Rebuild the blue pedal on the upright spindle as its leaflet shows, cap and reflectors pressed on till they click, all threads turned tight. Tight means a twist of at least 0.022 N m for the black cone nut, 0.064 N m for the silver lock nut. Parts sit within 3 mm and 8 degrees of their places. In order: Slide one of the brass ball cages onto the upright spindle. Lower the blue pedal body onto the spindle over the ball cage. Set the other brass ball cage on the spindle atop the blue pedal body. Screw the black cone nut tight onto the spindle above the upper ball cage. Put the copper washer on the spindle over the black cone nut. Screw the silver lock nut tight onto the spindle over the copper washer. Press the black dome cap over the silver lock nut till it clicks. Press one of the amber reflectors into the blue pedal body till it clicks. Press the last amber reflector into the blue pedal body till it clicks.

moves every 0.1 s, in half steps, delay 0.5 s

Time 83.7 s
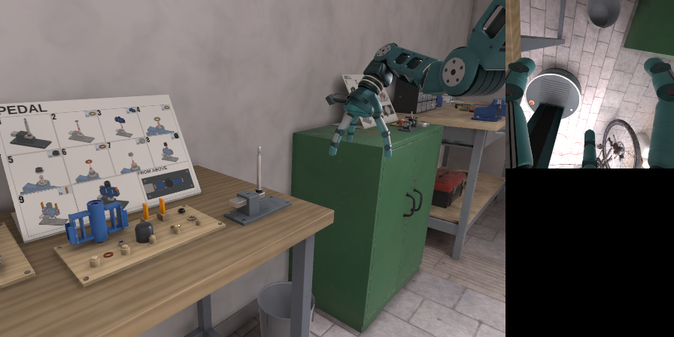C516 R573551476496599511588498547148t500416653i573542653m427542653e605500414

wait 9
R501500497
R505500491504506503500
R511502481505514506500t500503500i498499500m502499500
R516500470509522509500t500508500i493496500m507496500
R520496459510528511500t500512500i490494500m510494500
R522488449512530514500t500511500i490494500m510494500
R522478440512532516500t500508500i491495500m509495500
R519468430513532518500t500505500i491495500m509495500
R519460426512532519500t500504500i491495500m509495500
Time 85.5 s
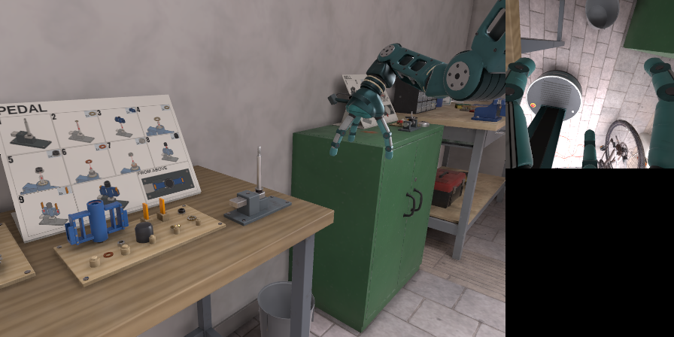C516 R574551474495599513590499543148t500416653i572542653m428542653e607503410

R516456428509528518500t500505500i491495500m509495500
R511454437508522516500t500507500i491495500m509495500
R506460450507518514500t500508500i490494500m510494500
R506470463505514511500t500508500i490494500m510494500
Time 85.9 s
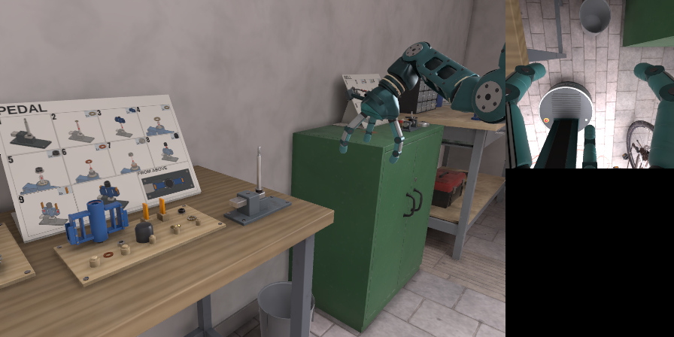C516 R579548463488596524598507520121t500431653i560534653m441534653e613513387

R504480476503508505500t500508499i490494498m510494498
R500488487502504504500t500508500i490494493m510494493
R499496494t500508500i490494489m510494489
Rt500510500i489494486m511494486
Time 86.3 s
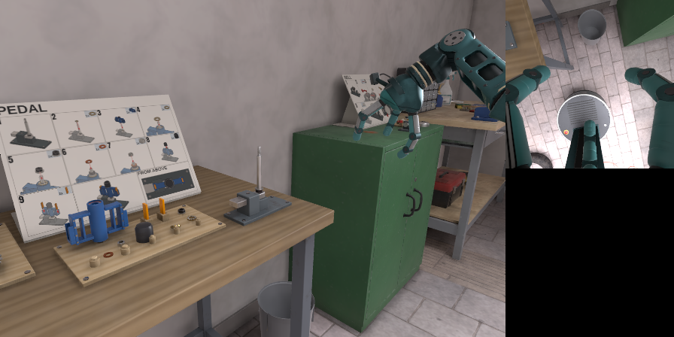C516 R581539450482593533598518503104t500436653i550529653m450529653e616515372

R500500500t500512494i490494490m510494490
Rt500512490i491495494m509495494
Rt500511487i491495498m509495498
Rt500511489i490494499m510494499
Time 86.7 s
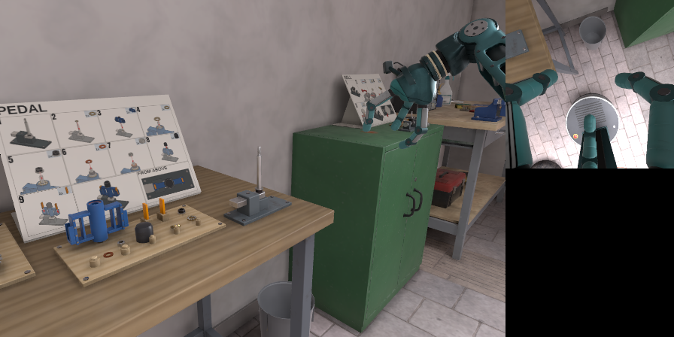C516 R582534444479591537597523497078t500446652i538522651m462522651e617515363

Rt500510493i490494500m510494500
Rt500508497i495497500m505497500 B500500503
Rt500506499i496498500m504498500 B500500509
Rt500505500 B500500517
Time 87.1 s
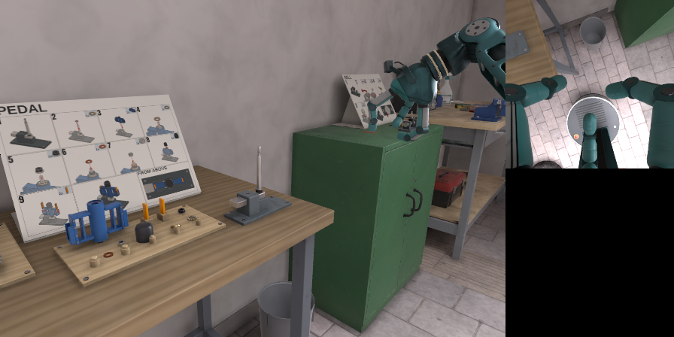C516 R582534444479591537597524497047t500462646i524514637m476514637e617515363

Rt500505500 B500500524
Rt500506500 B500500530
Rt500506500 B500500536
R499500498t500506500 B500500542
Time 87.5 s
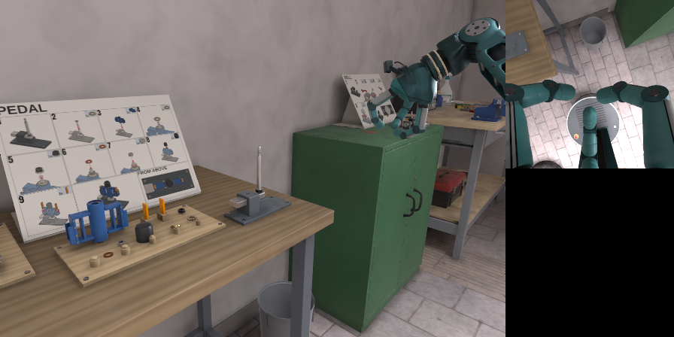C516 R582534444479591537597524497025t500472637i515509637m485509637e617515363

Rt500501499i498499499m502499499 B500500548
Rt500503497i495497496m505497496 B500500554
Rt500501500i500500499m500500499 B500500559
Ri501501501m499501501 B500500564
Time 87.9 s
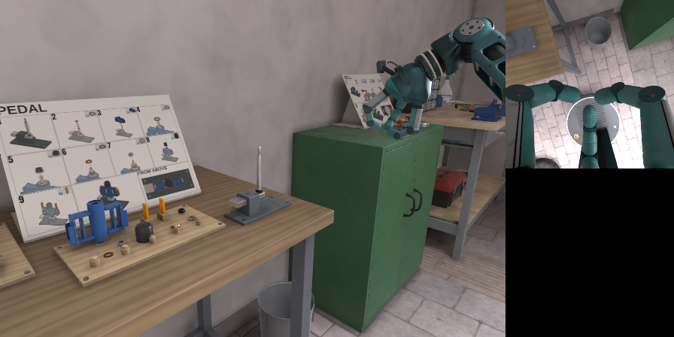C516 R575534440476591535597524504018t500480637i513508637m487508637e616515362

B500500569
B500500573
B500500576
B500500579
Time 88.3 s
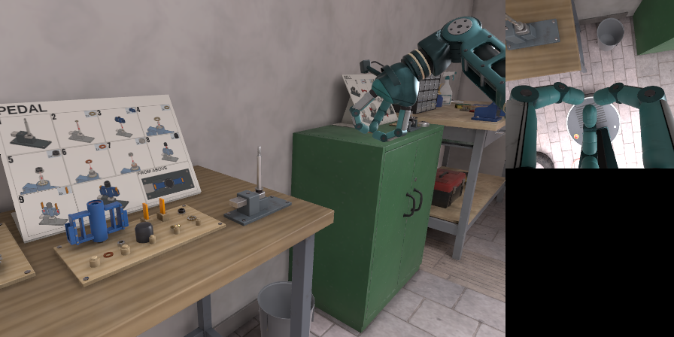C516 R564534432472591532596524516013t500483636i512507636m488507636e615515360

R498500498 B500500582
B500500584
B500500586
B500500587
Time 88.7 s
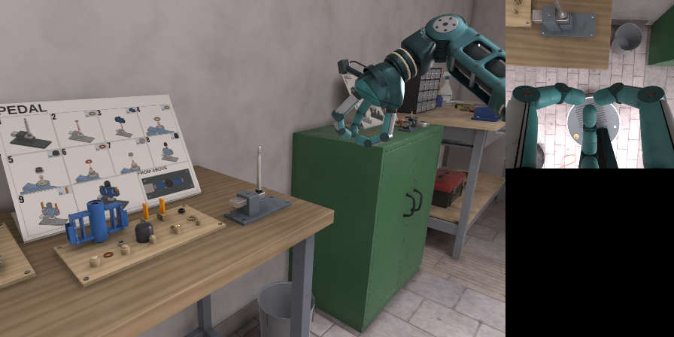C516 R550534418466591526591524535014t500484636i513507636m487507636e614515357

B500500588
B500500588
B500500588
B500500587
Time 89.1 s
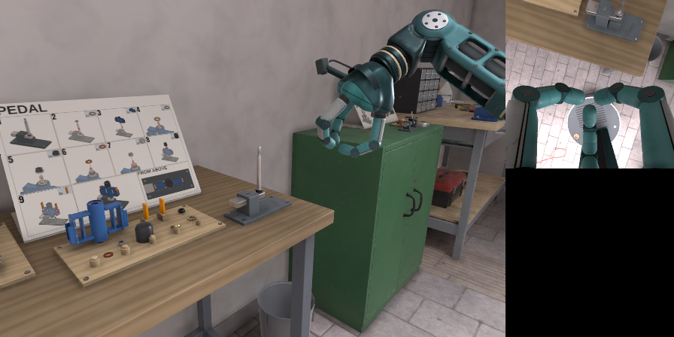C516 R535534394461591516578524558014t500484636i513507637m487507637e613515352

B500500585
B500500583
B500500580
B500500577
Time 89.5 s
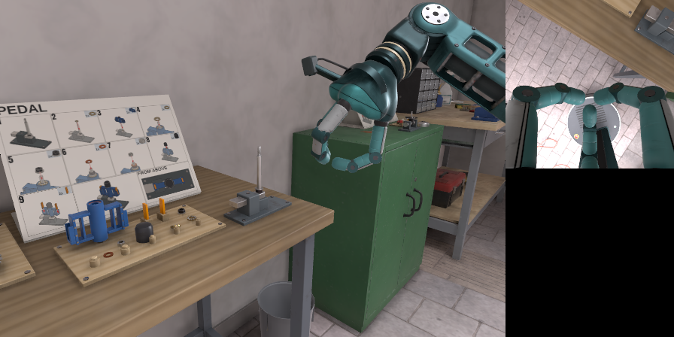C516 R527534368458591505561524576014t500484636i513507637m487507637e613515348

B500500573
B500500570
B500500565
R500500503 B500500560
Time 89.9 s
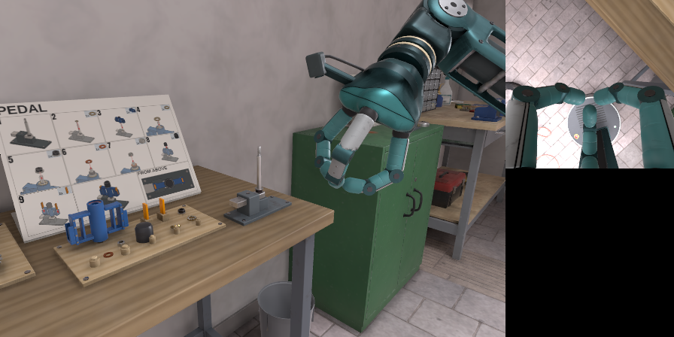C516 R526534346458591496543524587014t500484636i513507637m487507637e615515345

B500500555
B500500550
B500500544
B500500537
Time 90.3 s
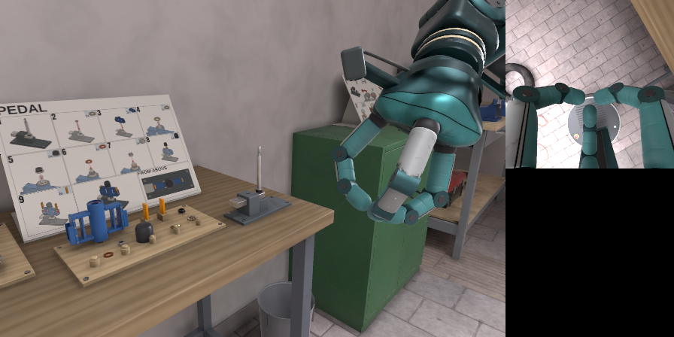C516 R531534321460591486520524595014t500484636i513507637m487507637e617515341

B500500531
B500500525
B500500518
R499500503 B500500511
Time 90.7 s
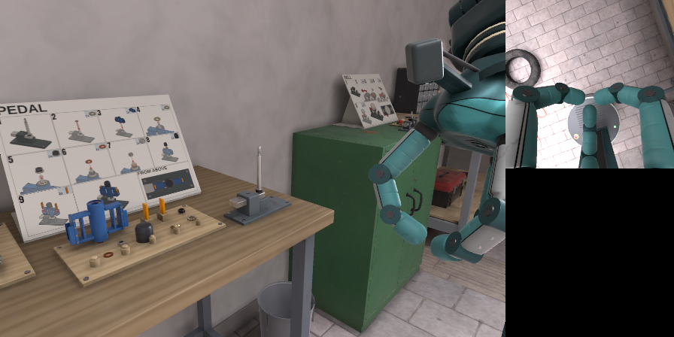C516 R536534308462591481507524597014t500484636i513507637m487507637e618515340

hold
B502500497
B506500488
R499500498 B510500478
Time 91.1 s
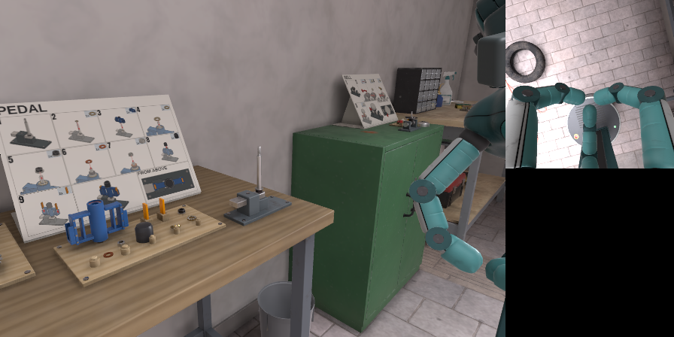C516 R541534298464591477497524597014t500484636i513507637m487507637e620515339

R497500497 B514500469
B518499461
B522499453
B525499447
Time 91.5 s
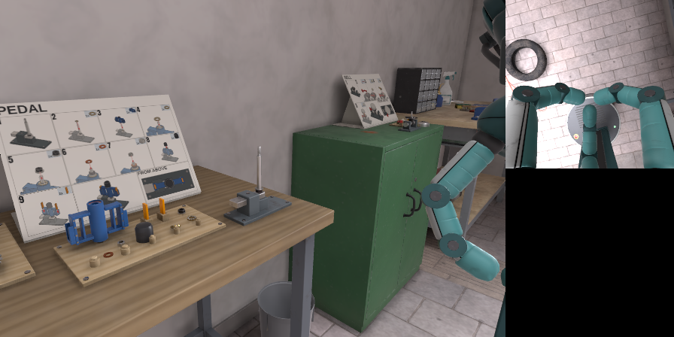C516 R542534298465591476496524597014t500484636i513507637m487507637e620515338

R498500501 B528498441
B531498434
B533498430
R498502501 B535498426
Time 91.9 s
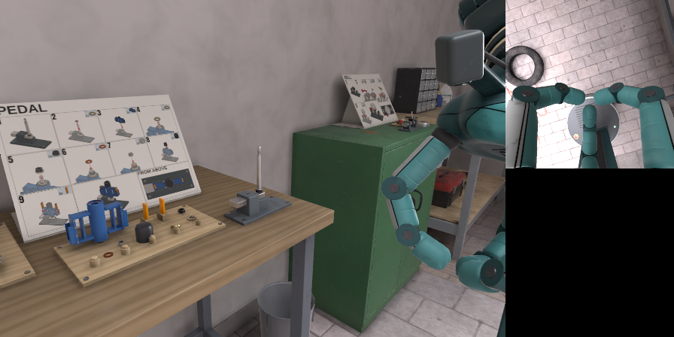C516 R534534301463591479504524597014t500484636i513507637m487507637e614515335

B537497421
B539497417
R499500501 B540497416
B540497416
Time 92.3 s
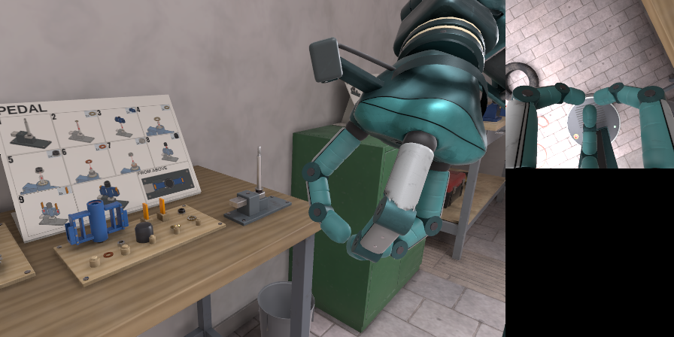C516 R518534311460591486520524595014t500484636i513507637m487507637e603515331

B540497415
B540497416
B539497418
B538497421
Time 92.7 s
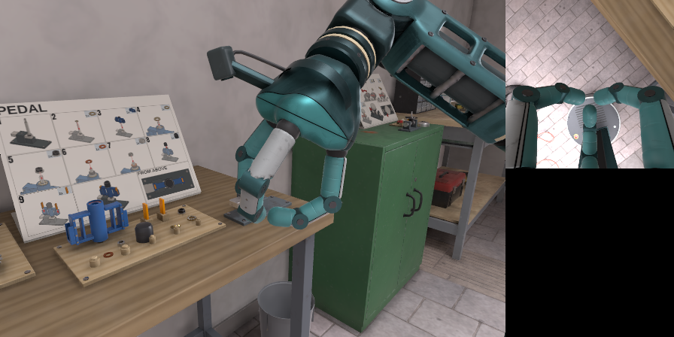C516 R499534328458591496542524588014t500484636i513507637m487507637e587515327

B536497424
B534497429
B531497435
B529498441
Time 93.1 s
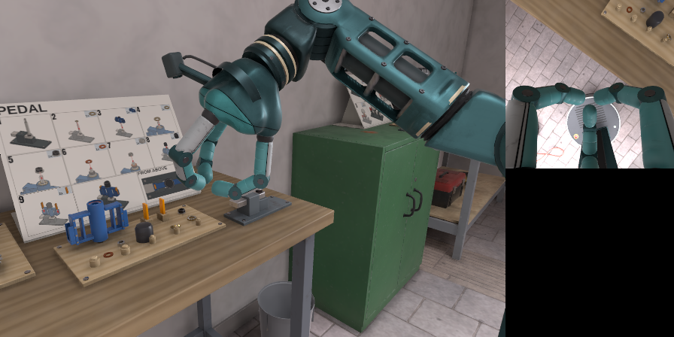C516 R484534350458591506562524575014t500484636i513507637m487507637e569515328

B525498448
B522498455
B518499462
B515499470
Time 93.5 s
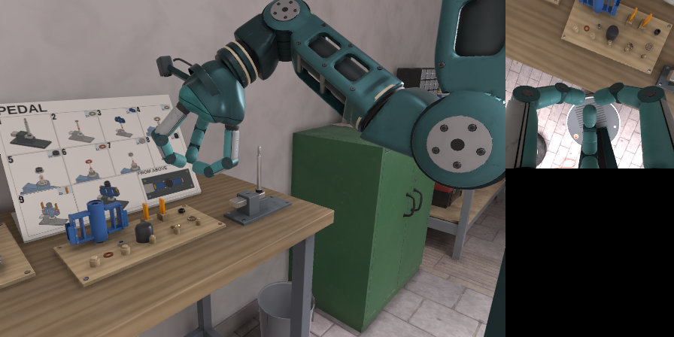C516 R475534376461591516579524557014t500484636i513507637m487507637e550515334

B510499478
R500500498 B506499486
R500498496
R502498496
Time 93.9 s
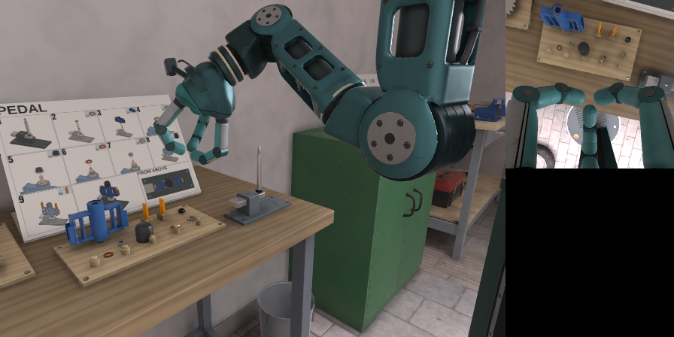C516 R472534391464591522586524546014t500484636i513507637m487507637e543515338

hold
hold
hold
hold
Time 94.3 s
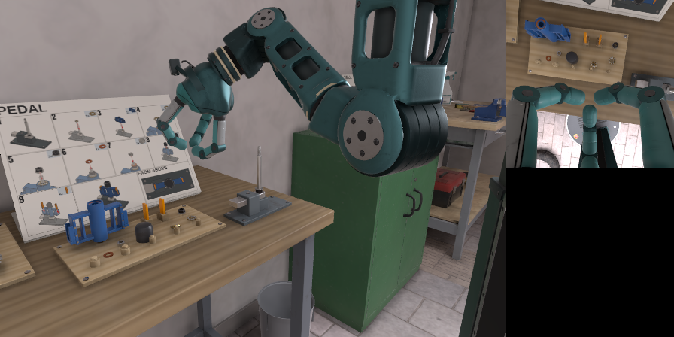C516 R471534398465591524589524540014t500484636i513507637m487507637e538515341

B500500500 E497500
E480500
E450500
E415500
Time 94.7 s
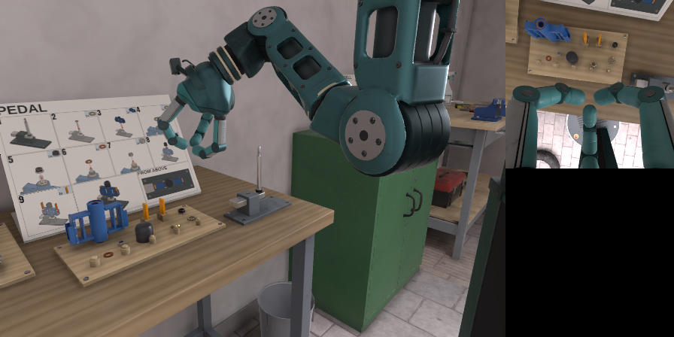C516 R472534398465591524589524540014t500484636i513507637m487507637e538515341

E388500
E377500
E383500
E406500
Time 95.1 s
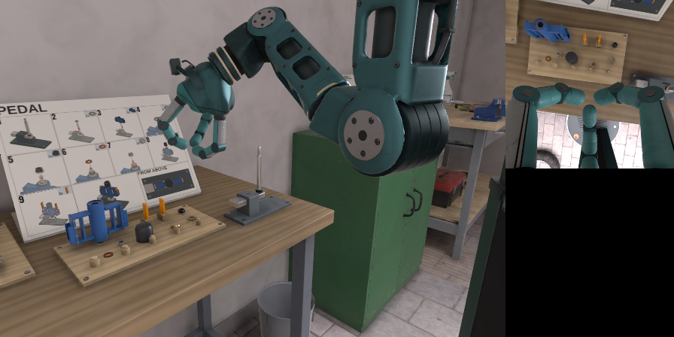C516 R472534398465591524589524540014t500484636i513507637m487507637e538515341

E440500
hold
hold
hold
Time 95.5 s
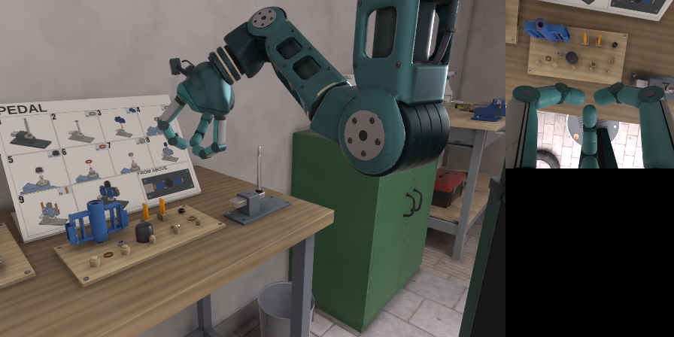C516 R472534398465591524589524540014t500484636i513507637m487507637e538515341

hold
hold
hold
R495500518499498496500t500498500i503502500m497502500
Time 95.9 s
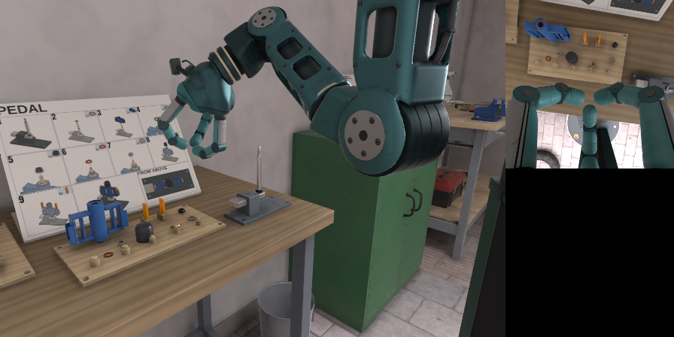C516 R472534398465591524589524540014t500484636i513507637m487507637e538515341

R489506538495494491500t500492500i507504500m493504500
R483522555492490486500i507504500m493504500
R482540565490488481500
R480558569489486477500
R480568566488484476500
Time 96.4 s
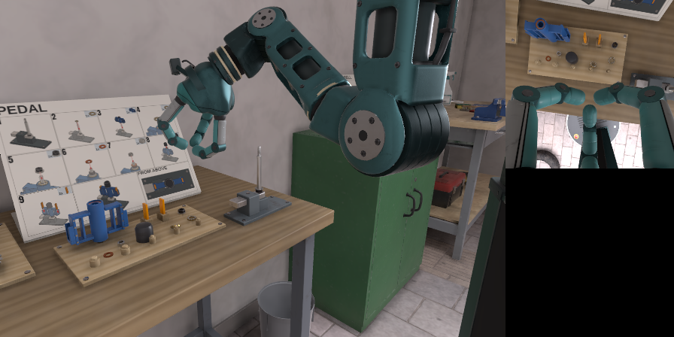C516 R472534398465591524589523540014t500484636i513507637m487507637e537515342

R483578555491484476500
R488584545492484477500
R489580532492486480500
R493570521492488483500
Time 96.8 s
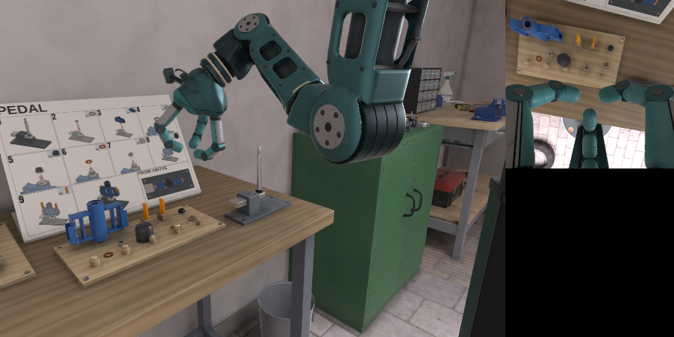C516 R469540410474595516588516545029t500477636i520511637m480511637e528514358

R497554511492492486500
R499538504492494489500
R499524501
R500516500500500497500
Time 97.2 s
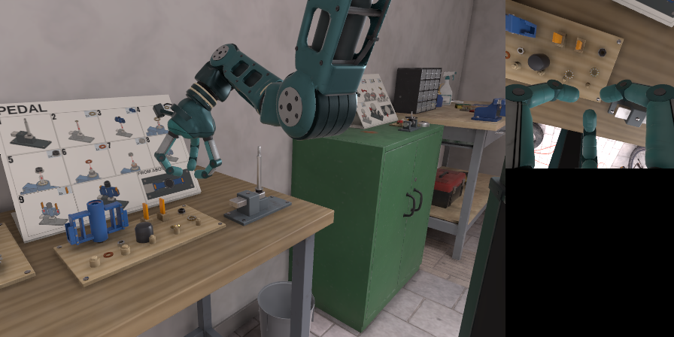C516 R466557421490599506584505554030t500476636i520512637m480512637e519509372

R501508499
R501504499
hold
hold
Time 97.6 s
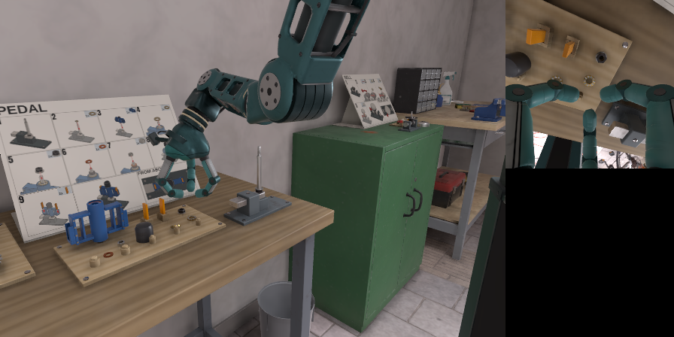C516 R465567423500600500581500559030t500476636i520512637m480512637e515506378

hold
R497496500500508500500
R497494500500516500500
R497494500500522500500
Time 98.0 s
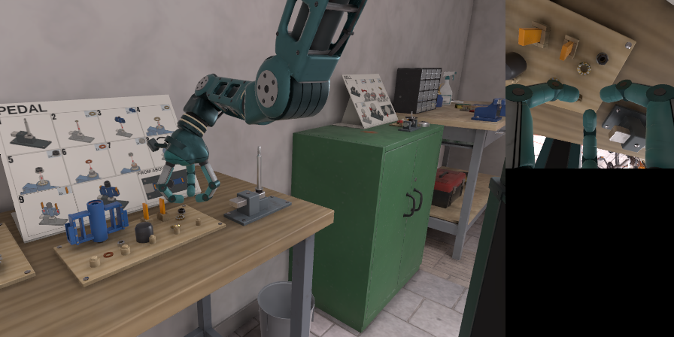C516 R465569423500600500581500559030t500476636i520512637m480512637e515506378

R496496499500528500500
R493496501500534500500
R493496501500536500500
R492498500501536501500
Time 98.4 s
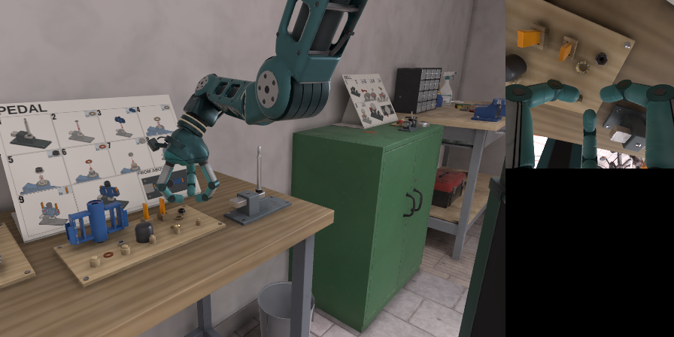C516 R465569423500600500584500554030t500476636i520512637m480512637e515506377

R492498500501536501500
R492498500500536500500
R493500501500536500500
R493500501500536500500
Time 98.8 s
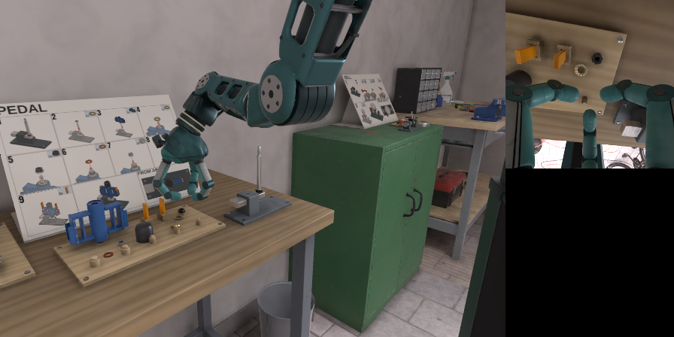C516 R464568423500600500593500537030t500476636i520512637m480512637e516507375

R493500501500536500500
R492500500501538501500
R492500500501538501500
R492500500500536500500
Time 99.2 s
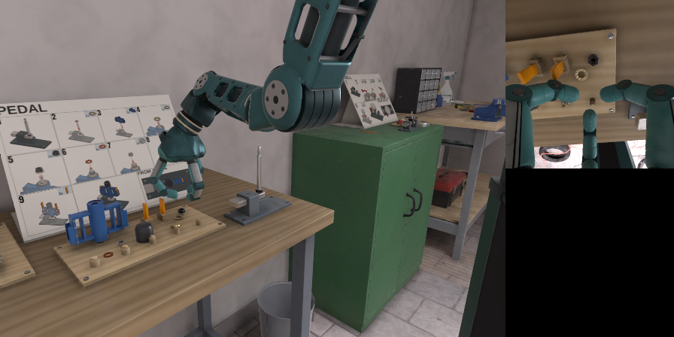C516 R462567423500600500600500508030t500476636i520512637m480512637e518509371

R493502501500536500500
R493504501500536500500
R492502500500536500500
R493502501500532500500
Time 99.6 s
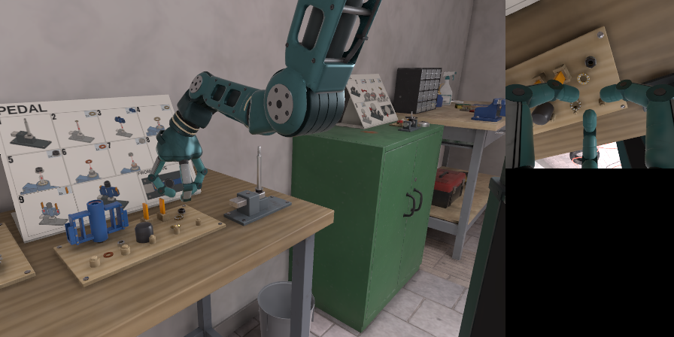C516 R460567424499600500598500480030t500476636i520512637m480512637e518510368

R494502500500528500500
R497502500500522500500
R497502500501516499500
R497504500501510499500
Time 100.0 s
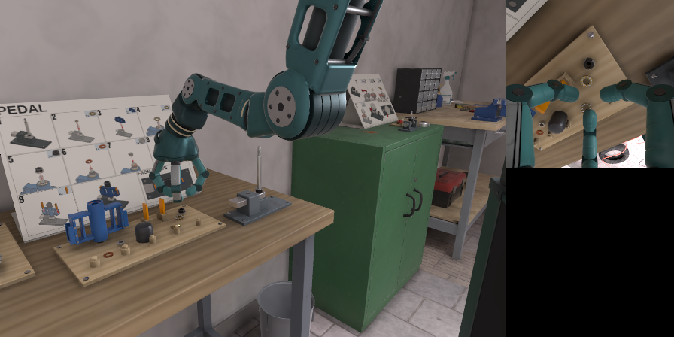C516 R459568424500600500589500455030t500476636i520512637m480512637e518511366

R499504499500506500500
R500502500
hold
hold
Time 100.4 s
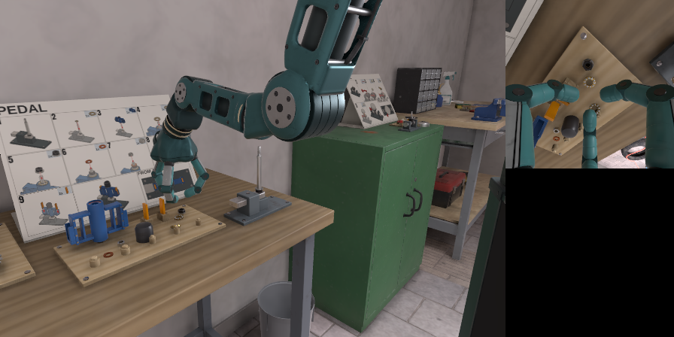C516 R458568424500600500581500441030t500476636i520512637m480512637e517511365

R500514500
R500528500
R501534499
R500532500
R500532500
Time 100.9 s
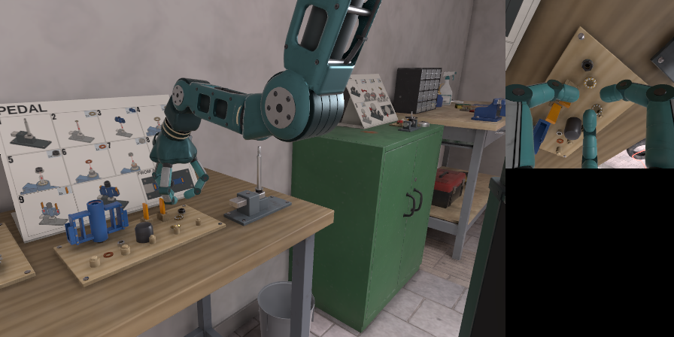C516 R458569424500600500579500439030t500476636i520512637m480512637e517511365

R500530500
R501526499
R500520500
R500514500
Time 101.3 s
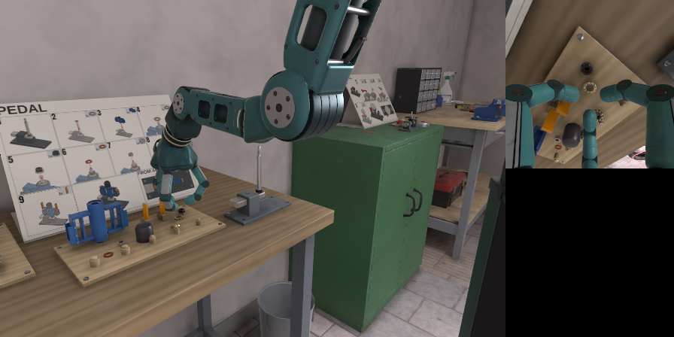C516 R458574424500600500579500439030t500476636i520512637m480512637e517511365

R500510500
R501510499500502500500
hold
Rt500505501i496498501m504498501
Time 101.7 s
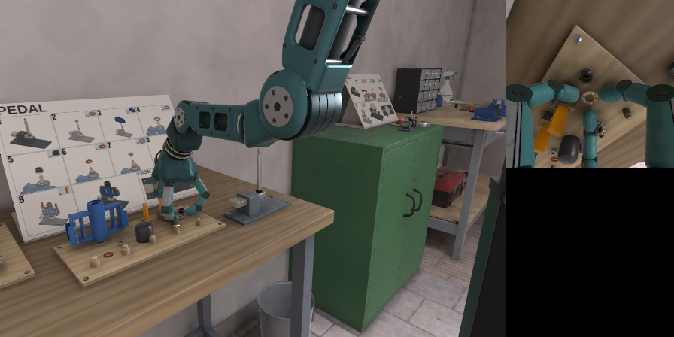C516 R458580424500600500579500439030t500476636i520512637m480512637e516510366

hold
Rt500505501
Rt500504500i496498500m504498500
Ri496498500m504498500
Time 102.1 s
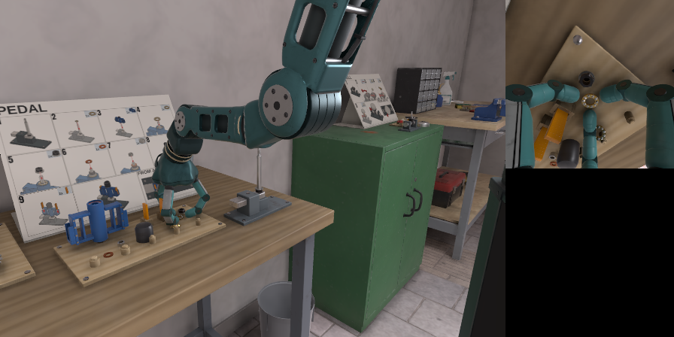C516 R458581424499600500579501438030t500477636i520511636m480512636e516510366

Rt500503500
Rt500498500i500500501m500500501
Rt500500499i498499499m502499499
Rt500501499i497498498m504498498
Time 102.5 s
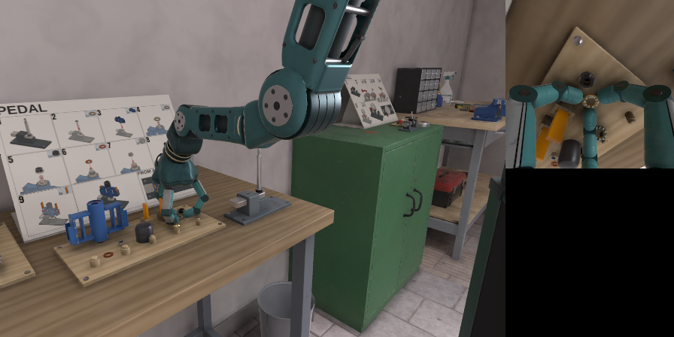C516 R458581424499600500579501438022t500482636i517510636m483510636e516510366

Rt500502499m503498498
R503504497
R503498497m503498499
R501490499i497498499
R501480499
R500476500t500502499m503498498
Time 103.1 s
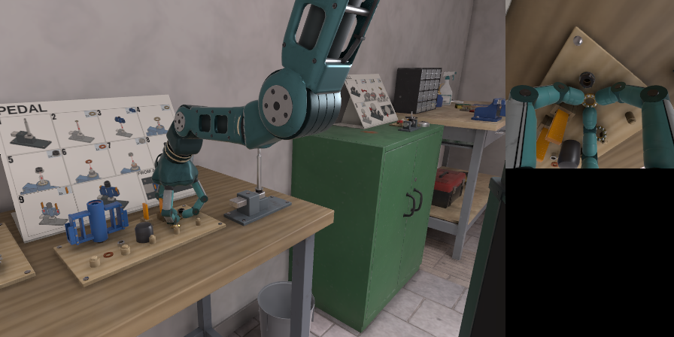C516 R458581424499600500579501438017t500483635i514508635m486508635e516510366

R500480500t500503499i496497498m504498498
R500486500t500504498i495497497m505497497
Rt500505498i494496497m506496497
Rt500505497i494496496m506496496
Ri494496496
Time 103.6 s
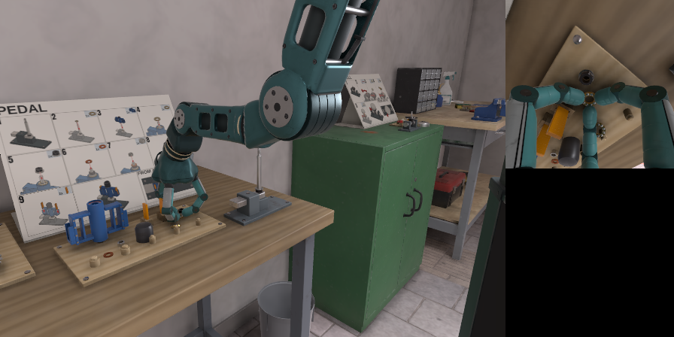C516 R458579424500600500579500438016t500483636i514508636m486508636e517511365

hold
R500488500501500501500i494496496
R501468499506500503500
R506450500511500509500
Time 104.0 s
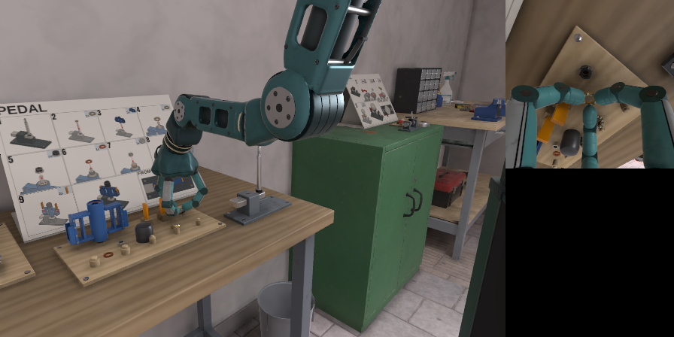C516 R458576424500600500579500438016t500484636i514508636m486508636e517511365

R511440500515500516500
R520434503521500519500
R530430505524500522500
R538428508525500520500i494495496m505496496
R548428512524500516500i494495496m505496496
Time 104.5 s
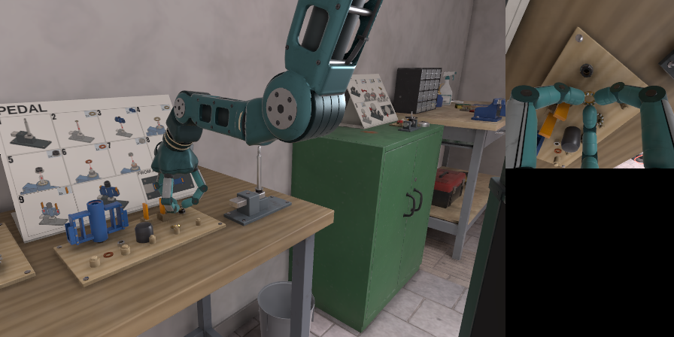C516 R458572424498600503579503438016t500484636i514508636m486508636e519512362

R556430518518500507500i494495496m505495496
R567434524510500499500i495495495m505495496
R574442525500502492500i495495495m505495496
R577452526492502486500i495495495m505495496
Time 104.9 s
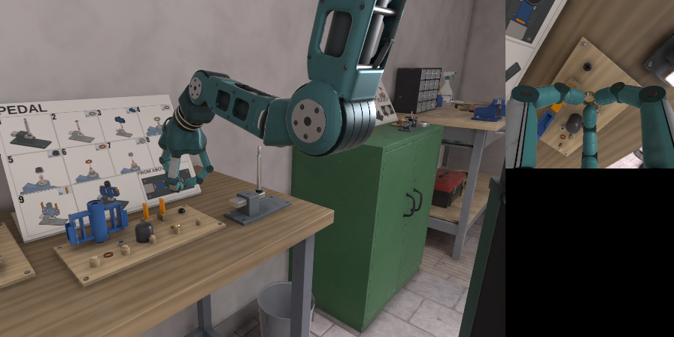C516 R463558425484597518577524440016t500484636i514508636m486508636e529515353

R576462530483502483500i495495496m505495496
R574470531476500481500i495495496m505495496
R572478528472500480500i495495496m505495496
R566488525472500482500i495495496m505495496
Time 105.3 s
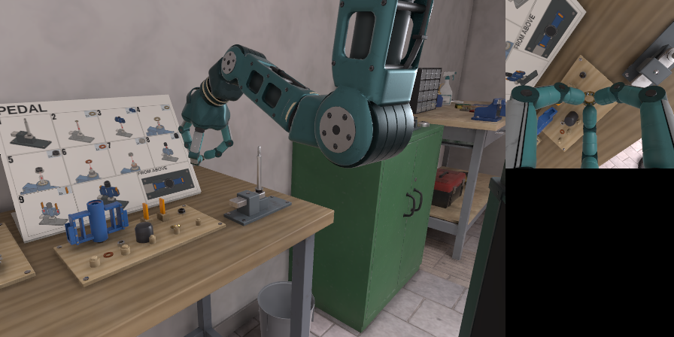C516 R473544429479593529575534444016t500484636i514508636m486508636e533515349

R555496519478500488500i495495496m505495496
R544502514483500491500i495495496m505495496
R528506509489500494500i495495496m505495496
R517508506i495495496m505495496
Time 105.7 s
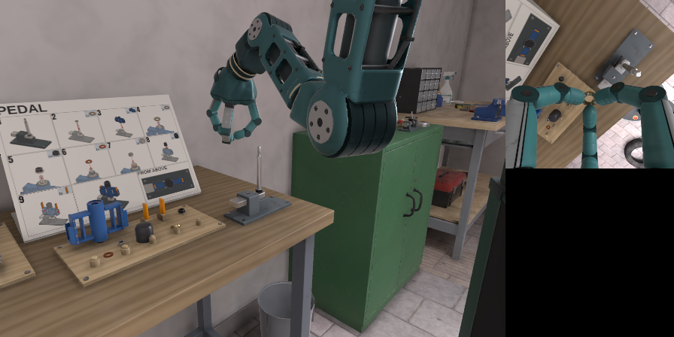C516 R492535435491598516578517440016t500484636i514508636m486508636e530513362

R508508503i495495496m505495496
R503506500i495495496m505495496
R500504500i495495496m505495496
Ri495495496m505495496
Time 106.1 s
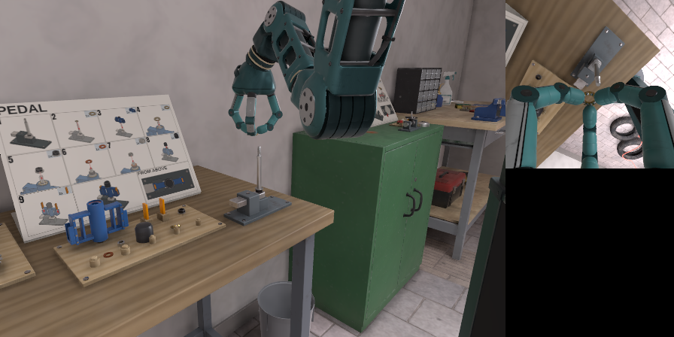C516 R503535438499600501579502439016t500484636i514508636m486508636e530511371

Ri495495496m505495496
Ri495495496m505495496
R500500500i495495496m505495496
Ri495494496m505495496
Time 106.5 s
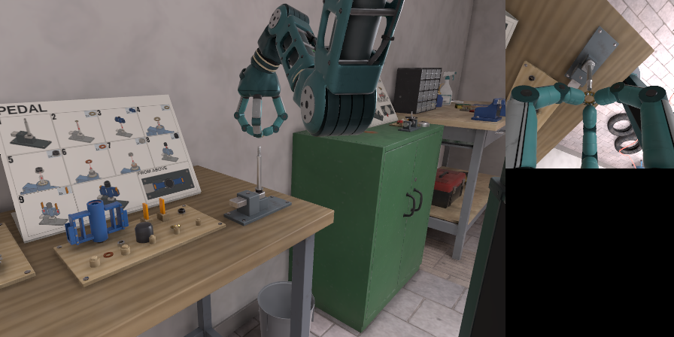C516 R504536438500600500579500439016t500484636i514508636m486508636e530511371

Ri495494496m505495496
R500506500i495494496m505495496
R500514500i495494496m505495496
R501518499i495494496m504495496
R501518499i495494496m504495496
R500518500i495494496m504495496
R500516500i495494496m504495496
R500516500i495494496m504495496
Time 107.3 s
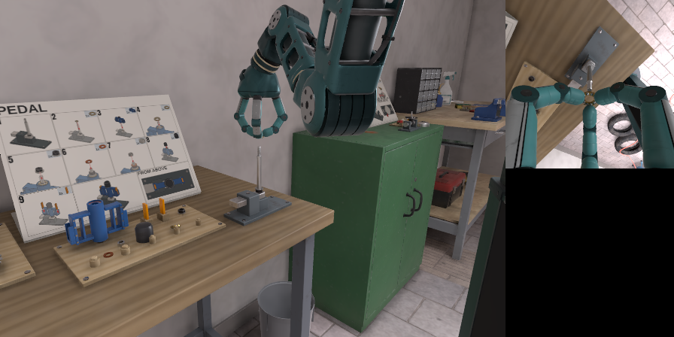C516 R504537439500600500579500439016t500484636i514508636m486508636e530511371

R500518500i495494496m504495496
R500520500i495494496m504495496
R500524500i495494496m504495497
R499534499i495494496m504495497
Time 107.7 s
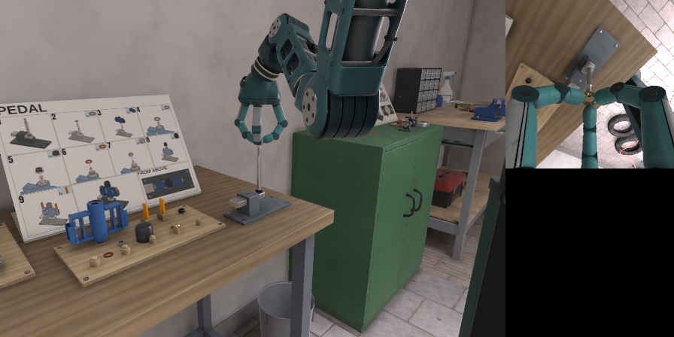C516 R504541438500600500579500439016t500484636i514508636m486508636e531512369

R500548500i495494496m504495497
R500556500i495494496m504495496
R500560500i496494496m504495496
R500554500500500500500i496494496m504495496
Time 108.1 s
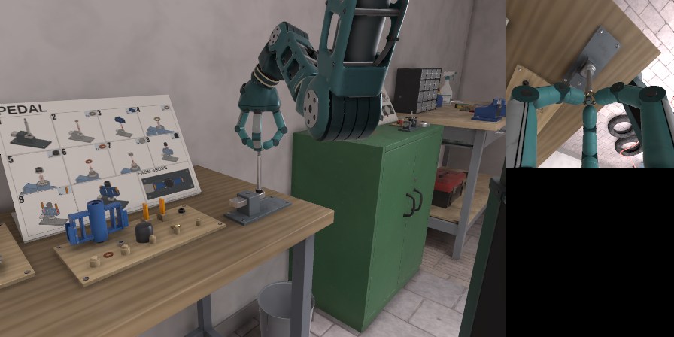C516 R504544439500600500579500439016t500484636i514508636m486508636e531512368

R500542500i496494496m504495496
R500530500i496494496m504494497
R499520499i496494496m504494497
R500512500t500506497i496494496m504494497
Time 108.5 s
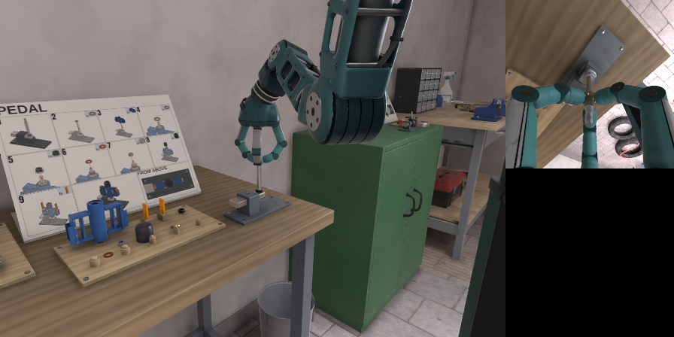C516 R504554439500600500579500439016t500484636i514508636m486508636e532513365

Ri496494496m504494496
Ri496494496m504494496
Rt500505497i496494496m504494496
Ri496494496m504494496
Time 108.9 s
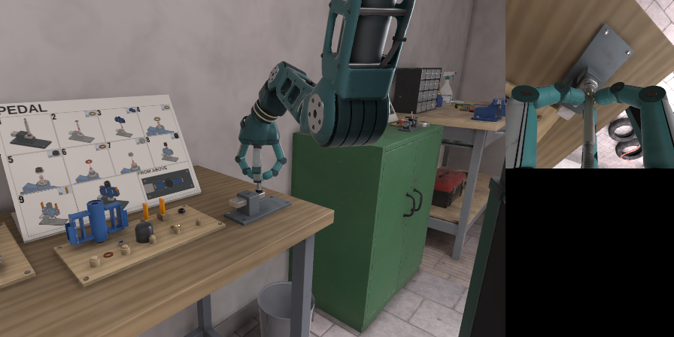C516 R504564439500600500579500439016t500484636i514508636m486508636e532513363

Rt500503498i498497498m502497498
Rt500501500i499500500m501500500
Rt500499500i501501500m499501500
Rt500498500i502501500m498501500
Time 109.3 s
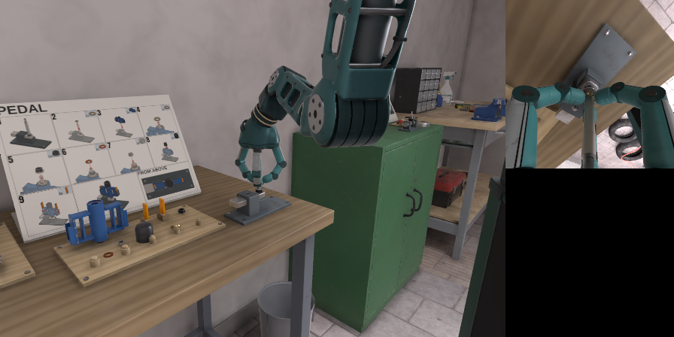C516 R504565439500600500579500439015t500484637i514508636m486508636e532513363

Rt500497500i503502500m497502500
Rt500493500i506504500m494504500
Rt500493500
hold
Ri502501500
hold
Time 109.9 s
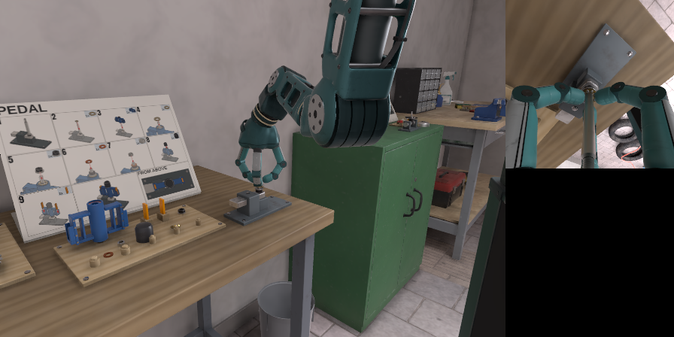C516 R504565439500600500579500439018t500483637i515509636m485509636e532513363

R500488500
R500466500
R500440500
R500420500
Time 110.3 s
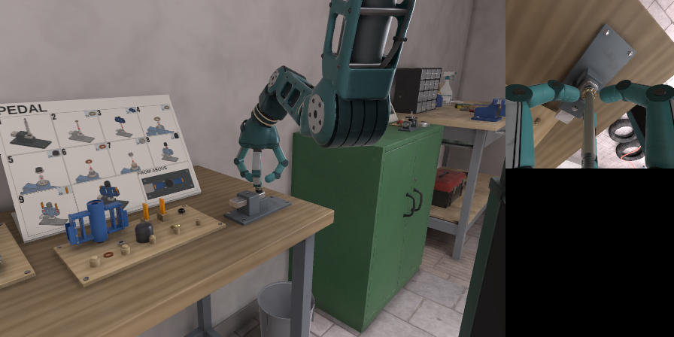C516 R504565439500600500579500439030t500476637i520511636m480512636e532513363

R499406499t500496500i504502500m496502500
R494398497
R473410487504496501500t500497500
R440438469514490506500
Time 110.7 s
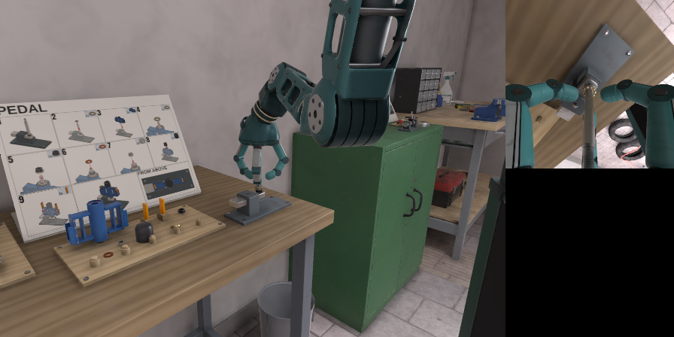C516 R504560439500600500579500439032t500475637i521512636m479512637e532513364

R413468453522486512500
R403486446527484516500
R403494446527484519500
R405500447525482520500
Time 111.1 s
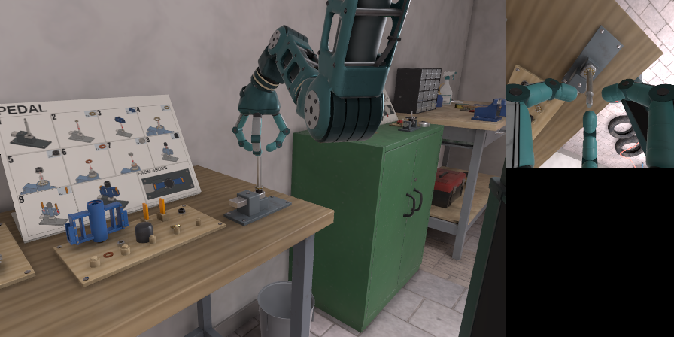C516 R504543438500600501579501439037t500473637i523513636m477513637e531512368

R405504450518482519500
R406508452508482514500
R403512451500482508500
R402514453497482506500
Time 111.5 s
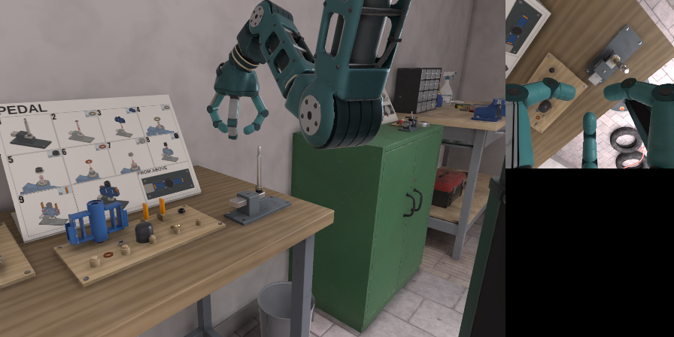C516 R488534431492599515583515447040t500472637i524514636m476514637e529514360

R402518453494482500500
R402520453489484491500
R403524454483484483500
R405530456481484477500
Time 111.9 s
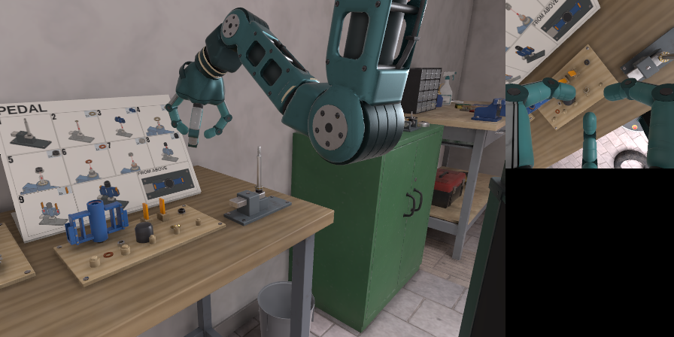C516 R465534419477594525587532462040t500472637i524514636m476514637e530515351

R414536460481484474500
R430540468484486474500
R448540475489490480500
R468538484493494487500
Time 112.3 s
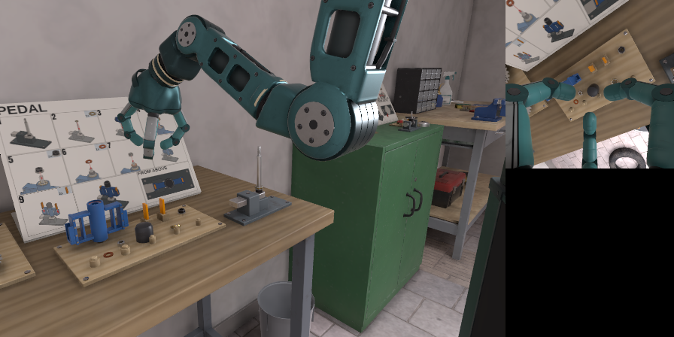C516 R447538410476595519591528470040t500472637i524514636m476514637e523514355

R483530491496498493500
R492522497
R497514500
R500506500
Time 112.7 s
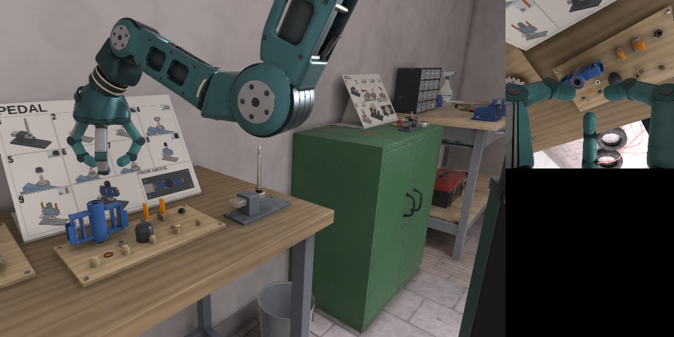C516 R428546400495600503598505479040t500472637i524514636m476514637e502506363

hold
hold
R501514499
R501528499
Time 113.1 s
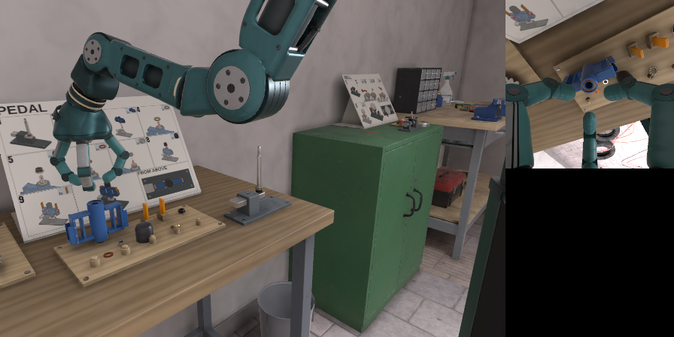C516 R424552399500600500598500481040t500472637i524514636m476514637e499504364

R500536500
R500534500
R500528500
R500520500
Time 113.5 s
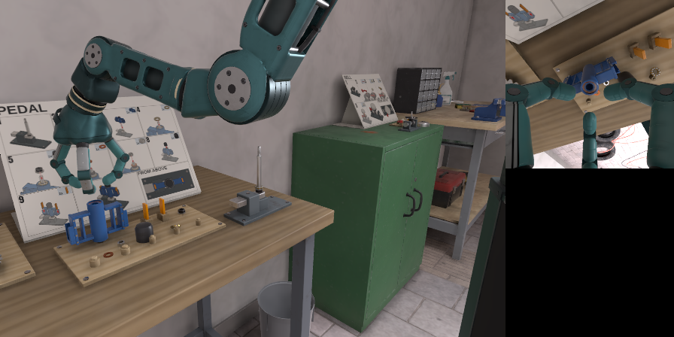C516 R424553398500600500598500481040t500472637i524514636m476514637e499505364

R500514500
R500510500
R500506500
hold
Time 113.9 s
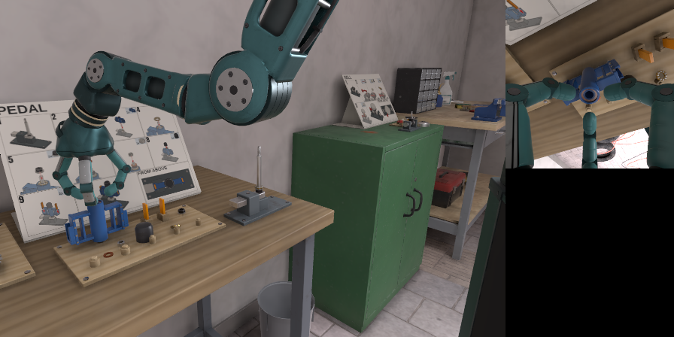C516 R424559398500600500598500481040t500472637i524514636m476514637e500505364

hold
Rt500505500i498499500m503499500
Rt500507500i496498500m504497500
hold
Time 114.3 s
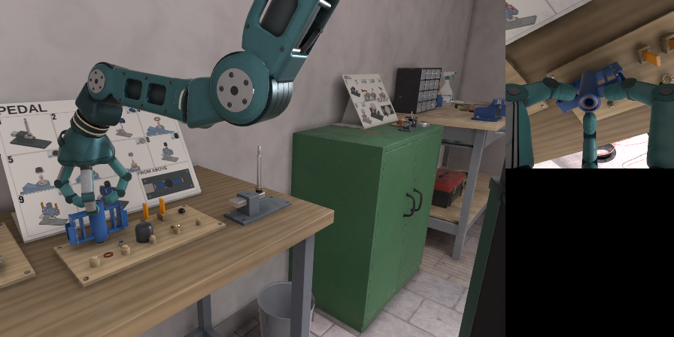C516 R425563398500600500598500481040t500472637i524514636m476514637e500505364

Rt500504500i496498500m505497500
Rt500502500i496498500m505497500
Rt500502500i496498500
Rt500498500i496498500m500500499
Rt500501498i497498498m504498497
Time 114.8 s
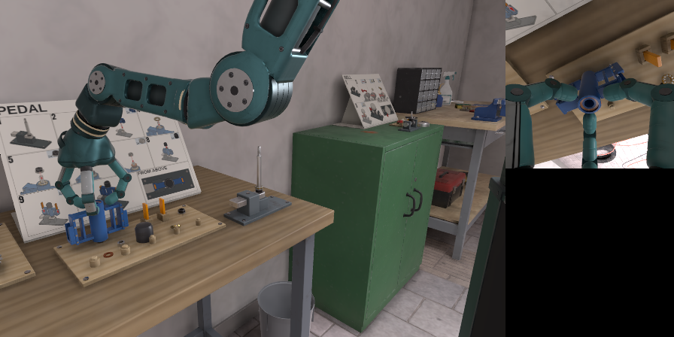C516 R424563398500600500598500481035t500475637i523513636m477513637e500505364

Rt500507495i491495493m511494492
Rt500509494i489494492m513492492
Rm511493493
R499492499t500507496
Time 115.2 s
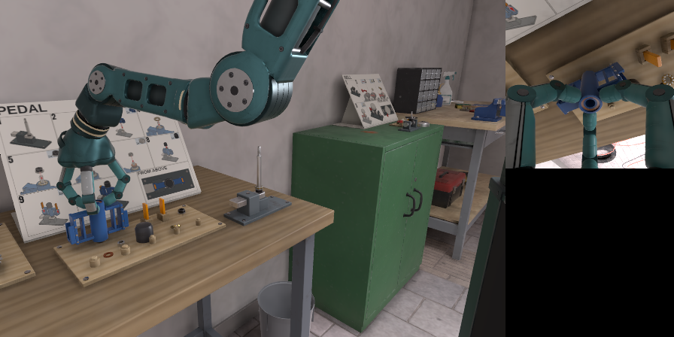C516 R424563398500600500598500481026t500479637i519511637m482511637e500505364

R500484500
R500476500m511493493
R500470500m511493493
R500468500t500508495m512493492
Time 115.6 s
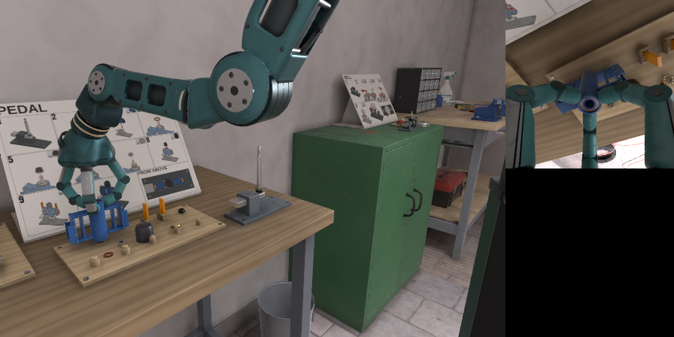C516 R424563398500600500598500481024t500480635i517510635m483510636e500505364

R500472500t500509495i488493492m513492491
R500480500t500510493i486492490m515491489
R500486500i486491490m515490489
Rm515490489
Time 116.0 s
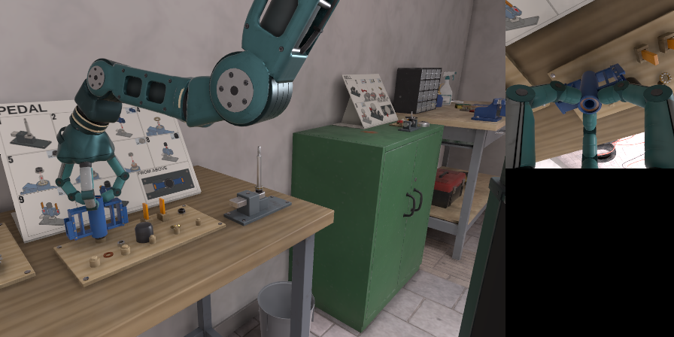C516 R424561398500600500598500481024t500480636i517510635m483510636e500505364

Rt500511494i486491490m515490489
hold
hold
R504478501
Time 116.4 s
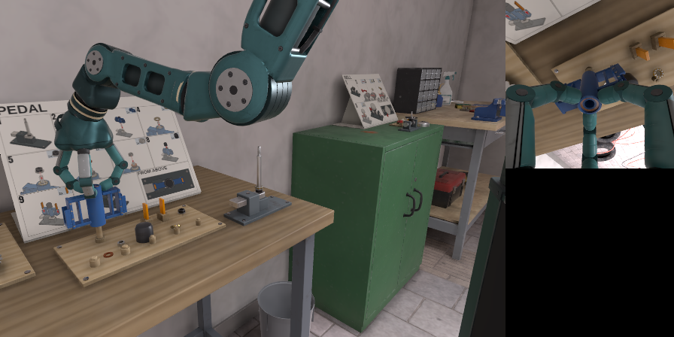C516 R424555398500600500598500481024t500480635i517510635m483510636e500505364

R508454503501500504500
R520436509507500513500
R534428515511500520500i486491489m515490488
R553426524514500526500i486491489m515490488
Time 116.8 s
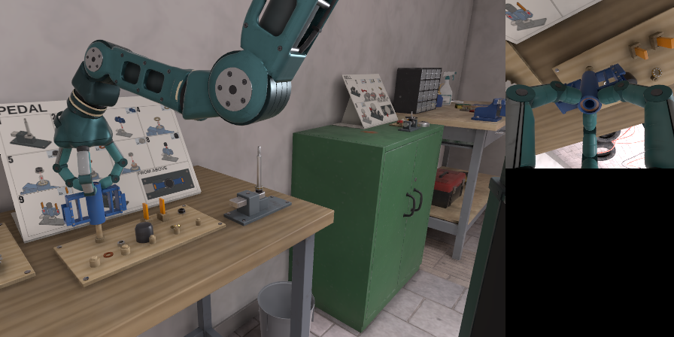C516 R424554398500600500598500481023t500480636i517510635m483510636e500505364

R567428530516500526500i486491489m515490488
R577438537518502524500i486491489m515490488
R580446540519502520500i486491489m515490488
R584456541515502510500i486491489m515490488
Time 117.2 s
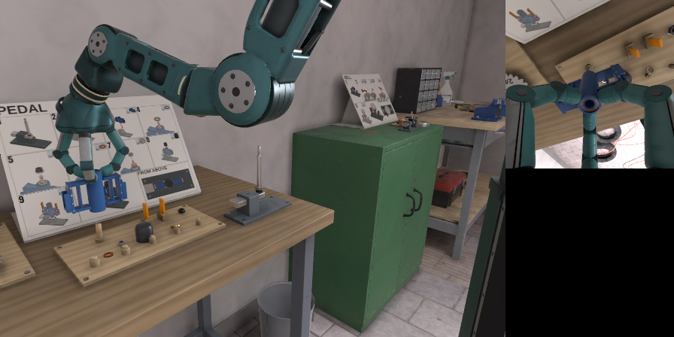C516 R426546399496600502598505481023t500480636i517510635m483510636e502506363

R585462543510502502500i486491489m515489488
R587468547507502496500i486491489m515489488
R590474547506502492500i486491489m515489488
R590478547504502490500i486491489m515489488
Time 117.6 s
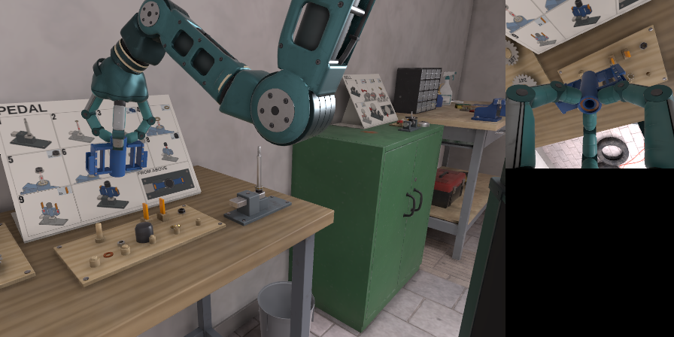C516 R439531406477596514595525482023t500480636i517510635m483510636e515511360

R590482547500504489500i486491489m515489488
R590486547492504483500i486491489m515489488
R590488550483502477500i486490489m515489488
R588494551478502477500i486490489m515489488
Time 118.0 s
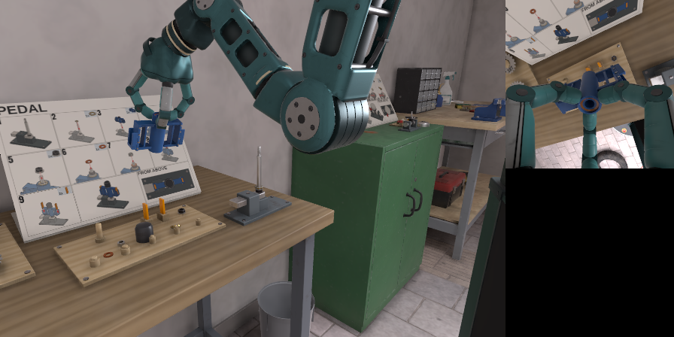C516 R457523415473594523594531483023t500480636i517510635m483510636e524513359

R588500551478502480500i486490489m515489488
R583506545479500484500i486490489m515489488
R571510537482500487500i486490489m515489488
R553514526486500491500i486490489m515489488
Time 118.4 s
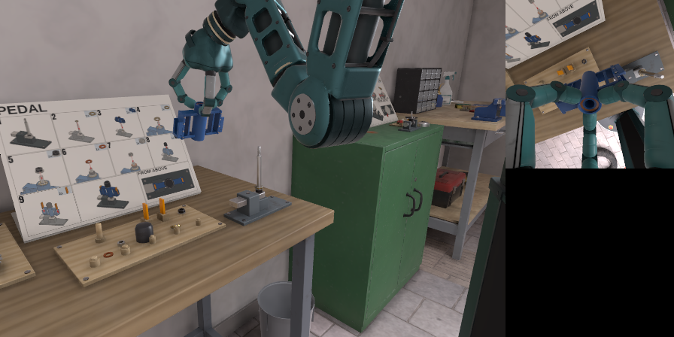C516 R476519424482596523596523481023t500480636i517510635m483510636e526512364

R536516518490500496500i486490489m515489488
R520516512494500497500i486490489m515489488
R508512506i486490489m515489488
R503508503i486490489m515489488
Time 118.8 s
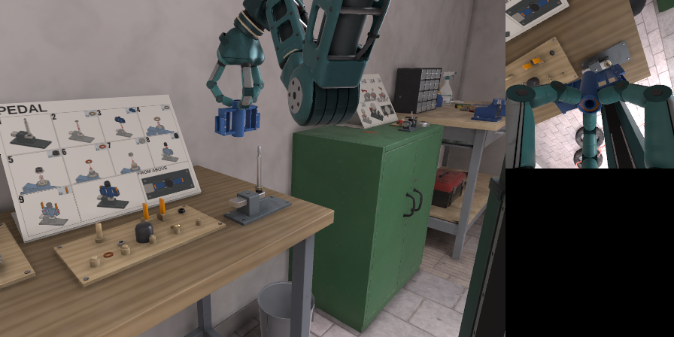C516 R497520435496600506598505479023t500480636i517510635m483510636e528507381

Ri486490489m514489488
R501502499i486490489m514489488
Ri486490489m514489488
Ri486490489m514488488
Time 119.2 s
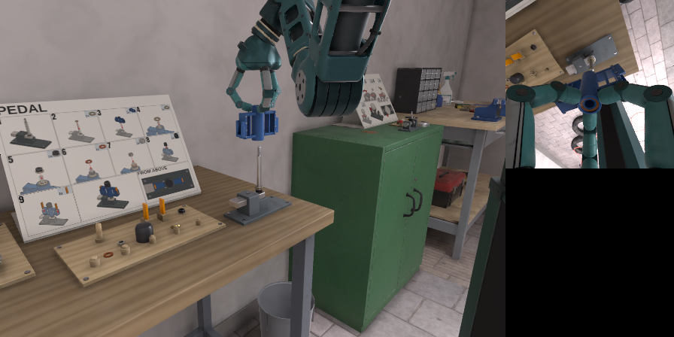C516 R504523439500600499598500479023t500480636i517510635m483510636e530506384

Ri486490489m514488488
Ri486490489m514488488
Ri486490489m514488488
R500500500i486490489m514488488
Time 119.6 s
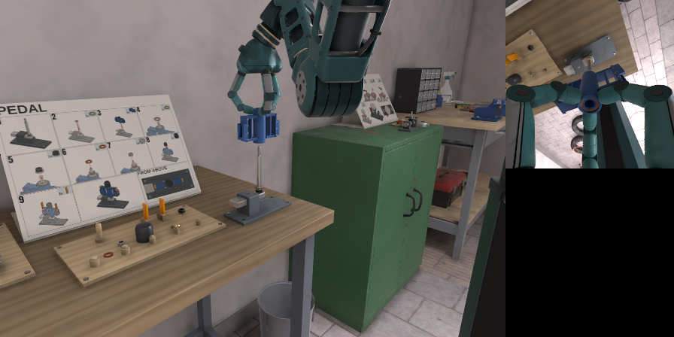C516 R504524439500600499598500479023t500480636i517510635m483510636e530506383

R499506499503494500500i486490489m514488488
R499510496503488500500i486490489m514488488
R499512496500488500500i486490489m514488488
R500514500500494500500i486490489m514488488
R500516500i486490489m514488488
R500516500i486490489m514488488
R500520500i486490489m514488488
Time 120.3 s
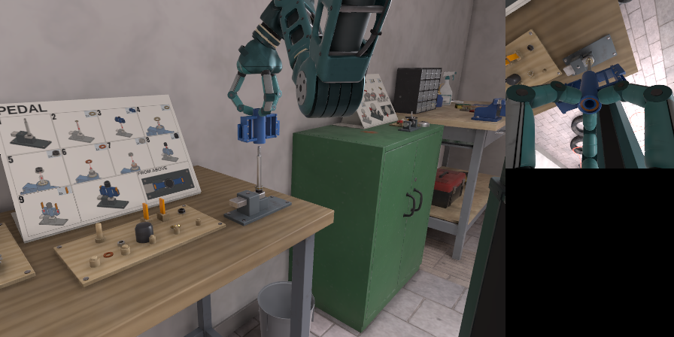C516 R504525439500600500598500481023t500480636i517510635m483510636e530506382

R501524499i487490489m514488488
R501532499i487490489m514488488
R500540500i487490489m514488488
R500550500t500511493i487490489m514488488
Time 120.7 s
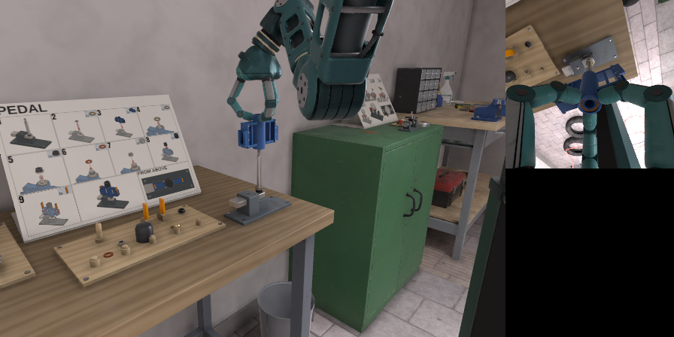C516 R504528439500600501599500485023t500480636i517510635m483510636e530507381

R500556500i487490489m514488488
R500554500i487490489m514488488
R500550500i487490490m514488488
R500538500i487490490m514488488
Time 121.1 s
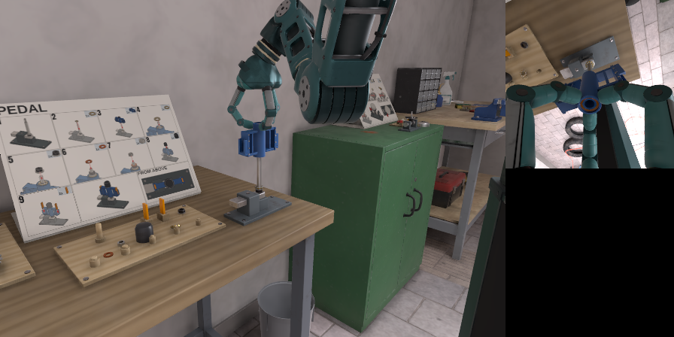C516 R504534439500600500599500485023t500480636i517510635m483510636e531508378

R500526500i487490490m514488488
R500516500i487490490m514488488
R500510500i487490490m514488488
R500506500i487490490m514488488
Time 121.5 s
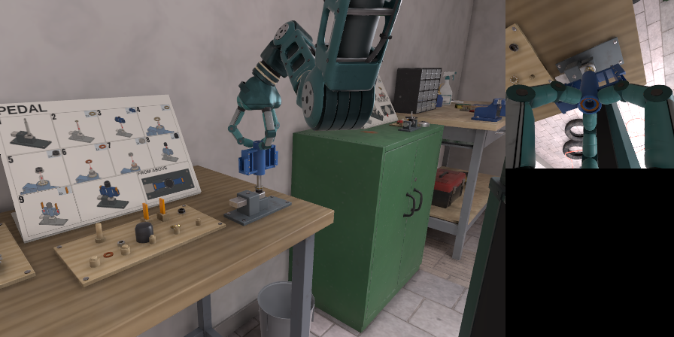C516 R504544439500600500599500485023t500480636i517510635m483510636e531510375

Ri487490490m514488488
Ri487490490m514488488
Ri487490490m514488488
Ri487490490m514488488
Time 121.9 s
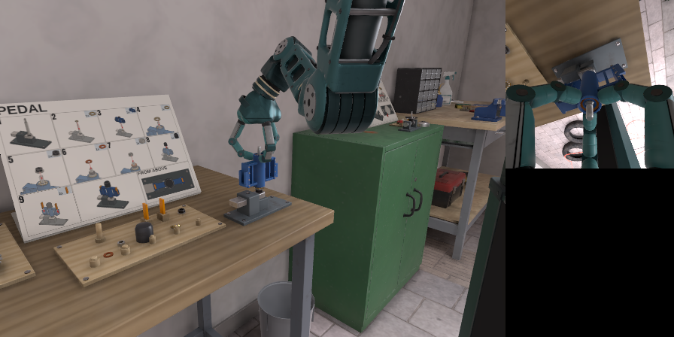C516 R504551439500600500599500485023t500480636i517510635m483510636e532510373

Ri487490490m514488488
Rt500508495i490492493m511491492
Rt500503499i496497498m504496498
Rt500499500i501500500m499500500
Rt500498500
Rt500498500i502501500m498501500
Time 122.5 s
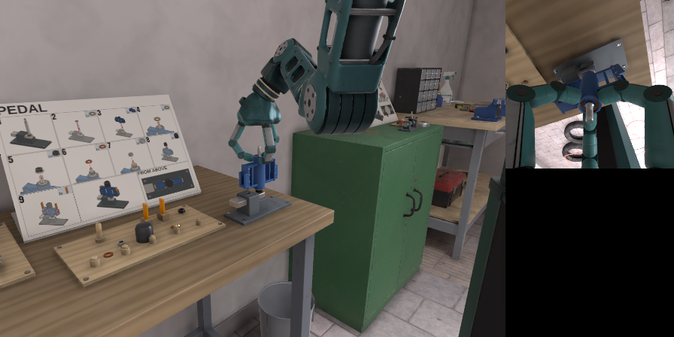C516 R504551439500600501599500485026t500478636i518511636m482510636e532511373

Rt500498500i502501500m498501500
Rt500495500i505503500m495503500
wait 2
Ri501501501
R500496500t500498501i502501501m498501501
R500478500t500493503i506504504m493504503
R497456497501498501500t500490508i511506511m489506511
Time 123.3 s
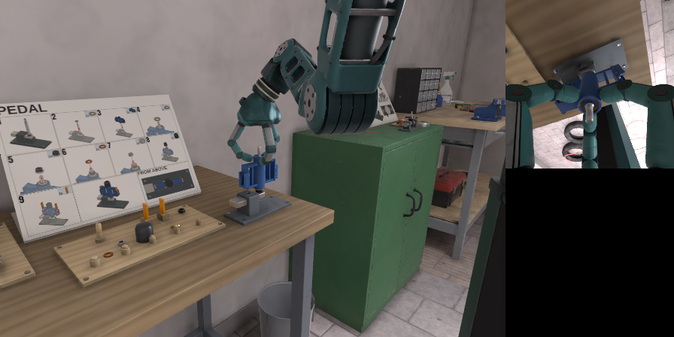C516 R504551439500600501599500485033t500475636i521512636m479512636e532511373

R483442488508494503500t500487514i512507514m491505512
R468442475517492506500i509505511m493504510
R448458461524488510500m495503506
R434478452529486513500t500498502m497502503
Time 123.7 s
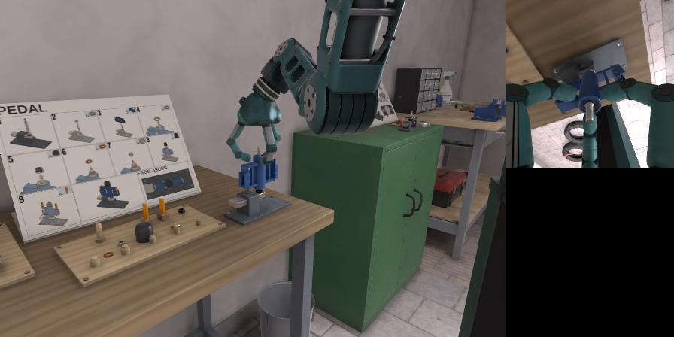C516 R504550439500600501599500485041t500471637i525514637m475514637e532510373

R426496449529484516500
R423510446527482519500
R419524448514482514500
R416536447503482509500
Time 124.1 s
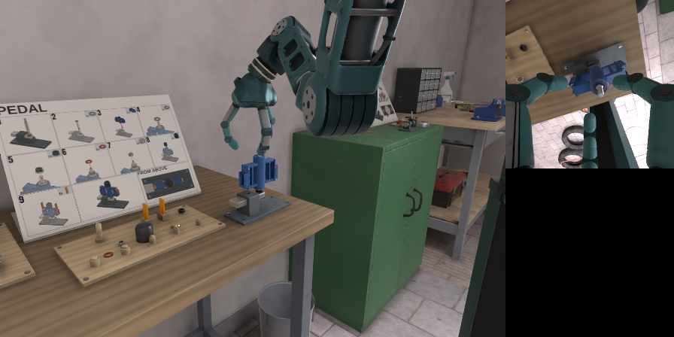C516 R500539436497600509599504490067t500458650i537521650m465520649e531511371

R419548450494480500500
R426558455489480494500
R437564463482482487500
R447568471478484480500
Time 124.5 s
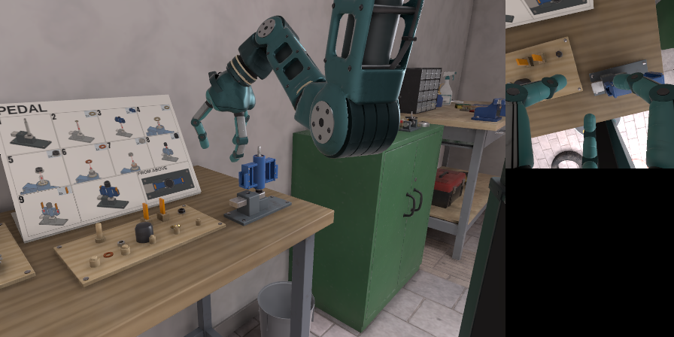C516 R483539425483595527599516504070t500457651i538522651m462522651e532515356

R461566479478486477500
R473562487481488480500
R485550493485492484500
R492540497489496488500
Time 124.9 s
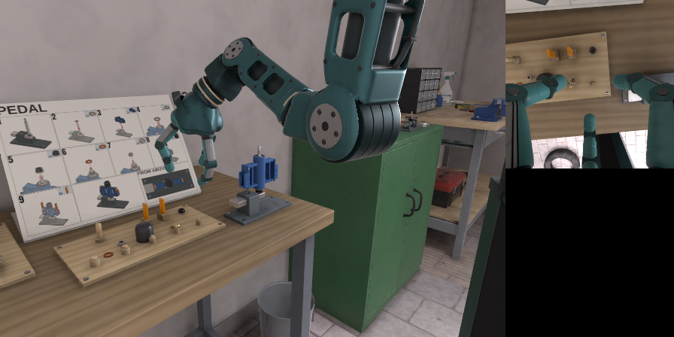C516 R466552414483597518597514518070t500457651i538522651m462522651e529515354

R496528499494498494500
R500518500
R501508499
R501504499
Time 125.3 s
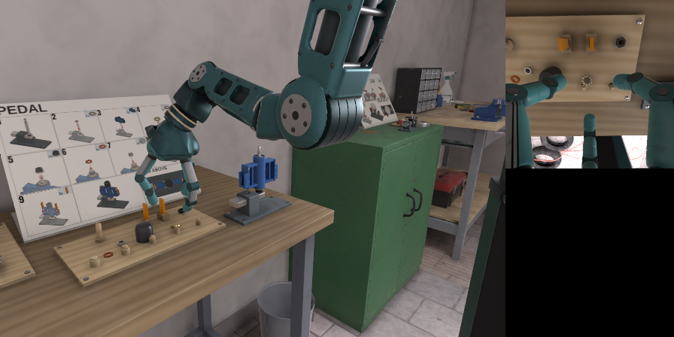C516 R460564411496600504597503524070t500457651i538522651m462522651e522513361

hold
hold
hold
R500496500496506501500
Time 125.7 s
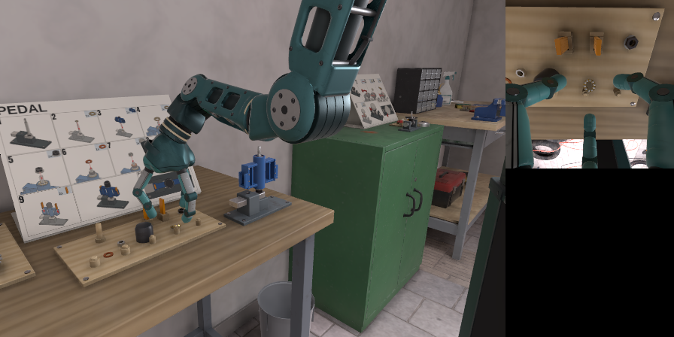C516 R459569410500600500597500526070t500457651i538522651m462522651e519511364

R499494499491514505500
R499492496486522508500
R500494492484526510500
R500496492483526511500
R499500490481526510500
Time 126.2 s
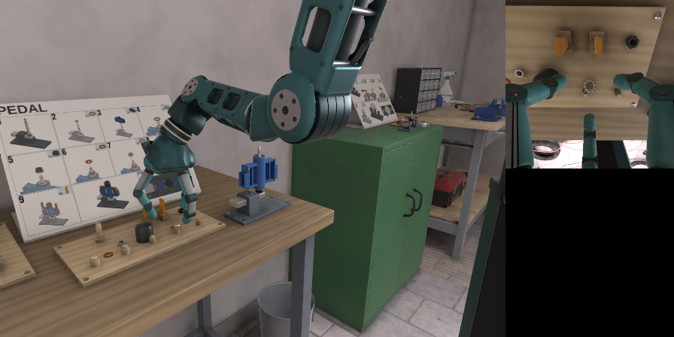C516 R459569410500600499597500524070t500457651i538522651m462522651e519511364

R499500490481526510500
R499502490483528511500
R499502490483528511500
R500504492481526510500
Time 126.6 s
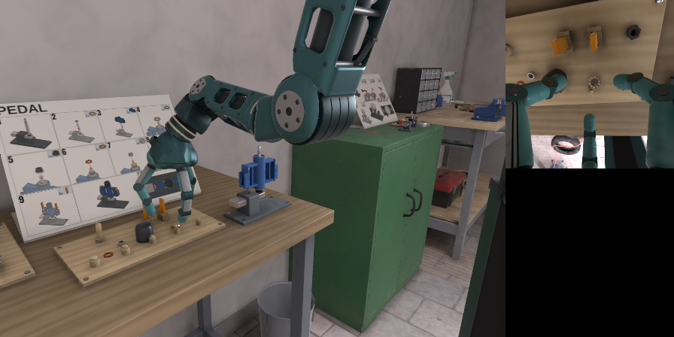C516 R459568409493599491599508509070t500457651i538522651m462522651e521512364

R502506493486522508500
R500510494490516507500
R500514497493510504500
R499516499
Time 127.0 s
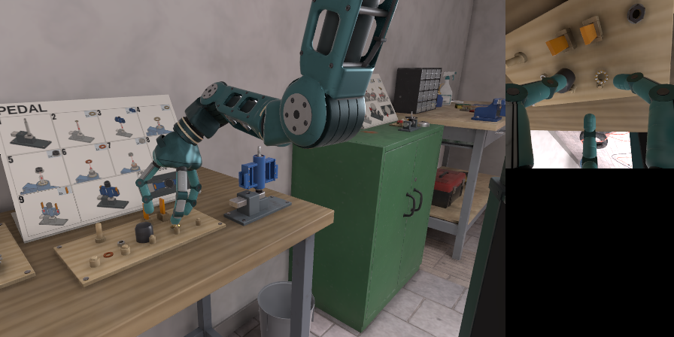C516 R458568406481596479598516485070t500457651i538522651m462522651e524513361

R500514500
R499512499
R493506498
R486502497
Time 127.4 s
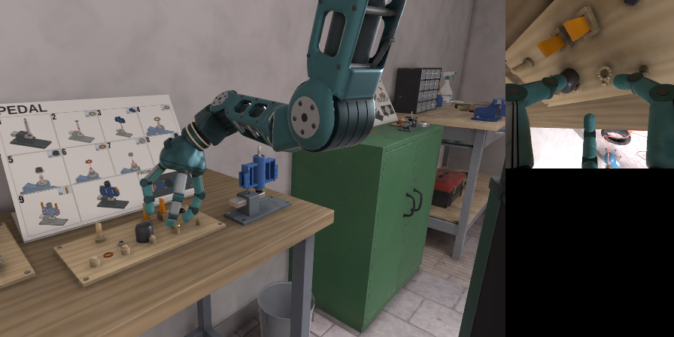C516 R458570405473593473594519472070t500457651i538522651m462522651e526513360

R480500494
R478500491
R479500493
R482500495
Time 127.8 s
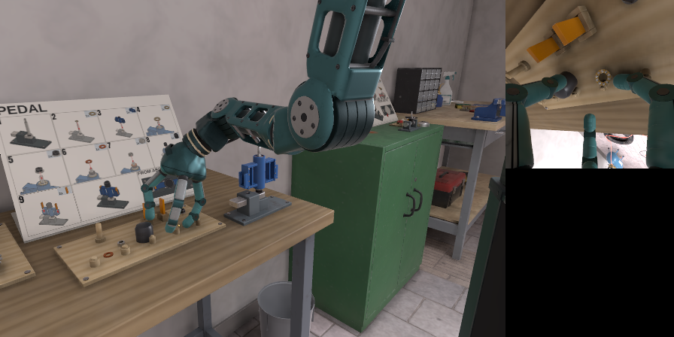C516 R457572404473592473594519471070t500457651i538522651m462522651e525513360

R486498494
R490498493
R494500494
R494500494
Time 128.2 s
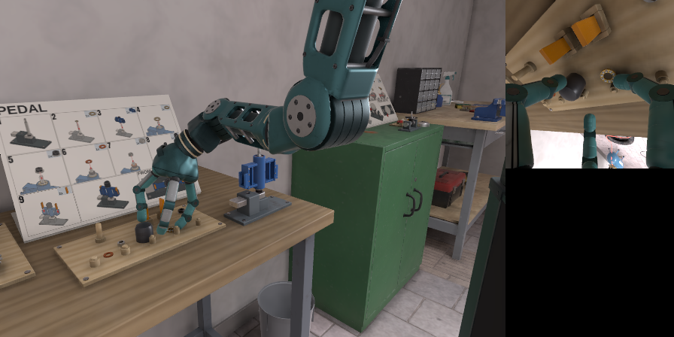C516 R453572403474593473594519471070t500457651i538522651m462522651e524513361

R496496496
R499490499
R500480500
R501474501501500499500t500502496i497499496m503499496
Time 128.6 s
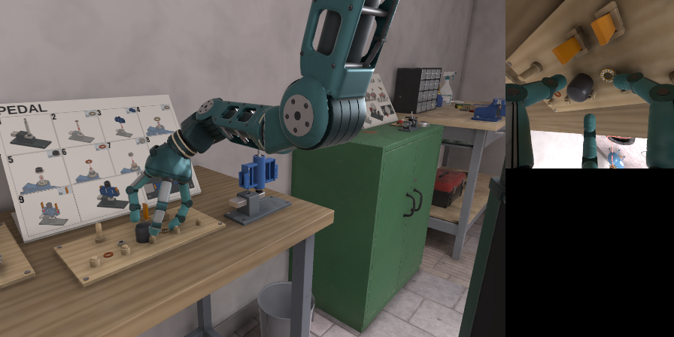C516 R451572402473593473594519471070t500457651i538522651m462522651e523513361

R503476506510494493500t500507491i493496489m507496489
R505484509517490486500t500511487i490494486m510494486
R507492516522486482500t500512489i490494489m510494489
R508498517524486479500t500509494i491495495m509495495
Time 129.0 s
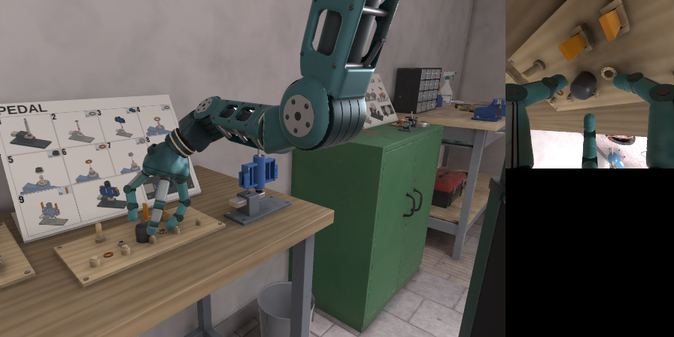C516 R450570401473593473594519471070t500457651i538522651m462522651e523513360

R508502517524486479500i493496498m507496498
R507506513522488482500
R505508509517490486500t500502500
R504508504512492489500t500499501
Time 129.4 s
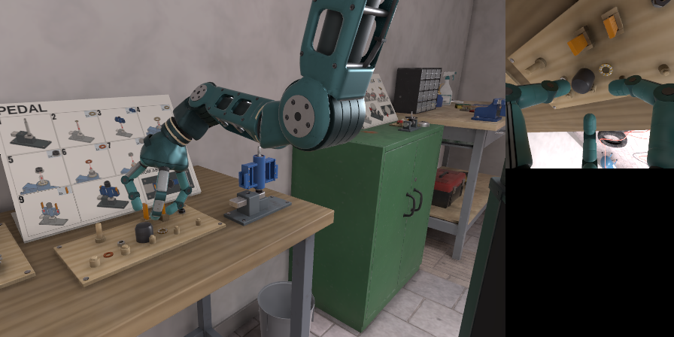C516 R451567403481596480596515477051t500466641i529517640m471517640e523513360

R501506501507496493500t500501498i495497498m505497498
R500504500503498497500t500503499i499500500m501500500
R500504500t500504498i497499499m503498499
Rt500506498i495497497m505497497
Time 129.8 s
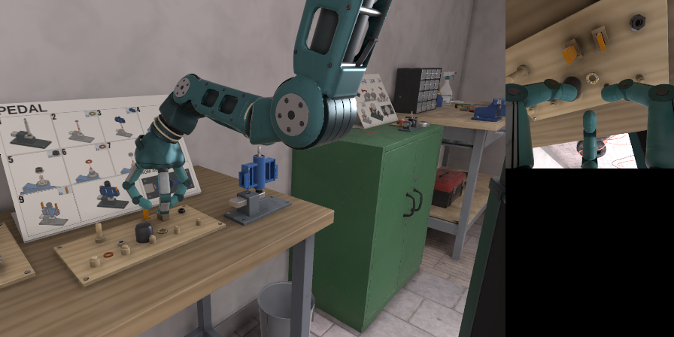C516 R453568407496600495599504488034t500473637i521512636m479512636e520512361

Rt500501501i502501501m499501501
hold
hold
R499514501501500499500t500499500i502501501
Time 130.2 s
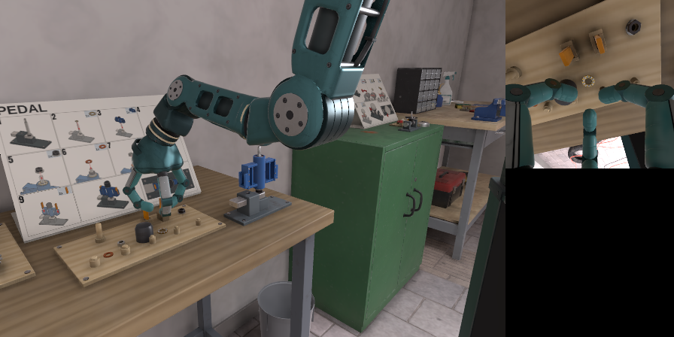C516 R454569407500600500600500491029t500475636i519511636m481511636e519512360

R496526501
R496532501
R496532501
R499532501
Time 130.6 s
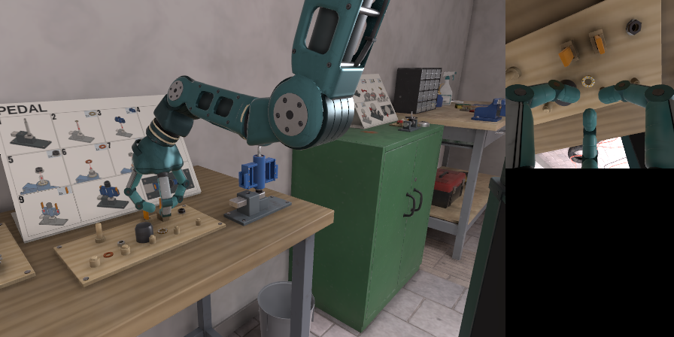C516 R454569407500600499600500491029t500477637i520511636m481511636e519512360

R500530500
R501526499
R501520499
R500514500
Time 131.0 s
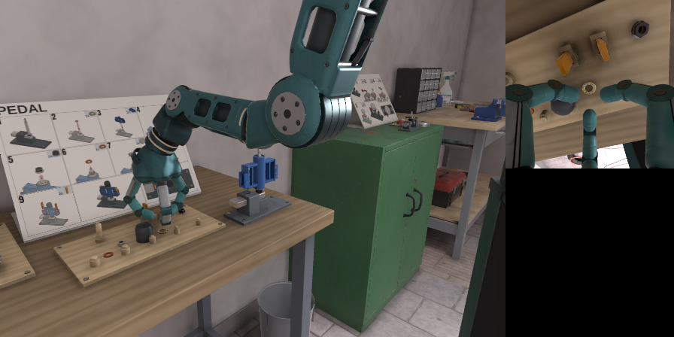C516 R453574407501600500600499491030t500477636i520512636m480511637e519512361

R499510501
R500508500
hold
Rt500505501i496498501m504498501
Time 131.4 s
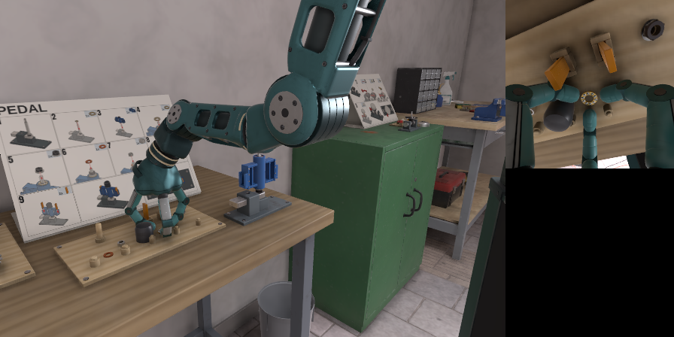C516 R453580407501600500600499491030t500477636i520512636m480511637e518512361

hold
hold
Rt500503500i496498500m504498500
Rt500503500i496498500m504498500
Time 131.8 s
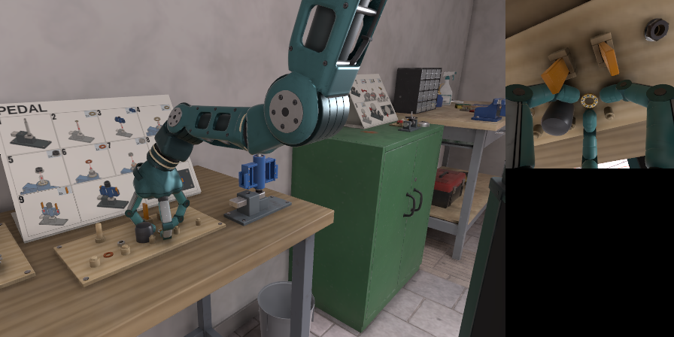C516 R453581407500600500600500491029t500477636i520512636m480511636e518512362

Rt500503500i496498500
Rt500499500i499500500m501500500
Rt500500499i497498498m503499498
Rt500501498m504498497
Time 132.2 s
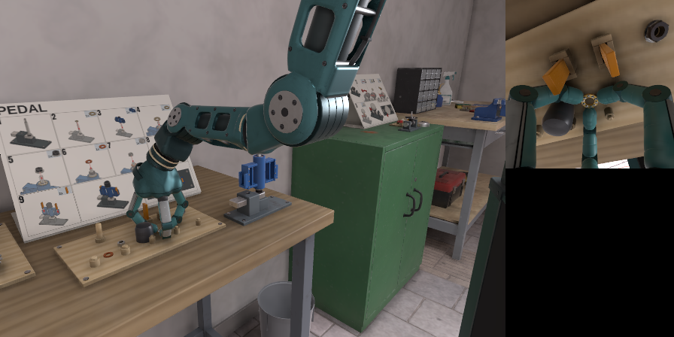C516 R453581408500600500600500491021t500482636i516510636m484509636e518512362

Rm503498498
R501502499500500500500
R501496499t500501500
R501488499
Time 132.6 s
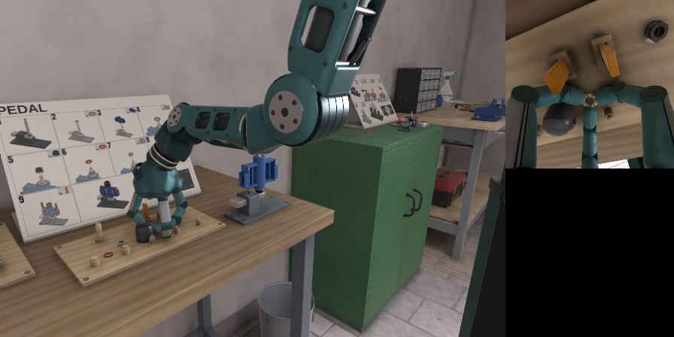C516 R453581408500600500600500491017t500483636i514508636m486508636e518512362

R500480500
R500478500t500503499i497498498m503498499
R501480499i496497498m504497499
R500486500t500504498i495497497m505497498
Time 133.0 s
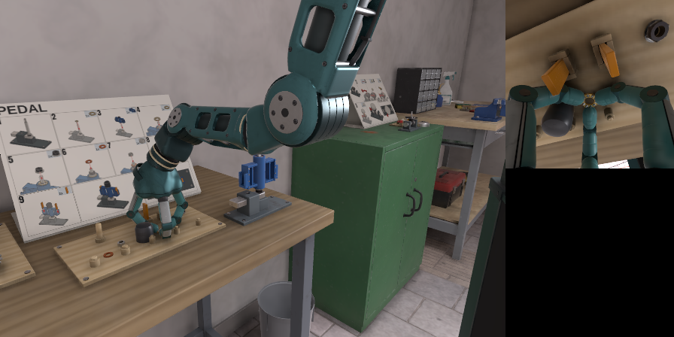C516 R453581408500600501600500491017t500483635i514508635m486508635e518512361

R500494500t500505498i494496497m505496497
Rt500505497m505496496
Rm505496496
Ri494496496m505496496
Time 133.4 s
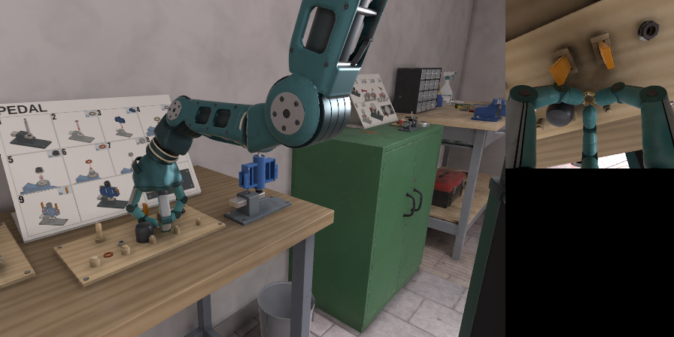C516 R453577408500600501600500491016t500483636i514508635m487508635e518512361

R500488500501500501500i494496496m505496496
R503468500503500503500
R508446503508500509500
R514430506514500517500
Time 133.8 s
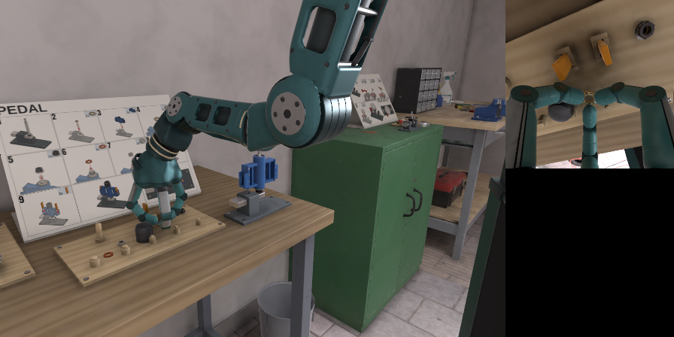C516 R453576408500600500600500491016t500483636i514508636m487508636e519512361

R527422510518500522500
R539416518522500526500
R550418526524500522500
R560424534520500515500i495495496m505496496
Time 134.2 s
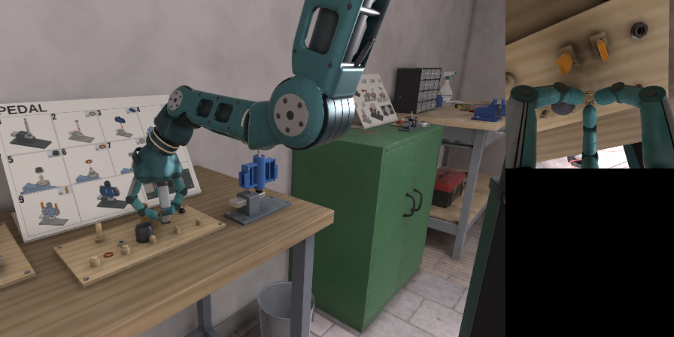C516 R453572408498600502600502491016t500483636i514508636m487508636e519512360

R566434539514500506500i495495496m505496496
R571442545510502499500i495495496m505495496
R575450547503502492500i495495496m505495496
R578458550497502486500i495495496m505495496
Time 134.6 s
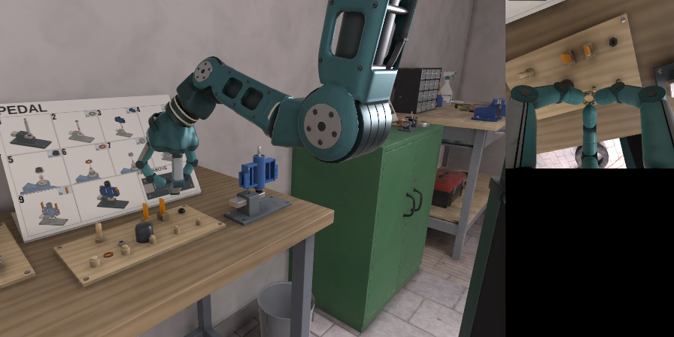C516 R459555411482597516598520493016t500483636i514508636m487508636e528515353

R581466552489502483500i495495496m505495496
R584474555479500478500i495495496m505495496
R580482554474500478500i495495496m505495496
R573490549473500481500i495495496m505495496
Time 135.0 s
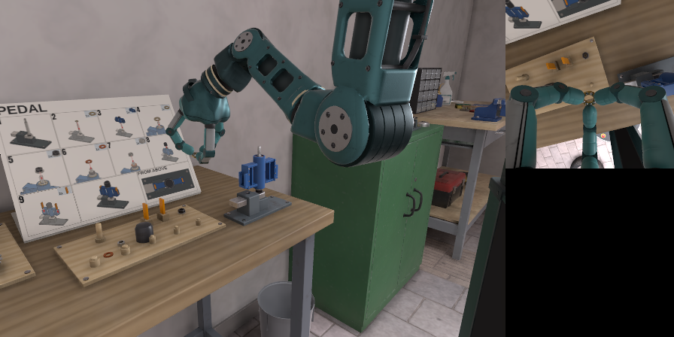C516 R474541420479594526597524494016t500483636i514508636m487508636e533515350

R560498539478500485500i495495496m505495496
R545506529483500488500i495495496m505495496
R528510518489500494500i495495496m505495496
R517510509i495495496m505495496
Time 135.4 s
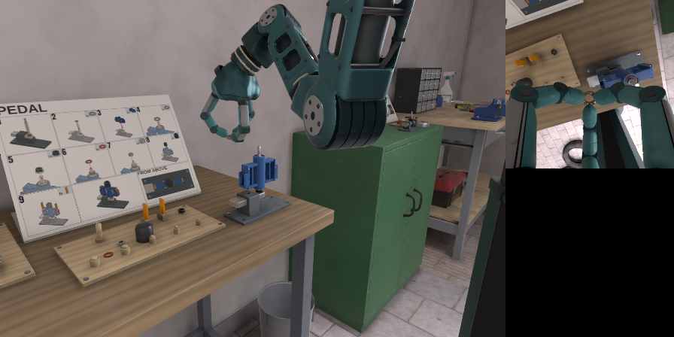C516 R493534431492599514599509492016t500483636i514508636m487508636e530512367

R507508504i495495496m504495496
R501508501i495495496m504495496
Ri495495496m504495496
R500502500t500506496i495495496m504495496
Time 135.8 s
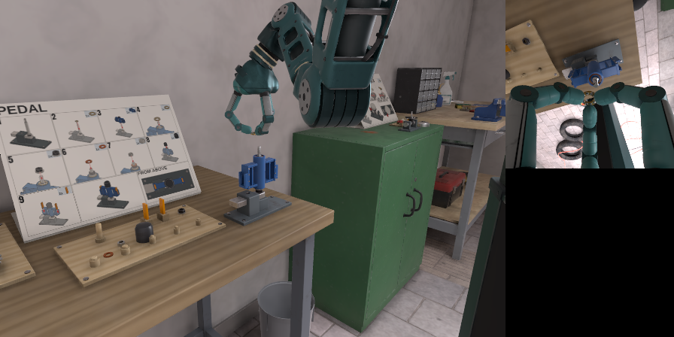C516 R503535437500600501600500492016t500483636i514508636m487508636e530509377

Ri495495496m504495496
Ri495495496m504495496
Ri495495496m504495496
Ri495495496m504495496
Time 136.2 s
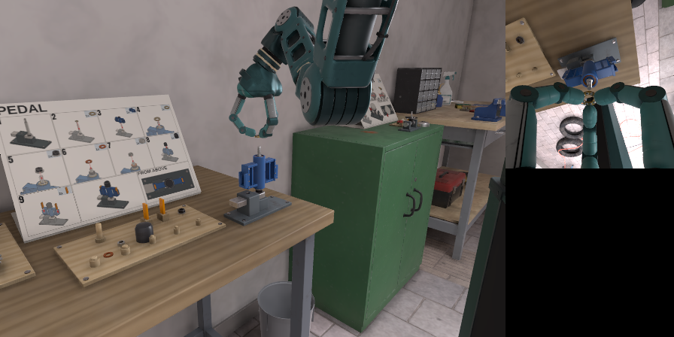C516 R505536438500600500600500492016t500483636i514508636m487508636e531508378

Ri495495496m504495496
R500506500i496495496m504495496
R500514500i496495496m504495496
R501520499i496495496m504495496
R501520499i496495496m504495496
R500518500i496495496m504495496
R500518500i496494496m504495496
R500518500i496494496m504495496
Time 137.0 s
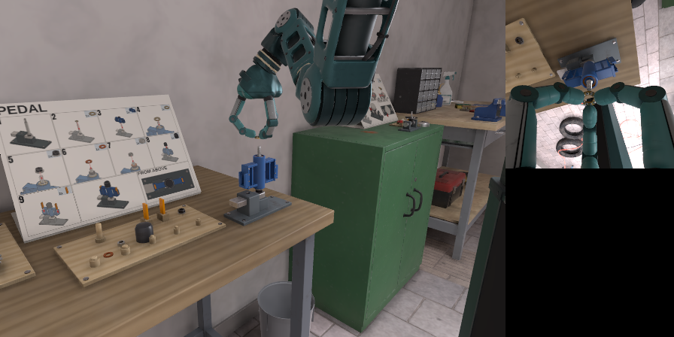C516 R505538438500600500600500492016t500483636i514508636m487508636e531509378

R500518500i496494496m504495496
R500518500i496494496m504495497
R500518500i496494496m504495497
R500516500i496494496m504495497
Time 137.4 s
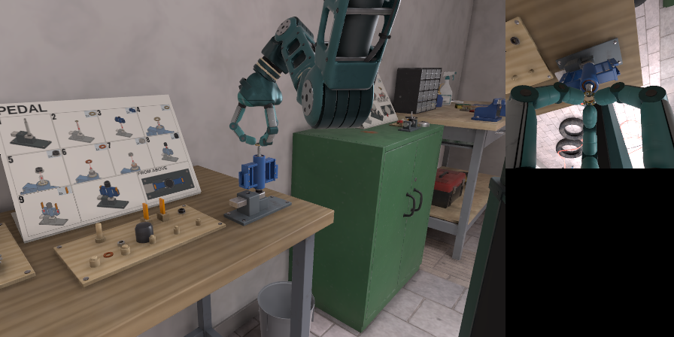C516 R505541438500600500600500492016t500483636i514508636m487508636e531509376

R500514500i496494496m504495496
R500512500i496494497m504495497
R499510499t500505497i496494497m504495497
R500508497i496494496m503495497
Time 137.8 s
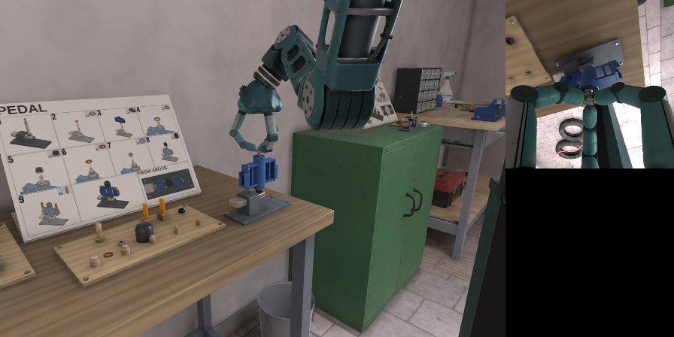C516 R505546438500600500600500492016t500483636i514508636m487508636e532510375

Rt500505497i496494496m504495497
R501506499i495494496m503495497
Ri495494496m503495497
Ri496494496m503495497
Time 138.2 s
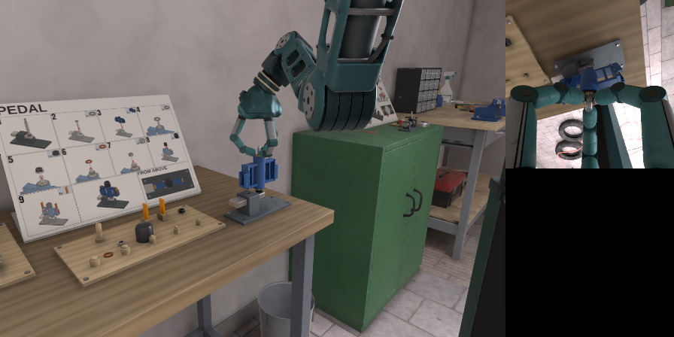C516 R505548438500600500600500492016t500483636i514508636m487508636e532510374

Ri496494496m504495497
Ri496494496m504495497
Rt500502499i498497499m502497499
Rt500500501i499500500m501500500
Rt500499500i501500500m499500500
Rt500498500i502501500m498501500
Rt500497500i503502500m497502500
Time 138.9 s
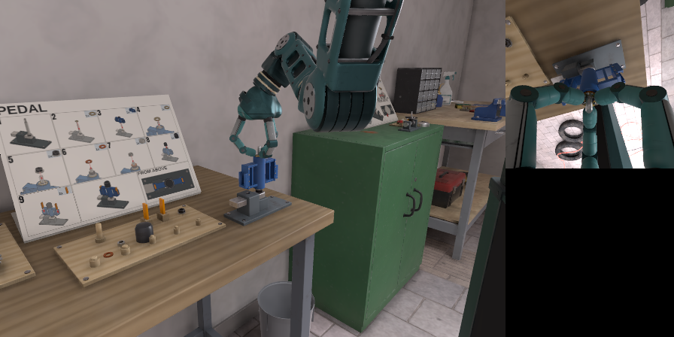C516 R505548438500600501600500492016t500483636i514508636m486508636e532510374

Rt500496500i503502500m497502500
Rt500496501i504502501m496502501
Rt500496501
R499492499m499501500
R497470500t500498501
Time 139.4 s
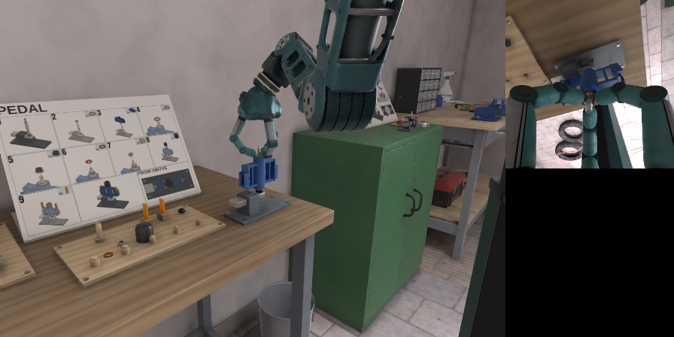C516 R505548438500600501600500492017t500482635i515508636m486508636e532510374

R487450498507498502500t500501501
R470440495517496506500
R451448489527494510500m500500501
R432466485531494515500
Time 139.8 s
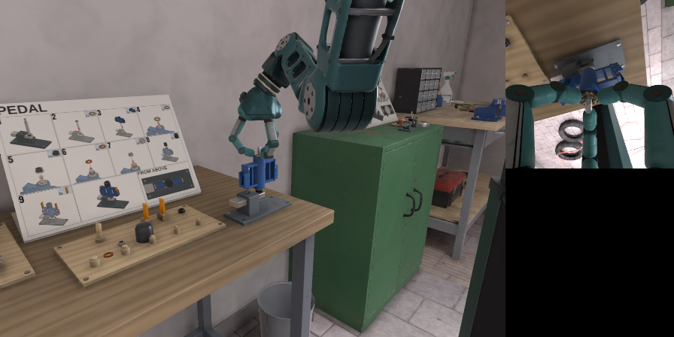C516 R505548438500600500600500492024t500479635i517510635m482510636e532510374

R420488483531492518500m499500501
R413506484527492519500
R410526487518492516500
R408542488508490511500
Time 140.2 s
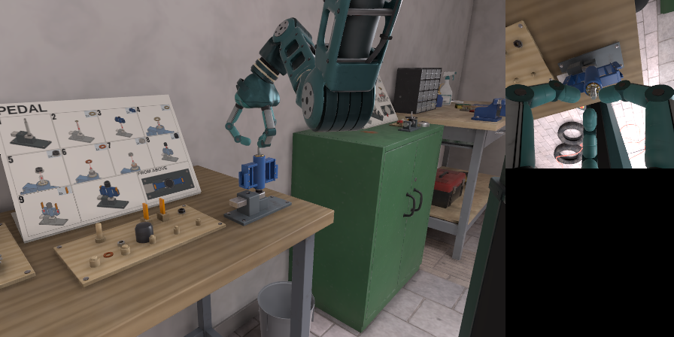C516 R502540438498600506600502493026t500478636i519511636m482510636e531510374

R412556490499490504500
R422566491489492497500
R435572493482492490500
R449574496475492483500
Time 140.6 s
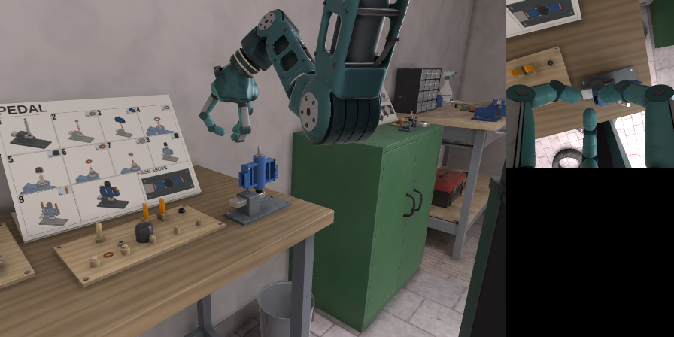C516 R483536435485595528599516501026t500479637i519511636m482511636e529513362

R465570498472494480500
R477564500475494480500
R486554500482496484500
R492542500486498488500
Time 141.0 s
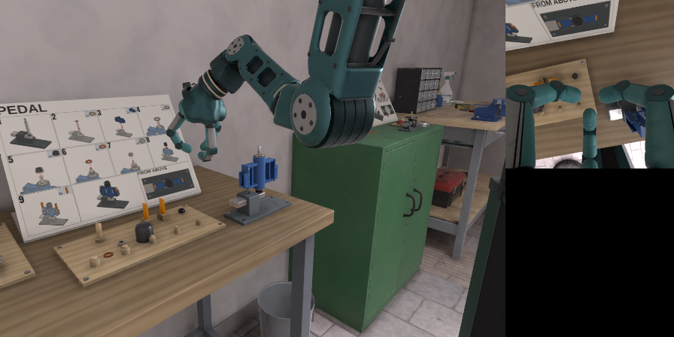C516 R466549433482595524598517507026t500479637i519511636m482511637e524512366

R497532500492498494500
R499522499497498497500
R500512500
R500504500
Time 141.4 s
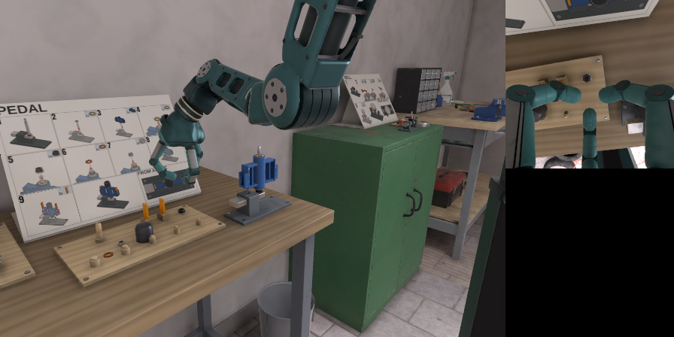C516 R459563432496600505599503510026t500479637i519511636m482511637e515506376

R500502500
hold
hold
hold
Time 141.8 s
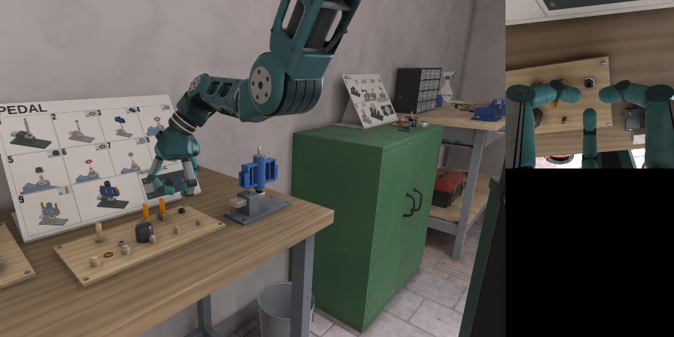C516 R458569432500600500599500511026t500479637i519511636m482511637e512504379

R500516497
R500534497
R499544499499500501500
R500540500
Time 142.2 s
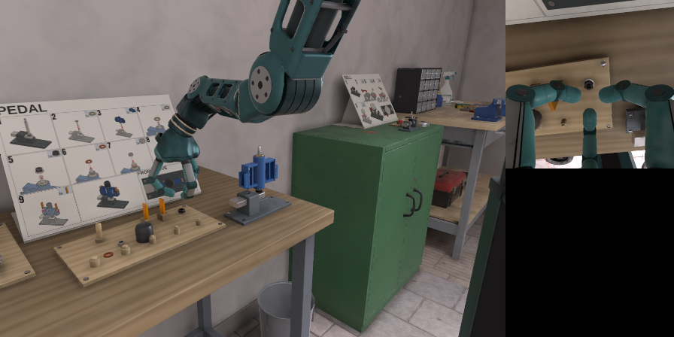C516 R458570432500600500599500511026t500479637i519511636m482511637e512504379

R500530500
R500522500
R500514500
R500510500
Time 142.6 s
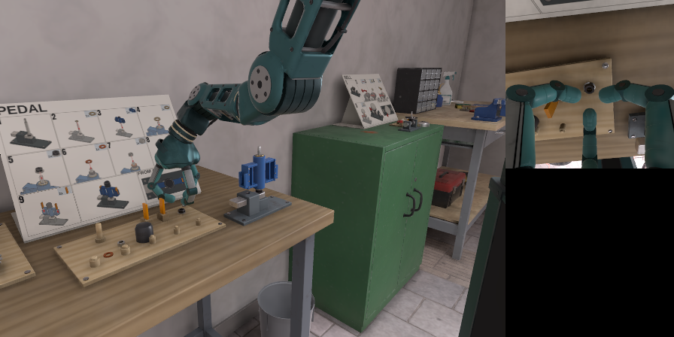C516 R458574431500600500599500511026t500479637i519511636m482511637e512504379

hold
hold
hold
Rt500502500i498499500m502499500
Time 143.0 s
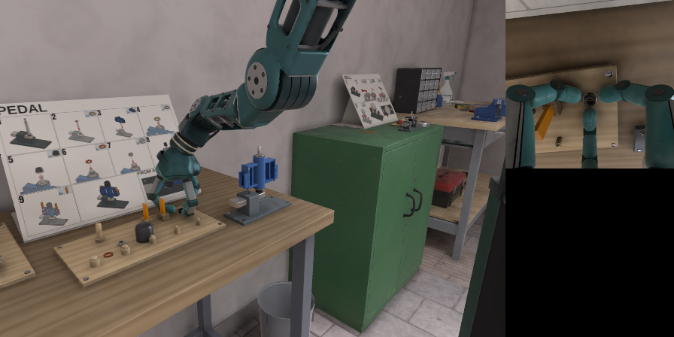C516 R458581432500600500599500511026t500479637i519511636m482511637e511503381

Rt500505500i496498500m504498500
hold
Ri496498501m504498501
Rt500503501i496498501m504498501
Rt500503501i496498501m504498501
Rt500504500i500500501m500500501
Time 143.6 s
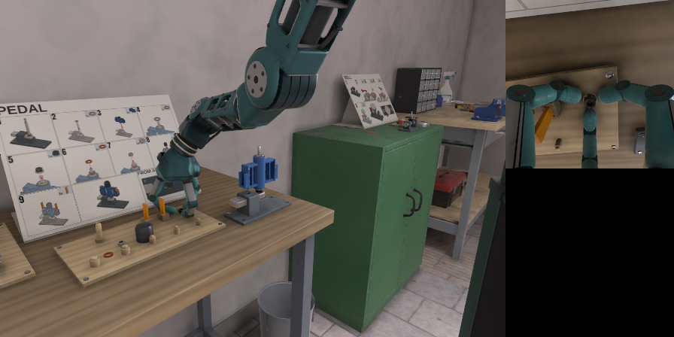C516 R458581432500600500599500511026t500479636i519511636m482511636e511503382

Rt500500498i498499498m502499498
Rt500501497i495497496m505497496
Rt500503497i493496495m507496495
hold
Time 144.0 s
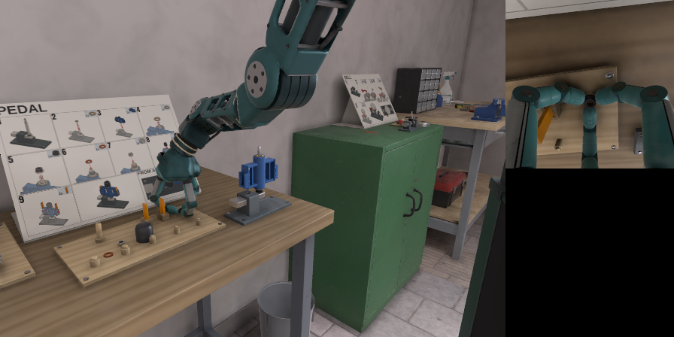C516 R458581432500600500599500511015t500485637i514508637m486508637e511502382

R501496499
R501490499
R500482500
R500478500
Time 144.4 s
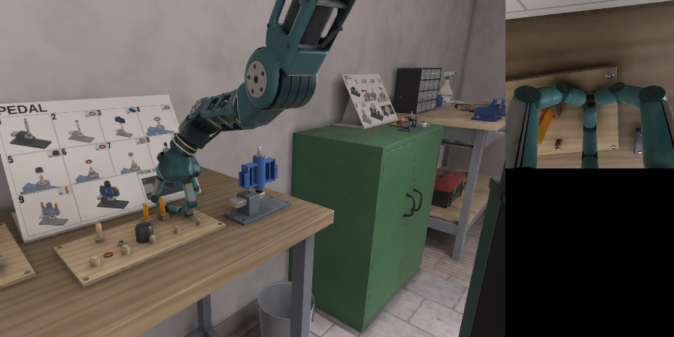C516 R458581432500600500599500511013t500485636i513508636m487507636e511503382

R501478499
R501482499
R500490500
hold
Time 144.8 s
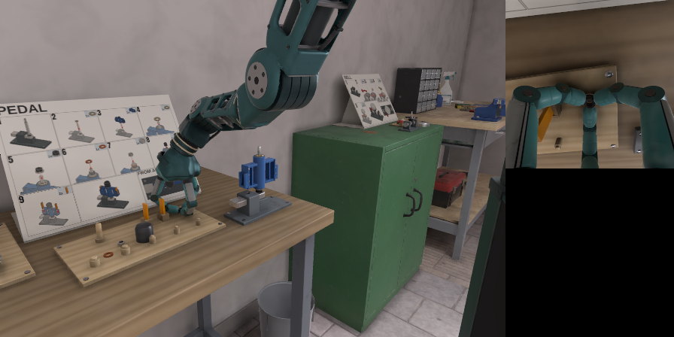C516 R458580432500600500599500511013t500485636i513507636m488507636e511503381

hold
R500480500503502503500
R503458500507502504500
R508446500514500512500
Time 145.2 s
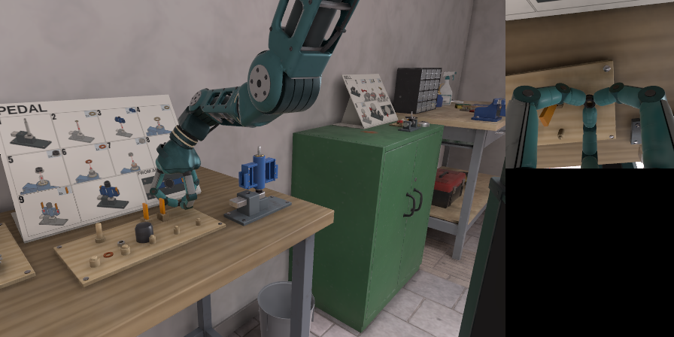C516 R458576431500600500599500511013t500485636i513507636m488507636e512504380

R516440499519500517500
R524434499525502520500
R530430499526502522500
R541430502524502519500
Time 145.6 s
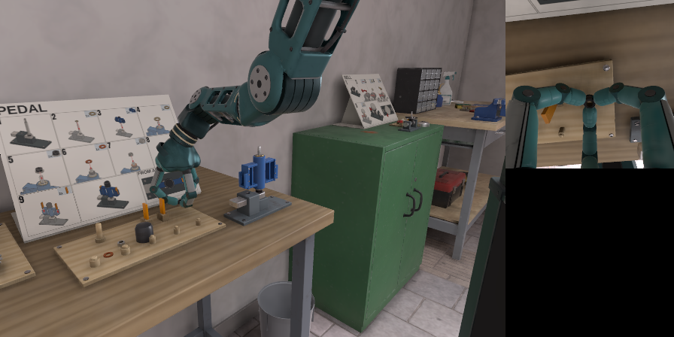C516 R458574432499600500599501510013t500485636i513507636m488507636e513504379

R552432505521502513500
R563434508513504504500
R572438511504504496500
R578446514495502489500
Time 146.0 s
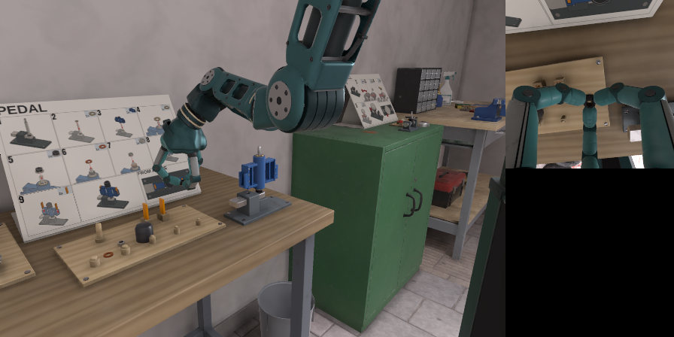C516 R461560432486598517599512510013t500485636i513507636m488507636e523511367

R579456516486502486500
R576466516478504483500
R573474516472504480500
R569484514471502481500
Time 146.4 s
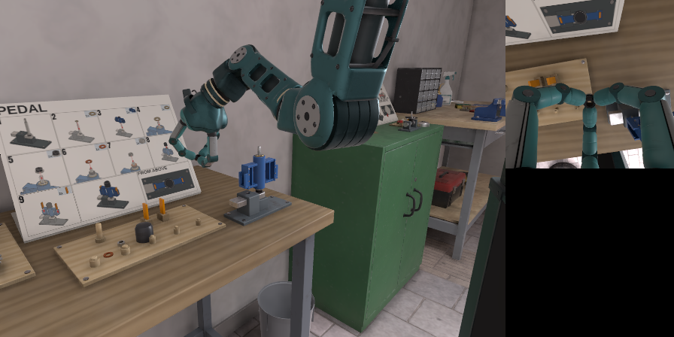C516 R473545433479593529598518510013t500485636i513507636m488507636e529513361

R562492512473502484500
R551500509479500490500
R537504506485500493500
R523508503
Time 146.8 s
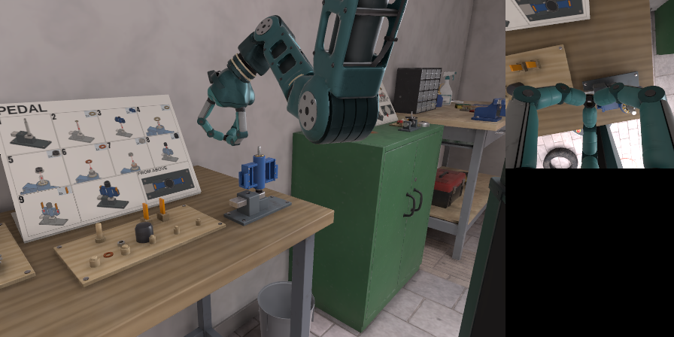C516 R488537436488597521599511507013t500485636i513507636m488507636e529512368

R513508502
R506508500
Rt500504497i495496496m505496496
R500502500
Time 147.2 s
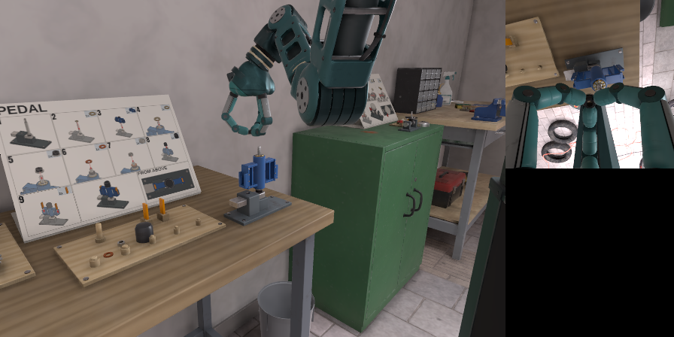C516 R501535438498600503600502505013t500485636i513507636m488507636e530508379

hold
hold
hold
R499510501
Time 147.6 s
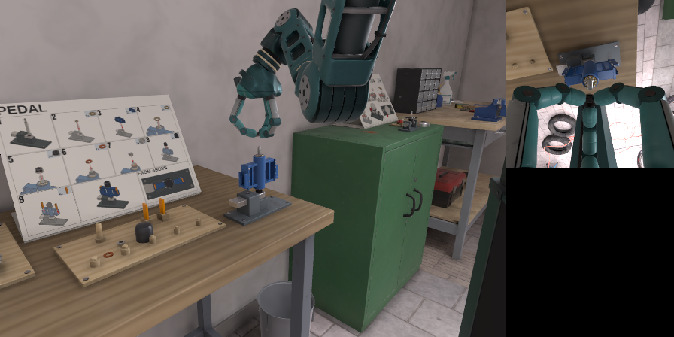C516 R504537438500600500600500505013t500485636i513507636m488507636e531507380

R499520501
R500522500
R500518500
R500516500
R500512500
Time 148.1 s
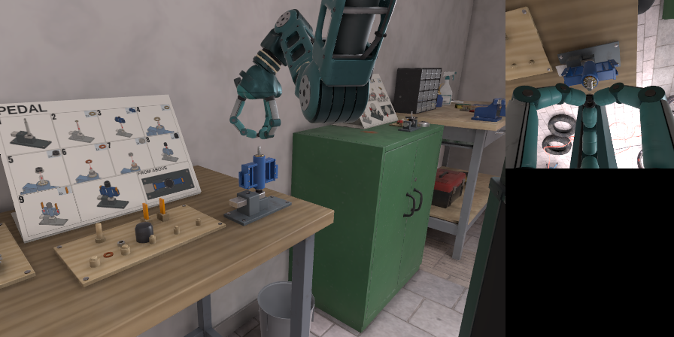C516 R504537438500600500600500505013t500485636i513507636m488507636e531507380

R500510500i495496497m505496497
R500508500i495496497m505496497
Ri495496496m505496496
Ri495496496m505496496
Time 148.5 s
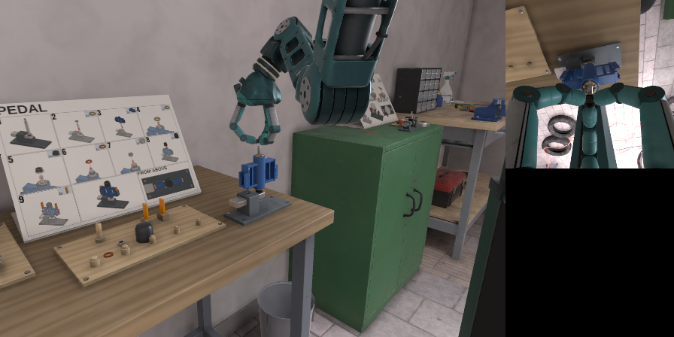C516 R504541438500600500600500505013t500485636i513507636m488507636e531508379

Ri495496496m505496496
Ri495496496m505496496
Ri495496496m505496496
Ri495495496m505496496
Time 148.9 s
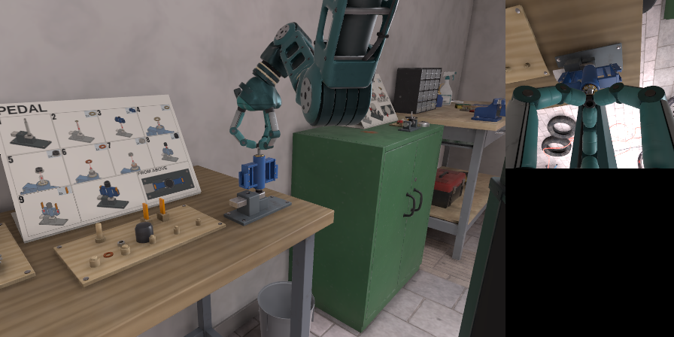C516 R504543438500600500600500505013t500485636i513507636m488507636e531508378

R500502500t500505497i494495495m506495496
R500506500t500507495i491493493m509493493
R500512500i490493492m510493493
R500514500i490493492m510493492
R500512500i490493492m510493492
R500510500i490493492m510493492
R499508499500506500500i490492492m510493492
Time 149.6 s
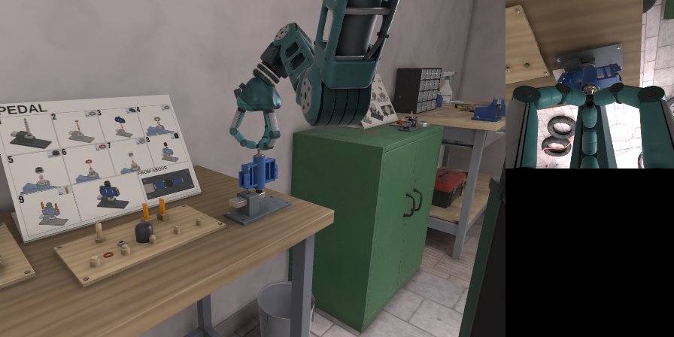C516 R504544438500600500600500505013t500485636i513507636m488507636e531508378

R500504497500540500500i490492492m510493492
R500504497500576500500i490492492m510493492
R500504497500596500500i490492492m509493492
R500504497500600500500i490492492m509493492
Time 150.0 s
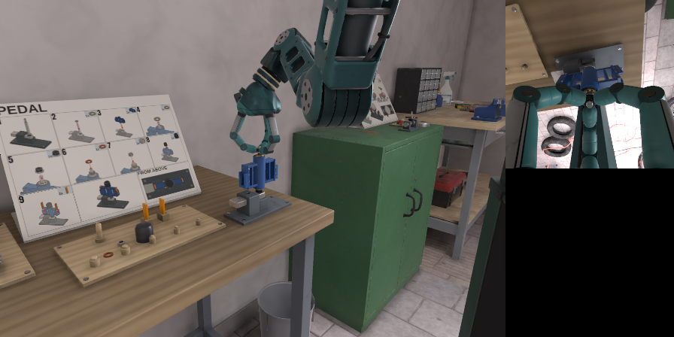C516 R504546438500600500600500505013t500485636i513507636m488507636e531509377

R500504497500600500500i490492492m509493492
R501504499500594500500t500506496i493494494m507494494
R501502499500560500500t500502499i497498499m503498499
R501502499500524500500t500499500i501500500m499500500
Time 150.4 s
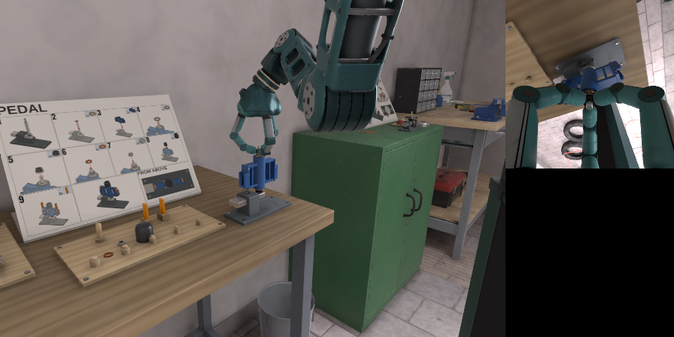C516 R504547439500600500598500478013t500485636i513507636m488507636e532510373

Rt500498500i501501500
Rt500498500i502501500m498501500
R500500500t500498500i502501500m498501500
hold
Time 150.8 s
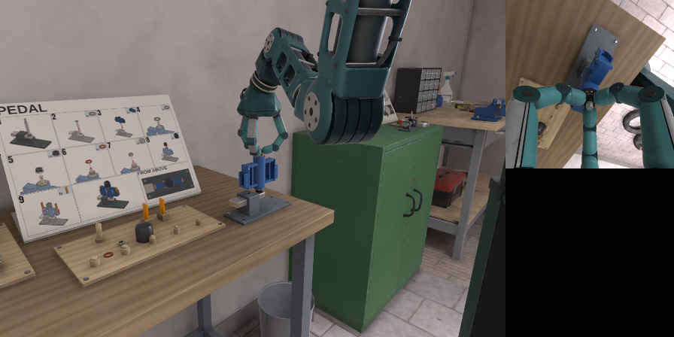C516 R504547438500600500556500417013t500485636i513507636m488507636e531513364

hold
R497498497i501501500m499501500
R492500489t500499501i501501501
R490500481
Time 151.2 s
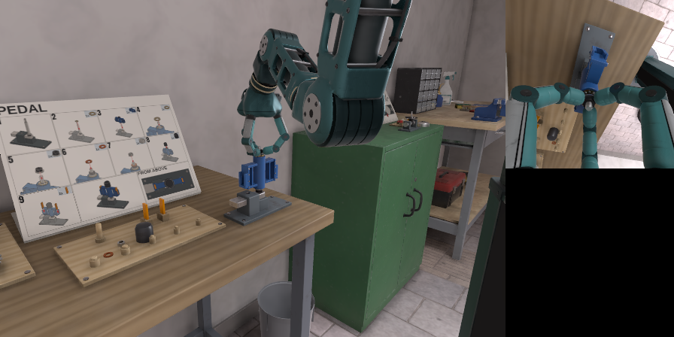C516 R504547438500600500552500414016t500483636i514508636m486508636e531513364

R502500490500498500500
R516500502500496500500
R524500513500494500500
R525502515500494500500t500502499
R508502514500494500500
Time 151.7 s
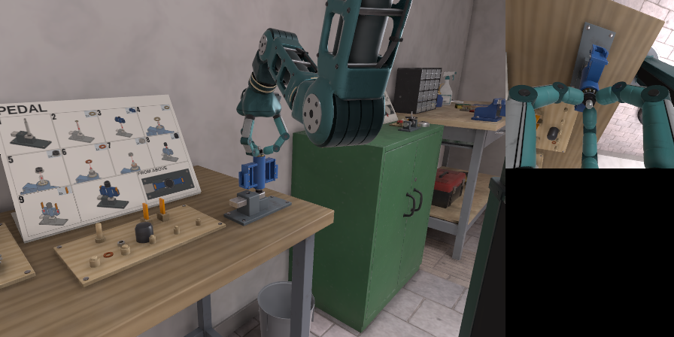C516 R503547437500600500552500414020t500482636i516509636m485509636e531513363

R487500512500494500500t500502499
R474500511500494500500m500500501
R473500512500494500500
R483500500500494500500
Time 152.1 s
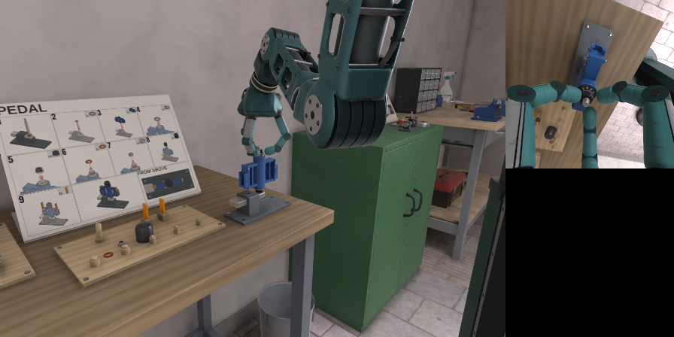C516 R505547437500600500554500416021t500479637i516509637m485509636e531513363

R496500484500494500500
R503500472500494500500
R506502469500494500500t500499500
R510500485500494500500i498499499
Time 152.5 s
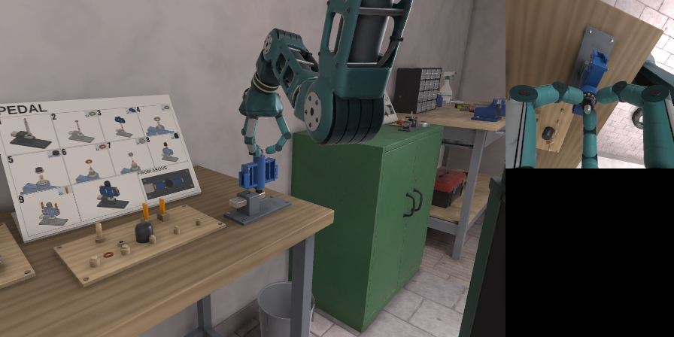C516 R505547440500600500558500418021t500482636i516509637m483510637e531513366

R517500506500494500500
R521502519500494500500t500501500
R522502520500494500500
R508502514499494499500t500503499
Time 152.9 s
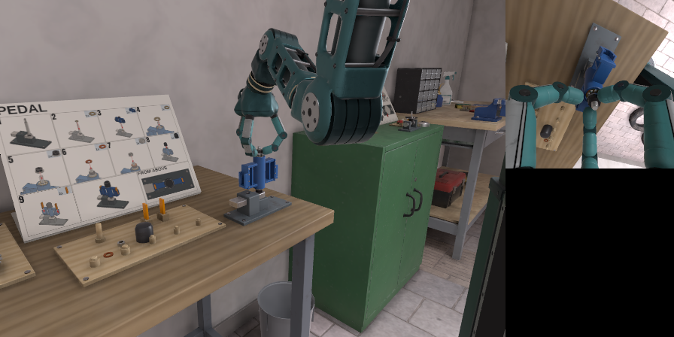C516 R503547437500600500562500421021t500482636i517510637m484509637e531513363

R487500510500494500500
R472498508500494500500t500501500m500500499
R470500507500494500500
R483500497500494500500t500499500
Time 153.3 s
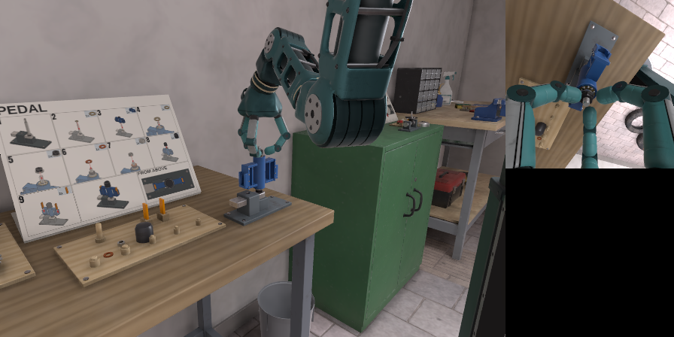C516 R505547437500600501565500424021t500480637i516509636m484509637e531513364

R500502483500494500500
R508502470500494500500
R509500469500494500500
R512500486500494500500
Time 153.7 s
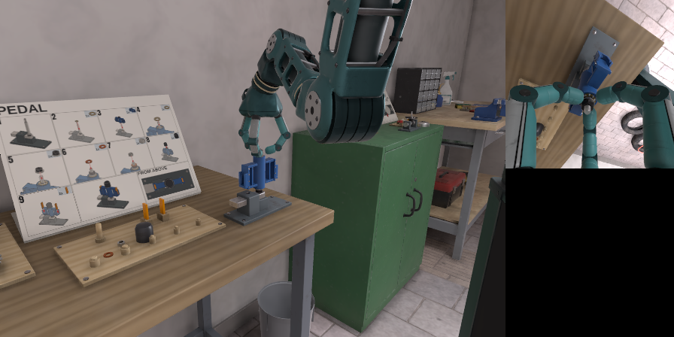C516 R503547440500600500569500427020t500482636i516509636m483510637e530512368

R514500509500494500500
R519502523500494500500t500501500
R521502524500494500500
R508502517497494500500t500502500
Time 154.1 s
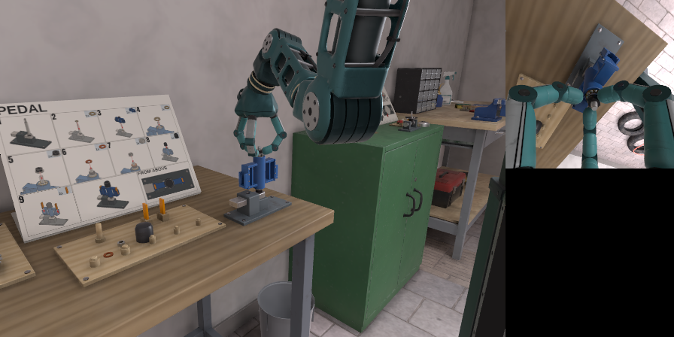C516 R503547438500600500571500430022t500481636i517510637m484509636e531513365

R486500508499494501500
R470498504500494500500
R469500502501494499500m501499500
R483502494501494499500
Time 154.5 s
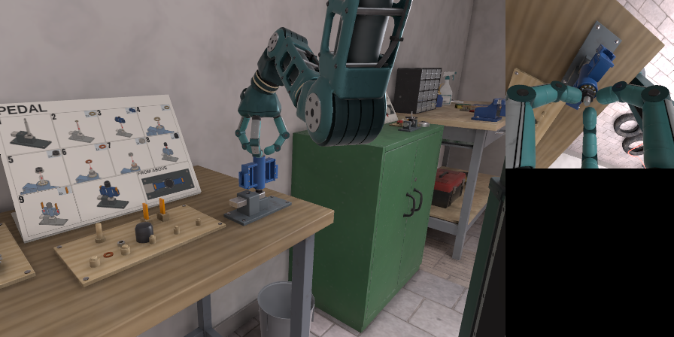C516 R505547437500600501575500434021t500480636i516509636m484509636e532513365

R500502483500494500500
R512502472499494501500
R513502471499494501500
R513500488500494500500
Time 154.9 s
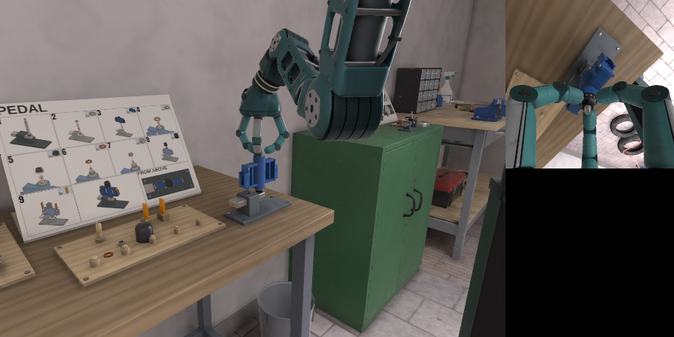C516 R504547440500600500578500437021t500482636i516509636m483510636e531512368

R514500509500494500500
R517500523500496500500
R518502527500496500500t500501499
R505504517499494499500
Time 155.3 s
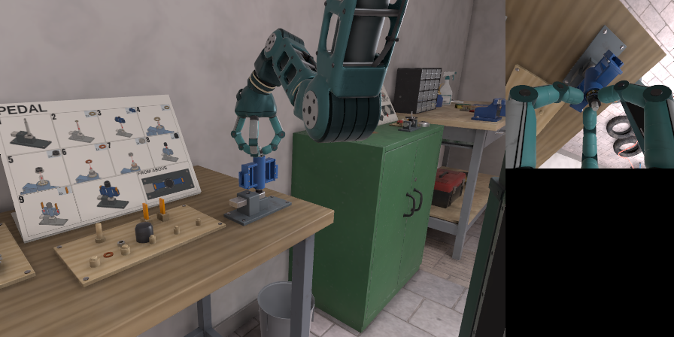C516 R504547437500600500581500441021t500482636i517510637m484509636e531513365

R487500507500494500500
R472498499500494500500
R470500498500494500500
R485502493500494500500
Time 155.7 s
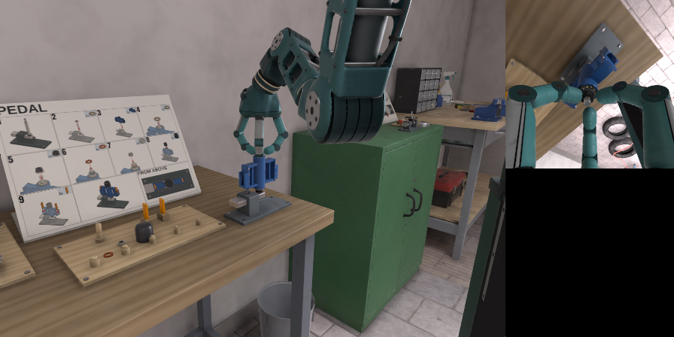C516 R505547438500600500583500444021t500481637i516509636m484509636e532512368

R503500483500494500500
R515502475500494500500
R516502473500494500500
R514500489500494500500
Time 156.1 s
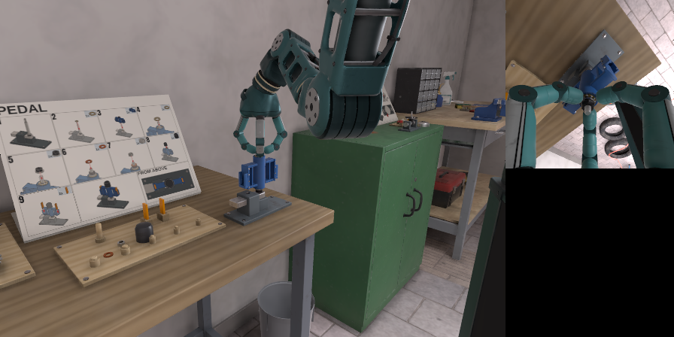C516 R504547440500600500585500447021t500482636i516509636m483510637e531511370

R513498510500494500500
R512500524500494500500
R514502529500494500500t500501500
R501502518497494500500
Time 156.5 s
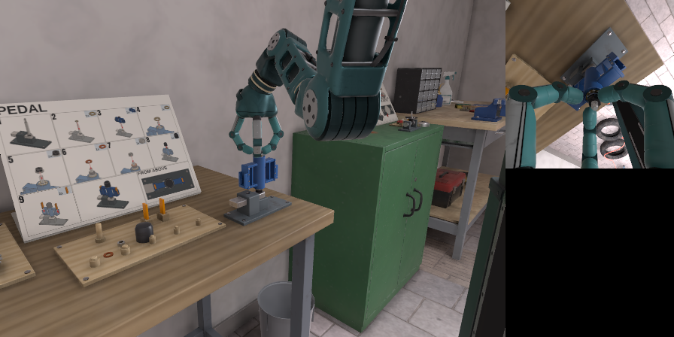C516 R503547438500600500587500451022t500482636i518510637m484509637e531512368

R486500505500494500500t500502500
R472498497500494500500t500501500
R470500492500494500500
R486502488500494500500t500499500m502499499
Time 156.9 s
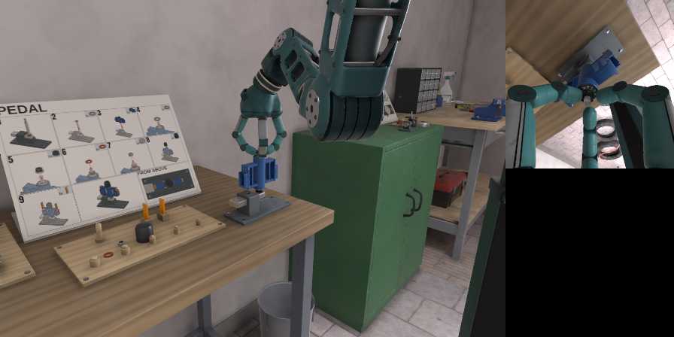C516 R505547438500600501590500456021t500480636i516509636m484509637e532512369

R506502483500494500500
R517502478500494500500
R517502475500494500500
R509500492500494500500
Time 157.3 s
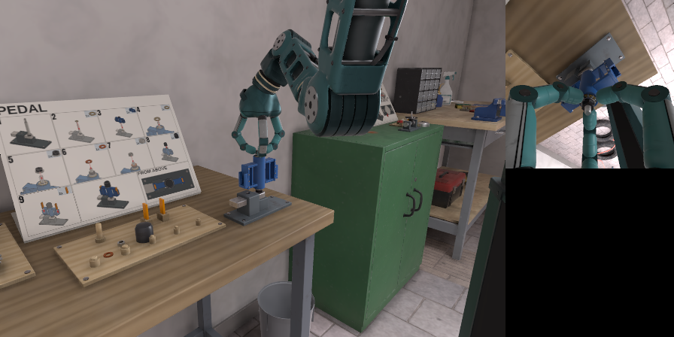C516 R504547440500600500592500460021t500482636i516509636m483510637e531511371

R500500511
R497500520500498500500
hold
R500500506
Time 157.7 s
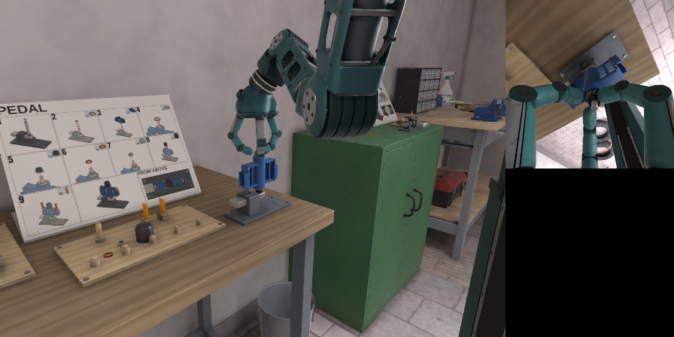C516 R503547437500600500593500464022t500481636i518510637m484509636e531512369

hold
R500498497
hold
hold
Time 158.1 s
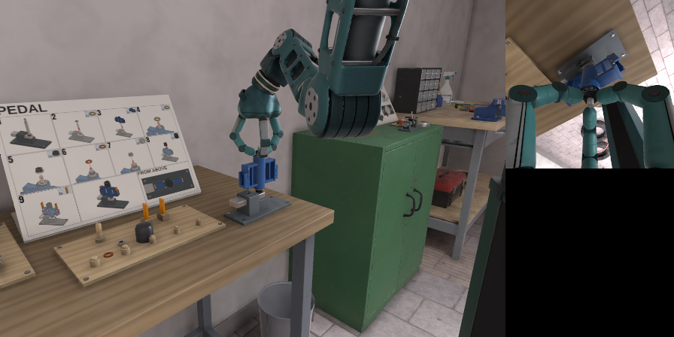C516 R504547438500600500594500467020t500481636i516509636m484509636e532511371

hold
R503500489
R506500477
R507498490500498500500
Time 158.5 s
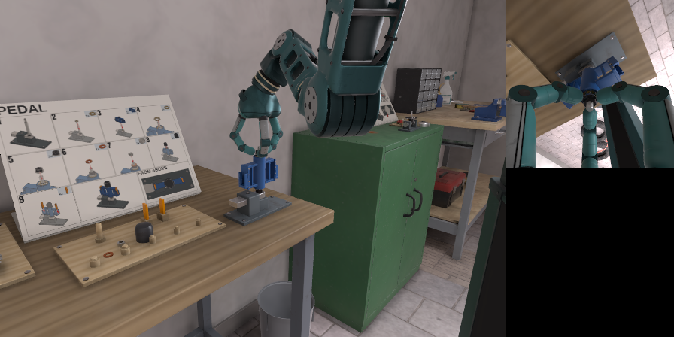C516 R504547438500600500594500467020t500481636i516509636m484509636e532511371

R508498511500494500500
R508500526500494500500
R508502528499494499500
R497502517499494499500t500502499
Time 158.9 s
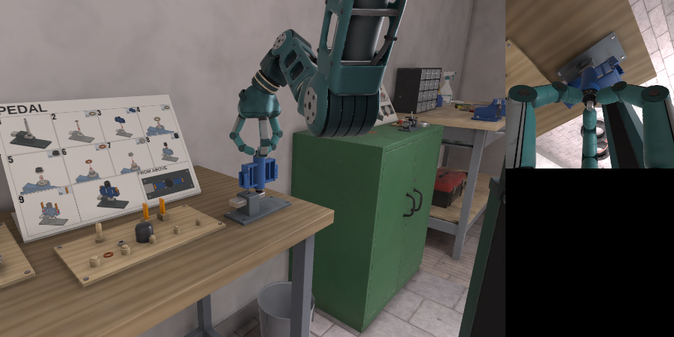C516 R504547438500600500594500467020t500481636i516509636m484509636e532511370

R483500503500494500500
R473498492501494501500t500501500
R472500491
R488502487500496500500
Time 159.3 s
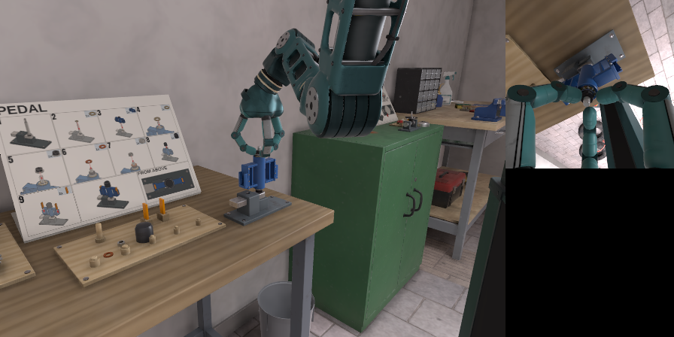C516 R506547438500600501595500470021t500480637i516509636m484509636e532511371

R509502483499494499500
R520502478497494500500
R522500479499494501500
R516500493500494500500
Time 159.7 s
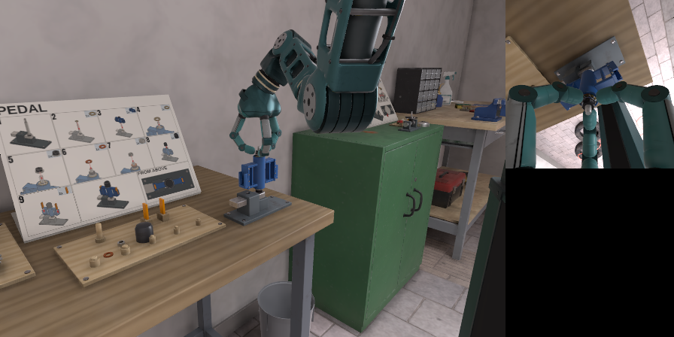C516 R503547439500600500597500474021t500482636i516509636m483510637e531510373

R508498514500494500500
R505500528500494500500
R505502531500494500500
R495500518500494500500
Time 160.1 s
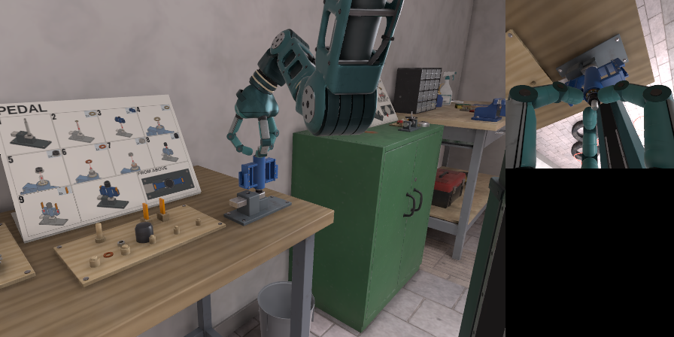C516 R504547437500600500597500477021t500482636i518510637m484509636e531511371

R484500501500496500500
R475498488500496500500
R473500487501494499500
R488500487501494499500
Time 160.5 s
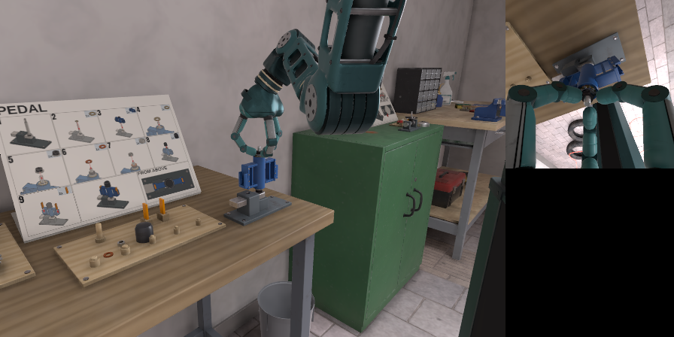C516 R506547439500600500598500483021t500480637i516509636m484509636e532510375

R509500486500494500500
R522502482499494501500i498499499
R524502482499494501500
R517500495500494500500
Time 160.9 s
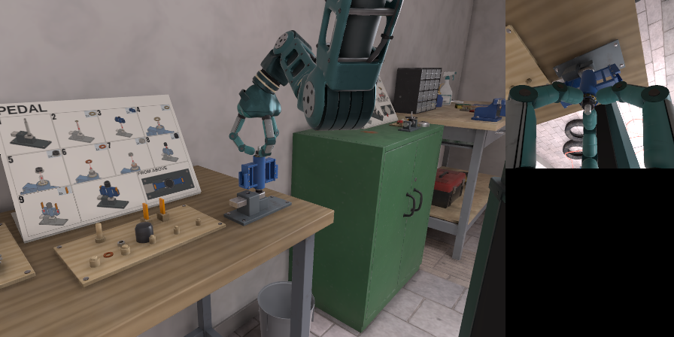C516 R504547439500600499599500486021t500482637i516509636m483510636e531510375

R507498516500494500500i498499499
R501498530500496500500
R499500531500496500500i500500501
R494502517500494500500t500501499i500500501
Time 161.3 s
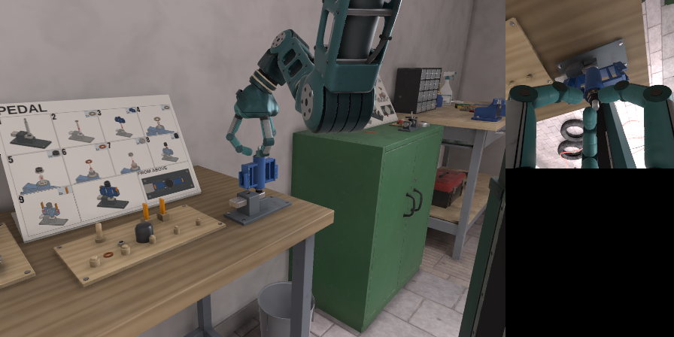C516 R504547437500600500600500490022t500482637i518510637m484509636e531510373

R484500498500494500500
R476498487500494500500
R475500483500494500500
R490500484500494500500
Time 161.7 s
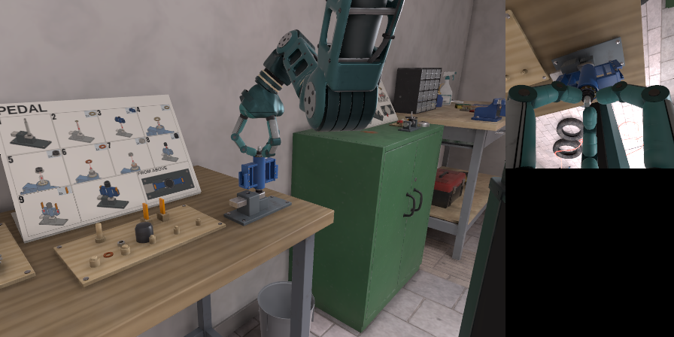C516 R506547438500600500600500494021t500481637i516509636m484509636e532510375

R512500486500494500500i500500499
R524502485500496500500
R527502485500496500500i498499498
R517500497500494500500i497498498
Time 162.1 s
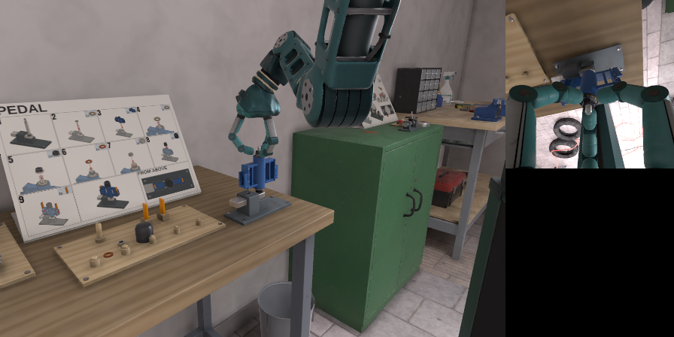C516 R503547439500600500600500499021t500482636i516509637m483510637e530509376

R505498517500494500500
R498500530500494500500i499500500
R497500531500494500500
R491500514500494500500
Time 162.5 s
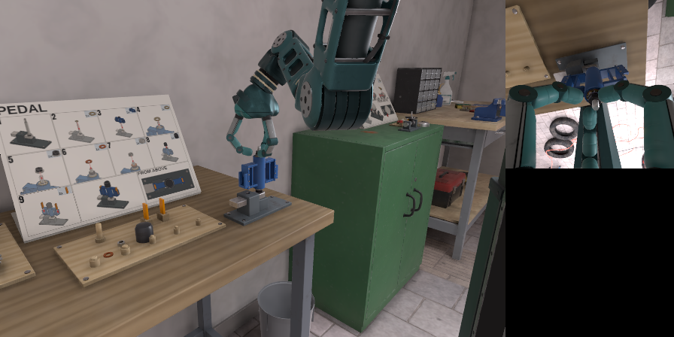C516 R504547437500600500600500503022t500482636i518510637m484509636e532510374

R483500494500496500500
R478500483500496500500m501500500
R478500480500494500500
R493500484500494500500
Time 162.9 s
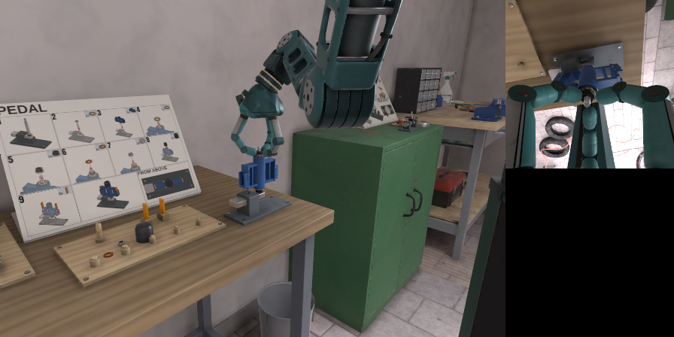C516 R506547439500600500600500507021t500480637i515509636m484509636e532509377

R513500488500494500500
R527502488499494499500
R529502486499494499500
R517500500500494500500i497498499
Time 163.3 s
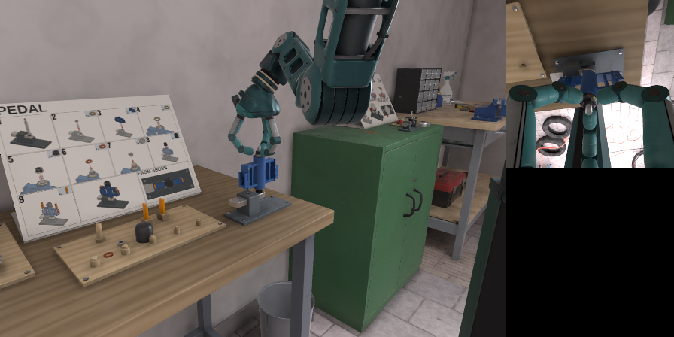C516 R503547439500600500599500511021t500481636i516509636m483510637e531508378

R504498516500496500500
R494500528500496500500
R494500531500494500500i501500500
R494500511500494500500
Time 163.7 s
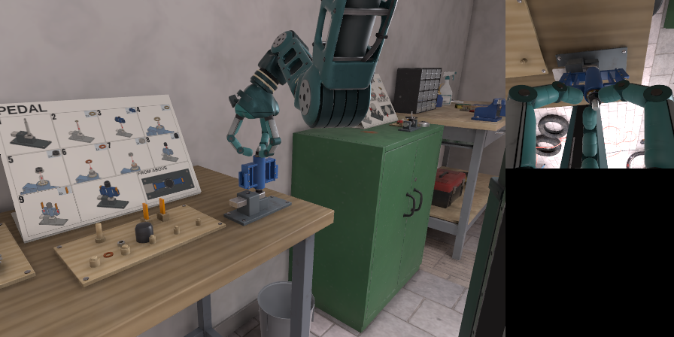C516 R505547437500600500599500516022t500481636i518510637m484509637e532509376

R495500489500496500500t500502499
R495500480t500501500
R496498487500498500500
hold
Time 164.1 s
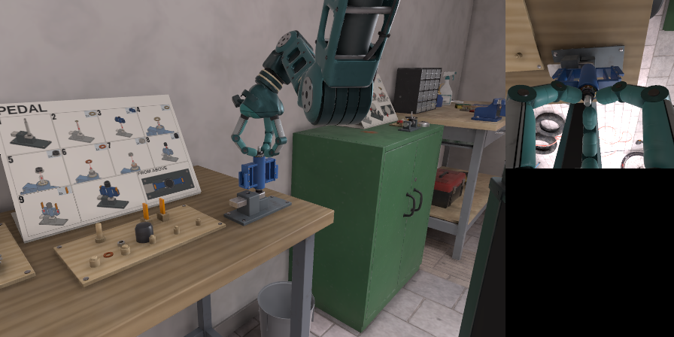C516 R505547439500600500598500520021t500480637i515509636m484509637e531507381

hold
Rt500502500i498499500m503499500
Rt500505500i496497500m504497500
R501500499
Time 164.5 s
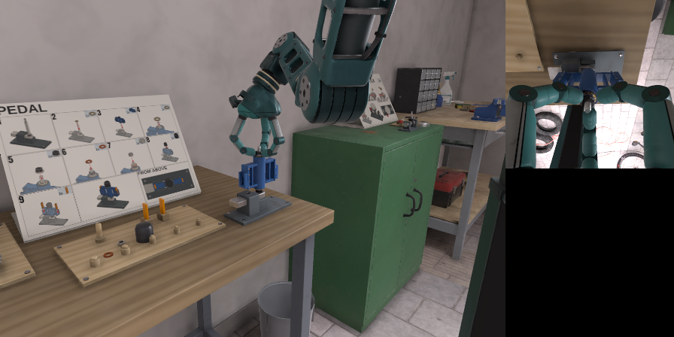C516 R505547439500600500598500522021t500482636i516509636m484509637e531508380

Rt500504500i496497500m505497500
Rt500499500i499500500m501500500
Rt500504497i493496495m506496495
Rt500509493i487492489m512493489
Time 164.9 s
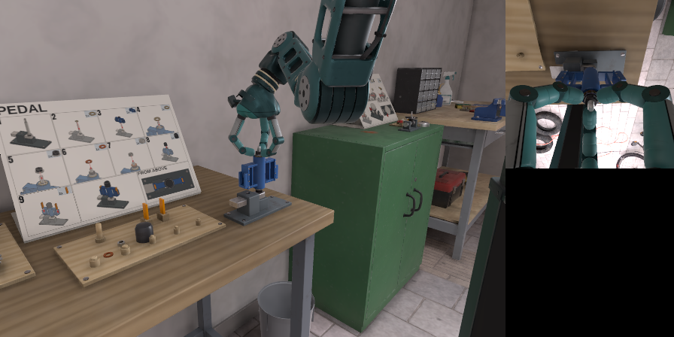C516 R504547438500600500597500523019t500483636i516509637m485509637e531508380

Rt500513491i483490485m516491486
R500500497500506500500t500512491
R500500497500538500500
R500500497500570500500
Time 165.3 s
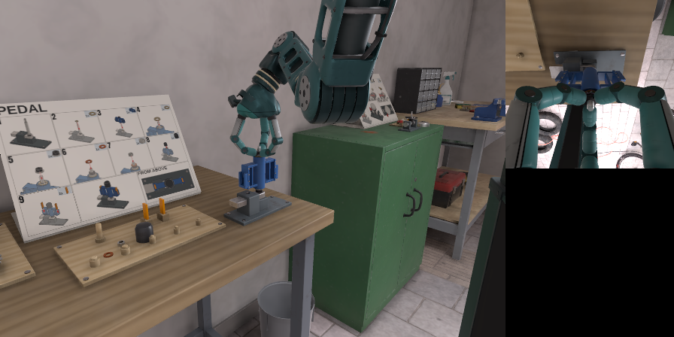C516 R504547438500600500597500523013t500485637i514508637m488507637e531508380

R500500497500588500500
R500500497500586500500t500509494i487492490m512493491
R499498499503556500500t500503498i495497497m504497497
R500498500503524500500t500499500i499500500m499500500
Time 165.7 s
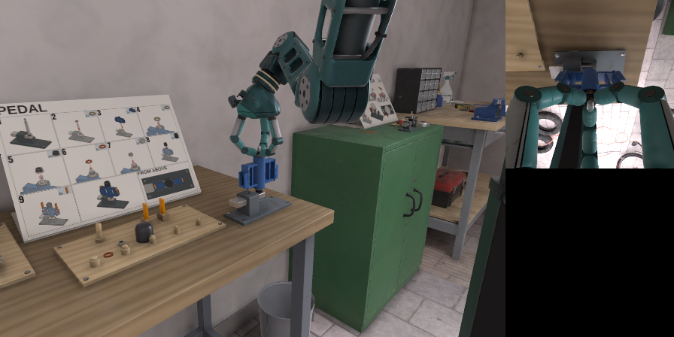C516 R504547438500600500598500522012t500486636i513508637m488507636e531508379

Ri501500500m498501500
R501500501t500498499i501501499m497502500
Rt500498499i502501499m497502500
Rt500496499i503502499m497502500
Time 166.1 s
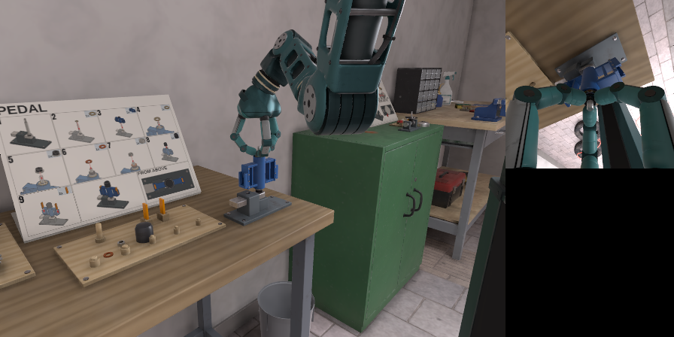C516 R504547438500600499595500468013t500486636i514508637m488507636e532511371

Rt500497500i502501500
Rm498501500
hold
hold
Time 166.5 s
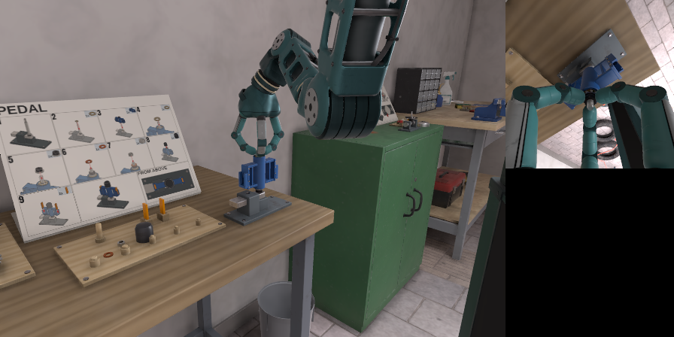C516 R504547438500600500591500458016t500484637i515509637m487508636e532512369

R500500500499462499500
R500500500499426499500
R501498501499410501500
R500500500499416501500
R499500501499446501500
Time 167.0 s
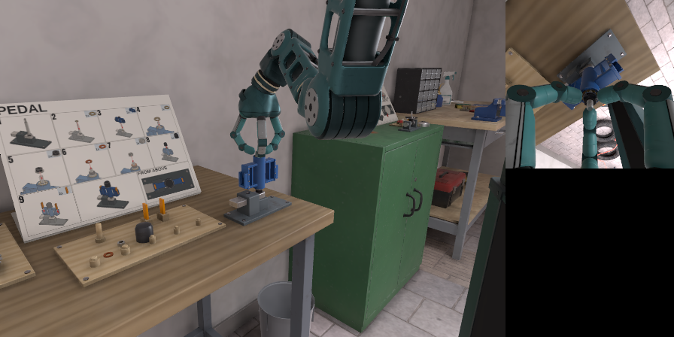C516 R504547438500600500591500458023t500480636i517510637m484510636e532512369

R499500501500480500500
hold
R500498497500500500500t500503500i497499500m502499500
Rt500505500i496497500m504498500
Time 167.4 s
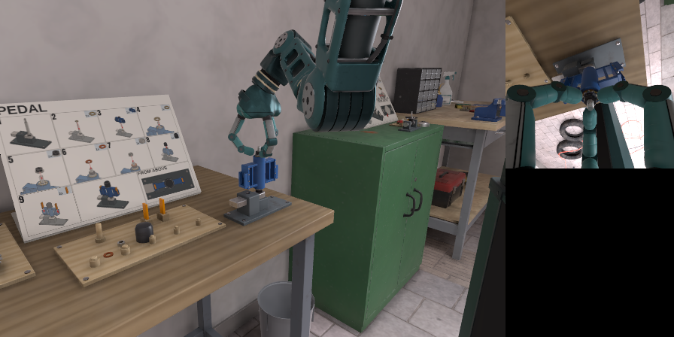C516 R504547438501600500600499499023t500480636i517510637m483510636e531509376

hold
Rt500504500i495497500m504498500
Rt500504501i500500499m504497500
Rt500499500m504498500
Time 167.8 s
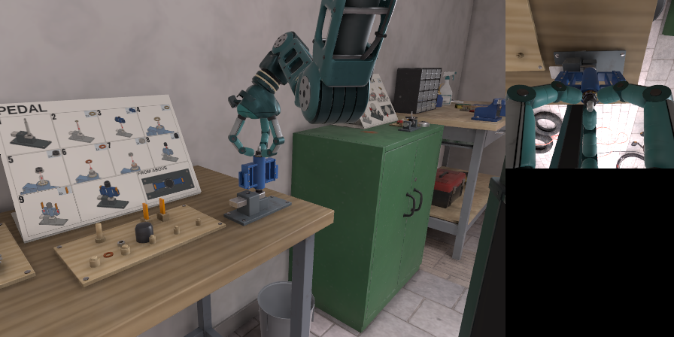C516 R504547438500600500597500523023t500480636i517510637m483510636e531508379

Rt500500499i498499499m501500500
Rt500504496i491495495m506497495
Rt500508495i487492492m510494491
hold
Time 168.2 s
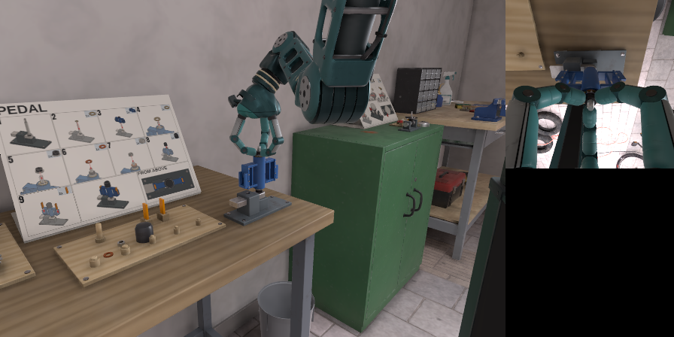C516 R504547438500600500597500523014t500485636i514508637m487508636e531508379

R500500500500506500500t500508494i486492490m511493490
R500500500500530500500t500509494
R500500500500556500500m512493490
R499500499500568500500t500510493i484491488m514492488
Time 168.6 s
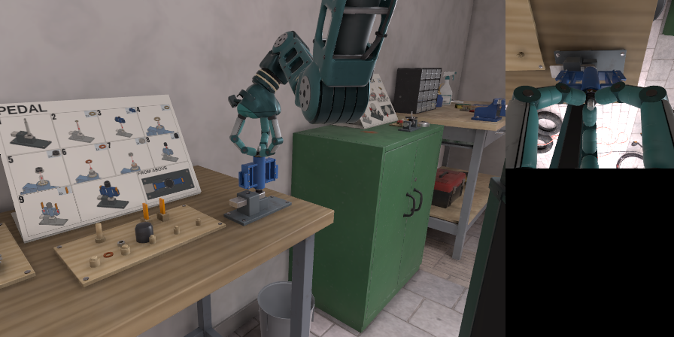C516 R504547438500600500597500523013t500485636i514508637m489507637e531508379

R499500499500566500500t500508495i487493491m511493491
R499500499500544500500t500503498i495497497m504498497
Rt500499500i501500500m499500500
Rt500499500
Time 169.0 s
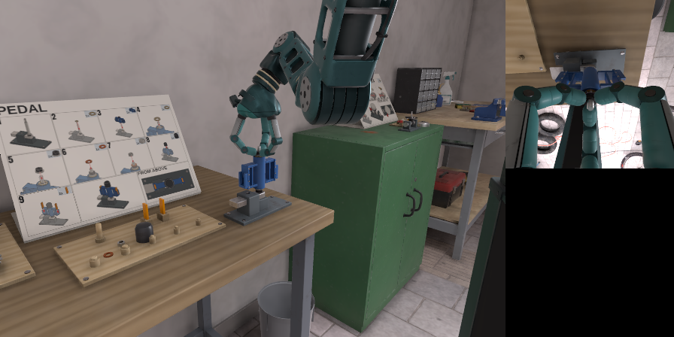C516 R504547438500600500599500515012t500486636i513508637m488507637e531508378

Rt500498500i501501500m497501501
Rt500497499i502501499m497502500
Rt500496500i503502500m497502500
Rt500497500
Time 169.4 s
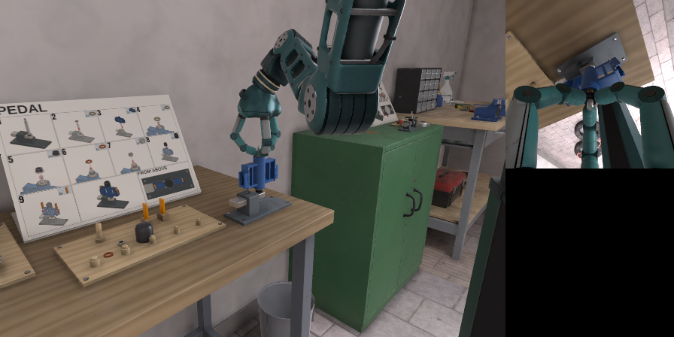C516 R504547438500600499596500473013t500485636i514508637m489506636e532511372

Ri501500500m498501500
hold
hold
hold
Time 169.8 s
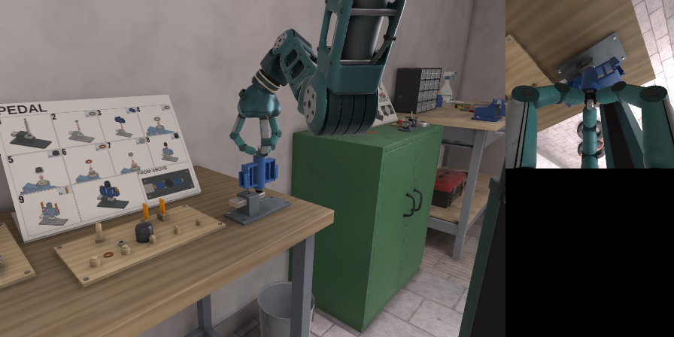C516 R504547438500600499596500471017t500483636i516509637m486508637e532511372

R500478500
R497458497503500500500t500499500i501500499m498501499
R479450484506494500500
R460458467508488503500m499501500
R441474454515482507500
R432488444521476510500
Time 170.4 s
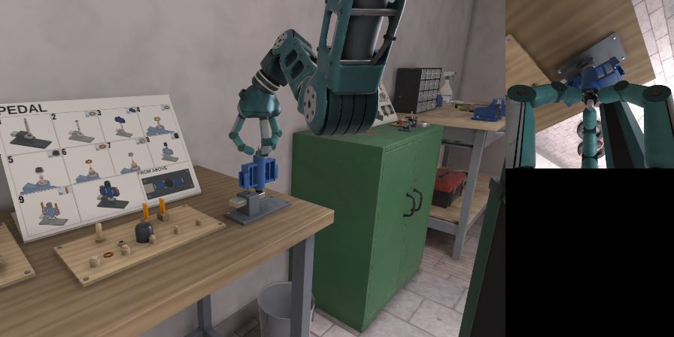C516 R504547438500600499596500471023t500480636i517510637m484509637e531511372

R429500441521472513500
R429506441521472513500
R428510442520474515500
R428512442518474516500
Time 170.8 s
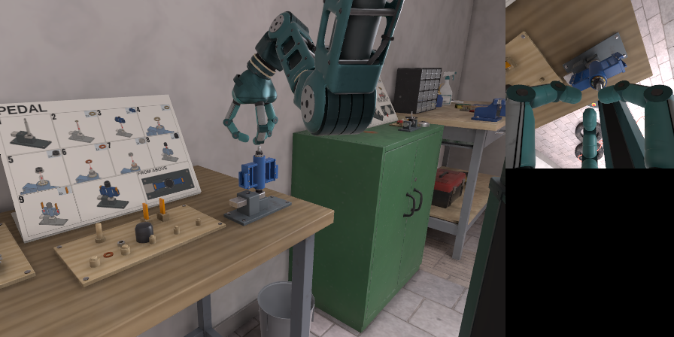C516 R500538435499600503597502475025t500480636i518510636m482510636e530511371

R425518442511470512500
R422522439506470506500
R418526438501470504500
R419530439500470503500
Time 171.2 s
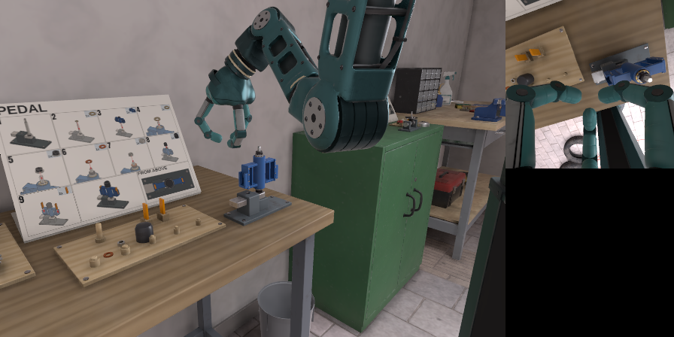C516 R483537422488597519599513498025t500480636i518510636m482510637e531515355

R422532442497468497500
R425536445495470491500
R429540449492472486500
R432544452489472480500
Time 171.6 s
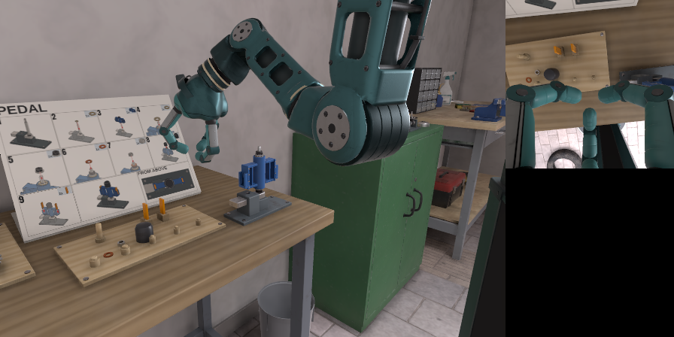C516 R469541411478595523597519517025t500480636i518510636m482510637e532515350

R436548456488472479500
R443552461489474477500
R454554467491478479500
R467554474490482481500
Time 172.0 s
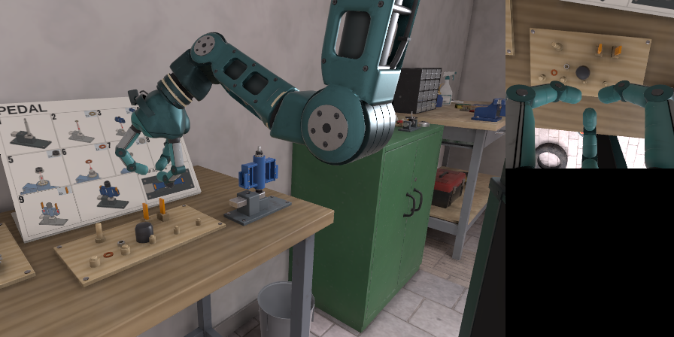C516 R450549397477596515591516539025t500480636i518510636m482510637e525514354

R480548485493488487500
R490540493496494493500
R496528496499498496500
R497518497
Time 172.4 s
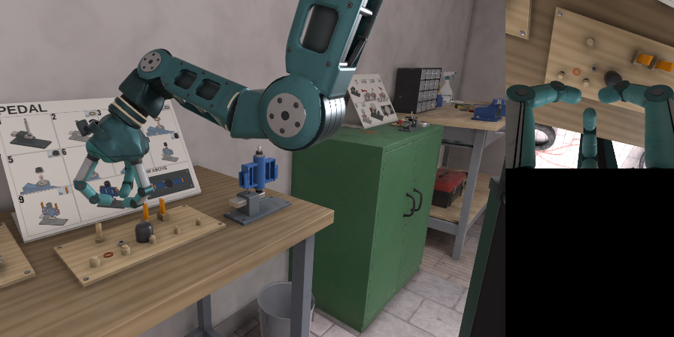C516 R439558389489599506584506554025t500480636i518510636m482510637e514511359

hold
R500504500
hold
hold
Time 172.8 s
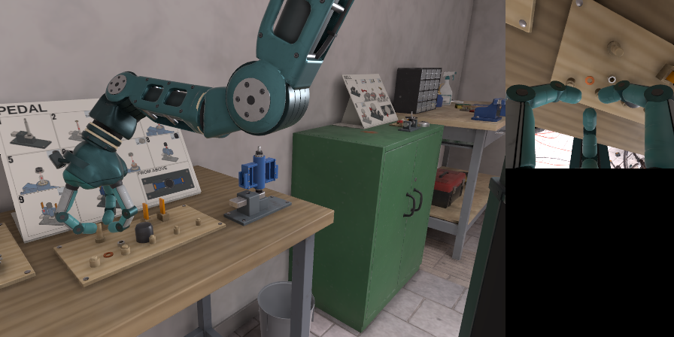C516 R434568385500600500579500561025t500480636i518510636m482510637e505508362

hold
R500516503499500501500
R499532504
R500540503
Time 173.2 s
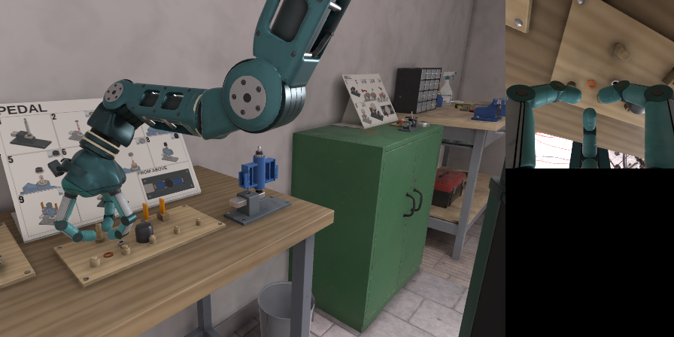C516 R433571384500600500579500562025t500480636i518510636m482510637e504507363

R499538501
R500530500
R500520500
R500514500
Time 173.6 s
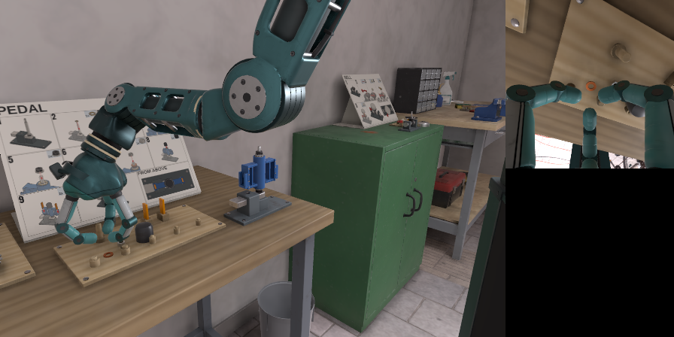C516 R433574385500600499579500562025t500480636i518510636m482510637e504507363

R500510500
Ri500500501
hold
Rt500505501i497498501m504498501
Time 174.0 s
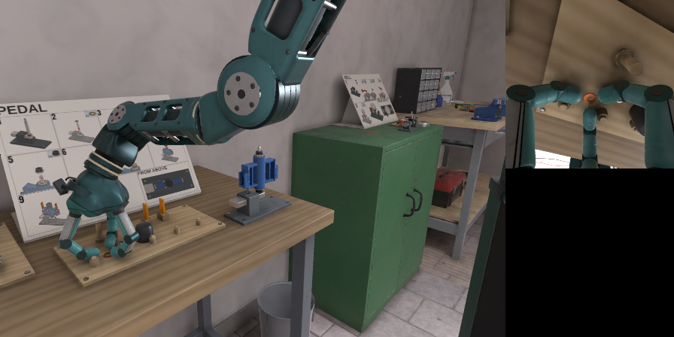C516 R433581385500600500579500562025t500480636i518510636m482510637e502506364

hold
Ri496498501
Rt500504500i496498500m504498500
Ri496498500m504498500
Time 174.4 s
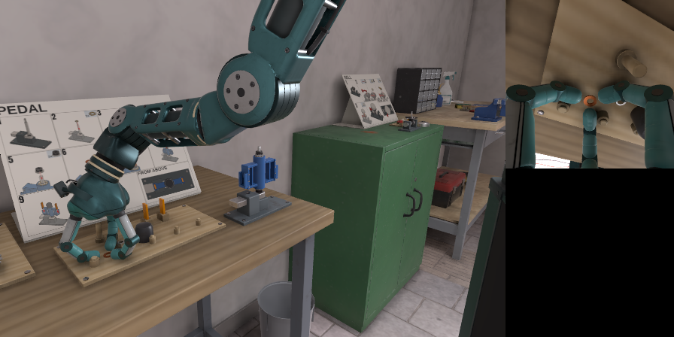C516 R433581385499600500579501562024t500480636i518510636m482510636e502506364

Rt500503500i496498500
Rt500503501i497498501m503498501
Rt500500499i498499499m502499499
Rt500502498i496498497m504498497
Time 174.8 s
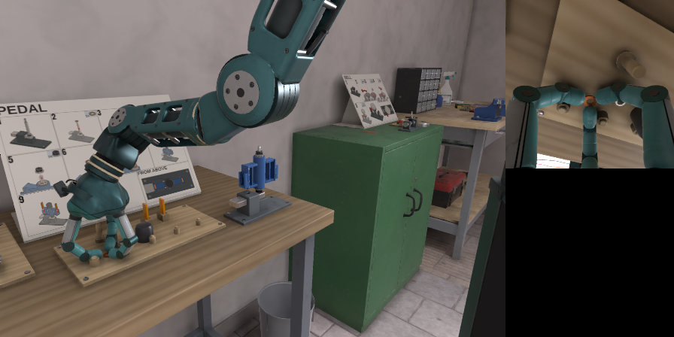C516 R433581385499600500579501562015t500485636i514508636m486508636e502506364

hold
R501504499
R501498499t500502499
R501490499
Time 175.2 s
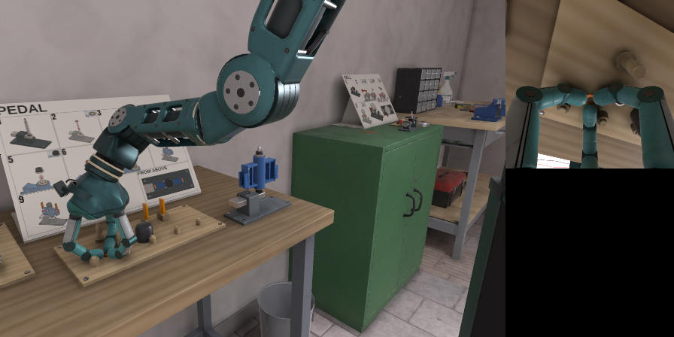C516 R433581385499600500579501562011t500487637i512507637m488507637e502506364

R501480499
R501476499
R503480500
R500486500
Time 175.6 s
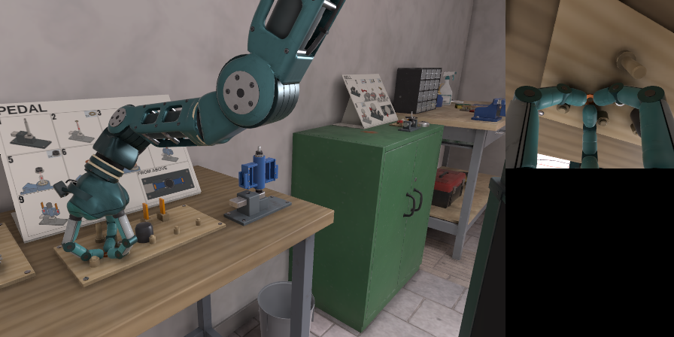C516 R433581385500600500579500562011t500486636i513507636m488507636e502506364

hold
R499498501
hold
hold
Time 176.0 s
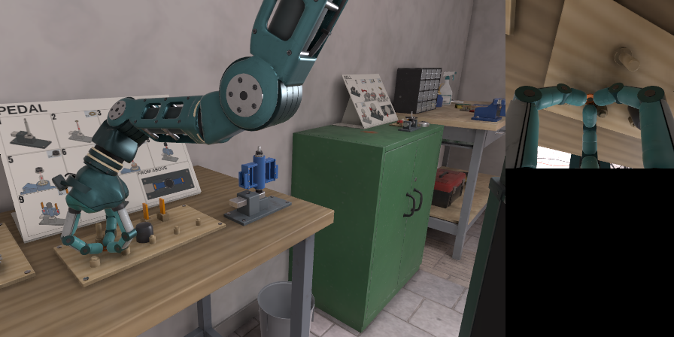C516 R433577385500600500579501562011t500486636i513507636m488507636e503507363

R501478501501502501500
R506454503501504504500
R515434507504510513500
R527422516508516520500
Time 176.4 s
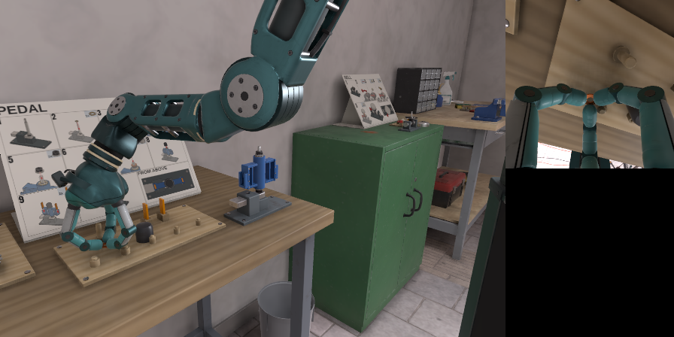C516 R433576385500600499579500562011t500486636i513507636m488507636e504507363

R542418526509522524500
R553418535511522526500
R564426544511524526500
R568434551511524523500
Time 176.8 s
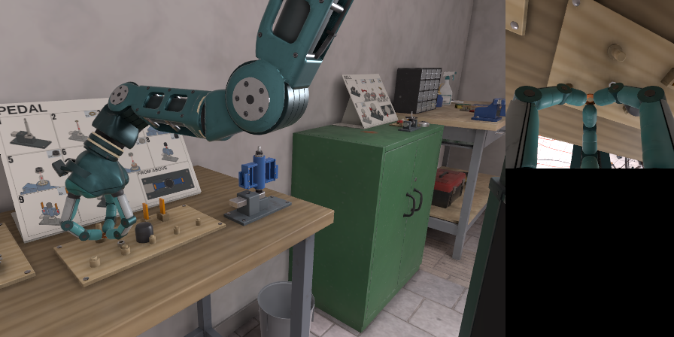C516 R434570386497600500580502560011t500486636i513507636m488507636e505508362

R573444555510524516500
R578452558507524507500
R580458559503524500500
R579464562501524496500
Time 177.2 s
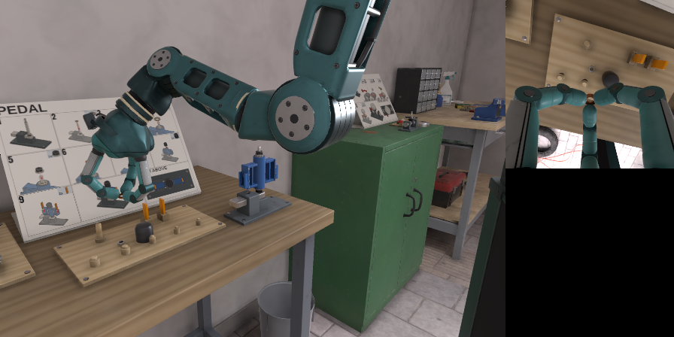C516 R443552392480597510587513548011t500486636i513507636m488507636e519513357

R581470564500524494500
R582476565499524493500
R584480567492524489500
R584484567483522483500
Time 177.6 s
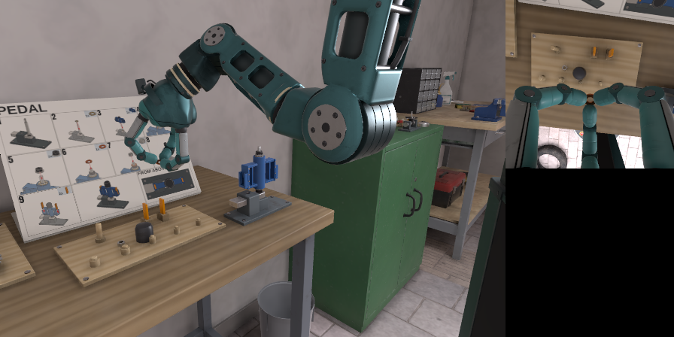C516 R458541404473594519592520533011t500486636i513507636m488507636e529515352

R584488569478522480500
R582496568476524481500
R577504562478522485500
R565508554480518488500
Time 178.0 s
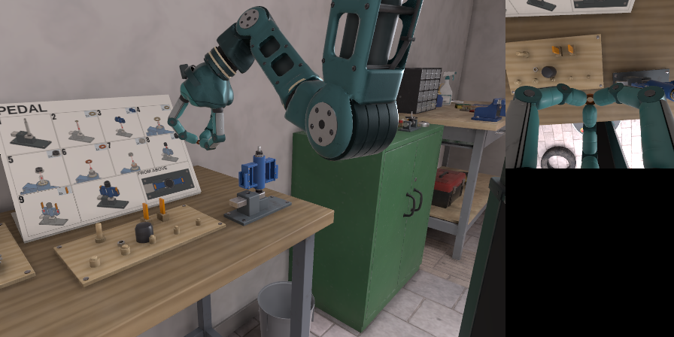C516 R478534419481596522598516515011t500486636i513507636m488507636e530514357

R550512541486510491500
R535516528492504494500
R520516515
R508514506
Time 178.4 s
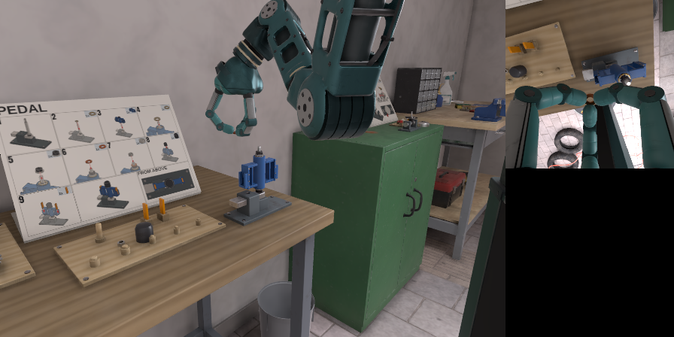C516 R496533432495600507600505497011t500486636i513507636m488507636e529511372

R504510501
hold
R500502500
hold
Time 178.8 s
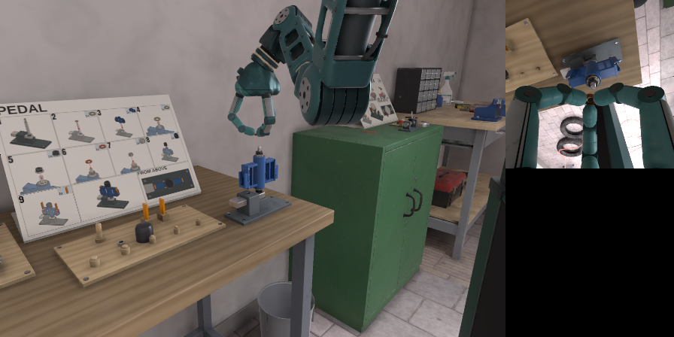C516 R504536438500600499600500492011t500486636i513507636m488507636e531508379

hold
hold
R499506499
R497514497
R499518496
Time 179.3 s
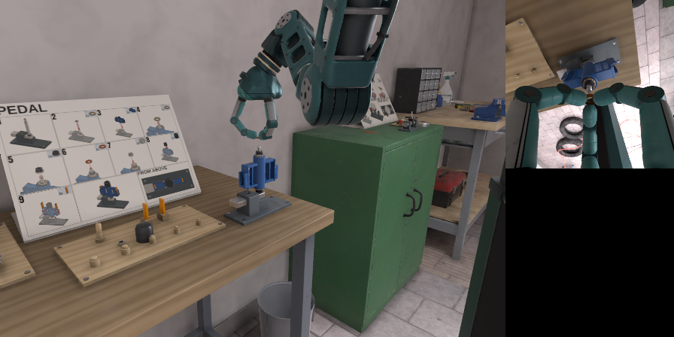C516 R505538439500600500600500492011t500486636i513507636m488507636e531508378

R499518499
R500514500
R500512500
R500510500
R500508500
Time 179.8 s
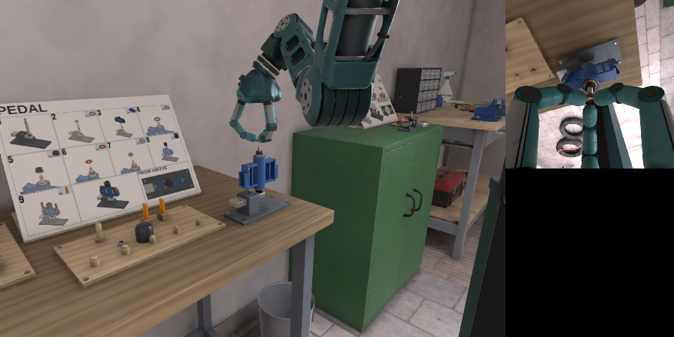C516 R504540438500600500600500492011t500486636i513507636m488507636e531509377

hold
hold
hold
R500506500t500505497i493495495m507495495
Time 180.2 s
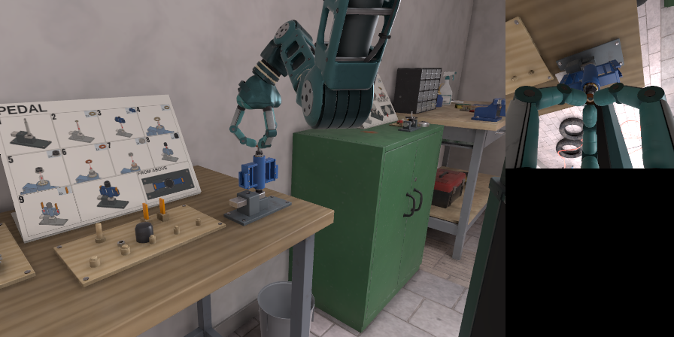C516 R504543438500600500600500492011t500486636i513507636m488507636e531509376

R500510500t500509494i487492490m512492491
R500510500t500511492i485490487m515491488
R500506500t500509494i488492491m512493491
Rt500503498i496497497m504497497
Rt500499500i501500500m499500500
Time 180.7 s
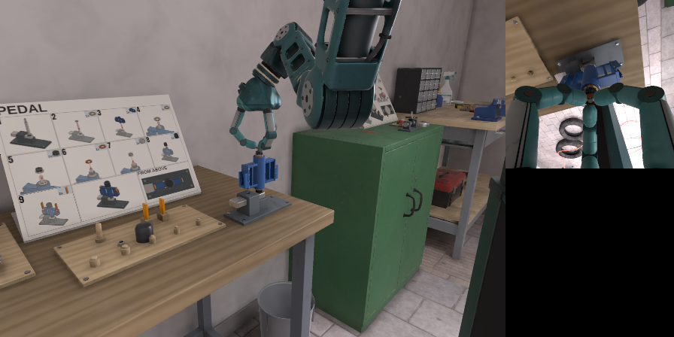C516 R504544438500600500600500492011t500486636i512507636m488507636e531509376

Rt500498500i501501500m499501500
Rt500497500i502501500m498501500
Rt500495500i504502500m496502500
hold
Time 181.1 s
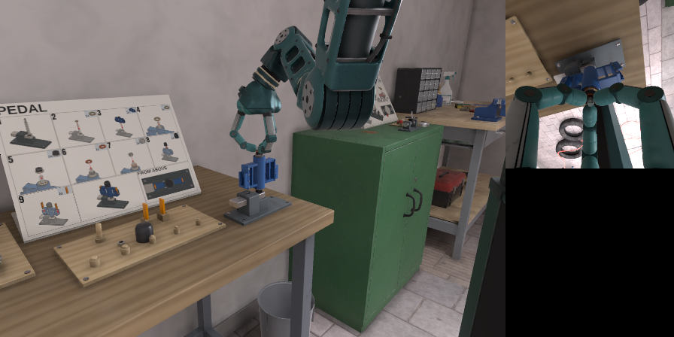C516 R504545438500600500600500492011t500487636i512507636m488507636e531509375

Rm497502500
R500496500
R499478499
R493460496i500500501
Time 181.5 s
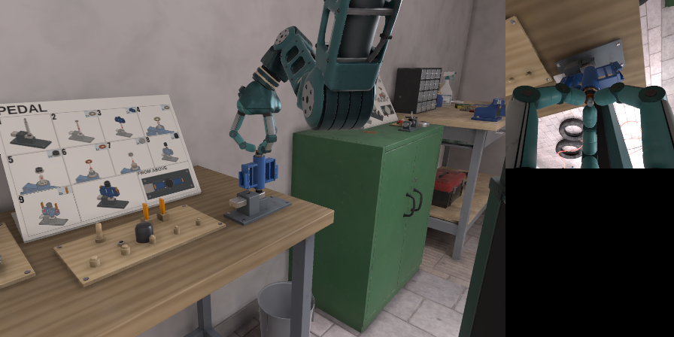C516 R504545438500600500600500492016t500484636i514508636m486508636e531510375

R471460481507494502500
R448472464514486506500
R433486451520480509500
R425496448522478512500
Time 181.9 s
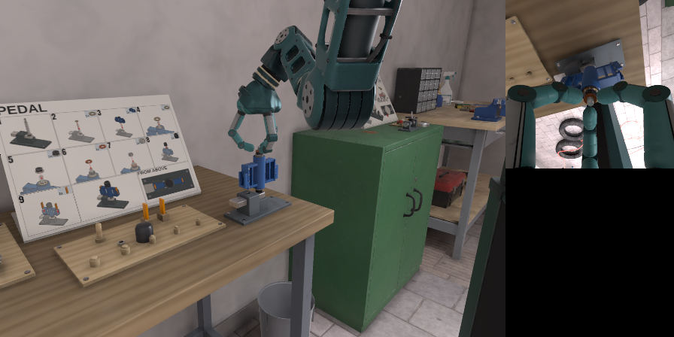C516 R504545438500600500600500492021t500481636i516509636m484509636e531509375

R423504446525478515500
R425510448524476516500
R423514446518476516500
R420518446512474513500
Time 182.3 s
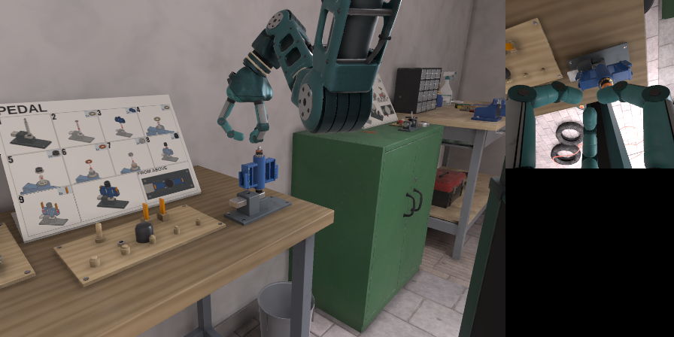C516 R497537434497600507600503499022t500481636i516510637m483510636e530510373

R418522446507474510500
R415528446501474504500
R416532447499474501500
R418536449497474497500
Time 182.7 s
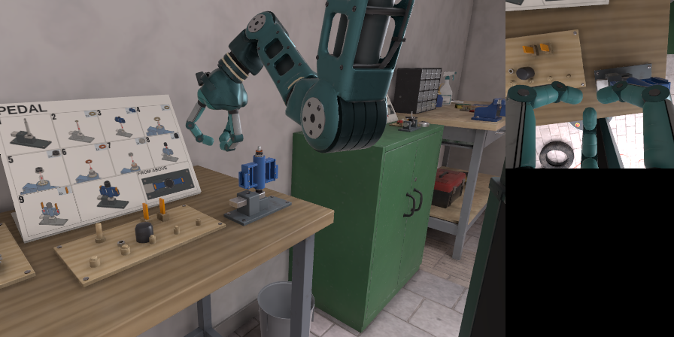C516 R480538423485596522598512517022t500481636i516509637m483510636e530514360

R423540452492474491500
R427542456486474483500
R433548462483476477500
R437554463485478476500
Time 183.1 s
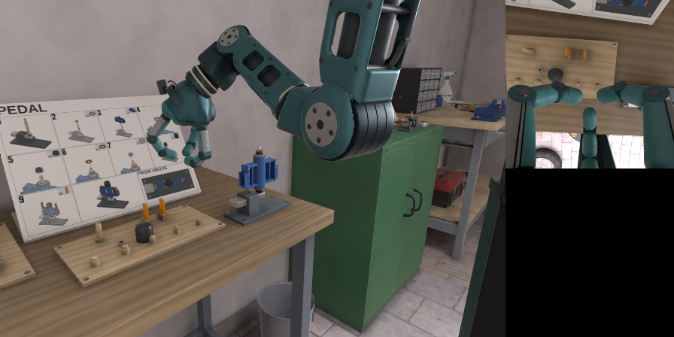C516 R462543411476594523592515535022t500481636i516509637m483510636e529515354

R450556471486480477500
R465552478489484480500
R479546487492490486500
R489540491495494491500
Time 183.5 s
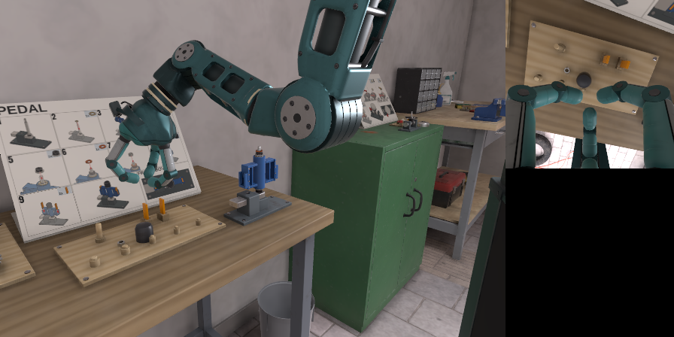C516 R446552401482598512585510551022t500481636i516509637m483510636e521513359

R496530496
R499518499
R500508500500500500500
hold
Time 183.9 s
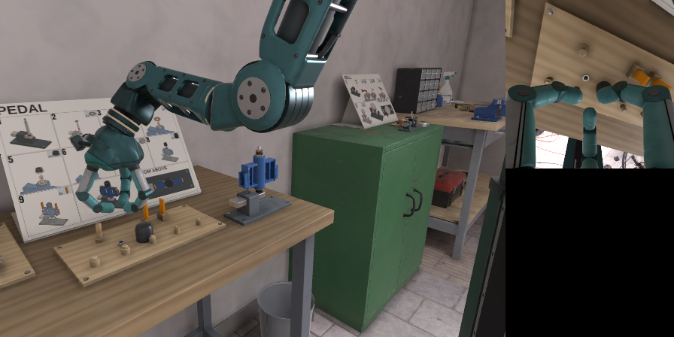C516 R437565395498600501579501562022t500481636i516509637m483510636e505507367

hold
R500500500
hold
hold
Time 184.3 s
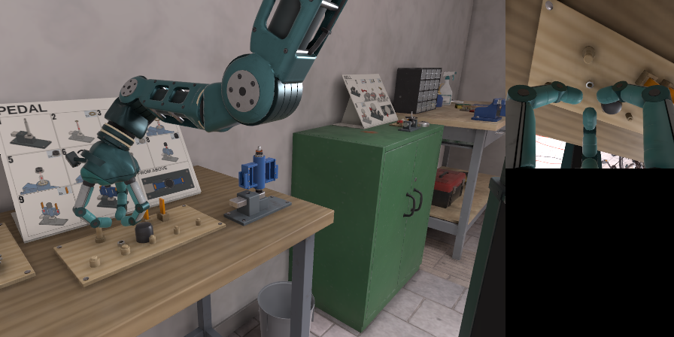C516 R436570394500600500578500563022t500481636i516509637m483510636e503505367

R501520499
R501538499
R501546499
R500542500
R500532500
R500522500
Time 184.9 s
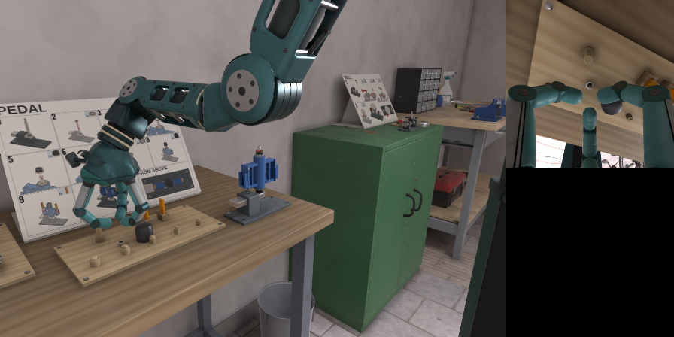C516 R436571394500600500578500563022t500481636i516509637m483510636e503505368

R501514501
R501510501
R501508499
Rt500500501i501501501m500500501
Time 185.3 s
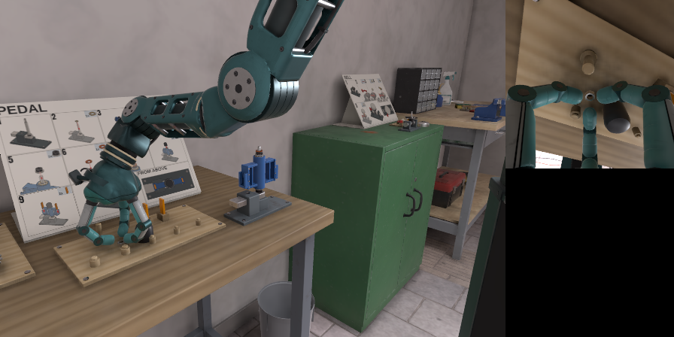C516 R436579394500600500578500563022t500481636i516509637m483510636e502505368

hold
Rt500502501i499499501m501499501
Rt500504501i497498501m503498501
hold
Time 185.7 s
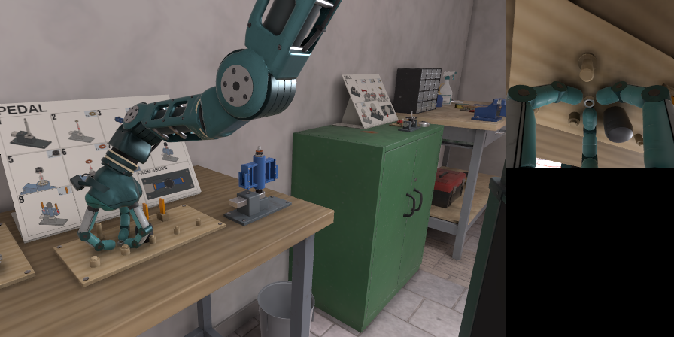C516 R436581394499600500578500563021t500481636i516509636m484509636e501504369

Rt500504501i496498501m504498501
Rt500504501i496498501m504498501
Ri496498500
Rt500500499i499499499m501499499
Rt500501498i496498497m503498497
R501508499t500502497i496498496m504497496
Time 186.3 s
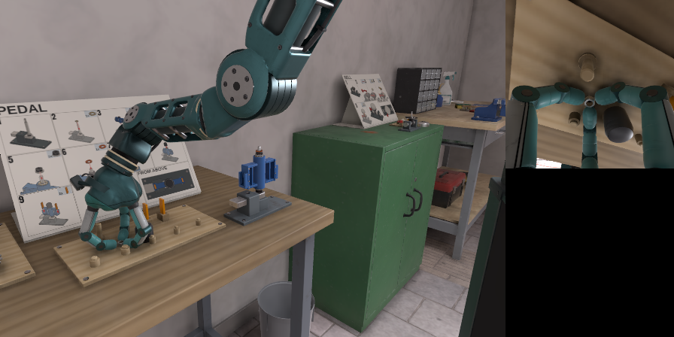C516 R436581394499600500578501563014t500485636i513508636m486508636e501504369

R501500499i495497497
R501492499i496498498
R500484500m504498498
R503478500
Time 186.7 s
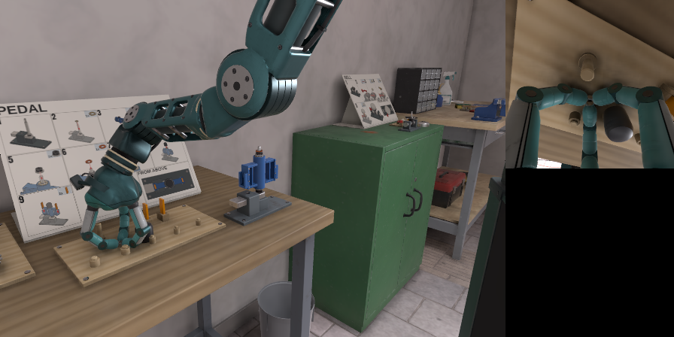C516 R436581394499600500578501563011t500487637i512507637m488507637e501504369

R503478500
R500482500
R497488500
hold
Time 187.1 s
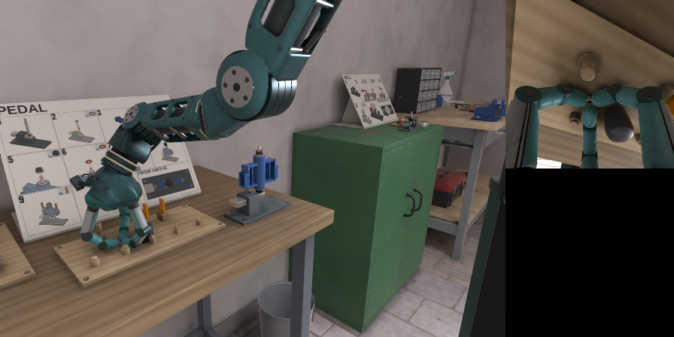C516 R436581394500600500578500563010t500487635i511506635m488507635e502504369

R500500500
hold
R500496500
R501476501501502501500
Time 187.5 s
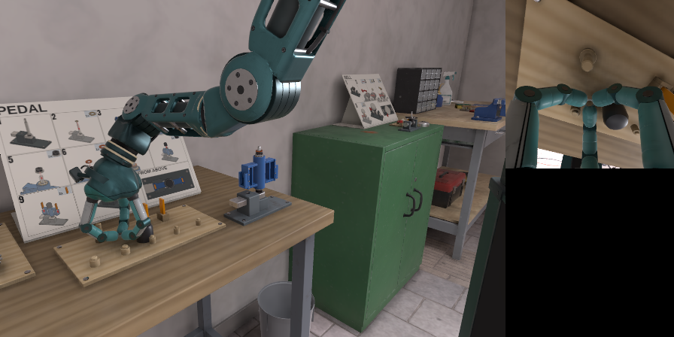C516 R436576394500600500578500563010t500487635i511506635m488507635e503505368

R506454503504504504500
R517434509507510513500
R528422515509514521500
R545416523514518526500
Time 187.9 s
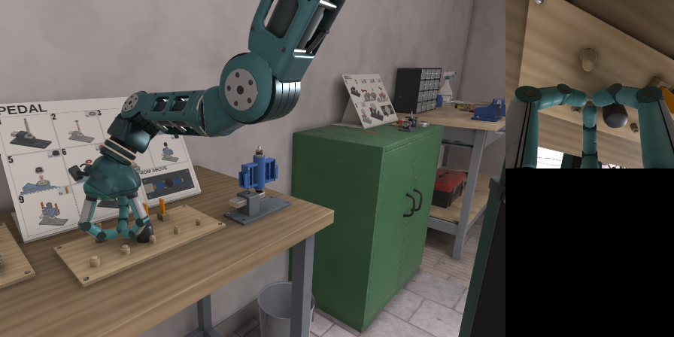C516 R436576394500600500578500563010t500487635i511506635m488507635e503505368

R559416532516520529500
R570424541516520526500
R577432548515520522500
R581442552511520512500
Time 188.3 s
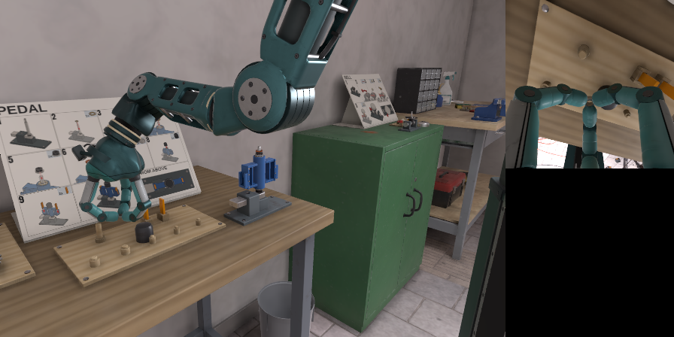C516 R439563396491599505581505558010t500487635i511506635m488507635e511509363

R584452555504522501500
R587460558501522496500
R588466560500522494500
R588472562495522489500
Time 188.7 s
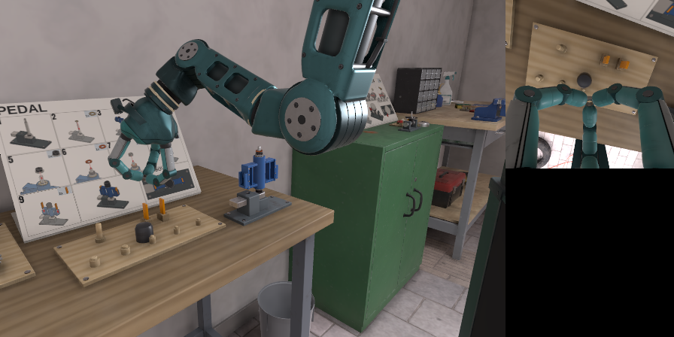C516 R450548403476596517586514548010t500487635i511506635m488507635e523513357

R589478564486522483500
R592484567478520480500
R591490565475520480500
R584498561476518484500
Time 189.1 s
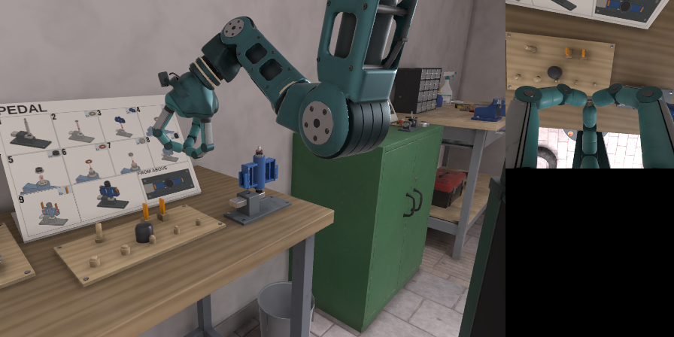C516 R471537416477594524593514533010t500487635i511506635m488507635e529514356

R573504552479516487500
R556510538483512491500
R538514525489506494500
R522516515494502497500
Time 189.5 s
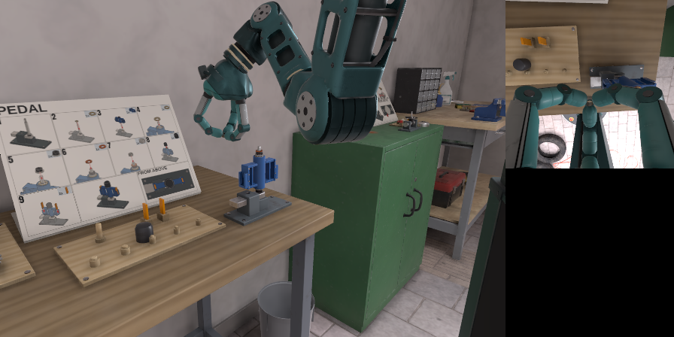C516 R488534428490598515598507520010t500487635i511506635m488507635e528512366

R510512507
R504510501
R501506501501500499500
hold
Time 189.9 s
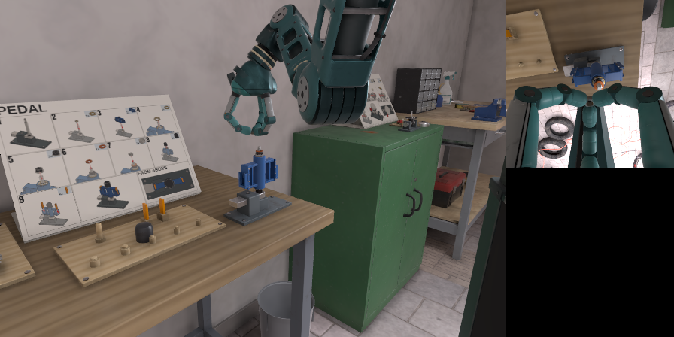C516 R503536437499600501600501509010t500487635i511506635m488507635e530507380

R500500500
hold
hold
hold
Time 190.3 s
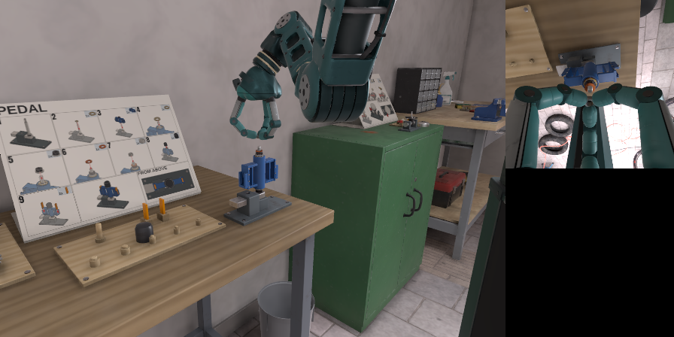C516 R504538438500600500600500509010t500487635i511506635m488507635e531507380

R500506500
R500514500t500502500i496497498m504497498
R499518499
R499516499
R500514500i496497497m504496497
R500512500i496497497m504496497
R500508500i496497497m504496497
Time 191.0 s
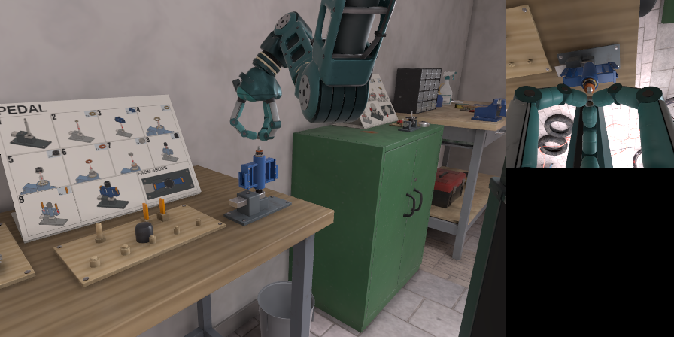C516 R504539439500600500600500509010t500487635i511506635m488507635e531508380

R500506500i496497497m503496497
R500504500i496497497m503496497
Ri496497497m503496497
R500502500i496497497m503496497
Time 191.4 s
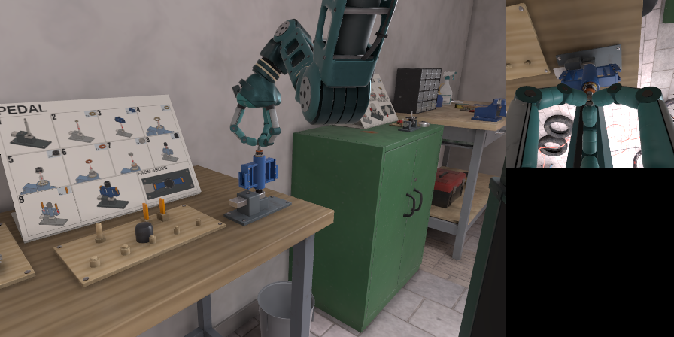C516 R504542439500600500600500509009t500487636i511506636m489507636e531508379

Ri496497497m503496497
Ri496496496m503496497
Ri496496497m503496497
Rt500503498i495496496m504496497
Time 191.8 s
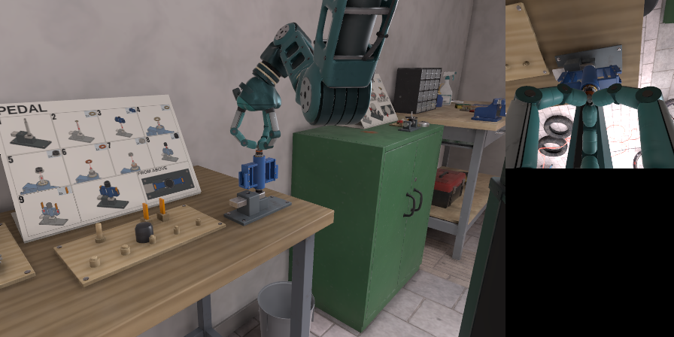C516 R504543439500600500600500509009t500487636i511506636m489507636e531508378

R499502499t500506496i492494493m508494494
R499506499500506500500t500508495i490493492m510493492
R500506500499540499500i490493491m510493492
R500504500499576499500i490493492m510492492
R500504497500596500500i490493492m510493492
R500502497500600500500i491493493m510493493
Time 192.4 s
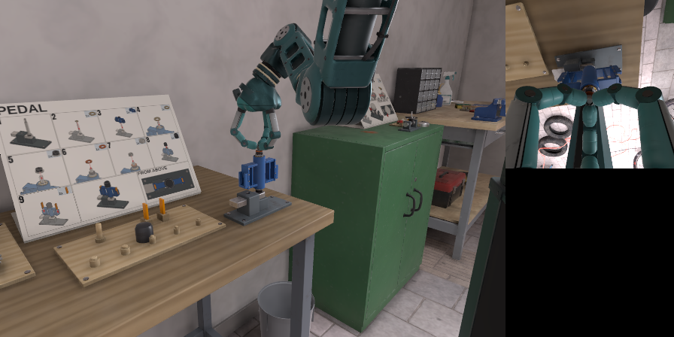C516 R504544439500600500600500509009t500487636i511506636m489507635e531508378

R500502497500600500500i490493493m509493493
R500502500501594501500t500505497i493495495m507494495
R500500500501562501500t500502499i497498498m503498498
R499500496t500499500i501500500m499500500
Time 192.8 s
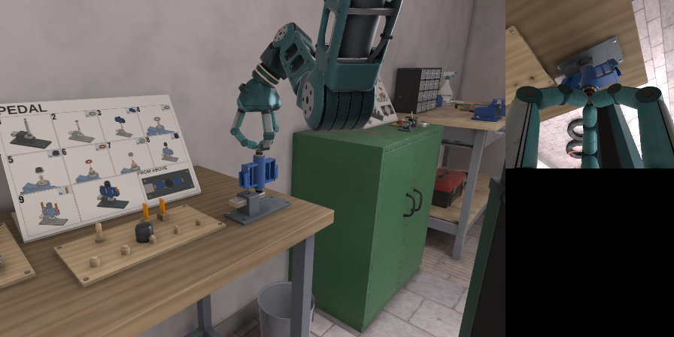C516 R504544439501600500596499473008t500488636i510506635m489506635e531510375

R490500481t500499500i501501500
R486500469t500498500i502501500m498501500
R499502479500498500500t500498499i501501499m497502500
R520500500500496500500t500499498i501500498
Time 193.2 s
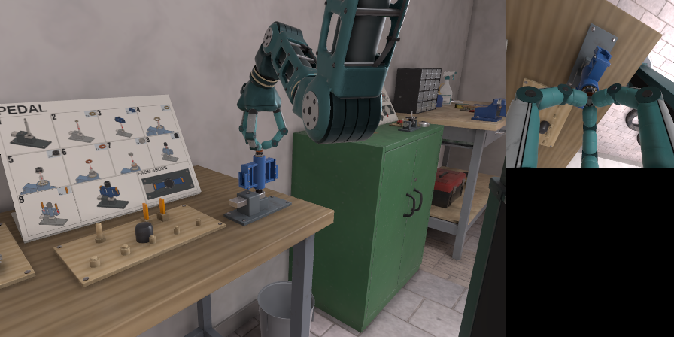C516 R504544438500600500556500417009t500487636i510506635m489506635e530513366

R535500519500494500500i501501499
R539500529t500501498
R518502527499496499500t500504497
R484500521500494500500t500504498
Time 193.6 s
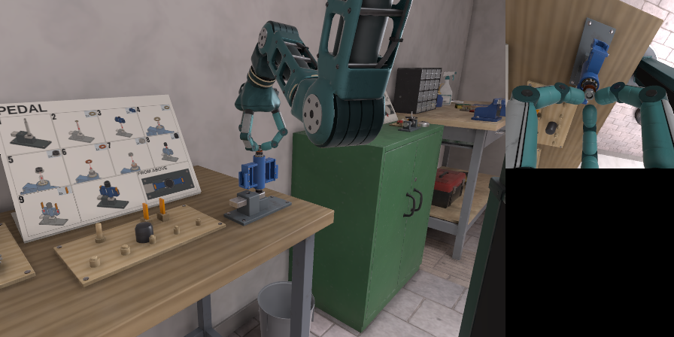C516 R503544435500600499555500416014t500484637i513508636m488507635e530513363

R463498516t500501500i501500500
R454498516503496500500t500500501i501500501
R467498501501494499500t500499501
R489502477500494500500
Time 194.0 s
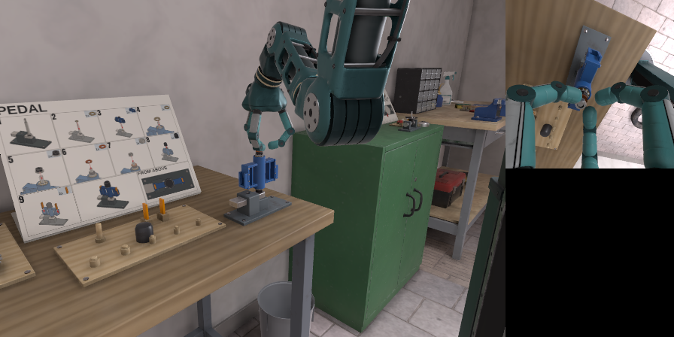C516 R508544440500600499558499418018t500482635i514508635m485508635e531512366

R508502459499496501500
R514502448499496501500m500500501
R518498469500494500500
R523498503500494500500
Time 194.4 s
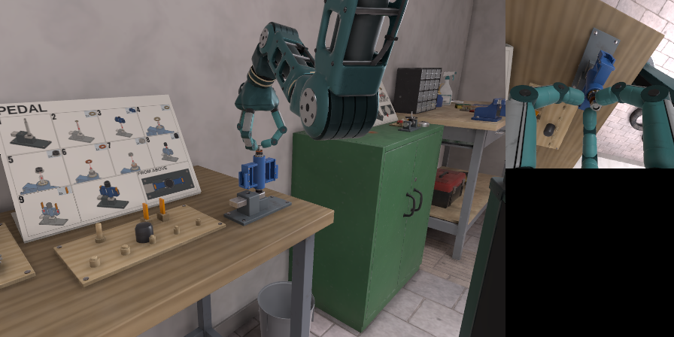C516 R502544441500600500561500421019t500483635i515509635m484509636e529512369

R531502529500496500500
R536504540500496500500
R519502537499496499500
R491500522499496501500t500503499
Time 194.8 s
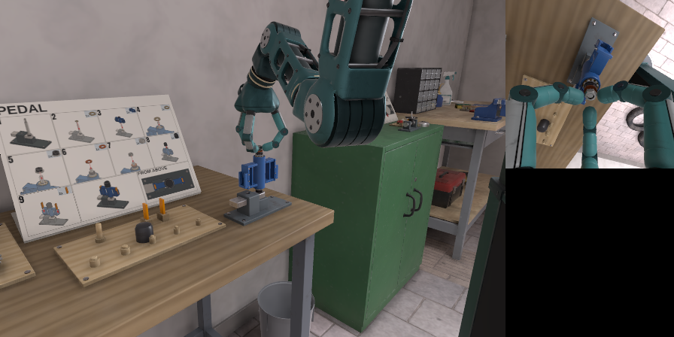C516 R503544435500600500564500423019t500482636i516509636m485509636e531513363

R463496511501496501500t500501500m500500499
R452498508503496500500
R465500495501496499500t500499500m504498497
R490502479499494499500m503498498
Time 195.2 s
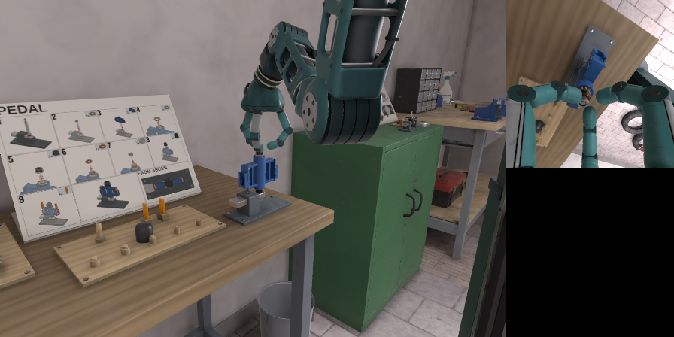C516 R507544440500600499567499426020t500482636i515509636m485509637e532512367

R511502462499494501500m501499500
R519504451499496501500
R523500469500496500500
R523498503500494500500
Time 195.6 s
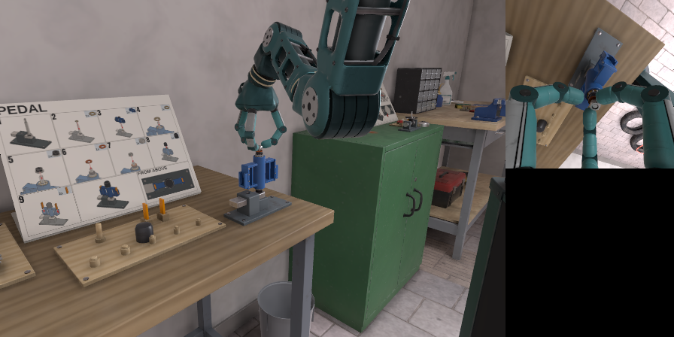C516 R501544440500600501570500428020t500482636i516509636m484509636e530511369

R525500532
R527502543499496499500t500503499
R512504533499496499500
R483500517500496500500t500503499m499500500
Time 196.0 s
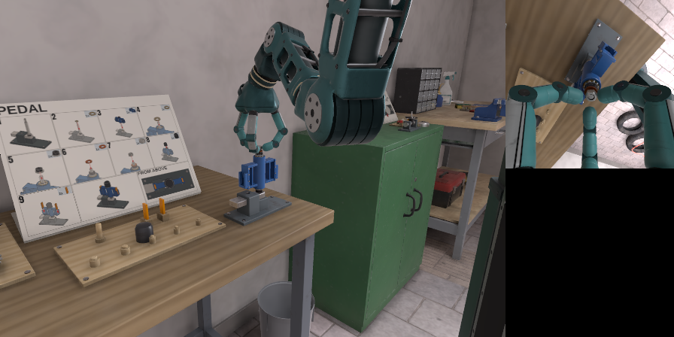C516 R504544435500600500572500431020t500482636i516509636m485509636e531513364

R460498505501494501500t500501500
R452498502t500499500
R468500492501496499500t500499500m504498498
R495502477500494500500i501500500
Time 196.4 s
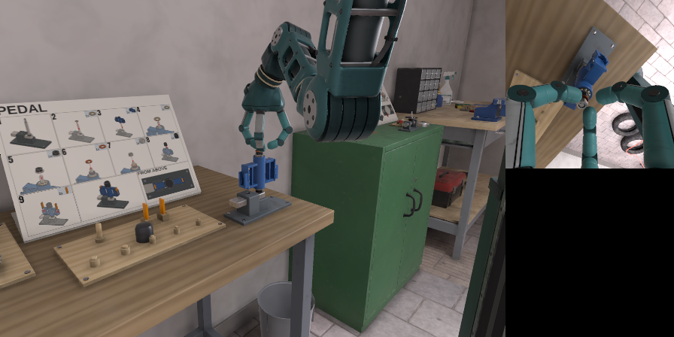C516 R507544440501600499575499434020t500481637i515509636m485509636e532512368

R516502462499494501500m501499500
R525504454497496500500
R526500472500496500500i497498499
R524498508500496500500
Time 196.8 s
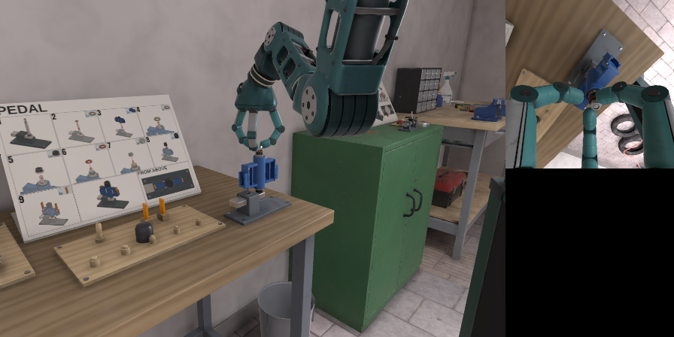C516 R501544440500600500577500436021t500482636i515509636m483510637e530511371

R522500534500494500500
R523502544
R506504533499496499500t500504498
R480500514499496501500
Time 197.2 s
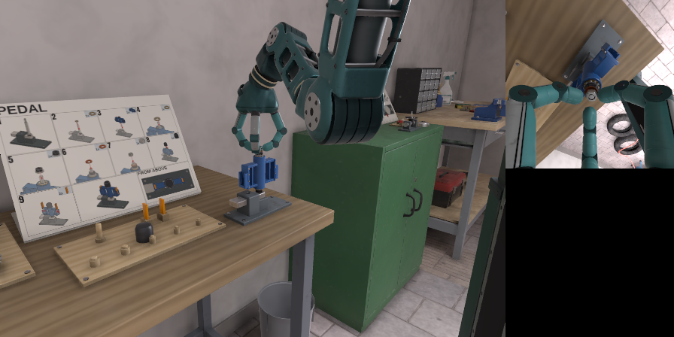C516 R504544435500600500580500440021t500482636i517510636m484509636e531513365

R462496501501494501500t500501500
R452498496501494501500i501500500
R466502488501496499500
R495504477500496500500t500499500
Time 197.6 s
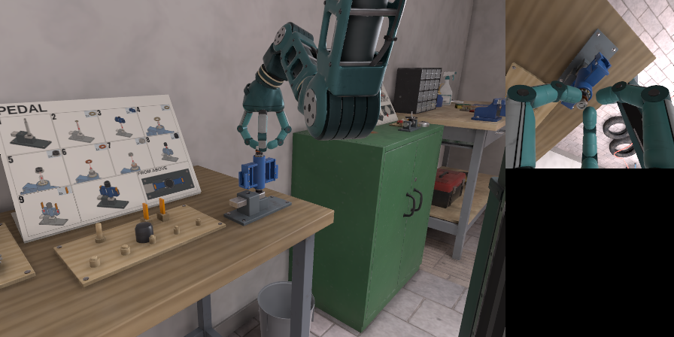C516 R507545441500600499582499443020t500481636i515509636m484509636e532511370

R519502465500494500500
R529502458i498499500
R527500479499496501500i496498499
R522498512500494500500
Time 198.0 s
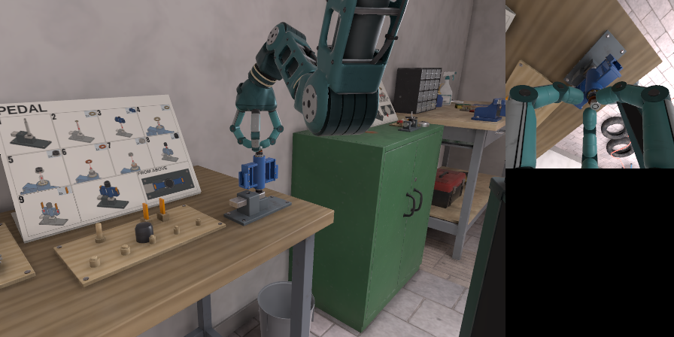C516 R501544440500600500584500446020t500482636i516509636m483510637e530511372

R518500536499494499500i499500500
R517502547500496497500t500502499
R502502534500496500500t500504499
R480500511500496503500
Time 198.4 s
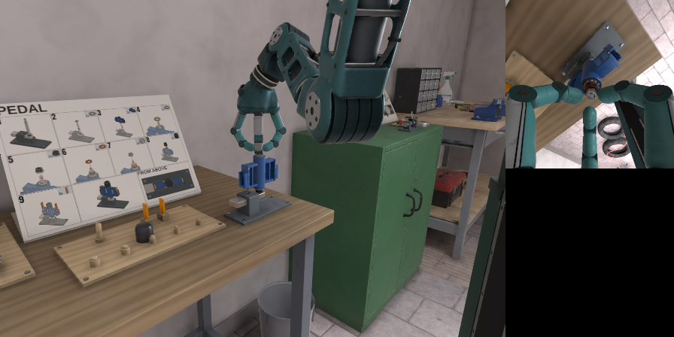C516 R504545435500600500586500449021t500481636i517510637m484509636e531513366

R460498496501494501500
R451500492m501499500
R469500485501496499500t500499500
R499502476499494499500m502499499
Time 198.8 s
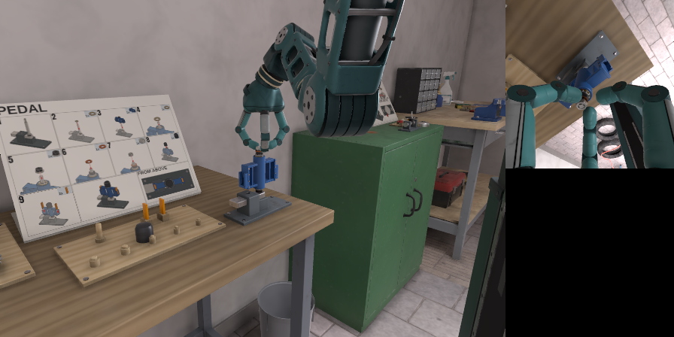C516 R507545441501600500588499453021t500480636i516509636m484509636e532511371

R523502466
R533502462499496501500
R530500482499494501500
R520500515500494500500i498499499
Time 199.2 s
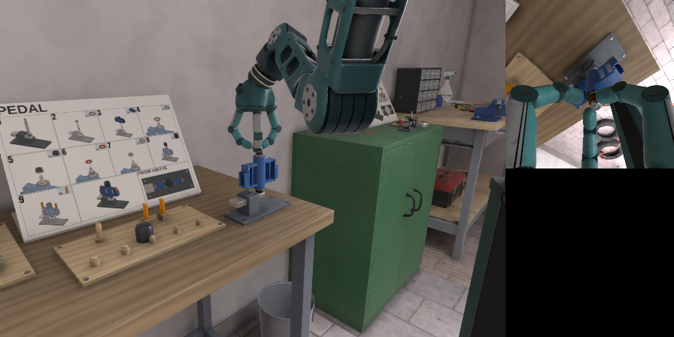C516 R501544439500600500590500456021t500482636i516509637m483510637e530511372

R512500538500496500500
R513502546501496499500t500502499
R504502524499496499500t500504498
R486500494499496501500
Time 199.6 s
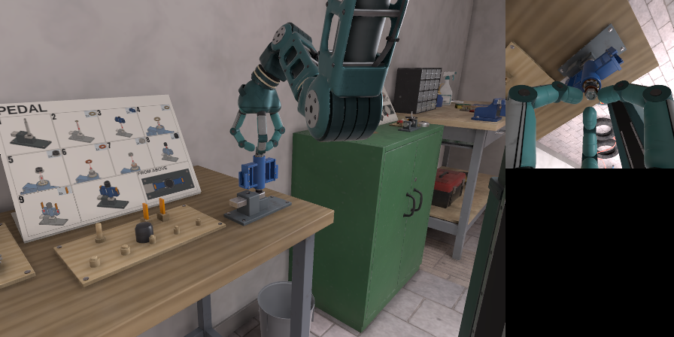C516 R505545435500600500591500459021t500481636i517510637m484509637e532512368

R481498480t500501500
R485498484
R490500493501500499500
hold
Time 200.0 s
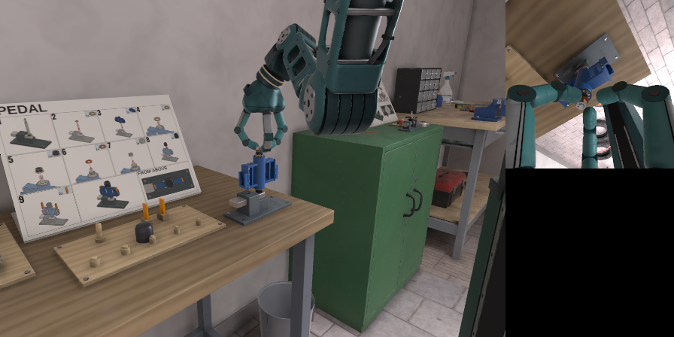C516 R507545441500600500593500463021t500480637i516509636m484509637e532511373

hold
hold
hold
hold
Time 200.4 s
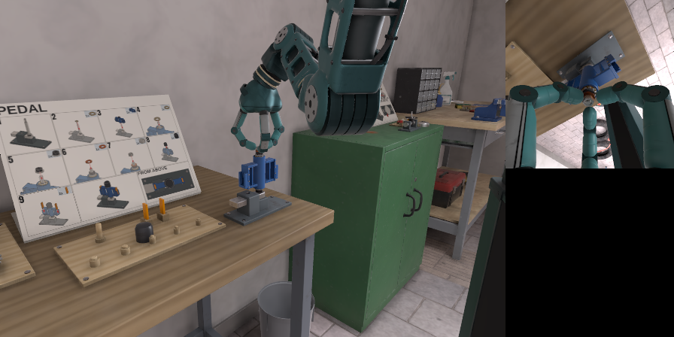C516 R504544438500600500593500464020t500482636i516509636m484509637e531511372

R499498496
hold
R500500500
hold
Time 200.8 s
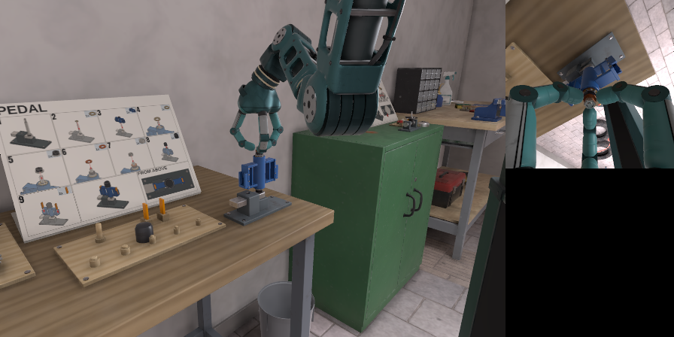C516 R504545439500600500593500464020t500482636i516509636m484509637e531511371

hold
hold
R503498477
R508498465
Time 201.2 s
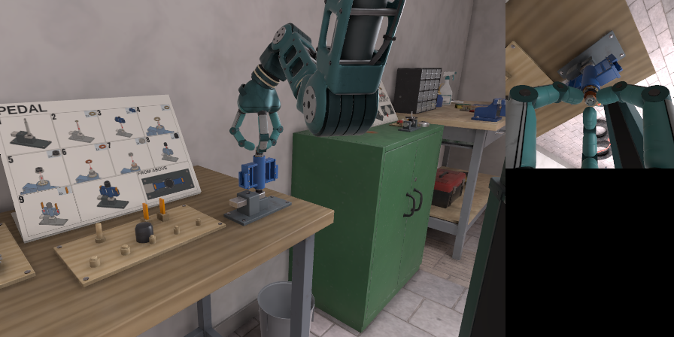C516 R504544438500600500593500464020t500482636i516509636m484509637e531511371

R512498486500498500500
R514500520500496500500
R513500540500494500500
R515500547500496500500
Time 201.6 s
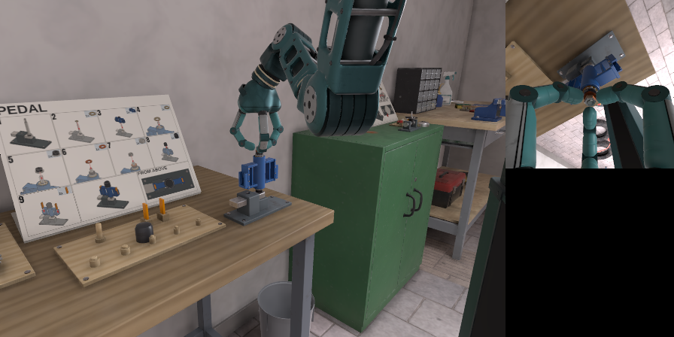C516 R504544438500600500593500464020t500482636i516509636m484509637e531511371

R498502532499496499500
R474502508500496500500
R461500491500494500500
R458498485
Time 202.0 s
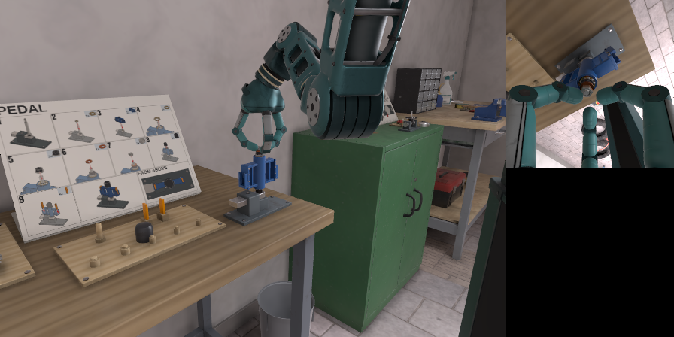C516 R506544437500600500595500467022t500479638i516509636m484509637e532511371

R478500480501496499500
R506502475500496500500
R529502469499494501500
R540504464497496500500i498499500
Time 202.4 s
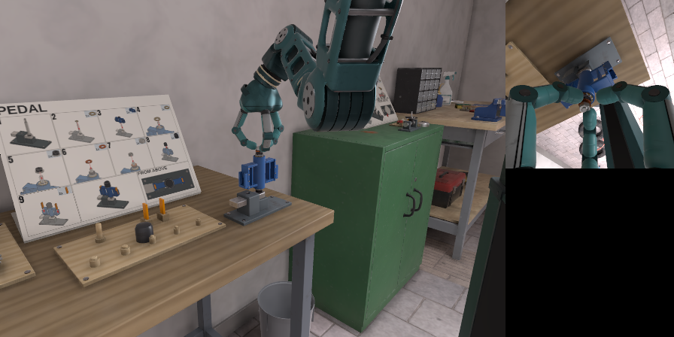C516 R504544440500600499596500470022t500482637i516509636m482511637e531510374

R534500484499496501500i496498499
R520498515500496500500
R508500540500496500500
R505502551501496499500t500501499
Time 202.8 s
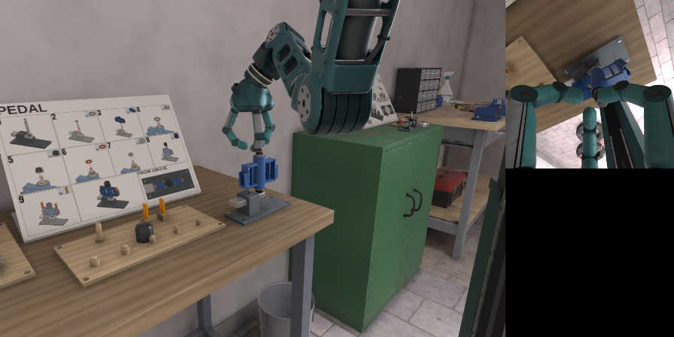C516 R502544437500600500597500474023t500482637i519511638m484509637e531511371

R494502537501496499500
R477500508500496500500
R464498485500496500500
R457498478501496501500
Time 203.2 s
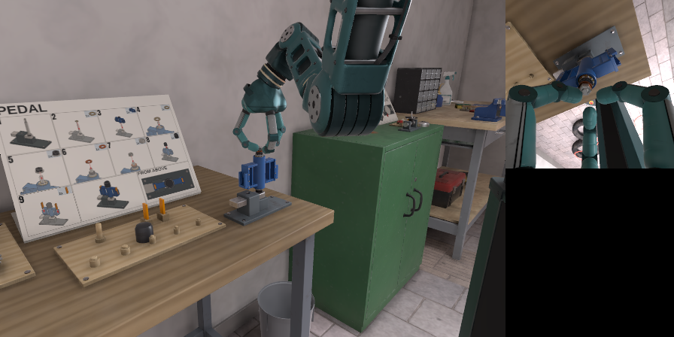C516 R506544436499600500597500478022t500479638i516509637m484509637e532510373

R476500476500496500500
R507502476499494499500
R533504474
R546504470497496500500
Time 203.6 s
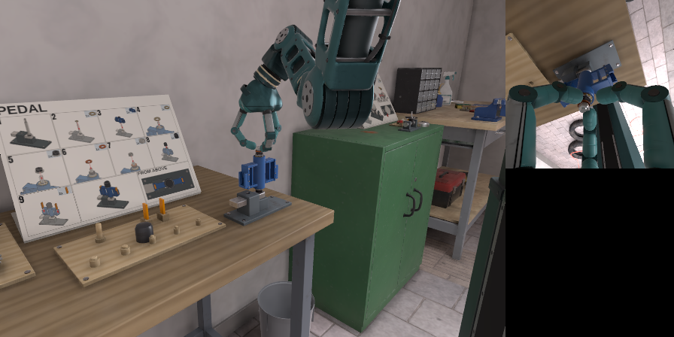C516 R505544441500600499598500480022t500481636i516509637m481511637e531509376

R538502485499496501500i496498498
R518498513500496500500
R504500538500496500500
R499502551501496499500
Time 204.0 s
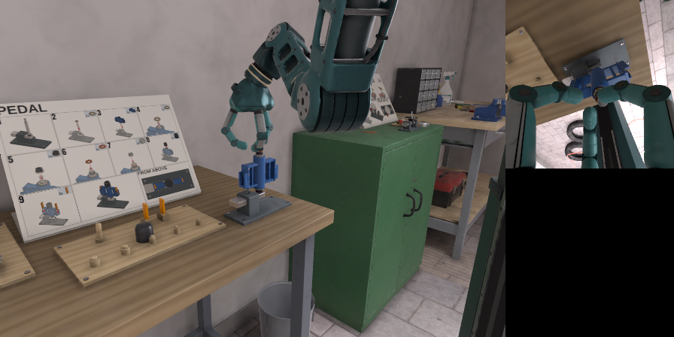C516 R500544438500600501599500484022t500481636i518510637m484509637e530510374

R489502538500496500500
R476502507499496501500t500503499i501500500
R465498484501496501500t500501500
R459498472503496500500
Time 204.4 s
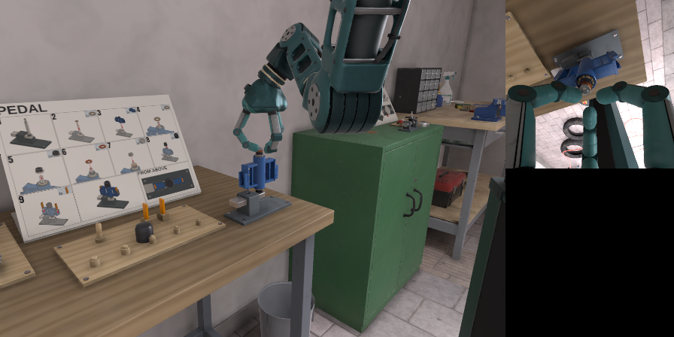C516 R507544436500600499599500488022t500479637i516509636m484509637e532510373

R476500473501496499500
R507502476499494499500
R533504477497494500500
R543502478499496501500i495497498
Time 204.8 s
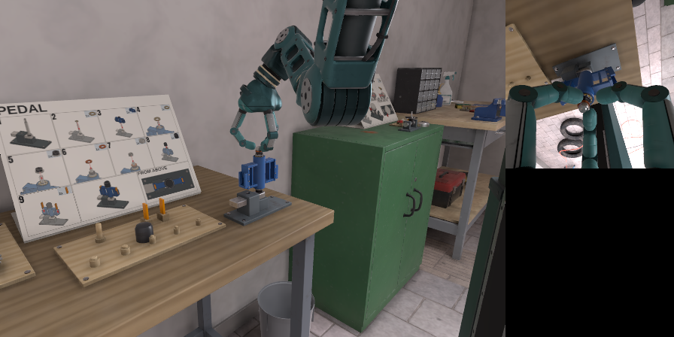C516 R504545441500600499600500491022t500482636i516509636m481511637e531508378

R533500494499496501500i494496498
R514498520500496500500i496498499
R499500540499496499500i499500500
R495500549501496499500
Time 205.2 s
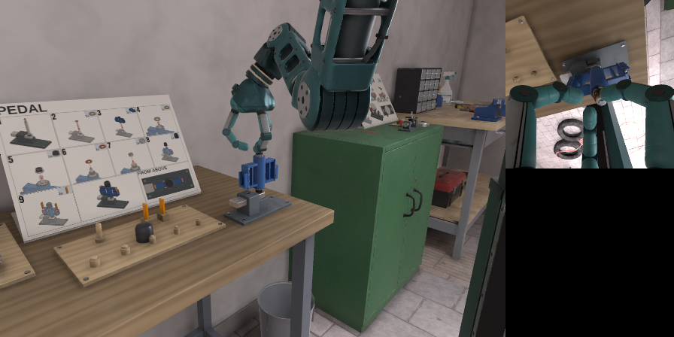C516 R501544437500600500600500495024t500482637i521512638m484509637e530510375

R485500545t500499500
R474500528503498500500
R466504491499496501500
R465498475501494501500
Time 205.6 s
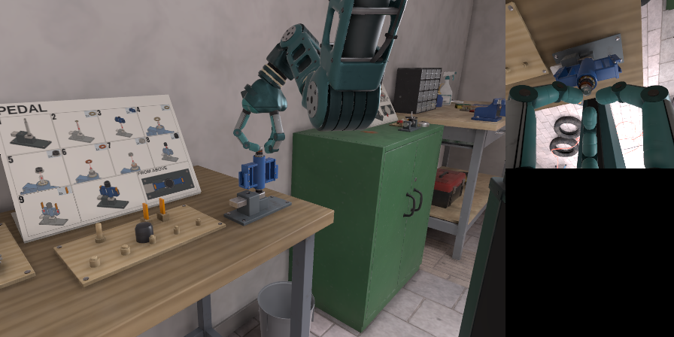C516 R507544436500600498600500499019t500482636i515509636m484509637e532509376

R485500470m505497499
R513500473501496499500
R536502479500494500500m501499500
R548504481
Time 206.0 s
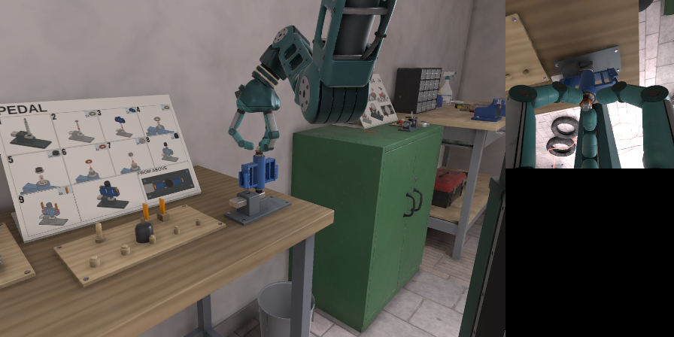C516 R503544441500600499600500501023t500481636i515509636m480512637e530508379

R544504494496498499500i495497497
R519498517500496500500
R498498535500496500500i499499499m499500500
R489500546501496499500t500503499
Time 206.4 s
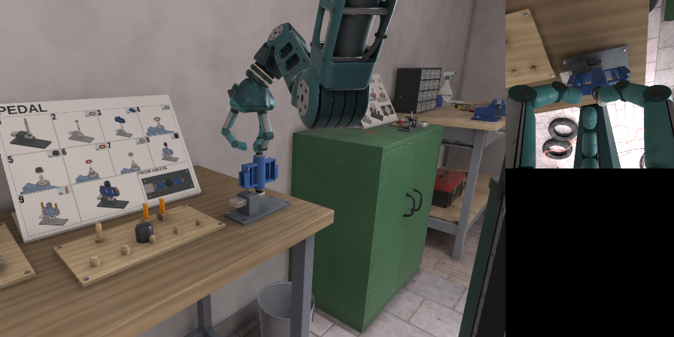C516 R501544437499600502600500506023t500481636i520511639m485509637e531509376

R480500536501496499500
R473504504500496500500t500504499
R469500477499496501500t500501500
R467498465501496501500
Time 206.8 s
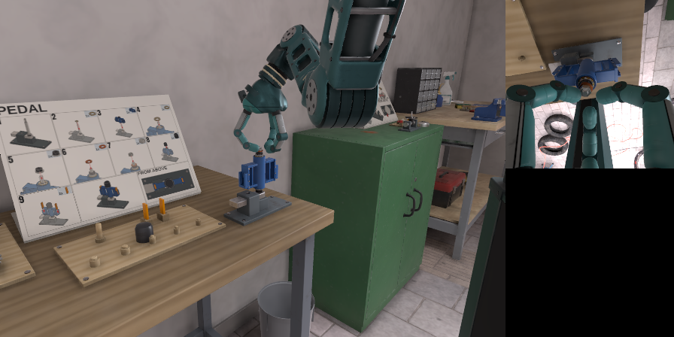C516 R507544437500600499600500509022t500478637i515509636m485509637e532509377

R482500476500494500500m504498499
R511500495t500499500
R523502506500498500500
R523502506
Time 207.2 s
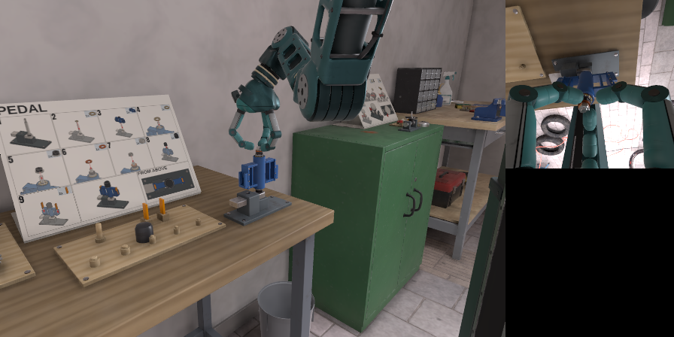C516 R504544441500600499599500512022t500482636i516509636m481511637e530507380

hold
hold
hold
hold
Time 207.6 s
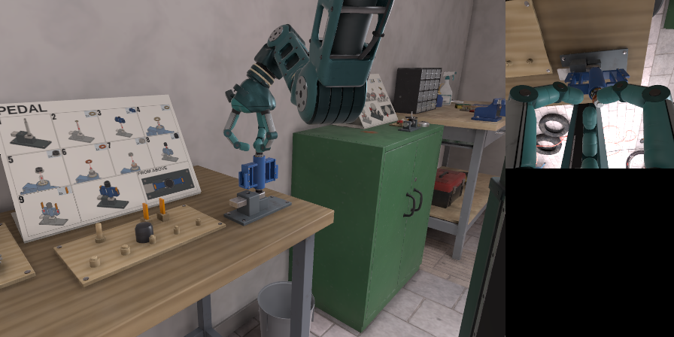C516 R502544438500600500599500515021t500482636i516509636m484509637e531508379

hold
hold
R504500504
R504500504
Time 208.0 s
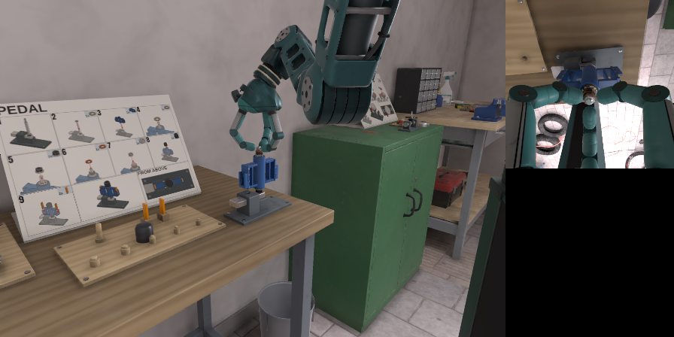C516 R505544438500600500599500515020t500481636i516509636m484509637e531508379

hold
R499500501
hold
hold
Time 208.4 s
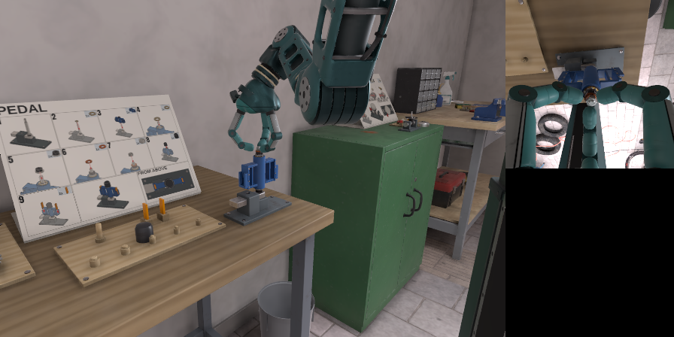C516 R504544438500600500599500515020t500481636i516509636m484509637e531508379

R501500501500502500500t500502500i498499500m502499500
R500500500500510500500t500505500i496498500m504497500
R501500499500540500500
R500500497500570500500t500504500i496498500m505497500
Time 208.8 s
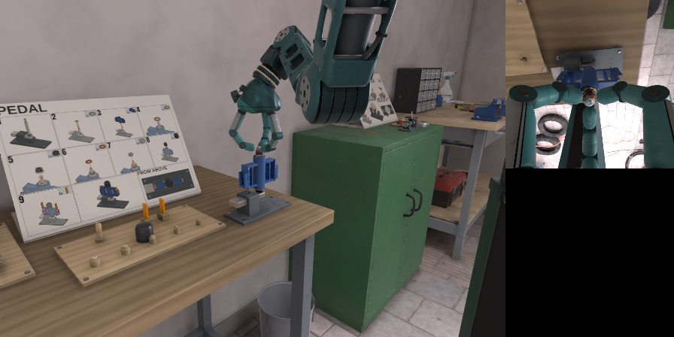C516 R504544439500600500599500515020t500481636i516509636m484509637e531508379

R500500497500588500500t500499500i496498500m500500499
R500500500500584500500t500497500i503502500m497502499
R500500503500554500500t500495499i505503500m495503499
R499500501i506503500m495503500
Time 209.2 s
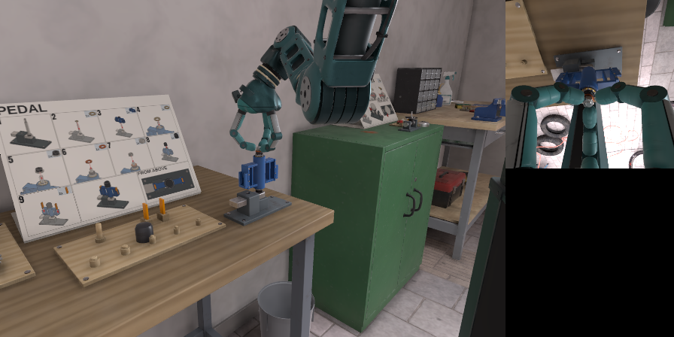C516 R504545439500600500600500509015t500484636i514508636m486508637e531508379

Rt500498500i503502500m498501500
R500498500
R501482499t500501500
R501466499t500501500
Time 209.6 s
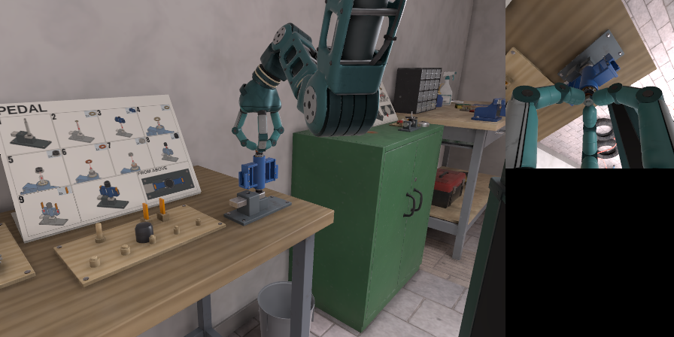C516 R504544439500600500587500451017t500483637i514508636m485508636e531511370

R500460500
R500466500
R500480500
hold
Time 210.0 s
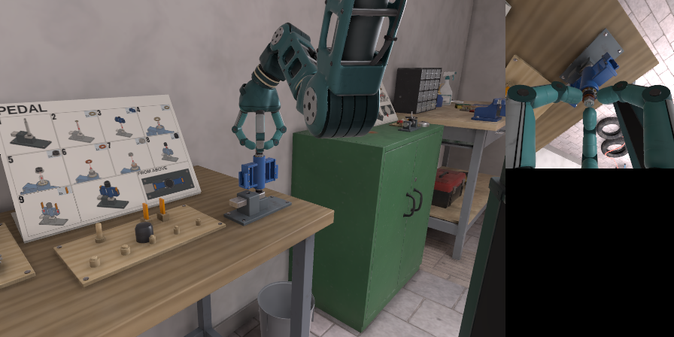C516 R504544439500600500587500450022t500481636i517510636m483510636e531511370

hold
hold
hold
R499498499
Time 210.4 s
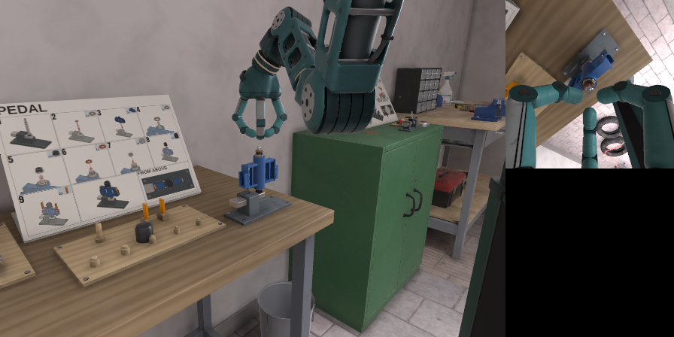C516 R505536439500600500587500450021t500482636i517510636m483510636e531510373

hold
R499500499
hold
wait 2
Rt500497503i502501503m498501503
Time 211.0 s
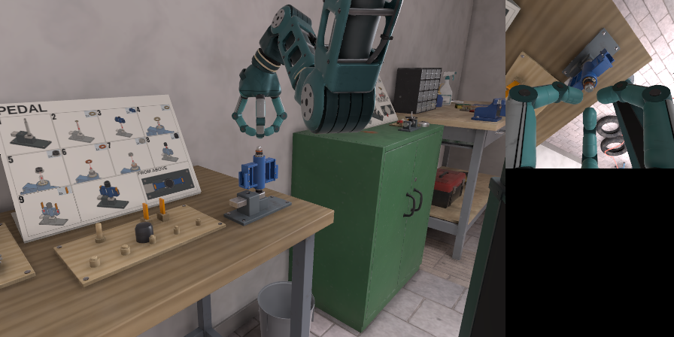C516 R504536439500600500587500450021t500482636i517510636m483510636e531510373

Rt500484512i513508512m487508512
Rt500462518i534520518m466520518
Rt500446514i549528514m451528514
Rt500453505i544526505m456526505
Rt500469498
Rt500486497
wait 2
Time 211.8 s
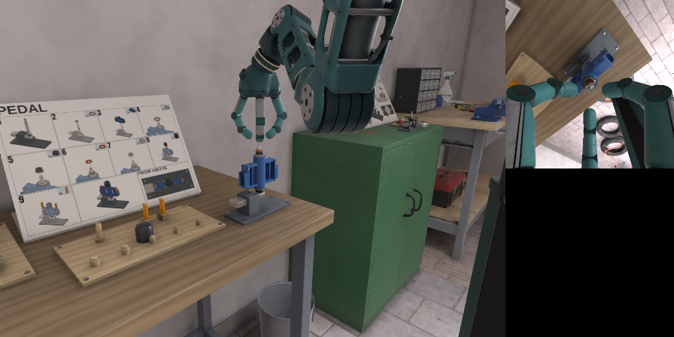C516 R504536439500600500587500450068t500457652i536521652m463521652e531510373

hold
R486488491503500500500t500511500i496498499m504497499
R469478480508500503500t500514500i491495499m509495499
R448482464515498507500i491495499m509495499
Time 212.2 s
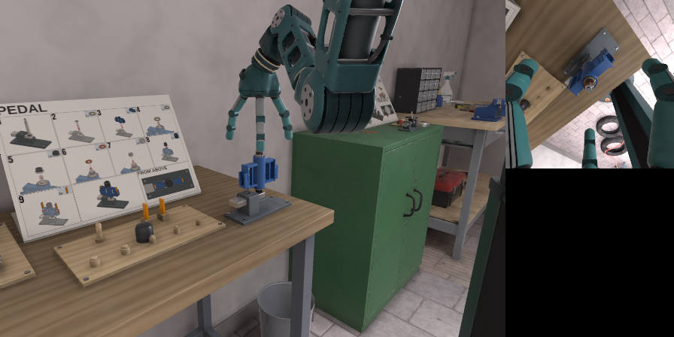C516 R504536439500600500587500450148t500417653i572541653m428542653e531510373

R434494452522498512500t500507500i490494500m510495500
R423504443528496518500t500505500i490494500m510494500
R418512440528496520500t500504500i489494500m511494500
R418518440521494522500t500505500i490494500m510494500
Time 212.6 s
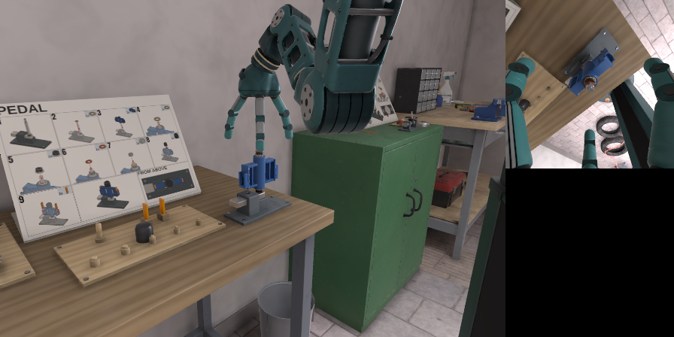C516 R503535438500600500587500450148t500418653i572541653m428541653e530510373

R418524443512494519500t500506500i490494500m510494500
R416530445504494513500t500507500i489494500m511494500
R416536447497496508500t500508500i490494500m510494500
R418542449490496504500t500508500i490494500m510494500
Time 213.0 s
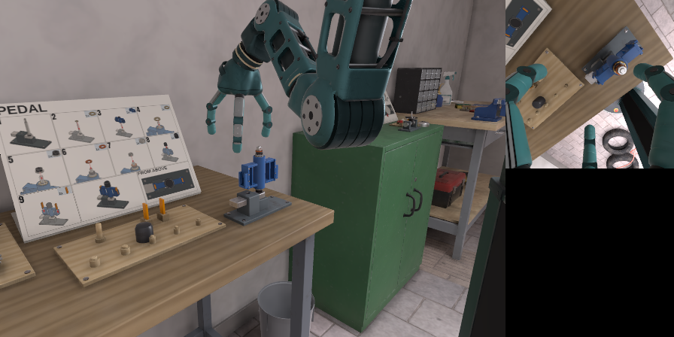C516 R490533430492598515587515453121t500431653i559534653m440534653e530514360

R420546449485494495500t500509500i490494500m510494500
R424554453480494485500t500509500i490494500m510494500
R430560459479496478500t500510500i490494500m510494500
R444562468479496476500t500512500i496497500m505497500
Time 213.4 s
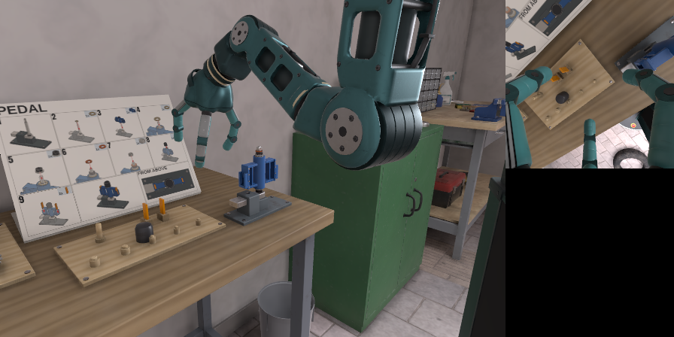C516 R472538418479595525586530458097t500438653i547527652m453527652e534515347

R458560477482496478500t500512500i496497500m504497500
R475552485486498483500t500512500i497498500m503498500
R486542491492500489500t500502499i495497499m505497499
R494528497t500508498i486492496m514492496
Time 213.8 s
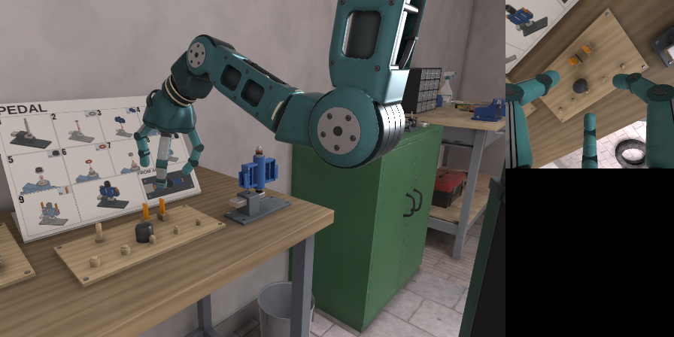C516 R455548407482597515588523459072t500449653i536520653m464521653e530515350

R499516499t500504500i499500500m501500500
R500508500t500509498i493496497m507496497
Rt500501501i506504502m494504502
hold
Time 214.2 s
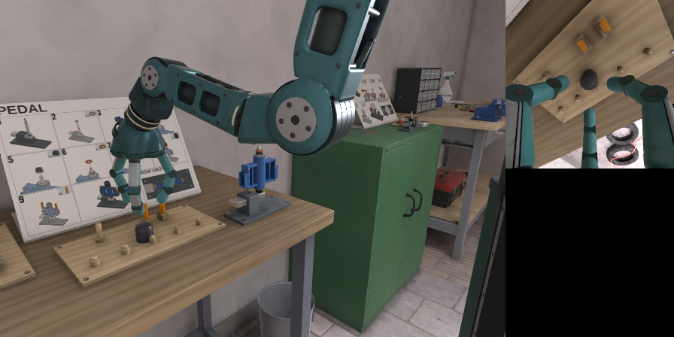C516 R446562401499600501591501459051t500464653i529517652m471517652e517512357

hold
R503512500
R504524499497498500500
R503530497
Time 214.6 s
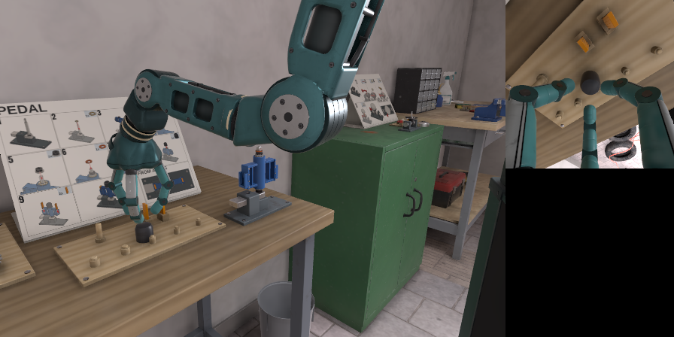C516 R446565400500600500591500459039t500469652i523513651m477513651e517512357

R500528500
R500526500
R500520500
R500514500
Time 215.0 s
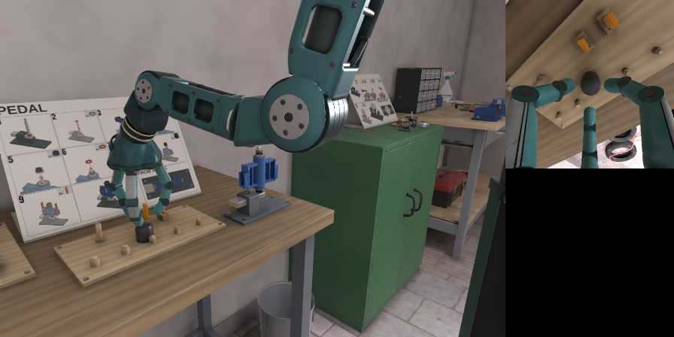C516 R446567400500600500591500459046t500469652i527516652m473515652e517512357

R500510500
R500506500
hold
hold
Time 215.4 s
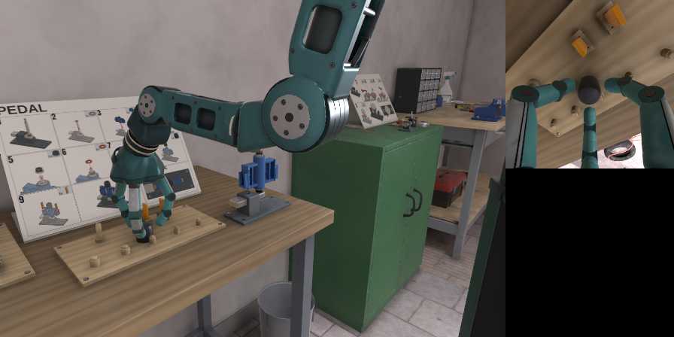C516 R446573400500600499591499460046t500469652i527516652m473516652e517512357

Rt500503500i498499500m502499500
Rt500505500i496498500m504498500
hold
Rt500505500i496498500m504498500
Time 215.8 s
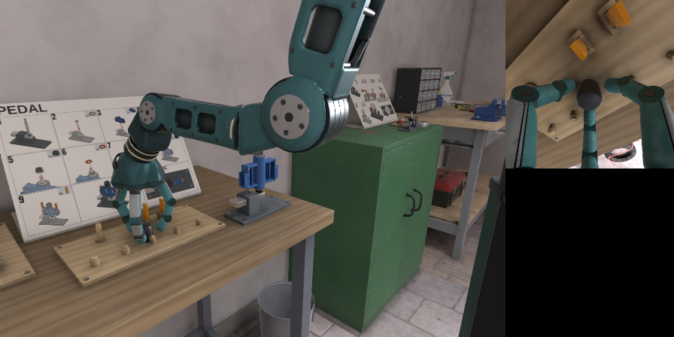C516 R446575400500600499591500460046t500469652i527516652m473516652e517512357

Rt500505500i496498500m504498500
Rt500505500i496498500m504498500
Rt500502500i496498500m504498500
Ri499500500m501499500
Rt500511496i487493494m513492494
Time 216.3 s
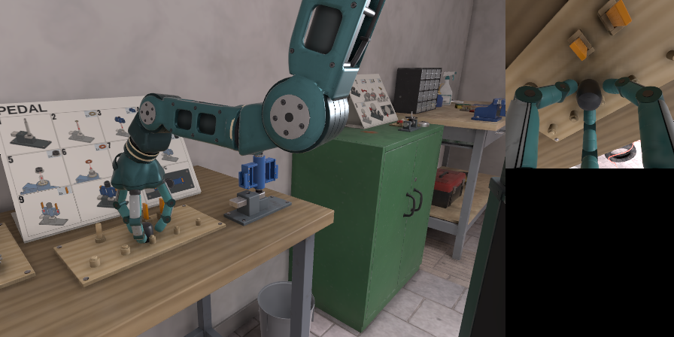C516 R446575400500600499591500460038t500474652i524514652m476514652e517512357

Rt500521490i475486485m525485485
R500498500t500528484i467481476m534481476
R500490500i468482478
R500480500t500526485
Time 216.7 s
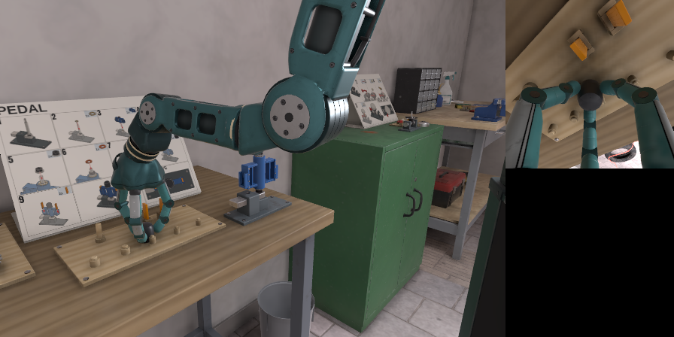C516 R446575400500600499591500460032t500476653i521512653m478512653e517512357

R500474500
R500474500t500525486
R500484500
hold
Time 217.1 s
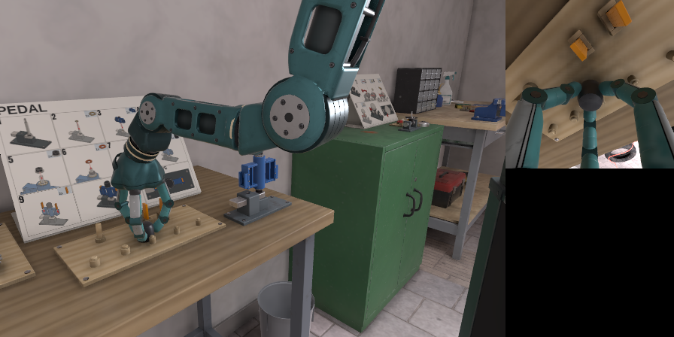C516 R446574400500600499592500460027t500479652i519511651m480511652e517512357

hold
R501476501503500503500
R506452503506500506500
R517432509510500516500
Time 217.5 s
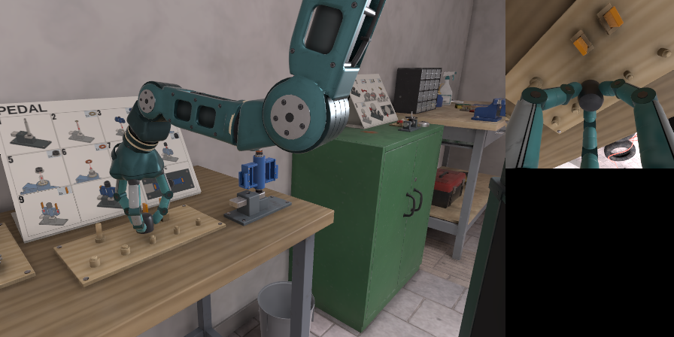C516 R446569400500600499592500460027t500479652i519511651m480511652e517512357

R529422513514500523500
R546416525519500526500
R559418535524500524500
R570428544521502519500
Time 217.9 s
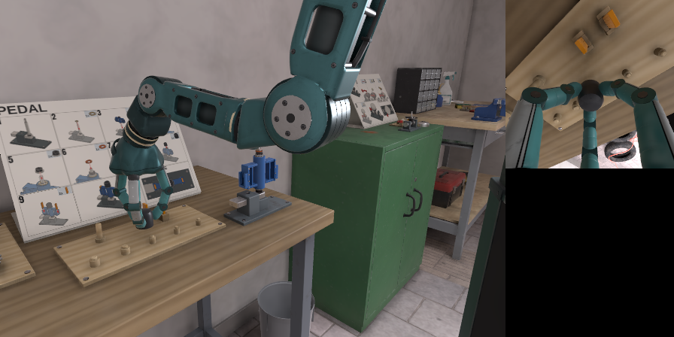C516 R446564401498600501591502460027t500479652i519511651m480511652e519513356

R575438550518502510500
R580448554513502502500
R581456555509500495500
R584464558502500487500
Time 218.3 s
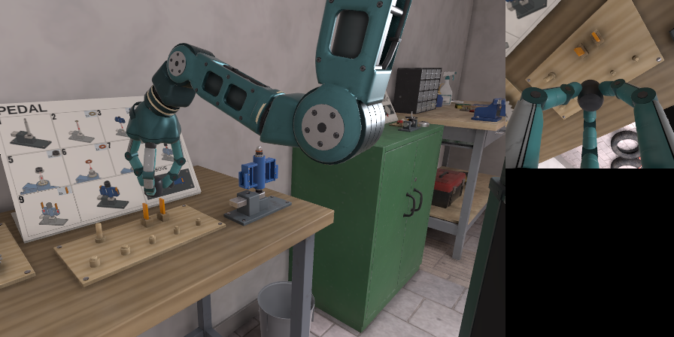C516 R453549405483598512590521461027t500479652i519511651m480511652e527515352

R587470561495502483500
R588478565485502478500
R586486564476502476500
R581494558474500478500
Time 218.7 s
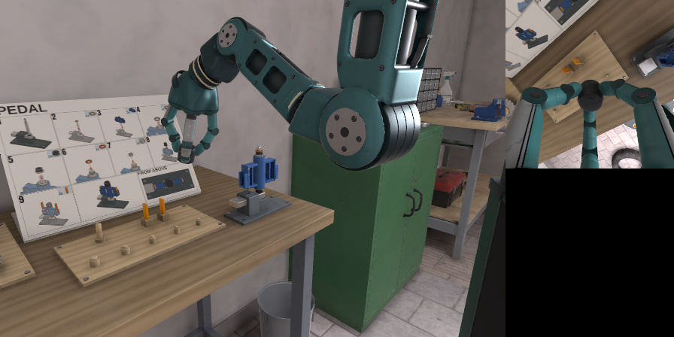C516 R471536417477594524588531463027t500479652i519511651m480511652e534515348

R571500551476500484500
R554506539480500488500
R539512526486500491500
R522514515493500496500
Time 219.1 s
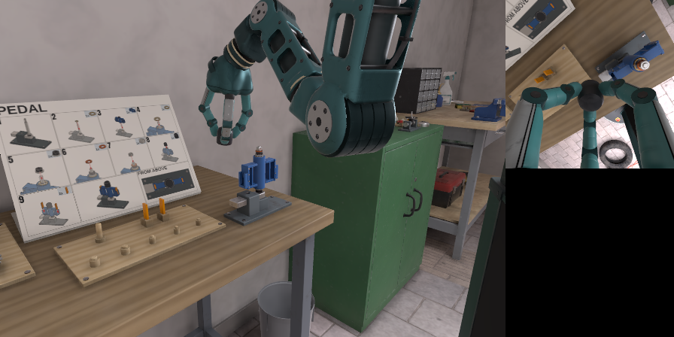C516 R490531429491598515591515461027t500479652i519511651m480511652e530513362

R510512507
R503508503
R500506500
hold
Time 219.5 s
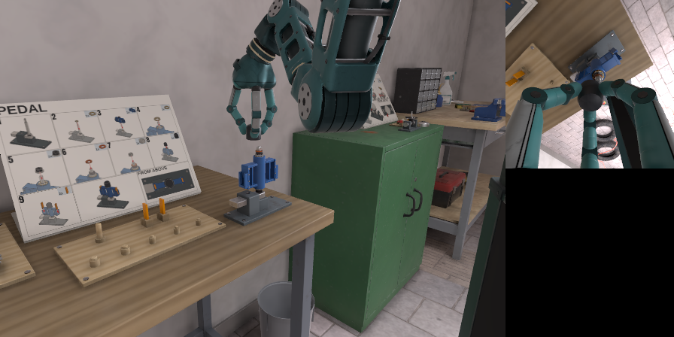C516 R502532437499600501592502460027t500479652i519511651m480511652e530510374

hold
R500500500
hold
hold
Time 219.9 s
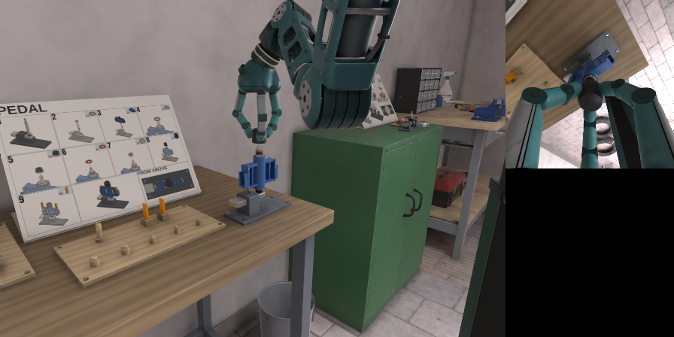C516 R504534439500600500592500460027t500479652i519511651m480511652e530509376

R501514496508500503500
R503530492514500506500
R503534492
R501528496504500501500
R500522500
R499514501
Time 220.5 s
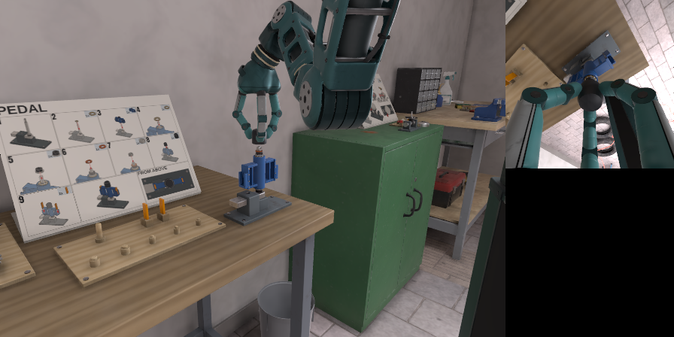C516 R504535439499600502592501460027t500479652i519511651m480511652e531510374

R499506504
R497502508
R497502508492500497500
R498504507483500494500
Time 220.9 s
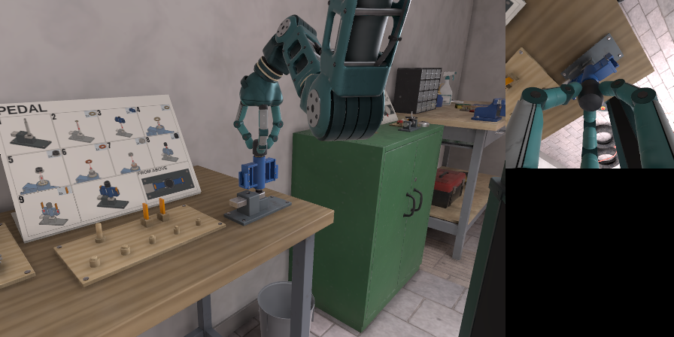C516 R504541438497600506591505460027t500479652i519511651m480511652e532512368

R499502504487500496500
R500504500
R501512499
R501522499
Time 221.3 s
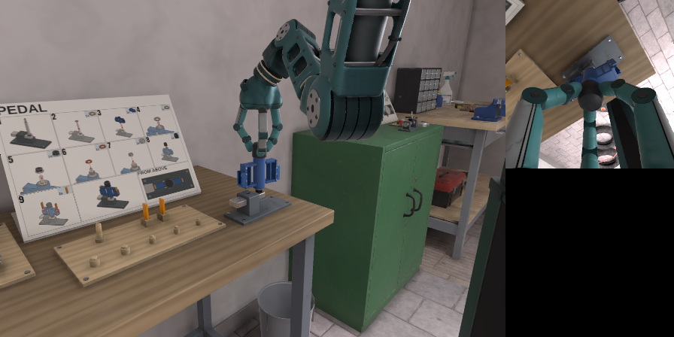C516 R504542439498600506591505460027t500479652i519511651m480511652e532512368

R501532499
R501540499
hold
R500534500m531482479
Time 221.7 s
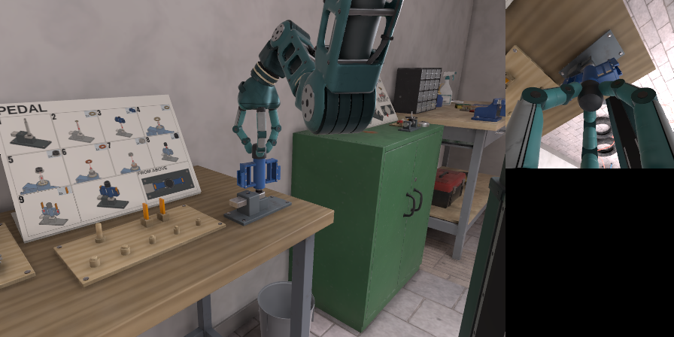C516 R504543439500600499592500460027t500479651i519511651m480511652e531511372

R500520500
R500508500496502499500
R500504500496514499500
R500502500497526500500
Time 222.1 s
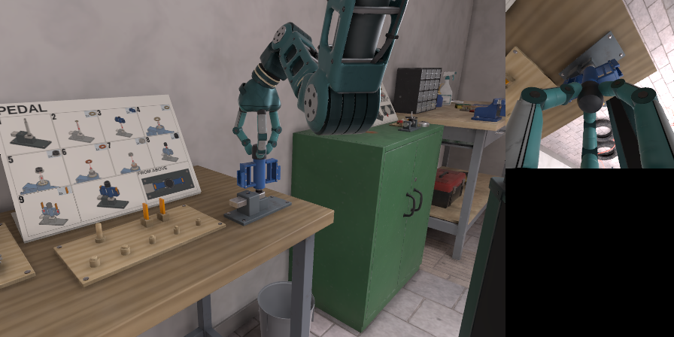C516 R504544439499600501592501460027t500479651i519511651m481511650e531511372

R500500500500532500500
R500500500500534500500
R500498500500534500500
R500496500500532500500
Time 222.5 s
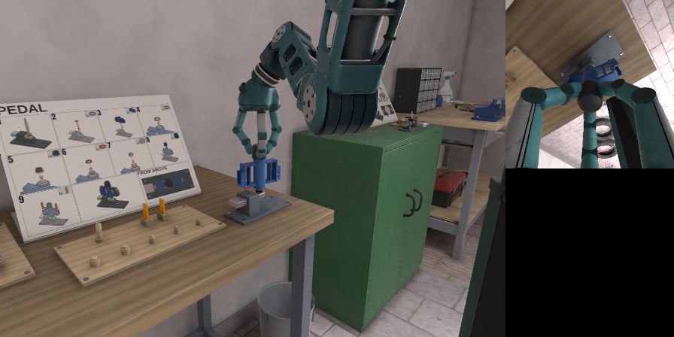C516 R504544439500600499591500459027t500479651i519511651m480511651e531511372

R500496500500520500500
hold
hold
Rt500520490i475486485m525486485
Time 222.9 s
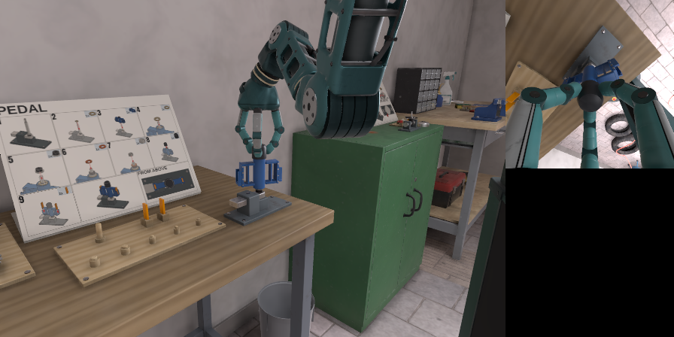C516 R504543439499600499577500437027t500479651i519511651m480511651e531512369

Rt500507497i491495496m509495496
Rt500499500i501500500m499500500
Rt500499500
R500498500t500499500i501501500m499501500
Rt500498500i501501500m499501500
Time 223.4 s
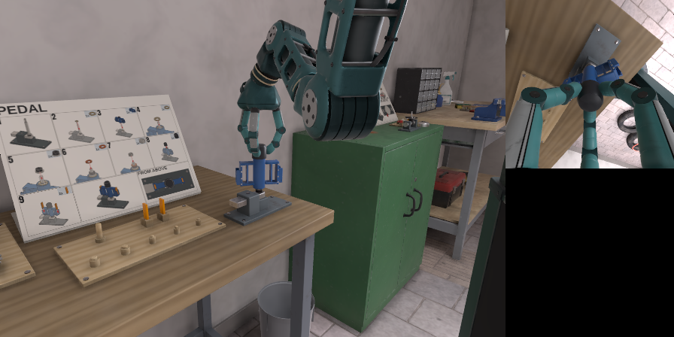C516 R504543439499600499571500430027t500479651i519511651m480511651e531512368

Rt500496499i503502499m497502499
hold
Rt500498500i502501500
Rt500498501m499500501
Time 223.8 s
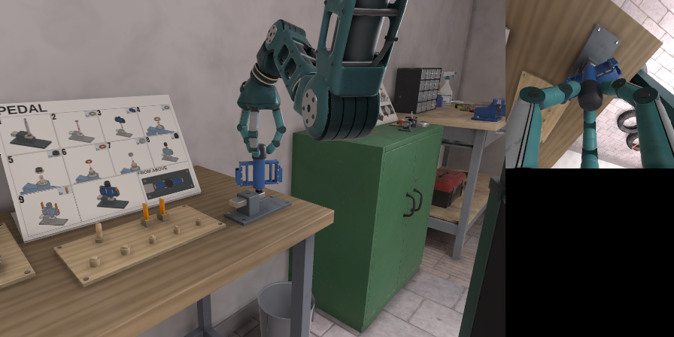C516 R504543439499600499571500430033t500477652i521512652m478513652e531512368

R500498500t500498501i502501501m499500501
R500478500t500498501
R500456500t500501501i499499501m501500501
R496436499506494500500t500508501i494496501m506497501
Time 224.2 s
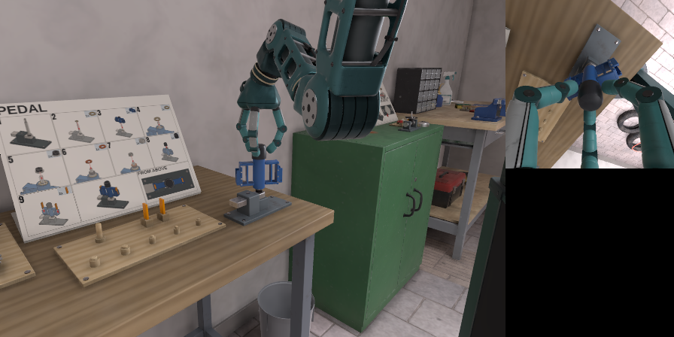C516 R504543439499600499571500430039t500473651i524514651m475514651e531512368

R490426496511486503500t500508500i493496500m507496500
R476424490517478506500t500507498i492496497m508495497
R464430485521474507500t500503500i498499500m502499500
R451444481524474508500t500501500i499499500m502499500
R440456478525474509500t500508497i491495496m509495496
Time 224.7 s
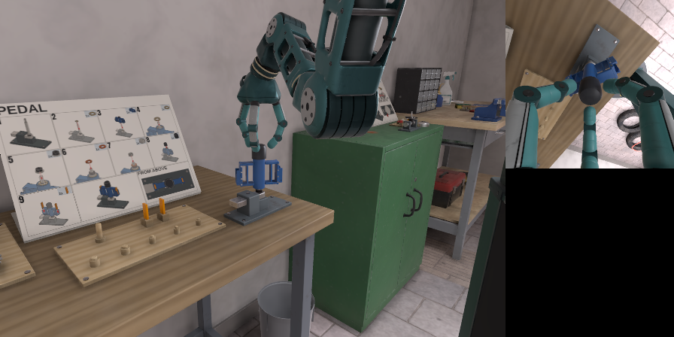C516 R504538439499600499571500430042t500471652i525515652m475515652e530511370

R431472475524472510500t500502500i499500500m500500501
R424488473522472512500t500502499i498499499m502499499
R417508472517470509500t500507497i492495496m508495496
R410524470510468504500t500500501i500500501m501500500
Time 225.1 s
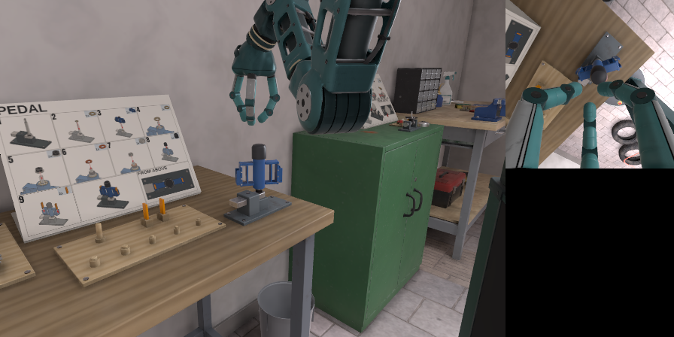C516 R499523438495599510580510441024t500480652i518510651m482510651e529510373

R409540471507466502500t500506498i493496497m507496497
R411554474504464499500t500494503i506503504m495503504
R425566477500466494500
R437570480495468489500
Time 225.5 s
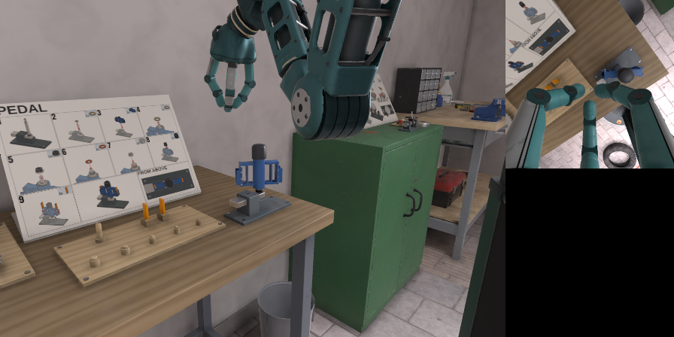C516 R485516433485595526589525461018t500483651i515509651m484509651e527512367

R451572486490470484500
R458572491485472481500
R468576492483474480500
R473574495485474478500
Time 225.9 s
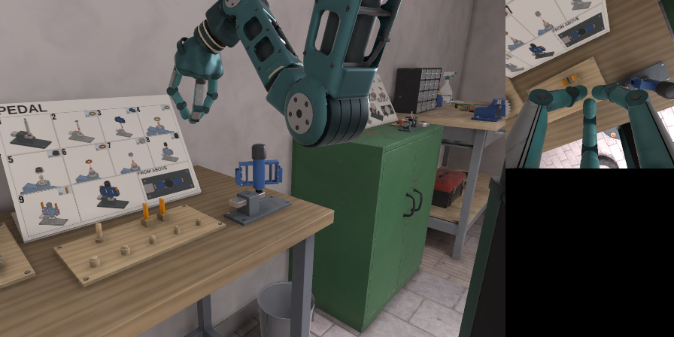C516 R464526426477594526596526489011t500486651i512507650m488507650e524512363

R482570495486476480500
R487560498488480484500
R493552498489486488500
R497542500492492491500
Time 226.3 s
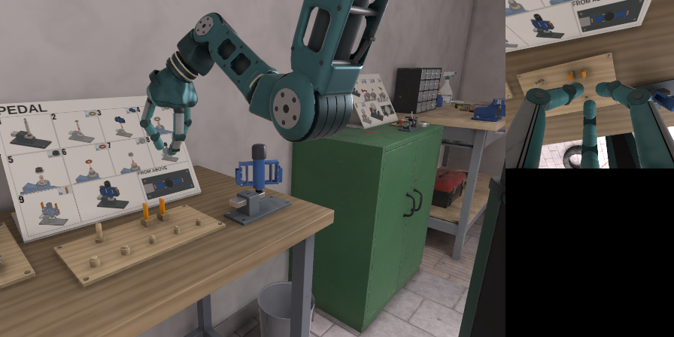C516 R455539423483597516599516506019t500482652i516509652m485509652e519511367

R500530500
R500518500
hold
R500504500
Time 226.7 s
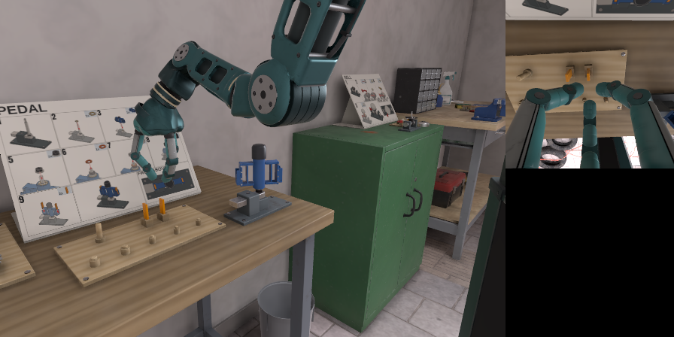C516 R450555422497600503597502523020t500482653i516509652m485509652e511506375

hold
R500500500
hold
hold
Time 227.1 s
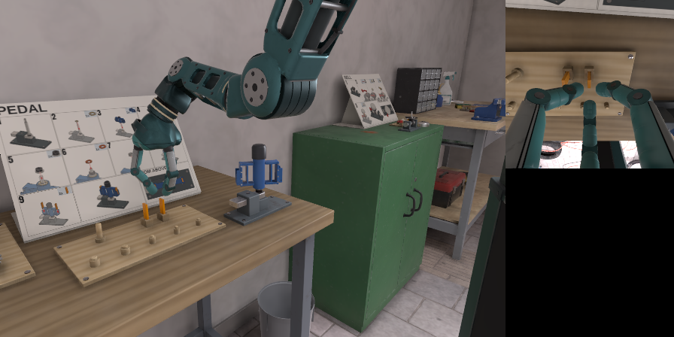C516 R450561422500600500597500525020t500482653i516509652m485509652e510505376

R500516497500494500500
R500530497499490499500
R500530497499492499500
R500520500500496500500
R500514500
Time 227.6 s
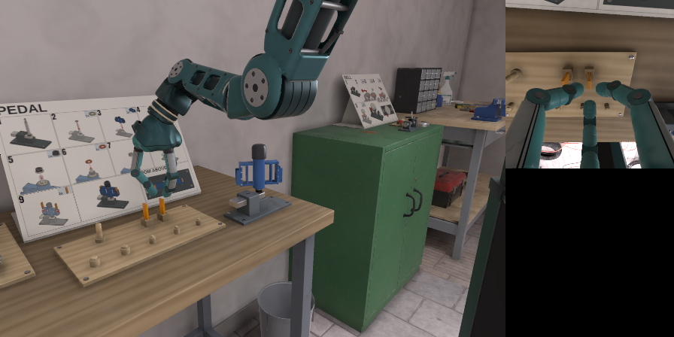C516 R450561422500600500597500525020t500482653i516509652m485509652e510505376

R500508500
R501504499
hold
Rt500503500i498499500m502499500
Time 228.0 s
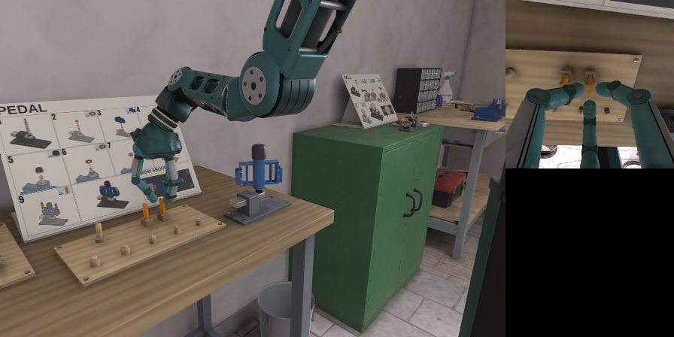C516 R450566422500600500596500530020t500482653i516509652m485509652e509504377

Rt500505500i496497500m504498500
Rt500505500
Rt500505500i495497500m504497500
R500500500t500505500i495497500m505497500
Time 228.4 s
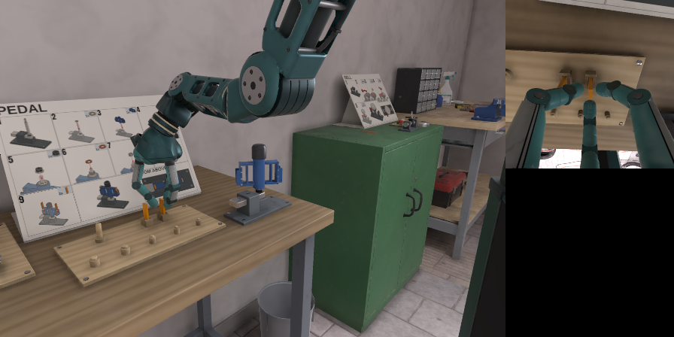C516 R450568422500600500595500530020t500482653i516509652m485509652e509504377

Rt500505500i495497500
Rt500505500i495497500m505497500
Rt500500499i500500499m505497499
Rt500503498i495497497m503498498
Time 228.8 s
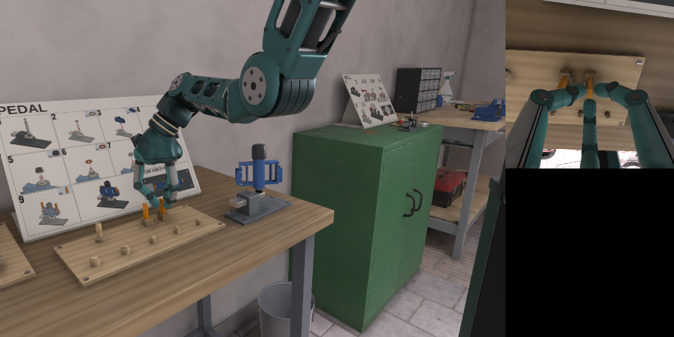C516 R450568422500600500595500530013t500486653i513508653m487507653e509504377

Rt500507496i491495494m506496495
Rt500508496i490494494
R499498501i491494495
R499496504t500507497
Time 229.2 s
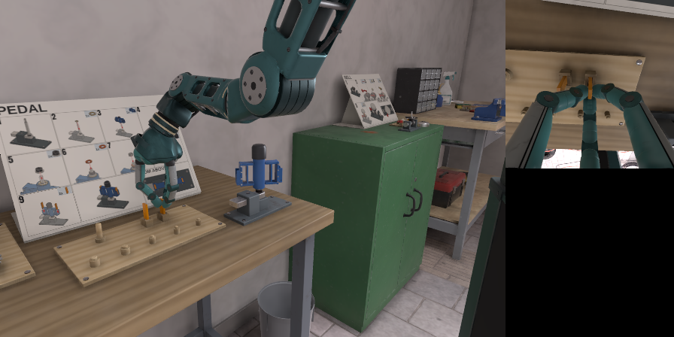C516 R450568422500600500595500530004t500490653i510506654m492505653e509504377

R499492504
R500488503
R500482500
R501480499
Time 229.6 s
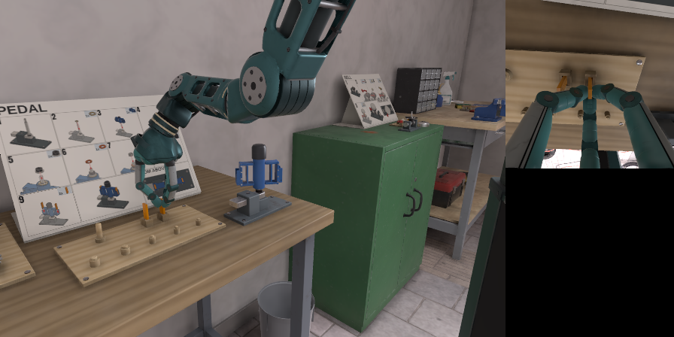C516 R450568422500600500595500530002t500490652i509505653m494504652e509504377

R500480500
R500482500
hold
R500496500
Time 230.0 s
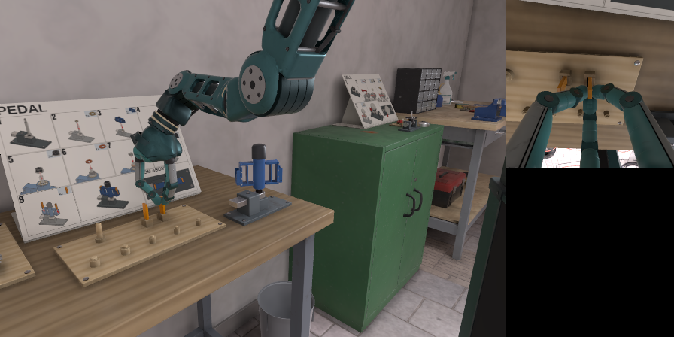C516 R450567422500600500595500530002t500491653i509505653m494504651e509504377

hold
hold
R500480500501502501500
R503456500504504504500
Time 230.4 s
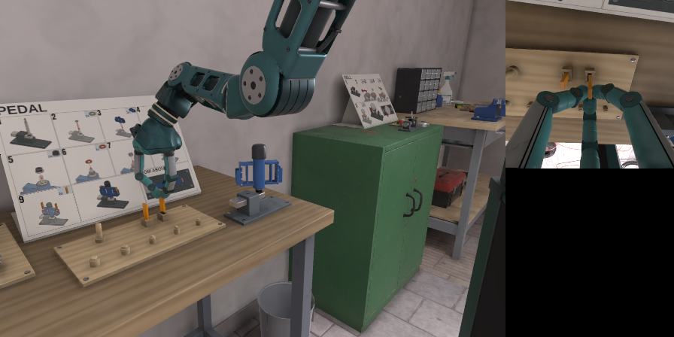C516 R450562422500600500595500530002t500491653i509505653m494504651e509504377

R510434502510506510500
R520422503515508516500t500508496i491493494m505497497
R531412506519512520500i490492494m506496497
R541410508521514522500t500509495i489492493m507496496
R554416512521514522500t500510495i488492493m508495496
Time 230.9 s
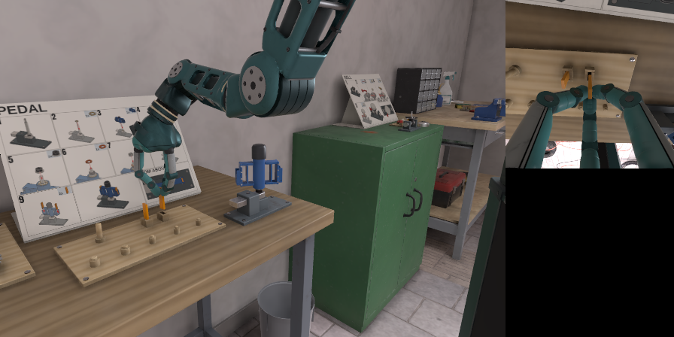C516 R450561422500600500595500530002t500491653i509505653m494504651e509504377

R563422517521512519500i488491493
R572432520514512512500i488491492
R577440523508514503500i488491493
R584452527503514497500i489491493
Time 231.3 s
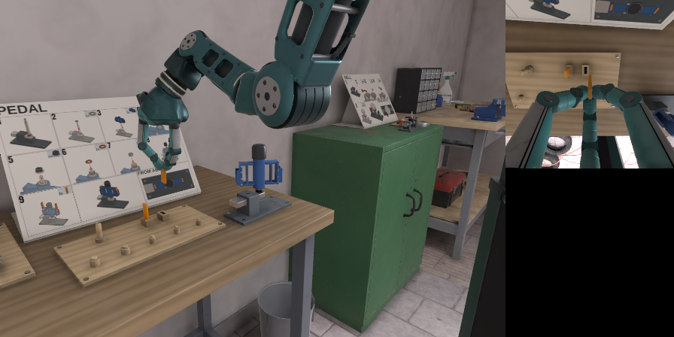C516 R454545424489599511597508524001t500491653i509505653m494504651e515508371

R589462529500514494500i489491493
R593474530499514493500i489491492
R596484530496514493500i489491492
R596496530487514490500i489491492
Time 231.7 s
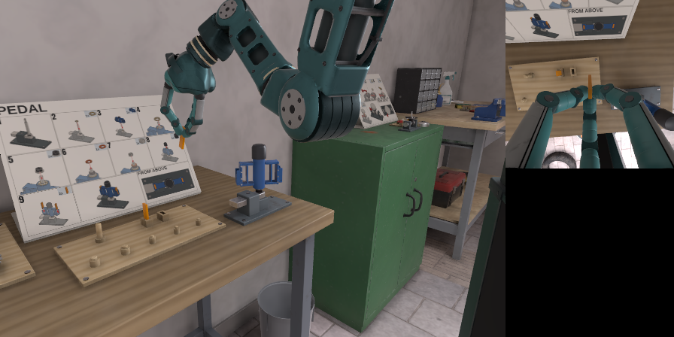C516 R466528427478594526597518517001t500491652i509505653m494503652e524512366

R594508531480514485500i489491493
R590526533475514485500t501509496i490492494m506496496
R584542530475514488500t501508496i491492494m505497497
R566554522478512491500t501507497i492493495m504498498
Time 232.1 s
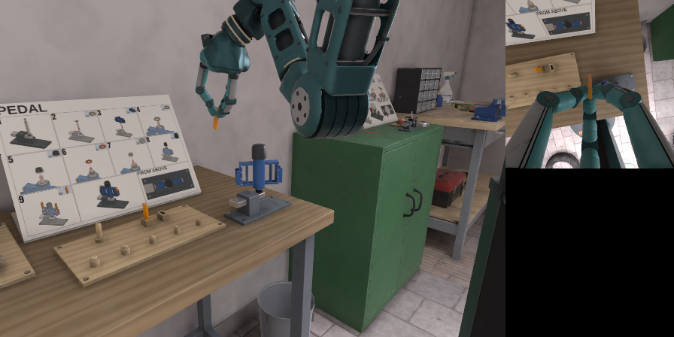C516 R485519433483594529599515507001t500491652i509505653m494503652e528511370

R548558515482510493500t501508496i491492494m505497497
R527552508487506496500t501509495i490491493m507496496
R513542504492502497500t501510494i489491492m508495495
R504530501t501507496i492493495m504498498
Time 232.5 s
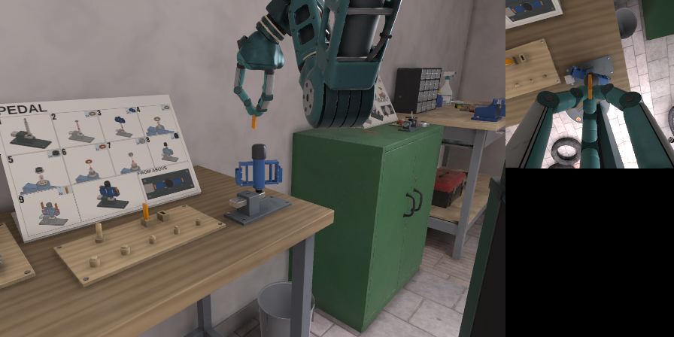C516 R505521439493598518600508496001t500491652i509505653m494503652e532509378

R501518501i492493495
R500508500i492493495
Ri492492495
R499500499i492492495
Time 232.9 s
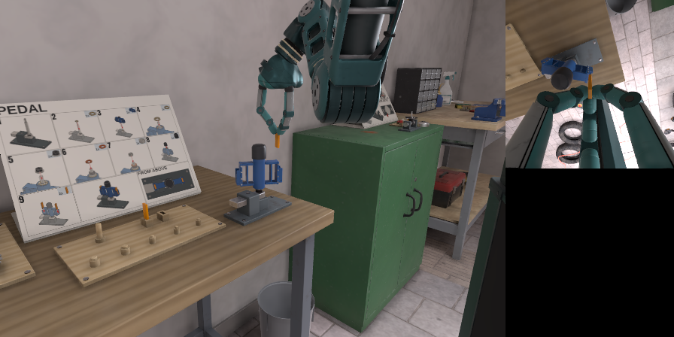C516 R516533442499600504599502488001t500491653i509505653m494504652e535508380

Ri492492495
Ri491492494
R500500500i491492494
R501502499500502500500i491492494
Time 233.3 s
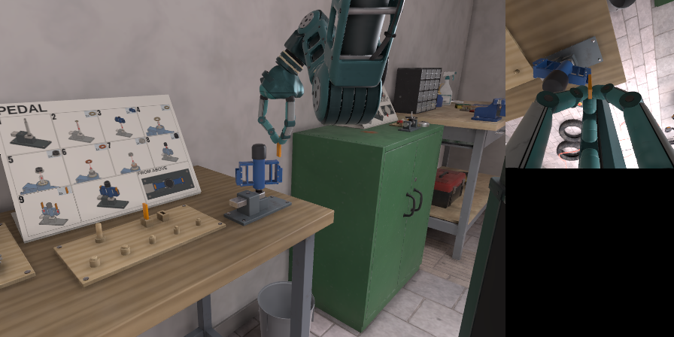C516 R517537442499600502599501488001t500491652i509505653m494504652e536508379

R500506494500514500500t501508496i491492494
R500510489499524499500i491492495
R500512486500530497500i491492495
R500512489500528497500t501508496i491492494
R497512491499518499500t501508496i491492494
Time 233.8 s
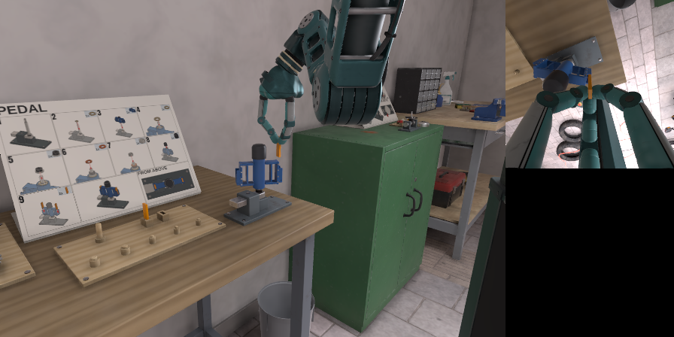C516 R517537442499600502599501488001t500491652i509505653m494504652e536508379

R494512497496506501500t501508496i491492494
R496512501t501508496i492492494
R500510503499500501500t501508496i492492494
R501510501497500503500t501508496i492492494
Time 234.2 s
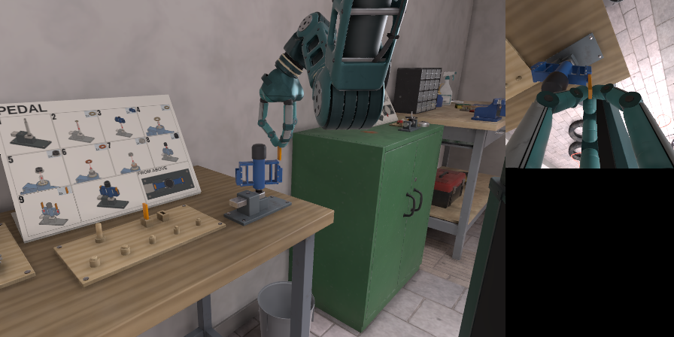C516 R517539440501600502597500474001t500491652i509505653m494504652e535510375

R503510503494500503500t501508496i491492494m503498498
R501510504494500503500t501508496i491492494
R501512504494500503500t501508496i491492494
R501508501496500501500t501508496i491492494
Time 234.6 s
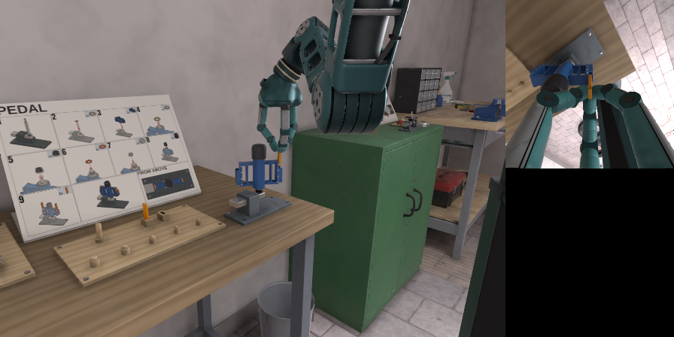C516 R516542439501600500594499466001t500491652i509505653m494504652e535510373

Rt501508496i491492494
Rt501508496i491492494
Rt501508496i491492494
Rt501506497i494494496m503498498
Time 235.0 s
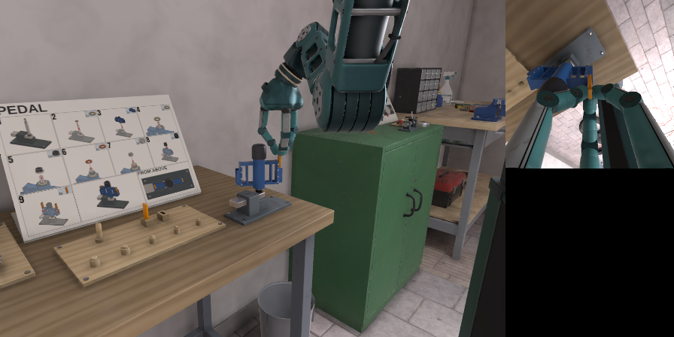C516 R517544440499600496594500466002t500491652i509505653m493504652e535510375

Rt500502499i498498499m501499500
Rt500499500i501500500m499500500
Rt500499500i501501500m499501500
Rt500498500i501501500m498501500
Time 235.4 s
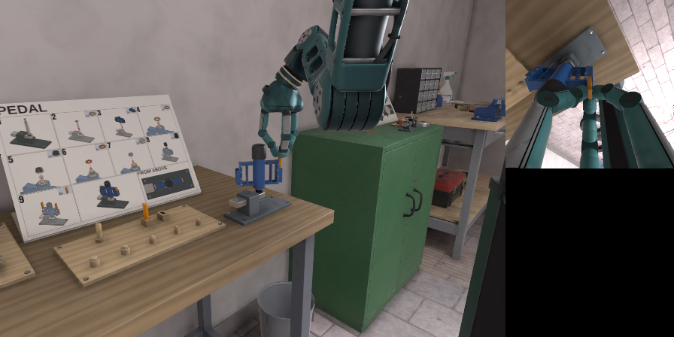C516 R517545440498600495594500466002t500491652i509505653m493504652e536510375

R500500500t500498500i502501500m497502500
Rt500497499i503502499m497502500
Rt500498500i502501500m497502500
Ri501501500m497502500
hold
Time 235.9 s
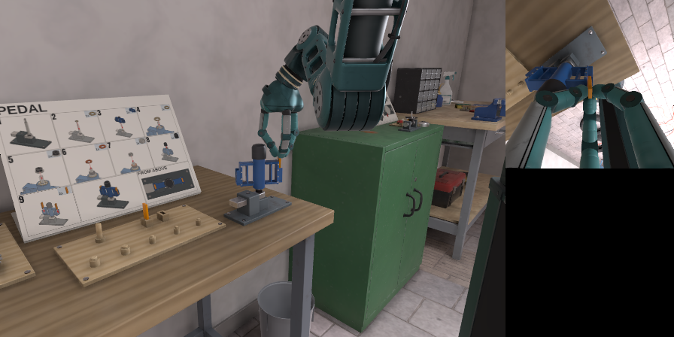C516 R517545440499600495594500466004t500489653i510506653m493504652e536510375

hold
R501498501
R501496504
R501492504
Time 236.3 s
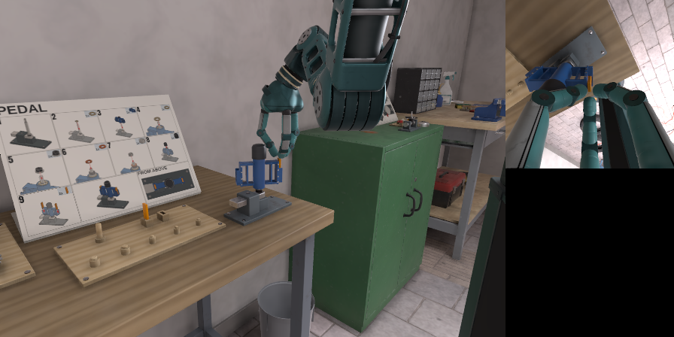C516 R517545440499600495594500466010t500486652i513507652m490506652e536510375

R501492501
hold
R500498500
hold
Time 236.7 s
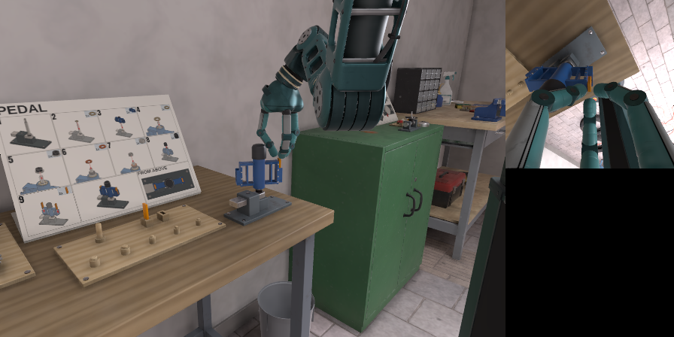C516 R517545440499600495594500466012t500486653i513507653m488507652e536510375

hold
hold
hold
R496506507507498499500t500505500i495497500m503498501
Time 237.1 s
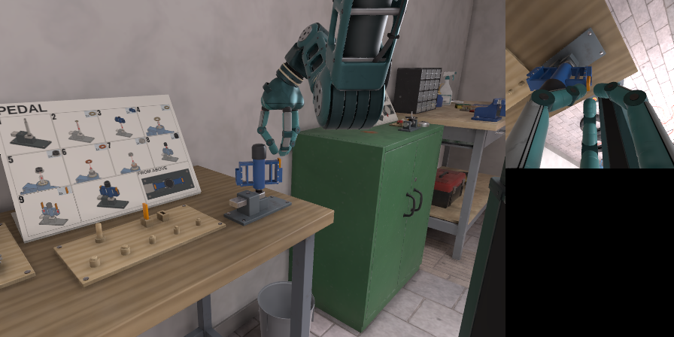C516 R517544441498600495594500466013t500486653i513507653m488507652e536509376

R493510513511496497500
R494510508509498497500t500506500i495497500m504498500
R497510503t500506499i494497499m505497499
R499512501t500505500m505497500
R500512500m505497500
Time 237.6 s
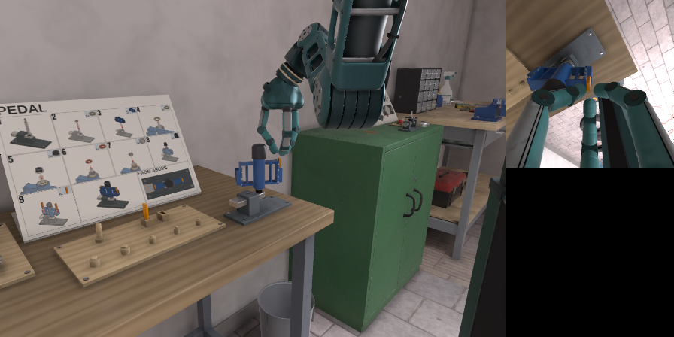C516 R517544441499600496594500467011t500487653i512507653m488507652e535509376

R500516500t500504498i495497497m503498498
R499526499t500506497i492496496m505497497
R499532499
R499534499
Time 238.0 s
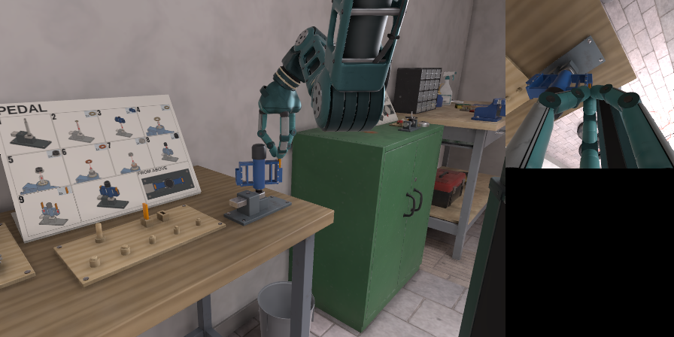C516 R516546443500600500595500467001t500492653i508504653m492505653e535510375

R500534497t500514493i483490490m512493494
R500532497t500521488i474485481m520488487
R499518499t500523485i472484477m524486483
R500506500496498499500t500519489i477487483m519489488
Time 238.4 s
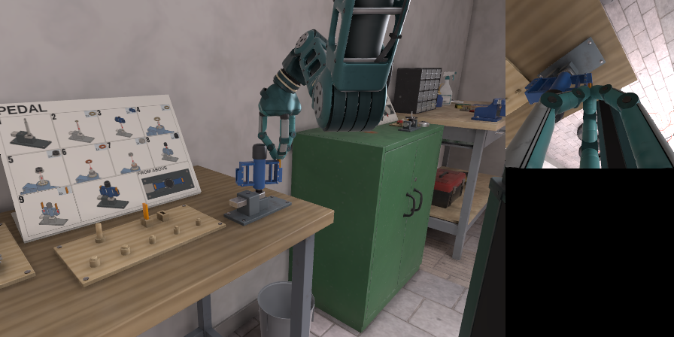C516 R516547443500600501595501468000t500492653i507504653m495503650e535510374

R499502504497490500500t500514492i483490488m514492492
R497500506499484499500t500510495i488493492m509495496
R496502507500480500500t500507497i491495495m506496498
R496502507500478500500t500508496i490494494m507496497
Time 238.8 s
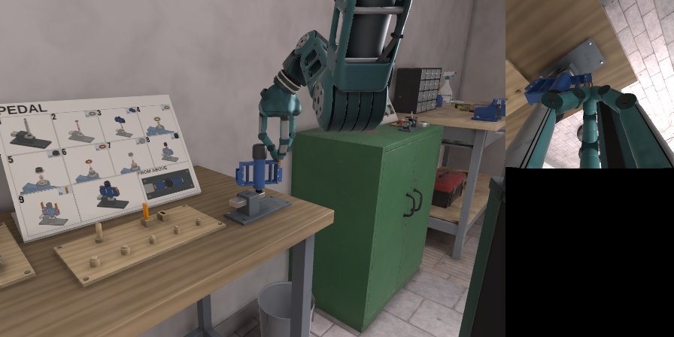C516 R516547443499600502595501468000t500494653i505503653m495503649e535510374

R494504508500476500500t500510495i488493493m509495496
R493504510500476500500t500511494i487492492m510494495
R493504510500478500500t500512494i486492491m511494494
R494504508500480500500t500513493i485491490m512493493
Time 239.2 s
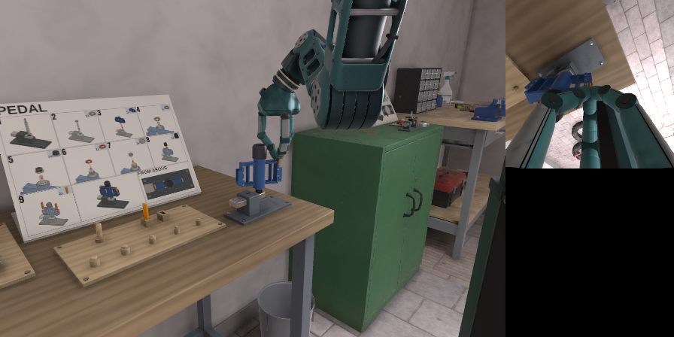C516 R516547444500600500597500477000t500493653i506504653m494503651e535509377

R494504506497486500500i484491490m513493493
R496504504t500514492i483490488m514492492
R497504503500498500500t500515491i482489487m515492491
R499502501t500516491i481489487m516491490
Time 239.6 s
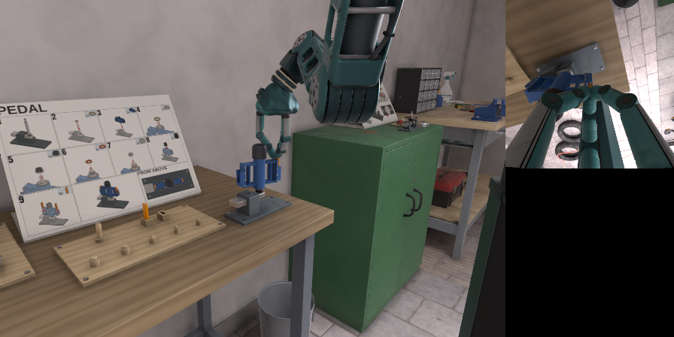C516 R515547445500600501600500491000t500493654i507504654m495503651e535508380

R499496501i480488486
R500488500t500517490i479488485m518490488
R500472500t500518489i478487484m519489487
R500462500t500519489i477487483
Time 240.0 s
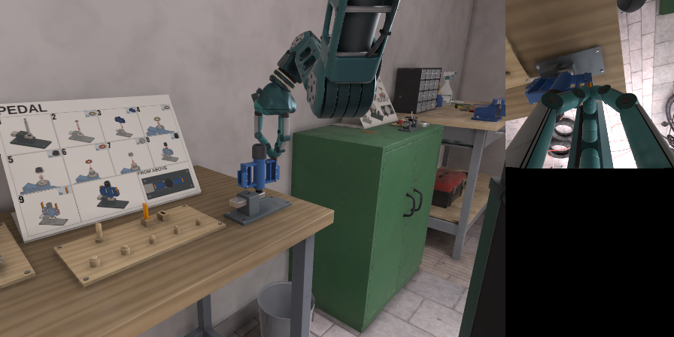C516 R514547447500600500600500499000t500493653i506504653m495503651e534506383

R500470500t500520488i476486482m520488486
Ri475486481m521488485
R500498500t500521487i474485480m522487484
Rt500522486i474485479m523487483
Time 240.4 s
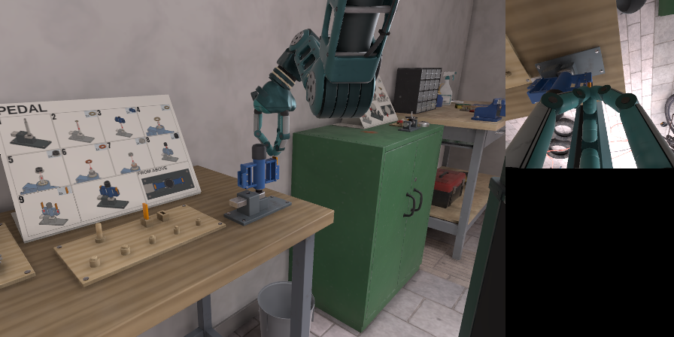C516 R514544447500600500600500500000t500493653i506504653m495503651e534506383

Rt500520488i476486482m521488485
Rt500513492i484491489m513493492
Rt500506496i493496495m504498498
R499508501t500504497i495497496m502499499
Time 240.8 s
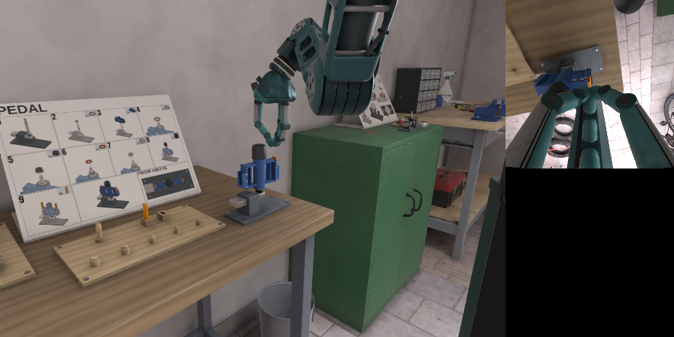C516 R514540447500600500600500500000t500493653i506503653m495503651e534505385

R497518503t500504498i495497497m502499499
R497524503i495497497
R499522501
R500518500
R500514500
R500510500
R500510500
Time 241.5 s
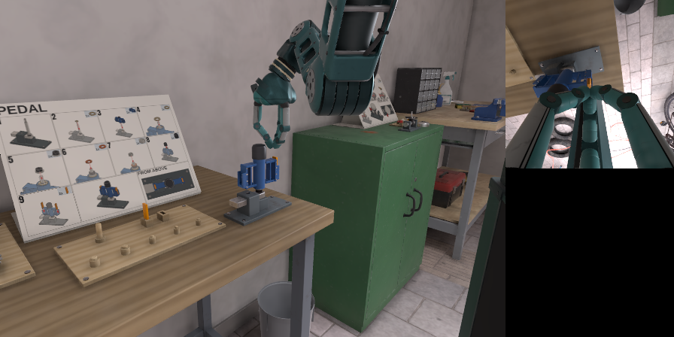C516 R514542447500600500600500500000t500492653i507504653m494504652e534505384

R500516500m502499499
R500520497t500504497m502499499
R500528497
R500532500t500508496i490494494m505497498
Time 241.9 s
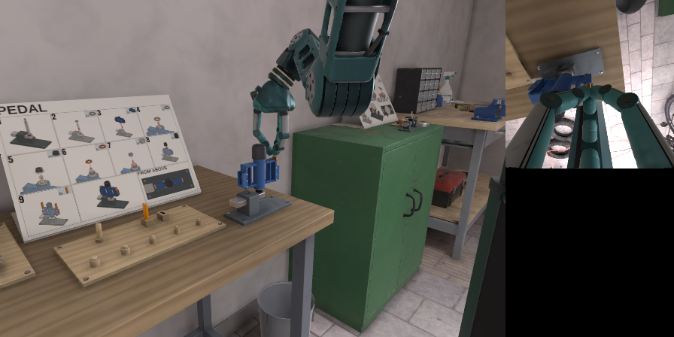C516 R513546448500600500600500500000t500492653i507504653m494504652e534506384

R500532500t500507497i491495495m504498500
R500530500t500507497
R500516500t500507497i491495495m505497500
R501504499
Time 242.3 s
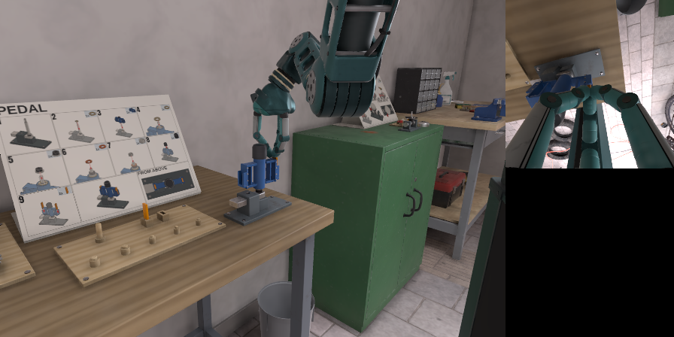C516 R513547447500600501600500500000t500492653i507504653m495503649e534506383

R500500497t500508497
R503500494
R504502493t500510496i489493494m507496497
R503502494t500511495i488493493m509495496
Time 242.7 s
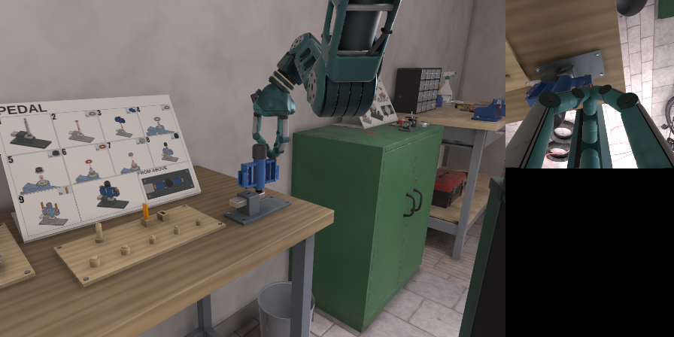C516 R513547447499600502600501500000t500492652i507504653m495503649e534506383

R500496497i486492492m510494495
R500486500t500512494i485492491
R499472501t500513493i484491490m512493493
R499462501t500514492i483490489m513492492
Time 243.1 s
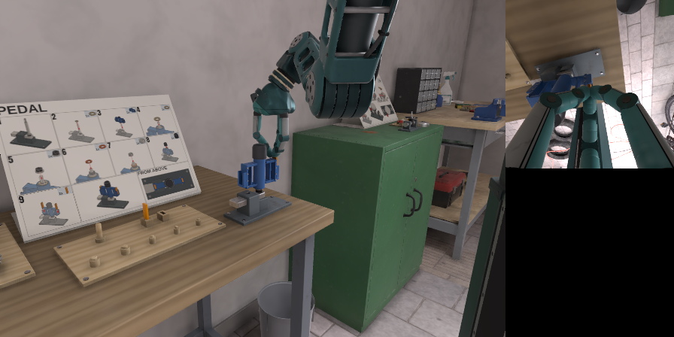C516 R513547447500600500600500500000t500492653i507504653m495503651e534506383

R500470500t500508496i491495495m506497497
Rt500505497i494497496m503498499
hold
R500500500t500505497m503498498
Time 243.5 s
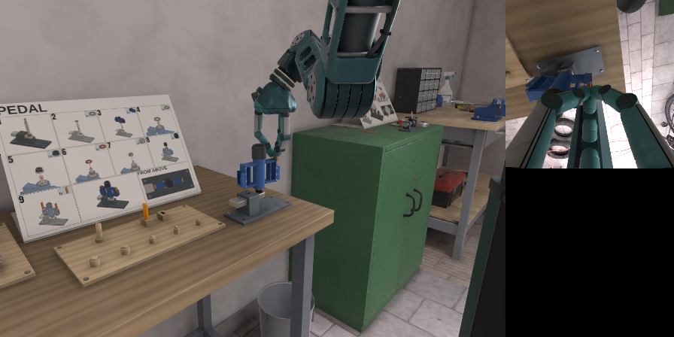C516 R514545447500600500600500500000t500493654i507504654m495503651e534506383

Rm503498498
hold
R499496499i494497497m503498499
R492482494501498501500t500501498i498499497m499500499
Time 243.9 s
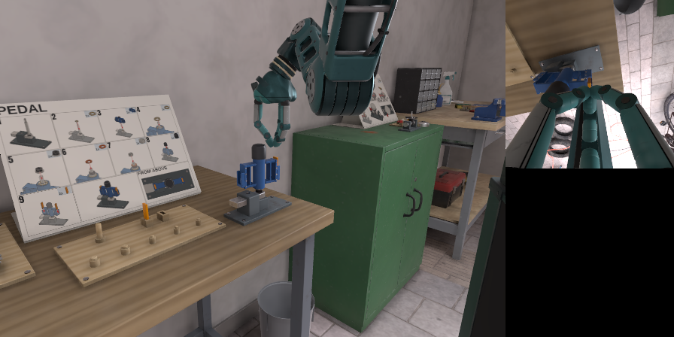C516 R514540447500600500600500500000t500492654i507504654m494503652e534505385

R479468490506498503500t500493499i505503499m493504501
R455464479514496503500t500489499i510505499m489506501
R436470468523494506500t500489500
R419480459528492512500t500494500
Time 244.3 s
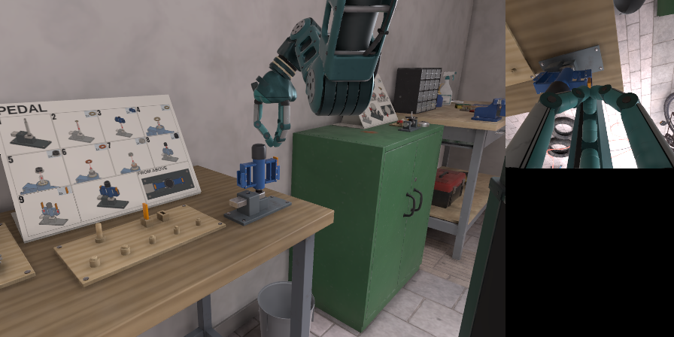C516 R514540447500600500600500500000t500492653i507504653m494504652e534505385

R412490454528492515500
R409500454525490517500
R410508456522490517500
R410514459512490516500m501500500
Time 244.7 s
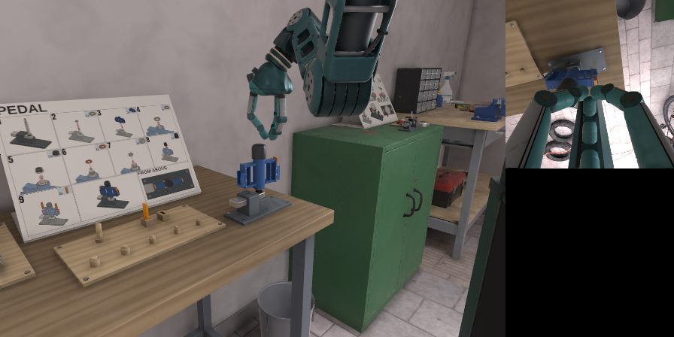C516 R509534445498600505600501501009t500487652i510506652m489506652e533506383

R409518460503490511500
R409524460498490507500t500501500i499500500
R410530462496490504500
R413536462489490497500
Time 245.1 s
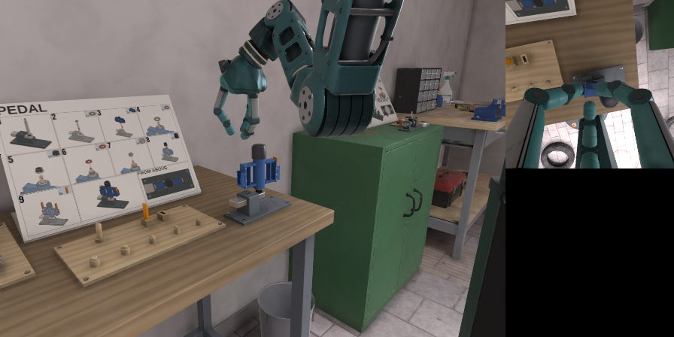C516 R491532436488596524599510509022t500481652i517510652m483510653e530512369

R414542463482490490500
R419550467478492483500
R426558472475492480500
R440562478478492480500
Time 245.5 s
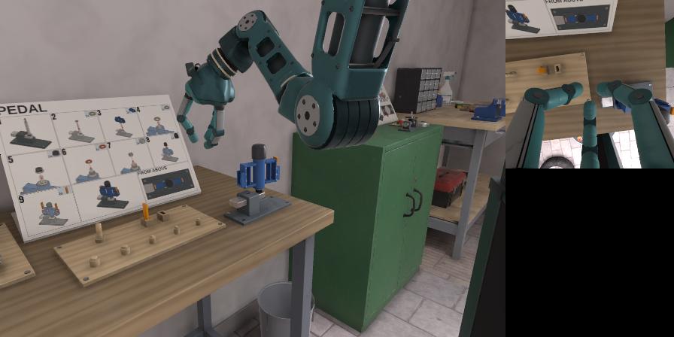C516 R469536427478594528597517517021t500481652i517510652m484509653e526513361

R456560484482492481500
R476552490488496484500
R487542496493498490500
R496528499
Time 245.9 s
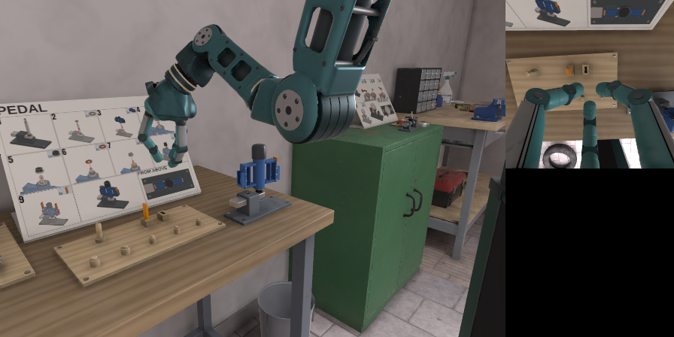C516 R451546419486598513597511521021t500482652i516509652m484509653e516510368

R499516499
R499508499
hold
R500500500
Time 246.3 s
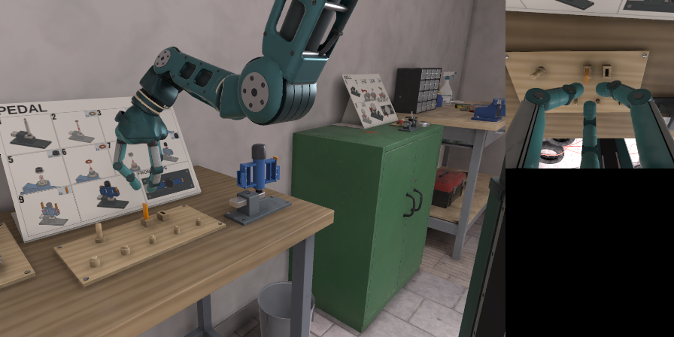C516 R444558416499600501597500524021t500482652i516509652m484509653e507505373

hold
hold
R501516499497502500500
R500530497
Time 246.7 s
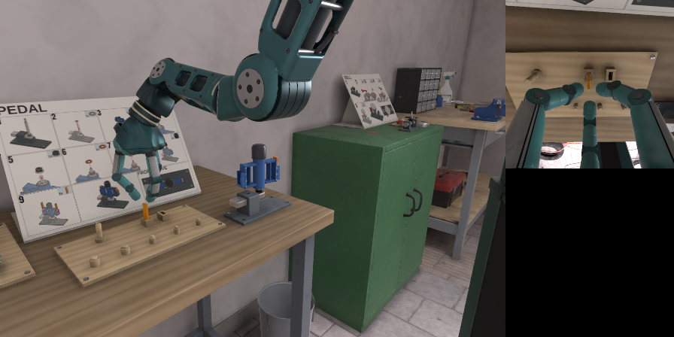C516 R443561415500600501597500525021t500482652i516509652m484509653e507505373

R500528497
R500520500
R501514499
R500508500
R500504500
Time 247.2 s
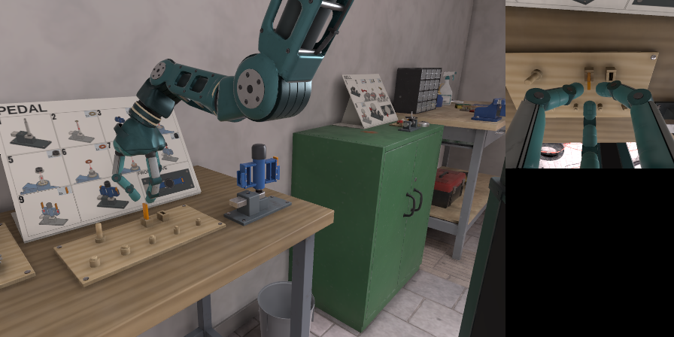C516 R443563415500600500597500524021t500482652i516509652m484509653e507505373

hold
hold
Rt500502500i498499500m503498500
Rt500504500i496498500m505497500
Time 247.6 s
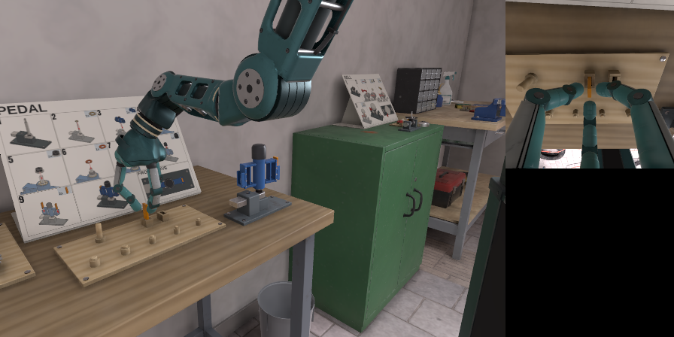C516 R443568415500600499597500524021t500482652i516509652m484509653e507505373

Rt500504500
Rt500504500i496498500m505497500
Rt500504500i496498500m505497500
Rt500504500i496498500m505497500
Rt500504500i496497500m505497499
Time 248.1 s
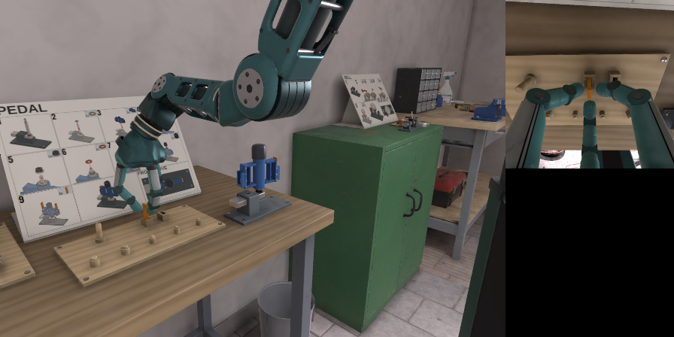C516 R443568415500600499597500524017t500483652i515509652m486508653e507505373

Rt500504500i495497500m505497499
Rt500502499i496498498m504498498
Rt500505497i493496495m507496495
Rt500508495i489494492m511494492
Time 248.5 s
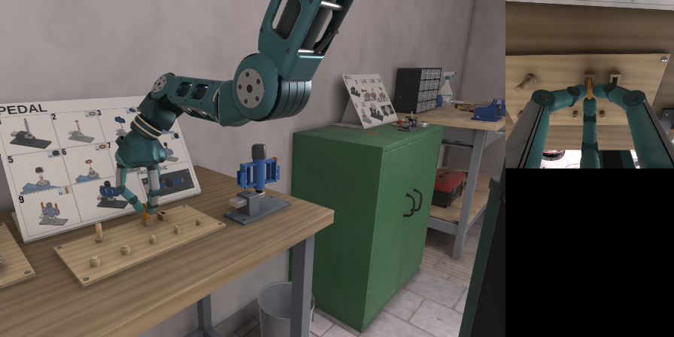C516 R443568415500600499597500524008t500488652i511506653m490506653e507505373

Rm510494493
hold
R500494500m509495495
R500486500
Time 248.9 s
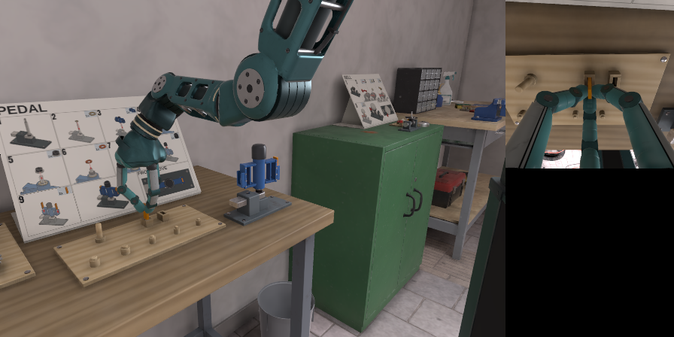C516 R443568415500600499597500524003t500489653i509505653m493504653e507505373

R500480500
R500478500
R500478500
R500482500
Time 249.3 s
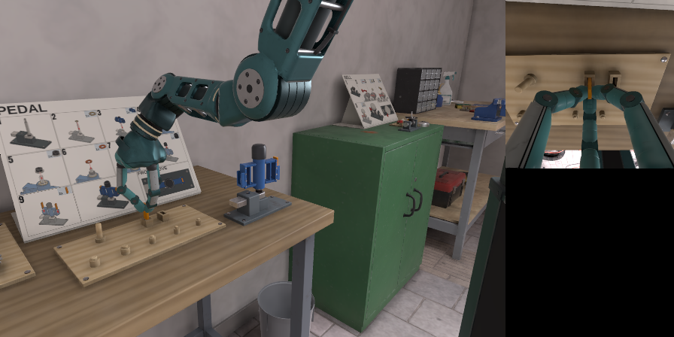C516 R443568415500600499597500524001t500490652i509505652m494503652e507505373

R500490500
hold
hold
R503482500503502503500
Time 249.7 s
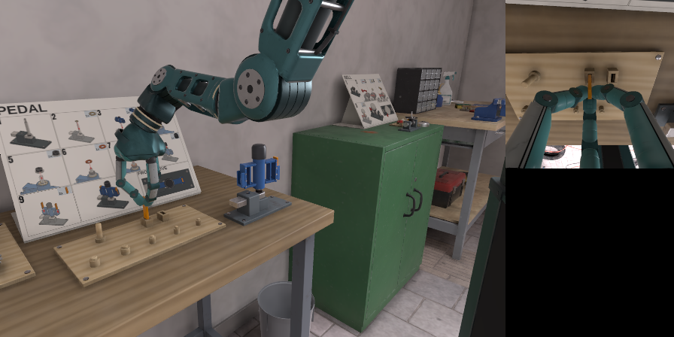C516 R443564415500600499597500524001t500490652i509505652m494504652e507505373

R506462500506504506500
R514450503511504514500
R524448505517504520500
R537446506519506523500
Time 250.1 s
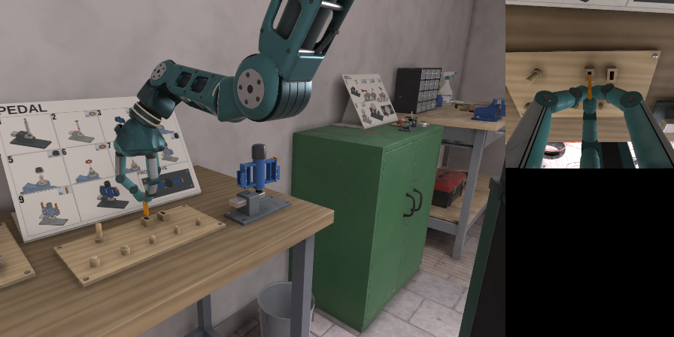C516 R443562415500600499597500524001t500490652i509505652m494504652e507505373

R545446509521506524500
R556450515521506522500
R566454520518506516500
R577458523513508507500
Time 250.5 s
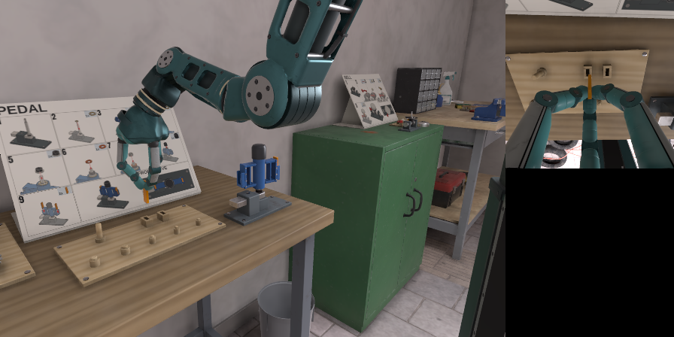C516 R446553416491599507597508522001t500490652i509505652m494504652e513509368

R583464526504510499500
R584472527495510489500
R582480527488508481500
R576486527482506478500i491493494m508495495
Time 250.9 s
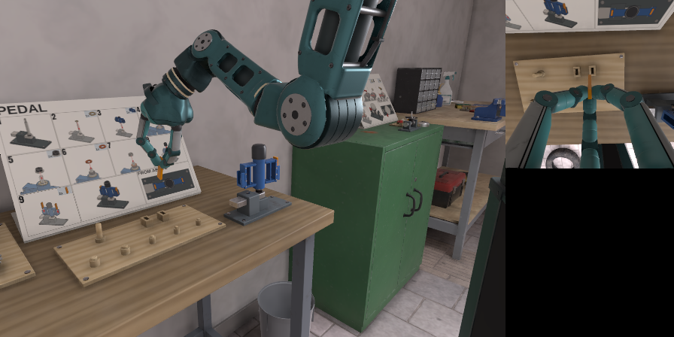C516 R455543418477595521596519519001t500490652i509505652m494504652e522513362

R570490527476506478500i491493494m508495495
R565496524475506480500i491493494m508495495
R558502522478506483500i491493494m508495495
R546508516482504487500t500508496i491493494m508495495
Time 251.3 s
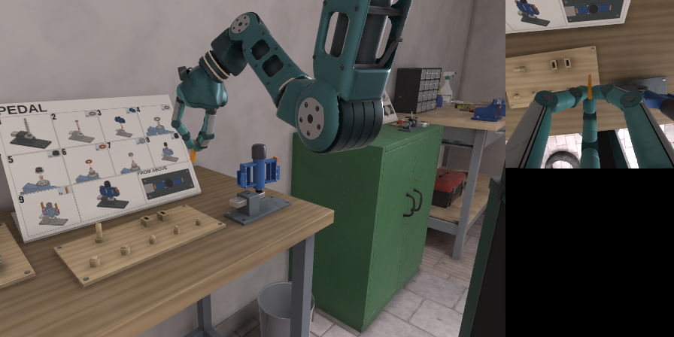C516 R475535424482596522598515513001t500490652i509505652m494504652e528513361

R532510511486502491500i491493494m508495495
R518512505i491493494m508495495
R508512503i491493494m508495495
Ri491493494m508495495
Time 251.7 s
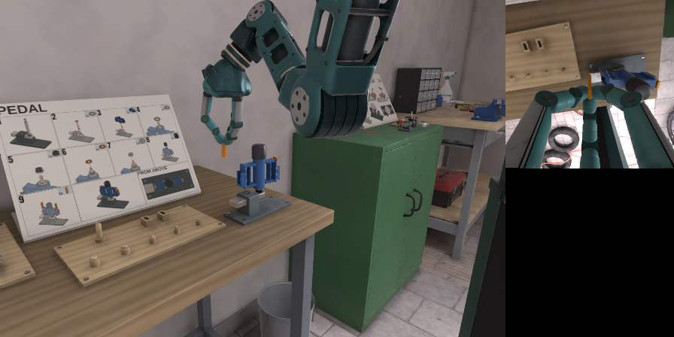C516 R487534428495600508600504508001t500490652i509505652m494504652e527511370

Ri491493494m508495495
R500500500i491493494m508495495
Ri491493494
Ri491493494
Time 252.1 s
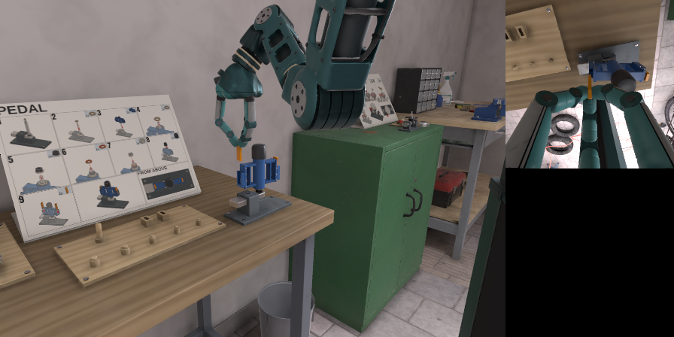C516 R494537430500600500600500506001t500490652i509505652m494504652e528509375

Ri491493494
R500502500i491493494
R501510499i491492494
R501520499i491492494m507495496
R501520501499500499500i491492494m507495496
R501514504499500496500i491492494m507495496
R500512503i491492494m508494496
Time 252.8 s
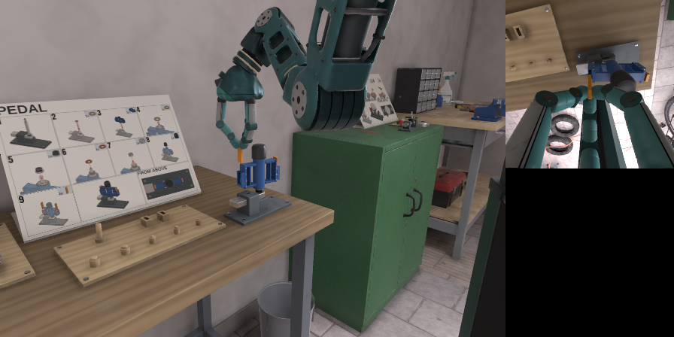C516 R494537430500600500600500506001t500490652i509505652m494504652e528509374

R499510501500500497500i491492494m508494496
R497510500499500496500i491492494m508494495
R497510500497500494500i491492494m507494495
R496512501497500494500i491492494m507494495
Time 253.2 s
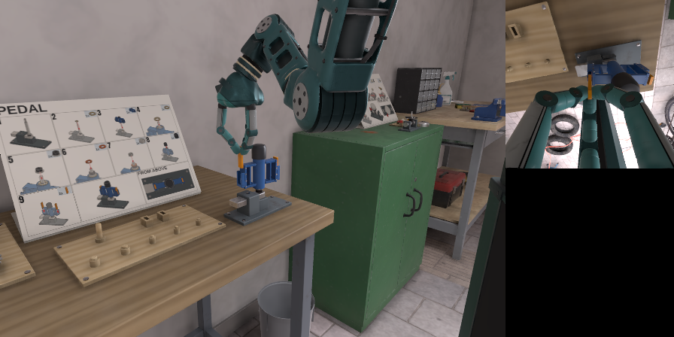C516 R494541430501600499600499506001t500490652i509505652m494504652e528510373

R496512501497500494500i491492494m507495495
Ri491492494m507495495
Ri491492494m507494495
Ri491492494m507494496
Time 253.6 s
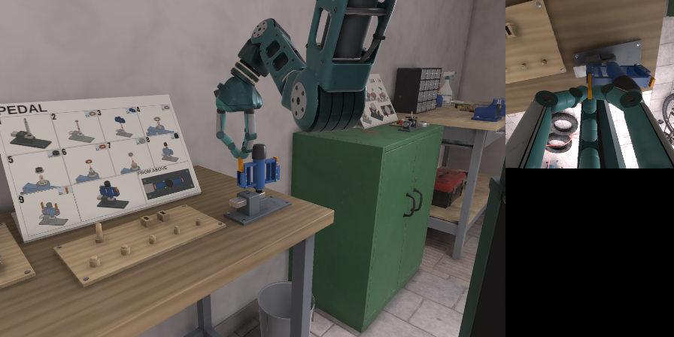C516 R494543431504600499600496506001t500490652i509505652m494503652e527510374

Ri491492494m507494496
Rt500506497i493494496m505496497
Rt500502499i498498499m502499499
Rt500499500i501500500m499500500
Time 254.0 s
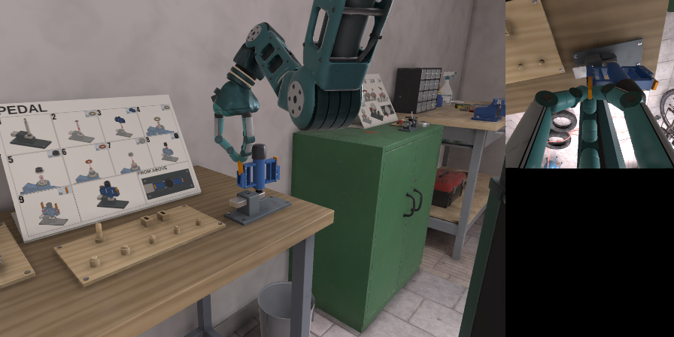C516 R494545431507600497600493506001t500490652i509505652m494504652e526509375

Rt500499500m499501500
Rt500498500i501501500m498501500
Rt500498499i502501499m498501499
Rt500498499
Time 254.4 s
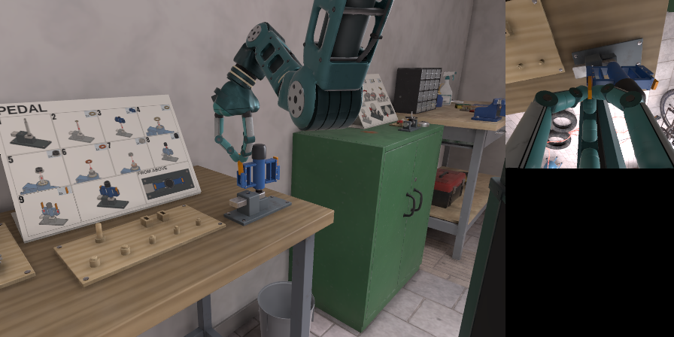C516 R494545431507600497600493506002t500490652i509505652m494504652e526509375

Rt500498500m498501500
Rt500499501m496502501
R499498501i501500501
R496496501
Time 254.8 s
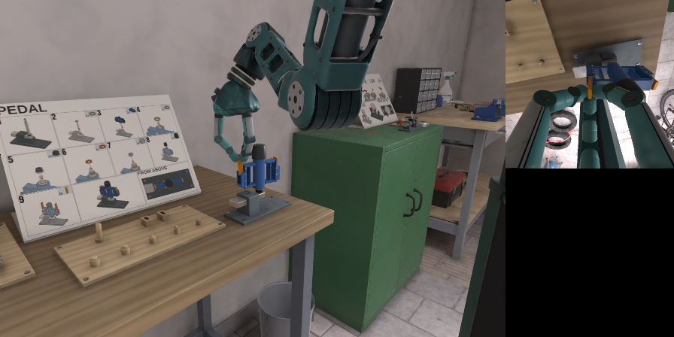C516 R494545431507600497600493506006t500488652i510506653m492505652e526509375

R496494501
R497492500
hold
hold
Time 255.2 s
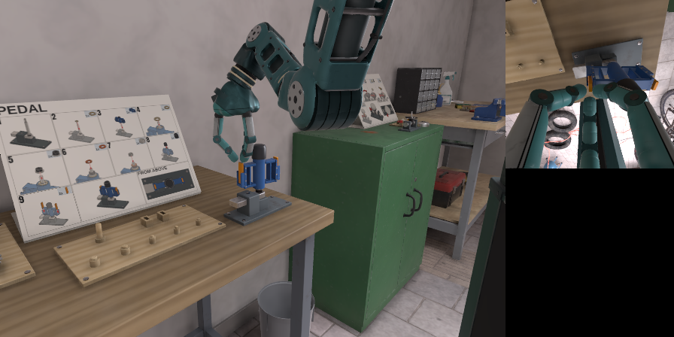C516 R494545431507600497600493506011t500486652i512507652m489506652e526509375

hold
R500504508504502507500t500505500i496497500m505497500
R501508516505504514500
R503512511t500505500i495497500
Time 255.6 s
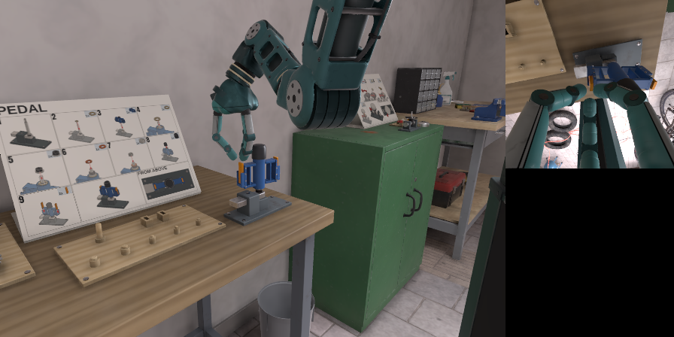C516 R493544431507600497600493506012t500486652i512507653m488507653e526509375

R501512504501500504500t500505500i495497500m505497500
R499510499501500501500t500505500i495497500m504497500
R499510499t500504498i495497497m506497497
R500518500t500505497i493496496m506496496
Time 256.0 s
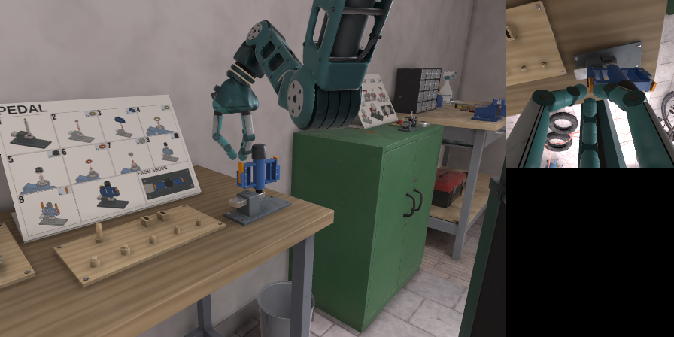C516 R493544432504600499600496505008t500488653i511506653m489506653e526509375

R500524500t500506497m507496496
R500530500m506497498
R499534499
R499534499t500505498m504498500
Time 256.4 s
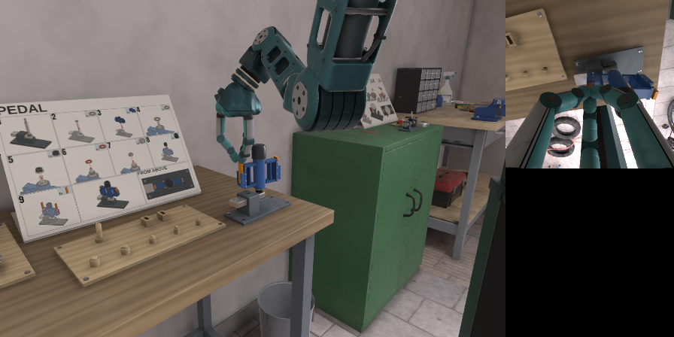C516 R493546433500600500600500504000t500492654i508504654m494504653e528510374

R499532499t500513493i484491490m512493494
R499518499t500521488i475485482m521488486
R500506497496498499500t500523486i473484479m524486484
R500502497497492500500t500518489i478487484m519489488
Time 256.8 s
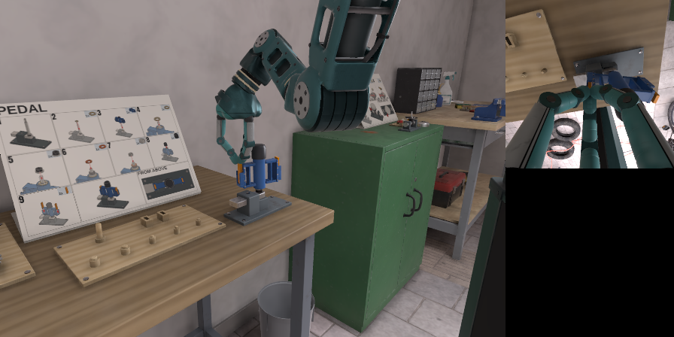C516 R493547433499600501600501504000t500492653i508504653m496502650e528510374

R502502493499486499500t500517490i479488485m519489488
R504502490499486499500i478488484m520488487
R506502489t500518489i477487483m521488486
R507504490t500519489i476486482m522487485
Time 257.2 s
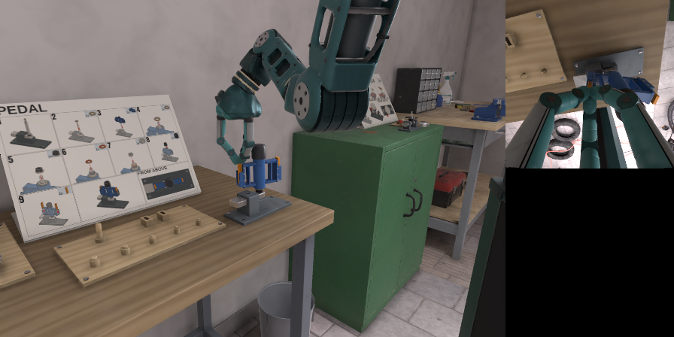C516 R493547433500600501600500505000t500493653i506504653m496502650e528510374

R506504492500502500500t500520488i475486481m523487483
Rt500521487i474485480m524486483
R501502496t500522486i473485478m524486481
R503496497t500516490i480489485m518490488
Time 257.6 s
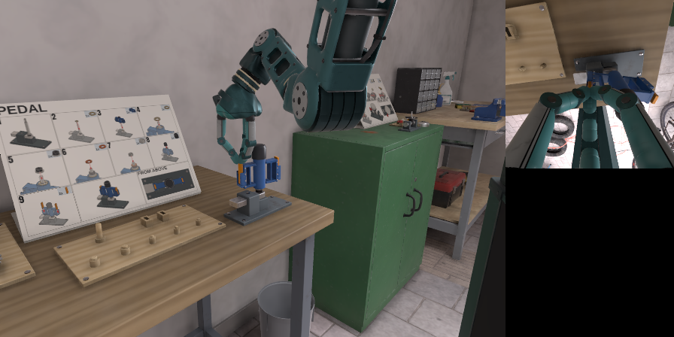C516 R494547432500600500599500513000t500493653i506504653m496502651e528510374

R501488499t500509495i488493493m510494495
R500472500t500503498i495497497m503498499
R499462499i495497497
R500470500i495497496m503498498
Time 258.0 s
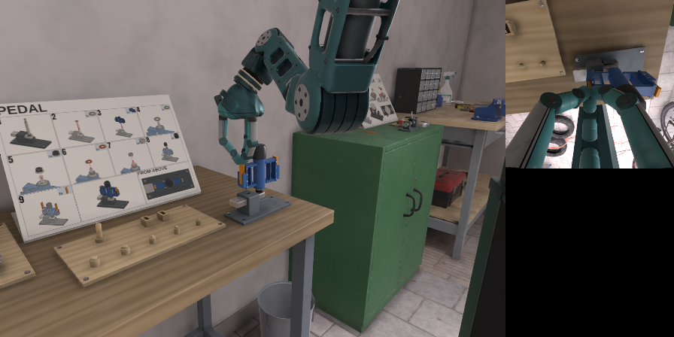C516 R494547431500600500599500512000t500493653i506504653m496502651e528510373

Rt500504497i495497496
R500498500
hold
Rm503498498
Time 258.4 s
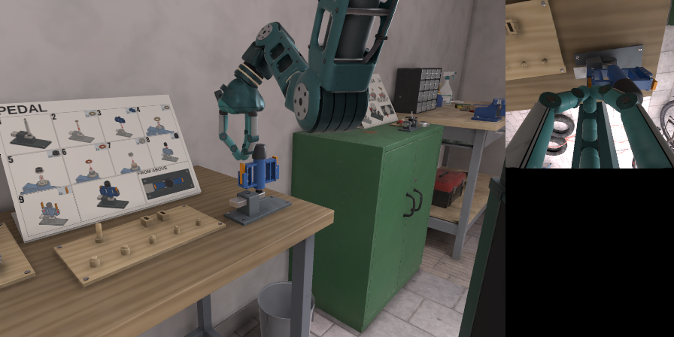C516 R495543431500600500599500512000t500491653i507504654m495503652e528510373

R500500500t500504498i495497497
R499502501
R496510507500498500500
R494518511500496500500
R496522507i496498497
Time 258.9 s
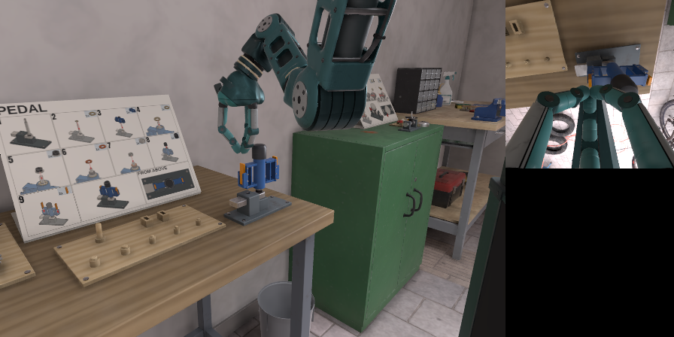C516 R495540431500600500599500512000t500491653i508504653m495503652e528509375

R497522503
R500518500
R500512500t500503498
R501510499
R501510499
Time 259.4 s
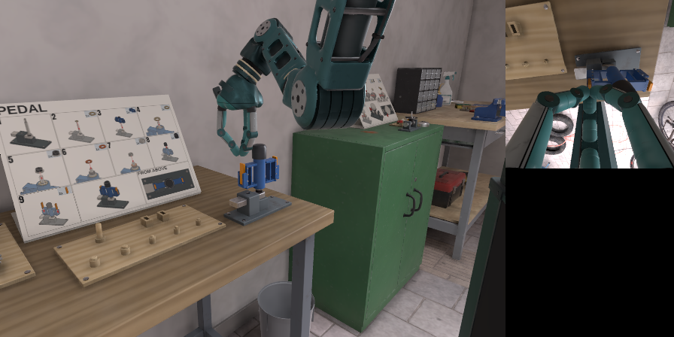C516 R494543432500600500599500514000t500491653i508504653m494503652e528509375

R501506499500498500500m503499498
R503504497m502499499
R506504494500500500500
R507502493500504500500
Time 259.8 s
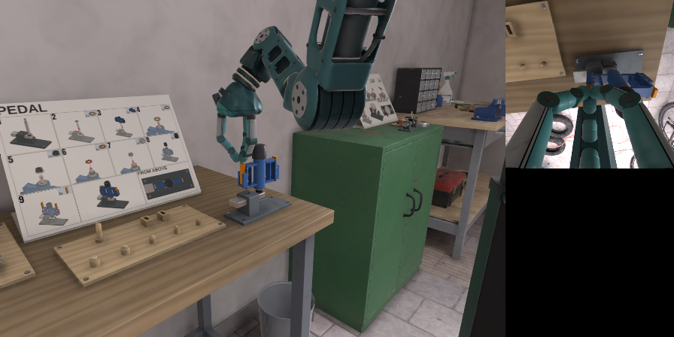C516 R494546432500600500599500514000t500491652i508504652m495503652e528509375

R506502494500506500500t500501500i500500501m498501502
hold
R501496499
R501488499t500499499i500500498m497502500
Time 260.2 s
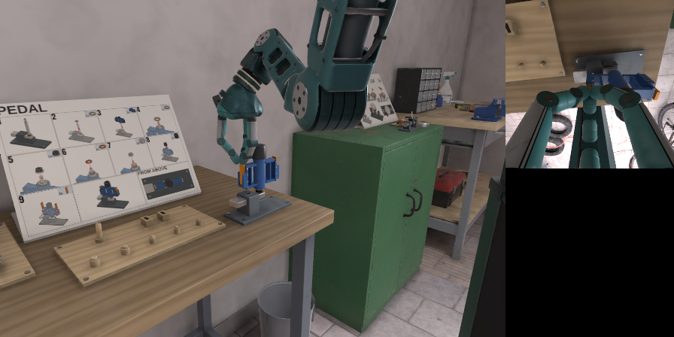C516 R494547432500600500599500514000t500491652i508504652m495503651e528510374

R500472500t500501498i497498497m500500499
R500460500t500508494i488493491m510494492
R500470500t500517489i480488484m519489484
Rt500519488i477487481m522487481
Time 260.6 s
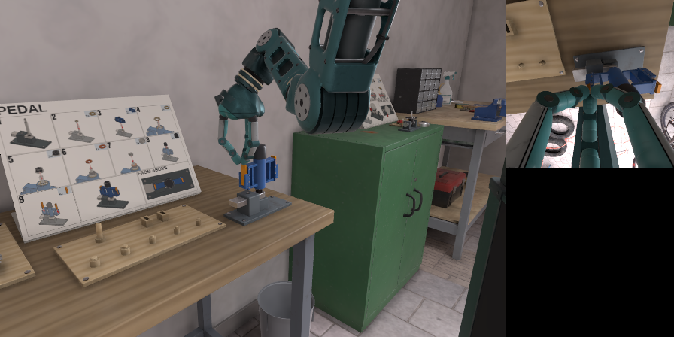C516 R495546431500600500599500512001t500490653i509505653m494503651e529510373

R499498501t500512494i485491489m515491489
Rt500504498i493496496m507496496
R500500500t500498501i501501501m499501501
hold
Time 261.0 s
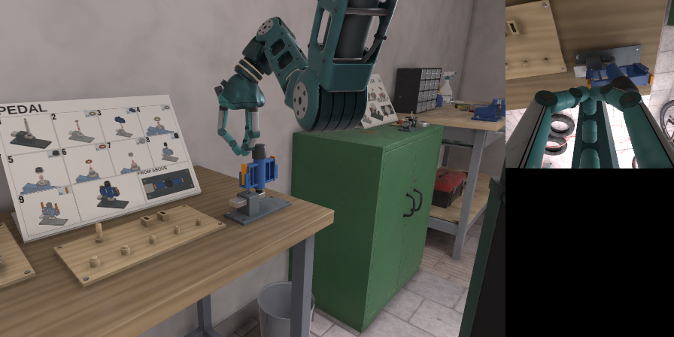C516 R495541431500600500599500512000t500492650i506504651m494504650e528510374

R501498499t500499500m499501500
R496482493503500503500t500492501i507504501m493504501
R488466484504500507500t500477503i521512503m479512503
R470462465508500511500t500467502i531518502m469518502
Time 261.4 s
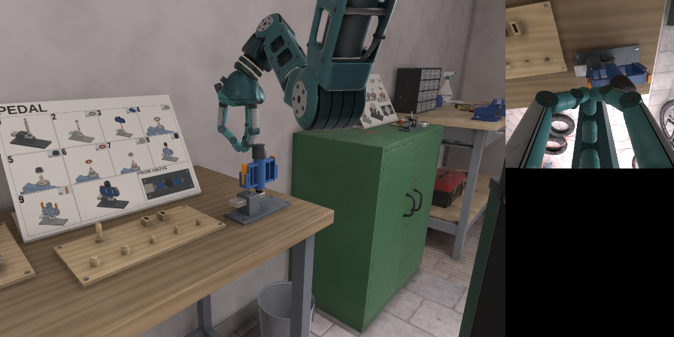C516 R495540431500600500599500512000t500492650i507504651m494504650e528509375

R454466447511500517500t500472500i527515501m473515501
R441476430514500520500
R434488422515500522500t500495499i506504499m494504499
R431498419517500523500
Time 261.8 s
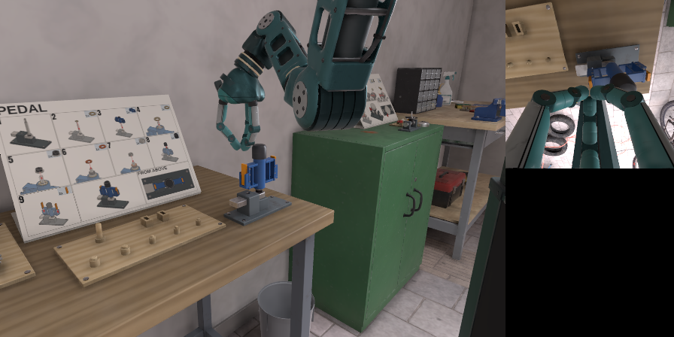C516 R494537430499600501599501512008t500487651i510506651m490506651e528509375

R432504421515498524500i500500499
R438506427514498523500i499500500m501500500
R446508435511500520500
R458508451508500514500
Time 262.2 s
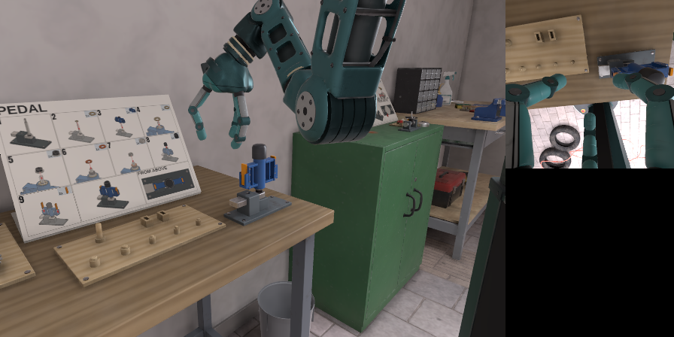C516 R482531417485598512598514512073t500455652i539522653m461523653e529513361

R468508464507500510500t500501500
R478506477i499499500m501499500
R486504486
R493502493
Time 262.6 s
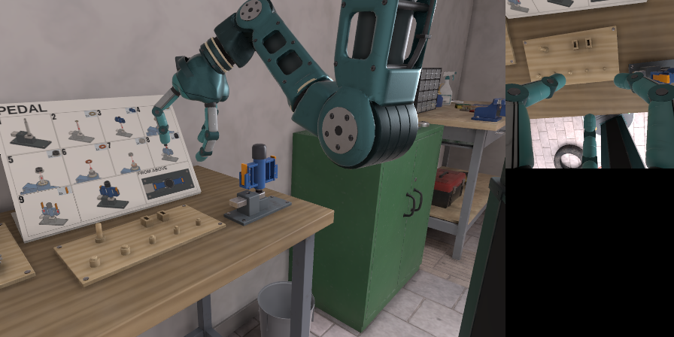C516 R469532403471594521595526515073t500456652i539522653m461522652e534515348

hold
hold
R500500500
hold
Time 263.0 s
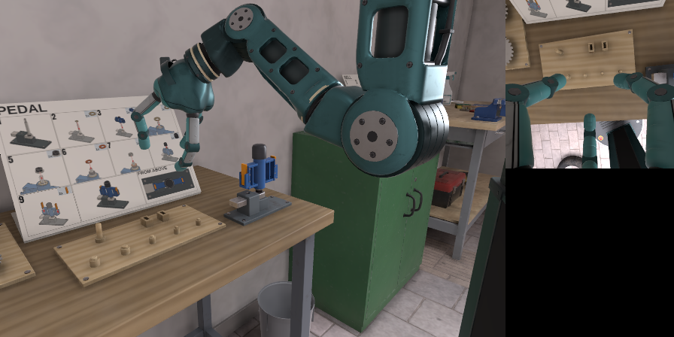C516 R463533396466591524594531516071t500456652i538522653m462522652e539515341

hold
hold
hold
hold
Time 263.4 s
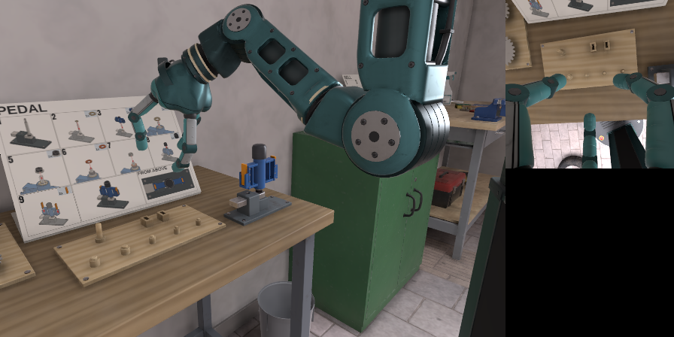C516 R462533395466591524594531516071t500456652i538522653m462522652e539515341

hold
hold
hold
hold
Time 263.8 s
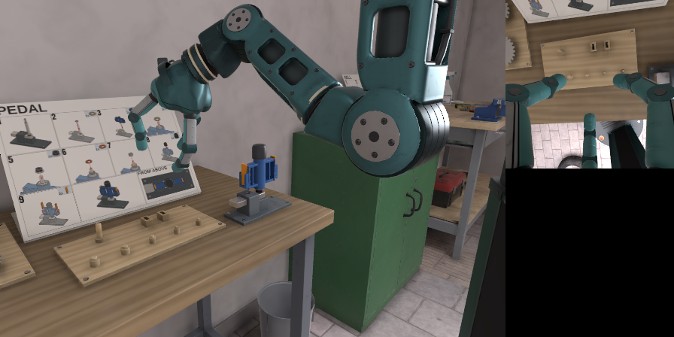C516 R462533395466591524594531516071t500456652i538522653m462522652e539515341

done
